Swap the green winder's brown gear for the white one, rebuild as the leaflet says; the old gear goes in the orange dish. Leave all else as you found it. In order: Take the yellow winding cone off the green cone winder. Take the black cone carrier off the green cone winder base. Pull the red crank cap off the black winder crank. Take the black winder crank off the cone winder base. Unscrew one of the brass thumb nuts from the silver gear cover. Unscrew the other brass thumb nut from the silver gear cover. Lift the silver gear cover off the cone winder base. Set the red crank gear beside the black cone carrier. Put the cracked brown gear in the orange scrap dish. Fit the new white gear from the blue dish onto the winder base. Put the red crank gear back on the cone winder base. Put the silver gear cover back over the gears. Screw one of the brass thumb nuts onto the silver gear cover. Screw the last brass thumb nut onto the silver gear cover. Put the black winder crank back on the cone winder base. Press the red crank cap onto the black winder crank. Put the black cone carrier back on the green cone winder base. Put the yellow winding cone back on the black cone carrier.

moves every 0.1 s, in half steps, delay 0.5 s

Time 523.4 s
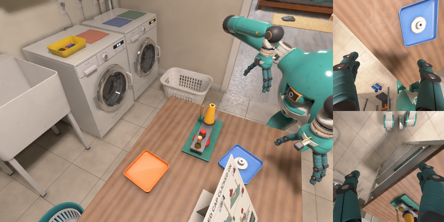C544 R613638448500600501538501408126t500425646i512574647m488574647e589594516 L607637334500600500462500593126t500575645i512426647m488426647e679592322

hold
R500494500e495506496 L500494500e497506496
R502480501e488510488 L500478500e494508493
R502464501499500502500e487502485 L502462501499500502500e493500492
R500452500e492490485 L502448501e494490495
R502444501e496482485 L503442499e489484499
R502450501e499476488 L500448500e492478503
R500456500e502474492 L500456500e494474504
R501458498e504472495 L500458500e496470505
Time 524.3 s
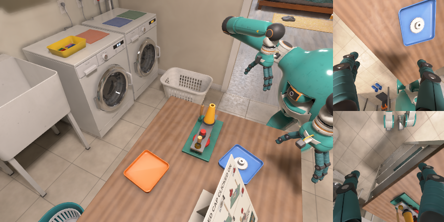C544 R613635448500600500538501408126t500425646i512574647m488574647e588595515 L607633334500600500462500593126t500575645i512426647m488426647e679593321

R500460500e506472496 L500462500e497470505
R498472499e507478499 L500474500e497476505
R496488498501500498500e504494497 L498492499501500498500e495492502
R498502499e498510495 L496506498e493508501
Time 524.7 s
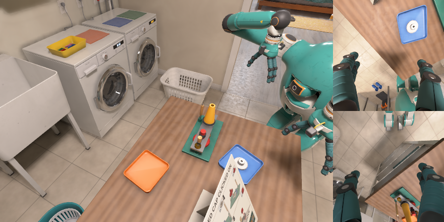C544 R613623448499600500538500408126t500425646i512574647m488574647e587591513 L607621334499600500462500593126t500575645i512426647m488426647e677589321

hold
L500496500
hold
R500498500
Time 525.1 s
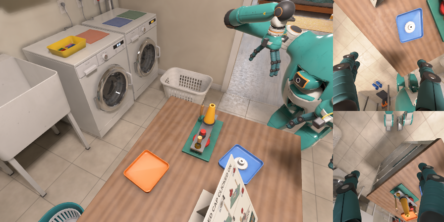C544 R613615448499600500538500408126t500425646i512574647m488574647e588585512 L607613334499600500463500593126t500575645i512426647m488426647e676583322

L500492500500498500500t500492500i500509500m500509500
L498480499500496500500t500488500i500512500m500512500e502478505
Re501498498 L501464498497484505500t500489500i500511500m500511500e510462507
L503448495497464512500t500491500i500511500m500511500e522452506
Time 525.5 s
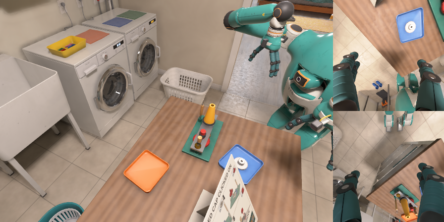C544 R613616448500600501538501408126t500425646i512574647m488574647e588587511 L607615334500600500463500593126t500575645i512426647m488426647e675584322

L505446489497446516500t500493500i500511500m500511500e531450504
L504446486498432523500t500494500i500511500m500511500e538462498
L506454483501420527500t500494500i500511500m500511500e541478493
L506460483504418529500t500494500i500510500m500510500
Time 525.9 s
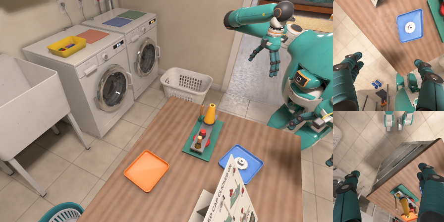C544 R613616448500600501538501408126t500425646i512574647m488574647e588587511 L606612334500600500460500592112t500566646i512436647m488436647e675582323

L506464483508418530500t500493500i500504500m500504500
L507470486511418534500t500492500i500503500m500503500
L505474485516418536500t500500499i500501500m500501500
L505476485520418538500t500493500i500510499m500510499
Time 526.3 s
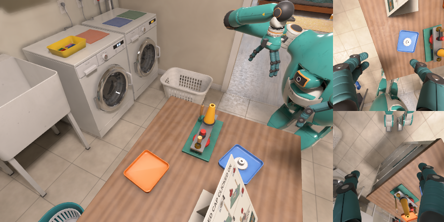C544 R613616448500600501538500408126t500425646i512574647m488574647e588586511 L607601332487599495425493566091t500557646i512449647m488449647e682573323

L506480483522422537500t500499500i500501500m500501500
L505486485527428537500t500495500
L504492486524440533500
L504498491518458524500
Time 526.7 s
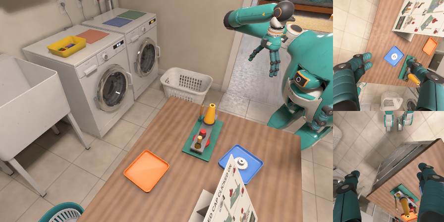C544 R613616448500600500538500408126t500425646i512574647m488574647e588587511 L608593328469594487405469509076t500549646i512455647m488455647e691571321

L503500495513474515500
L502504496507486508500
L499504497503492504500
hold
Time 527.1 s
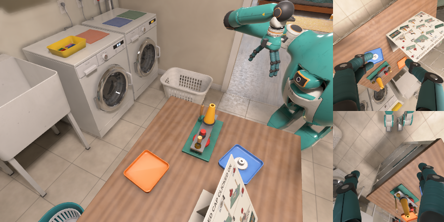C544 R613616448500600500538500408126t500425646i512574647m488574647e588587511 L608589324452586481428449452070t500545646i512458647m488458647e700572318

hold
hold
hold
hold
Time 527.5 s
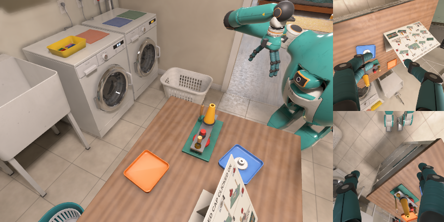C544 R613616448500600500538500408126t500425646i512574647m488574647e588587511 L609590323447582478444447437070t500544646i512457647m488457647e705574317

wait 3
B501498501
B502496502
L499500502 B503493503
B504491504
B505489506
B505488507
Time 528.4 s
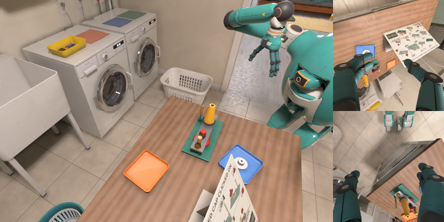C544 R613616448500600501538501408126t500425646i512574647m488574647e588587511 L609590323448582478444447436070t500544646i512457647m488457647e705574317

B506486507
B507483508
B509481510
B509479511
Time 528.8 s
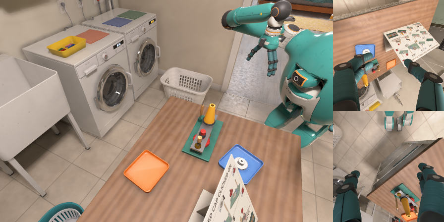C544 R610616449500600501539501408126t500425646i512574647m488574647e585587512 L607590324448582477445447435070t500544646i512457647m488457647e704574319

B510477511
B511476512
B512474513
B512473514
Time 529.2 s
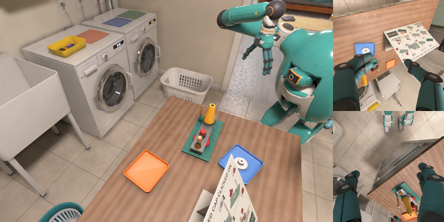C544 R605616452500600501542501409126t500425646i512574647m488574647e579587514 L606590327448582476447447434070t500544646i512457647m488457647e702574324

B513471515
B514470515
B514469516
B515467517
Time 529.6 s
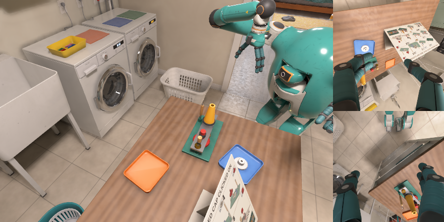C544 R597616456500600501545501411126t500425646i512574647m488574647e569587517 L602590331449582474449447432070t500544646i512457647m488457647e699574331

B516465517
B516464517
B516464518
B517463519
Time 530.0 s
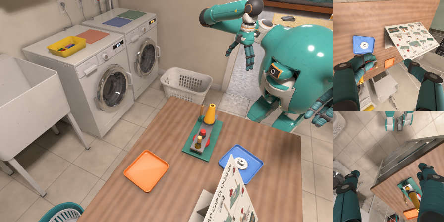C544 R587616461500600500549501413126t500425646i512574647m488574647e556587520 L597590336450582472452447430070t500544646i512457647m488457647e694574340

B517462520
B518461520
B518461520
B518461520
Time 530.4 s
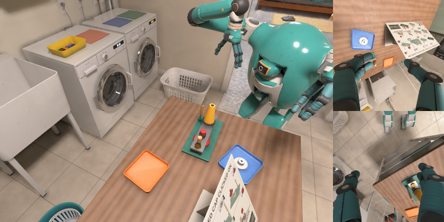C544 R574616466500600500553501415126t500425646i512574647m488574647e541587524 L591590342452582469456447428070t500544646i512457647m488457647e688574351

B518461520
B518460520
B518459520
B518460520
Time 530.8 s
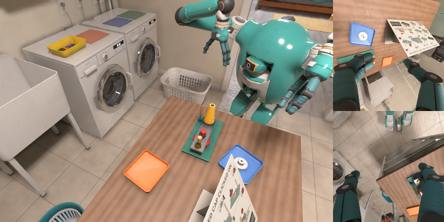C544 R560616470500600500558501419126t500425646i512574647m488574647e524587526 L585590348454582467460447425070t500544646i512457647m488457647e681574363

B518461520
B518460521
B518461520
B518462519
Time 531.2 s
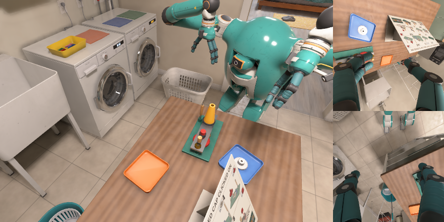C544 R545616474500600501563501423126t500425646i512574647m488574647e506587527 L577590353456582464465447423070t500544646i512457647m488457647e672574374

B517462519
B517463519
B517464519
B516464518
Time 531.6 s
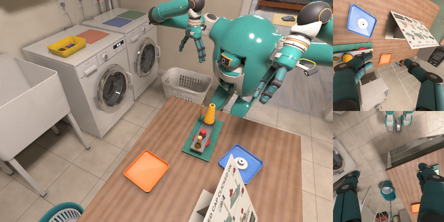C544 R530616477500600500568501427126t500425646i512574647m488574647e487587528 L570590358458582461470447421070t500544646i512457647m488457647e663574385

B515466517
B515467517
B514468516
B514470515
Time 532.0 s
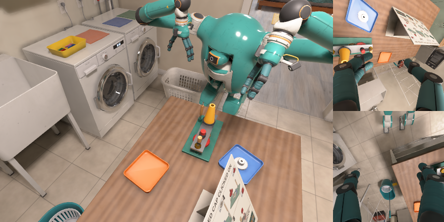C544 R516616479500600500572501431126t500425646i512574647m488574647e470587527 L562590363461582459474447419070t500544646i512457647m488457647e653574395

B513471515
B512472514
B511474513
B511476512
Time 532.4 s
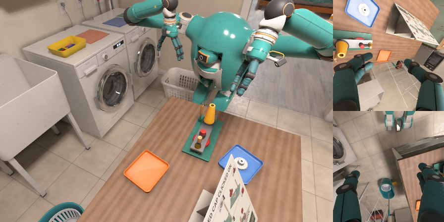C544 R502616480500600500576501435126t500425646i512574647m488574647e454587526 L555590367463582457479447418070t500544646i512457647m488457647e644574404

B510478512
B509480510
B509481509
B508483509
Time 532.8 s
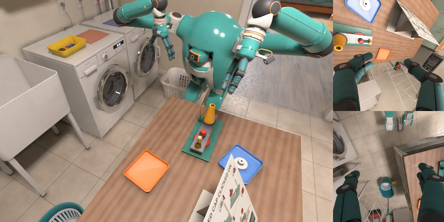C544 R491616481500600500579500438126t500425646i512574647m488574647e440587524 L548590369465582455482447417070t500544646i512457647m488457647e636574411

B506485508
B505487506
B505489505
B504491505
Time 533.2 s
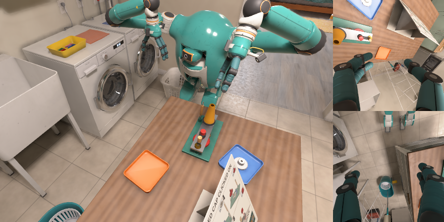C544 R483616480500600500581501441126t500425646i512574647m488574647e430587522 L544590371466582454485447416070t500544646i512457647m488457647e630574416

B503494504
B502496502
hold
hold
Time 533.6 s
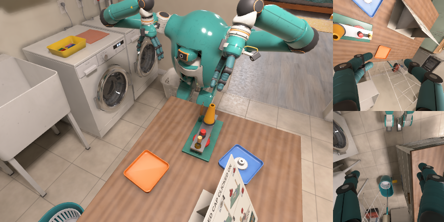C544 R477616480500600500582500443126t500425646i512574647m488574647e423587520 L541590372468582453487447416070t500544646i512457647m488457647e625574419

hold
L502494505504502497500t500495500i500505500m500505500
L505488513508504493500
L509500528516506485500t500495500
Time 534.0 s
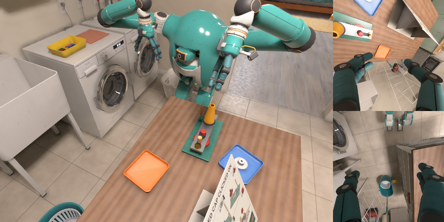C544 R475616480500600500582500443126t500425646i512574647m488574647e420587520 L539590373468582453488447416070t500544646i512457647m488457647e623574420

L513518544525510476500t500496499i500503499m500503499
L519542553532514471500t500488498i500509499m500509499
L521562559536514471500t500496500i500504500m500504500
L520580556535514472500t500503500i500499500m500499500
L516590550532514475500t500506501
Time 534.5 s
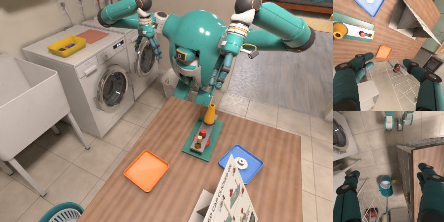C544 R475616480500600500582501443126t500425646i512574647m488574647e420587520 L540589374469584456485450415063t500541646i512460647m488460647e622573420

L513596539527512480500i500497500m500497500
L509594528519508487500
L506578516511504492500e505512498
L503556508e506506501
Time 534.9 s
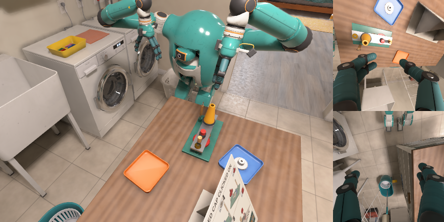C544 R475616480500600500582501443126t500425646i512574647m488574647e420587520 L544597386484596478470474408048t500532645i512467646m488467646e619573418

L501532503
L500520500502500501500
hold
L500502500
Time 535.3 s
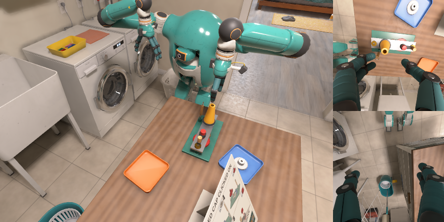C544 R475616480500600500582500443126t500425646i512574647m488574647e420587520 L548618395498600498459497409057t500538645i512463646m488463646e619578416

hold
hold
hold
hold
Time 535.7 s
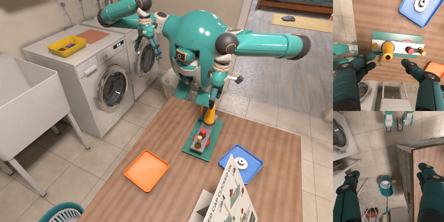C544 R475616480500600500582500443126t500425646i512574647m488574647e420587520 L548626396500600500459500409057t500538646i512463646m488463646e620579416

hold
L500512500t500495500i500505500m500505500
L500526500
L501542498t500495500i500505500m500505500
L499550497t500495500i500505500m500505500
L498548499t500495500i500505500m500505500
L500540500t500495500i500505500m500505500
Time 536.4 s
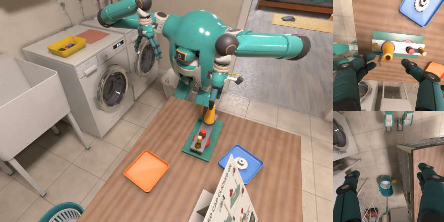C544 R475616480500600500582501443126t500425646i512574647m488574647e420587520 L548627396500600500459500409057t500538646i512463646m488463646e620579416

L500528500t500495500i500505500m500505500
L500516500t500495500i500505500m500505500
L500506500t500495500i500505500m500505500
Lt500495500i500505500m500505500
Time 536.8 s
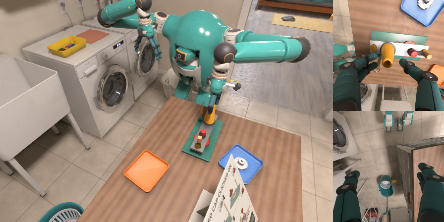C544 R475616480500600500582501443126t500425646i512574647m488574647e420587520 L548635396500600500459500409046t500532646i512469646m488469646e620582416

Lt500495500i500505500m500505500
Lt500497499i500502500m500502500
Lt500491497i500506498m500506498
Lt500485494i500510496m500510496
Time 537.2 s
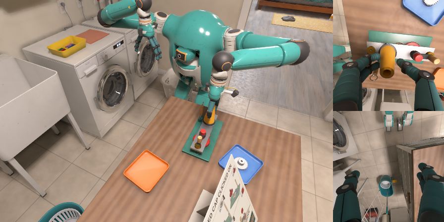C544 R475616480500600500582501443126t500425646i512574647m488574647e420587520 L548641396500600500459500409034t500526646i512475646m488475646e621584415

Lt500484494i500512496m500512496
Lt500483494i500512496m500513496
Lt500484494
hold
L500498500
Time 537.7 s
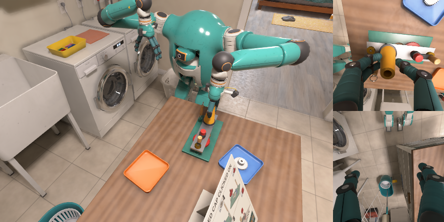C544 R475616480500600500582501443126t500425646i512574647m488574647e420587520 L548642396500600500459500409028t500523646i512478647m488478647e621584415

L500488500
L500476500
L500464500
L502458501
L507460499
L518466495
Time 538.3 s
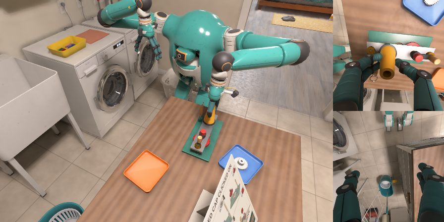C544 R475616480500600500582501443126t500425646i512574647m488574647e420587520 L548641396500600500459500409026t500521645i512479646m488478646e621584415

L545482490
L569500484
L587524479499500497500
L594546478
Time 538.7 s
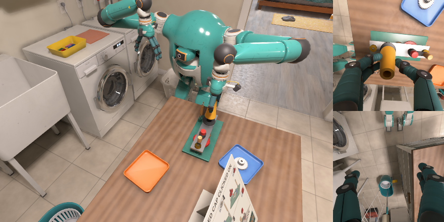C544 R475616480500600500582501443126t500425646i512574647m488574647e420587520 L548633396499600500459500409026t500521645i512479646m488478646e621582416

L586566483
L571580485
L548584487
L528580491
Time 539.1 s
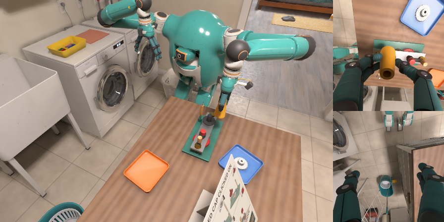C544 R475616480500600500582500443126t500425646i512574647m488574647e420587520 L560631393500600500459500409026t500521645i512479646m488478646e627581420

L512562497
L504542500
L500524500
L500512500
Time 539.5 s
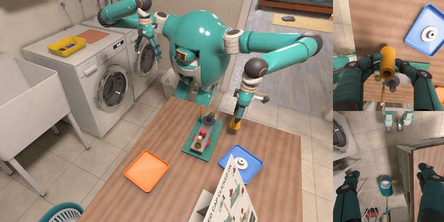C544 R475616480500600500582500443126t500425646i512574647m488574647e420587520 L577646389500600500459500409026t500521645i512479646m488478646e640583428

L500504500
hold
hold
L500500500t500488496i500509497m500510497
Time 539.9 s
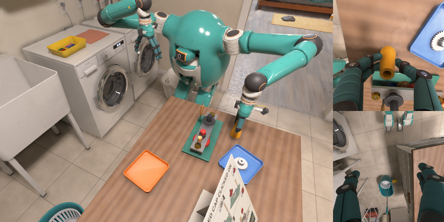C544 R475616480500600500582500443126t500425646i512574647m488574647e420587520 L579658389500600500459500409026t500521645i512479646m488478646e641585429

L500500500500498500500t500496499i500503499m500503499
Lt500501500i500499500m500499500
L500498500500502500500t500502500i500498500m500498500
L500488500t500503500i500497500m500497500
L500476500t500504500i500496500m500496500
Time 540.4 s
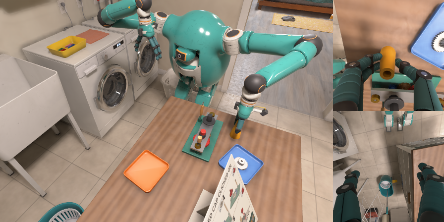C544 R475616480500600500582501443126t500425646i512574647m488574647e420587520 L579659389500600500459500409026t500521645i512479646m488478646e641585428

L500462500t500505500i500495500m500495500
L500452500t500504500
L495444502m500498500
L488440503
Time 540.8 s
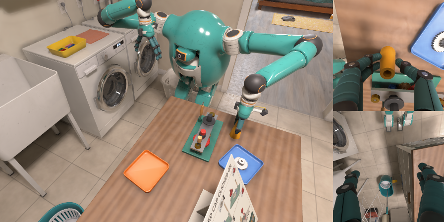C544 R475616480500600500582501443126t500425646i512574647m488574647e420587520 L579659389500600500459500409030t500524645i512477646m488476646e641585428

L468440507t500501500
L447444510e469490477
L423456517
L406470522
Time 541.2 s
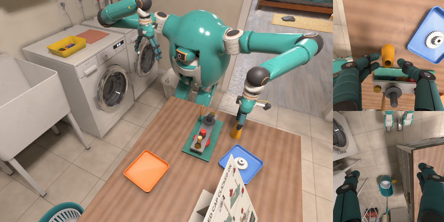C544 R475616480500600500582501443126t500425646i512574647m488574647e420587520 L579650389500600500458500409040t500529646i512472646m488472646e642584429

L401494522
L409512519
L436522514
L465526508
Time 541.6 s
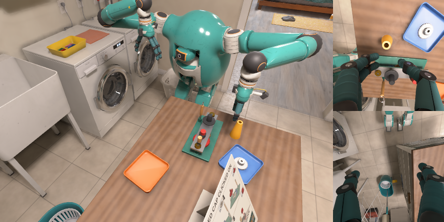C544 R475616480500600500582501443126t500425646i512574647m488574647e420587520 L571637390500600499458500409041t500530646i512471646m488471646e638582427

L488524503
L497516501
L500508500
hold
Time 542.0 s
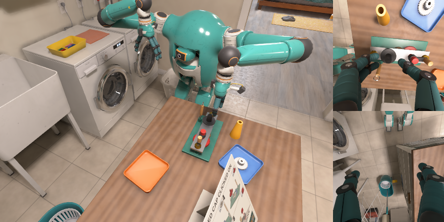C544 R475616480500600500582501443126t500425646i512574647m488574647e420587520 L551637395501600500458500409041t500530646i512471646m488471646e624582417

hold
hold
hold
hold
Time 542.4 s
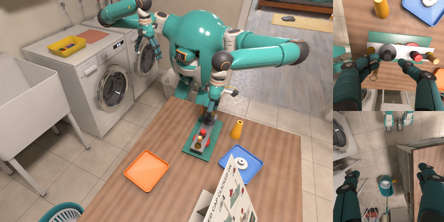C544 R475616480500600500582501443126t500425646i512574647m488574647e420587520 L548641396501600500458500409041t500530646i512471646m488471646e620584415

hold
L500510500501498503500t500495500i500505500m500505500
L500522500
L500532500t500495500m500505500
L500534500t500495500i500505500m500505500
L500528500t500495500m500505500
L500518500t500495500i500505500m500505500
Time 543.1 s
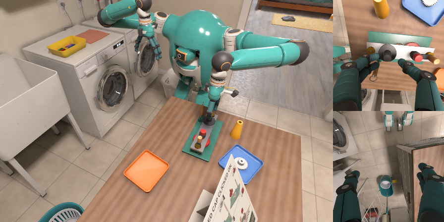C544 R475616480500600500582501443126t500425646i512574647m488574647e420587520 L548642396500600500459500409041t500530646i512471646m488472646e620584415

Lt500495500i500505500m500505500
Lt500495500i500505500m500505500
Lt500495500i500505500m500505500
Lt500495500i500505500m500505500
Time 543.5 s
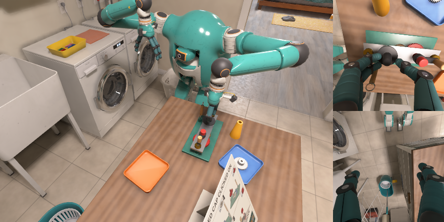C544 R475616480500600500582501443126t500425646i512574647m488574647e420587520 L548648396500600500459500409028t500523645i512477646m488478646e621586415

Lt500499500i500501500m500501500
Lt500493497i500504498m500505498
Lt500487494i500509496m500510496
Lt500484492i500512495m500513494
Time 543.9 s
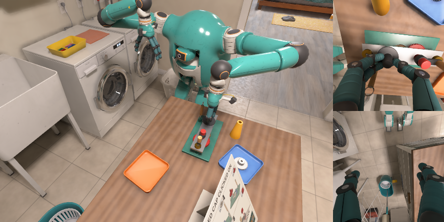C544 R475616480500600500582501443126t500425646i512574647m488574647e420587520 L548650396499600500459500409017t500517646i512483646m488483647e621586415

Lt500485493
Lt500485493i500512496m500513495
Lt500485494
hold
L500498500
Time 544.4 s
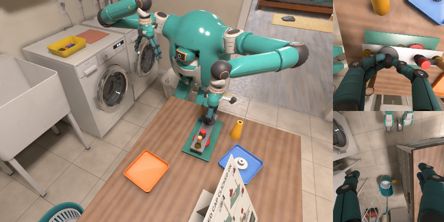C544 R475616480500600500582501443126t500425646i512574647m488574647e420587520 L548650396499600500459500409013t500515645i512485646m488485647e621586415

L500488500
L501476498
L505468494
L512468484
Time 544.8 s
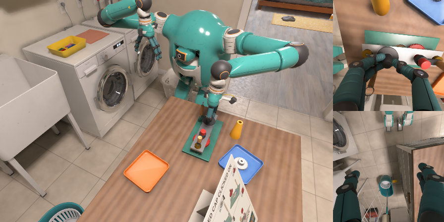C544 R475616480500600500582501443126t500425646i512574647m488574647e420587520 L548650396499600500459500409012t500515645i512485646m488485646e621586415

L529478463
L547490443
L568500430
L584508429e534496521
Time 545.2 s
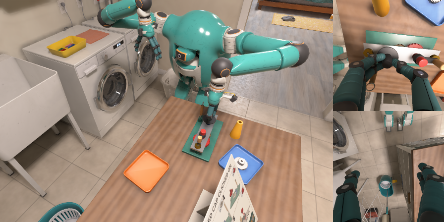C544 R475616480500600500582501443126t500425646i512574647m488574647e420587520 L548646396499600500459500409012t500515645i512485646m488485646e621586415

L596518441
L604524458
L610534479
L606540495
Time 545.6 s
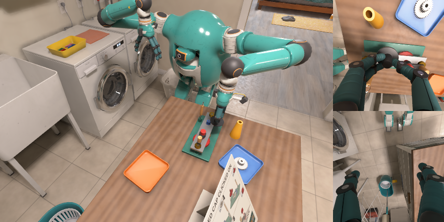C544 R475616480500600500582500443126t500425646i512574647m488574647e420587520 L556642386499600500459500409012t500515645i512485646m488485646e624585416

L591548503
L572552507
L543548507
L518538504
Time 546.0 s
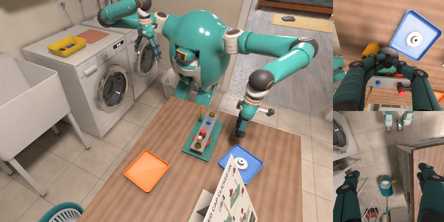C544 R475616480500600500582500443126t500425646i512574647m488574647e420587520 L577647374499600500459500409012t500515645i512485646m488485646e633585422

L506524501
L500514500
hold
hold
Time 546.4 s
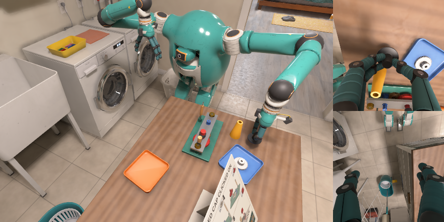C544 R475616480500600500582500443126t500425646i512574647m488574647e420587520 L596657375499600500459500409012t500515645i512485646m488485646e643584431

hold
Lt500492497i500506498m500507498
Lt500501500i500501500m500501500
Lt500501500i500499500m500499500
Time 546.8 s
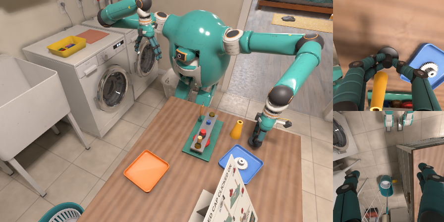C544 R475616480500600500582501443126t500425646i512574647m488574647e420587520 L597662375499600500459500409012t500515645i512485646m488485646e644585431

L500498500t500502500i500497500m500497500
L500486500t500503500i500496500m500496500
L500472500t500508500i500492500m500492500
L494454499500498500500t500511500i500490500m500490500
L482442500500494500500
L458436500500482500500
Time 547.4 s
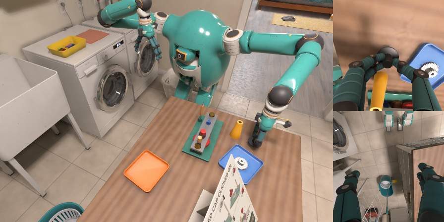C544 R475616480500600500582501443126t500425646i512574647m488574647e420587520 L597662375499600500459500409015t500517646i512484647m488484647e644585431

L434440500501472498500
L414452499501466498500
L402462500500460500500e444500454
L396472500500458500500e436500452
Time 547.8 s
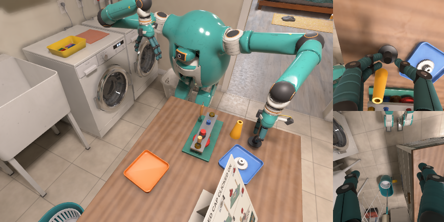C544 R475616480500600500582501443126t500425646i512574647m488574647e420587520 L596656375499600500460500408030t500524646i512477647m488477647e644584432

L394478501500456500500e431500454
L394490501500456500500e426502456
L394494499499458502500
L400504501500458500500
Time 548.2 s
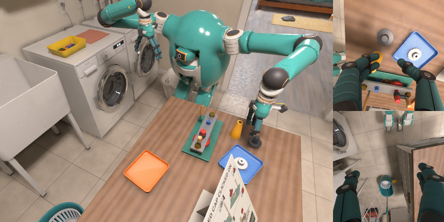C544 R475616480500600500582501443126t500425646i512574647m488574647e420587520 L583644375500600500477500403039t500529646i512472647m488472647e638584427

L409510501500460500500
L432518499499472502500
L456522499499482502500
L480520500
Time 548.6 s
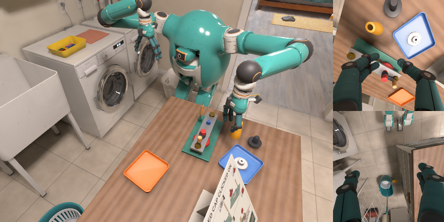C544 R475616480500600500582501443126t500425646i512574647m488574647e420586520 L560639376500600500510500400039t500529646i512472647m488472647e623584416

L496514500
L500508500
hold
hold
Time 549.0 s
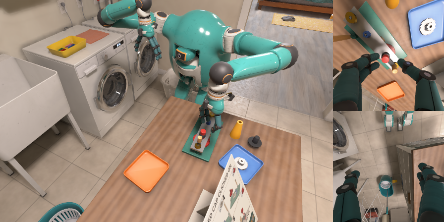C544 R475616480500600500582501443126t500425646i512574647m488574647e420587520 L541641376500600500536500407039t500529646i512472647m488472647e608586410

hold
hold
hold
L500500500500498500500
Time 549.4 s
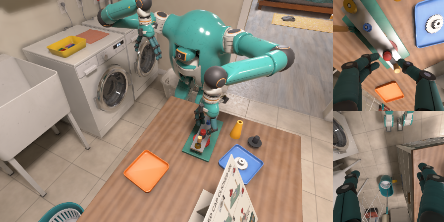C544 R475616480500600500582501443126t500425646i512574647m488574647e420587520 L538644376500600500540500408039t500529646i512472647m488472647e606587409

hold
L500500500500500500500
hold
L500502500t500496500i500504500m500505500
L499510502t500495500i500505500
L499520502t500495500i500505500m500505500
L500526500502502501500t500495500i500505500m500505500
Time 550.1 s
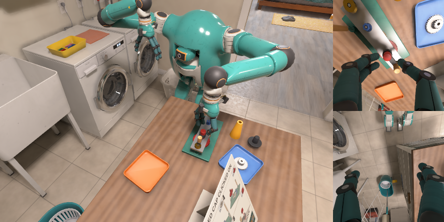C544 R475616480500600500582501443126t500425646i512574647m488574647e420587520 L538644376500600500540500409039t500529646i512472647m488472647e606587409

L498528499t500495500i500505500m500505500
L498522499500500500500t500495500i500505500m500505500
L500512500t500495500i500505500m500505500
L500506500t500495500i500505500m500505500
Lt500495500i500505500m500505500
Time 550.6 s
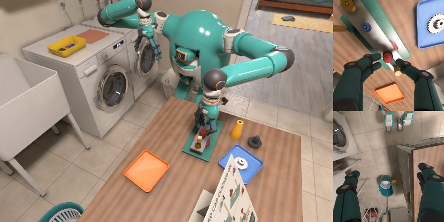C544 R475616480500600500582501443126t500425646i512574647m488574647e420587520 L538647376500600500540500408030t500524646i512477647m488477647e606588409

Lt500500499i500501500m500502500
Lt500486494i500511496m500511496
Lt500472485i500522490m500521490
Lt500464476i500530484m500529484
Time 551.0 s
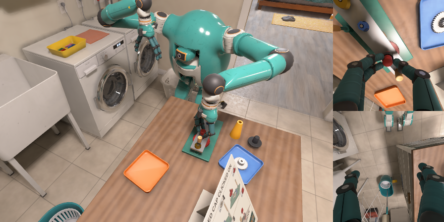C544 R475616480500600500582501443126t500425646i512574647m488574647e420587520 L538651376500600500540500408018t500518646i512483647m488483647e606590409

Lt500465477
Lm500529484
Lt500466478
hold
hold
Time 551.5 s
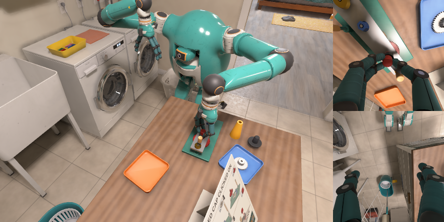C544 R475616480500600500582501443126t500425646i512574647m488574647e420587520 L538651376500600500540500408012t500515645i512485646m488485646e606590409

hold
hold
hold
hold
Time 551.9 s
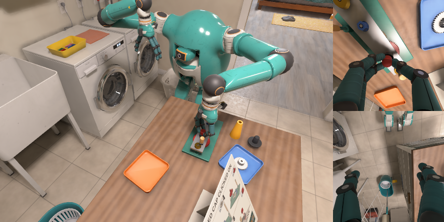C544 R475616480500600500582501443126t500425646i512574647m488574647e420587520 L538651376499600501540501408011t500514644i512485646m488486646e606590409

hold
L500496500
L500494500
L500492500
L499488502
L500486500
L500494500
L500494500t500469481i500529485m500527486
L500494500t500474486i500524488m500523489
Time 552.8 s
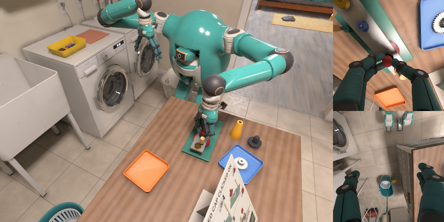C544 R475616480500600500582501443126t500425646i512574647m488574647e420587520 L538651376500600501540501408011t500514644i512485646m488486646e606590409

L502494501t500477488i500522490m500521490
L502494501
L500494500
L500494500
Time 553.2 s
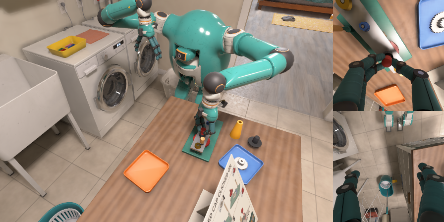C544 R475616480500600500582501443126t500425646i512574647m488574647e420587520 L538649376499600500540500408011t500513644i512485646m488486646e606589409

hold
hold
hold
L496488498t500480491i500519492m500518493
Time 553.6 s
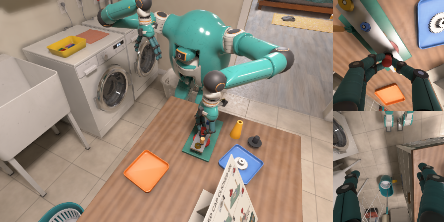C544 R475616480500600500582501443126t500425646i512574647m488574647e420587520 L538648376500600500540500408011t500514644i512485646m488486646e606589409

L489476495t500483493i500517493m500516494
L472472485t500484493i500516493m500514494e465488495
L455478474t500485494i500514494m500513495e440488492
L429498462t500486494i500513495m500512495e413506488
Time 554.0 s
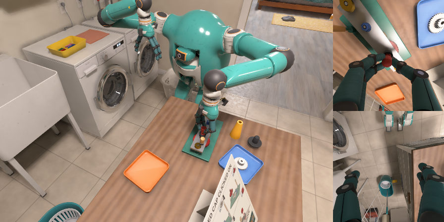C544 R475616480500600500582501443126t500425646i512574647m488574647e420587520 L538647376500600500540500408011t500514644i512485646m488486646e606589409

L414522453e392520489
L414562453
L420570453498500499500t500484493i500514494m500513494
L439590465t500483492i500515494m500514494
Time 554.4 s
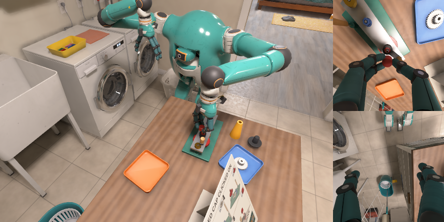C544 R475616480500600500582501443126t500425646i512574647m488574647e420587519 L534642373500600500540500408012t500515645i512485646m488486646e602587409

L459592479t500482492i500516494m500515494
L480576486
L492552494m500514494
L498530499t500485494i500513495m500512495
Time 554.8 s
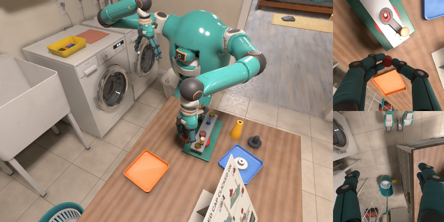C544 R475616480500600500582501443126t500425646i512574647m488574647e420587519 L516649364500600501540501408012t500515645i512485646m488486646e581591407

L500518500t500488496i500511496m500510497
hold
hold
Lm500510496
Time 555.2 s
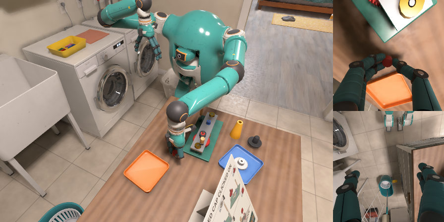C544 R475616480500600500582501443126t500425646i512574647m488574647e420587519 L508666360500600501540501408012t500515645i512485646m488486646e565602409

hold
Lt500490496i500508497m500507497
Lt500497499i500503499m500502499
L500500500500498500500t500501500i500499500m500499500
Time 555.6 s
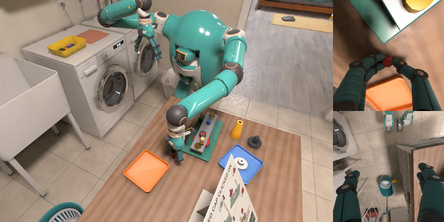C544 R475616480500600500582501443126t500425646i512574647m488574647e420587520 L508670360500600500540500408013t500515645i512485646m488486647e564604409

Lt500502500i500498500m500498500
L500500500500502500500t500503500i500497500m500497500
L501490498t500504500i500496500m500496500
L502474501500500500500t500513500i500488500m500488500
L504448502500498500500t500514500i500488500m500487500
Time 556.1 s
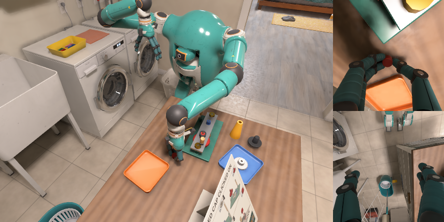C544 R475616480500600500582501443126t500425646i512574647m488574647e420587520 L508670360500600500540500408013t500516646i512485646m488485647e564604409

L509430504500494500500t500510500
L519418511500486500500
L533418520500476500500i500498500
L549426528500466500500
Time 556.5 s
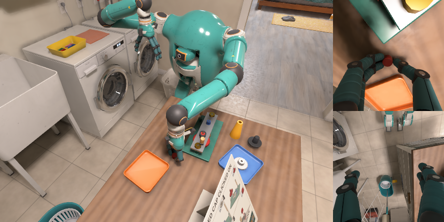C544 R475616480500600500582501443126t500425646i512574647m488574647e420587520 L508669359500600500539500408020t500519646i512481647m488482647e564604409

L562440534502458501500
L571458538502452501500
L575472542503450499500
L572492540503452499500
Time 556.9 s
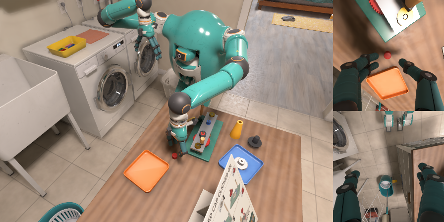C544 R475616480500600500582500443126t500425646i512574647m488574647e420587520 L511655361500600500545500411045t500532646i512470647m488470647e569596408

L563508534502456501500
L545520526502468501500e553494510
L526524515501480498500
L511520505
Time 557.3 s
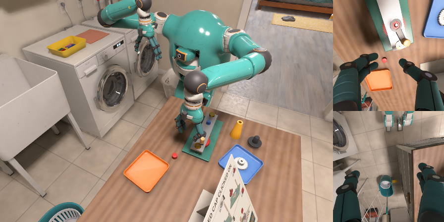C544 R475616480500600500582500443126t500425646i512574647m488574647e420587520 L523641368500600499569500428046t500532646i512469647m488469647e587588407

L504516502
L500508500502500501500
hold
hold
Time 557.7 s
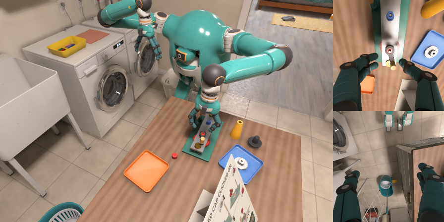C544 R475616480500600500582500443126t500425646i512574647m488574647e420587520 L537642375500600500588500453046t500532646i512469647m488469647e604586409

hold
hold
hold
hold
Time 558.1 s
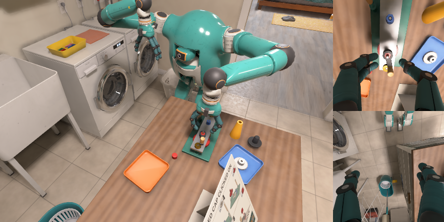C544 R475616480500600500582501443126t500425646i512574647m488574647e420587520 L538645376500600500590500457046t500532646i512469647m488469647e606586409

L500502500500490500500t500497500i500502500m500502500
L499506502498478499500t500491498i500506499m500506499
L501514503498472499500t500497499i500502499m500502499
L502522501500472500500t500491498i500508499m500508499
L500530500500482500500t500501501i500501501m500501501
L500536500i500500501m500500501
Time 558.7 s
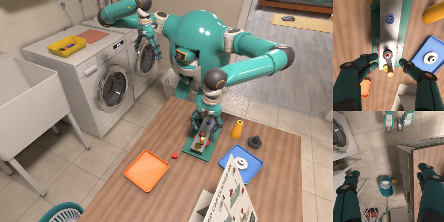C544 R475616480500600500582501443126t500425646i512574647m488574647e420587520 L538645376500600501591500458046t500532646i512469647m488469647e605586409

L500530500500498500500
L500518500m500499500
hold
hold
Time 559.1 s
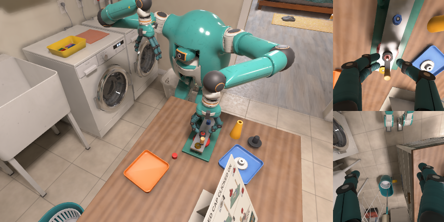C544 R475616480500600500582501443126t500425646i512574647m488574647e420587520 L539649376501600500597499476032t500524644i512475646m488475646e606587409

L500500500
hold
Lt500495500i500505500m500505500
hold
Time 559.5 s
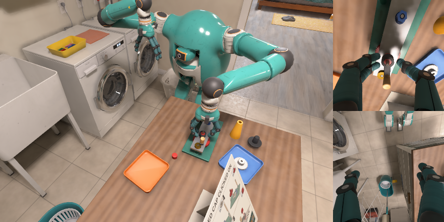C544 R475616480500600500582501443126t500425646i512574647m488574647e420587520 L539654376501600500597499478036t500527646i512474647m488474647e606589409

Lt500494500i500505500m500505500
Lt500494500i500505500m500505500
Lt500495500i500505500m500505500
Lt500499500i500506500m500505500
Lt500496498i500503499m500503499
Lt500489496i500507497m500506497
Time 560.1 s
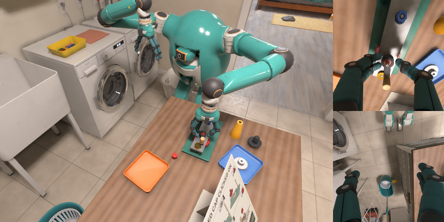C544 R475616480500600500582501443126t500425646i512574647m488574647e420587520 L539655376501600500597499478028t500523646i512478647m488477647e606589409

Lt500483493i500510496m500510496
Lt500482493i500512496m500512496
Li500513496m500512496
Lt500484494
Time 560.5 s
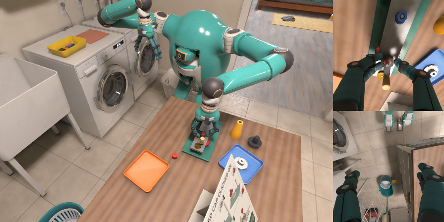C544 R475616480500600500582501443126t500425646i512574647m488574647e420587520 L539654376501600500597499478023t500521646i512481647m488481647e606589409

Li500513495
hold
hold
hold
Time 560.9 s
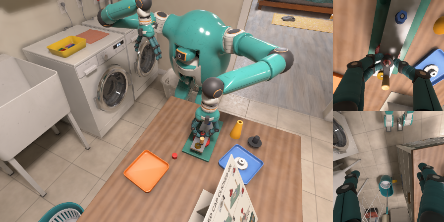C544 R475616480500600500582501443126t500425646i512574647m488574647e420587520 L539655376501600500597499478020t500518645i512481647m488481646e606589409

hold
hold
L500488500
L500474500
L500460500
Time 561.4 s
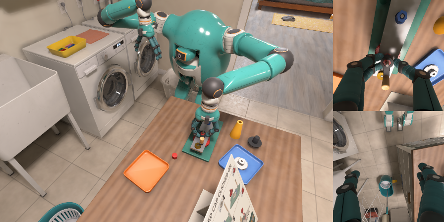C544 R475616480500600500582501443126t500425646i512574647m488574647e420587520 L539655376501600500597499478020t500518645i512481647m488481646e606589409

L497456496
L491462482
L481476465
L467496438
L458520420
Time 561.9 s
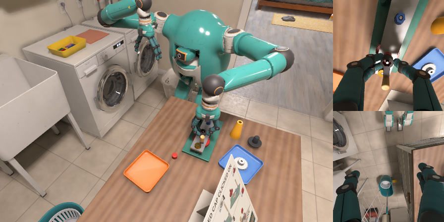C544 R475616480500600500582501443126t500425646i512574647m488574647e420587520 L539651376501600500597499478020t500518645i512481647m488481646e606588409

L458548416
L462568422
L471582444
L481586465
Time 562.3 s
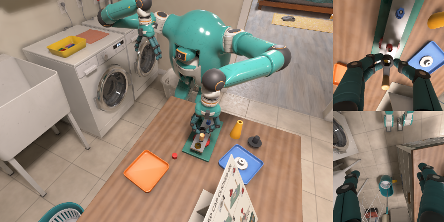C544 R475616480500600500582501443126t500425646i512574647m488574647e420587520 L536644371500600500597500477020t500518645i512481647m488481646e602587409

L492570481
L497546492
L501528498497500501500
L500516500
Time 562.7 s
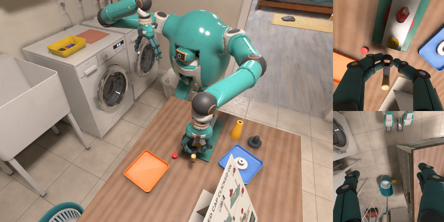C544 R475616480499600500582501443126t500425646i512574647m488574647e420587520 L527655354501600501597500478020t500518645i512481647m488481646e582594406

L500506500
hold
hold
hold
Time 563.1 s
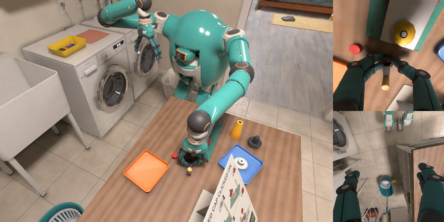C544 R475616480500600500582501443126t500425646i512574647m488574647e420587520 L525668350500600500597500478020t500518645i512481647m488481646e574603407

Lt500492497i500507498m500506498
L500500500500498500500t500499500i500501500m500501500
Lt500501500i500499500m500498500
L500498500500502500500t500502500i500497500m500497500
L500486500t500503500i500496500m500496500
L500472500t500506500i500495500m500495500
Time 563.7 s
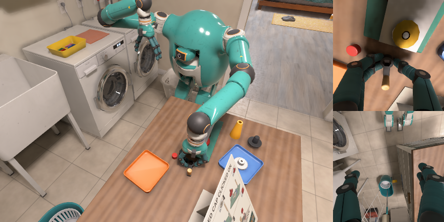C544 R475616480500600500582501443126t500425646i512574647m488574647e420587520 L525669350500600500597500477020t500518645i512481647m488481646e574604406

L502454505500506500500
L507442512500516500500m500498500
L513436524500530500500
L518440537500544500500e554456499
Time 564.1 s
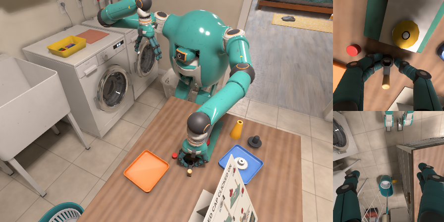C544 R475616480500600500582501443126t500425646i512574647m488574647e420587520 L525669350500600500597500477025t500521646i512479647m488479647e574604406

L522446548500558500500
L527454555503566499500
L528462558503570499500
L530468558500574500500
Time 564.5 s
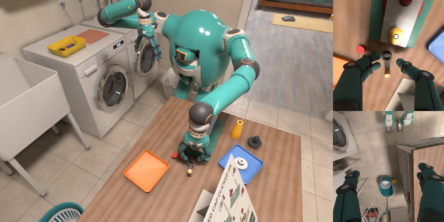C544 R475616480500600500582500443126t500425646i512574647m488574647e420587520 L526658352500600499595500469035t500526646i512475647m488475647e577599406

L529474560500574500500
L531480561503574499500
L531486561503574499500
L529488560503576499500
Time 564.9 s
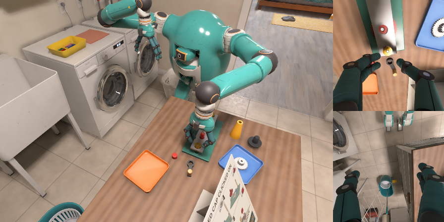C544 R475616480500600500582500443126t500425646i512574647m488574647e420587520 L531647363500600499572500431035t500527646i512474647m488475647e591590407

L529490560501576498500
L531494561501576498500e542488518
L531498561503576499500
L530502563502576501500
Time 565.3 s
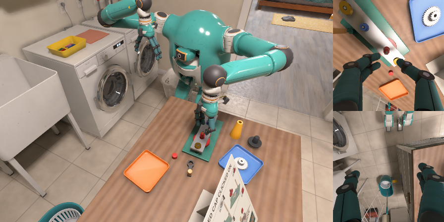C544 R475616480500600500582500443126t500425646i512574647m488574647e420587520 L538642376500600499524499403035t500527646i512474647m488475647e604587409

L529508560502574501500
L529514560503574499500
L525520554501568498500
L523528546500558500500
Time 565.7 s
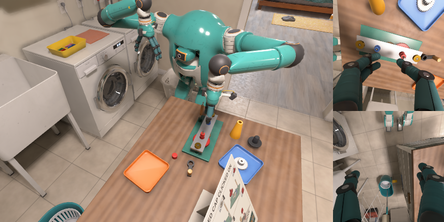C544 R475616480500600500582500443126t500425646i512574647m488574647e420587520 L545640390500600499466500406035t500527646i512474647m488475647e615585413

L515532529502536501500
L508532515502518501500
L503526504
L500516500500502500500
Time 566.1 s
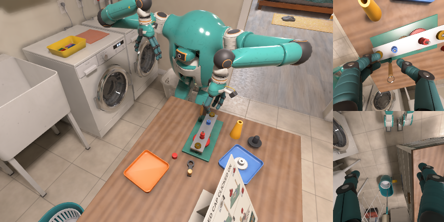C544 R475616480500600500582500443126t500425646i512574647m488574647e420587520 L551642403500600500421500438035t500527646i512474647m488475647e624585417

L500508500
hold
hold
hold
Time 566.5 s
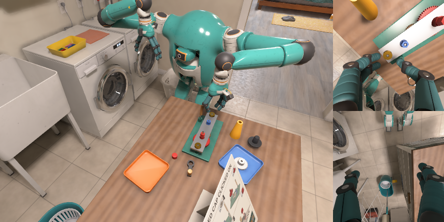C544 R475616480500600500582500443126t500425646i512574647m488574647e420587520 L554649409500600501409500459035t500527646i512474647m488475647e628586419

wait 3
L500502500t500497499i500503499m500502499
L500508500t500492498i500506498m500506498
L500512500t500497499i500503499m500502499
L500510500t500493498i500506499m500506499
L500510500t500503501i500499501m500499501
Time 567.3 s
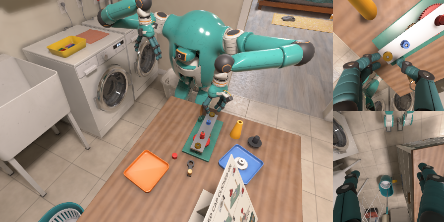C544 R475616480500600500582501443126t500425646i512574647m488574647e420587520 L554651409500600501409500459035t500527646i512474647m488475647e628586419

L500512500i500498501
L500512500
L500510500
L499510502
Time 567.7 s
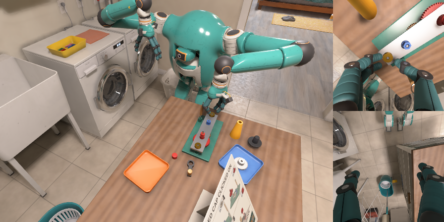C544 R475616480500600500582501443126t500425646i512574647m488574647e420587520 L554652409500600501409500459026t500522644i512479646m488478645e628587419

L499512502
L500510500
Le496494500
L500502500
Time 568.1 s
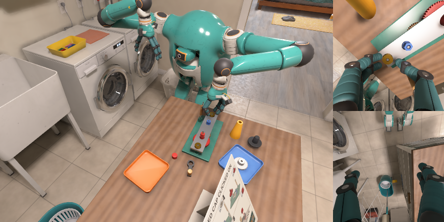C544 R475616480500600500582501443126t500425646i512574647m488574647e420587520 L554655408500600501409500459029t500524645i512478646m488478646e628587418

L500502500
L500506500
hold
L500504500
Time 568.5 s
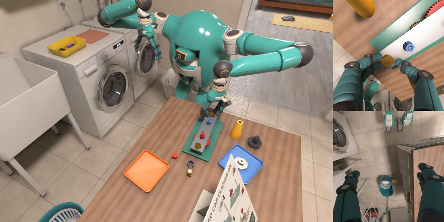C544 R475616480500600500582501443126t500425646i512574647m488574647e420587520 L554657409500600501409500459029t500524645i512478646m488478646e628588418

L500500500
hold
hold
hold
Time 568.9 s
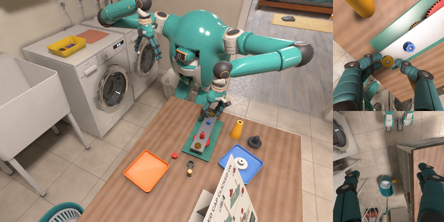C544 R475616480500600500582501443126t500425646i512574647m488574647e420587520 L554657409500600500409500459030t500524645i512477646m488478646e628587418

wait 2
L500500500501498498500t500496500i500505500m500504500
hold
L498500499500498500500t500496500i500505500m500504500
Lt500496500i500505500m500504500
L500500500500496500500t500496500i500501500m500499500
L500502500500492500500t500498500i500499500m500499500
L498502499500482500500t500490496i500508497m500508497
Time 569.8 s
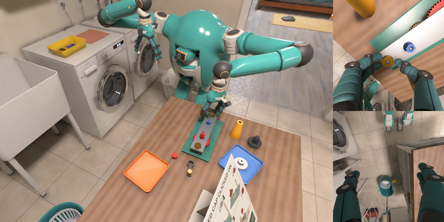C544 R475616480500600500582501443126t500425646i512574647m488574647e420587520 L554657409500600501409501458026t500522645i512479646m488479646e628587418

L500502500500466500500t500480491i500517494m500518494
L500500500500432500500t500473486i500524490m500524490
L500500500500400500500
L501500498500384500500
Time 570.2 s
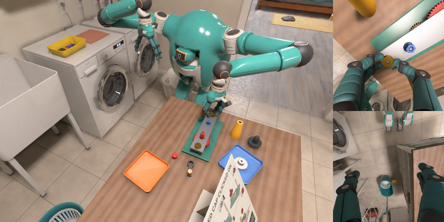C544 R475616480500600500582501443126t500425646i512574647m488574647e420587520 L554657409500600501410501456021t500519646i512482647m488480647e627587418

L500500500500380500500
L500500500500382500500e501492503
L500498500500382500500
L500498500500382500500
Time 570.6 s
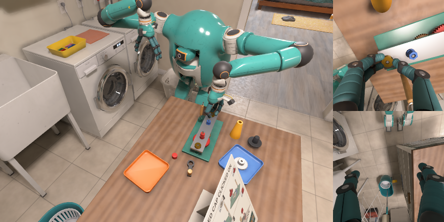C544 R475616480500600500582501443126t500425646i512574647m488574647e420587520 L554657408500600501433501426016t500517645i512484646m488483646e627588418

L500500500500388500500
L498500499500430500500
hold
L498500499
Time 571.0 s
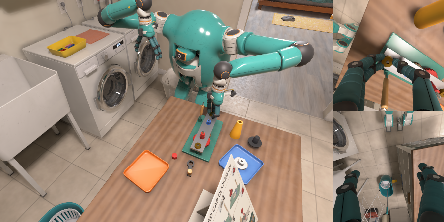C544 R475616480500600500582501443126t500425646i512574647m488574647e420587520 L555657408500600501516501401016t500517644i512484646m488483646e628587418

L498500499499500502500
hold
hold
L498498499500502500500t500480491i500517494m500516494
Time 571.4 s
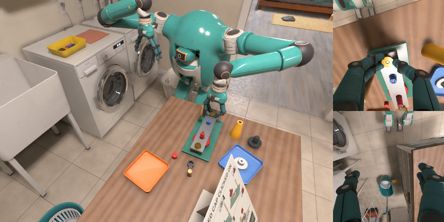C544 R475616480500600500582501443126t500425646i512574647m488574647e420587520 L555657409500600501572501431016t500517645i512484646m488483646e628587418

L496498500500504500500t500493497i500506498m500506498
L496496500500506500500t500501500i500499500m500499500
L498496499500508500500t500502500i500498500m500498500
L498496499499518502500t500502500i500497500m500497500
L498498499499536502500
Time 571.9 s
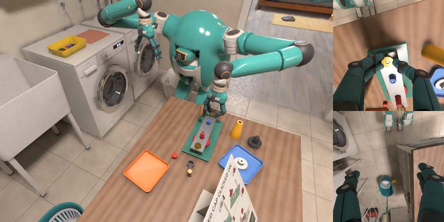C544 R475616480500600500582501443126t500425646i512574647m488574647e420587520 L555657409500600501573501431016t500517645i512484646m488483646e628587418

L498500499500570500500
L498500499498602499500t500499499e496498498
L500500500498616499500
L500500500500618500500
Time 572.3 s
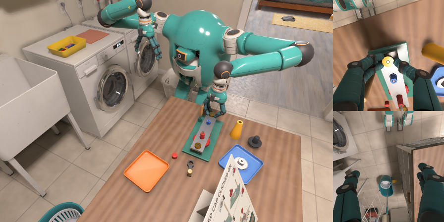C544 R475616480500600500582501443126t500425646i512574647m488574647e420587520 L555657409500600501570501429021t500520645i512482646m488482646e628587418

L500502500500618500500
L500500500500620500500e500498500
L499502502500618500500
L497502501500610500500
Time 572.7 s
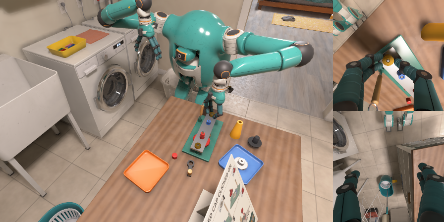C544 R475616480500600500582501443126t500425646i512574647m488574647e420587520 L554657408500600501527501404024t500521645i512480646m488480646e628587418

L500504500500568500500
L500500500500524500500
R500500500
L500500500
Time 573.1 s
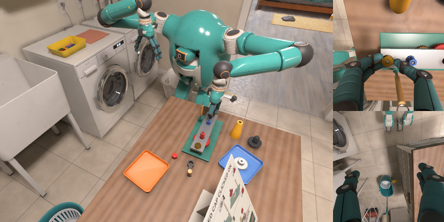C544 R475616480500600500582501443126t500425646i512574647m488574647e420587520 L554657408500600501442501419023t500520644i512480646m488480646e628587418

Lt500499501i500504500m500503500
Lt500498501m500504500
L500502500497498501500i500505500
L500502500497496501500t500501500i500501500m500499500
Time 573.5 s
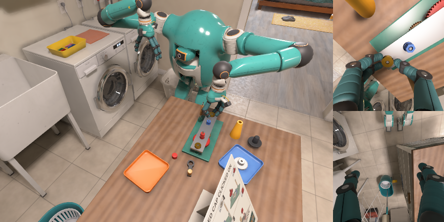C544 R475616480500600500582501443126t500425646i512574647m488574647e420587520 L554657409500600501409501459023t500520644i512480646m488480646e627588418

L500502500499494502500t500494498i500505498m500504499
L500502500502482501500t500487495i500510496m500510497
L500500500500464500500t500483493i500513495m500514495
L500500500500430500500
L501500498500398500500t500484493i500513495m500513495e497494501
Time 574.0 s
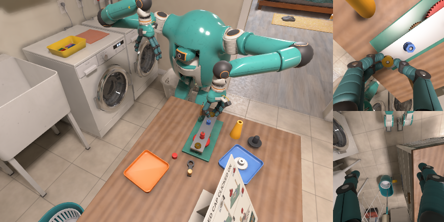C544 R475616480500600500582501443126t500425646i512574647m488574647e420587520 L554657409500600500409500458021t500520645i512482647m488481646e628588418

L501500498500384500500
L500500500500382500500
L500500500500382500500
L500500500500382500500
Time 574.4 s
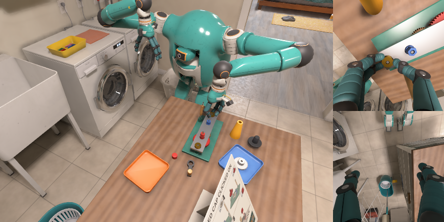C544 R475616480500600500582501443126t500425646i512574647m488574647e420587520 L554657409500600500420500440017t500518644i512483646m488483646e628588418

L500500500500382500500e499490502
L500500500500388500500
L500500500500432500500
L500500500500476500500
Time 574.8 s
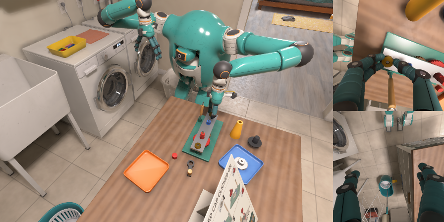C544 R475616480500600500582501443126t500425646i512574647m488574647e420587520 L554657408500600500494500400017t500518644i512483646m488483646e628587418

hold
hold
L498498499500504500500t500488495i500510497m500509497
L498498499500508500500t500496499i500503499m500503499
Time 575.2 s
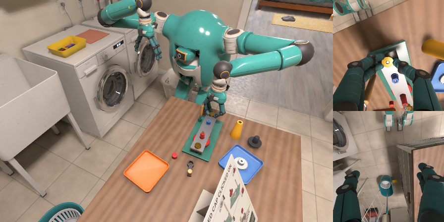C544 R475616480500600500582501443126t500425646i512574647m488574647e420587520 L555657409501600500569500427017t500518644i512484646m488483646e628586418

L498498499499518502500t500501500i500499500m500499500
L498496499499536502500t500502500i500498500m500498500
L498496499500570500500m500498500
L498498499501602498500
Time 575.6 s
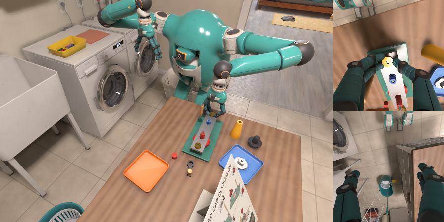C544 R475616480500600500582501443126t500425646i512574647m488574647e420587520 L555657409501600500572500430017t500518644i512484646m488483646e628586418

L500500500500616500500
L500502500500618500500
L500500500500620500500
L500502500500620500500e502498501
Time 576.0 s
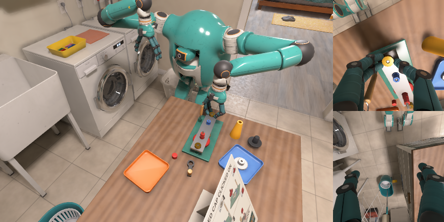C544 R475616480500600500582501443126t500425646i512574647m488574647e420587520 L554657408500600500555500416022t500520645i512481646m488481646e628586418

L499502502500618500500
L499502502498612499500
L500502500500570500500
L500500500500524500500
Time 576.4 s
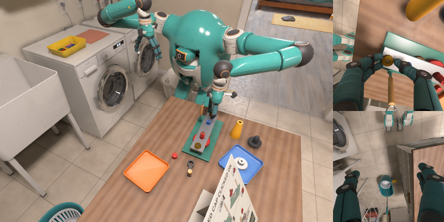C544 R475616480500600500582501443126t500425646i512574647m488574647e420587520 L554657408500600500472500404023t500520645i512481646m488480646e628587418

hold
hold
L500502500t500498501i500503501m500503501
L497502501502498501500t500497501i500504501m500504501
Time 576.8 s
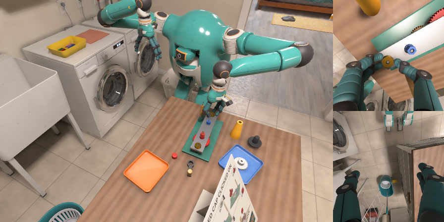C544 R475616480500600500582501443126t500425646i512574647m488574647e420587520 L554657409500600500411500455023t500520645i512481646m488480646e628588418

L497502501502496501500t500501500i500505500m500504500
L500502500500494500500t500497499i500503499m500503499
L500504500500482500500t500490496i500508497m500507497
L498502499499464502500t500483493i500512495m500512495
L498502499499430502500t500482493i500513495m500513495
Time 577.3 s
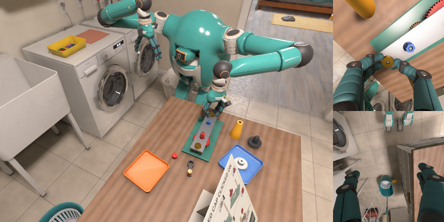C544 R475616480500600500582501443126t500425646i512574647m488574647e420587520 L554657409500600500409500459022t500520645i512482647m488481647e628588418

L500500500500398500500i500513495m500514495e499492502
L500500500502384501500
L500500500500380500500
L500500500500380500500
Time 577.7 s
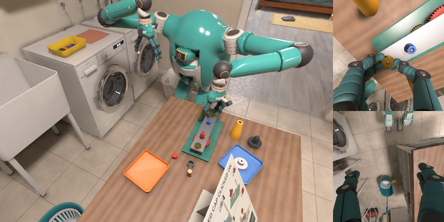C544 R475616480500600500582501443126t500425646i512574647m488574647e420587520 L554657409500600500414500450019t500519645i512484646m488482647e628588418

L500500500500380500500
L500500500500380500500e497492501
L500500500500390500500
L498500499500430500500
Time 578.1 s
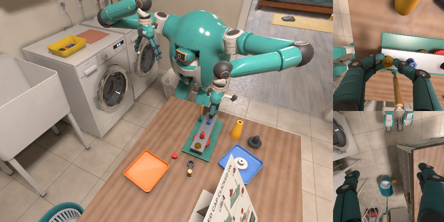C544 R475616480500600500582501443126t500425646i512574647m488574647e420587520 L554657408500600500471500404017t500518645i512484646m488483646e628587418

hold
hold
L498500499499500502500
hold
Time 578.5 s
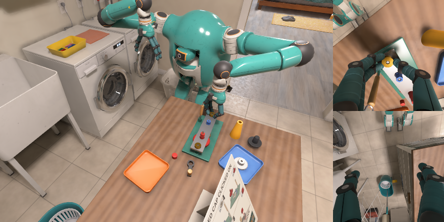C544 R475616480500600500582501443126t500425646i512574647m488574647e420587520 L555657409500600500556500417017t500518645i512484646m488483646e628587418

hold
L498500499500504500500t500487495i500510497m500509497
L498500499500508500500t500496499i500503499m500503499
L498498499500520500500t500501500i500499500m500499500
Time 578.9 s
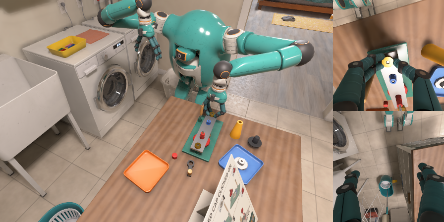C544 R475616480500600500582501443126t500425646i512574647m488574647e420587520 L555657409500600500572500431017t500518645i512484646m488483646e628586418

L498496499500538500500t500502500i500498500m500498500
L498498499500572500500t500502500i500497500m500497500
L498500499500602500500
L500500500500614500500
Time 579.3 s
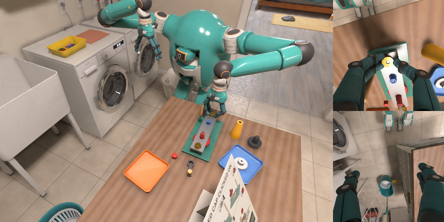C544 R475616480500600500582501443126t500425646i512574647m488574647e420587520 L555657409500600500571500430018t500518645i512484646m488483646e628586418

L500500500500618500500i500499500m500499500
L500500500498618499500t500501500i500499500m500499500e502498501
L498500499498618499500i500499500m500499500
L497500501500620500500i500499500m500499500
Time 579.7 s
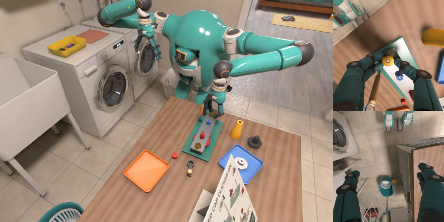C544 R475616480500600500582501443126t500425646i512574647m488574647e420587520 L554657409500600500537500407023t500521645i512481647m488481646e628587418

L499504502500612500500
L502504501500570500500
L500500500500526500500
L500500500
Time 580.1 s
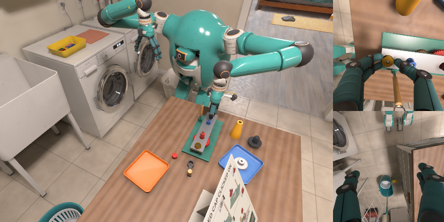C544 R475616480500600500582501443126t500425646i512574647m488574647e420587520 L554657408500600500452500412025t500522645i512479647m488479646e628587418

hold
Lt500496500i500504500m500504500
L500502500500498500500t500495500i500505500m500505500
Lt500495500i500505500
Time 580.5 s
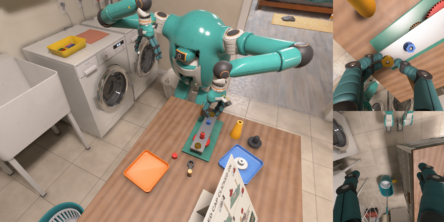C544 R475616480500600500582500443126t500425646i512574647m488574647e420587520 L554657409500600500409500459026t500522645i512479647m488479646e628588418

L500502500502496501500t500501500i500502500m500501500
L500502500502492501500t500493497i500505498m500505498
L500502500500482500500t500486494i500510496m500510496
L500502500500464500500t500481492i500513495m500514495e497494501
L500500500500430500500
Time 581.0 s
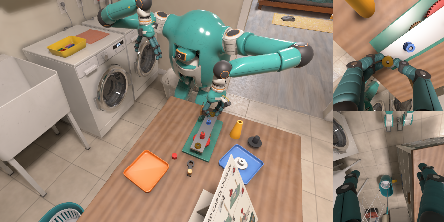C544 R475616480500600500582501443126t500425646i512574647m488574647e420587520 L554657409500600500409500459021t500519646i512481647m488481647e628588418

L500500500500398500500
L500500500500384500500
L500500500500380500500
L500500500500380500500e499490502
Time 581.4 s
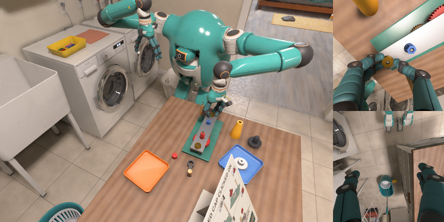C544 R475616480500600500582501443126t500425646i512574647m488574647e420587520 L554657409500600501414500450018t500518645i512483646m488483646e628588418

L500500500500380500500
L500500500500380500500
L500500500500390500500
L500500500500430500500
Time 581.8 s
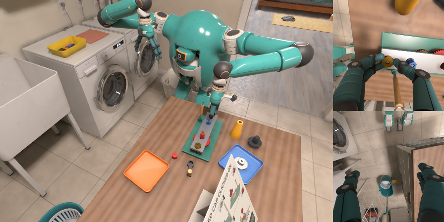C544 R475616480500600500582501443126t500425646i512574647m488574647e420587520 L554657408500600500471500404017t500518645i512483646m488483646e628588418

hold
L498500499500496500500
hold
hold
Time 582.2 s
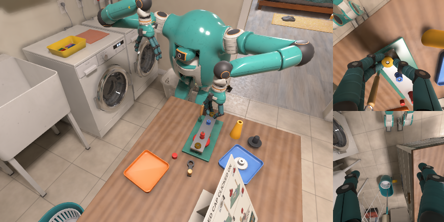C544 R475616480500600500582501443126t500425646i512574647m488574647e420587520 L555657409500600500557500418017t500518645i512483646m488483646e628587418

L498500499499502502500t500487495i500509497m500510497
L497498501499508502500t500496499i500503499m500503499
L497496501500520500500t500501500i500499500m500499500
L498496499500536500500t500502500i500498500m500498500
L498498499500570500500t500502499i500498500m500497500
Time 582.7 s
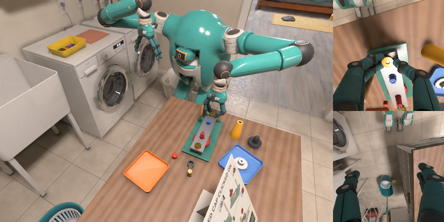C544 R475616480500600500582501443126t500425646i512574647m488574647e420587520 L555657409500600500572500431017t500518645i512483646m488483646e628587418

L500498500500602500500
L500500500500616500500i500499500
L500500500500618500500e496496500
L498500499498618499500t500500501i500499500m500499500
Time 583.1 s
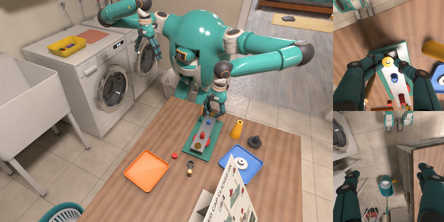C544 R475616480500600500582501443126t500425646i512574647m488574647e420587520 L555657409500600500564500423021t500520645i512482646m488482646e628587418

L498500499498618499500t500501501i500499500
L499502502500618500500i500499500
L499504502500610500500m500499500
L500504500500570500500t500501500i500499500
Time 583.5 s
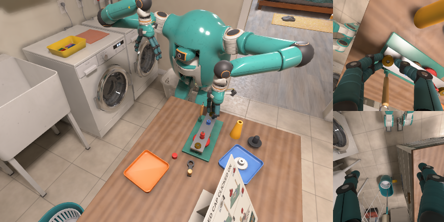C544 R475616480500600500582501443126t500425646i512574647m488574647e420586520 L554657409499600501494501400024t500521645i512480646m488480646e628588418

L500500500500526500500
hold
hold
L500500500500498500500t500496500i500504500m500504500
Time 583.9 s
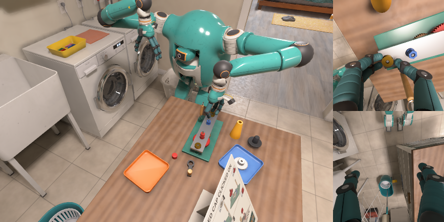C544 R475616480500600500582500443126t500425646i512574647m488574647e420587520 L554657409500600501419500441026t500522645i512479646m488479646e628588418

Lt500495500
L500502500500496500500t500495500i500504500m500504500
L500502500500492500500t500498500i500504500m500505500
L500500500500482500500t500497499i500502499m500503499
L500500500500464500500t500490496i500507497m500507497
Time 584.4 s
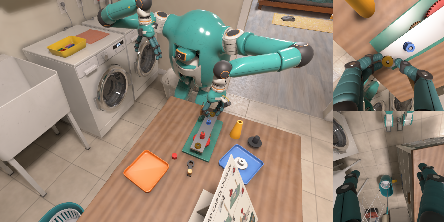C544 R475616480500600500582501443126t500425646i512574647m488574647e420587520 L554657409500600501409500459027t500523645i512478646m488478646e628588418

L500500500500430500500t500483492i500512495m500512495e499492502
L501500498500398500500t500482492i500513495m500513495
L500500500500384500500i500512496
L502498501500382500500m500513495
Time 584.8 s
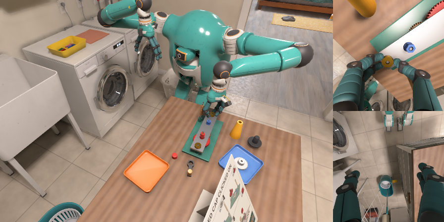C544 R475616480500600500582501443126t500425646i512574647m488574647e420587520 L554657409500600501410500456020t500519646i512482647m488481647e628588418

L502498501500380500500
L502500501500380500500
L502498501500380500500e501492503
L500498500502390501500
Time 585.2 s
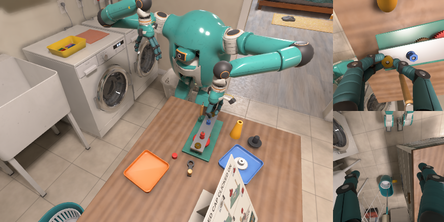C544 R475616480500600500582501443126t500425646i512574647m488574647e420587520 L554657408500600500442500419017t500517645i512483646m488483646e628587418

L500498500502430501500
L500498500500474500500
hold
hold
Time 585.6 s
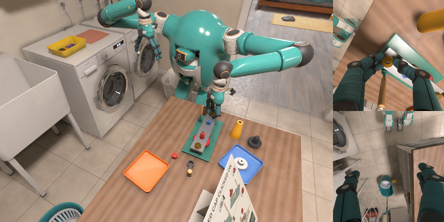C544 R475616480500600500582501443126t500425646i512574647m488574647e420587520 L555657408500600500527500404017t500517645i512483646m488483646e628588418

hold
hold
hold
L498498499
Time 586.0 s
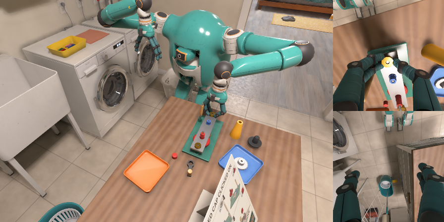C544 R475616480500600500582501443126t500425646i512574647m488574647e420587520 L555657409500600501573501431017t500517645i512483646m488483646e628587418

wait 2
L497498501500502500500t500492497i500506498m500507498
L497498501500508500500t500501500i500501500m500501500
L497496501500520500500t500501500i500498500m500498500
L498496499500536500500t500502500i500497500m500497500
L498496499500570500500
L500500500500602500500m500499500
L500500500500616500500e502498501
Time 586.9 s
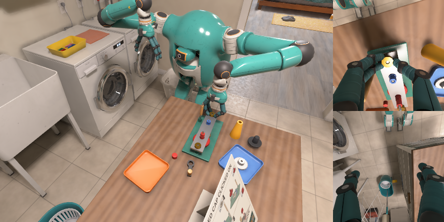C544 R475616480500600500582501443126t500425646i512574647m488574647e420587520 L555657409500600501572500431018t500518645i512483646m488483646e628587418

L500500500500618500500
L500500500499620502500t500501500i500499500m500499500
L500502500500618500500
L499502502498618499500
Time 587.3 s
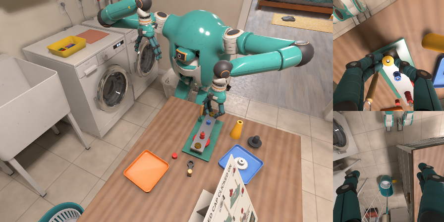C544 R475616480500600500582501443126t500425646i512574647m488574647e420587520 L554656408500600501547501412023t500521645i512480646m488480646e628587418

L499502502500612500500t500501500e498500499
L500502500500568500500m500499500
L500500500500524500500i500499500
L500500500500504500500
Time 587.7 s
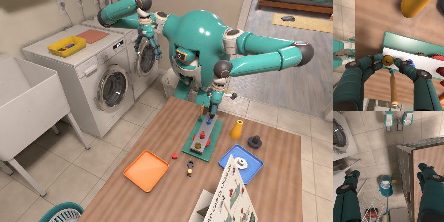C544 R475616480500600500582500443126t500425646i512574647m488574647e420587520 L554657409500600501462501408024t500521645i512480646m488480646e628587418

L500500500
Lt500497500i500503500m500503500
L500502500t500496500i500504500m500504500
L498502499499498502500t500496500
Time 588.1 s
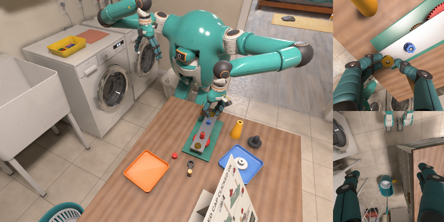C544 R475616480500600500582501443126t500425646i512574647m488574647e420587520 L554657409500600501410500457026t500522645i512479646m488479646e628588418

L498502499499496502500t500496500i500504500m500504500
L500500500500492500500t500498500i500502500m500502500
L500500500500482500500t500492497i500507498m500507498
L498500499500464500500t500485494i500511496m500512496
L500500500500430500500t500483493i500513495m500514495
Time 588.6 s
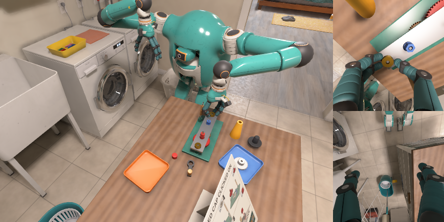C544 R475616480500600500582501443126t500425646i512574647m488574647e420587520 L554657409500600501409500459023t500520645i512480646m488480646e628588418

L500500500500400500500t500483493i500514495m500515495
L500500500500384500500e497492501
L500500500500382500500
L500500500500380500500
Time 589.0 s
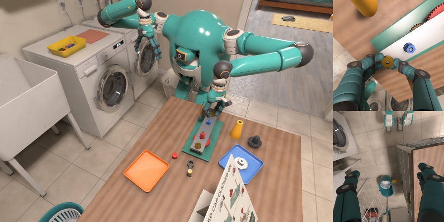C544 R475616480500600500582501443126t500425646i512574647m488574647e420587520 L554657409499600500412500452020t500518645i512482646m488481647e628588418

L500500500502382501500
L500500500502382501500
L500500500500390500500
L498500499500432500500
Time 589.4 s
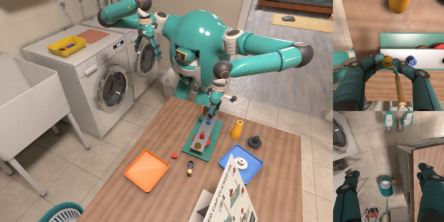C544 R475616480500600500582501443126t500425646i512574647m488574647e420587520 L554657408500600500461500408017t500517645i512483646m488483646e628587418

L498500499500476500500
hold
hold
L498500499500504500500t500491497i500507498m500507498
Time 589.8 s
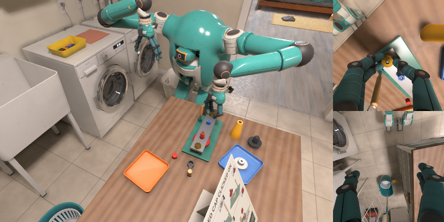C544 R475616480500600500582501443126t500425646i512574647m488574647e420587520 L555657408500600501548500412017t500517645i512483646m488483646e628587418

L497500501500508500500t500499500i500501500m500501500
L496498500500520500500t500501500i500499500m500499500
L498498499500538500500t500502500i500497500m500497500e497492501
L498498499499572502500t500502500i500497500m500497500
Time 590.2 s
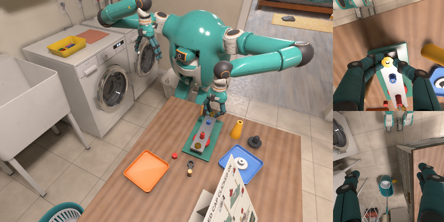C544 R475616480500600500582501443126t500425646i512574647m488574647e420587520 L555657409500600500572500431017t500517645i512483646m488483646e628587418

L498498499499604502500t500501500
L500500500500618500500t500500499
L498500499498618499500t500500499
L498502499498618499500t500501500
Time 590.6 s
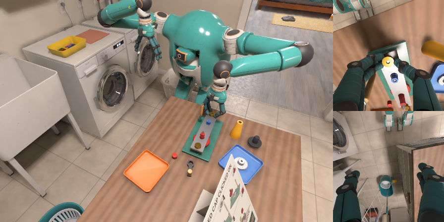C544 R475616480500600500582501443126t500425646i512574647m488574647e420587520 L554657409500600501565500424021t500520646i512482646m488482647e628588418

L500500500500620500500i500499500m500499500e502498501
L500502500500618500500
L499502502500610500500t500501500
L499504502500570500500
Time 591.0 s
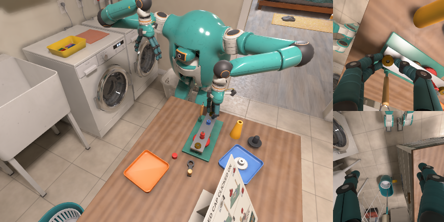C544 R475616480500600500582501443126t500425646i512574647m488574647e420587520 L554657409500600500494500400024t500521645i512480646m488479647e628587418

hold
L500500500500504500500
hold
hold
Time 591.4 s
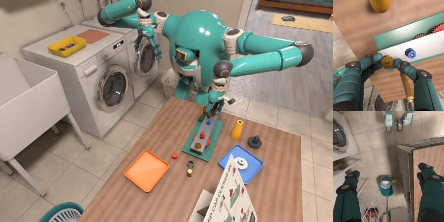C544 R475616480500600500582501443126t500425646i512574647m488574647e420586520 L554657409499600500419500441026t500522645i512479646m488479647e628587418

hold
hold
hold
L502502501
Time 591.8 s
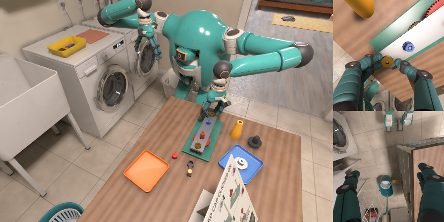C544 R475616480500600500582501443126t500425646i512574647m488574647e420587520 L554657409499600500409500460027t500523645i512479646m488478647e628588418

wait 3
L500500500500498500500t500495500i500504500m500505500
hold
L498498499501496498500t500495500i500504500m500505500
L498498499501494498500t500501500i500505500m500501500
L501500498500482500500t500494498i500504499m500506498
L501500498499464502500t500487495i500509497m500511496
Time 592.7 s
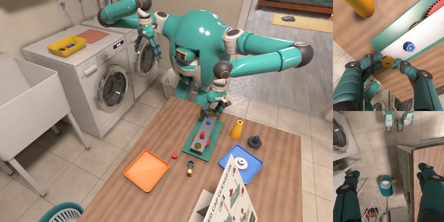C544 R475616480500600500582501443126t500425646i512574647m488574647e420587520 L554657409499600500409500459027t500523645i512479646m488479647e628588418

L500500500500430500500t500481492i500513495m500515494
L501500498500398500500e499494502
L501498498500384500500i500513495m500515495
L500498500500382500500
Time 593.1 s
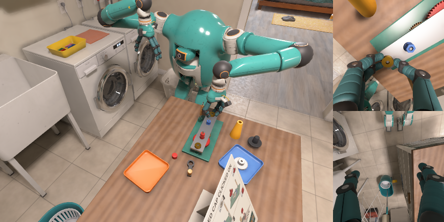C544 R475616480500600500582501443126t500425646i512574647m488574647e420587520 L554657409500600501411501455021t500520646i512482647m488481647e628588418

L500498500500382500500
L500498500500382500500
L500498500500380500500e499492502
L500498500500388500500
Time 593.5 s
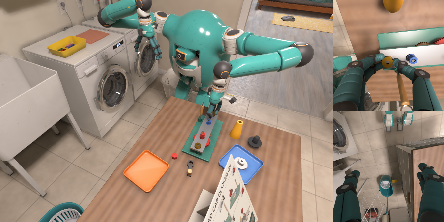C544 R475616480500600500582501443126t500425646i512574647m488574647e420587520 L554657408500600500451500413017t500517645i512483646m488483646e628588418

L500498500500432500500
L500500500500476500500
hold
hold
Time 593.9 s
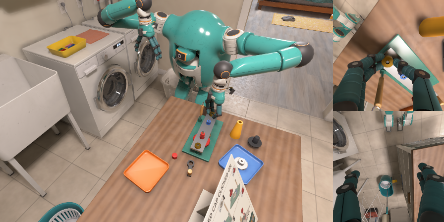C544 R475616480500600500582501443126t500425646i512574647m488574647e420587520 L555657408500600500537500407017t500517645i512483646m488483647e628588418

L498498499500502500500t500487495i500510496m500511496
L498498499500508500500t500495499i500504499m500504499
L498498499500520500500t500501500i500499500m500499500
L498498499500536500500t500502500i500498500m500498500
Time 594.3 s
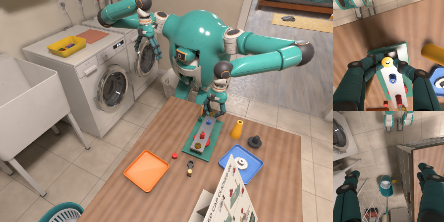C544 R475616480500600500582501443126t500425646i512574647m488574647e420587520 L555657409500600501572500431017t500517645i512483646m488483647e628587418

L498498499500570500500t500503500i500497500m500497500
L500500500500602500500
L500500500500616500500m500498500
L500500500500618500500i500499500m500498500e502496501
L499500502500620500500t500501500
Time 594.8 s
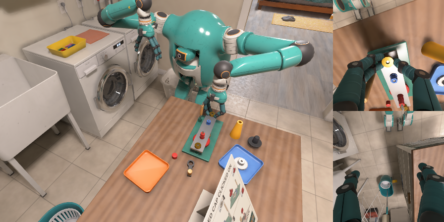C544 R475616480500600500582501443126t500425646i512574647m488574647e420587520 L555657409500600501567500426019t500519646i512482647m488482647e628587418

L497500501500618500500
L499504502500618500500
L500502500499610502500
L500500500500568500500
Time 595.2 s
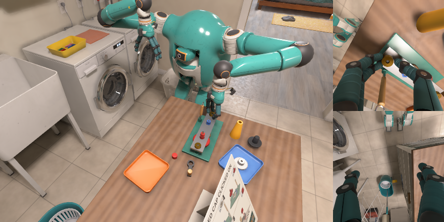C544 R475616480500600500582501443126t500425646i512574647m488574647e420587520 L554657408500600501506501400025t500522646i512479647m488480647e628588418

L500500500500524500500
hold
hold
Lt500495500i500505500m500505500
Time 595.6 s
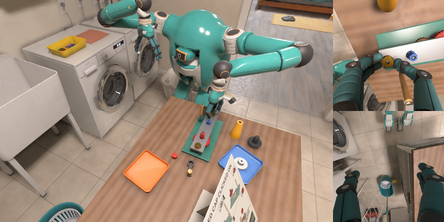C544 R475616480500600500582501443126t500425646i512574647m488574647e420587520 L554657409500600501425500433027t500522646i512479647m488478647e628588418

L499498502500498500500m500506500
L499498502498496499500t500495500i500505500m500506500
L500500500500492500500t500499499i500501499m500502499
L500500500500482500500t500492497i500506498m500506498
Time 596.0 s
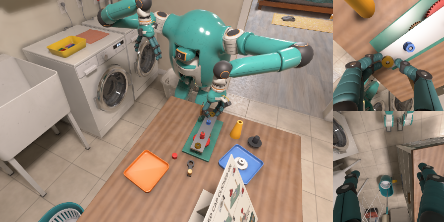C544 R475616480500600500582501443126t500425646i512574647m488574647e420587520 L554657409500600501409500459027t500522646i512479647m488478647e628588418

L500500500500464500500t500485494i500511496m500511496e499492502
L500500500500430500500t500481492i500514495m500515494
L500498500500398500500
L500498500500384500500t500482492i500514495
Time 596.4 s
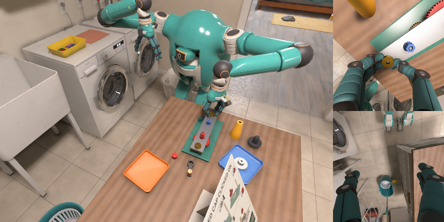C544 R475616480500600500582501443126t500425646i512574647m488574647e420586520 L554657409500600500410500457020t500520646i512482647m488482648e628588418

L500498500500382500500
L502498501502382501500
L502498501502382501500e503494504
L500498500500380500500
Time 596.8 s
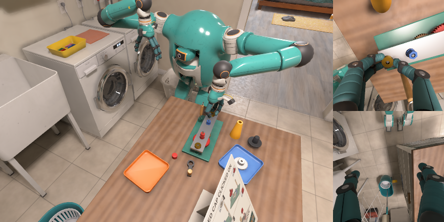C544 R475616480500600500582501443126t500425646i512574647m488574647e420587520 L554657409500600500433500425017t500518645i512483646m488483647e628587418

L500498500500390500500
L500498500500432500500
L500498500500474500500
hold
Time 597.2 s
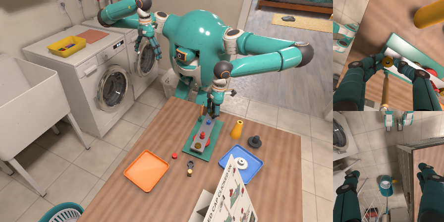C544 R475616480500600500582501443126t500425646i512574647m488574647e420587520 L555657408500600501516501401017t500518645i512484646m488483647e628588418

hold
hold
hold
L498498499
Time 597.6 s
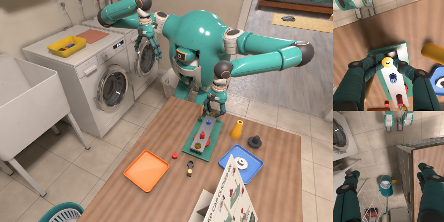C544 R475616480500600500582501443126t500425646i512574647m488574647e420587520 L555657409500600501572501430017t500518645i512484646m488483647e628587418

L498496499
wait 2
L498496499500504500500t500486494i500510496m500511496
L498496499500508500500t500495499i500504499m500504499
L498496499500518500500t500501500i500499500m500499500
L498496499500536500500t500502500i500498500m500498500
L498498499500570500500t500503500i500497500m500496500e496492500
L500500500500602500500
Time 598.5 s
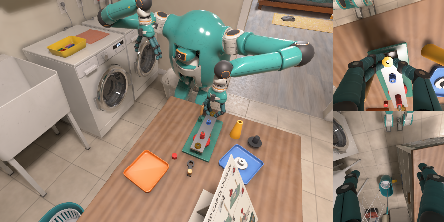C544 R475616480500600500582501443126t500425646i512574647m488574647e420587520 L555657409500600501572501431017t500518645i512484646m488483647e628587418

L499500502500616500500
L499502502500618500500
L500500500500618500500i500499500
L500500500500620500500
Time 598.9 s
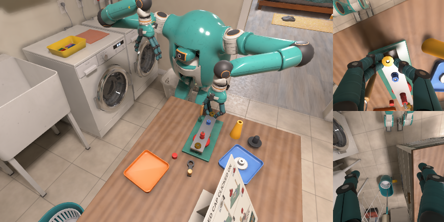C544 R475616480500600500582501443126t500425646i512574647m488574647e420587520 L554656408500600501560501420021t500520646i512481647m488482647e628587418

L499502502500618500500t500501500
L499502502499610502500e497498501
L500502500499570502500
hold
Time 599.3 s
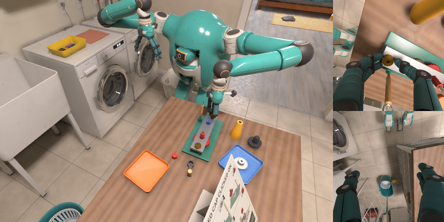C544 R475616480500600500582501443126t500425646i512574647m488574647e420587520 L554656409500600501483501401026t500522646i512479647m488479647e628587418

L500498500500504500500
hold
L500500500t500495500i500505500m500505500
L500502500498498499500t500494500i500506500m500506500
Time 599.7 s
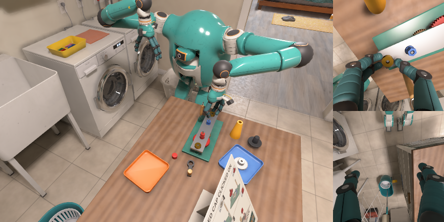C544 R475616480500600500582501443126t500425646i512574647m488574647e420587520 L554657409500600501414500449027t500523646i512479647m488479647e628588418

Lt500494500i500506500m500506500
L500502500500496500500t500498499i500502499m500502499
L500502500500492500500t500492496i500506497m500507497
L500502500500482500500t500485493i500511495m500512495
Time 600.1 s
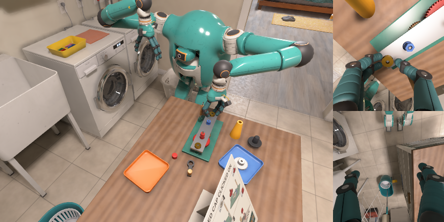C544 R475616480500600500582500443126t500425646i512574647m488574647e420587520 L554657409500600501409500459027t500523646i512478647m488479647e628587418

L500500500500466500500t500481492i500515494m500515494
L500500500500430500500i500514495
L500500500502398501500
L500500500502384501500
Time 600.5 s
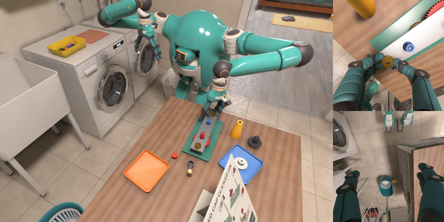C544 R475616480500600500582501443126t500425646i512574647m488574647e420587520 L554657409500600500409500458020t500519646i512482648m488482647e628587418

L500500500500382500500e497492501
L500498500500382500500
L500498500500382500500
L500500500500382500500
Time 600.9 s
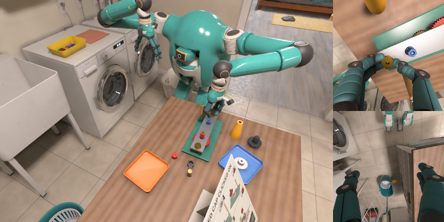C544 R475616480500600500582501443126t500425646i512574647m488574647e420587520 L554657408500600500426500433017t500517645i512484646m488483646e628588418

L500500500500388500500
L500498500500430500500
hold
L498500499500496500500
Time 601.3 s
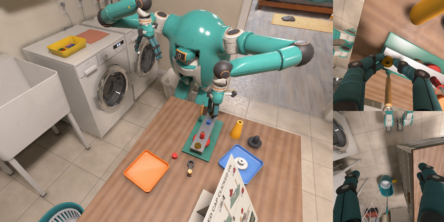C544 R475616480500600500582501443126t500425646i512574647m488574647e420586520 L555657408500600500505500400017t500517645i512484646m488483646e628587418

hold
hold
L498500499500504500500t500487495i500510497m500511497
L498500499500508500500t500495499i500503499m500504499
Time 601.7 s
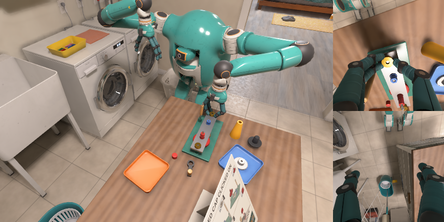C544 R475616480500600500582501443126t500425646i512574647m488574647e420587520 L555657409500600501571500429017t500517645i512484646m488483646e628587418

L498498499500520500500t500501500i500499500m500499500
L498500499500538500500t500502500i500498500m500498500
L498500499500570500500t500503500i500497500m500497500
L498500499500600500500e500498500
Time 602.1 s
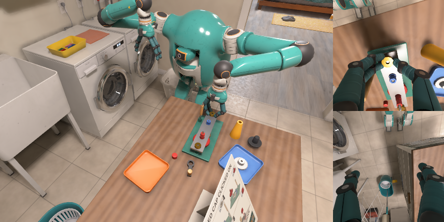C544 R475616480500600500582501443126t500425646i512574647m488574647e420587520 L555657409500600501572500431017t500517645i512484646m488483646e628587418

L500500500500616500500
L499500502500620500500i500499500
L499500502500618500500i500499500m500499500
L500500500500618500500t500501500e502498501
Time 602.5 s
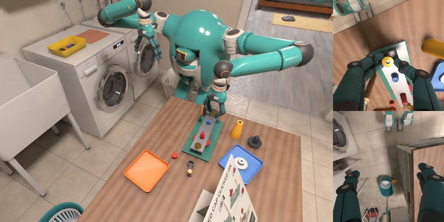C544 R475616480500600500582501443126t500425646i512574647m488574647e420587520 L555657409500600501560500420021t500520646i512482647m488482647e628587418

L500500500499620502500i500499500
L499500502499610502500
L499502502500568500500
L500500500500524500500
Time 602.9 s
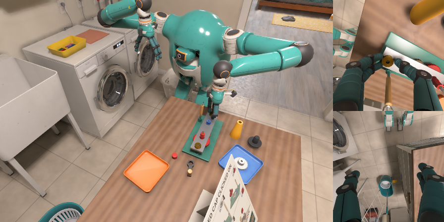C544 R475616480500600500582501443126t500425646i512574647m488574647e420587520 L554657409500600501483501401025t500522646i512480647m488479647e628588418

hold
L500500500
hold
hold
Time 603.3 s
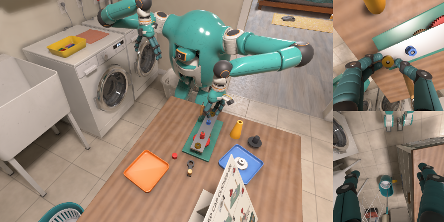C544 R475616480500600500582500443126t500425646i512574647m488574647e420587520 L554657409500600500414500450027t500523646i512479647m488479647e628588418

hold
L500502500
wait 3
Lt500494500i500505500m500505500
hold
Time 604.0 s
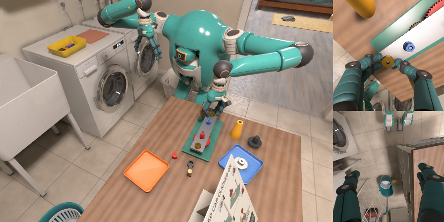C544 R475616480500600500582501443126t500425646i512574647m488574647e420587520 L554657409500600500409500459027t500523646i512478647m488479647e628588418

L500498500500496500500t500494500i500505500m500505500
L500498500500492500500t500500499m500501500
L500500500500482500500t500492497i500505498m500506498
L500500500501464498500t500485494i500510496m500511496
L500500500501430498500e494492499
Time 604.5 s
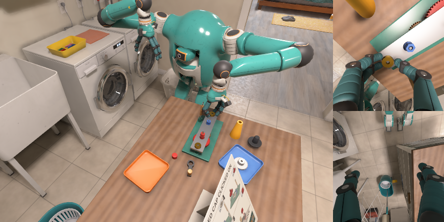C544 R475616480500600500582501443126t500425646i512574647m488574647e420587520 L554657409500600500409500459022t500520646i512480647m488481647e628588418

L501500498500400500500
L501498498500384500500i500509497
L502498501500380500500t500485494i500510496m500512496
L502498501500382500500t500484493i500512496m500513495
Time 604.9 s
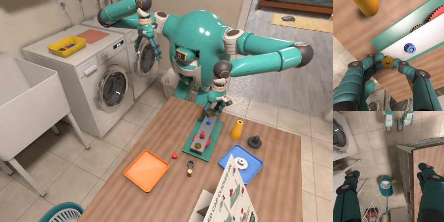C544 R475616480500600500582501443126t500425646i512574647m488574647e420587520 L554657409500600500414500449019t500519646i512483647m488482647e628588418

L502498501500382500500t500482492i500513495m500514494
L502498501500382500500
L502498501500388500500t500482492e501494503
L500498500500430500500m500514495
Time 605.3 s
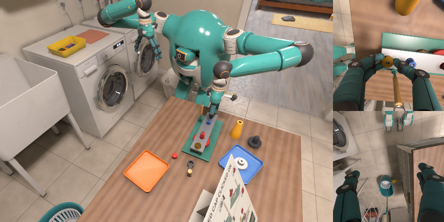C544 R475616480500600500582501443126t500425646i512574647m488574647e420587520 L554657408500600501471501404018t500518645i512483646m488483647e628587418

L500498500500474500500
hold
hold
hold
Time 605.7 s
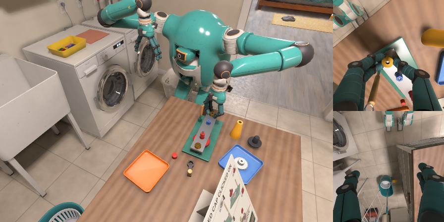C544 R475616480500600500582501443126t500425646i512574647m488574647e420587520 L555657408500600501556501417017t500517645i512483646m488483646e628588418

hold
hold
L500496500
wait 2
L497498501500504500500t500486494i500510496m500511496
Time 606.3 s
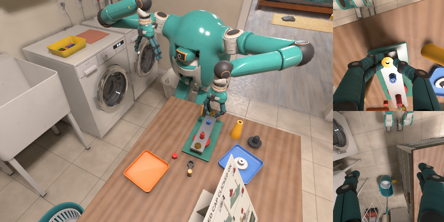C544 R475616480500600500582501443126t500425646i512574647m488574647e420587520 L555657409500600501572501430017t500517645i512483646m488483646e628587418

L497498501500508500500t500495499i500504499m500504499
L497496501500520500500t500501500i500499500m500499500
L498498499500536500500t500502500i500498500m500498500
L498498499500562500500t500502500i500497500m500496500
L500500500500586500500t500502500i500497500
L500500500500598500500t500502499
L500500500500602500500e500498500
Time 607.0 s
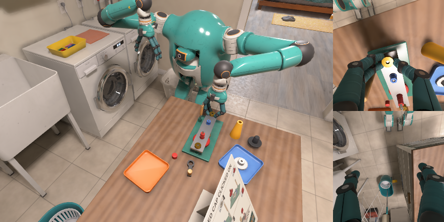C544 R475616480500600500582501443126t500425646i512574647m488574647e420587520 L555657409500600501569501427019t500518646i512483647m488482647e628587418

L499500502500600500500t500501500
L499500502500600500500
L500502500500600500500
L498500499500594500500
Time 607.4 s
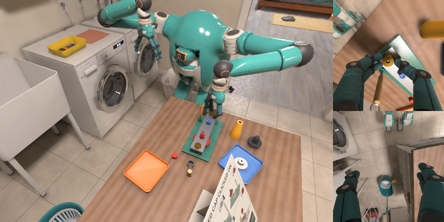C544 R475616480500600500582501443126t500425646i512574647m488574647e420587520 L554656408500600501523501403025t500521646i512479647m488479647e628587418

L500500500500560500500e496496500
hold
hold
hold
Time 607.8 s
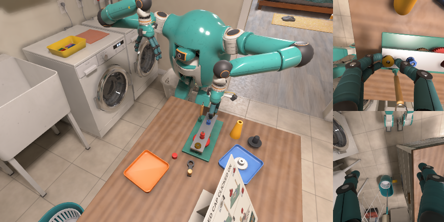C544 R475616480500600500582501443126t500425646i512574647m488574647e420587520 L554657409500600501450501414027t500523646i512478647m488478647e628588418

L500502500497498501500t500495500i500505500m500505500
Li500506500m500506500
L500500500500496500500t500495500
L500500500500494500500t500499500i500501500m500501500
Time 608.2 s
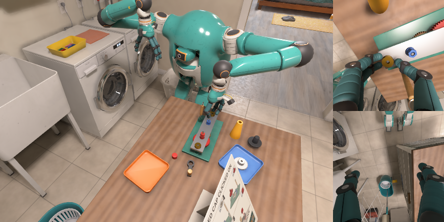C544 R475616480500600500582500443126t500425646i512574647m488574647e420587520 L554657409500600501422501437027t500523646i512478647m488478647e628587418

L498500499500482500500t500492497i500505498m500506498
L500500500500464500500t500486494i500511496m500511496
L500500500500438500500t500481492i500515494m500516494
L500500500500414500500
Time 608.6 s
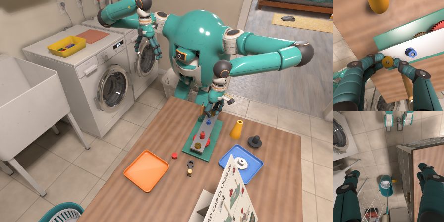C544 R475616480500600500582500443126t500425646i512574647m488574647e420587520 L554657409500600500423500436021t500519646i512482647m488481647e628587418

L502500501500402500500
L502500501500398500500
L500500500500400500500e497492501
L500500500500400500500
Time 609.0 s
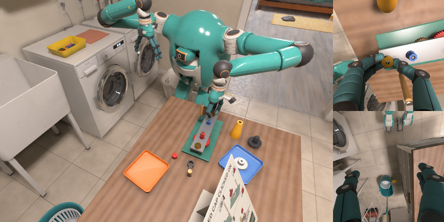C544 R475616480500600500582501443126t500425646i512574647m488574647e420587520 L554657408500600500438500422018t500518645i512483647m488482647e628587418

L500498500500398500500
L500498500502406501500
L500496500500442500500
L500494500500480500500
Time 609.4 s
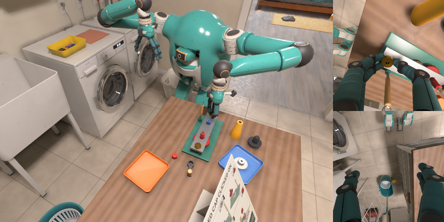C544 R475616480500600500582501443126t500425646i512574647m488574647e420587520 L554657408501600500506500400017t500517645i512483646m488483647e628588418

hold
L500498500500500500500
hold
hold
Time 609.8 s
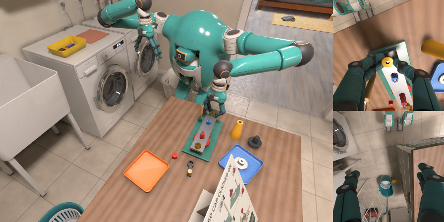C544 R475616480500600500582501443126t500425646i512574647m488574647e420587520 L555657409501600501569500428017t500517645i512483646m488483647e628587418

L500486500
L501472503
L508454511
L514440518
L509428513
L497426505
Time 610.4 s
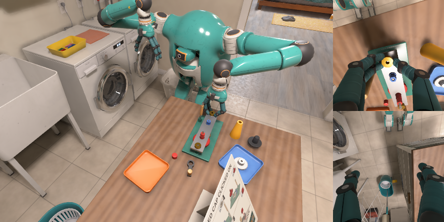C544 R475616480500600500582501443126t500425646i512574647m488574647e420587520 L555656409501600501572500430017t500517645i512483646m488483647e628587418

L479436503
L458450505e457484479
L429468506500500500500e431486468
L404486508
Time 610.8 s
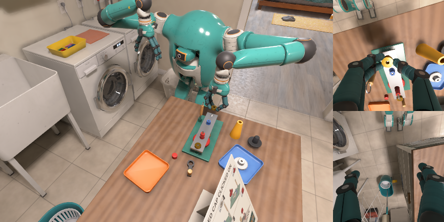C544 R475616480500600500582501443126t500425646i512574647m488574647e420587520 L556646411501600500572500430017t500517645i512483646m488483647e630584420

L394512510
L396532509
L416554509
L442568506
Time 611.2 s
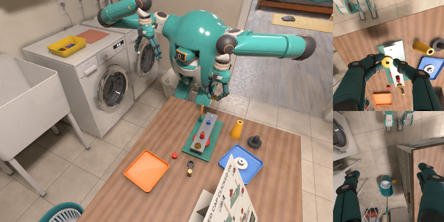C544 R475616480500600500582501443126t500425646i512574647m488574647e420587520 L552632412501600500572500430017t500517645i512483646m488483647e626581419

L470584503
L491594500
L500600500e499536493
L500594500
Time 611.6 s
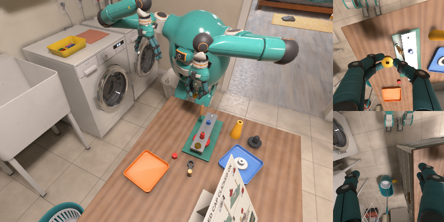C544 R475616480500600500582501443126t500425646i512574647m488574647e420587519 L530634414501600500572500430017t500517645i512483646m488483647e605581411

L500570500
L500548500
L500528500
L500514500
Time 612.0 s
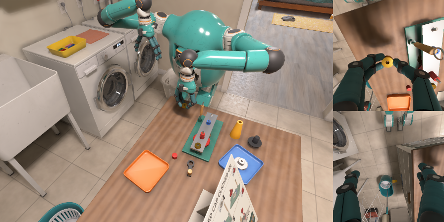C544 R475616480500600500582501443126t500425646i512574647m488574647e420587519 L522651415501600500572499430017t500517645i512483646m488483647e596589407

L500506500
hold
hold
Lt500491497i500507498m500508497
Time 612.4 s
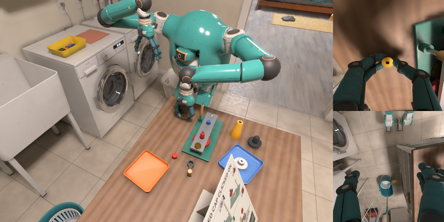C544 R475616480500600500582501443126t500425646i512574647m488574647e420587520 L522668415501600500572500430017t500517645i512483646m488483647e595596406

L501502498500498500500t500499500i500501500m500500501
Lt500501500i500498500m500498500
L500500500t500502500i500497500m500497500
L500488500500502500500t500503500i500496500m500496500
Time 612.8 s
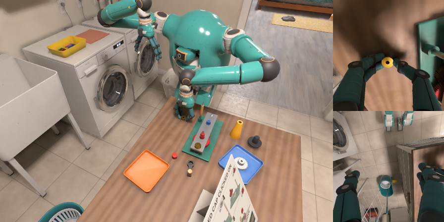C544 R475616480500600500582501443126t500425646i512574647m488574647e420587520 L522670415500600500572500430017t500517645i512483646m488483647e595597406

L499474497500506500500t500506500i500494500m500494500
L495460491498520499500
L492456483500538500500
L488458470501560498500
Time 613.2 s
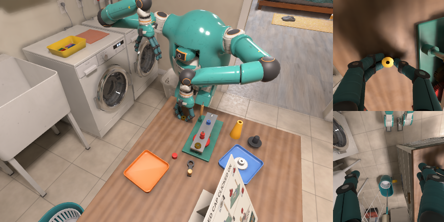C544 R475616480500600500582501443126t500425646i512574647m488574647e420587520 L522669415500600500572500431020t500519646i512482647m488482647e595597406

L486462460500578500500
L485468457500588500500
L488474459498590499500e487492500
L488478459498594499500e487492500
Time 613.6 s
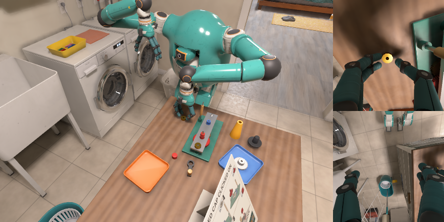C544 R475616480500600500582501443126t500425646i512574647m488574647e420587520 L522664414500600500567500426030t500524646i512477647m488477647e595595406

L491480458500594500500e491496500
L494482457500592500500
L498482457500594500500
L502486459498594499500
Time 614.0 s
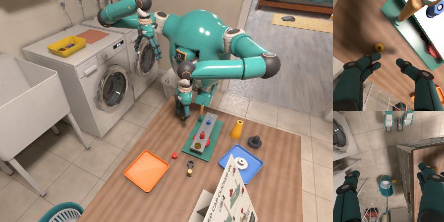C544 R475616480500600500582501443126t500425646i512574647m488574647e420587520 L519656406500600500519500402033t500525646i512476647m488475647e594593406

L502486459497594501500
L505488461500594500500
L508488460500594500500
L512490461500594500500
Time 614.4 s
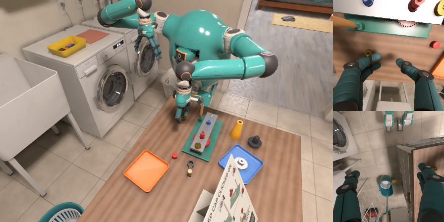C544 R475616480500600500582501443126t500425646i512574647m488574647e420587520 L517651397500600500451500413033t500525646i512475647m488475647e591592406

L516492461500596500500
L518494462499596502500
L520494463497594501500e504494500
L524494463498594499500
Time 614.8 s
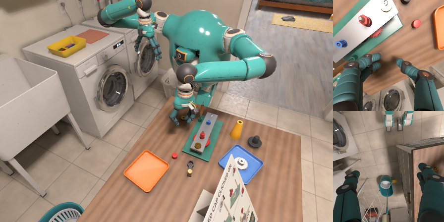C544 R475616480500600500582501443126t500425646i512574647m488574647e420587520 L517648388500600500406500465033t500525646i512475647m488475647e590593406

L525494465500594500500
L528500464500594500500
L530502465500592500500
L530504470500586500500
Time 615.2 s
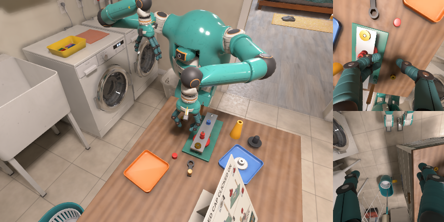C544 R475616480500600500582500443126t500425646i512574647m488574647e420587520 L520647379499600501406499535033t500525646i512475647m488475647e591594406

L526506473499574502500
L518514480500552500500
L512520488498530499500
L504520495498514499500
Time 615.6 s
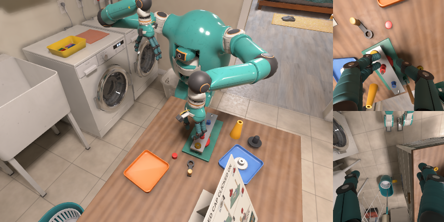C544 R475616480500600500582500443126t500425646i512574647m488574647e420587520 L526646371499600501452499588033t500525646i512475647m488475647e592594406

L501514498500504500500
L499508502
hold
L500500500
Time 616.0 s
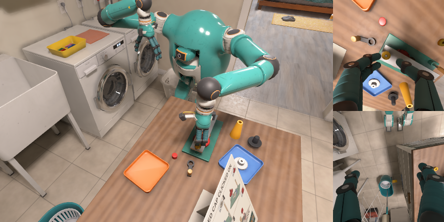C544 R475616480500600500582501443126t500425646i512574647m488574647e420587520 L531647365499600501504499600033t500525646i512475647m488475647e594595406

hold
hold
hold
hold
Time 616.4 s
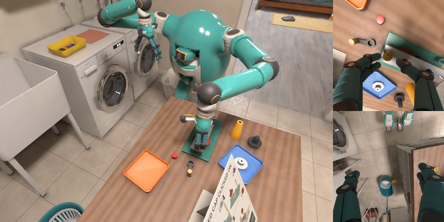C544 R475616480500600500582501443126t500425646i512574647m488574647e420587520 L532651365499600501510499599033t500525646i512475647m488475647e594597406

L500502500500496500500t500497499i500502499m500502499
L500508500498490499500t500494498i500505499m500505499
L500512500499490497500t500498500i500502500m500502500
L501512498t500501501i500500501
L499510497500498500500
L498512499i500499500m500499500
L500512500
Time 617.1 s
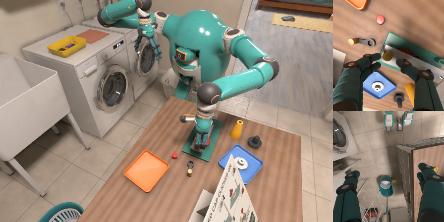C544 R475616480500600500582501443126t500425646i512574647m488574647e420587520 L532651365499600501509499600032t500525645i512476647m488476647e594597406

L500512500
L500512500
L500510500
L500508500
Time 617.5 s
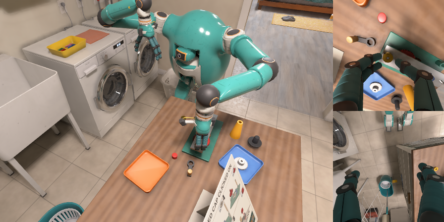C544 R475616480500600500582501443126t500425646i512574647m488574647e420587520 L532653364500600501504499600029t500523646i512477647m488478647e594598406

hold
L500504500
hold
L500504500
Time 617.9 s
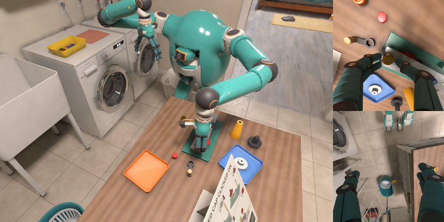C544 R475616480500600500582501443126t500425646i512574647m488574647e420587520 L532656364500600501504499600029t500524646i512477647m488477646e594599406

hold
L500504500
L500506500
L500500500t500501500
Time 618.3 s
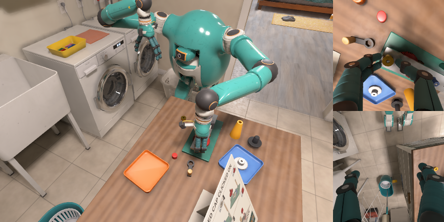C544 R475616480500600500582501443126t500425646i512574647m488574647e420587520 L532657364500600500504500600029t500524646i512477647m488477646e594599406

hold
hold
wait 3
L500500500500498500500t500496500i500504500m500504500
Lt500495500i500505500
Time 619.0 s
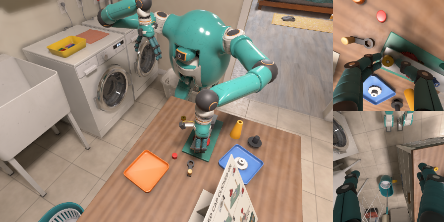C544 R475616480500600500582501443126t500425646i512574647m488574647e420587520 L532657364500600501504499600030t500524646i512477647m488477646e594600406

L499500502500498500500t500495500i500505500m500504500
L499502502500498500500t500495500i500505500m500505500
L500502500500496500500t500495500i500501500
L500502500500494500500t500495498i500504499m500503499
L500502500500484500500t500484493i500513495m500511495
L500502500500466500500t500475487i500521491m500520492
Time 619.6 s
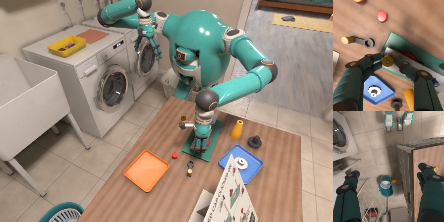C544 R475616480500600500582501443126t500425646i512574647m488574647e420587520 L532657365500600501503499600025t500521646i512480647m488479646e594600406

L501500498500432500500t500473485i500523490m500522490
L501500498500400500500t500473486m500522491
L501500498500386500500
L501500498500384500500
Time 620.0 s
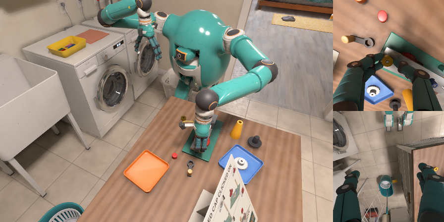C544 R475616480500600500582500443126t500425646i512574647m488574647e420587520 L532657365500600501500499600020t500518646i512481647m488481647e594600406

L501500498501384498500
L501500498501382498500
L501500498498384499500
L503498499498382499500e502490501
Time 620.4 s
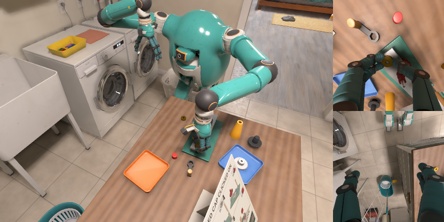C544 R475616480500600500582500443126t500425646i512574647m488574647e420587520 L531658365500600501454499589016t500517645i512483646m488483646e594600406

L503498499500384500500
L503500499500382500500
L503500499500384500500
L502498501500384500500
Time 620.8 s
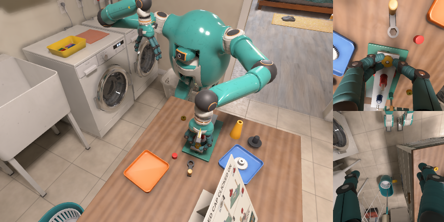C544 R475616480500600500582500443126t500425646i512574647m488574647e420587520 L531658364500600501402500522016t500517645i512484646m488483646e593600406

L502498501500382500500
L504500502500384500500
L504498502500384500500
L502498501500384500500e500492500
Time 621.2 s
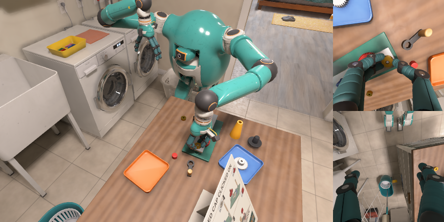C544 R475616480500600500582501443126t500425646i512574647m488574647e420587520 L531657364500600500421500439016t500517645i512484646m488483646e594599406

L501500503500384500500
L501498503500384500500
L501498503500386500500
L501500503500384500500
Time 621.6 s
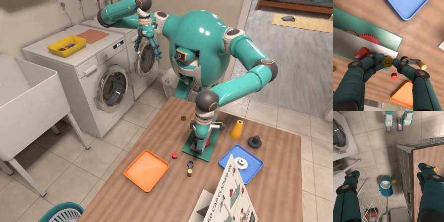C544 R475616480500600500582501443126t500425646i512574647m488574647e420587520 L532657364500600500497500400016t500517645i512484646m488483646e594599406

L499498502500382500500
L499498502500390500500
L499500502500434500500e501490503
L500500500500476500500
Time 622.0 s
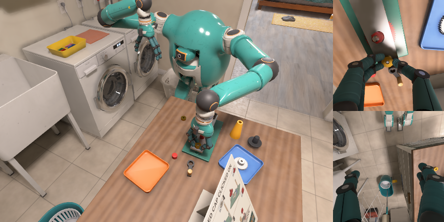C544 R475616480500600500582501443126t500425646i512574647m488574647e420587520 L532657364500600500575500433016t500517645i512484646m488483646e594597406

hold
hold
Lt500479491i500516494m500517494
L498498499500502500500t500493497i500506498m500506498
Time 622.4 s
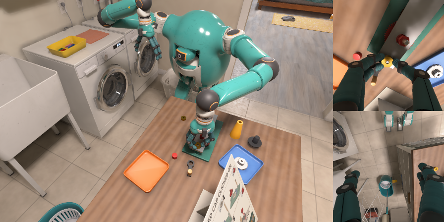C544 R475616480500600500582501443126t500425646i512574647m488574647e420587520 L532657364500600500599500512016t500517645i512484646m488483646e594597406

L498498499500504500500t500501500i500499500m500499500
L500498500500506500500t500502500i500498500m500498500
L500498500500518500500t500502500i500498500m500497500
L500498500500536500500
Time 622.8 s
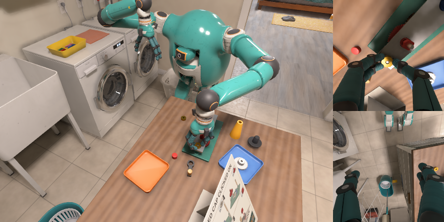C544 R475616480500600500582501443126t500425646i512574647m488574647e420587520 L532657364500600501597500523016t500517645i512484646m488483646e594596406

L500500500500568500500
L500500500500598500500m500501500
L501500498500610500500m500501500
L499500497500612500500
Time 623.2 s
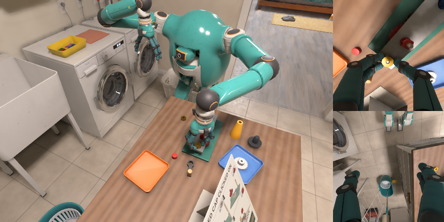C544 R475616480500600500582501443126t500425646i512574647m488574647e420586520 L532657364500600501598500518021t500520645i512481646m488481646e594596406

L498500499500614500500
L500500500500616500500
L500500500500614500500
L498500499500612500500
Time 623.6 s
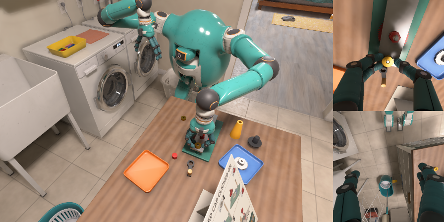C544 R475616480500600500582501443126t500425646i512574647m488574647e420586520 L532657364500600500592500461023t500521645i512481646m488480646e594597406

L497500501500614500500
L497500501500614500500
L499500502500614500500
L500500500500616500500
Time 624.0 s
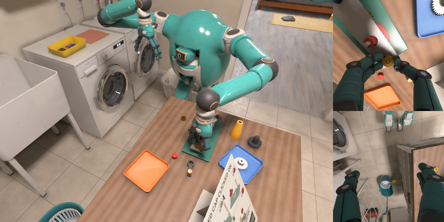C544 R475616480500600500582501443126t500425646i512574647m488574647e420586520 L532657364500600500531500405023t500521645i512481646m488480646e594598406

L500500500500616500500e500496500
L499500502500614500500t500499499
L499500502500612500500t500498499
L501500503500614500500
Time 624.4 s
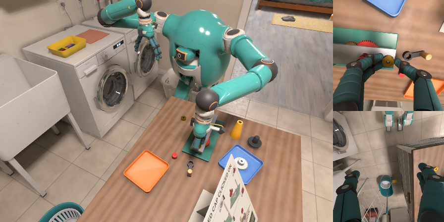C544 R475616480500600500582501443126t500425646i512574647m488574647e420586520 L532657364500600501449501414023t500521645i512481646m488480646e594599406

L502500501500614500500
L502500501500614500500
L500500500500614500500
L502500501502614501500
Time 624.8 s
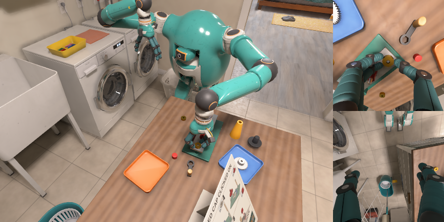C544 R475616480500600500582501443126t500425646i512574647m488574647e420587520 L531657364500600501401500483023t500521645i512481646m488480646e594599406

L502500501502614501500
L502502501500614500500
L500500500500614500500
L501500498500614500500e500496500
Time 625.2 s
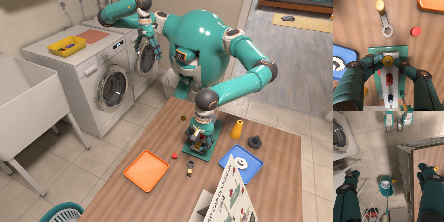C544 R475616480500600500582500443126t500425646i512574647m488574647e420587520 L532657364500600500423500563023t500520645i512481646m488480646e594599406

L501502498500616500500
L503502499500606500500
L500502500500566500500
L500502500500522500500
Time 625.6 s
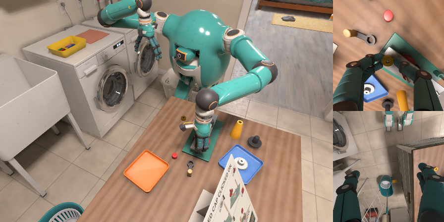C544 R475616480500600500582501443126t500425646i512574647m488574647e420587520 L532657365500600501497499600022t500520645i512480646m488480646e594600406

hold
L500500500
Lt500502501i500504500m500503500
Lm500504500
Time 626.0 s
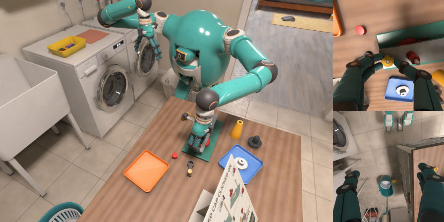C544 R475616480500600500582500443126t500425646i512574647m488574647e420587520 L532657364500600500569500572022t500520645i512480646m488480646e594600406

L500500500502498501500i500499500
L500502500502496501500t500497499i500502499m500502499
L501502503500494500500t500490497i500508498m500506498
L501500503500482500500t500484494i500513496m500511496
L500500500500464500500t500489496i500510497m500509497
L500500500500432500500t500489496i500510496m500510496
L499500502500402500500t500491497i500509497m500509497
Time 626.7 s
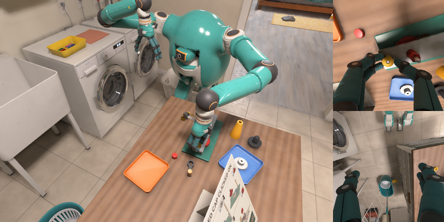C544 R475616480500600500582501443126t500425646i512574647m488574647e420587520 L532657364500600501572499569022t500521645i512482647m488482647e594600406

L497500501500388500500m500508497
L497500501500386500500t500490496m500509497
L497500501500388500500t500488495i500511496m500510496e499490502
L498500499500388500500t500486494i500512495m500512496
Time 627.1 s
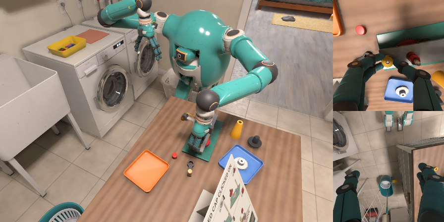C544 R475616480500600500582501443126t500425646i512574647m488574647e420587520 L532657364500600501561499579018t500518645i512483646m488483646e595600406

L498500499500386500500t500485494i500513495
L500500500500384500500i500514495m500513495
L500498500498386499500
L498498499500386500500
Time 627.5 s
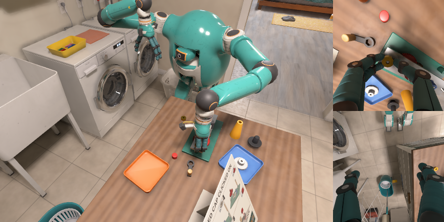C544 R475616480500600500582501443126t500425646i512574647m488574647e420587520 L532657365500600501486499599018t500518645i512483646m488483646e595600406

L498500499500386500500
L501500498500386500500
L501498498500384500500
L501498498500386500500
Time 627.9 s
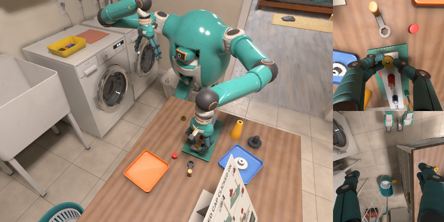C544 R475616480500600500582501443126t500425646i512574647m488574647e420587520 L531657364500600500416500555017t500518645i512483646m488484646e594599406

L501500498500386500500
L501500498500384500500e498494499
L503498499501386498500
L502498501501386498500
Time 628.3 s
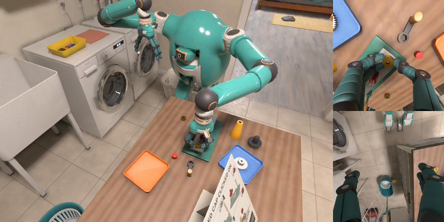C544 R475616480500600500582501443126t500425646i512574647m488574647e420586520 L531657364500600500404500473017t500518645i512484646m488484646e594599406

L502500501500384500500
L502500501500386500500
L502498501500388500500
L502498501500386500500e502490501
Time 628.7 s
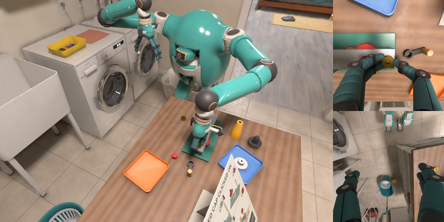C544 R475616480500600500582500443126t500425646i512574647m488574647e420587520 L532657364500600500458500409017t500518645i512484646m488484646e594599406

L502500501500386500500
L501500503500386500500
L501498503500386500500
L501498503500394500500
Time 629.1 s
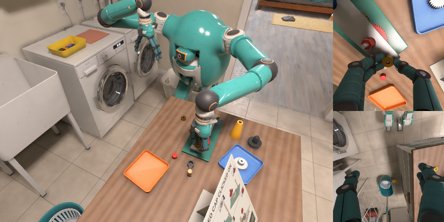C544 R475616480500600500582500443126t500425646i512574647m488574647e420587520 L532657364500600501541501409017t500518645i512484646m488484646e594598406

L501500503500434500500
L500500500500476500500
hold
hold
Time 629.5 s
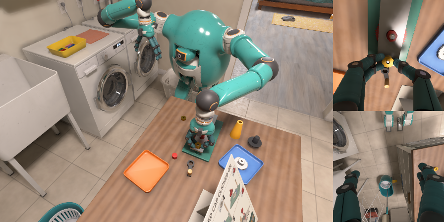C544 R475616480500600500582501443126t500425646i512574647m488574647e420587520 L532657364500600501596500472017t500518645i512484646m488484646e594597406

L500500500500504500500t500492497i500507498m500506498
L500498500500508500500t500499500i500501500m500501500
L500498500500518500500t500501500i500499500m500499500
L500498500500536500500t500502500i500498500m500498500
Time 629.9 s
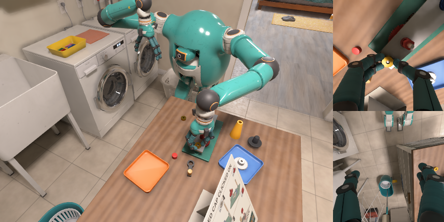C544 R475616480500600500582501443126t500425646i512574647m488574647e420587520 L532657364500600501597500522017t500518645i512484646m488484646e594597406

L500498500500568500500
L500498500500598500500
L500500500500612500500
L500500500500614500500
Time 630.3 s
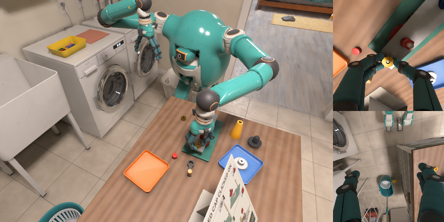C544 R475616480500600500582501443126t500425646i512574647m488574647e420587520 L532657364500600501598500520019t500519645i512483646m488483646e594597406

L498500499500614500500
L498500499500612500500
L498500499500614500500e497496501
L498500499500614500500
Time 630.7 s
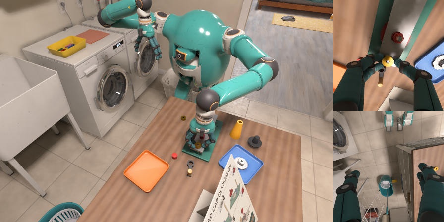C544 R475616480500600500582501443126t500425646i512574647m488574647e420587520 L532657364500600501596500472023t500521645i512481647m488481646e594597406

L498500499500614500500
L500502500500614500500
L499500502500614500500
L499500502500614500500t500499500
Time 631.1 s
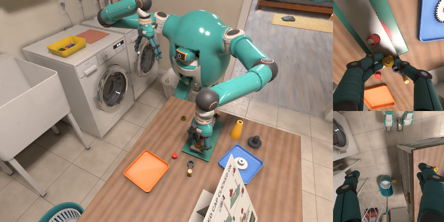C544 R475616480500600500582501443126t500425646i512574647m488574647e420587520 L532657364500600501542501409023t500521645i512481647m488481646e594598406

L499500502500612500500
L500500500500614500500
L500500500500614500500
L499500502500614500500
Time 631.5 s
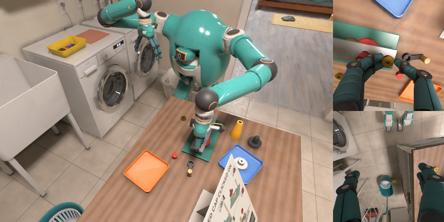C544 R475616480500600500582501443126t500425646i512574647m488574647e420587520 L532657364501600500458501409023t500521645i512481647m488481646e593598406

L501500503500614500500
L502500501500614500500
L502500501502614501500e502496501
L502500501502612501500
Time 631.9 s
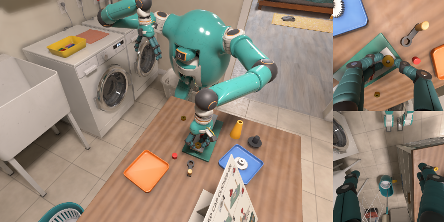C544 R475616480500600500582501443126t500425646i512574647m488574647e420587520 L531657364501600500404501472023t500521645i512481647m488481646e594599406

L500498500500614500500
L500502500500614500500
L500500500500614500500
L503500499500616500500
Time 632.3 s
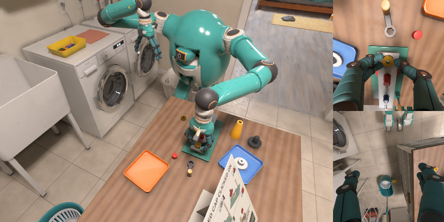C544 R475616480500600500582500443126t500425646i512574647m488574647e420587520 L532657364500600500417500555023t500521645i512481647m488481646e594600406

L503500499500614500500
L500502500500604500500
L500502500500566500500
hold
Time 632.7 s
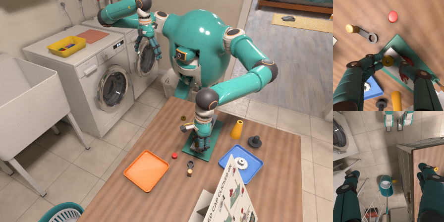C544 R475616480500600500582501443126t500425646i512574647m488574647e420586520 L532657365500600500486500599022t500521645i512481647m488481646e594600406

hold
hold
hold
hold
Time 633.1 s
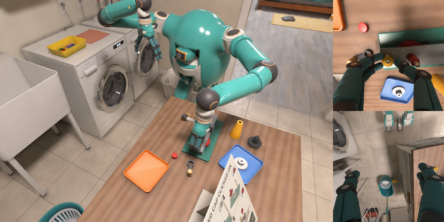C544 R475616480500600500582501443126t500425646i512574647m488574647e420586520 L532657364500600500564500577022t500521645i512481647m488481646e595600406

L500502500
Lm500500499
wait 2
Lt500496500i500505500m500502501
L500500500501498498500
Lt500501500i500501500
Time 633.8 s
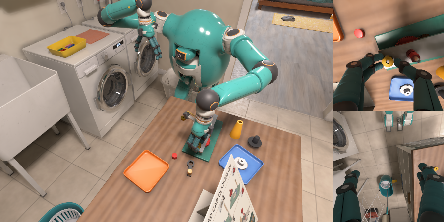C544 R475616480500600500582501443126t500425646i512574647m488574647e420586520 L532657364500600500572500569022t500520645i512481647m488481646e595601406

L502502501500494500500t500497499i500503499
L502502501500482500500t500490496i500508497m500506498
L502500501500464500500t500483493i500513495m500511496
L500500500500432500500t500483493i500515495m500513495
L500500500500402500500m500513495e500492500
L498500499500388500500t500489496i500511497m500509497
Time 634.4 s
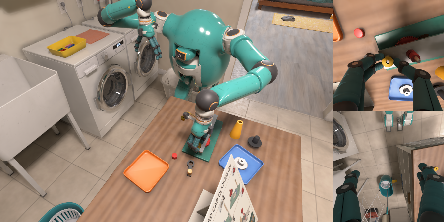C544 R475616480500600500582501443126t500425646i512574647m488574647e420586520 L532657364501600501571499570021t500520646i512482647m488482647e594601406

L500500500500386500500t500488496
L500500500500386500500t500486495i500512496m500510497
L500500500500388500500t500484494i500513495m500512496
L500500500500386500500t500483493i500514495
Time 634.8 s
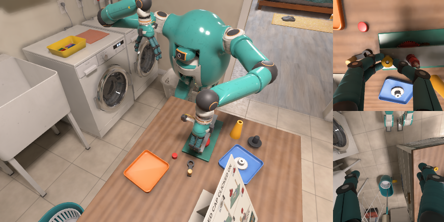C544 R475616480500600500582501443126t500425646i512574647m488574647e420586520 L532657365500600501548499588017t500517645i512483646m488482646e594601406

L500500500500386500500
L500500500500386500500
L500500500501386498500
L501500498501386498500e497492501
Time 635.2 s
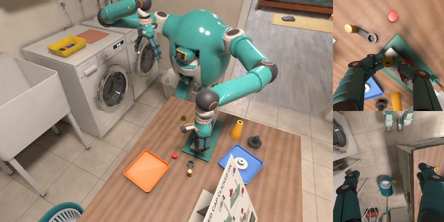C544 R475616480500600500582500443126t500425646i512574647m488574647e420586520 L532657365500600501466499594018t500518645i512483647m488483646e594600406

L501500498500386500500
L503500499500384500500
L503500499500386500500
L502500501500386500500
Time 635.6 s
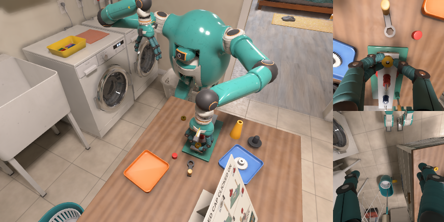C544 R475616480500600500582500443126t500425646i512574647m488574647e420586520 L531657364499600500407499536017t500518645i512483647m488483646e594600406

L502500501500386500500
L502500501500388500500
L502500501501386498500
L502500501501386498500
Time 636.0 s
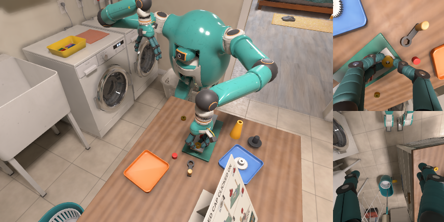C544 R475616480500600500582500443126t500425646i512574647m488574647e420587520 L531657364500600500412500452017t500518645i512484647m488483646e594599406

L502500501500384500500e500492500
L502500501500386500500
L501498503500386500500
L501500503500388500500
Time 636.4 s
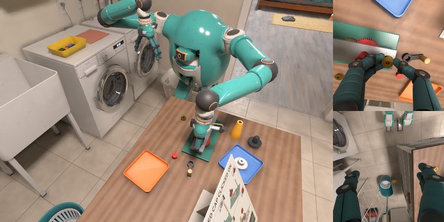C544 R475616480500600500582501443126t500425646i512574647m488574647e420587520 L532657364500600500478500402017t500518645i512484647m488483646e594599406

L501500503500388500500
L501500503500386500500
L501500503500392500500
L499500502500434500500
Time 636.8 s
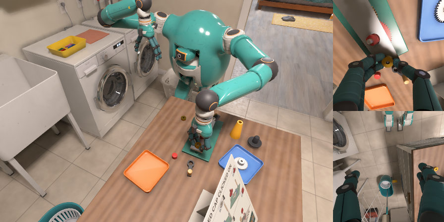C544 R475616480500600500582501443126t500425646i512574647m488574647e420587520 L532657364501600501560500420017t500518645i512484647m488483646e594598406

L500500500500478500500
L500500500500496500500t500486495i500511496m500511496
Lt500489496i500509497m500509497
Lt500492497i500507498m500506498
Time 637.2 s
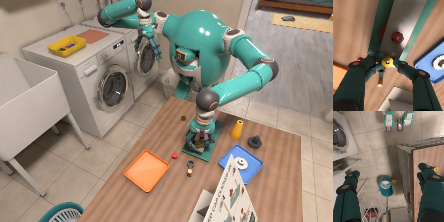C544 R475616480500600500582500443126t500425646i512574647m488574647e420587520 L532657364500600501600500493017t500518645i512484647m488483646e594597406

L500500500500504500500t500497499i500503499m500502499
L500500500500508500500t500501500i500499500m500499500
L500500500500518500500t500502500i500498500m500498500
L500500500500536500500t500502500i500498500m500498500
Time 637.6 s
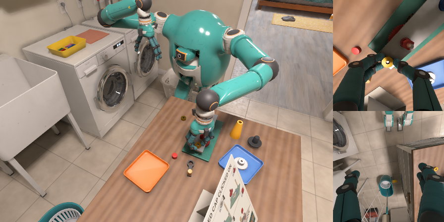C544 R475616480500600500582501443126t500425646i512574647m488574647e420587520 L532657364500600501597500523017t500518645i512483647m488483646e594597406

L500500500500568500500m500498500e497492501
L500500500500598500500
L498498499500610500500
L501502498500612500500i500498500
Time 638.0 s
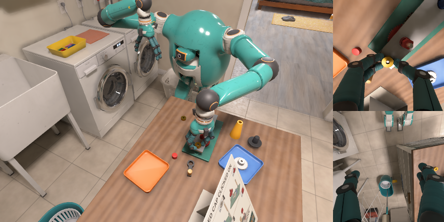C544 R475616480500600500582501443126t500425646i512574647m488574647e420587520 L532657364500600501598500518020t500519645i512482647m488481646e594597406

L499498497500612500500
L498500499500614500500
L498500499500614500500t500501500
L498500499500612500500
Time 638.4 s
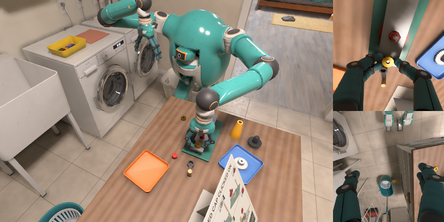C544 R475616480500600500582501443126t500425646i512574647m488574647e420586520 L532657364501600501592500461024t500521645i512480647m488479646e594596406

L499500502500614500500
L499500502500614500500
L500500500500612500500
L500500500500612500500
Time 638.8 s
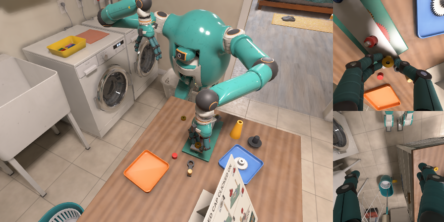C544 R475616480500600500582501443126t500425646i512574647m488574647e420586520 L532657364501600500532500405025t500521645i512479647m488479646e594597406

L499500502500614500500
L499500502500612500500
L499500502500614500500
L499500502502614501500
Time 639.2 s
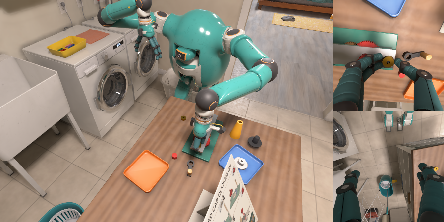C544 R475616480500600500582501443126t500425646i512574647m488574647e420586520 L532657364500600500450500413026t500522645i512479647m488479646e594598406

L500502500502614501500e500496500
L500502500500606500500
L500500500500566500500
L500498500500522500500
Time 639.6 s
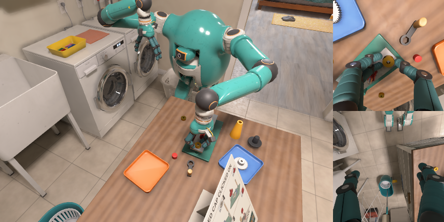C544 R475616480500600500582501443126t500425646i512574647m488574647e420586520 L532657364500600500402500481026t500522645i512479647m488479646e594599406

hold
hold
Lt500495500i500506499m500505500
L500500500500498500500
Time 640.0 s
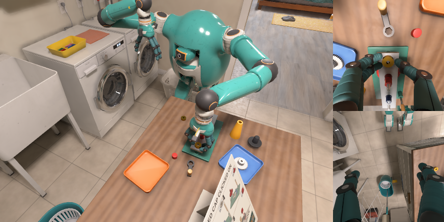C544 R475616480500600500582501443126t500425646i512574647m488574647e420587520 L531657364500600501417500556026t500522645i512479647m488479646e594599406

L500500500500496500500t500495500i500506500
L500500500500494500500t500499500i500501500m500501500
L500500500500482500500t500492497i500505498m500505498
L500500500500464500500t500486494i500511496m500510496
L500500500500432500500t500481492i500514495m500514495
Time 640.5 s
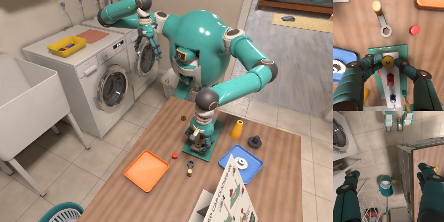C544 R475616480500600500582501443126t500425646i512574647m488574647e420587520 L532657364500600501419500559022t500520646i512481647m488481646e594599406

L500500500500402500500i500514495
L501500498500390500500
L501500498501388498500
L501500498501386498500
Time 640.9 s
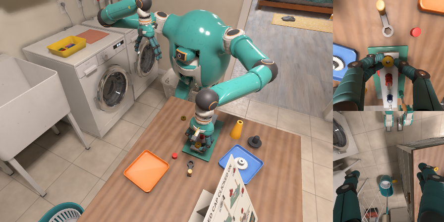C544 R475616480500600500582501443126t500425646i512574647m488574647e420587520 L531657364500600501413500550019t500519646i512482647m488483646e594599406

L503500499500386500500
L503500499500388500500
L503500499500386500500e500492500
L502500501501384498500
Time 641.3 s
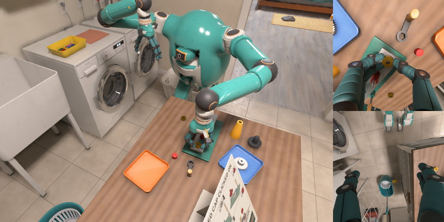C544 R475616480500600500582501443126t500425646i512574647m488574647e420587520 L531657364500600501402500481017t500518645i512483646m488484646e594599406

L502498501501388498500
L504500502500388500500
L504500502500386500500
L504498502500386500500
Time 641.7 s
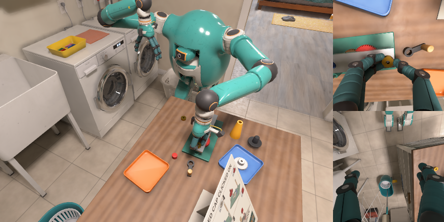C544 R475616480500600500582501443126t500425646i512574647m488574647e420587520 L531657364500600501450501413017t500518645i512483646m488484646e594599406

L502500501501388498500
L501500503500386500500
L501500503500386500500e504490502
L501500503500388500500
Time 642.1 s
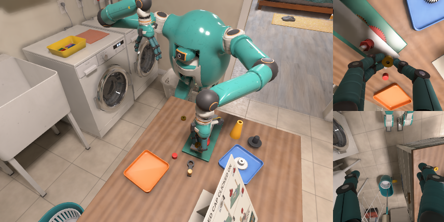C544 R475616480500600500582501443126t500425646i512574647m488574647e420587520 L532657364500600501533501406017t500518645i512483646m488484646e594598406

L501498503500394500500
L501496503500434500500
L500494500502476501500
L500494500
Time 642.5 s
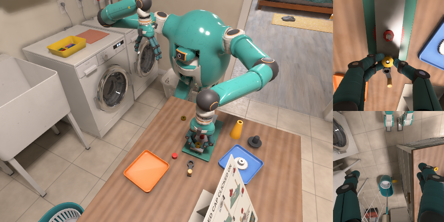C544 R475616480500600500582501443126t500425646i512574647m488574647e420587520 L532657364500600501593500463017t500518645i512483646m488484646e594598406

Lt500485494i500512495m500511496
Lt500488495i500510496m500509497
hold
L500498500
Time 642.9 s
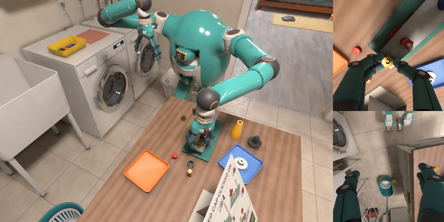C544 R475616480500600500582501443126t500425646i512574647m488574647e420587520 L532656364500600501597500523017t500517645i512483647m488483646e595596406

L499488502
L496478503500502500500
L483474512500508500500
L467480522498516499500
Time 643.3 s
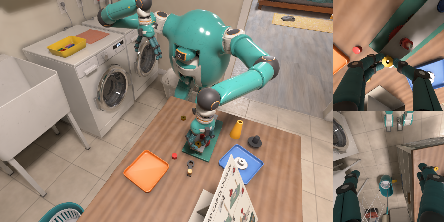C544 R475616480500600500582501443126t500425646i512574647m488574647e420587520 L532656364499600501597500523017t500518645i512483646m488483646e595596406

L445494536498524499500
L429510546500532500500
L422528552500536500500
L422544552500536500500
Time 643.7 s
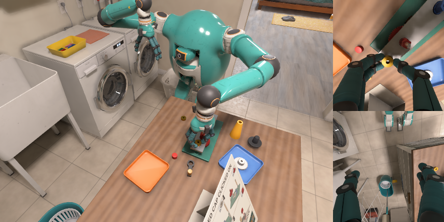C544 R475616480500600500582501443126t500425646i512574647m488574647e420587520 L532653365499600501598500522017t500518645i512483646m488483646e594595406

L437556543500528500500
L454560531500522500500
L474552517500512500500t500487495i500511496
L490540506499504502500t500488496i500510497
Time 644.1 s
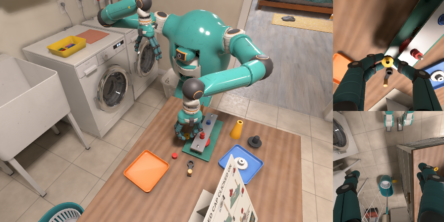C544 R475616480500600500582501443126t500425646i512574647m488574647e420587520 L519653373500600500600500502017t500518645i512483646m488483646e588595406

L499524502
L502514501i500510496
L500506500
hold
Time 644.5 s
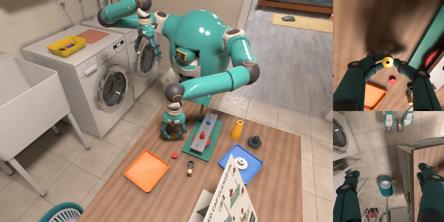C544 R475616480500600500582501443126t500425646i512574647m488574647e420587520 L507665382500600501598500482017t500518645i512483646m488483646e578600406

hold
Lt500494498i500505499m500504499
Lt500501500i500500501m500501500
Lt500502500i500499500m500499500
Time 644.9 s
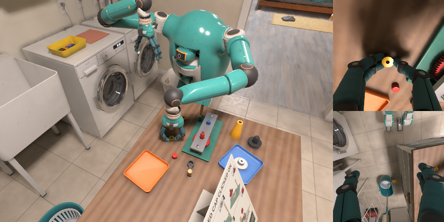C544 R475616480500600500582501443126t500425646i512574647m488574647e420587520 L506670382500600500598500481018t500518645i512483646m488483646e577604406

L500500500t500503500i500497500m500497500
L501488498t500503500i500496500m500496500
L503472499t500508500i500492500m500492500
L513448502500504500500t500515500i500485500m500485500
L529430505500506500500t500521500i500478500m500478500
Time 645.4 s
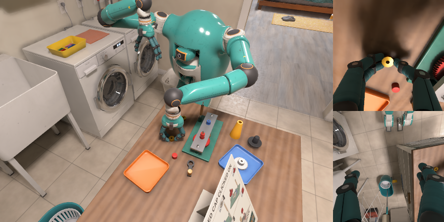C544 R475616480500600500582501443126t500425646i512574647m488574647e420587520 L506670382500600500598500481019t500519646i512482647m488483647e577604406

L552424507500512500500t500520500i500479500m500479500
L575426509501516498500
L592438510501520498500e587458508
L599450511500522500500
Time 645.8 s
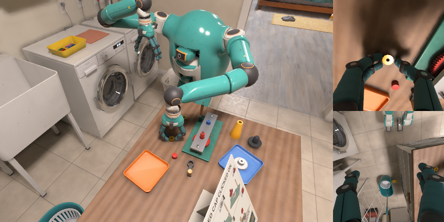C544 R475616480500600500582501443126t500425646i512574647m488574647e420587520 L506667382500600500598500481028t500524646i512478647m488478647e578602406

L596466512502520501500
L587484512503518499500
L565500507501514498500
L540512504501510498500
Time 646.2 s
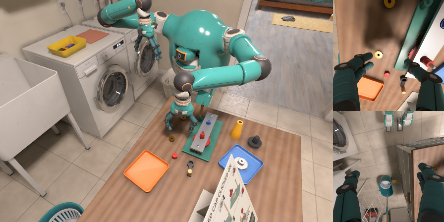C544 R475616480500600500582500443126t500425646i512574647m488574647e420587520 L517651384500600500596500473073t500546646i512455647m488456647e589594406

L519516502
L504514500
L500508500
hold
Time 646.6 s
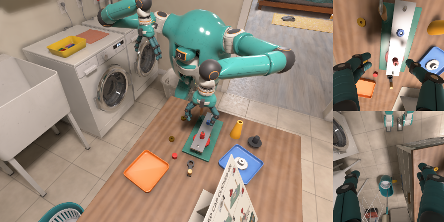C544 R475616480500600500582500443126t500425646i512574647m488574647e420587520 L538643386499600500591501459077t500548646i512453647m488454647e609589410

hold
hold
hold
hold
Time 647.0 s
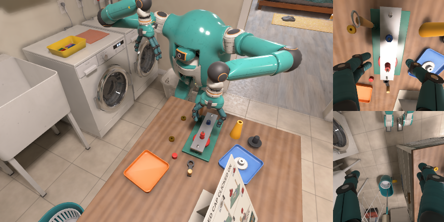C544 R475616480500600500582500443126t500425646i512574647m488574647e420586520 L543646387500600500589500455077t500548646i512453647m488454647e614589411

hold
L498512499t500495500i500504500m500505500
L498524499
L500540500i500504500
L500550500t500496500i500505500m500505500
L500548500t500496500i500505500m500505500
L500538500t500496500i500505500m500505500
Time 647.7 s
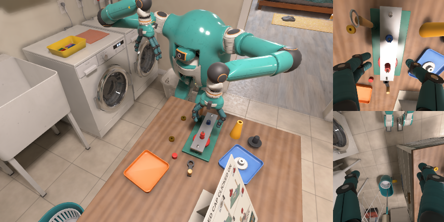C544 R475616480500600500582501443126t500425646i512574647m488574647e420586520 L543647387500600500589500455077t500548646i512453647m488454647e614589411

L500526500t500495500i500505500m500505500
L500516500t500495500i500505500m500505500
Lt500495500i500505500m500505500
Lt500495500i500505500m500505500
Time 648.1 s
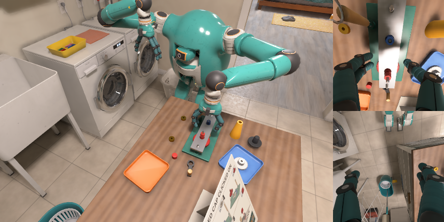C544 R475616480500600500582501443126t500425646i512574647m488574647e420586520 L543656387500600500589500455066t500542646i512459647m488460647e614592411

Lt500495500i500505500m500505500
Lt500499500i500506500m500501500
L500500500t500498499i500501499m500502499
Lt500492498i500505498m500506498
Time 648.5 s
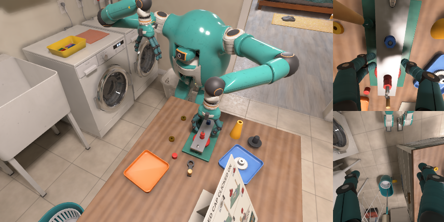C544 R475616480500600500582501443126t500425646i512574647m488574647e420586520 L543661387500600500589500455055t500537646i512464647m488465647e614594410

Lt500486497i500509498m500510498
Lt500483496i500512498m500513498
hold
Li500512498
L500496500t500484496m500513497
L500486500
L500472500
L500458500
L500450500
L500446500
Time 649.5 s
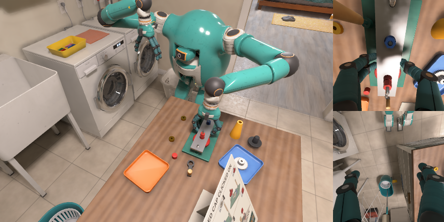C544 R475616480500600500582501443126t500425646i512574647m488574647e420586520 L543661387500600500589500455047t500533645i512469647m488469647e614595410

L504444500
L513438495
L517432492
Re501500498 L500434500e494474504
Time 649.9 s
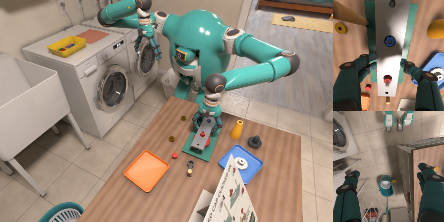C544 R475616480500600500582501443126t500425646i512574647m488574647e420586520 L543656387500600500589500455047t500533645i512469647m488469647e614593411

L475440510e477476498
L442454524e452486489
L416472533e431490483
L400500539
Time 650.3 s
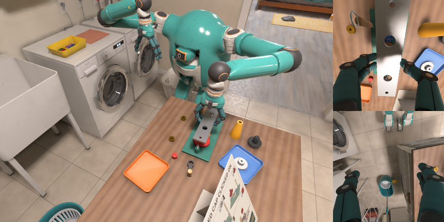C544 R475616480500600500582501443126t500425646i512574647m488574647e420586520 L544644386500600500589500455047t500533645i512469647m488469647e615589412

L396520542
L412544536
L434562527499500502500
L464580516
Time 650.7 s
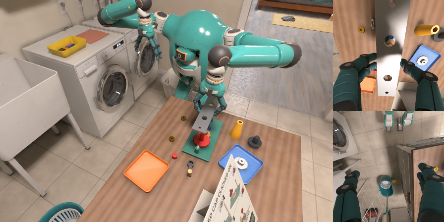C544 R475616480499600500582501443126t500425646i512574647m488574647e420586520 L539631388500600500589500455047t500533645i512469647m488469647e610584411

L486592507
L497600501
L500598500
L500578500
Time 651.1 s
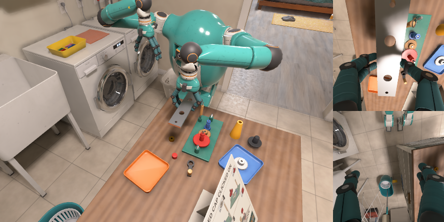C544 R475616480500600500582501443126t500425646i512574647m488574647e420586520 L518635396501600500589499455047t500533645i512469647m488469647e592586408

L500552500
L500528500
L502514501
hold
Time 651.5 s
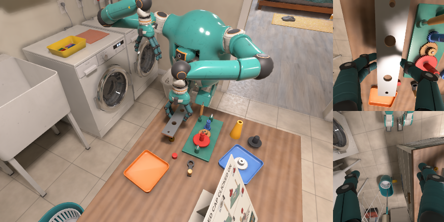C544 R475616480500600500582501443126t500425646i512574647m488574647e420586520 L513654399500600500589500455047t500533645i512469647m488469647e588595406

L501500498
hold
L500500500
Lt500488497i500509498m500510498
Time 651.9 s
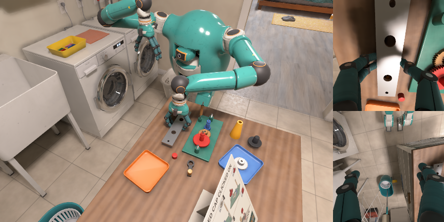C544 R475616480500600500582501443126t500425646i512574647m488574647e420586520 L513668399500600500589500455047t500533645i512469647m488469647e588601405

L500500500500498500500t500496499i500503499m500503499
Lt500501500i500499500m500499500
Lt500502500i500498500m500498500
Lt500503500i500497500m500497500
L500490500t500504500i500496500m500496500e500488500
L501474498t500505500i500495500m500495500
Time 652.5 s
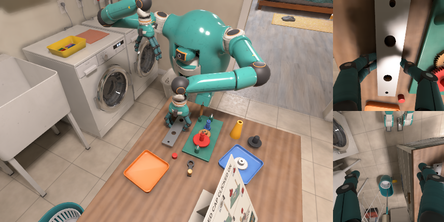C544 R475616480500600500582501443126t500425646i512574647m488574647e420586520 L513668399500600500589500455047t500533645i512469647m488469647e588602405

L508452493t500503500
L518434486500502500500
L536428471
L552428456
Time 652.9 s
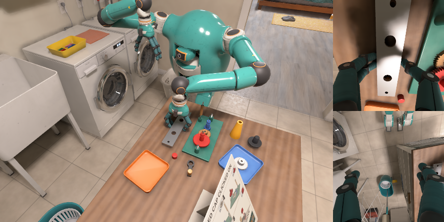C544 R475616480500600500582501443126t500425646i512574647m488574647e420586520 L513668399500600500590500456053t500536645i512466647m488466647e588602405

L565436442
L569450438
L569470438
L563486446
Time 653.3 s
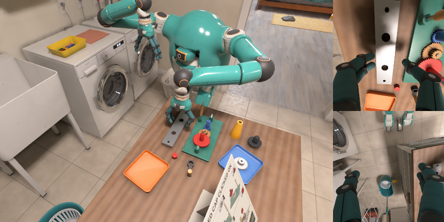C544 R475616480500600500582500443126t500425646i512574647m488574647e420587520 L516657396499600500589500455060t500539645i512462647m488462647e590596406

L544504463
L524514478
L510516489
L504514497
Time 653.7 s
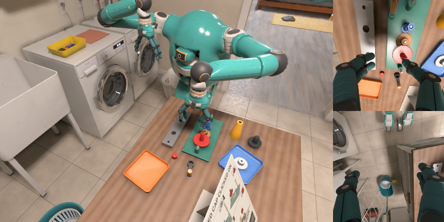C544 R475616480500600500582500443126t500425646i512574647m488574647e420587520 L530644384499600500589501455060t500539645i512462647m488462647e600591407

hold
L500502500
hold
hold
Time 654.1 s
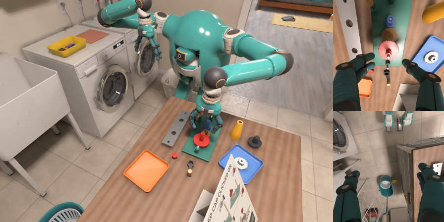C544 R475616480500600500582500443126t500425646i512574647m488574647e420587520 L538645376500600500589501455060t500539645i512462647m488462647e606591409

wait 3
L500510500t500495500i500505500m500505500
L500522500
L500536500t500495500i500505500m500505500
L500544500501500498500t500495500i500505500m500505500e498506499
L502540501t500495500i500505500m500505500e496506498
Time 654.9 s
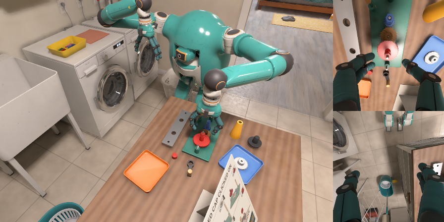C544 R475616480500600500582501443126t500425646i512574647m488574647e420587520 L539647376500600500589500455060t500539645i512462647m488462647e606592409

L500528500t500495500i500505500m500505500
L500522500t500495500i500505500m500505500
L500514500t500495500i500505500m500505500
Lt500495500i500505500m500505500
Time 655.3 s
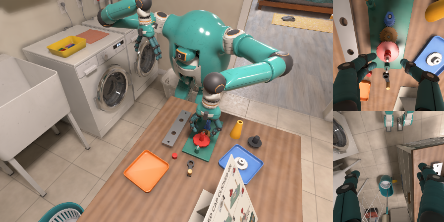C544 R475616480500600500582501443126t500425646i512574647m488574647e420587520 L538651376500600500589500455052t500535645i512466647m488466647e607593408

Lt500495500i500505500m500505500
Lt500495500i500505500m500505500
Lt500495500i500505500m500505500
Lt500495500i500505500m500505500
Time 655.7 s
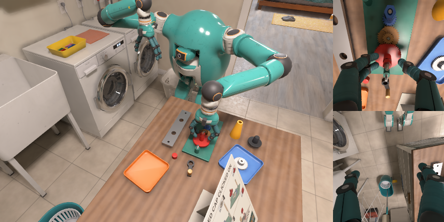C544 R475616480500600500582501443126t500425646i512574647m488574647e420586520 L539658376501600500589500455040t500529646i512472647m488472647e606595408

Lt500495500i500505500m500505500
Lt500495500i500505500m500505500
Lt500495500i500505500m500505500
Lt500495500i500505500m500505500
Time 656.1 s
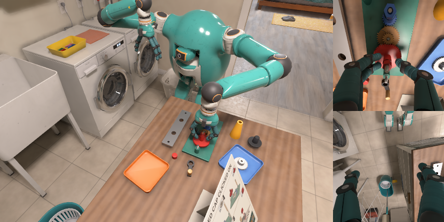C544 R475616480500600500582501443126t500425646i512574647m488574647e420586520 L539659376501600500589500455028t500523645i512478647m488477647e606595408

Lt500499500i500505500m500506500
Lt500498499i500502499m500502499
Lt500493497i500504498m500504498
Lt500488495i500507497m500507497
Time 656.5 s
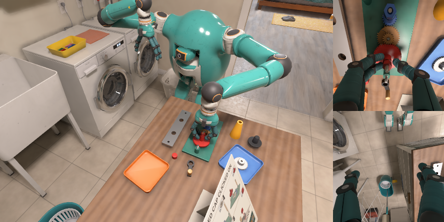C544 R475616480500600500582501443126t500425646i512574647m488574647e420586520 L539659376501600500589500455016t500517645i512483647m488483647e606595408

Lm500508497
Lt500489496i500509497m500509497
hold
hold
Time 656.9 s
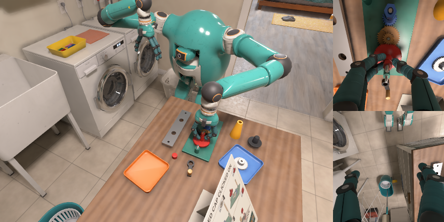C544 R475616480500600500582501443126t500425646i512574647m488574647e420586520 L539659376500600500589500455012t500515646i512486647m488486647e606595408

L500488500
L500474500
L500460500
L500454500
L500450500
L501452498
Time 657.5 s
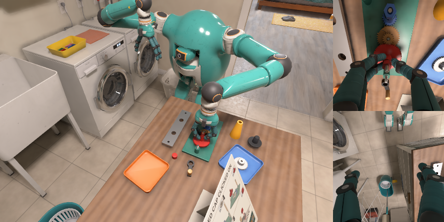C544 R475616480500600500582501443126t500425646i512574647m488574647e420586520 L539659376501600500589500455009t500513645i512487647m488487647e606595408

L503456499
L512460499
L535468492
L561480487
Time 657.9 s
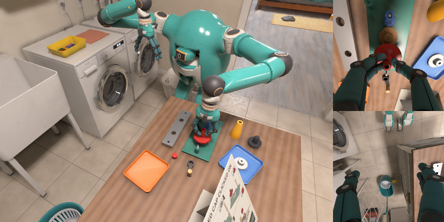C544 R475616480500600500582501443126t500425646i512574647m488574647e420586520 L539651376501600500589500455009t500513645i512487647m488487647e606592408

L589492480
L609498476
L616502475
L616508475
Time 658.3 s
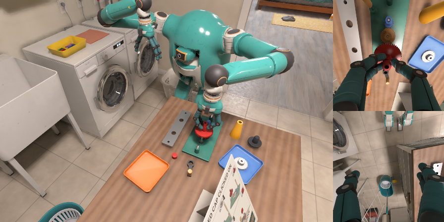C544 R475616480500600500582501443126t500425646i512574647m488574647e420586520 L540641376501600500589500455009t500513645i512487647m488487647e606589409

L613516476
L616520475
L613526476
L613532476
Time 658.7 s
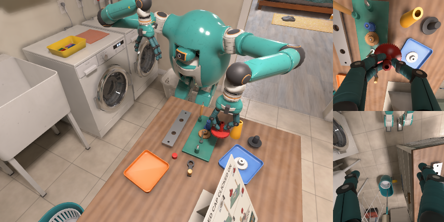C544 R475616480500600500582500443126t500425646i512574647m488574647e420586520 L558639372500600500589500455009t500513645i512487647m488487647e619587414

L607542475
L599550478498500499500
L579560482
L559564488
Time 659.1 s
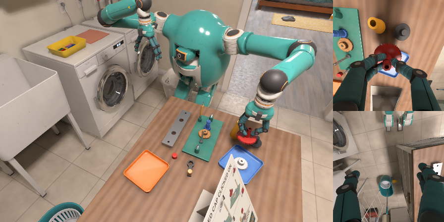C544 R475616480500600500582500443126t500425646i512574647m488574647e420586520 L583642366500600501589500455009t500513645i512487647m488487647e633587422

L532554493
L512540497
L503526499
L500516500
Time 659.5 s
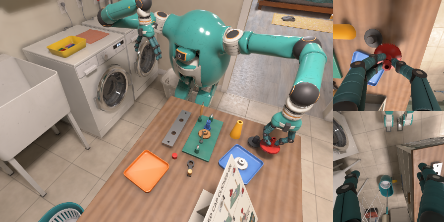C544 R475616480500600500582500443126t500425646i512574647m488574647e420586520 L606651361500600500589500455009t500513645i512487647m488487647e640586427

hold
hold
L500500500
hold
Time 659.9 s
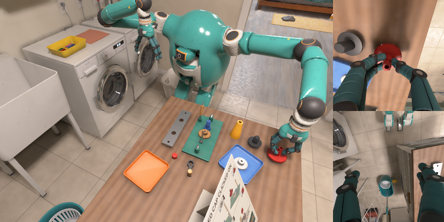C544 R475616480500600500582500443126t500425646i512574647m488574647e420586520 L615663359500600500589500455009t500513645i512487647m488487647e641588427

Lt500492497i500506498m500506498
L500500500500498500500t500497499i500502499m500502499
Lt500501500i500499500m500499500
Lt500502500i500498500m500498500
L500498500t500503500i500497500m500497500
L500488500500502500500t500504500i500496500m500496500
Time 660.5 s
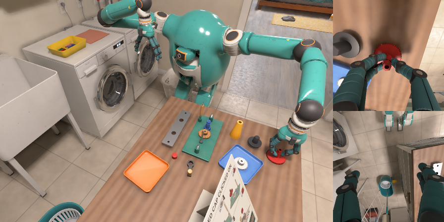C544 R475616480500600500582501443126t500425646i512574647m488574647e420586520 L615665359500600500589500455009t500513645i512487647m488487647e641589427

L498474499t500511500i500489500m500489500
L496460503t500512500i500489500m500489500
L488452506
L465454514
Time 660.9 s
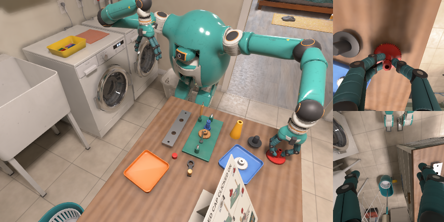C544 R475616480500600500582501443126t500425646i512574647m488574647e420586520 L615665359500600500590500456013t500515646i512485647m488485647e641589427

L438460524
L414470532
L398480538e484494488
L392488542
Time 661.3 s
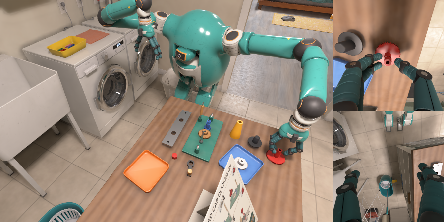C544 R475616480500600500582501443126t500425646i512574647m488574647e420586520 L614660359500600500589500455031t500525646i512476647m488476647e641588428

L387492542
L389502543
L390502541
L391506544
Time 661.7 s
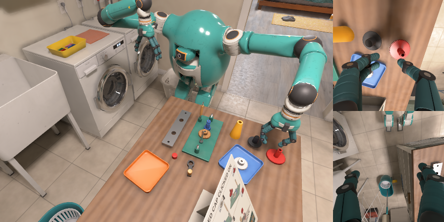C544 R475616480500600500582501443126t500425646i512574647m488574647e420586520 L602651364500600500589499455039t500529646i512472647m488472647e641586428

L392512542e442512464
L397518540501500503500e441510466
L406520535e439510469
L433522526e451512477
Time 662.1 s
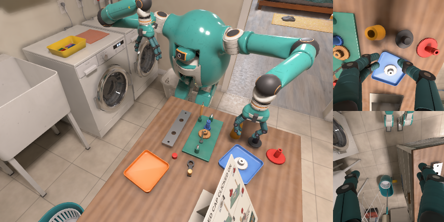C544 R475616480500600500582501443126t500425646i512574647m488574647e420586520 L578649373501600499589499455039t500529646i512472647m488472647e635587423

L457524517
L479522508
L495516502
hold
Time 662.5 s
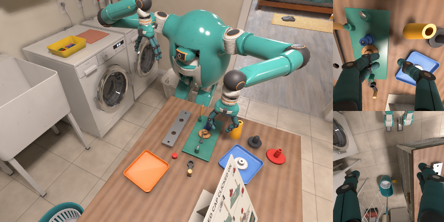C544 R475616480500600500582501443126t500425646i512574647m488574647e420586520 L555652383501600500589499455039t500529646i512472647m488472647e622590415

hold
hold
hold
hold
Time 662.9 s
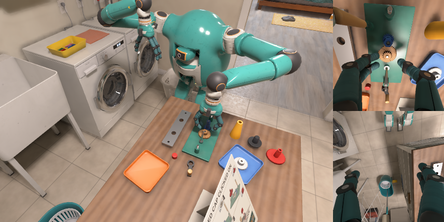C544 R475616480500600500582501443126t500425646i512574647m488574647e420586520 L544656387500600500589500455039t500529646i512472647m488472647e615592411

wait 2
L500510500t500494500i500506500m500506500
L500520500501500498500
L500524500t500494500i500506500m500506500
L498524499t500494500i500506500m500506500
L500520500t500494500i500506500m500506500
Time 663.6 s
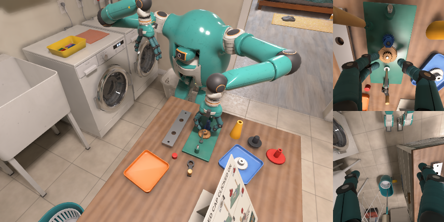C544 R475616480500600500582501443126t500425646i512574647m488574647e420586520 L544657387500600500589500455039t500529646i512472647m488472647e615592411

L500512500t500494500i500506500m500506500
L500506500t500494500i500506500m500506500
Lt500494500i500506500m500506500
Lt500498499i500502499m500503499
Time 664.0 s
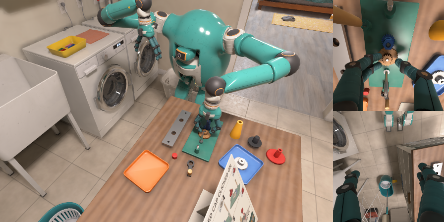C544 R475616480500600500582501443126t500425646i512574647m488574647e420586520 L544661387501600500589500455027t500523646i512478647m488478647e614594411

Lt500494497i500505497m500505497
Lt500490495i500508496m500508496
Lt500488495i500509496m500509496
Li500509497
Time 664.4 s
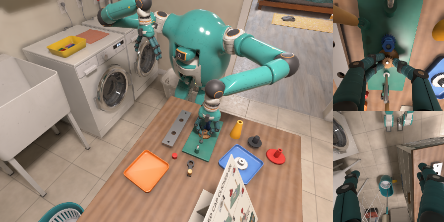C544 R475616480500600500582500443126t500425646i512574647m488574647e420586520 L544664387501600500589500455015t500516646i512484648m488484648e614595410

Lm500508497
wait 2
L500486500
L500470500
L501456498
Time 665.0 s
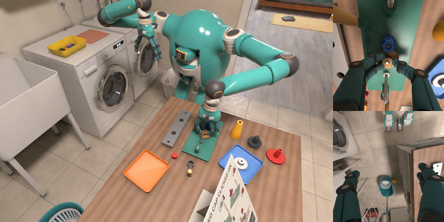C544 R475616480500600500582501443126t500425646i512574647m488574647e420586520 L544664387501600500589500455013t500515645i512485646m488485646e614595410

L507450494500498500500
L521450479500494500500
L538454462500488500500
L558460443500482500500
L576466428500478500500
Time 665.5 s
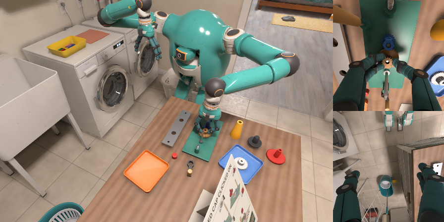C544 R475616480500600500582501443126t500425646i512574647m488574647e420586520 L544661387501600500589500455013t500515645i512485646m488485646e614594411

L586474426500478500500
L593480429500476500500
L599484436498474499500
L603488445499472497500
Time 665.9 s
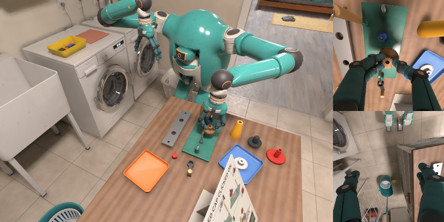C544 R475616480500600500582500443126t500425646i512574647m488574647e420586520 L548650382500600500591500459013t500515645i512485646m488485646e617590412

L605490455498472499500
L610494464500474500500
L615496477500474500500
L614498488498472499500
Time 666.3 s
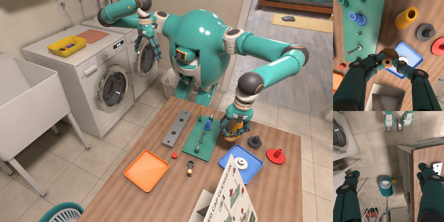C544 R475616480500600500582500443126t500425646i512574647m488574647e420586520 L566644367500600501597500475013t500515645i512485646m488485646e623589415

L615500501498472499500
L617502511499474497500
L615506519499474497500
L612508526500476500500
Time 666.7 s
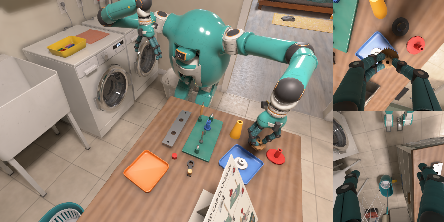C544 R475616480500600500582500443126t500425646i512574647m488574647e420586520 L590642356500600501600500496013t500515645i512485646m488485646e630588419

L607510531500478500500
L594514531500480500500
L569518526500484500500
L545518517500490500500e515500520
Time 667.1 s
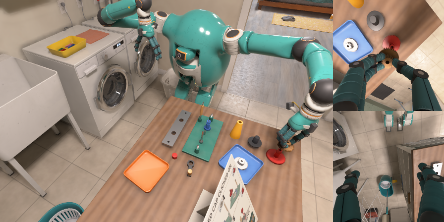C544 R475616480500600500582500443126t500425646i512574647m488574647e420586520 L615642355501600500599499517013t500515645i512485646m488485646e639586426

L521510508
hold
hold
hold
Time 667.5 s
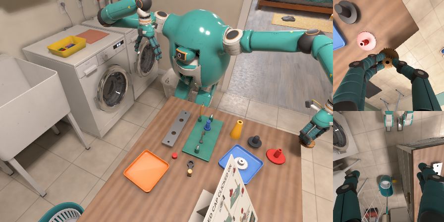C544 R475616480500600500582500443126t500425646i512574647m488574647e420586520 L638645361500600500594500533013t500515645i512485646m488485646e647582436

hold
B501496495
B502489487
B504481479
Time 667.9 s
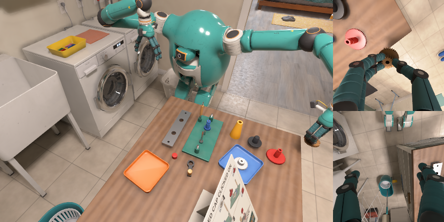C544 R475616480500600500582500443126t500425646i512574647m488574647e420586520 L644647364500600500593500538013t500515645i512485646m488485646e649582438

B505474473
B506470468
B506468465
B506469466
B505472470
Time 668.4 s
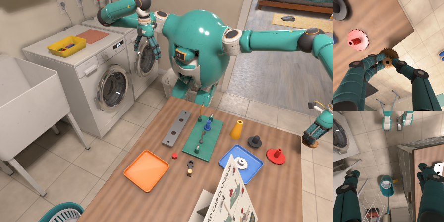C544 R473616482499600500581501442126t500425646i512574647m488574647e418586523 L640647363500600500593500536013t500515645i512485646m488485646e646582437

B504477475
L503502499 B503484482
B502492490
B504497492
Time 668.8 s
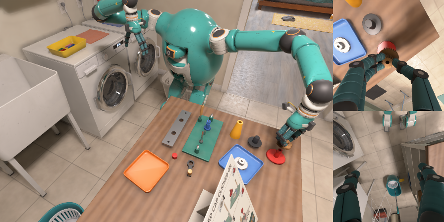C544 R456616495500600500576501435126t500425646i512574647m488574647e406586541 L611647361500600500596500527013t500515645i512485646m488485646e624582434

B514494482
B528487466
B540480450
B548476439
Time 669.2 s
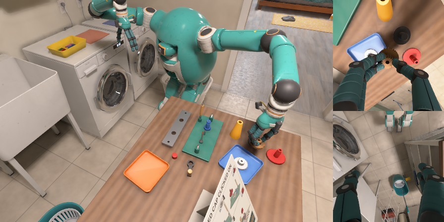C544 R443616507500600500570500429126t500425646i512574647m488574647e397586556 L588647361501600500598499519013t500515645i512485646m488485646e607582433

B551474434
B550474436
B544477444
B535482455
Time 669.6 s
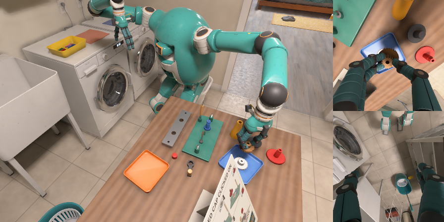C544 R437616510499600500566501425126t500425646i512574647m488574647e391586562 L573647356500600500599500514013t500515645i512485646m488485646e594582427

B522489470
B509496488
hold
hold
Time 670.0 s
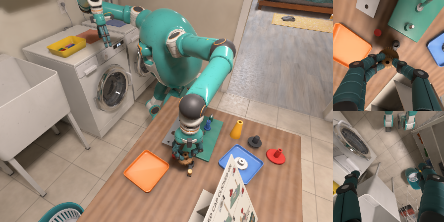C544 R406616522500600501551501414126t500425646i512574647m488574647e373586581 L510647344501600500600499495013t500515645i512485646m488485646e546582410

hold
hold
hold
hold
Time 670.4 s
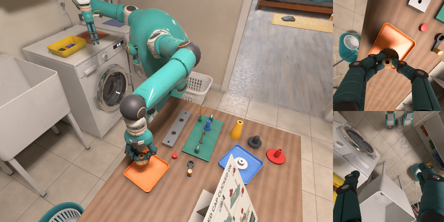C544 R392617531500600500542500409126t500425646i512574647m488574647e366586593 L478647344501600500599499485013t500515645i512485646m488485646e521582405

hold
L500492500
L500486500
L503494499
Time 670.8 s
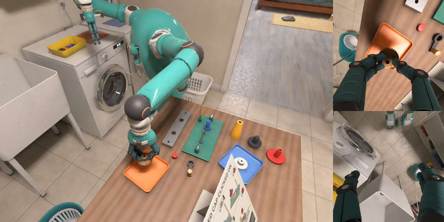C544 R393616530500600500542500409126t500425646i512574647m488574647e366586592 L480647344500600500599500485013t500515645i512485646m488485646e522582406

L506514501
L509538500
L509554500
L506552501
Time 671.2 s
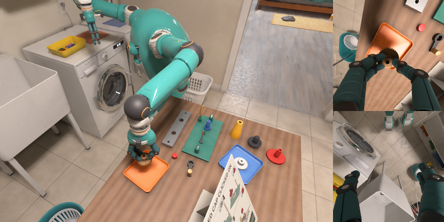C544 R393616530500600501542501409126t500425646i512574647m488574647e366586592 L480646344500600500599500485013t500515645i512485646m488485646e522582406

L503540499
L500524500
L500514500
hold
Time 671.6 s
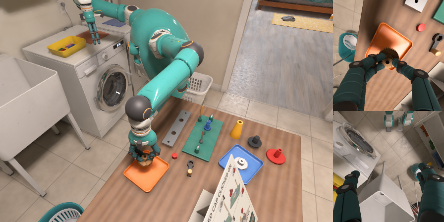C544 R393616530500600500542500409126t500425646i512574647m488574647e366586592 L481649344501600500599499485013t500515645i512485646m488485646e522582406

hold
hold
hold
hold
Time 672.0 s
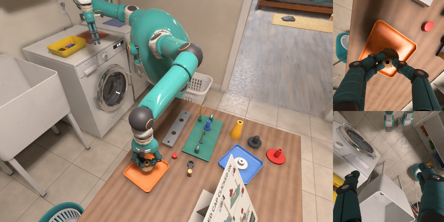C544 R393616530500600500542501409126t500425646i512574647m488574647e366586592 L482658344500600500599500485013t500515645i512485646m488485646e521583405

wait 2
L500512500
L500524500
L500530500
L500528500499500502500
L500522500
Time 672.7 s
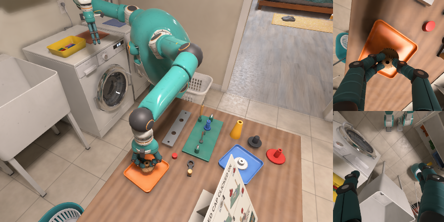C544 R393616530500600500542501409126t500425646i512574647m488574647e366586592 L482659344500600500599500485013t500515645i512485646m488485646e521583405

L500514500
L500506500
hold
hold
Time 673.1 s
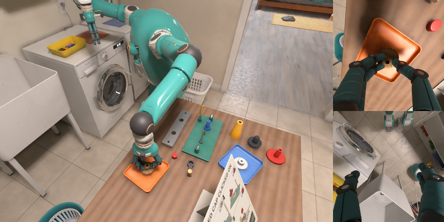C544 R393616530500600500542501409126t500425646i512574647m488574647e366586592 L482664344500600500599500485013t500515645i512485646m488485646e520584405

hold
hold
Lt500494498i500504499m500504499
Lt500499500i500501500m500501500
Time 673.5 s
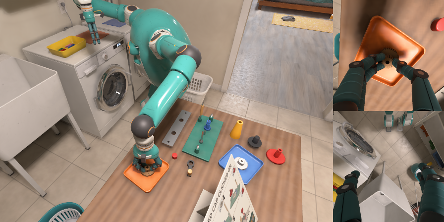C544 R393616530500600500542501409126t500425646i512574647m488574647e366586592 L482667344500600500599500485013t500515645i512485646m488485646e520584404

Lt500502500i500499500m500499500
L500498500t500503500i500497500m500497500
L500488500t500504500i500496500m500496500
L497476501t500508500i500492500m500492500
L487462505500504500500t500515500i500485500m500485500
L471452510500508500500t500518500i500482500m500482500
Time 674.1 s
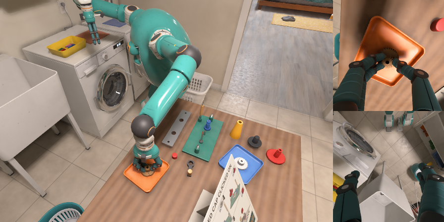C544 R393616530500600500542501409126t500425646i512574647m488574647e366586592 L482667344500600500599500485014t500516646i512484647m488484647e520584404

L444450520500512500500
L421454527501518498500
L408460532503520499500
L404468534502522501500
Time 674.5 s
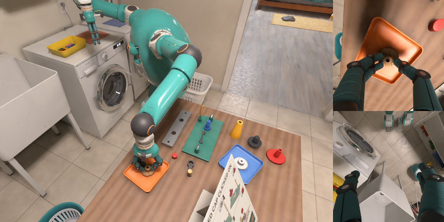C544 R393616530500600501542501409126t500425646i512574647m488574647e366586592 L482664344499600500599500485024t500521646i512480647m488480647e521583405

L401474535500524500500
L401478535500522500500
L399482536500522500500
L399484536500522500500e432504490
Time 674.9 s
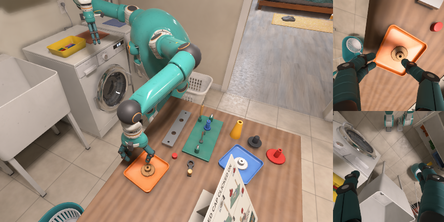C544 R393616530500600501542501409126t500425646i512574647m488574647e366586592 L470653348500600500597500476058t500538646i512463647m488463647e519583404

L400490534500522500500e426504492
L400490534500524500500
L407500533500522500500
L416506529499520502500
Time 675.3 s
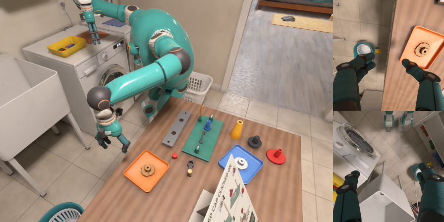C544 R393616530500600501542501409126t500425646i512574647m488574647e366586592 L449647356500600500592500460059t500539646i512462647m488462647e509586401

L440512520499514502500
L463516513500508500500
L484512506
L495504502
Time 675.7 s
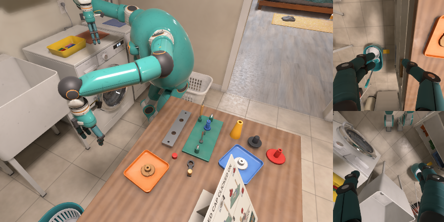C544 R393616530500600500542501409126t500425646i512574647m488574647e366586592 L427644363500600500583500445059t500539646i512462647m488462647e493588399

hold
hold
B499500501
B492503510
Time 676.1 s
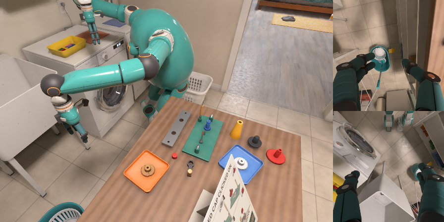C544 R393616530500600501542501409126t500425646i512574647m488574647e366586592 L413646368500600500577500436059t500539646i512462647m488462647e482590399

B480508525
B466514542
B455517555
B448519563
B446519565
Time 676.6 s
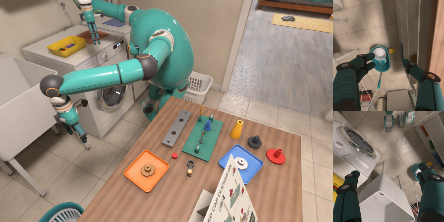C544 R393616530500600500543500409126t500425646i512574647m488574647e366586592 L413647369500600500577500436059t500539646i512462647m488462647e481590399

B450518561
B456516554
B467513541
B481507524
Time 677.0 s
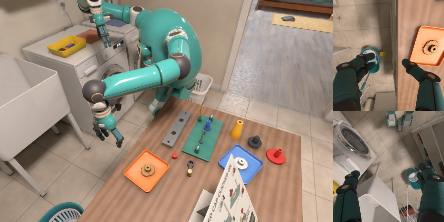C544 R413616518500600501555501416126t500425646i512574647m488574647e375586579 L455647361500600500585500447059t500539646i512462647m488462647e511590401

B494503510
B500505506
B499513513
B495521523
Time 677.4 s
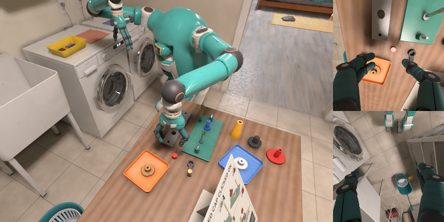C544 R440616509499600501568501427126t500425646i512574647m488574647e393586561 L509647362500600500593500463059t500539646i512462647m488462647e560590411

B493527530
B492531533
B492532534
B492530533
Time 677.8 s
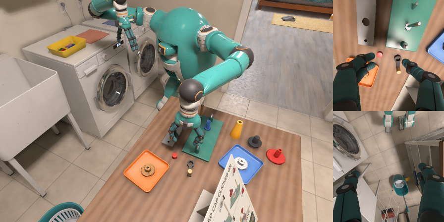C544 R444617506500600500571500430126t500425646i512574647m488574647e398586556 L519647362500600500594500466059t500539646i512462647m488462647e572590414

L502500501 B493526529
B495520522
B497512514
B499505506
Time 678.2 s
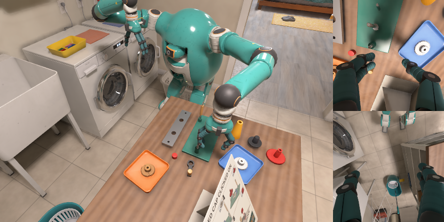C544 R460616492500600500577500437126t500425646i512574647m488574647e407586539 L547647355500600500597500475059t500539646i512462647m488462647e593590413

hold
hold
hold
hold
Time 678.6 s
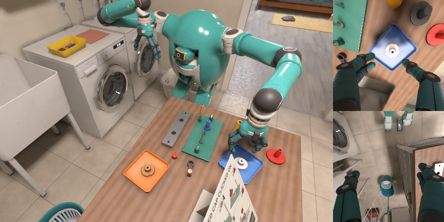C544 R475616481499600500582501443126t500425646i512574647m488574647e418586522 L573647352500600500599500483059t500539646i512462647m488462647e615590413

L503504499500508500500t500496500i500504500m500504500
L504512497500520500500t500495500i500505500m500505500
L506530496500530500500t500495500i500505500m500505500
L507548494500536500500t500495500i500505500m500505500
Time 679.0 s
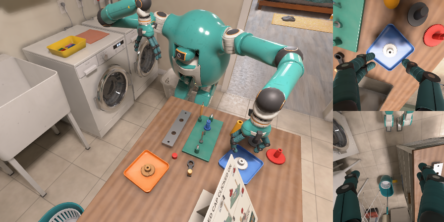C544 R475616481500600500582500443126t500425646i512574647m488574647e420586521 L573647352500600500599500483059t500539646i512462647m488462647e617590413

L506550496500528500500t500495500i500505500m500506500
L504542497500516500500t500497499i500502499m500502499
L500528500t500493499i500505499m500505499
L500516500t500498500i500502500m500502500
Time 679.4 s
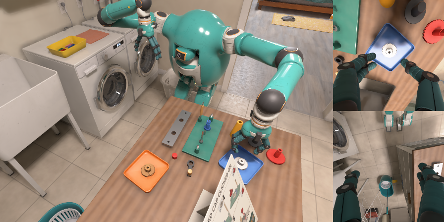C544 R475616481500600500582500443126t500425646i512574647m488574647e420586521 L574649351500600500596500474053t500535646i512466647m488466647e617591413

L500508500t500495499i500504499m500505499
Lt500501500i500500501m500500501
Lm500499500
Li500499501
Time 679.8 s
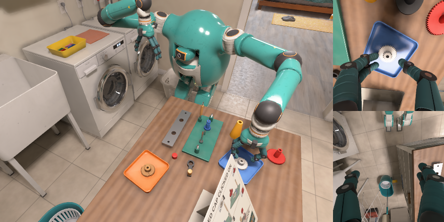C544 R475616481500600500582501443126t500425646i512574647m488574647e420586521 L575659351500600500590500457043t500530645i512470646m488471647e617594412

hold
hold
hold
L501508498t500496500i500506499m500505500
L501518498
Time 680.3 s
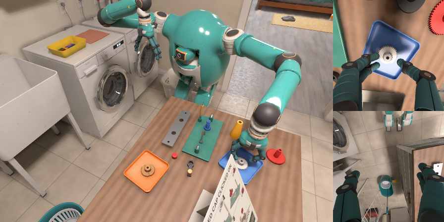C544 R475616481500600500582501443126t500425646i512574647m488574647e420586521 L575660351500600500590500457039t500528645i512472647m488473646e617595412

L501524498500502500500t500496500
L500524500t500496500i500505500m500504500
L500518500t500496500m500504500
L500512500t500496500i500504500m500504500
Lt500496500i500504500m500504500
L500502500t500496500i500504500m500504500
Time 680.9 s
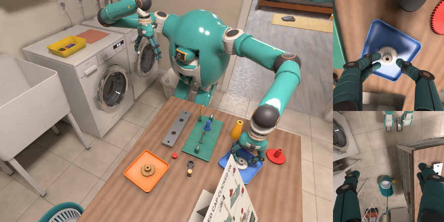C544 R475616481500600500582501443126t500425646i512574647m488574647e420586521 L575663350500600500590500457031t500525645i512477646m488476646e617596412

Lt500496500i500504500m500504500
Lt500496500i500504500m500504500
Lt500501500i500505500m500505500
Lt500498499i500502499m500502499
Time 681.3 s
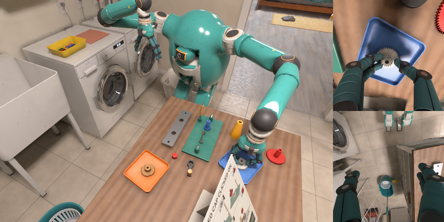C544 R475616481500600500582501443126t500425646i512574647m488574647e420586521 L575666350500600500590500456022t500520645i512481646m488480646e617597412

Lt500493497i500504498m500504498
Lt500488495i500505497m500505497
Lt500489496i500506498m500506498
Li500507498m500507498
L500498500
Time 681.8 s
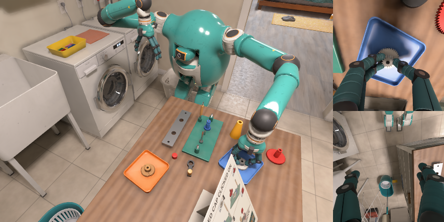C544 R475616481500600500582501443126t500425646i512574647m488574647e420586521 L575666350500600500590500456016t500518645i512485647m488485647e617598412

L500486500t500492497m500508497
L496468503
L486450516
L474438532
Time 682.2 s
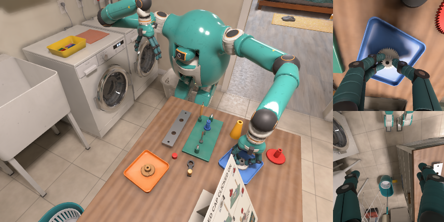C544 R475616481500600500582501443126t500425646i512574647m488574647e420586521 L575666350500600500590500456013t500515644i512485646m488484646e617598412

L453440553
L436452574
L425468588
L422484591e492484498
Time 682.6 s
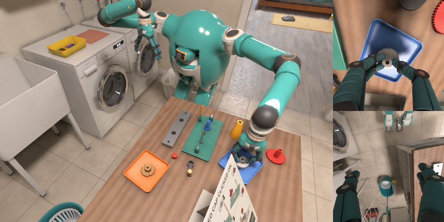C544 R475616481500600500582501443126t500425646i512574647m488574647e420586521 L575662351500600500590500456013t500515644i512485646m488485646e617596412

L422500589e483490494
L428510583e478496490
L445522565
L466524539
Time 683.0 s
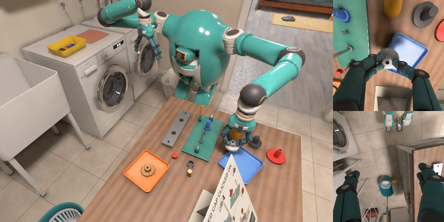C544 R475616481500600500582501443126t500425646i512574647m488574647e420586521 L563650364500600499590500456013t500516644i512485646m488485646e620591414

L484522519
L495518506
hold
hold
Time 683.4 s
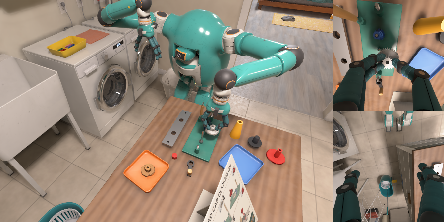C544 R475617481500600501582501443126t500425646i512574647m488574647e420587521 L547650383500600500590499456013t500516644i512485646m488485646e617589413

hold
hold
hold
hold
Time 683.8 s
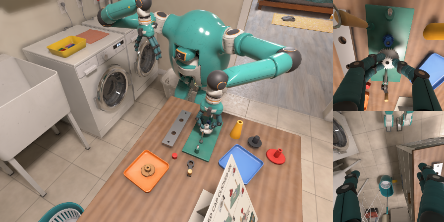C544 R475616481500600500582501443126t500425646i512574647m488574647e420587520 L544655387500600500590500456013t500516644i512485646m488485646e615590412

hold
L500502500
L499504502502500501500
L497508501
L497508501
L500508500
L500506500
L500504500
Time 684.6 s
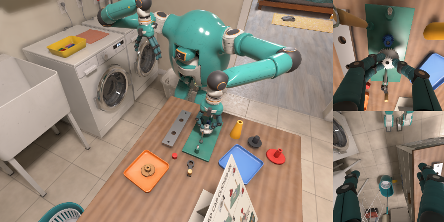C544 R475616481500600500582501443126t500425646i512574647m488574647e420587520 L544655387500600500590500456013t500516644i512485646m488485646e615591412

L500504500
L500506500
L499506502
L499506502
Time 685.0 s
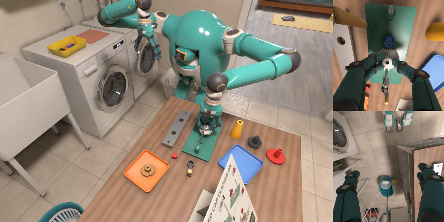C544 R475616481500600500582501443126t500425646i512574647m488574647e420587520 L544657387500600501590501456013t500516644i512485646m488485646e615591412

L500508500
L500510500
L500512500
L500512500
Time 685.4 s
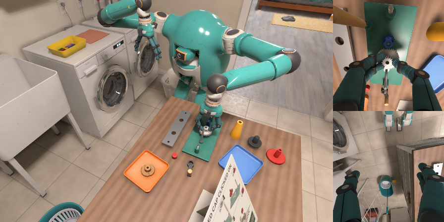C544 R475616481500600500582501443126t500425646i512574647m488574647e420587520 L544658387500600501590501456013t500516644i512485646m488485646e615592412

L500512500
L500510500
L500510500
L500508500t500492498i500508497
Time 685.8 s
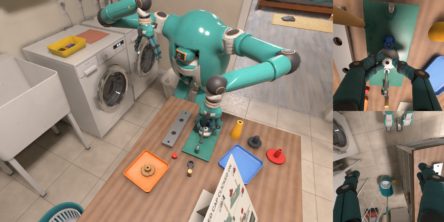C544 R475616481500600500582501443126t500425646i512574647m488574647e420587520 L544660387500600501590501456013t500516644i512485646m488485646e615592412

L500506500
L500506500
L500506500
L500504500
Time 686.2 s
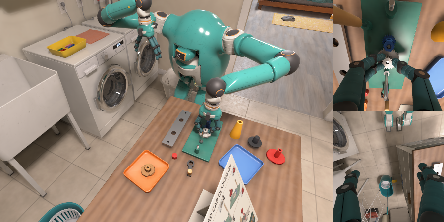C544 R475616481500600500582501443126t500425646i512574647m488574647e420587520 L544662387500600501590501456013t500516644i512485646m488485646e614593411

L500504500
L500504500
hold
hold
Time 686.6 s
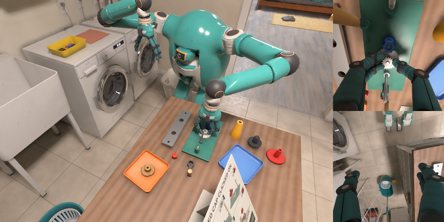C544 R475616481500600500582501443126t500425646i512574647m488574647e420587520 L544664387500600501590501456013t500516645i512486646m488485646e614594411

Lt500496498i500504499m500503499
Lt500501500i500500501m500500501
Lt500502500i500498500m500498500
Lt500503500i500497500m500497500
L500490500t500503500i500496499m500496499
L503474499t500508500i500491500m500492500
L503458499t500508500
L508452497
L530456488i500497500
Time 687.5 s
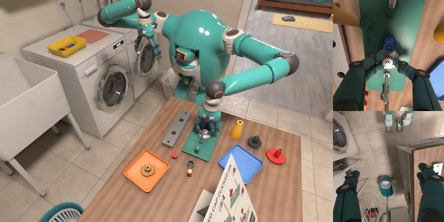C544 R475616481500600500582501443126t500425646i512574647m488574647e420587520 L544664387500600501590501456017t500518645i512484646m488483646e614594411

L558466476
L584474467
L602480462
L610486459
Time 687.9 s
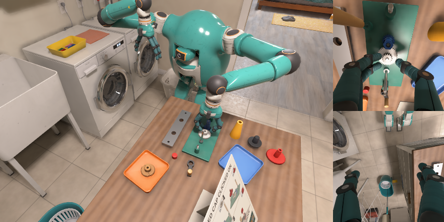C544 R475616481500600500582501443126t500425646i512574647m488574647e420587520 L544658387500600501590501456032t500525645i512476646m488476646e615592412

L609490456
L609494456
L611496457499500497500
L612500455
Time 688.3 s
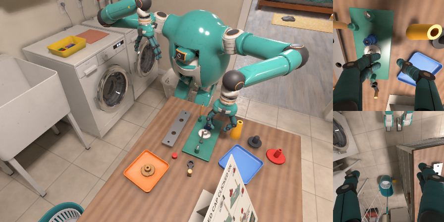C544 R475616481500600500582500443126t500425646i512574647m488574647e420587521 L559651381499600501590501456035t500527645i512475646m488475646e623589416

L609504456498500499500
L605508461
L597512464m500499500
L573518472
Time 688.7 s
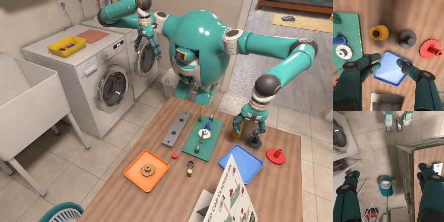C544 R475616481500600500582500443126t500425646i512574647m488574647e420587521 L583649372499600501590501456035t500527645i512475646m488475646e635587424

L546520482
L520518490
L506514496
L500508500
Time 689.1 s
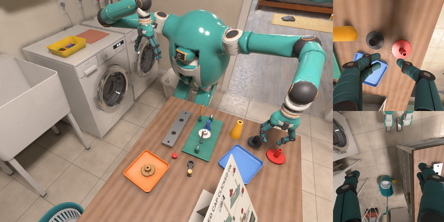C544 R475616481500600500582500443126t500425646i512574647m488574647e420587521 L606650363499600500590501456035t500527645i512475646m488475646e640586429

hold
hold
hold
hold
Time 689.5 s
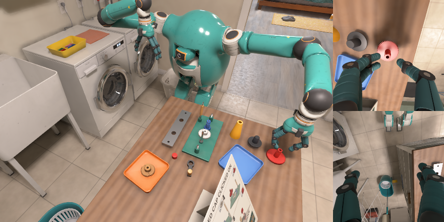C544 R475616481500600500582500443126t500425646i512574647m488574647e420587521 L615654359500600500590501456035t500527645i512475646m488474646e641587429

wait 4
L498500499
hold
hold
hold
L500514500t500496500i500504500m500504500
L500530500
L500540500t500496500i500504500m500504500
L501542498t500496500i500504500m500504500
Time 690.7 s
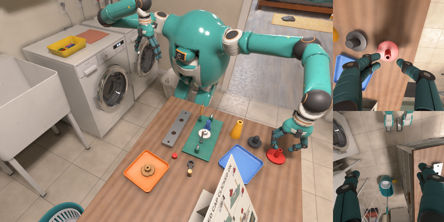C544 R475616481500600500582501443126t500425646i512574647m488574647e420587520 L615655359500600500590500456035t500527645i512475646m488474646e641587429

L500534500t500496500i500504500m500504500e494500495
L500520500t500496500i500504500m500504500
L498506499t500496500i500504500m500504500
Lt500496500i500504500m500504500
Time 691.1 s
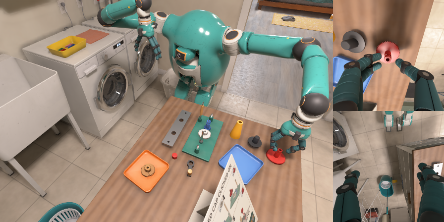C544 R475616481500600500582500443126t500425646i512574647m488574647e420587520 L615659359500600500590500456029t500524645i512478646m488477646e641588428

Lt500496500i500504500m500504500
Lt500496500i500504500m500504500
Lt500498500i500500501m500504500
Lt500501500i500499500m500504500
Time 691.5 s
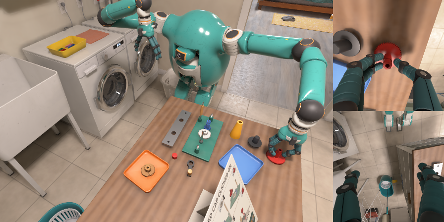C544 R475616481500600500582501443126t500425646i512574647m488574647e420587521 L615665359500600500590500456020t500519645i512482646m488482646e640588427

Lm500504500
Lt500496499i500504499m500501500
Lt500492497i500507498m500502498
Lt500493498i500505499m500501499
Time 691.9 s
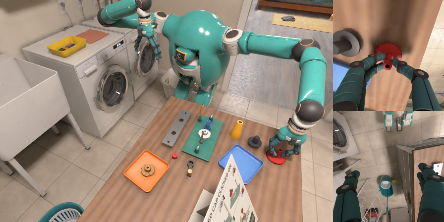C544 R475616481500600500582501443126t500425646i512574647m488574647e420587520 L615665359500600500590500456013t500515645i512485647m488486646e640588427

L500498500t500494498m500503499
L500488500t500493498i500506498m500504499
L497474501m500505498
L483456503501502498500i500507498m500506498
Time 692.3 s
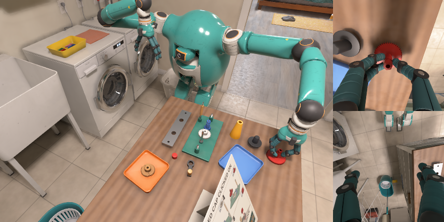C544 R475616481500600500582501443126t500425646i512574647m488574647e420587520 L615665359500600500590500456012t500516645i512485647m488488647e640588427

L465442508501504498500
L439438513500506500500
L416442518500506500500
L401450522500508500500
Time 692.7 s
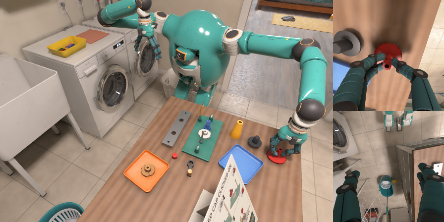C544 R475616481500600500582501443126t500425646i512574647m488574647e420587520 L615663359500600500590500456010t500514645i512485647m488487646e640588427

L397458522500510500500t500492497i500507497
L394464523500510500500
L391470524502510501500i500508497
L391474524502508501500
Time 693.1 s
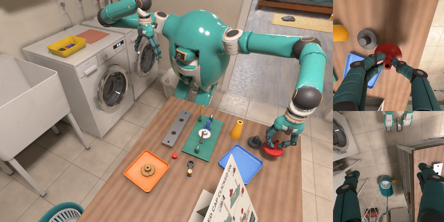C544 R475616481500600500582501443126t500425646i512574647m488574647e420587520 L605651361500600500588500453010t500514645i512486647m488488646e639586428

L391478524500508500500
L390482523500510500500e434498467
L391486524502510501500e430496469
L397492522501510503500
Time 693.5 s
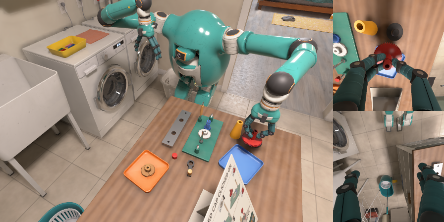C544 R475616481500600500582501443126t500425646i512574647m488574647e420587520 L582642366501600500585499447010t500514645i512486647m488488646e633586423

L406500522499508502500
L431508516500506500500
L455514510500504500500
L480516504
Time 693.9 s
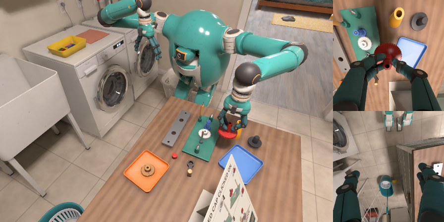C544 R475616481500600500582501443126t500425646i512574647m488574647e420587520 L558637371501600500581499441010t500514645i512486647m488488646e621586415

L495512502
L500506500
hold
hold
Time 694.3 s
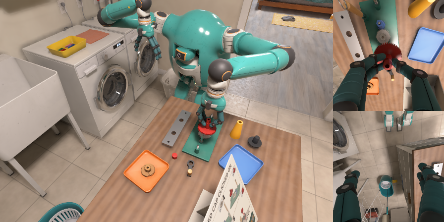C544 R475616481500600500582501443126t500425646i512574647m488574647e420586521 L540638376501600500578500437010t500514645i512486647m488488646e607587410

hold
hold
hold
hold
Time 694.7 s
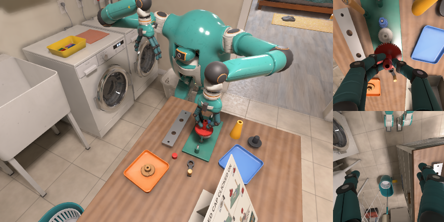C544 R475616481500600500582501443126t500425646i512574647m488574647e420586521 L538640376500600500577500437010t500514645i512486647m488488646e605588410

L500502500
L500504500
L500506500503498499500
L500508500
L500508500
L500506500
L500506500
L500506500
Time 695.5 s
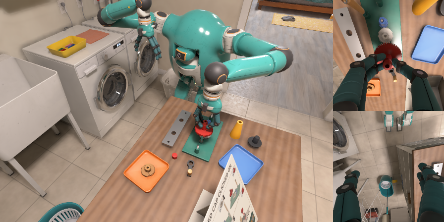C544 R475616481500600500582501443126t500425646i512574647m488574647e420586521 L538640376500600500578500437010t500514645i512486647m488488646e605588410

L500504500
L500504500
L500506500
L500510500
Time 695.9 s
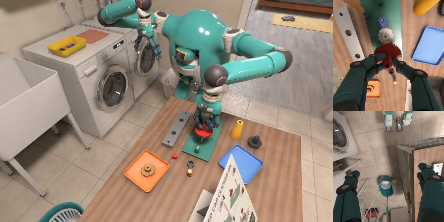C544 R475616481500600500582501443126t500425646i512574647m488574647e420586521 L538642376501600501578500437010t500514645i512486647m488488646e605589409

L500512500
L500512500
L500510500
L500510500
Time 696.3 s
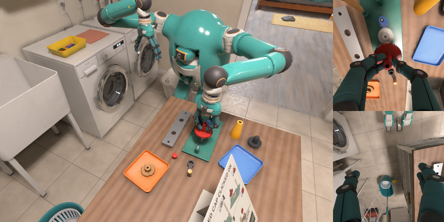C544 R475616481500600500582501443126t500425646i512574647m488574647e420586521 L538643376501600501578500437010t500514645i512486647m488488646e605589409

L500510500
L500512500
L500512500
L500512500
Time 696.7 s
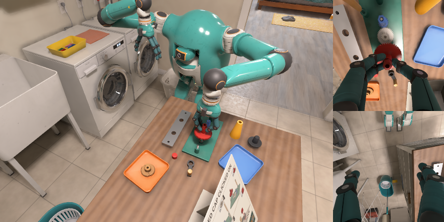C544 R475616481500600500582501443126t500425646i512574647m488574647e420586521 L538646376501600501578500437010t500514645i512486647m488488646e605590409

L500510500
L500510500
L500510500t500491497m500506498
L500512500
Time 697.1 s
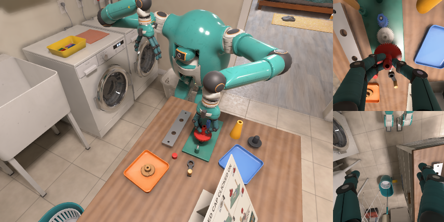C544 R475616481500600500582501443126t500425646i512574647m488574647e420586521 L538648376501600501578500437010t500514645i512486647m488488646e605591409

L500512500
L500512500
L500510500
L500510500
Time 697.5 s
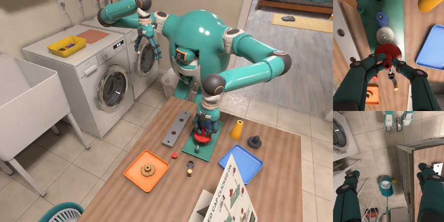C544 R475616481500600500582501443126t500425646i512574647m488574647e420586521 L538651376501600501578500437010t500514645i512486647m488488646e605592409

L500512500
L499512502t500491496i500509497
L499510502
L500510500t500490496
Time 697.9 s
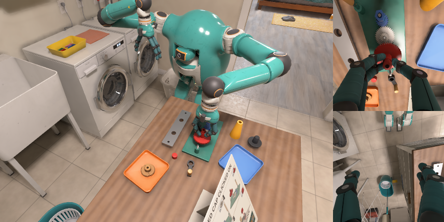C544 R475616481500600500582501443126t500425646i512574647m488574647e420586521 L538653376501600501578500437010t500514646i512486647m488488646e605593409

L502512501m500507497
L500510500
L500506500
L500504500
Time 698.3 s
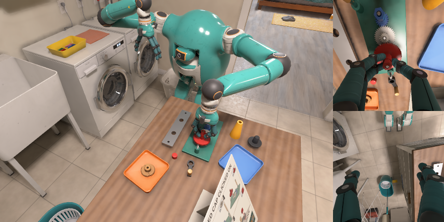C544 R475616481500600500582501443126t500425646i512574647m488574647e420586521 L538656376501600501578500437009t500514645i512486647m488488646e605594409

L500504500
L500506500
hold
L500504500
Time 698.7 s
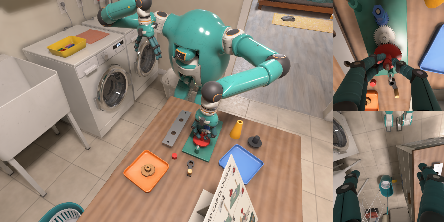C544 R475616481500600500582501443126t500425646i512574647m488574647e420586521 L538658376501600501578500437009t500514645i512486647m488488646e605595409

hold
L500500500
hold
hold
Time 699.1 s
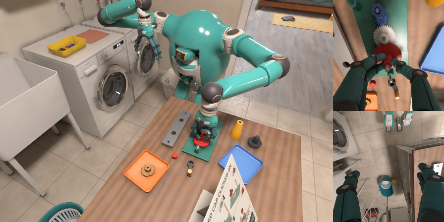C544 R475616481500600500582501443126t500425646i512574647m488574647e420586521 L538659376500600501578500437009t500514645i512486647m488488646e605596409

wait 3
Lt500491496m500506498
L500500500500498500500t500496498i500504498m500503499
Lt500501500i500499500m500499500
L500500500500502500500t500502500i500498500m500498500
L500488500t500503500i500497500m500497500
L500474500t500504500i500496500m500496500
L497458501t500509500i500491500m500490500
L496450505500498500500t500516500i500484500m500483500
L487448514500496500500t500522500i500478500m500477500
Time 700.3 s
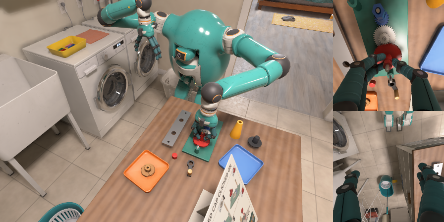C544 R475616481500600500582501443126t500425646i512574647m488574647e420586521 L538659376501600501579500438011t500515645i512486647m488488646e605596409

L474454523500494500500t500520500i500480500m500478500
L456474537500490500500
L443494550500486500500
L433518561498484499500
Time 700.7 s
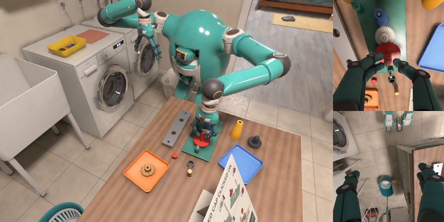C544 R475616481500600500582501443126t500425646i512574647m488574647e420586521 L538654376501600501578500437021t500520646i512481647m488483646e605594409

L428538563498484499500
L436556556499484502500t500501500
L449562547499488502500
L468556531500492500500e475520497
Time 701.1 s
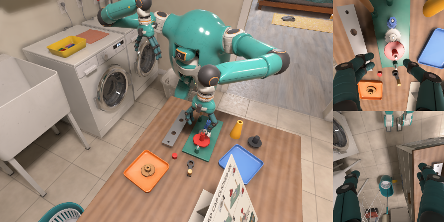C544 R475616481500600500582501443126t500425646i512574647m488574647e420586521 L533644381500600501581500441067t500543646i512458647m488459647e602590409

L484542515e487514498
L496528505e498510499
L499516502e500506500
L498508499
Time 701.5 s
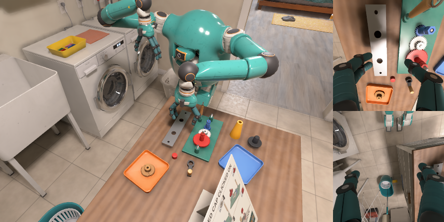C544 R475616481500600500582501443126t500425646i512574647m488574647e420586521 L518652394501600500587499451072t500545646i512456647m488456646e592594407

hold
hold
hold
hold
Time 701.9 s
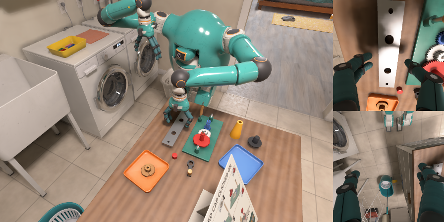C544 R475616481500600500582501443126t500425646i512574647m488574647e420586521 L514661399501600500589499455072t500545646i512456647m488456646e588597406

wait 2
L502508501502498501500t500495500i500505500m500505500
L503516499
L501522498t500495500m500505500
L500524500t500495500i500505500m500505500
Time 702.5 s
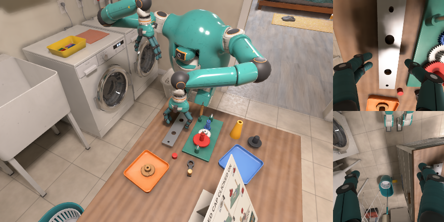C544 R475616481500600500582501443126t500425646i512574647m488574647e420586521 L513662399501600500589499454072t500545646i512456647m488456646e588598406

L500520500t500495500i500505500m500505500
L500512500t500495500i500505500m500505500
Lt500495500i500505500m500505500
Lt500495500i500505500m500505500
Lt500495500i500506500m500505500
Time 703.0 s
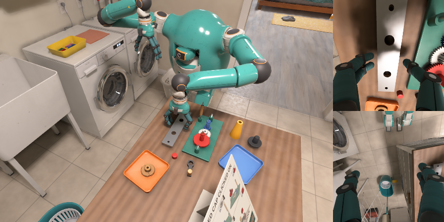C544 R475616481500600500582501443126t500425646i512574647m488574647e420586521 L514665399500600501589500455063t500541646i512460647m488460646e588599406

Lt500499500i500501500m500501500
Lt500493498i500505498m500504499
Lt500487496i500510497m500509498
Lt500484495i500513497m500512497
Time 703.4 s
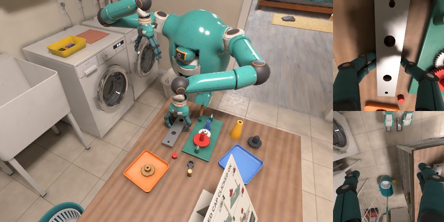C544 R475616481500600500582501443126t500425646i512574647m488574647e420586521 L514668399500600501589500455052t500535646i512466647m488466646e588601406

Lt500485496m500512498
Li500513498m500513498
hold
L500496500
L500486500
L496470503
L487450505
L481432508
L486418507
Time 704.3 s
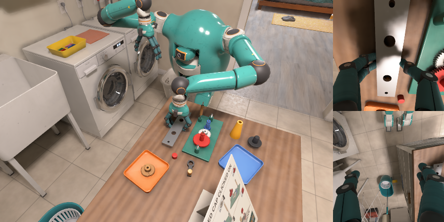C544 R475616481500600500582501443126t500425646i512574647m488574647e420586521 L514668399500600501589500455047t500532645i512468647m488468646e588601406

L500410500
L525406490
L550410479
L575424471
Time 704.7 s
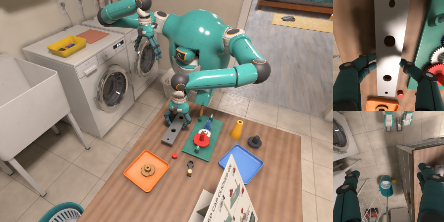C544 R475616481500600500582501443126t500425646i512574647m488574647e420586521 L513662399500600501589500455047t500532645i512468647m488468647e587598406

L592442464
L601464459
L601486459e584490520
L585510465e569494522
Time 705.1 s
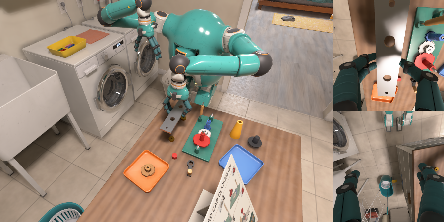C544 R475616481500600500582500443126t500425646i512574647m488574647e420586521 L513643399500600500589500455047t500532645i512468647m488468647e587590407

L560530475e549504514
L529548490
L504554497
L489556504
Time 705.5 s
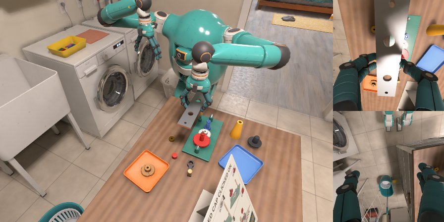C544 R475616481500600500582500443126t500425646i512574647m488574647e420586521 L532630391500600500589500455047t500532645i512468647m488468647e603585410

L484548506
L489532504
L496518503
L499506502
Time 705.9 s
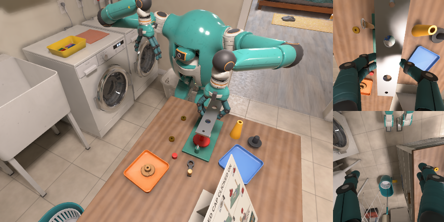C544 R475616481500600500582500443126t500425646i512574647m488574647e420586521 L545636386500600501589501455047t500532645i512468647m488468647e615586413

hold
hold
hold
hold
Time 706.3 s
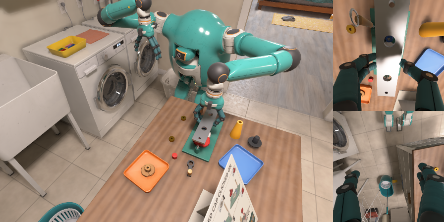C544 R475616481500600500582501443126t500425646i512574647m488574647e420586521 L543647386500600501589500455047t500532645i512468647m488468647e614589412

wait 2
L500502500
L500506500
L500510500
L500510500
L500510500
L500508500
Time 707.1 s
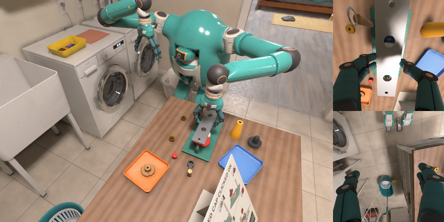C544 R475616481500600500582501443126t500425646i512574647m488574647e420586521 L543648386500600501589500455047t500532645i512468647m488468647e614590412

L500506500
L500504500
L500504500
hold
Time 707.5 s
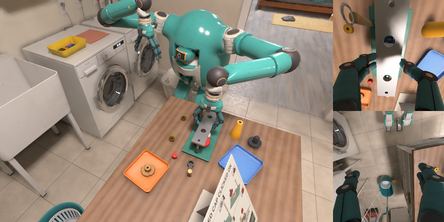C544 R475616481500600500582501443126t500425646i512574647m488574647e420586521 L543650386500600501589500455047t500532645i512468647m488468647e614590412

L500502500
hold
L500502500
L500502500
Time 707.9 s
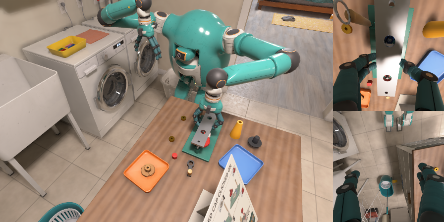C544 R475616481500600500582501443126t500425646i512574647m488574647e420586521 L543652386500600501589500455047t500532645i512468647m488468647e614591412

L500502500
L500502500
L502504501
L502508501
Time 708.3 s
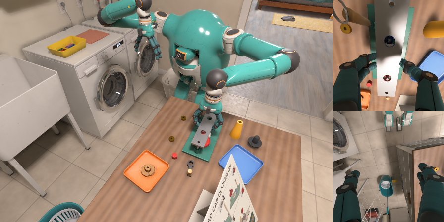C544 R475616481500600500582501443126t500425646i512574647m488574647e420586521 L543652386500600501589500455047t500532645i512468647m488468647e614591412

L500508500
L500506500
L500502500
L500502500
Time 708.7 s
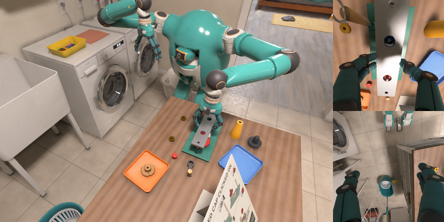C544 R475616481500600500582501443126t500425646i512574647m488574647e420586521 L543653386500600501589500455047t500532645i512468647m488468647e614592411

hold
L500502500
L500502500
L499502502
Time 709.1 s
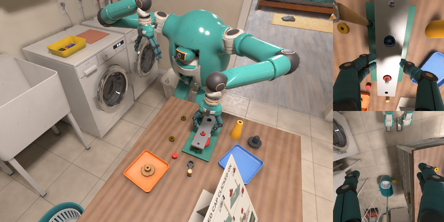C544 R475616481500600500582501443126t500425646i512574647m488574647e420586521 L543655386500600501589500455047t500532645i512468647m488468647e614592411

L499502502
L500502500
L500502500
L500506500
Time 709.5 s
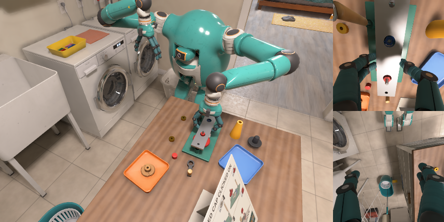C544 R475616481500600500582501443126t500425646i512574647m488574647e420586521 L543656386500600501589500455047t500532645i512468647m488468647e614593411

L500510500
L500510500
L500510500
L500508500
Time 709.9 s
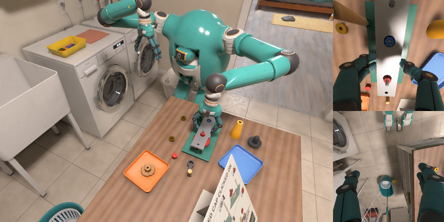C544 R475616481500600500582501443126t500425646i512574647m488574647e420586521 L543657386500600501589500455047t500532645i512468647m488468647e614593411

L500506500
hold
L500502500
L500502500
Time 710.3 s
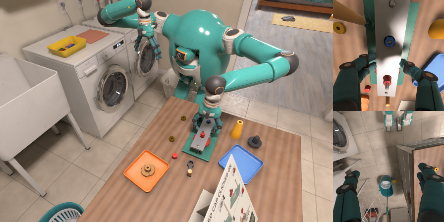C544 R475616481500600500582501443126t500425646i512574647m488574647e420586521 L543659386500600501589500455047t500532645i512468647m488468647e614594411

L500502500
L500502500
L500502500
L500502500t500486497i500513497m500513496
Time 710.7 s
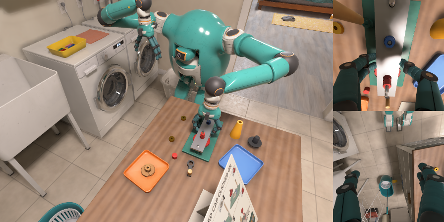C544 R475616481500600500582501443126t500425646i512574647m488574647e420586521 L543660386500600501589500455047t500532645i512468647m488468647e614594411

L500504500
hold
L500498500
hold
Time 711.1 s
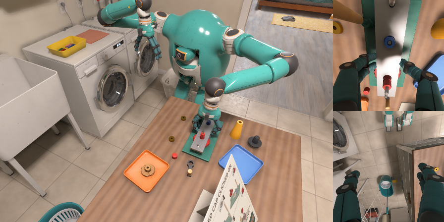C544 R475616481500600500582501443126t500425646i512574647m488574647e420586521 L543661386500600501589500455047t500532645i512468647m488468647e614595411

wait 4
Lt500488497i500510498m500510498
L502500501t500495499i500504499m500504499
Lt500501500i500499500m500499500
L500498500t500502500i500498500m500498500
L500490500t500503500i500497500m500497500
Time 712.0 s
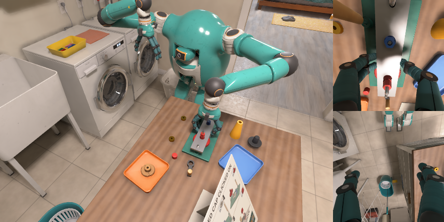C544 R475616481500600500582501443126t500425646i512574647m488574647e420586521 L543661386500600501589500455047t500533645i512468646m488468646e613595411

L500474500t500504500i500496500m500496500
L494452499t500505500i500495500m500495500
L485438499
L469442496m500498501
L452456495
L433480493
L417502489
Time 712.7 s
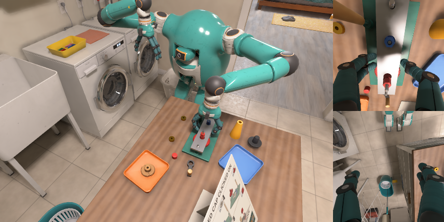C544 R475616481500600500582501443126t500425646i512574647m488574647e420586521 L543658386500600501589500455054t500536645i512465646m488465646e614594411

L406526489
L403542490497500501500
L414556490
L431560492
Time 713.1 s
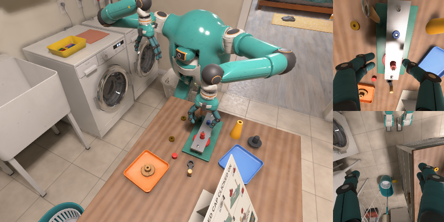C544 R475616481500600500582501443126t500425646i512574647m488574647e420586521 L537646386500600501589500455061t500540645i512462646m488461647e608591410

L456554495
L479540497
L492526498
L497516501
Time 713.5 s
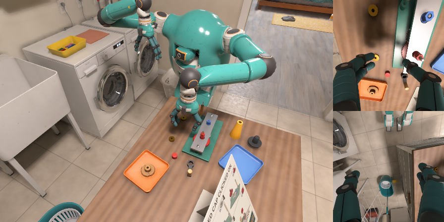C544 R475616481500600500582501443126t500425646i512574647m488574647e420586521 L517651383500600501589500455061t500540645i512462646m488461647e588595407

L500508500
hold
hold
hold
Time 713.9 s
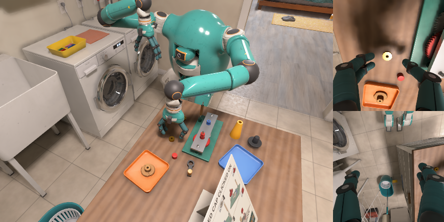C544 R475616481500600500582501443126t500425646i512574647m488574647e420586521 L507662382500600500589500455061t500540645i512462646m488461647e577601407

hold
hold
hold
L503508499t500495500i500505500m500505500
L504516497501500498500
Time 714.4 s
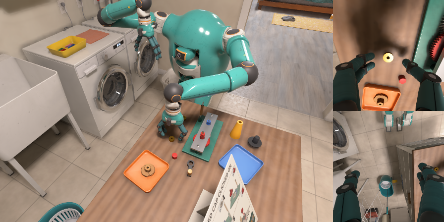C544 R475616481500600500582501443126t500425646i512574647m488574647e420586521 L506664382500600500589500455061t500540645i512462646m488461647e577602407

L504522497t500495500i500505500m500505500
L500522500t500495500i500505500m500505500
L500518500t500495500i500505500m500505500
L500510500t500495500i500505500m500505500
L500504500t500495500i500505500m500505500
Lt500495500i500505500m500505500
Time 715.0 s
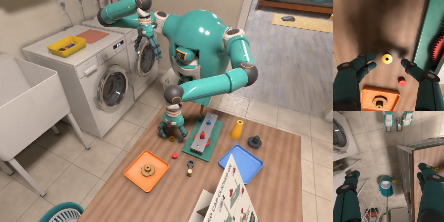C544 R475616481500600500582501443126t500425646i512574647m488574647e420586521 L507667382500600500589500455053t500536645i512465647m488465647e577603407

Lt500495500i500505500m500505500
Lt500495500i500505500m500506500
Lt500495500i500505500
Lt500495500i500505500m500505500
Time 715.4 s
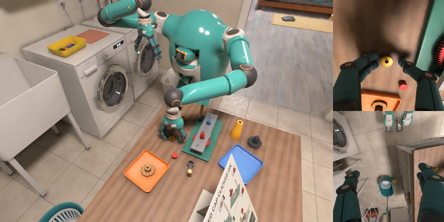C544 R475616481500600500582501443126t500425646i512574647m488574647e420586521 L507670382500600500589500455043t500530645i512471647m488470647e577605407

Lt500495500i500505500m500505500
Lt500495500i500505500m500505500
Lt500495500i500505500m500505500
Lt500500499i500501500m500505500
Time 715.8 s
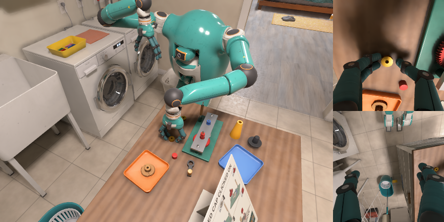C544 R475616481500600500582500443126t500425646i512574647m488574647e420586521 L507670382500600500589500455031t500524645i512477647m488475647e577605407

Lt500501500m500502500
Lt500494498i500505498m500504498
Lt500488496i500508497m500507497
Lt500485495i500511497m500509497
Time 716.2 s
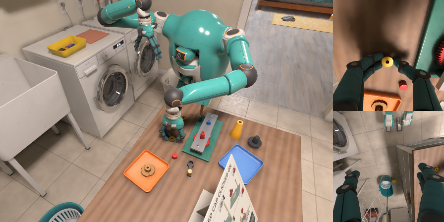C544 R475616481500600500582500443126t500425646i512574647m488574647e420586521 L507670382500600500589500455021t500519646i512481647m488480647e577605407

Li500510497
Lm500509497
Lt500491497i500508498m500507498
Lt500497499i500503499m500502499
Lt500501500i500499500m500499500
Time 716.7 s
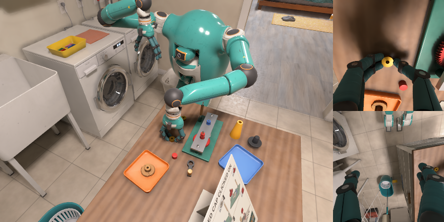C544 R475616481500600500582501443126t500425646i512574647m488574647e420586521 L507670382500600500589500455019t500518645i512482646m488482646e577605407

Lt500502500i500498500m500498500
Lt500503500i500497500m500497500
L500504500t500504500i500495500m500496500
Lt500506500i500494500m500494500
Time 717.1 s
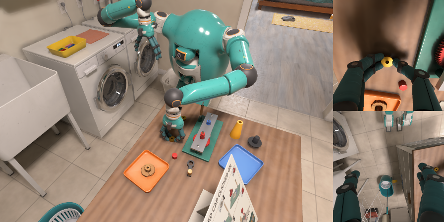C544 R475616481500600500582501443126t500425646i512574647m488574647e420586521 L507670382500600500589500455018t500517645i512482646m488482646e577605407

L500506500t500507500m500494500
L500508500t500506500i500495500
L500500500t500505500i500496501m500496501
Lt500504501i500496501m500496501
Lt500501500i500497501
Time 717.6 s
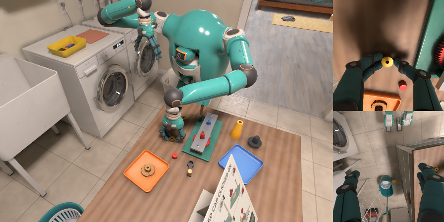C544 R475616481500600500582501443126t500425646i512574647m488574647e420586521 L507670382500600500589500455024t500520645i512480646m488479646e577605407

Lt500498500m500497501
Li500498501m500498501
hold
Lt500497500i500503500m500503500
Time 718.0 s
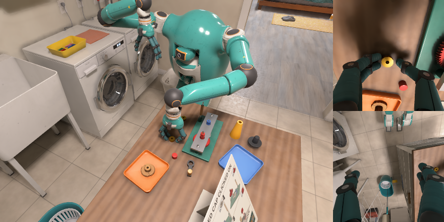C544 R475616481500600500582501443126t500425646i512574647m488574647e420586521 L507670382501600500589500455034t500526645i512476646m488475646e577605407

Lt500496500i500505500m500505500
Lt500496500i500505500m500505500
Lt500496500i500505500m500505500
Lt500496500i500505500m500505500
Lt500496500i500505500m500505500
Lt500496500i500505500m500505500
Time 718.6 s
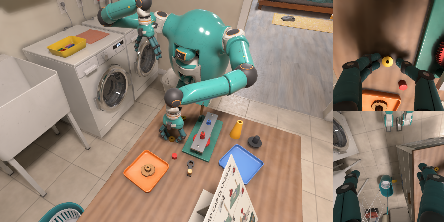C544 R475616481500600500582501443126t500425646i512574647m488574647e420586521 L507670382500600500589500455033t500524645i512475647m488474647e577605407

Lt500501500i500501500m500505500
Lt500498499i500503499m500502499
Lt500492497i500506498m500505498
Lt500487495i500509497m500508497
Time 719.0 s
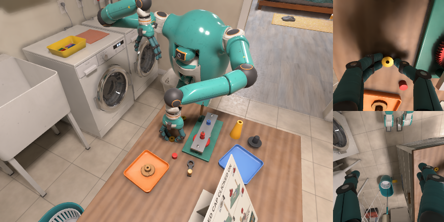C544 R475616481500600500582501443126t500425646i512574647m488574647e420586521 L507670382500600500589500455023t500520645i512480647m488479647e577605407

Lt500487495i500509497m500509497
Li500510497m500510497
Lt500489496
hold
hold
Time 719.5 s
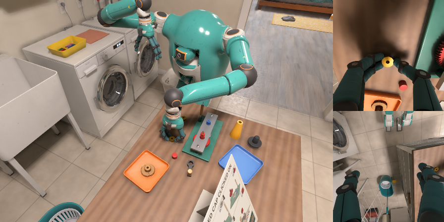C544 R475616481500600500582501443126t500425646i512574647m488574647e420586521 L507670382500600500589500455019t500518645i512482647m488482646e577605407

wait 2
L500490500
L501474498
L508452493500494500500
L522438486500486500500
L539434474500474500500
L555438464502464501500
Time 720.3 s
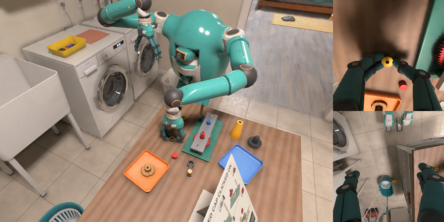C544 R475616481500600500582501443126t500425646i512574647m488574647e420586521 L507670382500600500589500455018t500517645i512482647m488482646e577605407

L565450456500456500500
L571464452500454500500
L569480453500454500500
L562492458500458500500
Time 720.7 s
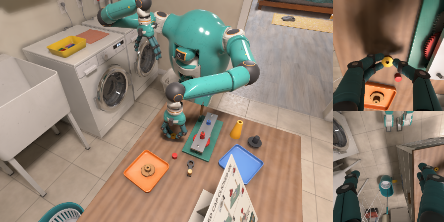C544 R475616481500600500582500443126t500425646i512574647m488574647e420586521 L509661380501600500592500460018t500517645i512482647m488482646e579600407

L542508471500472500500
L526516483500484500500
L511518492499492497500
L504514497
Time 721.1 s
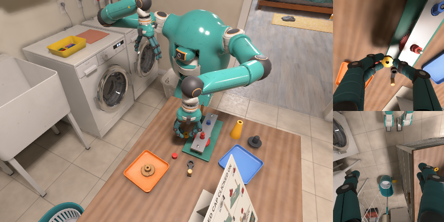C544 R475616481500600500582500443126t500425646i512574647m488574647e420586521 L522650371500600500599500490018t500517645i512483647m488482646e588595407

L500508500500500500500
hold
hold
hold
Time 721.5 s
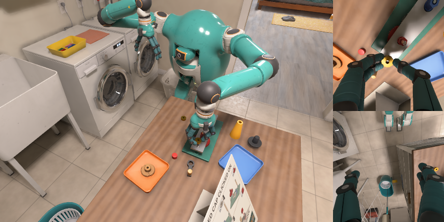C544 R475616481500600500582500443126t500425646i512574647m488574647e420586521 L532650365500600501599500512018t500517645i512483647m488482646e594595407

hold
hold
hold
L500502500
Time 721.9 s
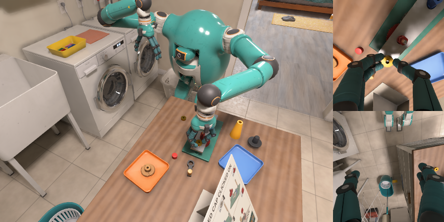C544 R475616481500600500582501443126t500425646i512574647m488574647e420586521 L533652364500600500599500514018t500517645i512483647m488482646e594596407

L499508502
L497512501
L497512501
L500510500
L500510500
L500508500
L500506500
L500504500
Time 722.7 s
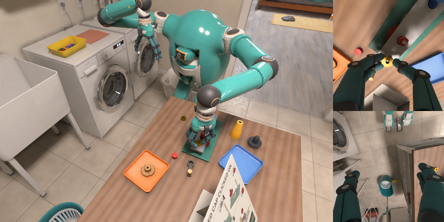C544 R475616481500600500582501443126t500425646i512574647m488574647e420586521 L532654364500600500599500514018t500517645i512483647m488482646e594597407

L500504500
L500504500
L500504500
L500506500
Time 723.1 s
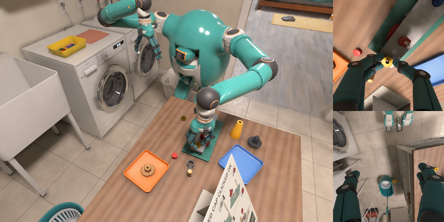C544 R475616481500600500582501443126t500425646i512574647m488574647e420586521 L532656364500600500599500514018t500517645i512483647m488482646e594598407

L500508500
L500500500
L500500500500500500500
hold
hold
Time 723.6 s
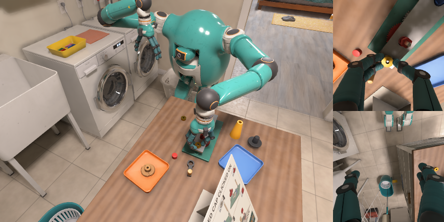C544 R475616481500600500582500443126t500425646i512574647m488574647e420586521 L532657364500600500599500514018t500518645i512483646m488482646e594598407

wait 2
L500500500500518500500
L501500498500542500500i500510496
L501502498500572500500
L501502498500598500500
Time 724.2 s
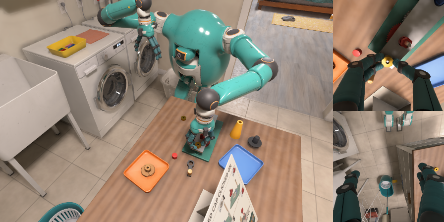C544 R475616481500600500582501443126t500425646i512574647m488574647e420586521 L532657364500600500599500514018t500518645i512483646m488482646e594598407

L501500498500608500500
L501500498500612500500
L498502499500612500500
L498500499498614499500
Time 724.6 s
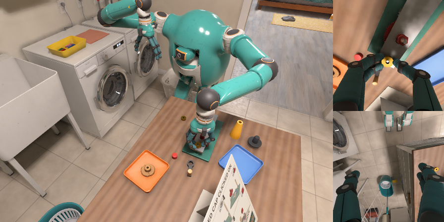C544 R475616481500600500582501443126t500425646i512574647m488574647e420586521 L532657364500600500600500492018t500518645i512483646m488483646e594598407

L498500499498612499500
L500502500500612500500
L499502502500612500500
L499502502500614500500
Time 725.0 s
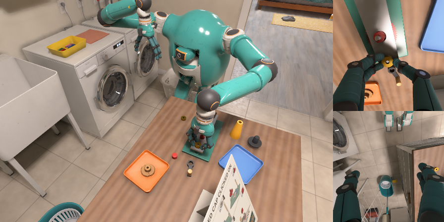C544 R475616481500600500582501443126t500425646i512574647m488574647e420586521 L532657364499600501562501422018t500518645i512483646m488482646e594599407

L499500502501612498500
L499500502500612500500t500487495
L499502502500612500500e502494501
L501502503500612500500
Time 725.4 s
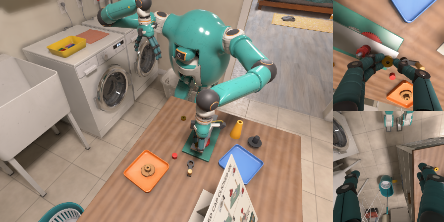C544 R475616481500600500582500443126t500425646i512574647m488574647e420586521 L532657364500600500483500401018t500518645i512483646m488483646e594600406

L501500503500614500500
L501500503500612500500
L501502503500612500500
L501502503500612500500
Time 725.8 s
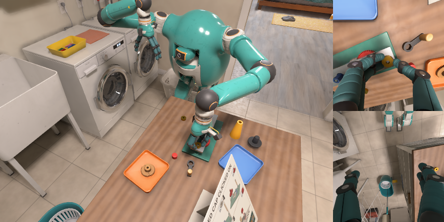C544 R475616481500600500582501443126t500425646i512574647m488574647e420586521 L531657364500600501415500447018t500518645i512483646m488483646e593601406

L503502504500612500500
L504502502500612500500
L504500502500614500500
L504500502500614500500
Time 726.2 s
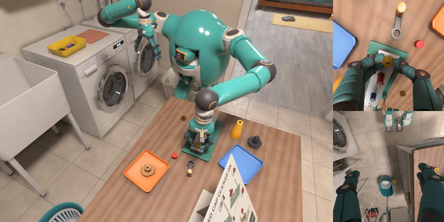C544 R475616481500600500582501443126t500425646i512574647m488574647e420587521 L531657364500600500404500528018t500518645i512483646m488483646e593600406

L504502502500612500500
L504502500500612500500
L503500499500612500500
L503502499500604500500
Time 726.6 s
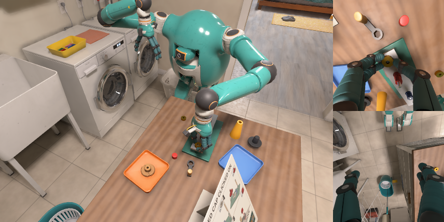C544 R475616481500600500582500443126t500425646i512574647m488574647e420587521 L531657365500600500457500590018t500518645i512483646m488483646e594601406

L503502499500566500500
L502500501500524500500
hold
hold
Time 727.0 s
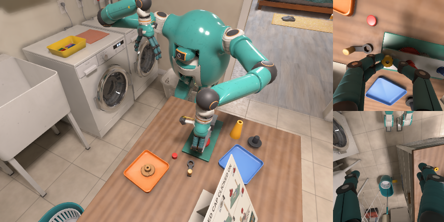C544 R475616481500600500582500443126t500425646i512574647m488574647e420587521 L532657365500600500540500592018t500518645i512483646m488483646e594601406

L501502498500496500500t500494498i500505499m500505498
L501502498500492500500t500501500i500501500m500501500
L500500500500480500500t500501500i500499500m500499500e498492499
L500500500501464498500t500502500i500498500m500497500
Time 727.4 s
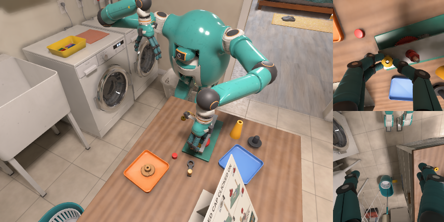C544 R475616481500600500582500443126t500425646i512574647m488574647e420587521 L532657365499600500572500569018t500517645i512483646m488482646e595602406

L500500500500432500500m500498500
L498500499500402500500
L498500499500390500500
L497498501500386500500
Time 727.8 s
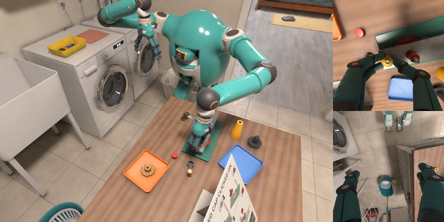C544 R475616481500600500582500443126t500425646i512574647m488574647e420587521 L532657365499600500569500572020t500519645i512482646m488482647e595602406

L498498499500386500500
L498500499500386500500
L498500499500386500500
L500500500500386500500
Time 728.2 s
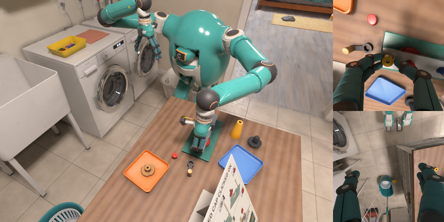C544 R475616481500600500582501443126t500425646i512574647m488574647e420587520 L532657364500600501518499598023t500520645i512480647m488480647e594601406

L501500498500386500500
L501500498498386499500e501492503
L499500497498386499500
L501500498500388500500t500499499
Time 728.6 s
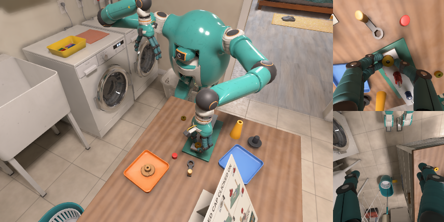C544 R475616481500600500582501443126t500425646i512574647m488574647e420587520 L532657365500600501437500578024t500521645i512480646m488480647e594601406

L502504501502386501500
L501500498500386500500
L501500498500386500500
L500500500500386500500
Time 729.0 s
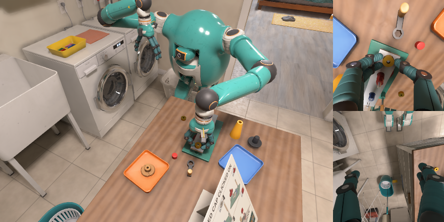C544 R475616481500600500582501443126t500425646i512574647m488574647e420586521 L532656364500600500400500503024t500521645i512480646m488480647e594600406

L502500501500384500500t500499500
L502500501500386500500
L503500499500386500500e502490501
L500500500500386500500
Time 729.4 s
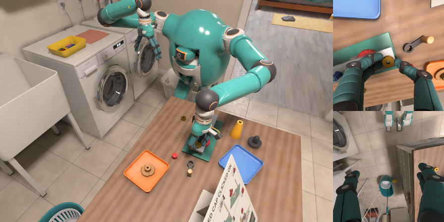C544 R475616481500600500582501443126t500425646i512574647m488574647e420586521 L532657364500600500432500427024t500521645i512480646m488480647e593600406

L500498500500384500500
L501500503500386500500t500501500
L502500501500386500500
L502500501500386500500
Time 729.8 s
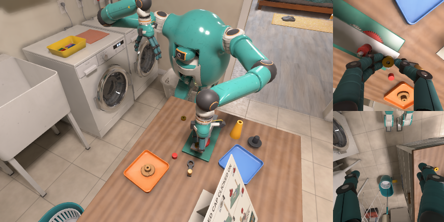C544 R475616481500600500582501443126t500425646i512574647m488574647e420586521 L532657364500600500511500401024t500521645i512480646m488480647e594600407

L499502502500386500500i500499500
L499502502500394500500
L500502500500434500500t500501501m500499500
L500500500500476500500
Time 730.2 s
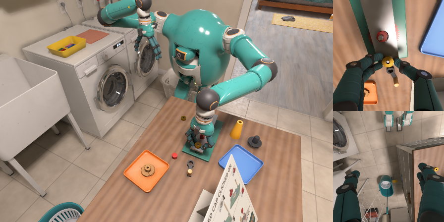C544 R475616481500600500582501443126t500425646i512574647m488574647e420586521 L532657364500600500582500443024t500521645i512480646m488480647e594599407

hold
hold
Lt500496500i500504500m500504500
L500500500500502500500t500495500i500505500m500505500
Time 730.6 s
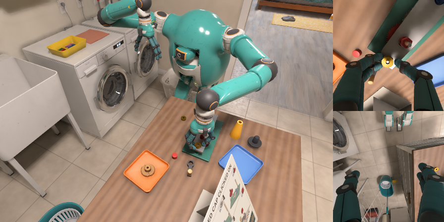C544 R475616481500600500582501443126t500425646i512574647m488574647e420586521 L532657364500600500598500522025t500522645i512479647m488479647e594599407

L500500500500504500500t500495500i500505500m500505500
L500500500500508500500t500499500i500501500m500501500
L500500500500518500500t500493497i500505498m500505498
L501500498500536500500t500486494i500510496m500511496
L501500498500568500500t500482492i500514495m500514495
L501500498500598500500
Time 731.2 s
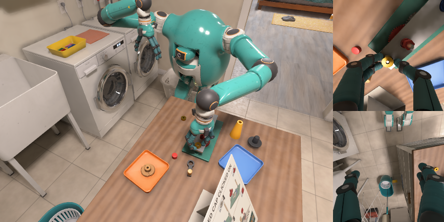C544 R475616481500600500582501443126t500425646i512574647m488574647e420586521 L532657364500600500597500523021t500520646i512481647m488481647e594599407

L499498497502610501500t500483493i500514495m500514495
L498498499502614501500
L498498499500614500500
L498498499500614500500
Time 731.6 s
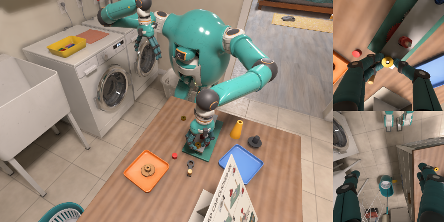C544 R475616481500600500582501443126t500425646i512574647m488574647e420586521 L532657364500600500600500508018t500518645i512483646m488482647e594599407

L498498499500614500500e497492501
L497498501500616500500
L497498501500616500500
L499500502500614500500
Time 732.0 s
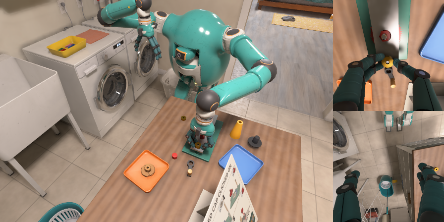C544 R475616481500600500582501443126t500425646i512574647m488574647e420586521 L532657364500600501576501435017t500517645i512483646m488483646e594600407

L499500502500614500500
L499498502500614500500
L499498502500614500500
L501500503502614501500
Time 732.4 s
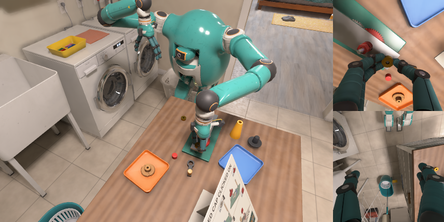C544 R475616481500600500582501443126t500425646i512574647m488574647e420586521 L532657364500600501500501400017t500518645i512484646m488483646e593599407

L501500503502614501500
L501498503500614500500
L501498503500614500500
L501500503500614500500
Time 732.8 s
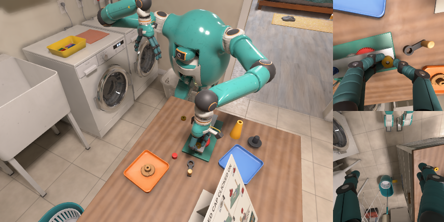C544 R475616481500600500582501443126t500425646i512574647m488574647e420586521 L531657364501600501424501434017t500518645i512484646m488483646e593600406

L503500504500614500500
L504498502500614500500
L504498502500616500500
L504500502500616500500
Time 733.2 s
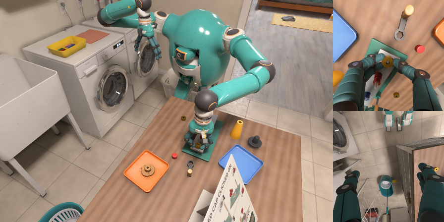C544 R475616481500600500582501443126t500425646i512574647m488574647e420586521 L531657364501600501401501514017t500518645i512484646m488483646e593601406

L504500500502614501500
L503498499502614501500
L503500499500614500500
L503500499500606500500
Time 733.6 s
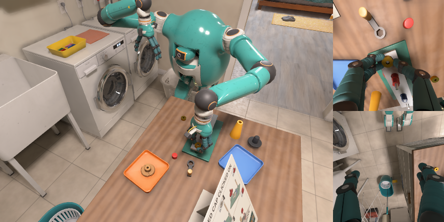C544 R475616481500600500582501443126t500425646i512574647m488574647e420586521 L531657365501600500446500584017t500518645i512484646m488483646e593601406

L503500499500566500500e500492500
L503500499500524500500
hold
hold
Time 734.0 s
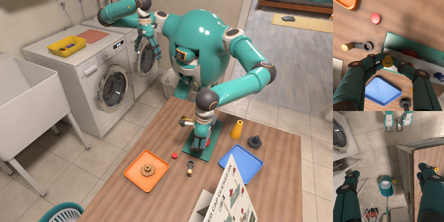C544 R475616481500600500582500443126t500425646i512574647m488574647e420586521 L532657365500600500529500596017t500518645i512484646m488483646e594602406

L500498500500496500500t500487495i500510496m500510496
L500498500500490500500t500495499i500503499m500504499
L500496500500480500500t500501500i500499500m500499500
L500496500500464500500t500502500i500498500m500498500
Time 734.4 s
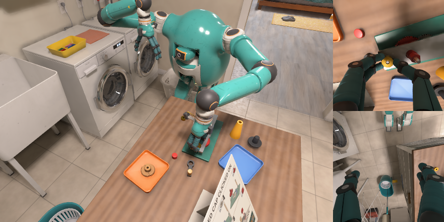C544 R475616481500600500582500443126t500425646i512574647m488574647e420586521 L532657365500600500572500569017t500518645i512484646m488483646e594601407

L500496500500430500500t500503500i500497500m500498500
L500498500500400500500
L498500499500390500500
L497500501500388500500
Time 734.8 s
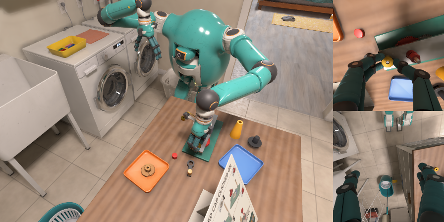C544 R475616481500600500582501443126t500425646i512574647m488574647e420586521 L532657365500600500571500571018t500518645i512483646m488483647e594601407

L497500501500386500500m500499500
L500500500500384500500
L500500500500384500500i500499500
L498500499500386500500t500501500
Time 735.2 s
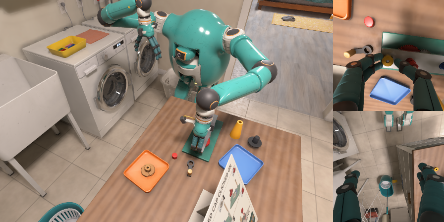C544 R475616481500600500582501443126t500425646i512574647m488574647e420586521 L532657364500600500528500596024t500521646i512480647m488480647e594601407

L498500499500386500500
L501500498500386500500e498492499
L501500498500384500500
L501500498500386500500
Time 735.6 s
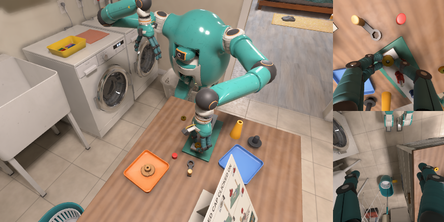C544 R475616481500600500582501443126t500425646i512574647m488574647e420586521 L532657365500600500446500584025t500522646i512480647m488479647e594601407

L501500498500386500500
L500500500500386500500
L500500500500388500500
L501500498501386498500
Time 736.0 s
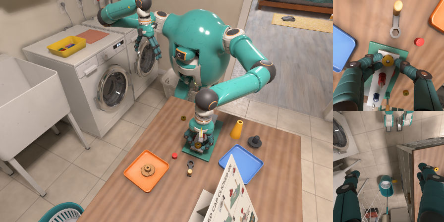C544 R475616481500600500582501443126t500425646i512574647m488574647e420586521 L531657364500600500401500514026t500522646i512479647m488479647e593600406

L501500498501384498500
L500500500500386500500
L502500501500386500500
L502500501500384500500
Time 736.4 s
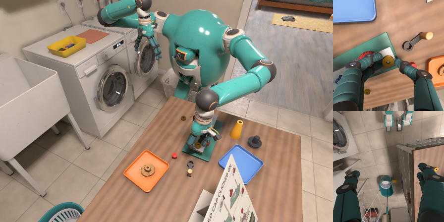C544 R475616481500600500582501443126t500425646i512574647m488574647e420586521 L532657364500600501425500434026t500522646i512479647m488479647e593600406

L502500501500386500500e504488502
L502500501500386500500
L500498500498384499500
L499502502500386500500
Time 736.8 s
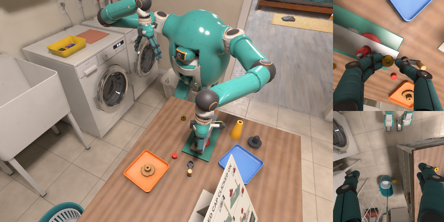C544 R475616481500600500582501443126t500425646i512574647m488574647e420586521 L532657364500600501501501400026t500522646i512479647m488479647e593600406

L499502502500388500500
L502502501500394500500
L500502500500432500500
hold
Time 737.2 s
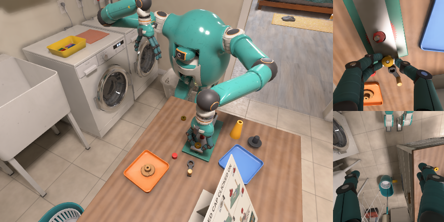C544 R475616481500600500582500443126t500425646i512574647m488574647e420586521 L532657364500600501577501436026t500522646i512479647m488479647e594598407

hold
L500500500500500500500
hold
Lt500495500i500504500m500505500
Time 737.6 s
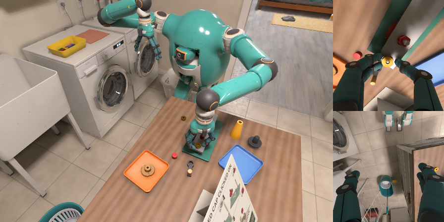C544 R475616481500600500582501443126t500425646i512574647m488574647e420586521 L532657364500600500599500514026t500522646i512479647m488479647e594598407

L500500500500502500500i500505500m500506500
Lt500495500i500505500
L502500501500504500500t500499500i500502500m500500499
L502500501501506498500t500492497i500505498m500506497
L502500501501518498500t500486494i500510496m500512496
L500500500500536500500i500511496m500512496
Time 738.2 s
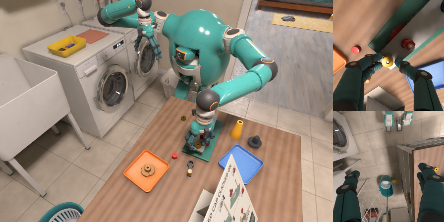C544 R475616481500600500582501443126t500425646i512574647m488574647e420586521 L532657364500600500597500524025t500522646i512479647m488480647e594598407

L500500500500568500500
L500498500500598500500
L500498500500610500500
L500500500500614500500t500486494i500511496m500512496
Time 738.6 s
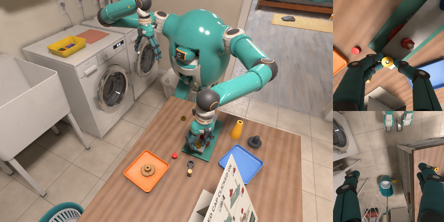C544 R475616481500600500582501443126t500425646i512574647m488574647e420586521 L532657364500600501598500521020t500519646i512481647m488482647e594598407

L500498500500616500500t500484493i500513495m500513495
L500498500500614500500t500483493i500514495m500514495
L499498502500614500500
L499498502500614500500
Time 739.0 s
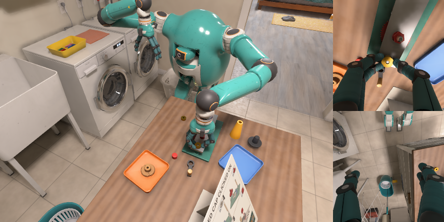C544 R475616481500600500582501443126t500425646i512574647m488574647e420586521 L532657364500600500596500473018t500517645i512482646m488483646e594599407

L499498502500616500500
L499498502500614500500
L499498502500614500500
L501498503500614500500
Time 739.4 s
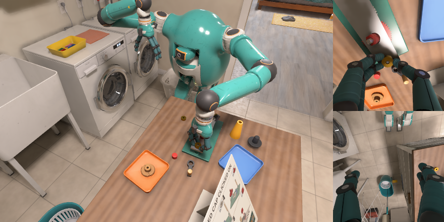C544 R475616481500600500582501443126t500425646i512574647m488574647e420586521 L532657364500600500543500410017t500517645i512483646m488483646e594600407

L501498503500616500500
L501498503500614500500e500494500
L501498503500614500500
L501498503500614500500
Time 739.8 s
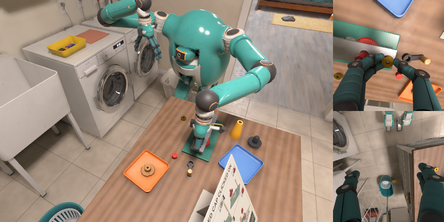C544 R475616481500600500582501443126t500425646i512574647m488574647e420586521 L532657364500600500459500409017t500518645i512483646m488484646e593600407

L501498503500614500500
L502498501500616500500
L502498501500614500500
L502498501500614500500t500487495i500509497m500509497
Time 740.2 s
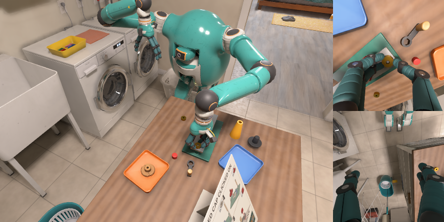C544 R475616481500600500582501443126t500425646i512574647m488574647e420586521 L531657364500600501404500471017t500518645i512483646m488484646e593600406

L502498501500616500500t500488495
L502498501500614500500
L502498501500614500500
L502498501500614500500
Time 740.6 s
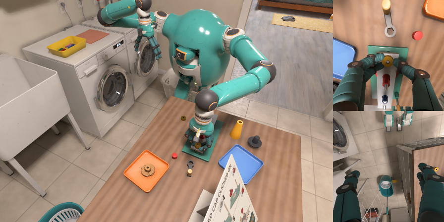C544 R475616481500600500582501443126t500425646i512574647m488574647e420586521 L531657364500600501416500554017t500518645i512483646m488484646e593601407

L503498499500616500500
L503498499500608500500
L502498501500566500500
Li500511496
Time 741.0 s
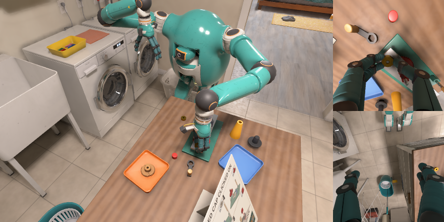C544 R475616481500600500582501443126t500425646i512574647m488574647e420586521 L532657365500600501486500599018t500518645i512483647m488484647e594601407

Lt500487495
hold
Lt500491497i500508498m500507498
L500498500500498500500t500497499i500503499m500502499
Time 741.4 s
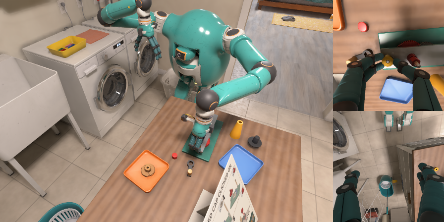C544 R475616481500600500582501443126t500425646i512574647m488574647e420586521 L532657364500600500564500577018t500518645i512482647m488484647e594602407

L500496500500494500500t500501500i500499500m500499500
L500496500500482500500t500502500i500498500m500498500
L500496500500464500500t500503500i500497500m500497500
L499496502500430500500e498492499
L497498501500402500500
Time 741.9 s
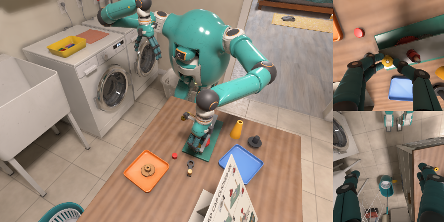C544 R475616481500600500582501443126t500425646i512574647m488574647e420586521 L532657364500600500571500570018t500518645i512482647m488483647e594602407

L498500499500388500500m500499500
L498500499500384500500
L500500500500386500500
L500500500500384500500
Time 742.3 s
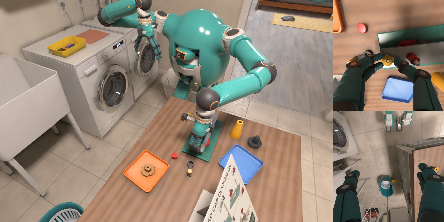C544 R475616481500600500582501443126t500425646i512574647m488574647e420586521 L532657364500600500555500584024t500521646i512479647m488480647e594601407

L500500500500384500500
L498500499500384500500
L498502499500384500500t500501500e500492500
L500500500500386500500
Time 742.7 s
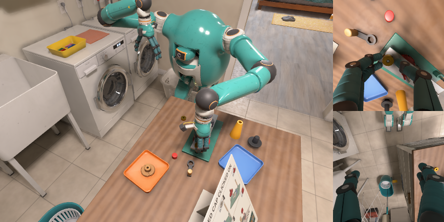C544 R475616481500600500582501443126t500425646i512574647m488574647e420586521 L532656364500600500474500597026t500522646i512478647m488479647e594601406

L501498498498386499500
L501498498498384499500
L500502500500384500500
L500502500500384500500
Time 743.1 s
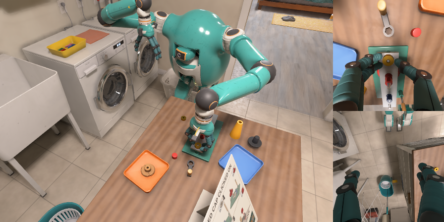C544 R475616481500600500582501443126t500425646i512574647m488574647e420586521 L532657364500600501410500543026t500522646i512478647m488479647e593601406

L501500498500386500500
L500500500500384500500
L500500500500384500500
L502500501500386500500
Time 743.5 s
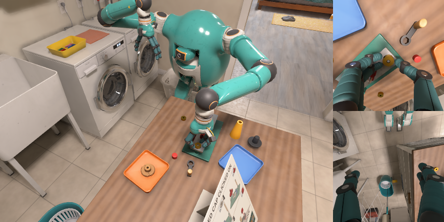C544 R475616481500600500582500443126t500425646i512574647m488574647e420586521 L532656364500600500409500458027t500523646i512478647m488479647e593600406

L502502501500384500500
L500502500500392500500
L500502500500434500500e501490503
L500502500500476500500
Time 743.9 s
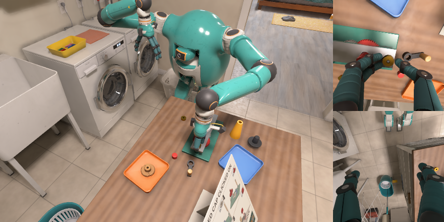C544 R475616481500600500582501443126t500425646i512574647m488574647e420587521 L532657364500600500473500404027t500523646i512478647m488479647e593600406

hold
hold
hold
hold
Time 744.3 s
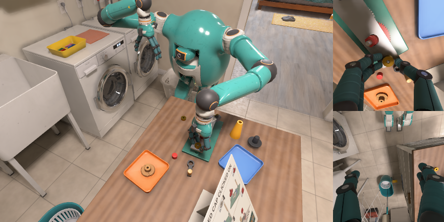C544 R475616481500600500582501443126t500425646i512574647m488574647e420587521 L532657364500600500550500413027t500523646i512478647m488479647e594600406

L502498501
L503498499
hold
hold
hold
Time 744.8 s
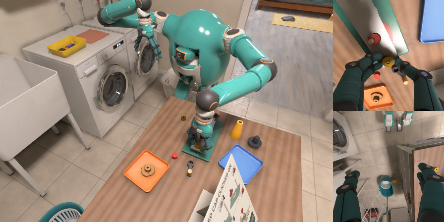C544 R475616481500600500582501443126t500425646i512574647m488574647e420586521 L532657364500600500554500416027t500523646i512478647m488479647e594599407

L498502499t500495500i500505500m500506500
L498504499500502500500
L498504499500504500500t500495500i500505500m500506500
L500502500500506500500t500500499i500506500m500500499
L500502500500518500500t500494498i500504499m500506498
L501502498500534500500t500484493i500511495m500513495
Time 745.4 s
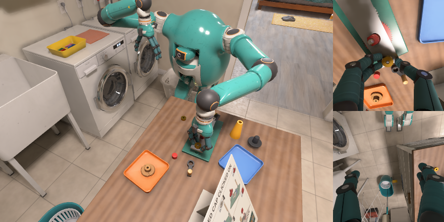C544 R475616481500600500582501443126t500425646i512574647m488574647e420586521 L532657364500600500554500416027t500523646i512478647m488479647e594598407

L501502498500558500500t500475488i500517492m500519492
L500502500498580499500t500474488i500519492m500520492
L500500500498590499500m500520492
L500500500501594498500
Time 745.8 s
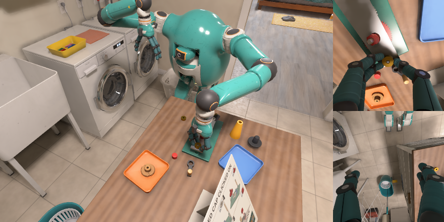C544 R475616481500600500582500443126t500425646i512574647m488574647e420586521 L532657364500600500551500414020t500520646i512482647m488482647e594599407

L500500500501592498500t500476488
L499500502500590500500
L499500502499586502500
L500500500500576500500
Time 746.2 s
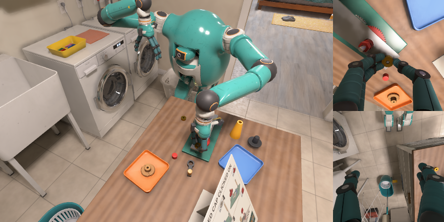C544 R475616481500600500582501443126t500425646i512574647m488574647e420586521 L532657364500600500513500401017t500518645i512484646m488484646e594599407

L500500500500572500500
L500500500500574500500
L500500500500572500500
L500500500500572500500t500478490i500517493m500517493
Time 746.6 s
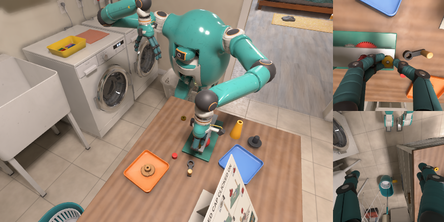C544 R475616481500600500582500443126t500425646i512574647m488574647e420586521 L531657364500600500446501416016t500518645i512484646m488484646e593600406

L502500501499574502500t500482493i500514495m500514495
L502500501499574502500t500483493i500513495m500513495
L500500500500574500500
L500500500500572500500
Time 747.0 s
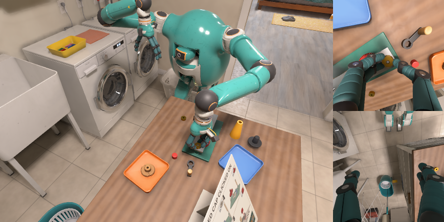C544 R475616481500600500582500443126t500425646i512574647m488574647e420586521 L531657364500600500409500458016t500518645i512484646m488484646e593600406

L500500500500572500500t500481492i500514495m500514495
L502500501500570500500t500479490i500516493m500516494
L500500500500484500500t500477490i500517493
Li500518493
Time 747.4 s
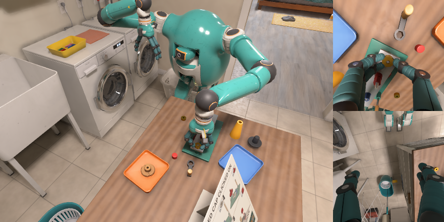C544 R475616481500600500582500443126t500425646i512574647m488574647e420586521 L531657364500600500401500512017t500518645i512484646m488484646e594601407

hold
hold
hold
Lt500484493i500513495m500511495
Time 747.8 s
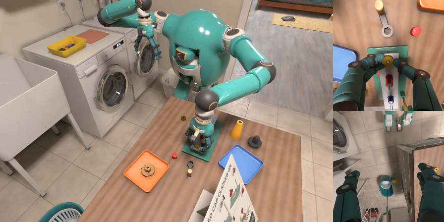C544 R475616481500600500582500443126t500425646i512574647m488574647e420586521 L532657365500600500420500560017t500518645i512483646m488485646e594601407

L499500497500498500500t500495498i500504499m500503499
Lt500501500i500499500m500499500
L501498498500500500500t500502500i500498500m500498500
L500488500t500503500i500497500m500497500
L497476501t500504500i500496500m500495500
L492470503t500511500i500490500m500488500
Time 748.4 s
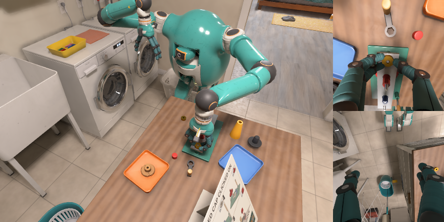C544 R475616481500600500582501443126t500425646i512574647m488574647e420586521 L531657365500600500410500544017t500518645i512483646m488485646e594601406

L483470508t500509500m500490500
L459476521500498500500i500493500
L435484535500496500500
L418492552500494500500
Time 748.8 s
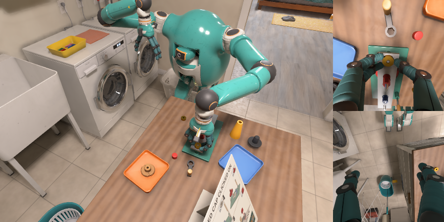C544 R475616481500600500582501443126t500425646i512574647m488574647e420586521 L532657364500600500410500544022t500521645i512481647m488482647e593601406

L415498562500494500500
L429502570500494500500
L451508576500494500500
L475512581500494500500
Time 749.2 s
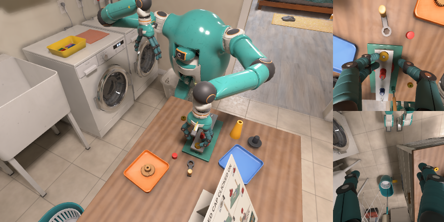C544 R475616481500600500582501443126t500425646i512574647m488574647e420586521 L527650366500600500410500543041t500530645i512472647m488471647e590598406

L498516583502494501500
L524520589502492501500
L543526591500492500500e556502498
L553532585500494500500e560502500
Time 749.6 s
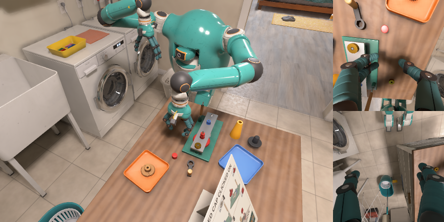C544 R475616481500600500582501443126t500425646i512574647m488574647e420586521 L510650379500600500408500539043t500531645i512471647m488471647e580598407

L554536572502496501500e555506501
L541536548
L525534527
L510526511
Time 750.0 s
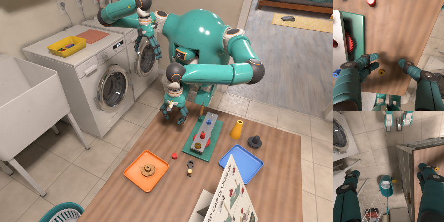C544 R475616481500600500582500443126t500425646i512574647m488574647e420586521 L509653398500600500406500535043t500531645i512471647m488471647e584600406

L503516504
L500508500
hold
hold
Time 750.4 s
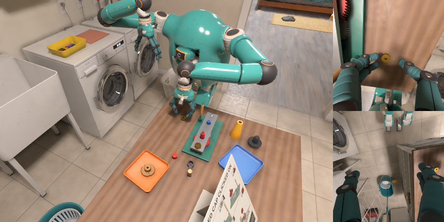C544 R475616481500600500582500443126t500425646i512574647m488574647e420586521 L520660413499600499405499531043t500531645i512471647m488471647e595601407

hold
hold
hold
hold
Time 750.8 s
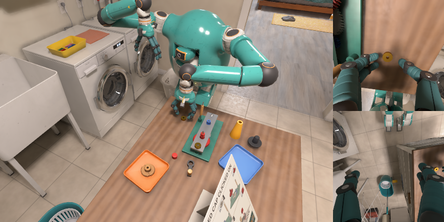C544 R475616481500600500582500443126t500425646i512574647m488574647e420586521 L521664415499600500405499532043t500531645i512471647m488471647e596603407

L498508499501498498500t500495500i500505500m500505500
L498516499
L500522500t500495500i500505500m500505500
L500522500t500495500i500505500m500505500
L500518500t500495500i500505500m500505500
L500512500t500495500i500505500m500505500
Lt500495500i500505500m500505500
Lt500495500i500505500m500505500
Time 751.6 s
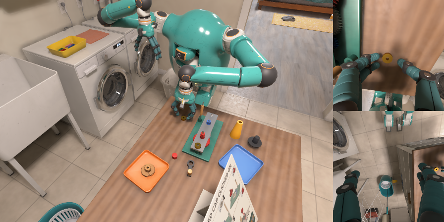C544 R475616481500600500582501443126t500425646i512574647m488574647e420586521 L521666415500600500405500531037t500528645i512474647m488474647e596604407

Lt500495500i500505500m500505500
Lt500499500i500501500m500501500
Lt500494497i500504498m500504498
Lt500490496i500508497m500508497
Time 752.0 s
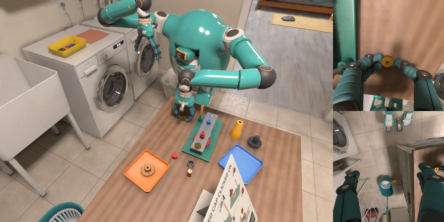C544 R475616481500600500582501443126t500425646i512574647m488574647e420586521 L521670415500600500405500531025t500522645i512479647m488479647e595606407

Lt500487495i500510496m500510496
hold
Lm500510497
hold
L500500500
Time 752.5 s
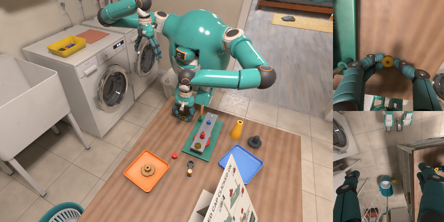C544 R475616481500600500582501443126t500425646i512574647m488574647e420586521 L521669415500600500405500531020t500519646i512482647m488481647e595606407

L500488500
L500468500
L500438500
L500412500
L500394500
L500392500
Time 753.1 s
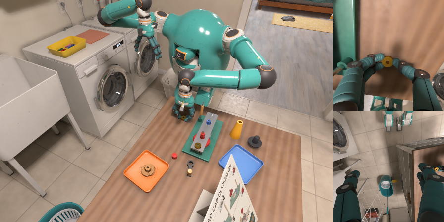C544 R475616481500600500582501443126t500425646i512574647m488574647e420586521 L521670415500600501405500531018t500518645i512483646m488482646e595606407

L499410502
L505434504e502464505
L524458516500502500500
L544476528500504500500
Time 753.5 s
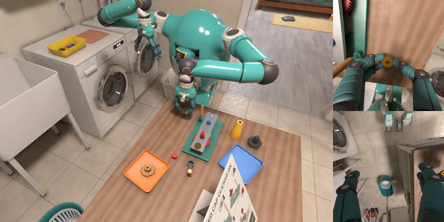C544 R475616481500600500582501443126t500425646i512574647m488574647e420586521 L521654415500600500405500531018t500518645i512483646m488482646e596600407

L570494531501504498500
L586506525501506498500
L590520502502506501500
L584532476502506501500
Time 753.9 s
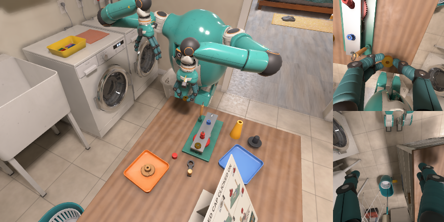C544 R475616481500600500582500443126t500425646i512574647m488574647e420586521 L522636416500600500405500531018t500518645i512483646m488482646e595591408

L573544453501506498500
L559554441501506498500
L537552454
L520546472
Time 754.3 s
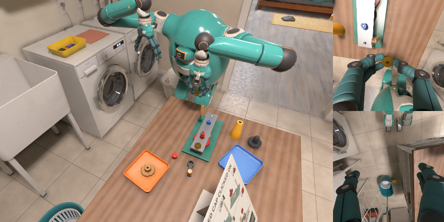C544 R475616481500600500582500443126t500425646i512574647m488574647e420586521 L538636421500600500406500535018t500518645i512483646m488482646e609588411

L507532490
L501518498
L500508500
L500502500
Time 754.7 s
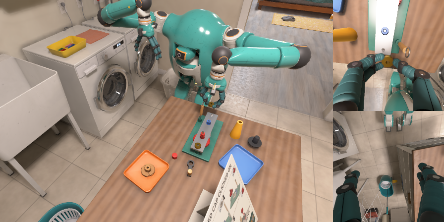C544 R475616481500600500582500443126t500425646i512574647m488574647e420586521 L553646411500600501408500538018t500518645i512483646m488482646e626589417

hold
hold
hold
hold
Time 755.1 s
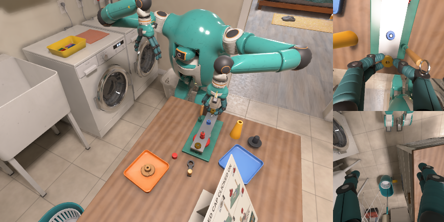C544 R475616481500600500582500443126t500425646i512574647m488574647e420586521 L554652409500600501408500538018t500518645i512483646m488482646e628591418

hold
L500502500
L500508500
L499512502497500501500
L499512502
L500510500
L500510500
L500508500
L500506500
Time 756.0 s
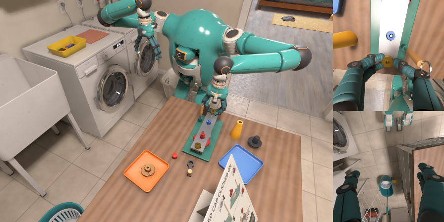C544 R475616481500600500582501443126t500425646i512574647m488574647e420586521 L554653409500600501408500538018t500518645i512483646m488482646e628592418

L500504500
L500504500
L500504500
L500504500
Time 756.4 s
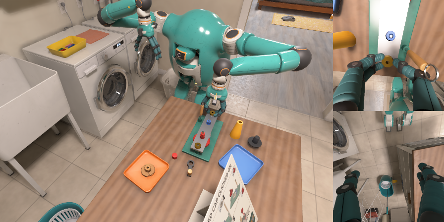C544 R475616481500600500582501443126t500425646i512574647m488574647e420586521 L554655409500600500408500538018t500518645i512483646m488482646e628592418

L500504500
L500506500
L500508500
L500500500
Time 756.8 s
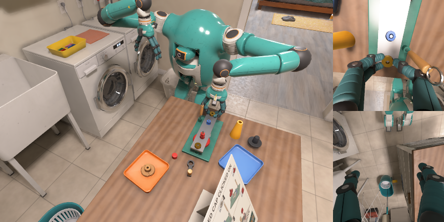C544 R475616481500600500582501443126t500425646i512574647m488574647e420586521 L554656409500600500408500538018t500518645i512483646m488482646e628593418

hold
hold
hold
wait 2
L500500500500520500500
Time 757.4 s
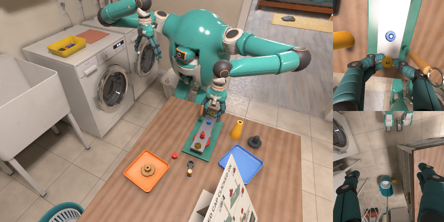C544 R475616481500600500582500443126t500425646i512574647m488574647e420586521 L554657409500600500408500538018t500518645i512483646m488482646e628593418

L500500500500542500500t500487495m500511496
L500502500500566500500
L500502500500586500500
L502500501500596500500
L502500501500598500500
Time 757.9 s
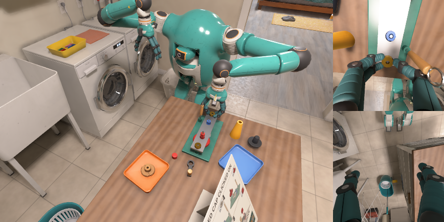C544 R475616481500600500582501443126t500425646i512574647m488574647e420586521 L554657409500600500408500540018t500518645i512483646m488482646e628593418

L500502500500598500500
L500502500500598500500e500496500
L501500498500598500500
L501500498500598500500
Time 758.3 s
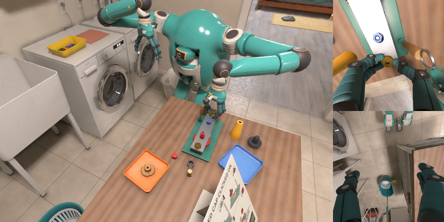C544 R475616481500600500582500443126t500425646i512574647m488574647e420586521 L554657409500600500442500582017t500518645i512483646m488483646e629593418

L501502498500598500500
L501502498500592500500
L501500498500558500500
L498500499500520500500
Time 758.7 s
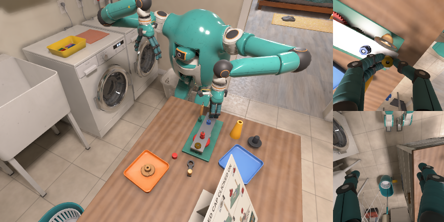C544 R475616481500600500582500443126t500425646i512574647m488574647e420586521 L554657409499600500512500599017t500518645i512483646m488483646e629594418

hold
hold
L498502499500498500500t500493498i500504499m500505499
L498502499500492500500t500500499i500501500m500501500
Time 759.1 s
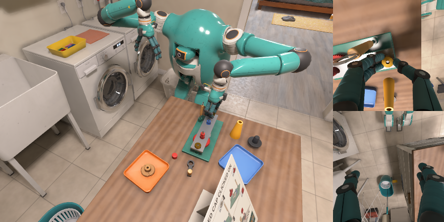C544 R475616481500600500582501443126t500425646i512574647m488574647e420586521 L555657409500600501572500570017t500518645i512483646m488483646e629594418

L498502499500480500500t500501500i500498500m500498500
L500502500500464500500t500502500i500497500m500497500
L500500500500430500500
L498500499500398500500t500501500e498492499
L498500499500384500500
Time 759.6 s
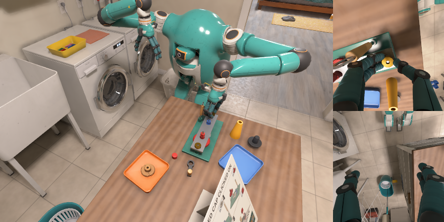C544 R475616481500600500582501443126t500425646i512574647m488574647e420586521 L555657409500600501574500568018t500518645i512483646m488482646e629594418

L500500500500382500500
L500500500500380500500
L500500500500380500500
L498500499500382500500
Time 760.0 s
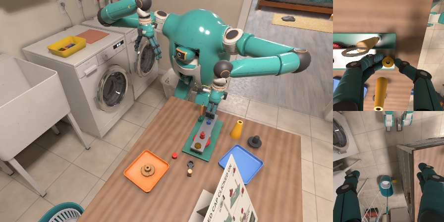C544 R475616481500600500582501443126t500425646i512574647m488574647e420586521 L554657409500600500541500591024t500521645i512481646m488480646e629594418

L498500499500390500500t500501500i500499500e496494498
L500500500500432500500
L500500500i500499500m500499500
L500502500500496500500i500499500
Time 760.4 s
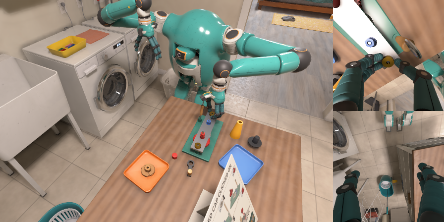C544 R475616481500600500582501443126t500425646i512574647m488574647e420586521 L554657409500600500454500589024t500521645i512480646m488479646e629594418

hold
hold
L499500502t500496500i500503500m500504500
L499498502502502501500t500495500i500504500m500505500
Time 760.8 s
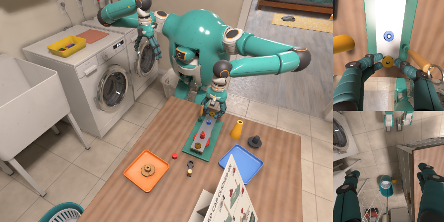C544 R475616481500600500582501443126t500425646i512574647m488574647e420586521 L554657409500600500410500544026t500522645i512480646m488479646e628593418

L499498502502504501500t500495500
L500500500500508500500t500498500i500499500m500499500
L500500500500518500500t500494497i500504498m500505498
L499500502500536500500t500487495i500510497m500510497
L502500501500570500500t500482492i500514495m500515495
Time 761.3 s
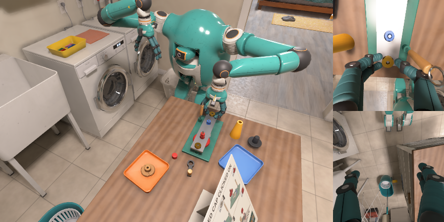C544 R475616481500600500582501443126t500425646i512574647m488574647e420586521 L554657409500600500410500544025t500522645i512479646m488479646e628593418

L502498501499602502500
L502498501499616502500i500513496
L500500500500618500500
L500500500500618500500e498498499
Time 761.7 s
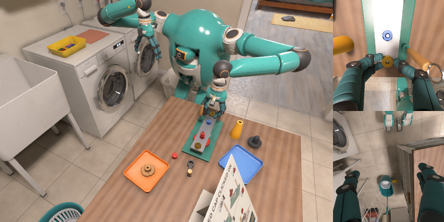C544 R475616481500600500582501443126t500425646i512574647m488574647e420586521 L554657409500600501414499550020t500518646i512481646m488481647e628593418

L500498500500620500500
L500498500500618500500
L501500498500610500500
L500500500500570500500
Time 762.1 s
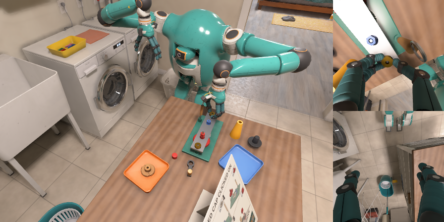C544 R475616481500600500582501443126t500425646i512574647m488574647e420586521 L554657409499600501464499593017t500517645i512483646m488483646e629594418

L498498499500526500500
hold
hold
L498498499500496500500t500487495i500509497m500510497
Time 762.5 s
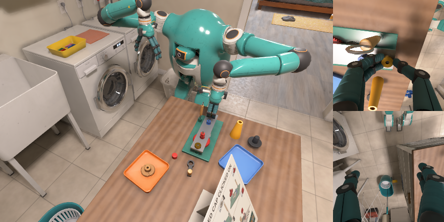C544 R475616481500600500582501443126t500425646i512574647m488574647e420586521 L555657409500600501550499587017t500517645i512483646m488483646e629594418

L498498499500492500500t500496498i500503499m500504499
L497498501500480500500t500501500i500499500m500499500
L497498501500462500500t500502500i500498500m500498500
L497498501500428500500t500502500i500497500m500497500
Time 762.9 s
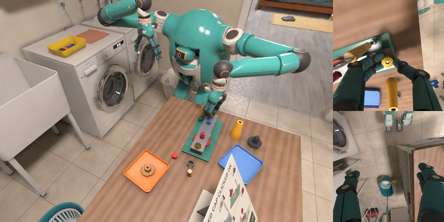C544 R475616481500600500582501443126t500425646i512574647m488574647e420586521 L555657409500600501574499567017t500517645i512483646m488483646e629594418

L500500500500398500500e502490501
L500500500500384500500
L500500500500382500500t500501500
L500500500500380500500i500499500m500499500
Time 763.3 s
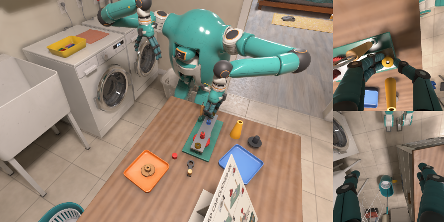C544 R475616481500600500582501443126t500425646i512574647m488574647e420586521 L555657409500600501569499572020t500519645i512483646m488482647e629594418

L498502499500382500500t500501500
L498502499500382500500t500501500
L500502500500388500500i500499500e500494500
L500500500500430500500
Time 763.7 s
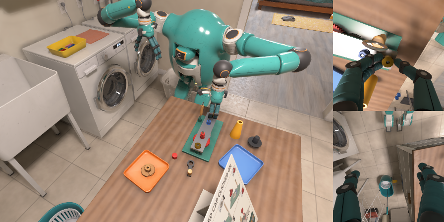C544 R475616481500600500582501443126t500425646i512574647m488574647e420586521 L554657409500600501509499600024t500521645i512480646m488479647e629593418

L500500500500474500500
L500500500
hold
L500500500500502500500t500496500i500503500m500504500
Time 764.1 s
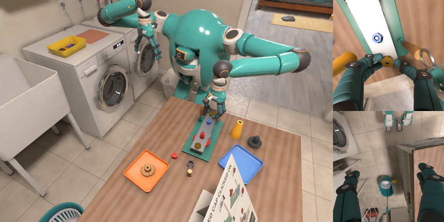C544 R475616481500600500582501443126t500425646i512574647m488574647e420586521 L554657409500600501428499569026t500522645i512479646m488479647e629594418

Lt500495500i500504500m500505500
L498500499500502500500m500505500
L498500499500504500500t500500501i500504500m500505500
L498500499500506500500t500496499i500502500m500503499
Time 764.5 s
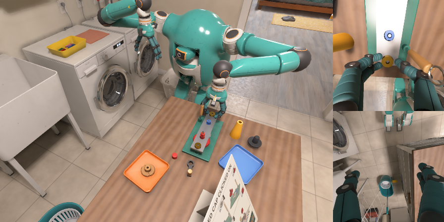C544 R475616481500600500582501443126t500425646i512574647m488574647e420586521 L554657409500600501410499543027t500522645i512478646m488478647e629593418

L500500500500518500500t500489496i500507498m500508497
L500500500500536500500t500482492i500512495m500513494
L500500500500570500500t500482492i500513495m500514494
L500498500500602500500t500482492i500514495m500514495
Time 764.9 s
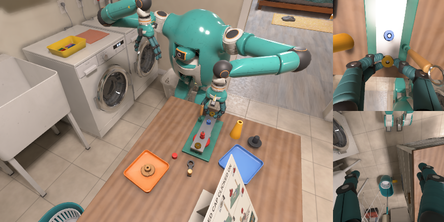C544 R475616481500600500582501443126t500425646i512574647m488574647e420586521 L554657409500600501410499544021t500519646i512481646m488481647e628593418

L500498500500616500500
L500498500499620502500
L500498500499620502500m500514495e504494502
L501498498500620500500
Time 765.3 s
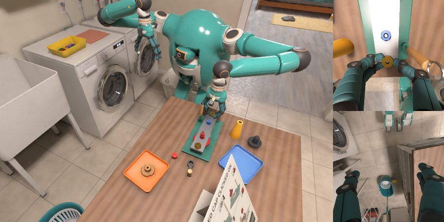C544 R475616481500600500582501443126t500425646i512574647m488574647e420586521 L554657409500600501418499557018t500518645i512482646m488483646e628593418

L499498497500620500500
L498498499500610500500
L498498499500570500500
hold
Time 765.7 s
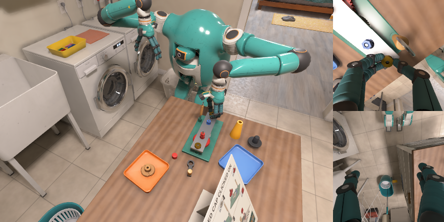C544 R475616481500600500582501443126t500425646i512574647m488574647e420586521 L554657409500600501486499599017t500517645i512483646m488483646e629594418

hold
hold
L497498501499496502500t500491497i500507498m500507498
L497498501499492502500t500501500i500501500m500501500
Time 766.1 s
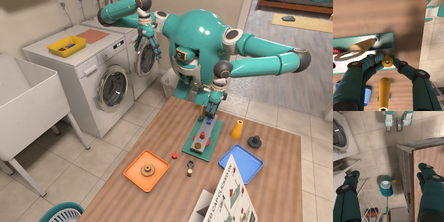C544 R475616481500600500582501443126t500425646i512574647m488574647e420586521 L555657409500600501566499575017t500517645i512483646m488484646e629594418

L497498501500480500500t500501500i500498500m500499500
L497498501500462500500t500502500i500497500m500497500
L497498501500428500500t500502500i500497500
L498498499500398500500e498492499
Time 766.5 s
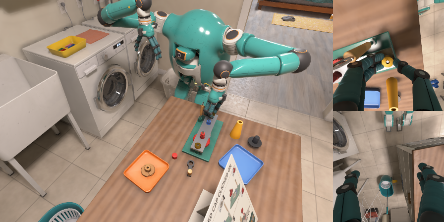C544 R475616481500600500582501443126t500425646i512574647m488574647e420586521 L555657409500600501574499567017t500517645i512483646m488484646e629594418

L500500500502386501500
L500500500500382500500m500498500
L500502500500380500500
L498500499500380500500t500501500
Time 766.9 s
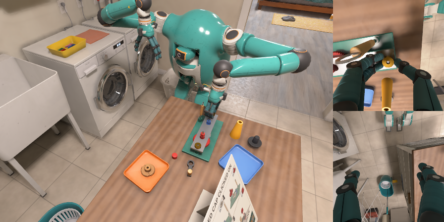C544 R475616481500600500582501443126t500425646i512574647m488574647e420586521 L554657409500600500558500582023t500521646i512481646m488481647e629594418

L498500499500382500500i500499500
L498502499500390500500e496494498
L500502500500430500500
L500500500500474500500
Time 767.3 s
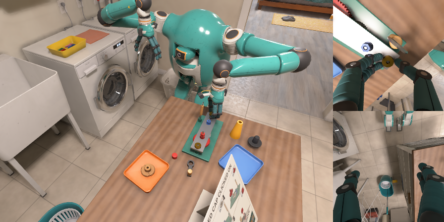C544 R475616481500600500582501443126t500425646i512574647m488574647e420586521 L554657409500600500476500597025t500522646i512479646m488479647e629593418

hold
hold
L500500500500502500500t500495500i500504500m500505500
L502502501502504501500t500494500i500505500
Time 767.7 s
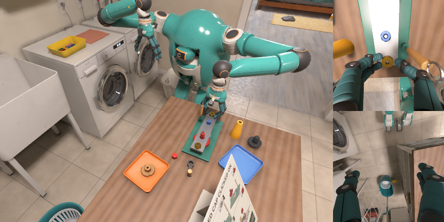C544 R475616481500600500582501443126t500425646i512574647m488574647e420586521 L554657409500600500412500548027t500523646i512479646m488478647e628593418

L502502501502504501500m500506500
L500500500500506500500t500499500i500501500m500501500
L500500500500518500500t500492497i500505498m500506498
L500500500500536500500t500485494i500510497m500510496
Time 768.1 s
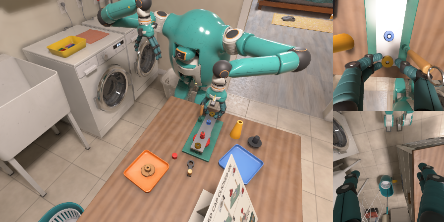C544 R475616481500600500582501443126t500425646i512574647m488574647e420586521 L554657409500600500410500544027t500523646i512478646m488479647e628593418

L500500500500570500500t500481491i500514495m500514494
L502500501500602500500t500482492
L502500501500616500500t500482492i500514495m500514495
L502500501500618500500
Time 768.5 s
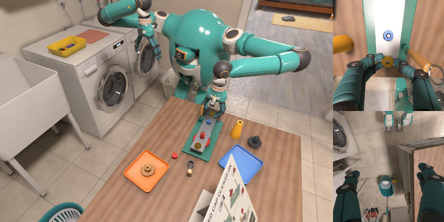C544 R475616481500600500582501443126t500425646i512574647m488574647e420586521 L554657409500600501412499548020t500519646i512481647m488482647e628593418

L501500498500618500500e500494500
L501500498500618500500
L501498498500620500500
L501500498500610500500
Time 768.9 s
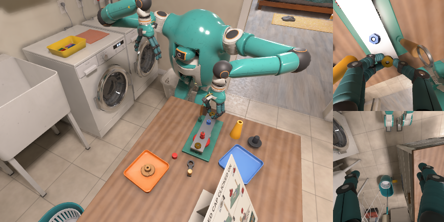C544 R475616481500600500582501443126t500425646i512574647m488574647e420586521 L554657409500600501454499589017t500517645i512482646m488483646e628594418

L500500500500570500500
L498498499500526500500
hold
hold
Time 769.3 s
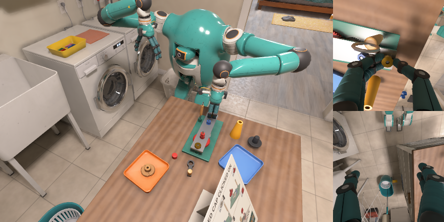C544 R475616481500600500582500443126t500425646i512574647m488574647e420586521 L555657409501600501540499592017t500517645i512483646m488483646e629593418

L498500499500496500500t500486495i500510497m500510497
L498500499500492500500t500495498i500504499m500504499
L498498499500480500500t500501500i500499500m500499500
L498496499500462500500t500502500i500498500m500498500
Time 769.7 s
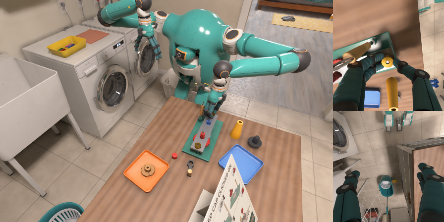C544 R475616481500600500582501443126t500425646i512574647m488574647e420586521 L555657409501600500575499567017t500517645i512483646m488483646e629594418

L497498501500430500500t500502500i500496500m500497500
L499498502500398500500m500497500
L500500500500384500500t500501499i500498500e502494501
L500500500500380500500
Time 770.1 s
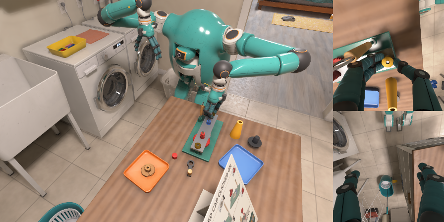C544 R475616481500600500582501443126t500425646i512574647m488574647e420586521 L555657409501600500572499570019t500519646i512483646m488483647e629594418

L498500499500382500500t500501500
L500502500500382500500
L500502500500382500500
L498502499500390500500t500501500m500499500e498494499
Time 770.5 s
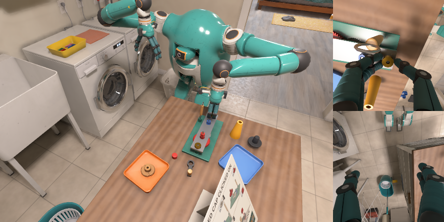C544 R475616481500600500582501443126t500425646i512574647m488574647e420586521 L554657409501600501520499598025t500521646i512479646m488480647e628594418

L498502499500430500500
L500500500500474500500
hold
hold
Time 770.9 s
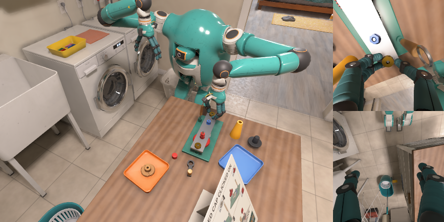C544 R475616481500600500582501443126t500425646i512574647m488574647e420586521 L554657409500600501436499577026t500522645i512479646m488479647e628594418

hold
hold
Lt500495500i500505500m500506500
L500500500498502499500
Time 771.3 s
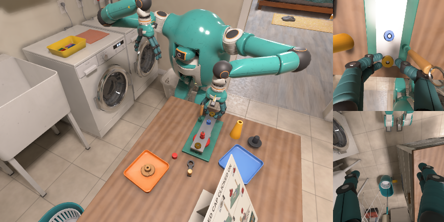C544 R475616481500600500582501443126t500425646i512574647m488574647e420586521 L554657409500600501410499544027t500523645i512479646m488478647e628593418

L500500500497504501500t500495500m500506500
L497500501499506502500t500499500i500501500m500501500
L499500502500518500500t500493498i500505498m500506498
L500500500500536500500t500487495i500511496m500511496
L500500500500570500500t500482492i500515494m500515494
L500500500500602500500i500514495
L500500500500616500500i500514495m500515494
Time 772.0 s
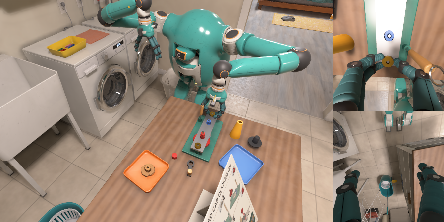C544 R475616481500600500582501443126t500425646i512574647m488574647e420586521 L554657409500600500411500545021t500520646i512482647m488482647e628593418

L502500501500618500500
L500500500500618500500t500483493e500496500
L500500500500618500500
L500498500500618500500
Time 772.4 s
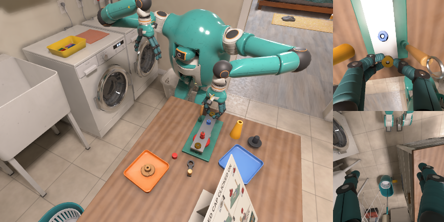C544 R475616481500600500582501443126t500425646i512574647m488574647e420586521 L554657409500600500428500570018t500518645i512483646m488483647e629593418

L501498498500610500500
L500500500500570500500
hold
hold
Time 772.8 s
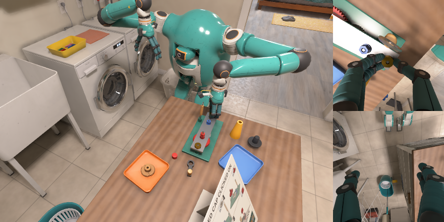C544 R475616481500600500582501443126t500425646i512574647m488574647e420586521 L554657409500600500508500600017t500518645i512483646m488483646e629594418

hold
L500498500500498500500t500491497i500507498m500507498
L498498499500492500500t500500501i500501500m500501500
L498498499500480500500t500501500i500499500m500499500
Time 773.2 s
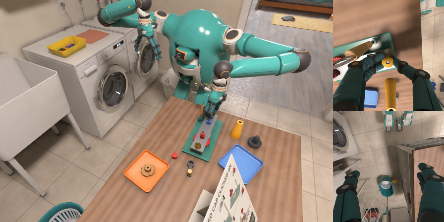C544 R475616481500600500582501443126t500425646i512574647m488574647e420586521 L555657409500600500574500567017t500518645i512484646m488484646e629594418

L500496500500464500500t500502500i500497500m500497500
L499498502500430500500t500502499i500497500
L499500502500398500500e500492500
L498500499500384500500
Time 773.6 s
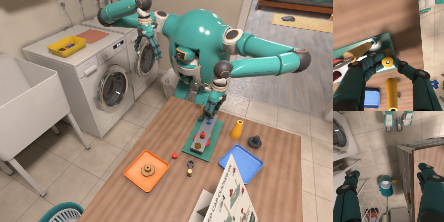C544 R475616481500600500582501443126t500425646i512574647m488574647e420586521 L555657409500600500573500568018t500518645i512483646m488483647e629594418

L498498499500382500500m500499500
L500502500502380501500i500499500
L500502500500382500500t500501500m500499500
L498502499500382500500i500499500m500499500
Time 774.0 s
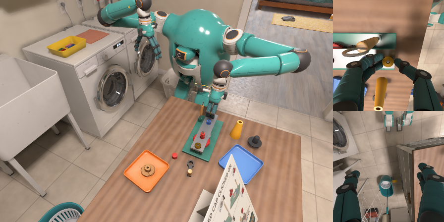C544 R475616481500600500582501443126t500425646i512574647m488574647e420586521 L554657409500600500540500592024t500521646i512480646m488480647e629594418

L498502499500390500500i500499500e498494499
L500502500500432500500
L500500500500474500500
hold
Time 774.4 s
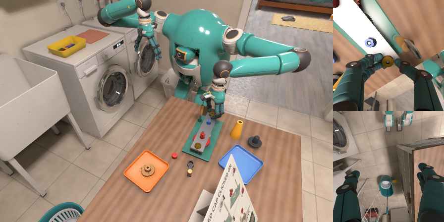C544 R475616481500600500582501443126t500425646i512574647m488574647e420586521 L554657409500600501454499589025t500522645i512480647m488479647e629594418

hold
L500500500500502500500t500496500i500504500m500505500
Li500505500
L499500502500504500500t500496500i500505500m500506500
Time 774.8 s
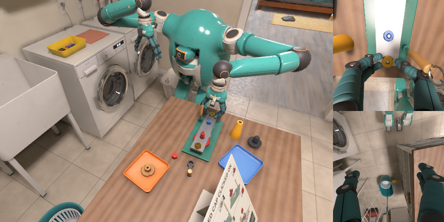C544 R475616481500600500582500443126t500425646i512574647m488574647e420586521 L554657409500600500410500544027t500523645i512479647m488479647e628593418

L499500502500508500500i500505500m500501500
L499500502500518500500t500496499i500503499m500504499
L500502500500536500500t500490496i500508496m500509496
L500502500500570500500t500483493i500513494m500514494
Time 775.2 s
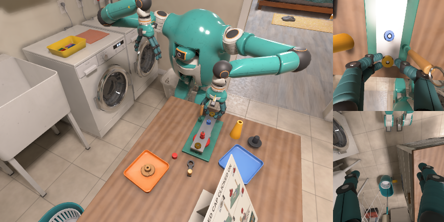C544 R475616481500600500582501443126t500425646i512574647m488574647e420586521 L554657409500600501410500544023t500521645i512480647m488481647e628593418

L500500500500602500500t500483493i500514495m500514495
L500500500499616502500t500483493
L500500500499618502500
L500500500500618500500e500496500
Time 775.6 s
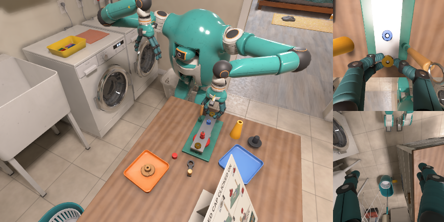C544 R475616481500600500582501443126t500425646i512574647m488574647e420586521 L554657409500600500415500553020t500519645i512482647m488482647e628593418

L500500500500618500500
L500500500500620500500
L500500500500612500500
L500500500500570500500
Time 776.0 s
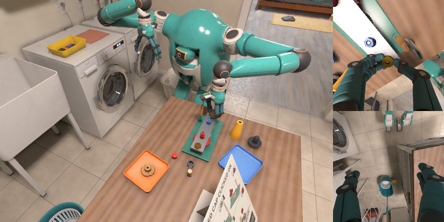C544 R475616481500600500582501443126t500425646i512574647m488574647e420586521 L554657409499600500475500597017t500518645i512483646m488484646e629594418

hold
hold
hold
L497500501500498500500t500491497i500507498m500507498
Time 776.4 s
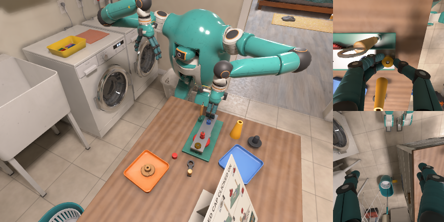C544 R475616481500600500582501443126t500425646i512574647m488574647e420586521 L555657409500600500559500581017t500518645i512483646m488484646e629594418

L497498501500492500500t500501500i500501500m500501500
L498496499502480501500t500501500i500498500m500499500
L500496500502464501500t500502500i500497500m500497500
L499498502500430500500t500502500i500497500
L499500502501398498500e495494497
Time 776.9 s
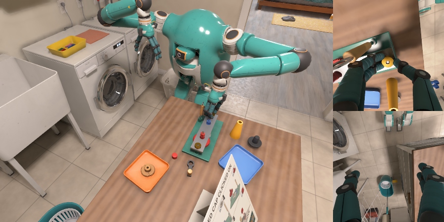C544 R475616481500600500582501443126t500425646i512574647m488574647e420586521 L555657409500600500574500567017t500518645i512483646m488484646e629594418

L498500499501384498500
L498498499500382500500t500499500
L500500500500382500500t500499500i500499500m500499500
L500502500500380500500t500500499
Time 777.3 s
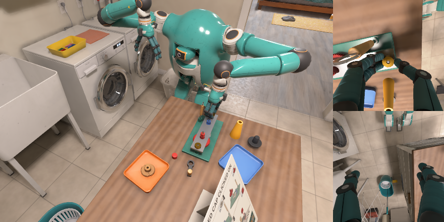C544 R475616481500600500582501443126t500425646i512574647m488574647e420586521 L554657409499600501563500578022t500521645i512482647m488482647e629594418

L498502499500380500500t500501500m500499500
L498502499500390500500m500499500e498494499
L500502500500430500500
hold
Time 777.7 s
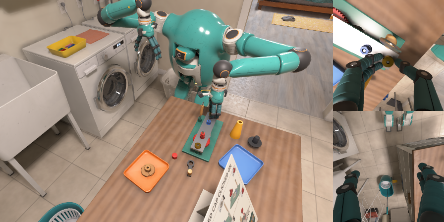C544 R475616481500600500582501443126t500425646i512574647m488574647e420586521 L554657409500600501487499599025t500522645i512480647m488480647e629593418

hold
hold
Lt500495500i500505500m500505500
L500502500501502498500
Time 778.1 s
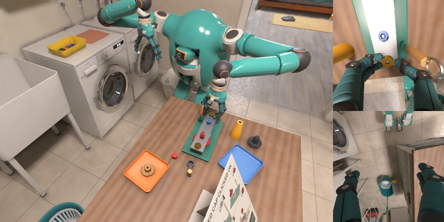C544 R475616481500600500582501443126t500425646i512574647m488574647e420586521 L554657409500600501415499553026t500522645i512479647m488479647e628593418

L500502500501504498500t500495500i500505500m500506500
L498502499500506500500t500499500i500501500m500501500
L498502499500518500500t500493497i500506498m500505498
L500502500500536500500t500486494i500511496m500510496
L500502500500570500500t500482492i500515494m500514494
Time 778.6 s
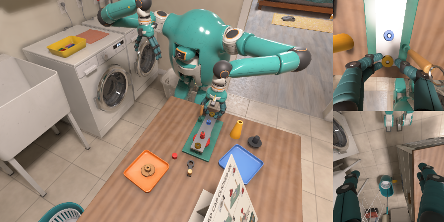C544 R475616481500600500582501443126t500425646i512574647m488574647e420586521 L554657409500600501410499544025t500521645i512480647m488480647e629593418

L500500500499602502500
L500500500499616502500t500483493
L500500500500618500500
L500500500500620500500e500496500
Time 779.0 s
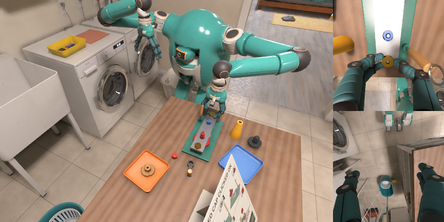C544 R475616481500600500582501443126t500425646i512574647m488574647e420586521 L554657409501600501414500550020t500519646i512482647m488482647e628593418

L501500498500620500500
L500500500500618500500
L500500500500610500500
L500500500500568500500
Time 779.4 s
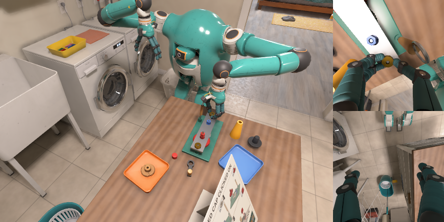C544 R475616481500600500582501443126t500425646i512574647m488574647e420586521 L554658409500600500464500593017t500518645i512483646m488484646e629594418

L500500500500526500500
hold
hold
L498500499500496500500t500487495i500510497m500510497
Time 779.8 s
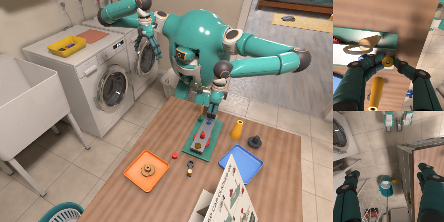C544 R475616481500600500582501443126t500425646i512574647m488574647e420586521 L555658409500600500550500586017t500518645i512483646m488484646e629594418

L498498499500492500500t500495498i500504499m500503499
L498496499500480500500t500501500i500499500m500499500
L497496501500464500500t500502500i500498500m500498500
L497496501500430500500t500502500i500497500m500497500
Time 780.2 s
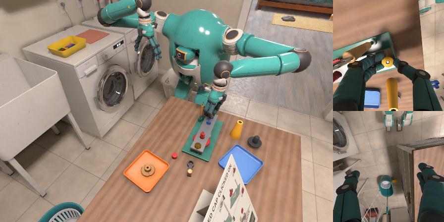C544 R475616481500600500582501443126t500425646i512574647m488574647e420586521 L555658409499600500574500567017t500518645i512483646m488484646e629594418

L499498502500398500500e498494499
L500500500500384500500
L500500500500382500500
L498502499502380501500t500501500i500499500m500499500
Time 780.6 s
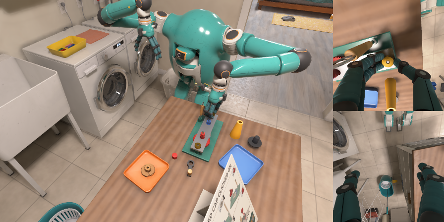C544 R475616481500600500582501443126t500425646i512574647m488574647e420586521 L555657409500600500569500573019t500519645i512483646m488483646e629594418

L498500499502382501500
L500502500500382500500i500499500m500499500e498494499
L500502500500390500500m500499500
L498502499500432500500
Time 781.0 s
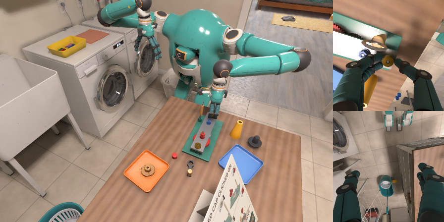C544 R475616481500600500582500443126t500425646i512574647m488574647e420586521 L554657409500600500509500600024t500521645i512480647m488480646e629593418

L500502500500474500500
L500500500
hold
Lt500496500i500504500m500504500
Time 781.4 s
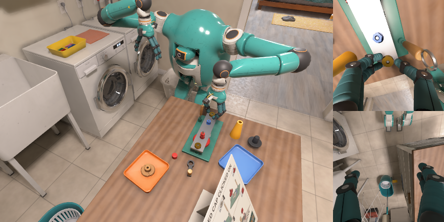C544 R475616481500600500582501443126t500425646i512574647m488574647e420586521 L554657409500600500427500569026t500522645i512479647m488479646e628593418

L500500500500502500500i500505500m500505500
Lt500495500i500505500
L500500500500504500500t500499500i500501500m500501500
L498500499500506500500t500494497i500505498m500505498
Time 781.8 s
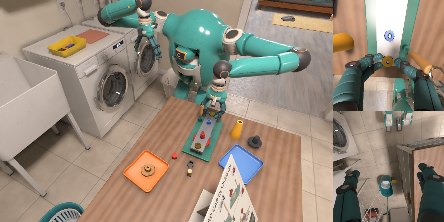C544 R475616481500600500582501443126t500425646i512574647m488574647e420586521 L554657409500600500410500543026t500522645i512479647m488479646e628593418

L498502499500518500500t500487494i500510496m500510496
L500500500500536500500t500482493i500514495m500514495
L500500500500570500500
L502500501500602500500
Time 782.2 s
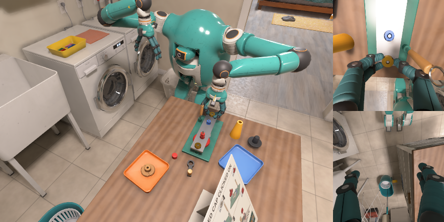C544 R475616481500600500582501443126t500425646i512574647m488574647e420586521 L554657409500600500410500544020t500519646i512482647m488482647e628593418

L502500501500616500500t500484493e502496501
L502500501500618500500
L501500498500620500500
L501500498500620500500
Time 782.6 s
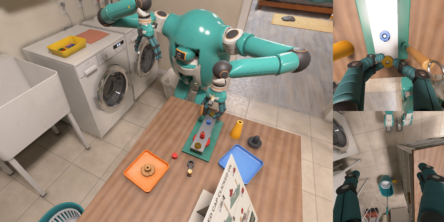C544 R475616481500600500582501443126t500425646i512574647m488574647e420586521 L554657409500600500422500562017t500517645i512483646m488483646e628594418

L501500498500618500500
L501498498500612500500
L501498498500570500500
hold
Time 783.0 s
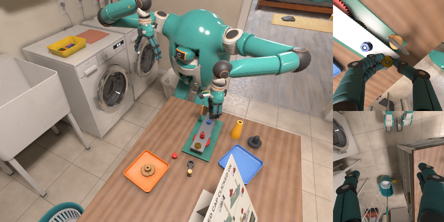C544 R475616481500600500582501443126t500425646i512574647m488574647e420586521 L554657409500600500497500600017t500517645i512483646m488483646e629593418

hold
L498500499500500500500
Lt500487495i500510497m500510497
L498498499500498500500t500496499i500503499m500503499
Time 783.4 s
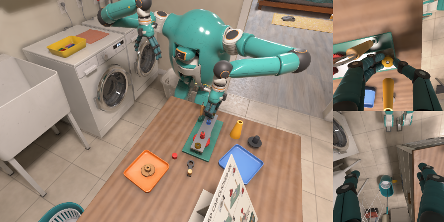C544 R475616481500600500582501443126t500425646i512574647m488574647e420586521 L555657409500600500571500570017t500518645i512483646m488483646e629594418

L498498499500492500500t500501500i500499500m500499500
L498496499500480500500t500502500i500498500m500498500e500492500
L500496500500464500500t500502500i500497500m500497500
L500498500500430500500
L499500502500398500500t500500499
L497500501500384500500
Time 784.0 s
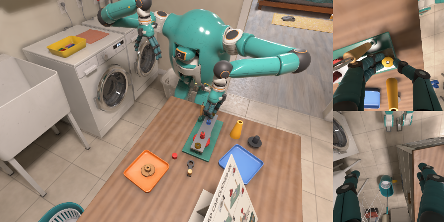C544 R475616481500600500582501443126t500425646i512574647m488574647e420586521 L555657409500600500574500567018t500518645i512483646m488483646e629595418

L498500499500382500500
L500500500500380500500i500499500e498492499
L500500500500382500500
L498502499500382500500t500501501m500499500
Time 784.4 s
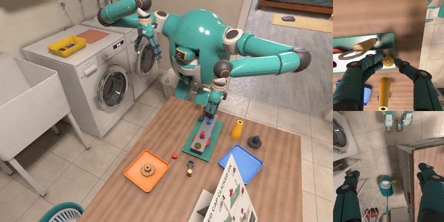C544 R475616481500600500582501443126t500425646i512574647m488574647e420586521 L554657409500600500550500587024t500521646i512480646m488480646e629594418

L498504499500390500500
L500502500500432500500
L500500500500476500500i500499500
hold
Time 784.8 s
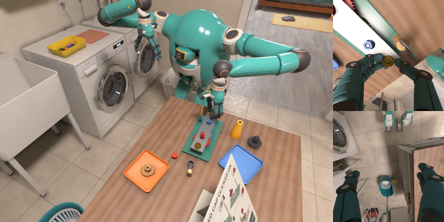C544 R475616481500600500582501443126t500425646i512574647m488574647e420586521 L554657409500600500464500593024t500521645i512480647m488480646e628593418

hold
Lt500495500i500505500m500505500
L499502502502502501500
L499502502502504501500t500495500i500505500m500505500
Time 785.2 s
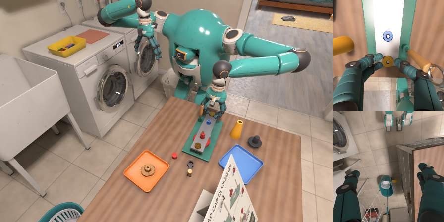C544 R475616481500600500582501443126t500425646i512574647m488574647e420586521 L554657409500600500411500545026t500522646i512479647m488479647e628593418

L500502500500506500500t500499500i500501500m500501500
L500502500500518500500t500493497i500506498m500506498
L499502502500536500500t500486494i500511496m500511496
L502502501500570500500t500482492i500514495m500515495
L502500501500602500500m500514495e502496501
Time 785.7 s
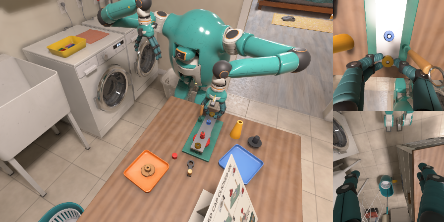C544 R475616481500600500582501443126t500425646i512574647m488574647e420586521 L554657409500600501410500544021t500519646i512481647m488481647e628594418

L502500501500616500500t500482493i500513495m500514495
L502500501500620500500
L502500501500618500500
L503500499500618500500
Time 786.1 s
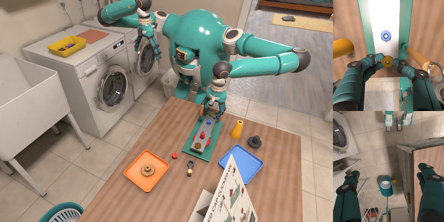C544 R475616481500600500582501443126t500425646i512574647m488574647e420586521 L554657409500600501418500557018t500518645i512482646m488482647e628594418

L501500498502618501500e502496501
L501500498502610501500
L501500498500570500500
L500500500500526500500
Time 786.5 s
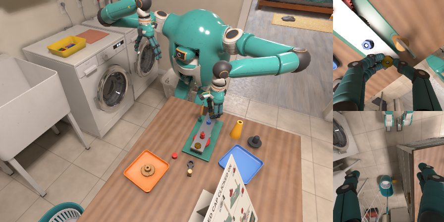C544 R475616481500600500582500443126t500425646i512574647m488574647e420586521 L554657409500600501486499599017t500517645i512483646m488483646e628594418

hold
hold
L498500499500496500500t500487495i500510497m500510497
L498498499500492500500t500495498i500503499m500504499
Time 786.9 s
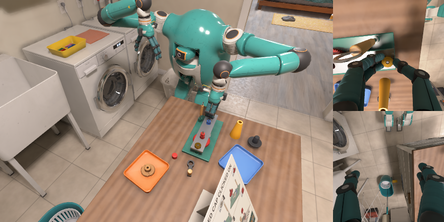C544 R475616481500600500582501443126t500425646i512574647m488574647e420586521 L555657409500600501566499575017t500517645i512483646m488483646e629594418

L498496499500482500500t500501500i500499500m500499500
L498496499500464500500t500502500i500498500m500498500
L498496499500430500500t500503500i500497500m500497500
L499498502500398500500i500497500m500497500
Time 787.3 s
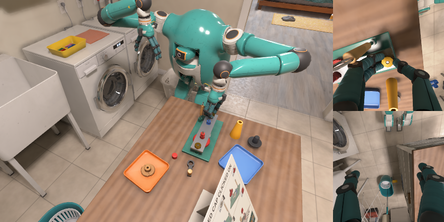C544 R475616481500600500582501443126t500425646i512574647m488574647e420586521 L555657409500600501574499567017t500517645i512483646m488483646e629594418

L499500502500384500500i500498500m500498500
L500502500500380500500t500501500e500494500
L500500500500380500500i500499500
L498500499500380500500
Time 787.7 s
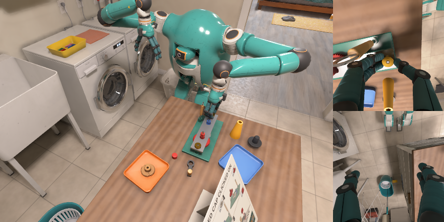C544 R475616481500600500582501443126t500425646i512574647m488574647e420586521 L554657409500600501563499578021t500520646i512482646m488481647e629594418

L498502499500382500500
L499504497500390500500
L500502500500432500500
hold
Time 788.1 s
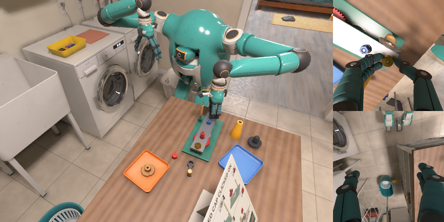C544 R475616481500600500582501443126t500425646i512574647m488574647e420586521 L554657409500600501486499599026t500522646i512479646m488479647e628593418

L500500500500496500500
hold
Lt500495500i500504500m500504500
L500502500498502499500t500494500i500505500m500505500
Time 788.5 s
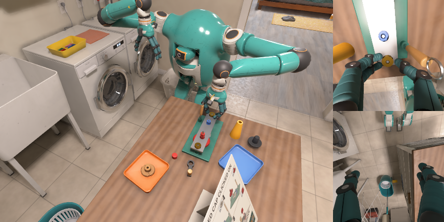C544 R475616481500600500582501443126t500425646i512574647m488574647e420586521 L554657409500600501415499553026t500522646i512479647m488479647e628594418

Lt500494500i500505500m500505500
L499502502501504498500t500499500i500505500m500501500
L500502500501506498500t500493497i500505498m500506498
L502502501500518500500t500486494i500510496m500511496
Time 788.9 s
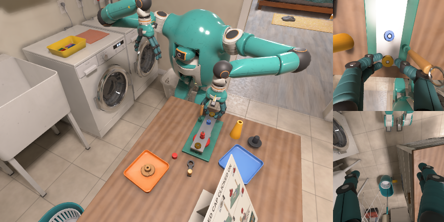C544 R475616481500600500582501443126t500425646i512574647m488574647e420586521 L554657409500600501410499543026t500522646i512479647m488479647e629594418

L502502501500536500500t500481491i500514494m500515494e504494502
L502502501500570500500i500513495
L502502501500602500500
L502500501500618500500m500514495
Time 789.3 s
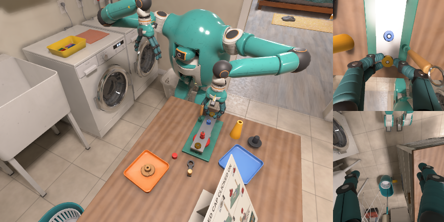C544 R475616481500600500582500443126t500425646i512574647m488574647e420586521 L554657409500600500411500545020t500519646i512482647m488481647e628594418

L502500501500620500500
L503500499500618500500e504496502
L503500499500618500500
L503500499500618500500
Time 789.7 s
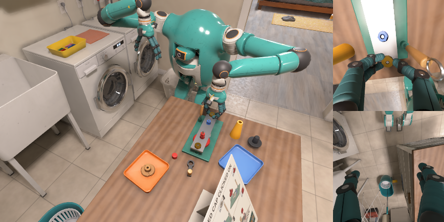C544 R475616481500600500582500443126t500425646i512574647m488574647e420586521 L554657409500600500428500569017t500517645i512483646m488482646e628593418

L501500498500610500500
L501500498500570500500
hold
L499500497500504500500
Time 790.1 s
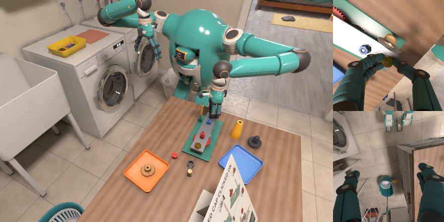C544 R475616481500600500582501443126t500425646i512574647m488574647e420586521 L554657409500600500508500600017t500517645i512483646m488483646e629594418

hold
hold
L499500497500496500500t500486495i500510497m500511497
L499498497500492500500t500495499i500503499m500504499
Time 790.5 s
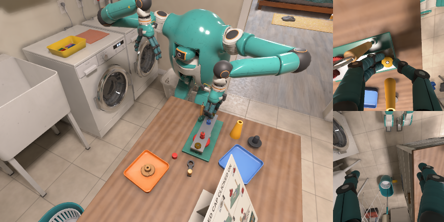C544 R475616481500600500582501443126t500425646i512574647m488574647e420586521 L555657409500600500573500569017t500517645i512483646m488483646e629594418

L499496497500480500500t500501500i500499500m500499500
L498496499500462500500t500502500i500498500m500498500
L498496499500430500500t500502499i500496500m500497500
L500498500500398500500t500501499i500497500e500492500
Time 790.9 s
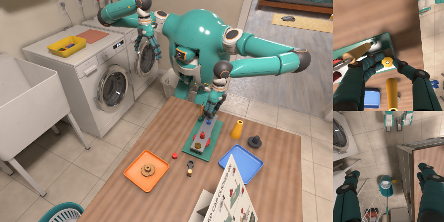C544 R475616481500600500582501443126t500425646i512574647m488574647e420586521 L555657409500600500574500567017t500517645i512483646m488483646e629594418

L499500502500384500500
L497500501500382500500
L498502499500382500500
L500502500500380500500t500501500
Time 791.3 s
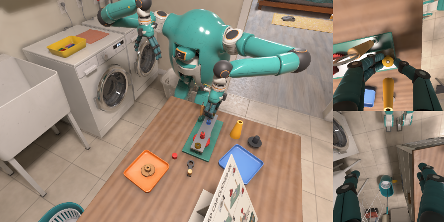C544 R475616481500600500582501443126t500425646i512574647m488574647e420586521 L554657409500600500563500578021t500520646i512482646m488481647e629594418

L500502500500380500500e498494499
L498502499500390500500i500499500
L498502499500432500500
Lt500501500m500499500
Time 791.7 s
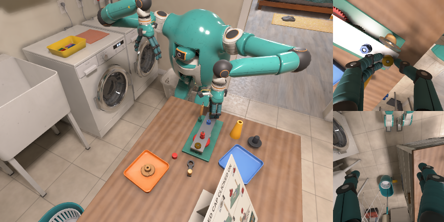C544 R475616481500600500582501443126t500425646i512574647m488574647e420586521 L554657409500600500486500599025t500521645i512479646m488479647e628593418

L500500500500496500500
hold
hold
L500500500499502502500t500497500i500504500m500504500
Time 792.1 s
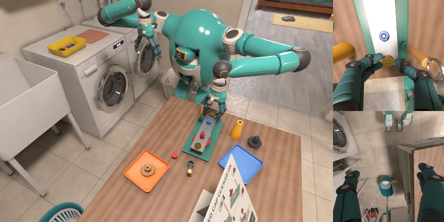C544 R475616481500600500582501443126t500425646i512574647m488574647e420586521 L554657409500600500415500553026t500522645i512479646m488479647e628593418

Lt500496500i500505500m500505500
L500502500500504500500i500505500m500505500
L499502502500508500500t500496500i500505500m500505500
L499502502500518500500t500496499i500503499m500504499
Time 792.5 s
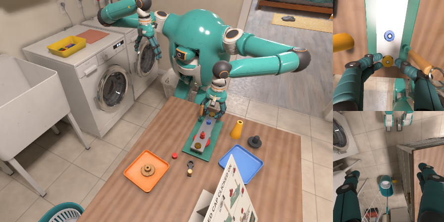C544 R475616481500600500582501443126t500425646i512574647m488574647e420586521 L554657409500600501410500543027t500523645i512478647m488478647e628593418

L499502502500532500500t500487495i500510496m500511496
L500502500500550500500t500479490i500518493m500517493
L500500500500562500500t500477489i500520492m500518492
L500500500500566500500t500477489i500520492m500518493
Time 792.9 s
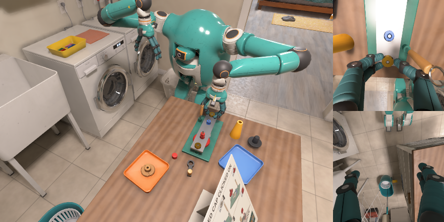C544 R475616481500600500582501443126t500425646i512574647m488574647e420586521 L554657409500600500410500545021t500520645i512482647m488481647e628593418

L500500500502568501500
L500500500502568501500
L500500500500568500500e502494501
L499500502500568500500
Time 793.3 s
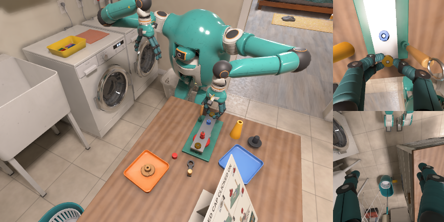C544 R475616481500600500582501443126t500425646i512574647m488574647e420586521 L554657409500600500424500565017t500518645i512483646m488484646e628593418

L499500502500570500500
L500500500502570501500
L498500499500476500500
L497500501
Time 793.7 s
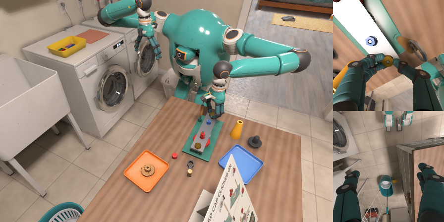C544 R475616481500600500582501443126t500425646i512574647m488574647e420586521 L554657409500600501464499593016t500518645i512483646m488485646e629594418

hold
hold
hold
Lt500487495i500511496m500509497
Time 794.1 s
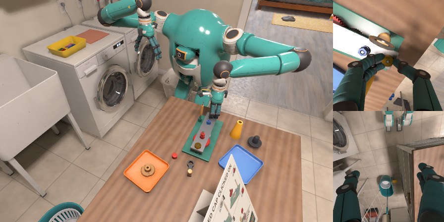C544 R475616481500600500582501443126t500425646i512574647m488574647e420586521 L555657409500600501515499599016t500518645i512483646m488486646e629593418

L497500501500498500500t500499500i500501500m500501500
Lt500501500i500499500m500499500
L498498499t500502500i500498500m500498500
L500488500t500503500i500497500m500497500
L500474500t500507500i500493500m500491500
L501462494500498500500t500512500i500488500m500485499
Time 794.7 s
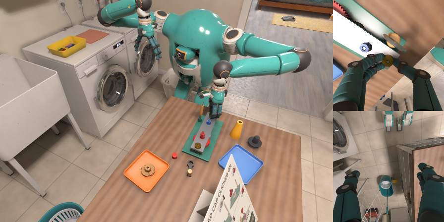C544 R475616481500600500582501443126t500425646i512574647m488574647e420586521 L555657409500600500492500600016t500518645i512483646m488485646e629594418

L501458483500492500500t500509500i500490500m500489500
L499458460500480500500i500494500
L498464435500468500500t500502500
L495472416501458498500e472496485
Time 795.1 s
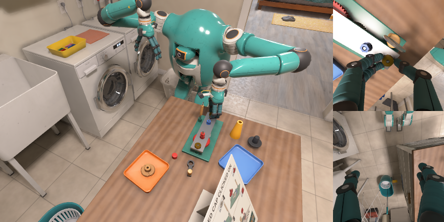C544 R475616481500600500582501443126t500425646i512574647m488574647e420586521 L554656409500600500491500600022t500521645i512480647m488482647e629593418

L491480407501452498500e463502480
L481488405500448500500
L473496408498448499500
R500498500 L463500410498448499500
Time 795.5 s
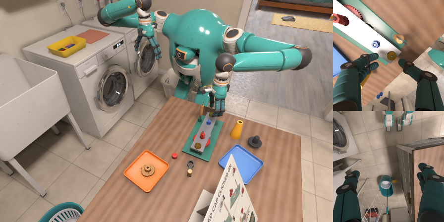C544 R475616481500600500582501443126t500425646i512574647m488574647e420586521 L554648405500600500484500599044t500531645i512470647m488469647e628591418

L456508415498448499500
L446514422497448501500
L439520427496448500500
L433530431496450498500
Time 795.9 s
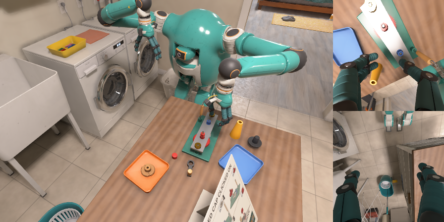C544 R475616481500600500582501443126t500425646i512574647m488574647e420586521 L552643386500600501451499587046t500532645i512469647m488469647e620592414

L432540439498454499500
L440552449498462499500
L452556462496470500500
L469554477496482500500
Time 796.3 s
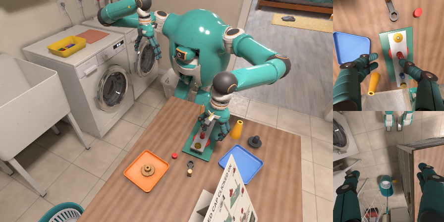C544 R475616481499600500582501443126t500425646i512574647m488574647e420586521 L542644367500600502421499561046t500532645i512469647m488469647e604596408

L484546488497490501500
L494534495
L498520499
hold
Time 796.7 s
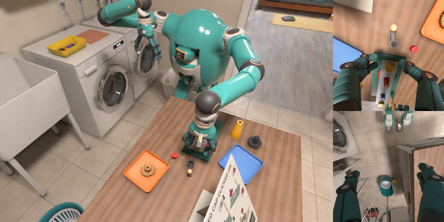C544 R475616481500600500582501443126t500425646i512574647m488574647e420586521 L528652354501600502405500531046t500532645i512469647m488469647e580601407

hold
L500500500
hold
hold
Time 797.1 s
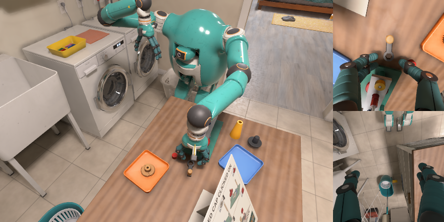C544 R475616481500600500582501443126t500425646i512574647m488574647e420586521 L524662350500600500402500522046t500532645i512469647m488469647e572605408

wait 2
L498508499501498498500t500496500i500505500m500505500
L496518500
L496524500500498500500t500496500i500505500m500505500
L500526500t500496500i500505500m500505500
L500520500t500496500i500505500m500505500
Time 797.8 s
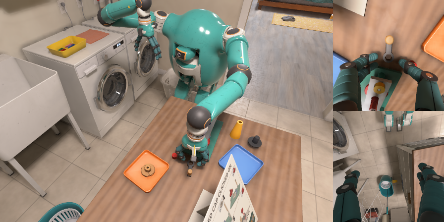C544 R475616481500600500582501443126t500425646i512574647m488574647e420586521 L524663350500600500402500522046t500532645i512469647m488469647e572606408

L500512500t500496500i500505500m500505500
L500506500t500496500i500505500m500505500
Lt500496500i500505500m500505500
Lt500496500i500505500m500505500
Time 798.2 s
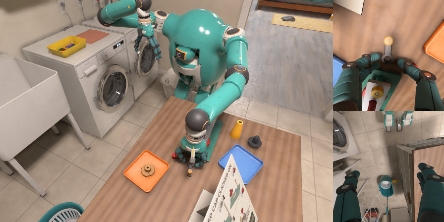C544 R475616481500600500582501443126t500425646i512574647m488574647e420586521 L523666350501600500402500521038t500528645i512474647m488474647e571607408

Lt500499500i500505500m500505500
Lt500498499i500502499m500502499
Lt500491497i500506497m500506497
Lt500485495i500510496m500510496
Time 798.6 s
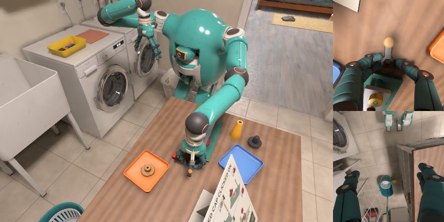C544 R475616481500600500582501443126t500425646i512574647m488574647e420586521 L523669351500600500402500520027t500524645i512479647m488479647e571609408

Lt500483494i500511496m500512496
Li500511496
Li500512496
L498498499
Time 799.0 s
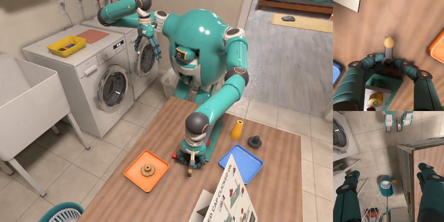C544 R475616481500600500582501443126t500425646i512574647m488574647e420586521 L524669351500600500402500520023t500523646i512483647m488482647e571609408

L498488499
L499474502
L504448506500502500500
L508428515499504502500
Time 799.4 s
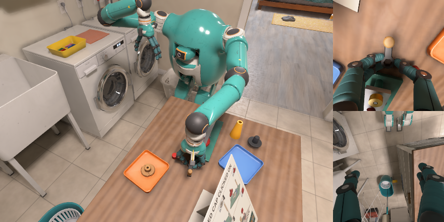C544 R475616481500600500582501443126t500425646i512574647m488574647e420586521 L524669351500600500402500520020t500520645i512483646m488483646e571609408

L517418530496508503500
L525420550495514502500
L534432565492518503500
L540450574492522503500
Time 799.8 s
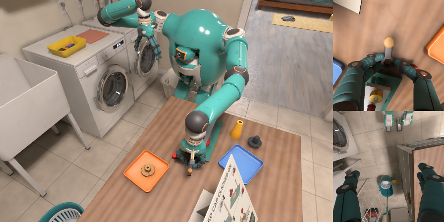C544 R475616481500600500582501443126t500425646i512574647m488574647e420586521 L523667350500600500402500520020t500520645i512483646m488483646e571607408

L541470577492522503500
L537490573492520503500
L528508553495516502500
L516522532499510502500
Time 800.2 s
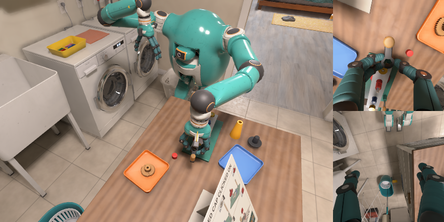C544 R475616481500600500582500443126t500425646i512574647m488574647e420586521 L527650357499600497404500527020t500520645i512483646m488483646e585600407

L507522514
L500516504
L500508500
hold
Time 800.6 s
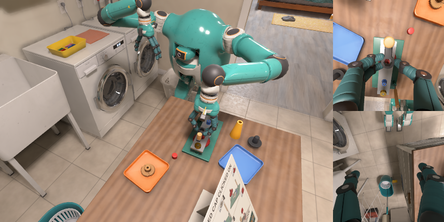C544 R475616481500600500582500443126t500425646i512574647m488574647e420586521 L535642373496599490409500542020t500520645i512483646m488483646e606596409

hold
hold
hold
hold
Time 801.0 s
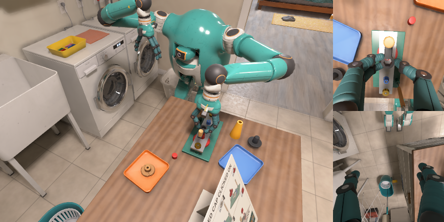C544 R475616481500600500582500443126t500425646i512574647m488574647e420586521 L537646377494599489411500546020t500520645i512483646m488483646e611596410

hold
L500502500
L501506498498500499500
L501510498
L501512498497502501500
L500512500
L502510501
L500510500
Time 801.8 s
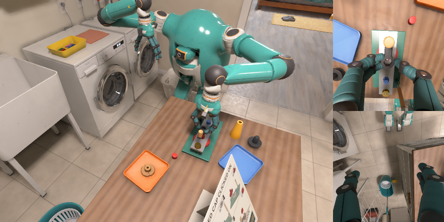C544 R475616481500600500582501443126t500425646i512574647m488574647e420586521 L537647377494599489411500546020t500520645i512483646m488483646e610597410

L501506498
L500504500
L500504500
L500504500
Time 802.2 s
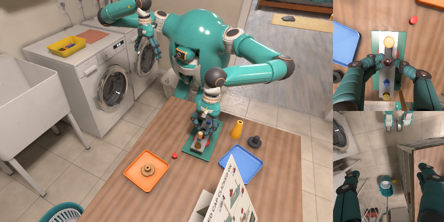C544 R475616481500600500582501443126t500425646i512574647m488574647e420586521 L538649377494599488411500546020t500520645i512483646m488483646e611597410

hold
L500502500
L500504500
L500506500
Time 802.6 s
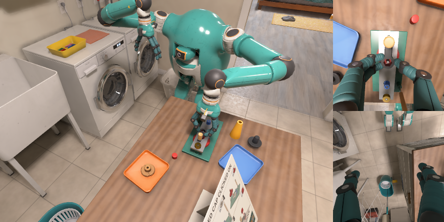C544 R475616481500600500582501443126t500425646i512574647m488574647e420586521 L538651377494599488411500546020t500520645i512483646m488483646e611598410

L500506500
L500500500
hold
hold
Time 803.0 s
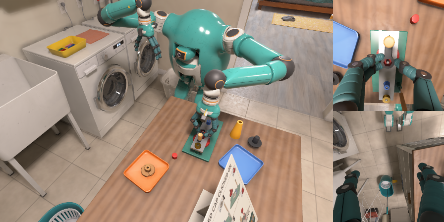C544 R475616481500600500582501443126t500425646i512574647m488574647e420586521 L538651377494599488411500546020t500520645i512483646m488483646e611598410

hold
hold
hold
L500502500500498500500
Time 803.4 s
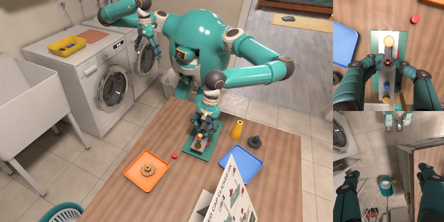C544 R475616481500600500582500443126t500425646i512574647m488574647e420586521 L538651377494599488411500546020t500520645i512483646m488483646e611598410

L500500500500492500500
L501500498501486503500
L501502498501486503500
L503502499501488503500
L502500501
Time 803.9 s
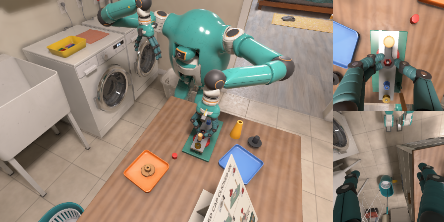C544 R475616481500600500582501443126t500425646i512574647m488574647e420586521 L538651377494599488411500546020t500520645i512483646m488483646e611598410

L501500503
L498502504499504497500
L497502501499508497500
L496500500499512497500
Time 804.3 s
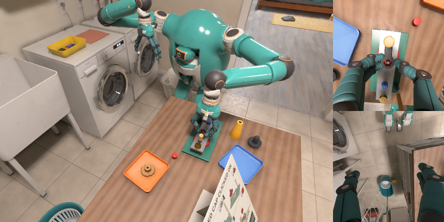C544 R475616481500600500582501443126t500425646i512574647m488574647e420586521 L538651377494599488408499539020t500520645i512483646m488483646e611598410

L496500498498516499500
L499500497498518499500
L502500496501518498500
L502502496501516498500
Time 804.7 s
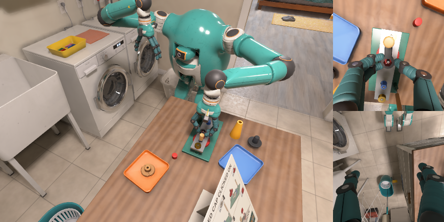C544 R475616481500600500582501443126t500425646i512574647m488574647e420586521 L538651377494599488407499537020t500520645i512483646m488483646e612598410

L503502499498512499500
L502502501498506499500
L502502501
L501502503500496500500
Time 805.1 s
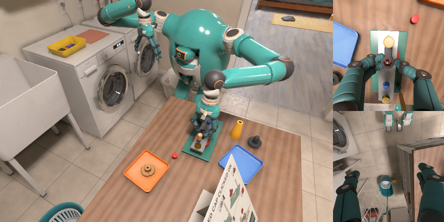C544 R475616481500600500582501443126t500425646i512574647m488574647e420586521 L537651377494599487412501548020t500520645i512483646m488483646e611599410

L499500502502492501500
L498500499501486503500
L498502499501484503500
L500502500500490500500
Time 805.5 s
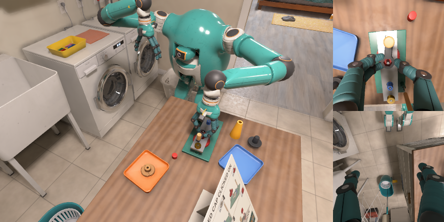C544 R475616481500600500582500443126t500425646i512574647m488574647e420586521 L538652377494599488417502555020t500520645i512483646m488483646e611599410

L500500500500496500500
hold
hold
hold
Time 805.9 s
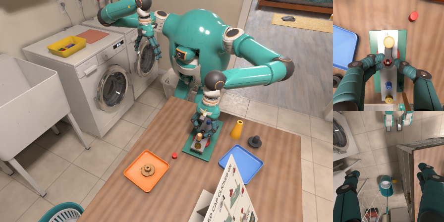C544 R475616481500600500582501443126t500425646i512574647m488574647e420586521 L538652377494599488414501550020t500520645i512483646m488483646e611599410

L500502500
L500504500
L500504500
L500504500
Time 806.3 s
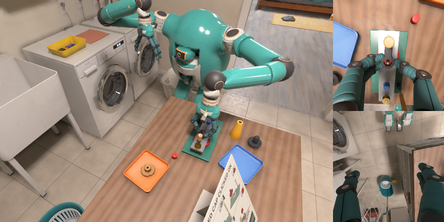C544 R475616481500600500582501443126t500425646i512574647m488574647e420586521 L538652377494599488411500546020t500520645i512483646m488483646e611599410

L500508500
L500510500
L500510500
L500506500
L500504500
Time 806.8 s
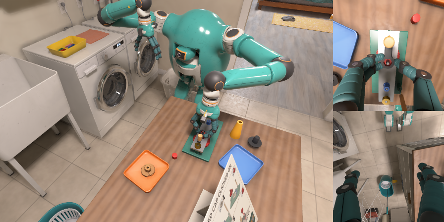C544 R475616481500600500582501443126t500425646i512574647m488574647e420586521 L538653377494599488411500546020t500520645i512483646m488483646e611599410

L500504500
hold
L500506500
hold
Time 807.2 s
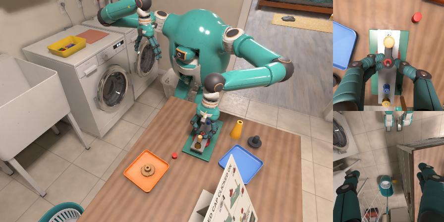C544 R475616481500600500582501443126t500425646i512574647m488574647e420586521 L538655377494599488411500546020t500520645i512483646m488483646e611600410

L500500500
hold
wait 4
Lt500488496i500508497m500509497
L500502500500498500500t500496499i500503499m500503499
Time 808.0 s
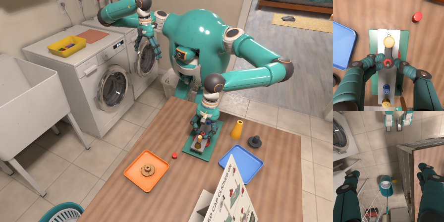C544 R475616481500600500582501443126t500425646i512574647m488574647e420586521 L538655377494599488411501546020t500520645i512483646m488483646e611600410

Lt500501500i500499500m500499500
L500500500500502500500t500502500i500498500m500498500
L501488498t500503500i500497500m500497500
L499474497t500504500i500496500m500496500
L491454496t500507500i500491500m500492500
L480442491503500499500t500505500
L463444480505500498500i500495500
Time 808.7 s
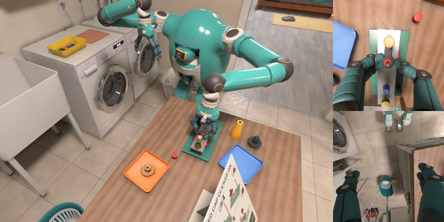C544 R475616481500600500582500443126t500425646i512574647m488574647e420586521 L538655377494599488411500545022t500521645i512482646m488482647e611600410

L447460471506500496500
L431482463509500495500
L421506456509500495500
L419532455509500495500
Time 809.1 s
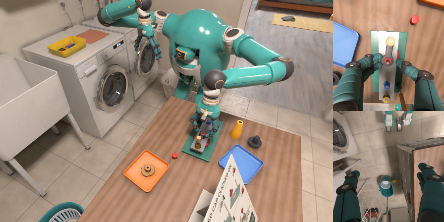C544 R475616481500600500582501443126t500425646i512574647m488574647e420586521 L537649376494599488411500546032t500526645i512477647m488477647e610598410

L426554461506500496500
L442572468504500497500
L460580477501500498500
L480568486501500498500
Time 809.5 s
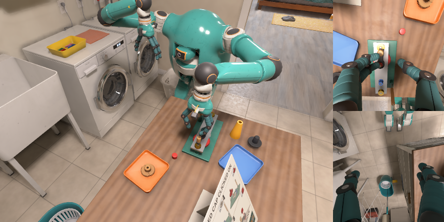C544 R475616481499600500582501443126t500425646i512574647m488574647e420586521 L526640370496600493411500546039t500529645i512472647m488472647e594597407

L494550495
L499532497
L501518498
hold
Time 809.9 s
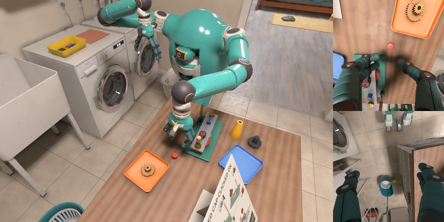C544 R475616481500600500582501443126t500425646i512574647m488574647e420586521 L510651362499600500411500546039t500529645i512472647m488472647e569601409

hold
hold
hold
hold
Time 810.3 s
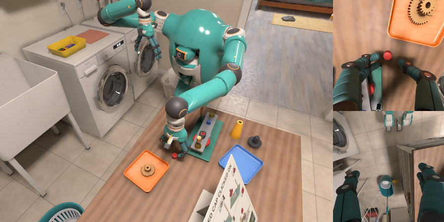C544 R475616481500600500582501443126t500425646i512574647m488574647e420586521 L508662361500600501411500546039t500529645i512472647m488472647e563606410

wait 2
L498510499500498500500t500495500i500505500m500505500
L498520499
L500526500i500505500m500505500
L500526500t500496500i500505500m500505500
L498520499t500496500i500505500m500505500
L498514499t500496500i500505500m500505500
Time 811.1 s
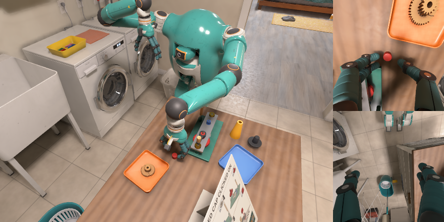C544 R475616481500600500582501443126t500425646i512574647m488574647e420586521 L508663360500600500411500546039t500529645i512472647m488472647e564606410

L500506500t500496500i500505500m500505500
Lt500496500i500505500m500505500
Lt500496500i500505500m500505500
Lt500498500i500505500m500505500
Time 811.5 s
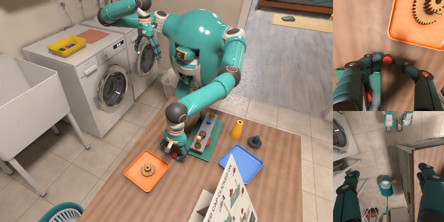C544 R475616481500600500582501443126t500425646i512574647m488574647e420586521 L508668360500600500411500546028t500524645i512478647m488478647e563609410

Lt500497499i500503499m500503499
Lt500489496i500508497m500508497
Lt500481492i500514494m500514494
Lt500479490i500515493m500515493
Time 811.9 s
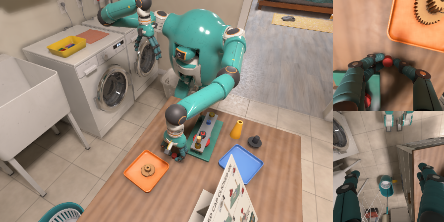C544 R475616481500600500582501443126t500425646i512574647m488574647e420586521 L508670360500600500411500546018t500519645i512484647m488483647e563610411

Lt500479490i500516493m500516493
hold
Lt500481491
hold
L500502500
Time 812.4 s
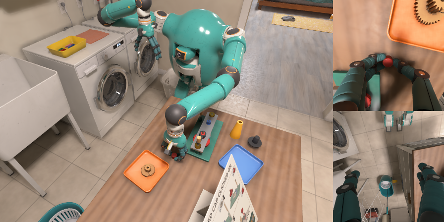C544 R475616481500600500582501443126t500425646i512574647m488574647e420586521 L507670360500600500411500546013t500516645i512486646m488486646e563610411

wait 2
L500490500
L500472500
L505442503
L512418508
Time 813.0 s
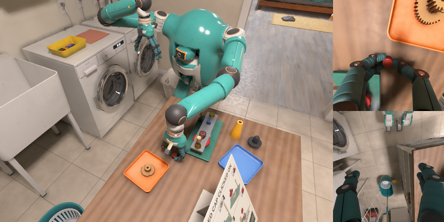C544 R475616481500600500582501443126t500425646i512574647m488574647e420586521 L508670360500600500411500546012t500516645i512487646m488486646e563610411

L530408516
L549408528502500501500
L571424538
L584444546
L590474549
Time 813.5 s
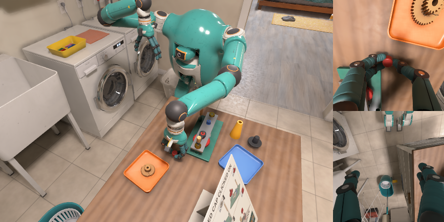C544 R475616481500600500582501443126t500425646i512574647m488574647e420586521 L508663361500600500411500546012t500516645i512487646m488486646e564607410

L584496546
L563516536
L538524522
L515524509
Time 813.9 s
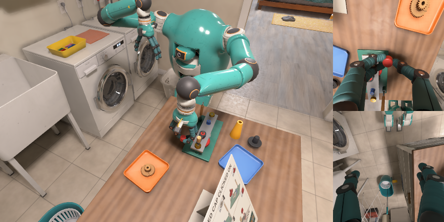C544 R475616481500600500582500443126t500425646i512574647m488574647e420586521 L518644366499600500411500546012t500516645i512487646m488486646e580598407

L504516502
L500510500
L500504500
hold
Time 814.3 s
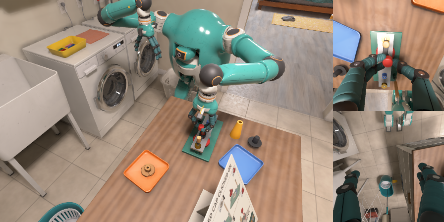C544 R475616481500600500582500443126t500425646i512574647m488574647e420586521 L535642376500600500411500546012t500516645i512487646m488486646e602597408

hold
hold
hold
hold
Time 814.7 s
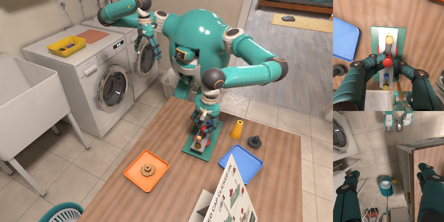C544 R475616481500600500582500443126t500425646i512574647m488574647e420586521 L537646377500600501411499546012t500516645i512487646m488486646e605598408

L500502500
L501506498
L501510498
L503512499
L503512499
L501512498
L500510500
L500506500
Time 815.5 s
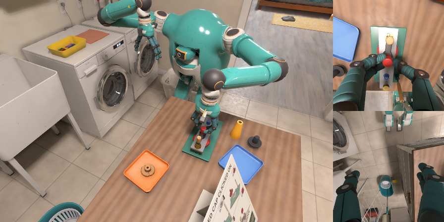C544 R475616481500600500582501443126t500425646i512574647m488574647e420586521 L537647377500600501411499546012t500516645i512487646m488486646e605598408

L500504500
L500506500
L500506500498500499500
L500506500
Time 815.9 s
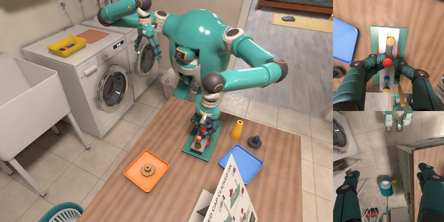C544 R475616481500600500582501443126t500425646i512574647m488574647e420586521 L538649376500600501411499546012t500516645i512487646m488486646e605600408

L500506500
L500506500
L500500500
hold
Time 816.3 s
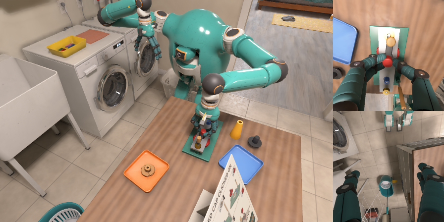C544 R475616481500600500582501443126t500425646i512574647m488574647e420586521 L538651376500600501411500546012t500516645i512487646m488486646e605600408

hold
hold
hold
hold
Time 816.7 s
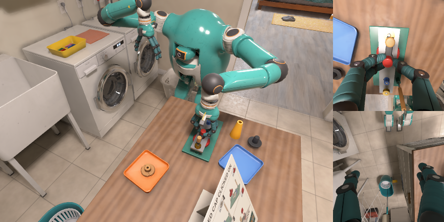C544 R475616481500600500582500443126t500425646i512574647m488574647e420586521 L538651376500600500411500546012t500516645i512487646m488486646e605600408

hold
L500504500t500475487i500520491m500521490
L500506500t500473486i500521491m500522490
L500508500
L500512500m500522490
L500514500
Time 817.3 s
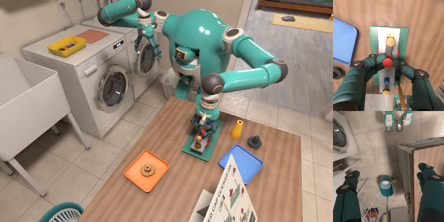C544 R475616481500600500582501443126t500425646i512574647m488574647e420586521 L538651376500600500411500546012t500516645i512487646m488486646e605600408

L500516500
L501518498
L501520498
L501522498
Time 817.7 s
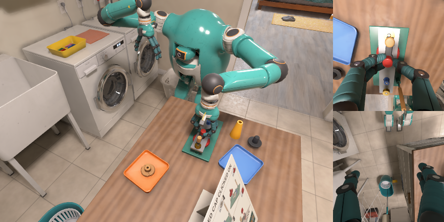C544 R475616481500600500582500443126t500425646i512574647m488574647e420586521 L538651376500600500411500546011t500515644i512487646m488486646e605600408

hold
hold
hold
hold
L501516498
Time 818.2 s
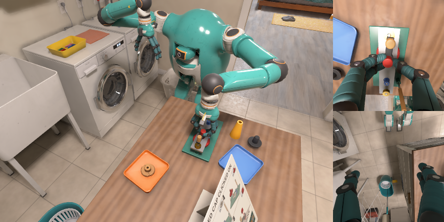C544 R475616481500600500582500443126t500425646i512574647m488574647e420586521 L538651377500600499411500546011t500515645i512487646m488487645e605600408

L501510498
L501506498
L500502500
L500498500
L501498498i500521490
L501498498
L501496498
hold
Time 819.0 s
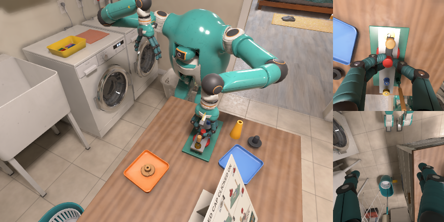C544 R475616481500600500582500443126t500425646i512574647m488574647e420586521 L538651377500600500411500546011t500515645i512487646m488487646e605600408

hold
hold
hold
hold
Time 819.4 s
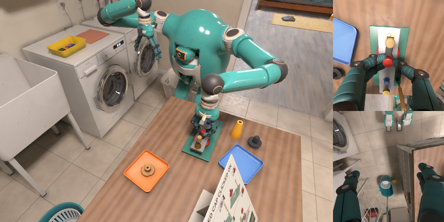C544 R475616481500600500582501443126t500425646i512574647m488574647e420586521 L538651377500600500411500546011t500516645i512487646m488486646e605600408

L500500500
hold
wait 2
L500500500
hold
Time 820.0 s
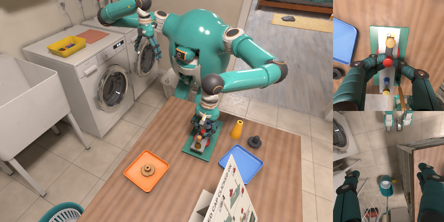C544 R475616481500600500582500443126t500425646i512574647m488574647e420586521 L538651377500600500411500546011t500516645i512487646m488487646e605600408

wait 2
L500498500t500480491i500515494m500516494
L500496500500498500500t500494498i500505499m500505499
Lt500501500i500499500m500499500
L500496500502500501500t500502500i500498500m500498500
L500486500t500503499i500497499m500497499
L503474499t500504499i500495499m500496499
L522468500500498500500t500510500i500487500m500489500
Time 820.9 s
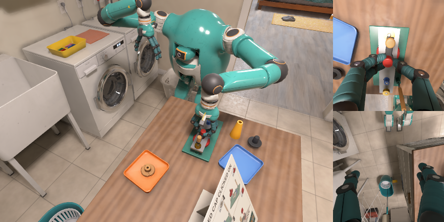C544 R475616481500600500582501443126t500425646i512574647m488574647e420586521 L538651377500600500411500546012t500516645i512487646m488486646e605600408

L547468500500496500500t500508501i500489501
L580474500500492500500t500506501
L606480499500490500500
L617488500500488500500i500499500
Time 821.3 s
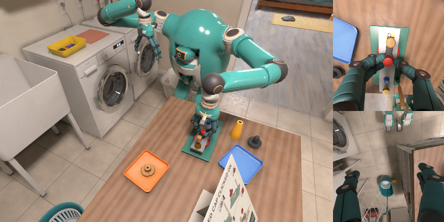C544 R475616481500600500582501443126t500425646i512574647m488574647e420586521 L538650376500600501411500545018t500519645i512484646m488483646e605600408

L620496499500488500500
L622504500500488500500
L622512500500488500500
L615526501501488498500
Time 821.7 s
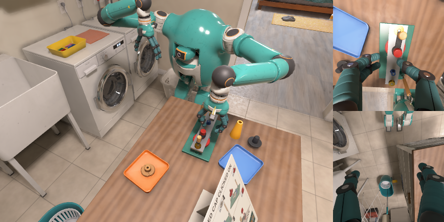C544 R475616481500600500582500443126t500425646i512574647m488574647e420586521 L548643376500600500409500542037t500528645i512473647m488474646e613596411

L598536500501490498500
L567544499500494500500
L538542500500496500500
L515532501
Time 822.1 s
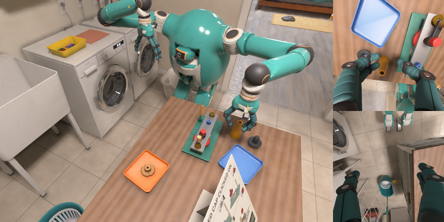C544 R475616481500600500582500443126t500425646i512574647m488574647e420586521 L574642376499600500406499534039t500528646i512473647m488473646e633590422

L504520500
hold
hold
hold
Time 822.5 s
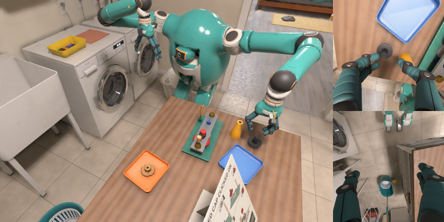C544 R475616481500600500582500443126t500425646i512574647m488574647e420586521 L595649376500600500404500527039t500528646i512473647m488473646e644583432

hold
hold
hold
hold
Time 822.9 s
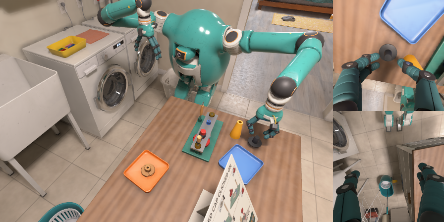C544 R475616481500600500582501443126t500425646i512574647m488574647e420586521 L597654376500600500403500526039t500528646i512473647m488473646e644584433

L498512499t500495500i500505500m500505500
L496524498
L498534499t500495500i500505500
L500534500t500495500i500505500m500505500
L500528500t500495500i500505500
L500516500t500495500i500505500m500505500
Lt500495500i500505500m500505500
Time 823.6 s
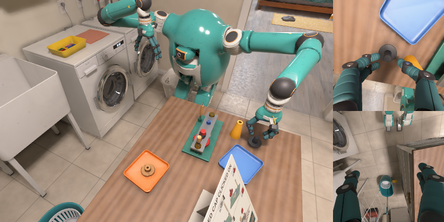C544 R475616481500600500582500443126t500425646i512574647m488574647e420586521 L596656376500600500403500526034t500526646i512475647m488475646e644584433

L500502500t500495500i500505500m500505500
Lt500495500i500505500m500505500
Lt500500499i500506500m500499500
Lt500496498i500503499m500503499
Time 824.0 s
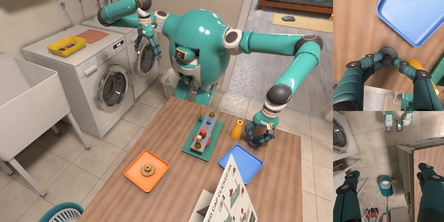C544 R475616481500600500582501443126t500425646i512574647m488574647e420586521 L596662376500600500403500526023t500520646i512481647m488480646e644586431

Lt500489496i500507497m500508497
Lt500487495i500507496m500509497
Li500508497
Lm500509497
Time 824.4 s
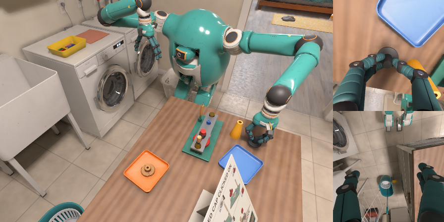C544 R475616481500600500582500443126t500425646i512574647m488574647e420586521 L596662376500600500403500526015t500516646i512485647m488483647e644586431

hold
L500498500i500509497
L500486500
L496472500
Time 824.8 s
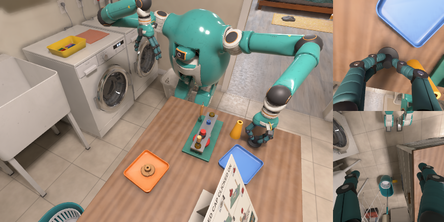C544 R475616481500600500582501443126t500425646i512574647m488574647e420586521 L596662376500600500403500526013t500515645i512486647m488484647e644586431

L479456497
L459444494
L430442494
L405448495e452522453
L395456506501498498500t500489496m500510497
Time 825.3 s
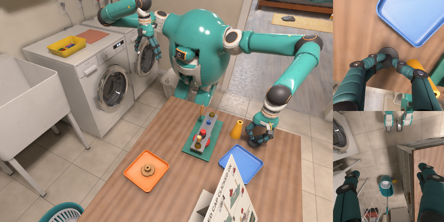C544 R475616481500600500582501443126t500425646i512574647m488574647e420586521 L596661376500600500403500526013t500515645i512486647m488484647e644586431

L390462521500496500500
L394472541
L404480559500498500500
L418490572
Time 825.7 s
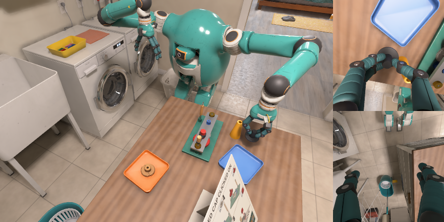C544 R475616481500600500582501443126t500425646i512574647m488574647e420586521 L587650375500600500403500526013t500515645i512486647m488484647e640587428

L430498573
L450508558502498501500
L470518539
L488520521
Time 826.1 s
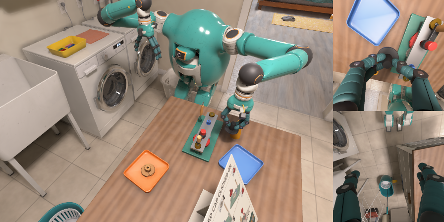C544 R475616481500600500582501443126t500425646i512574647m488574647e420586521 L564642379500600500403500524013t500515645i512486647m488484647e628592418

L497514505
L500508500
hold
hold
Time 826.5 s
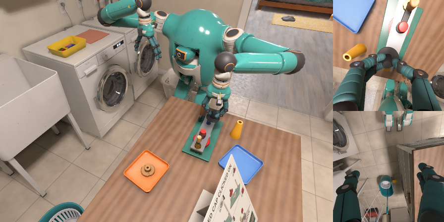C544 R475616481500600500582501443126t500425646i512574647m488574647e420586521 L549641394500600500403500523013t500515645i512486647m488484647e620594414

hold
hold
hold
hold
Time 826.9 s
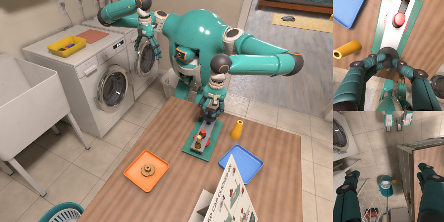C544 R475616481500600500582501443126t500425646i512574647m488574647e420586521 L547644396500600500403500523013t500515645i512486647m488484647e620595413

L500502500
L502506501
L502508501498500499500
L502506501
L500504500
hold
L500504500
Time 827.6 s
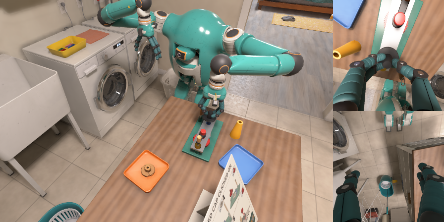C544 R475616481500600500582501443126t500425646i512574647m488574647e420586521 L547645397500600500403500523013t500515645i512486647m488484647e620595413

hold
L500504500
hold
L500504500
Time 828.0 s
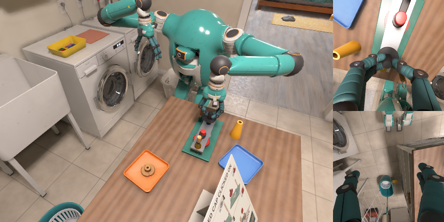C544 R475616481500600500582501443126t500425646i512574647m488574647e420586521 L548646397500600500403500523013t500515645i512486647m488484647e620595414

hold
L500506500
L500508500
L500510500
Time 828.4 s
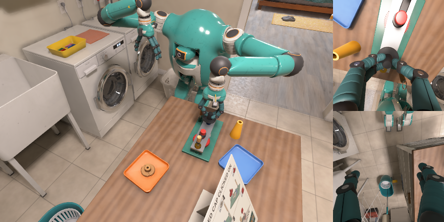C544 R475616481500600500582501443126t500425646i512574647m488574647e420586521 L548647397500600500403501523013t500515645i512486647m488484647e620595413

L500508500
L499506502
hold
L500502500
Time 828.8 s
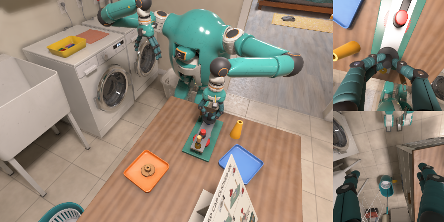C544 R475616481500600500582501443126t500425646i512574647m488574647e420586521 L548648396501600500403501523013t500515645i512486647m488484647e620596413

L500504500e504496502
L500504500e504494502
L500504500t500488495i500510496m500511496
L500506500t500487495
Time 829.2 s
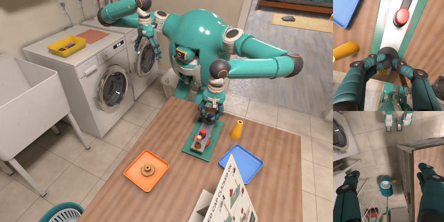C544 R475616481500600500582501443126t500425646i512574647m488574647e420586521 L548649397500600500403501523013t500515645i512486647m488484647e620596413

L500500500t500485494i500511495m500513495
hold
hold
Li500511496
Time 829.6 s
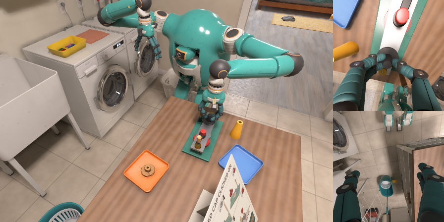C544 R475616481500600500582501443126t500425646i512574647m488574647e420586521 L547650397500600499403500523013t500515645i512486647m488484647e620596414

hold
hold
Lt500492497i500506498m500507498
Lt500499500i500501500m500501500
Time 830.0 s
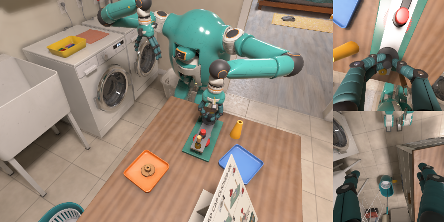C544 R475616481500600500582501443126t500425646i512574647m488574647e420586521 L547650397500600500403501523012t500515645i512486646m488484646e620596413

Lt500501500i500499500m500499500
L502498501t500502500i500498500m500497500
L502488501t500503500i500496500m500496500
L503472499t500507500i500492500m500493500
L513460495t500515500i500485500m500486500
L530458492t500518500i500482500m500483500
L565464484m500487500
L594474478
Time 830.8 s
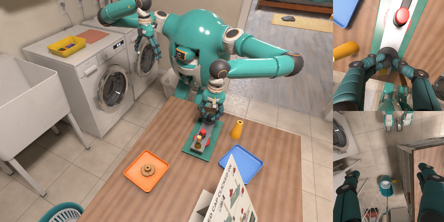C544 R475616481500600500582501443126t500425646i512574647m488574647e420586521 L548649397501600500403501523017t500517646i512484647m488482647e620596414

L609490476
L607504475
L580518480
L550526488
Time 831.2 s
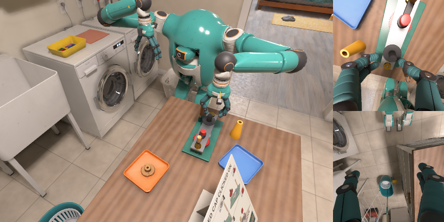C544 R475616481500600500582500443126t500425646i512574647m488574647e420586521 L552641395500600499403500523048t500533646i512468647m488467647e623593415

L523524493
L508518497500500500500
hold
hold
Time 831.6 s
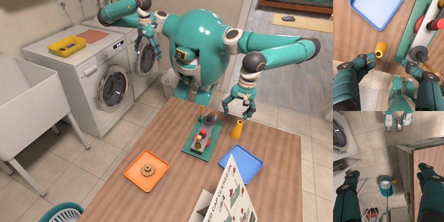C544 R475616481500600500582500443126t500425646i512574647m488574647e420586521 L575640390500600500403500523057t500537646i512464647m488463647e638586427

hold
hold
hold
hold
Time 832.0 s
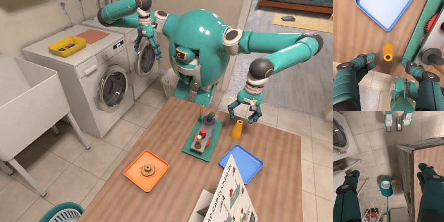C544 R475616481500600500582500443126t500425646i512574647m488574647e420586521 L579644389500600500403500523057t500537646i512464647m488463647e642584431

hold
L498512499t500495500i500505500m500505500
L497526501
L499542502t500495500i500505500m500505500
L497552501502500501500t500494500i500505500m500506500
L500550500t500494500i500505500m500506500
L501540498t500494500i500505500m500506500
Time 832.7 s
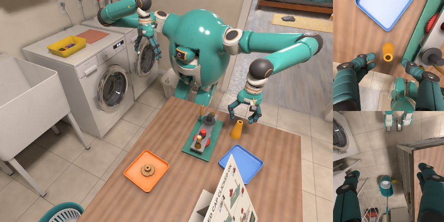C544 R475616481500600500582501443126t500425646i512574647m488574647e420586521 L579645389500600500403500523055t500537646i512464647m488464647e642584430

L500528500t500494500i500505500m500506500
L500516500t500494500i500505500m500506500
L500508500t500494500i500505500m500506500
Lt500494500i500505500m500506500
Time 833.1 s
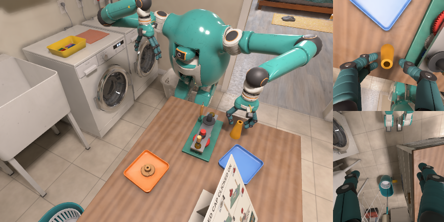C544 R475616481500600500582501443126t500425646i512574647m488574647e420586521 L579654389500600501403500523043t500530646i512470647m488470647e642586429

Lt500499500i500502500m500501500
Lt500493497i500505498m500506498
Lt500487495i500509497m500511496
Lt500482493i500513496m500514495
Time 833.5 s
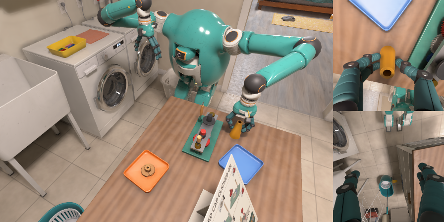C544 R475616481500600500582501443126t500425646i512574647m488574647e420586521 L579659389500600501403500523030t500523646i512476647m488476647e641587429

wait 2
L500488500
L499472502
L492446503
L478426505
L458414509
L438414515e463506467
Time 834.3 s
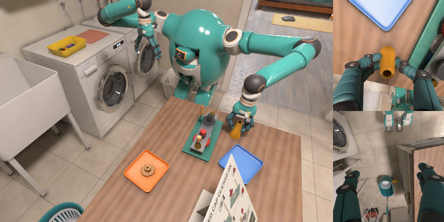C544 R475616481500600500582501443126t500425646i512574647m488574647e420586521 L579659389500600501403500523026t500521645i512478646m488478647e641587429

L421424518e447506457
L413436521e433510451
L412454523
L421474518
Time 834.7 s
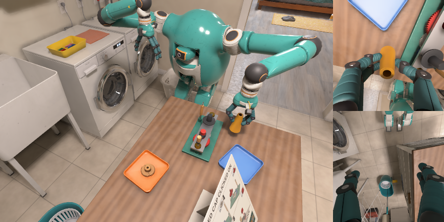C544 R475616481500600500582501443126t500425646i512574647m488574647e420586521 L576646390500600500403500523026t500521645i512478646m488478647e641586429

L443496513
L465510508
L485516504
L496514500
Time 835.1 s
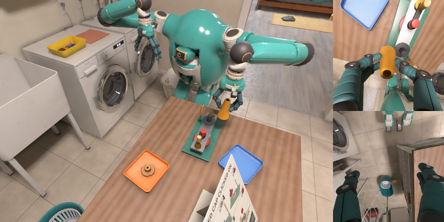C544 R475616481500600500582501443126t500425646i512574647m488574647e420586521 L558630394500600500403500523025t500521645i512478646m488478647e630587420

L500508500
hold
hold
hold
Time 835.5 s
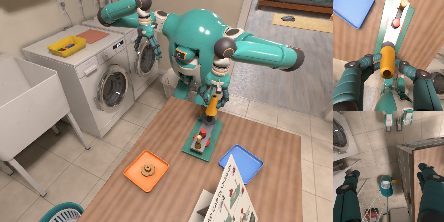C544 R475616481500600500582501443126t500425646i512574647m488574647e420586521 L547630397500600500403500523025t500521645i512478646m488478647e618590414

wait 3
L500502500
L502506501
L502510501
L503512499
L501512498
L500512500
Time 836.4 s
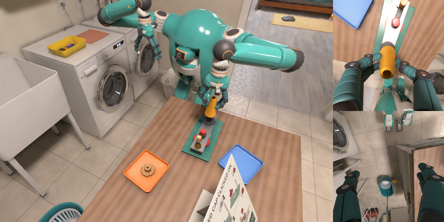C544 R475616481500600500582501443126t500425646i512574647m488574647e420586521 L547631397500600501403500523025t500521645i512478646m488478647e618591413

L500512500
L500510500
L500510500
L500512500
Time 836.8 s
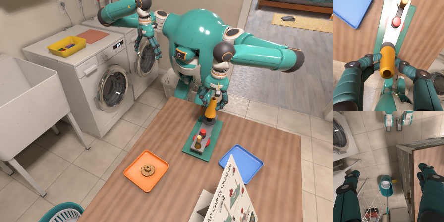C544 R475616481500600500582501443126t500425646i512574647m488574647e420586521 L548633397500600500403500523025t500521645i512478646m488478647e619591414

L500512500
L500510500
L500510500
L500512500
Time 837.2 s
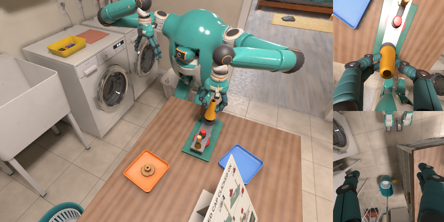C544 R475616481500600500582501443126t500425646i512574647m488574647e420586521 L548636397500600501403500523025t500521645i512478646m488478647e619592414

L500512500
L500510500
L500506500
L500504500
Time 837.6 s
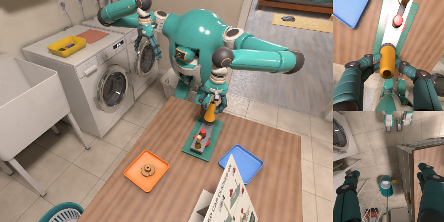C544 R475616481500600500582501443126t500425646i512574647m488574647e420586521 L548638397500600501403500523025t500521645i512478646m488478647e620593414

L500504500
L500506500
L500506500
L500506500
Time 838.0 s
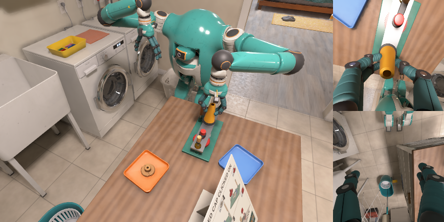C544 R475616481500600500582501443126t500425646i512574647m488574647e420586521 L548641397500600501403500523025t500521645i512478646m488478647e620594414

L500500500
hold
hold
hold
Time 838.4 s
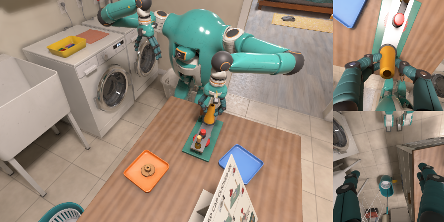C544 R475616481500600500582501443126t500425646i512574647m488574647e420586521 L548642397500600500403500523025t500521645i512478646m488478647e620594414

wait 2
Lt500487495i500510497m500511497
L500500500500498500500t500495498i500504499m500504499
Lt500501500i500499500m500499500
L500500500500500500500t500502500i500498500m500498500
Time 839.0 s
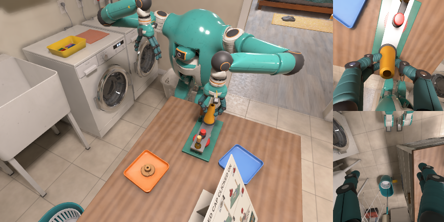C544 R475616481500600500582501443126t500425646i512574647m488574647e420586521 L548642397500600501403500523025t500521645i512478646m488478647e620594414

L500490500t500503500i500497500m500497500
L500478500t500504500i500496500m500496500
L500464500t500511500i500489500m500490500
L502454501t500518500i500482500m500482500
L501446503t500524500i500476500m500476500
L503442508t500520500i500481500m500480500
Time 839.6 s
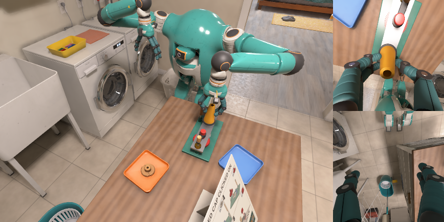C544 R475616481500600500582501443126t500425646i512574647m488574647e420586521 L548642397500600501403500522029t500523646i512477647m488476647e620594414

L509438524
L514440535
L516456536
L512478530
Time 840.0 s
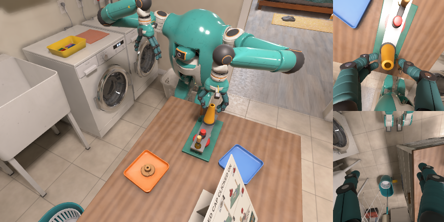C544 R475616481500600500582501443126t500425646i512574647m488574647e420586521 L548634397500600500403500522050t500534646i512466647m488467647e619592414

L508496519500502500500
L505506509t500501500
hold
hold
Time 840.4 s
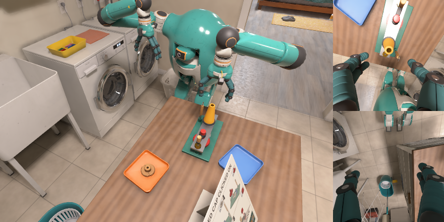C544 R475616481500600500582501443126t500425646i512574647m488574647e420586521 L550621401500600500403500522088t500553646i512448647m488448647e619587415

hold
hold
hold
hold
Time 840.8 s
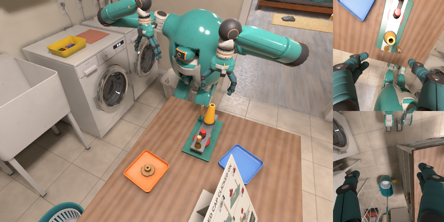C544 R475616481500600500582500443126t500425646i512574647m488574647e420586521 L552619406500600500403500523089t500554646i512448647m488447647e622586416

hold
hold
hold
hold
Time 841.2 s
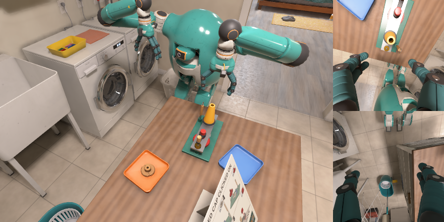C544 R475616481500600500582501443126t500425646i512574647m488574647e420586521 L552619406500600500403500523089t500554646i512448647m488447647e622586416

hold
hold
hold
hold
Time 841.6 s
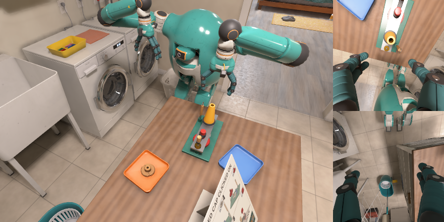C544 R475616481500600500582501443126t500425646i512574647m488574647e420586521 L552619406500600500403500523089t500554646i512448647m488447647e622586416

done
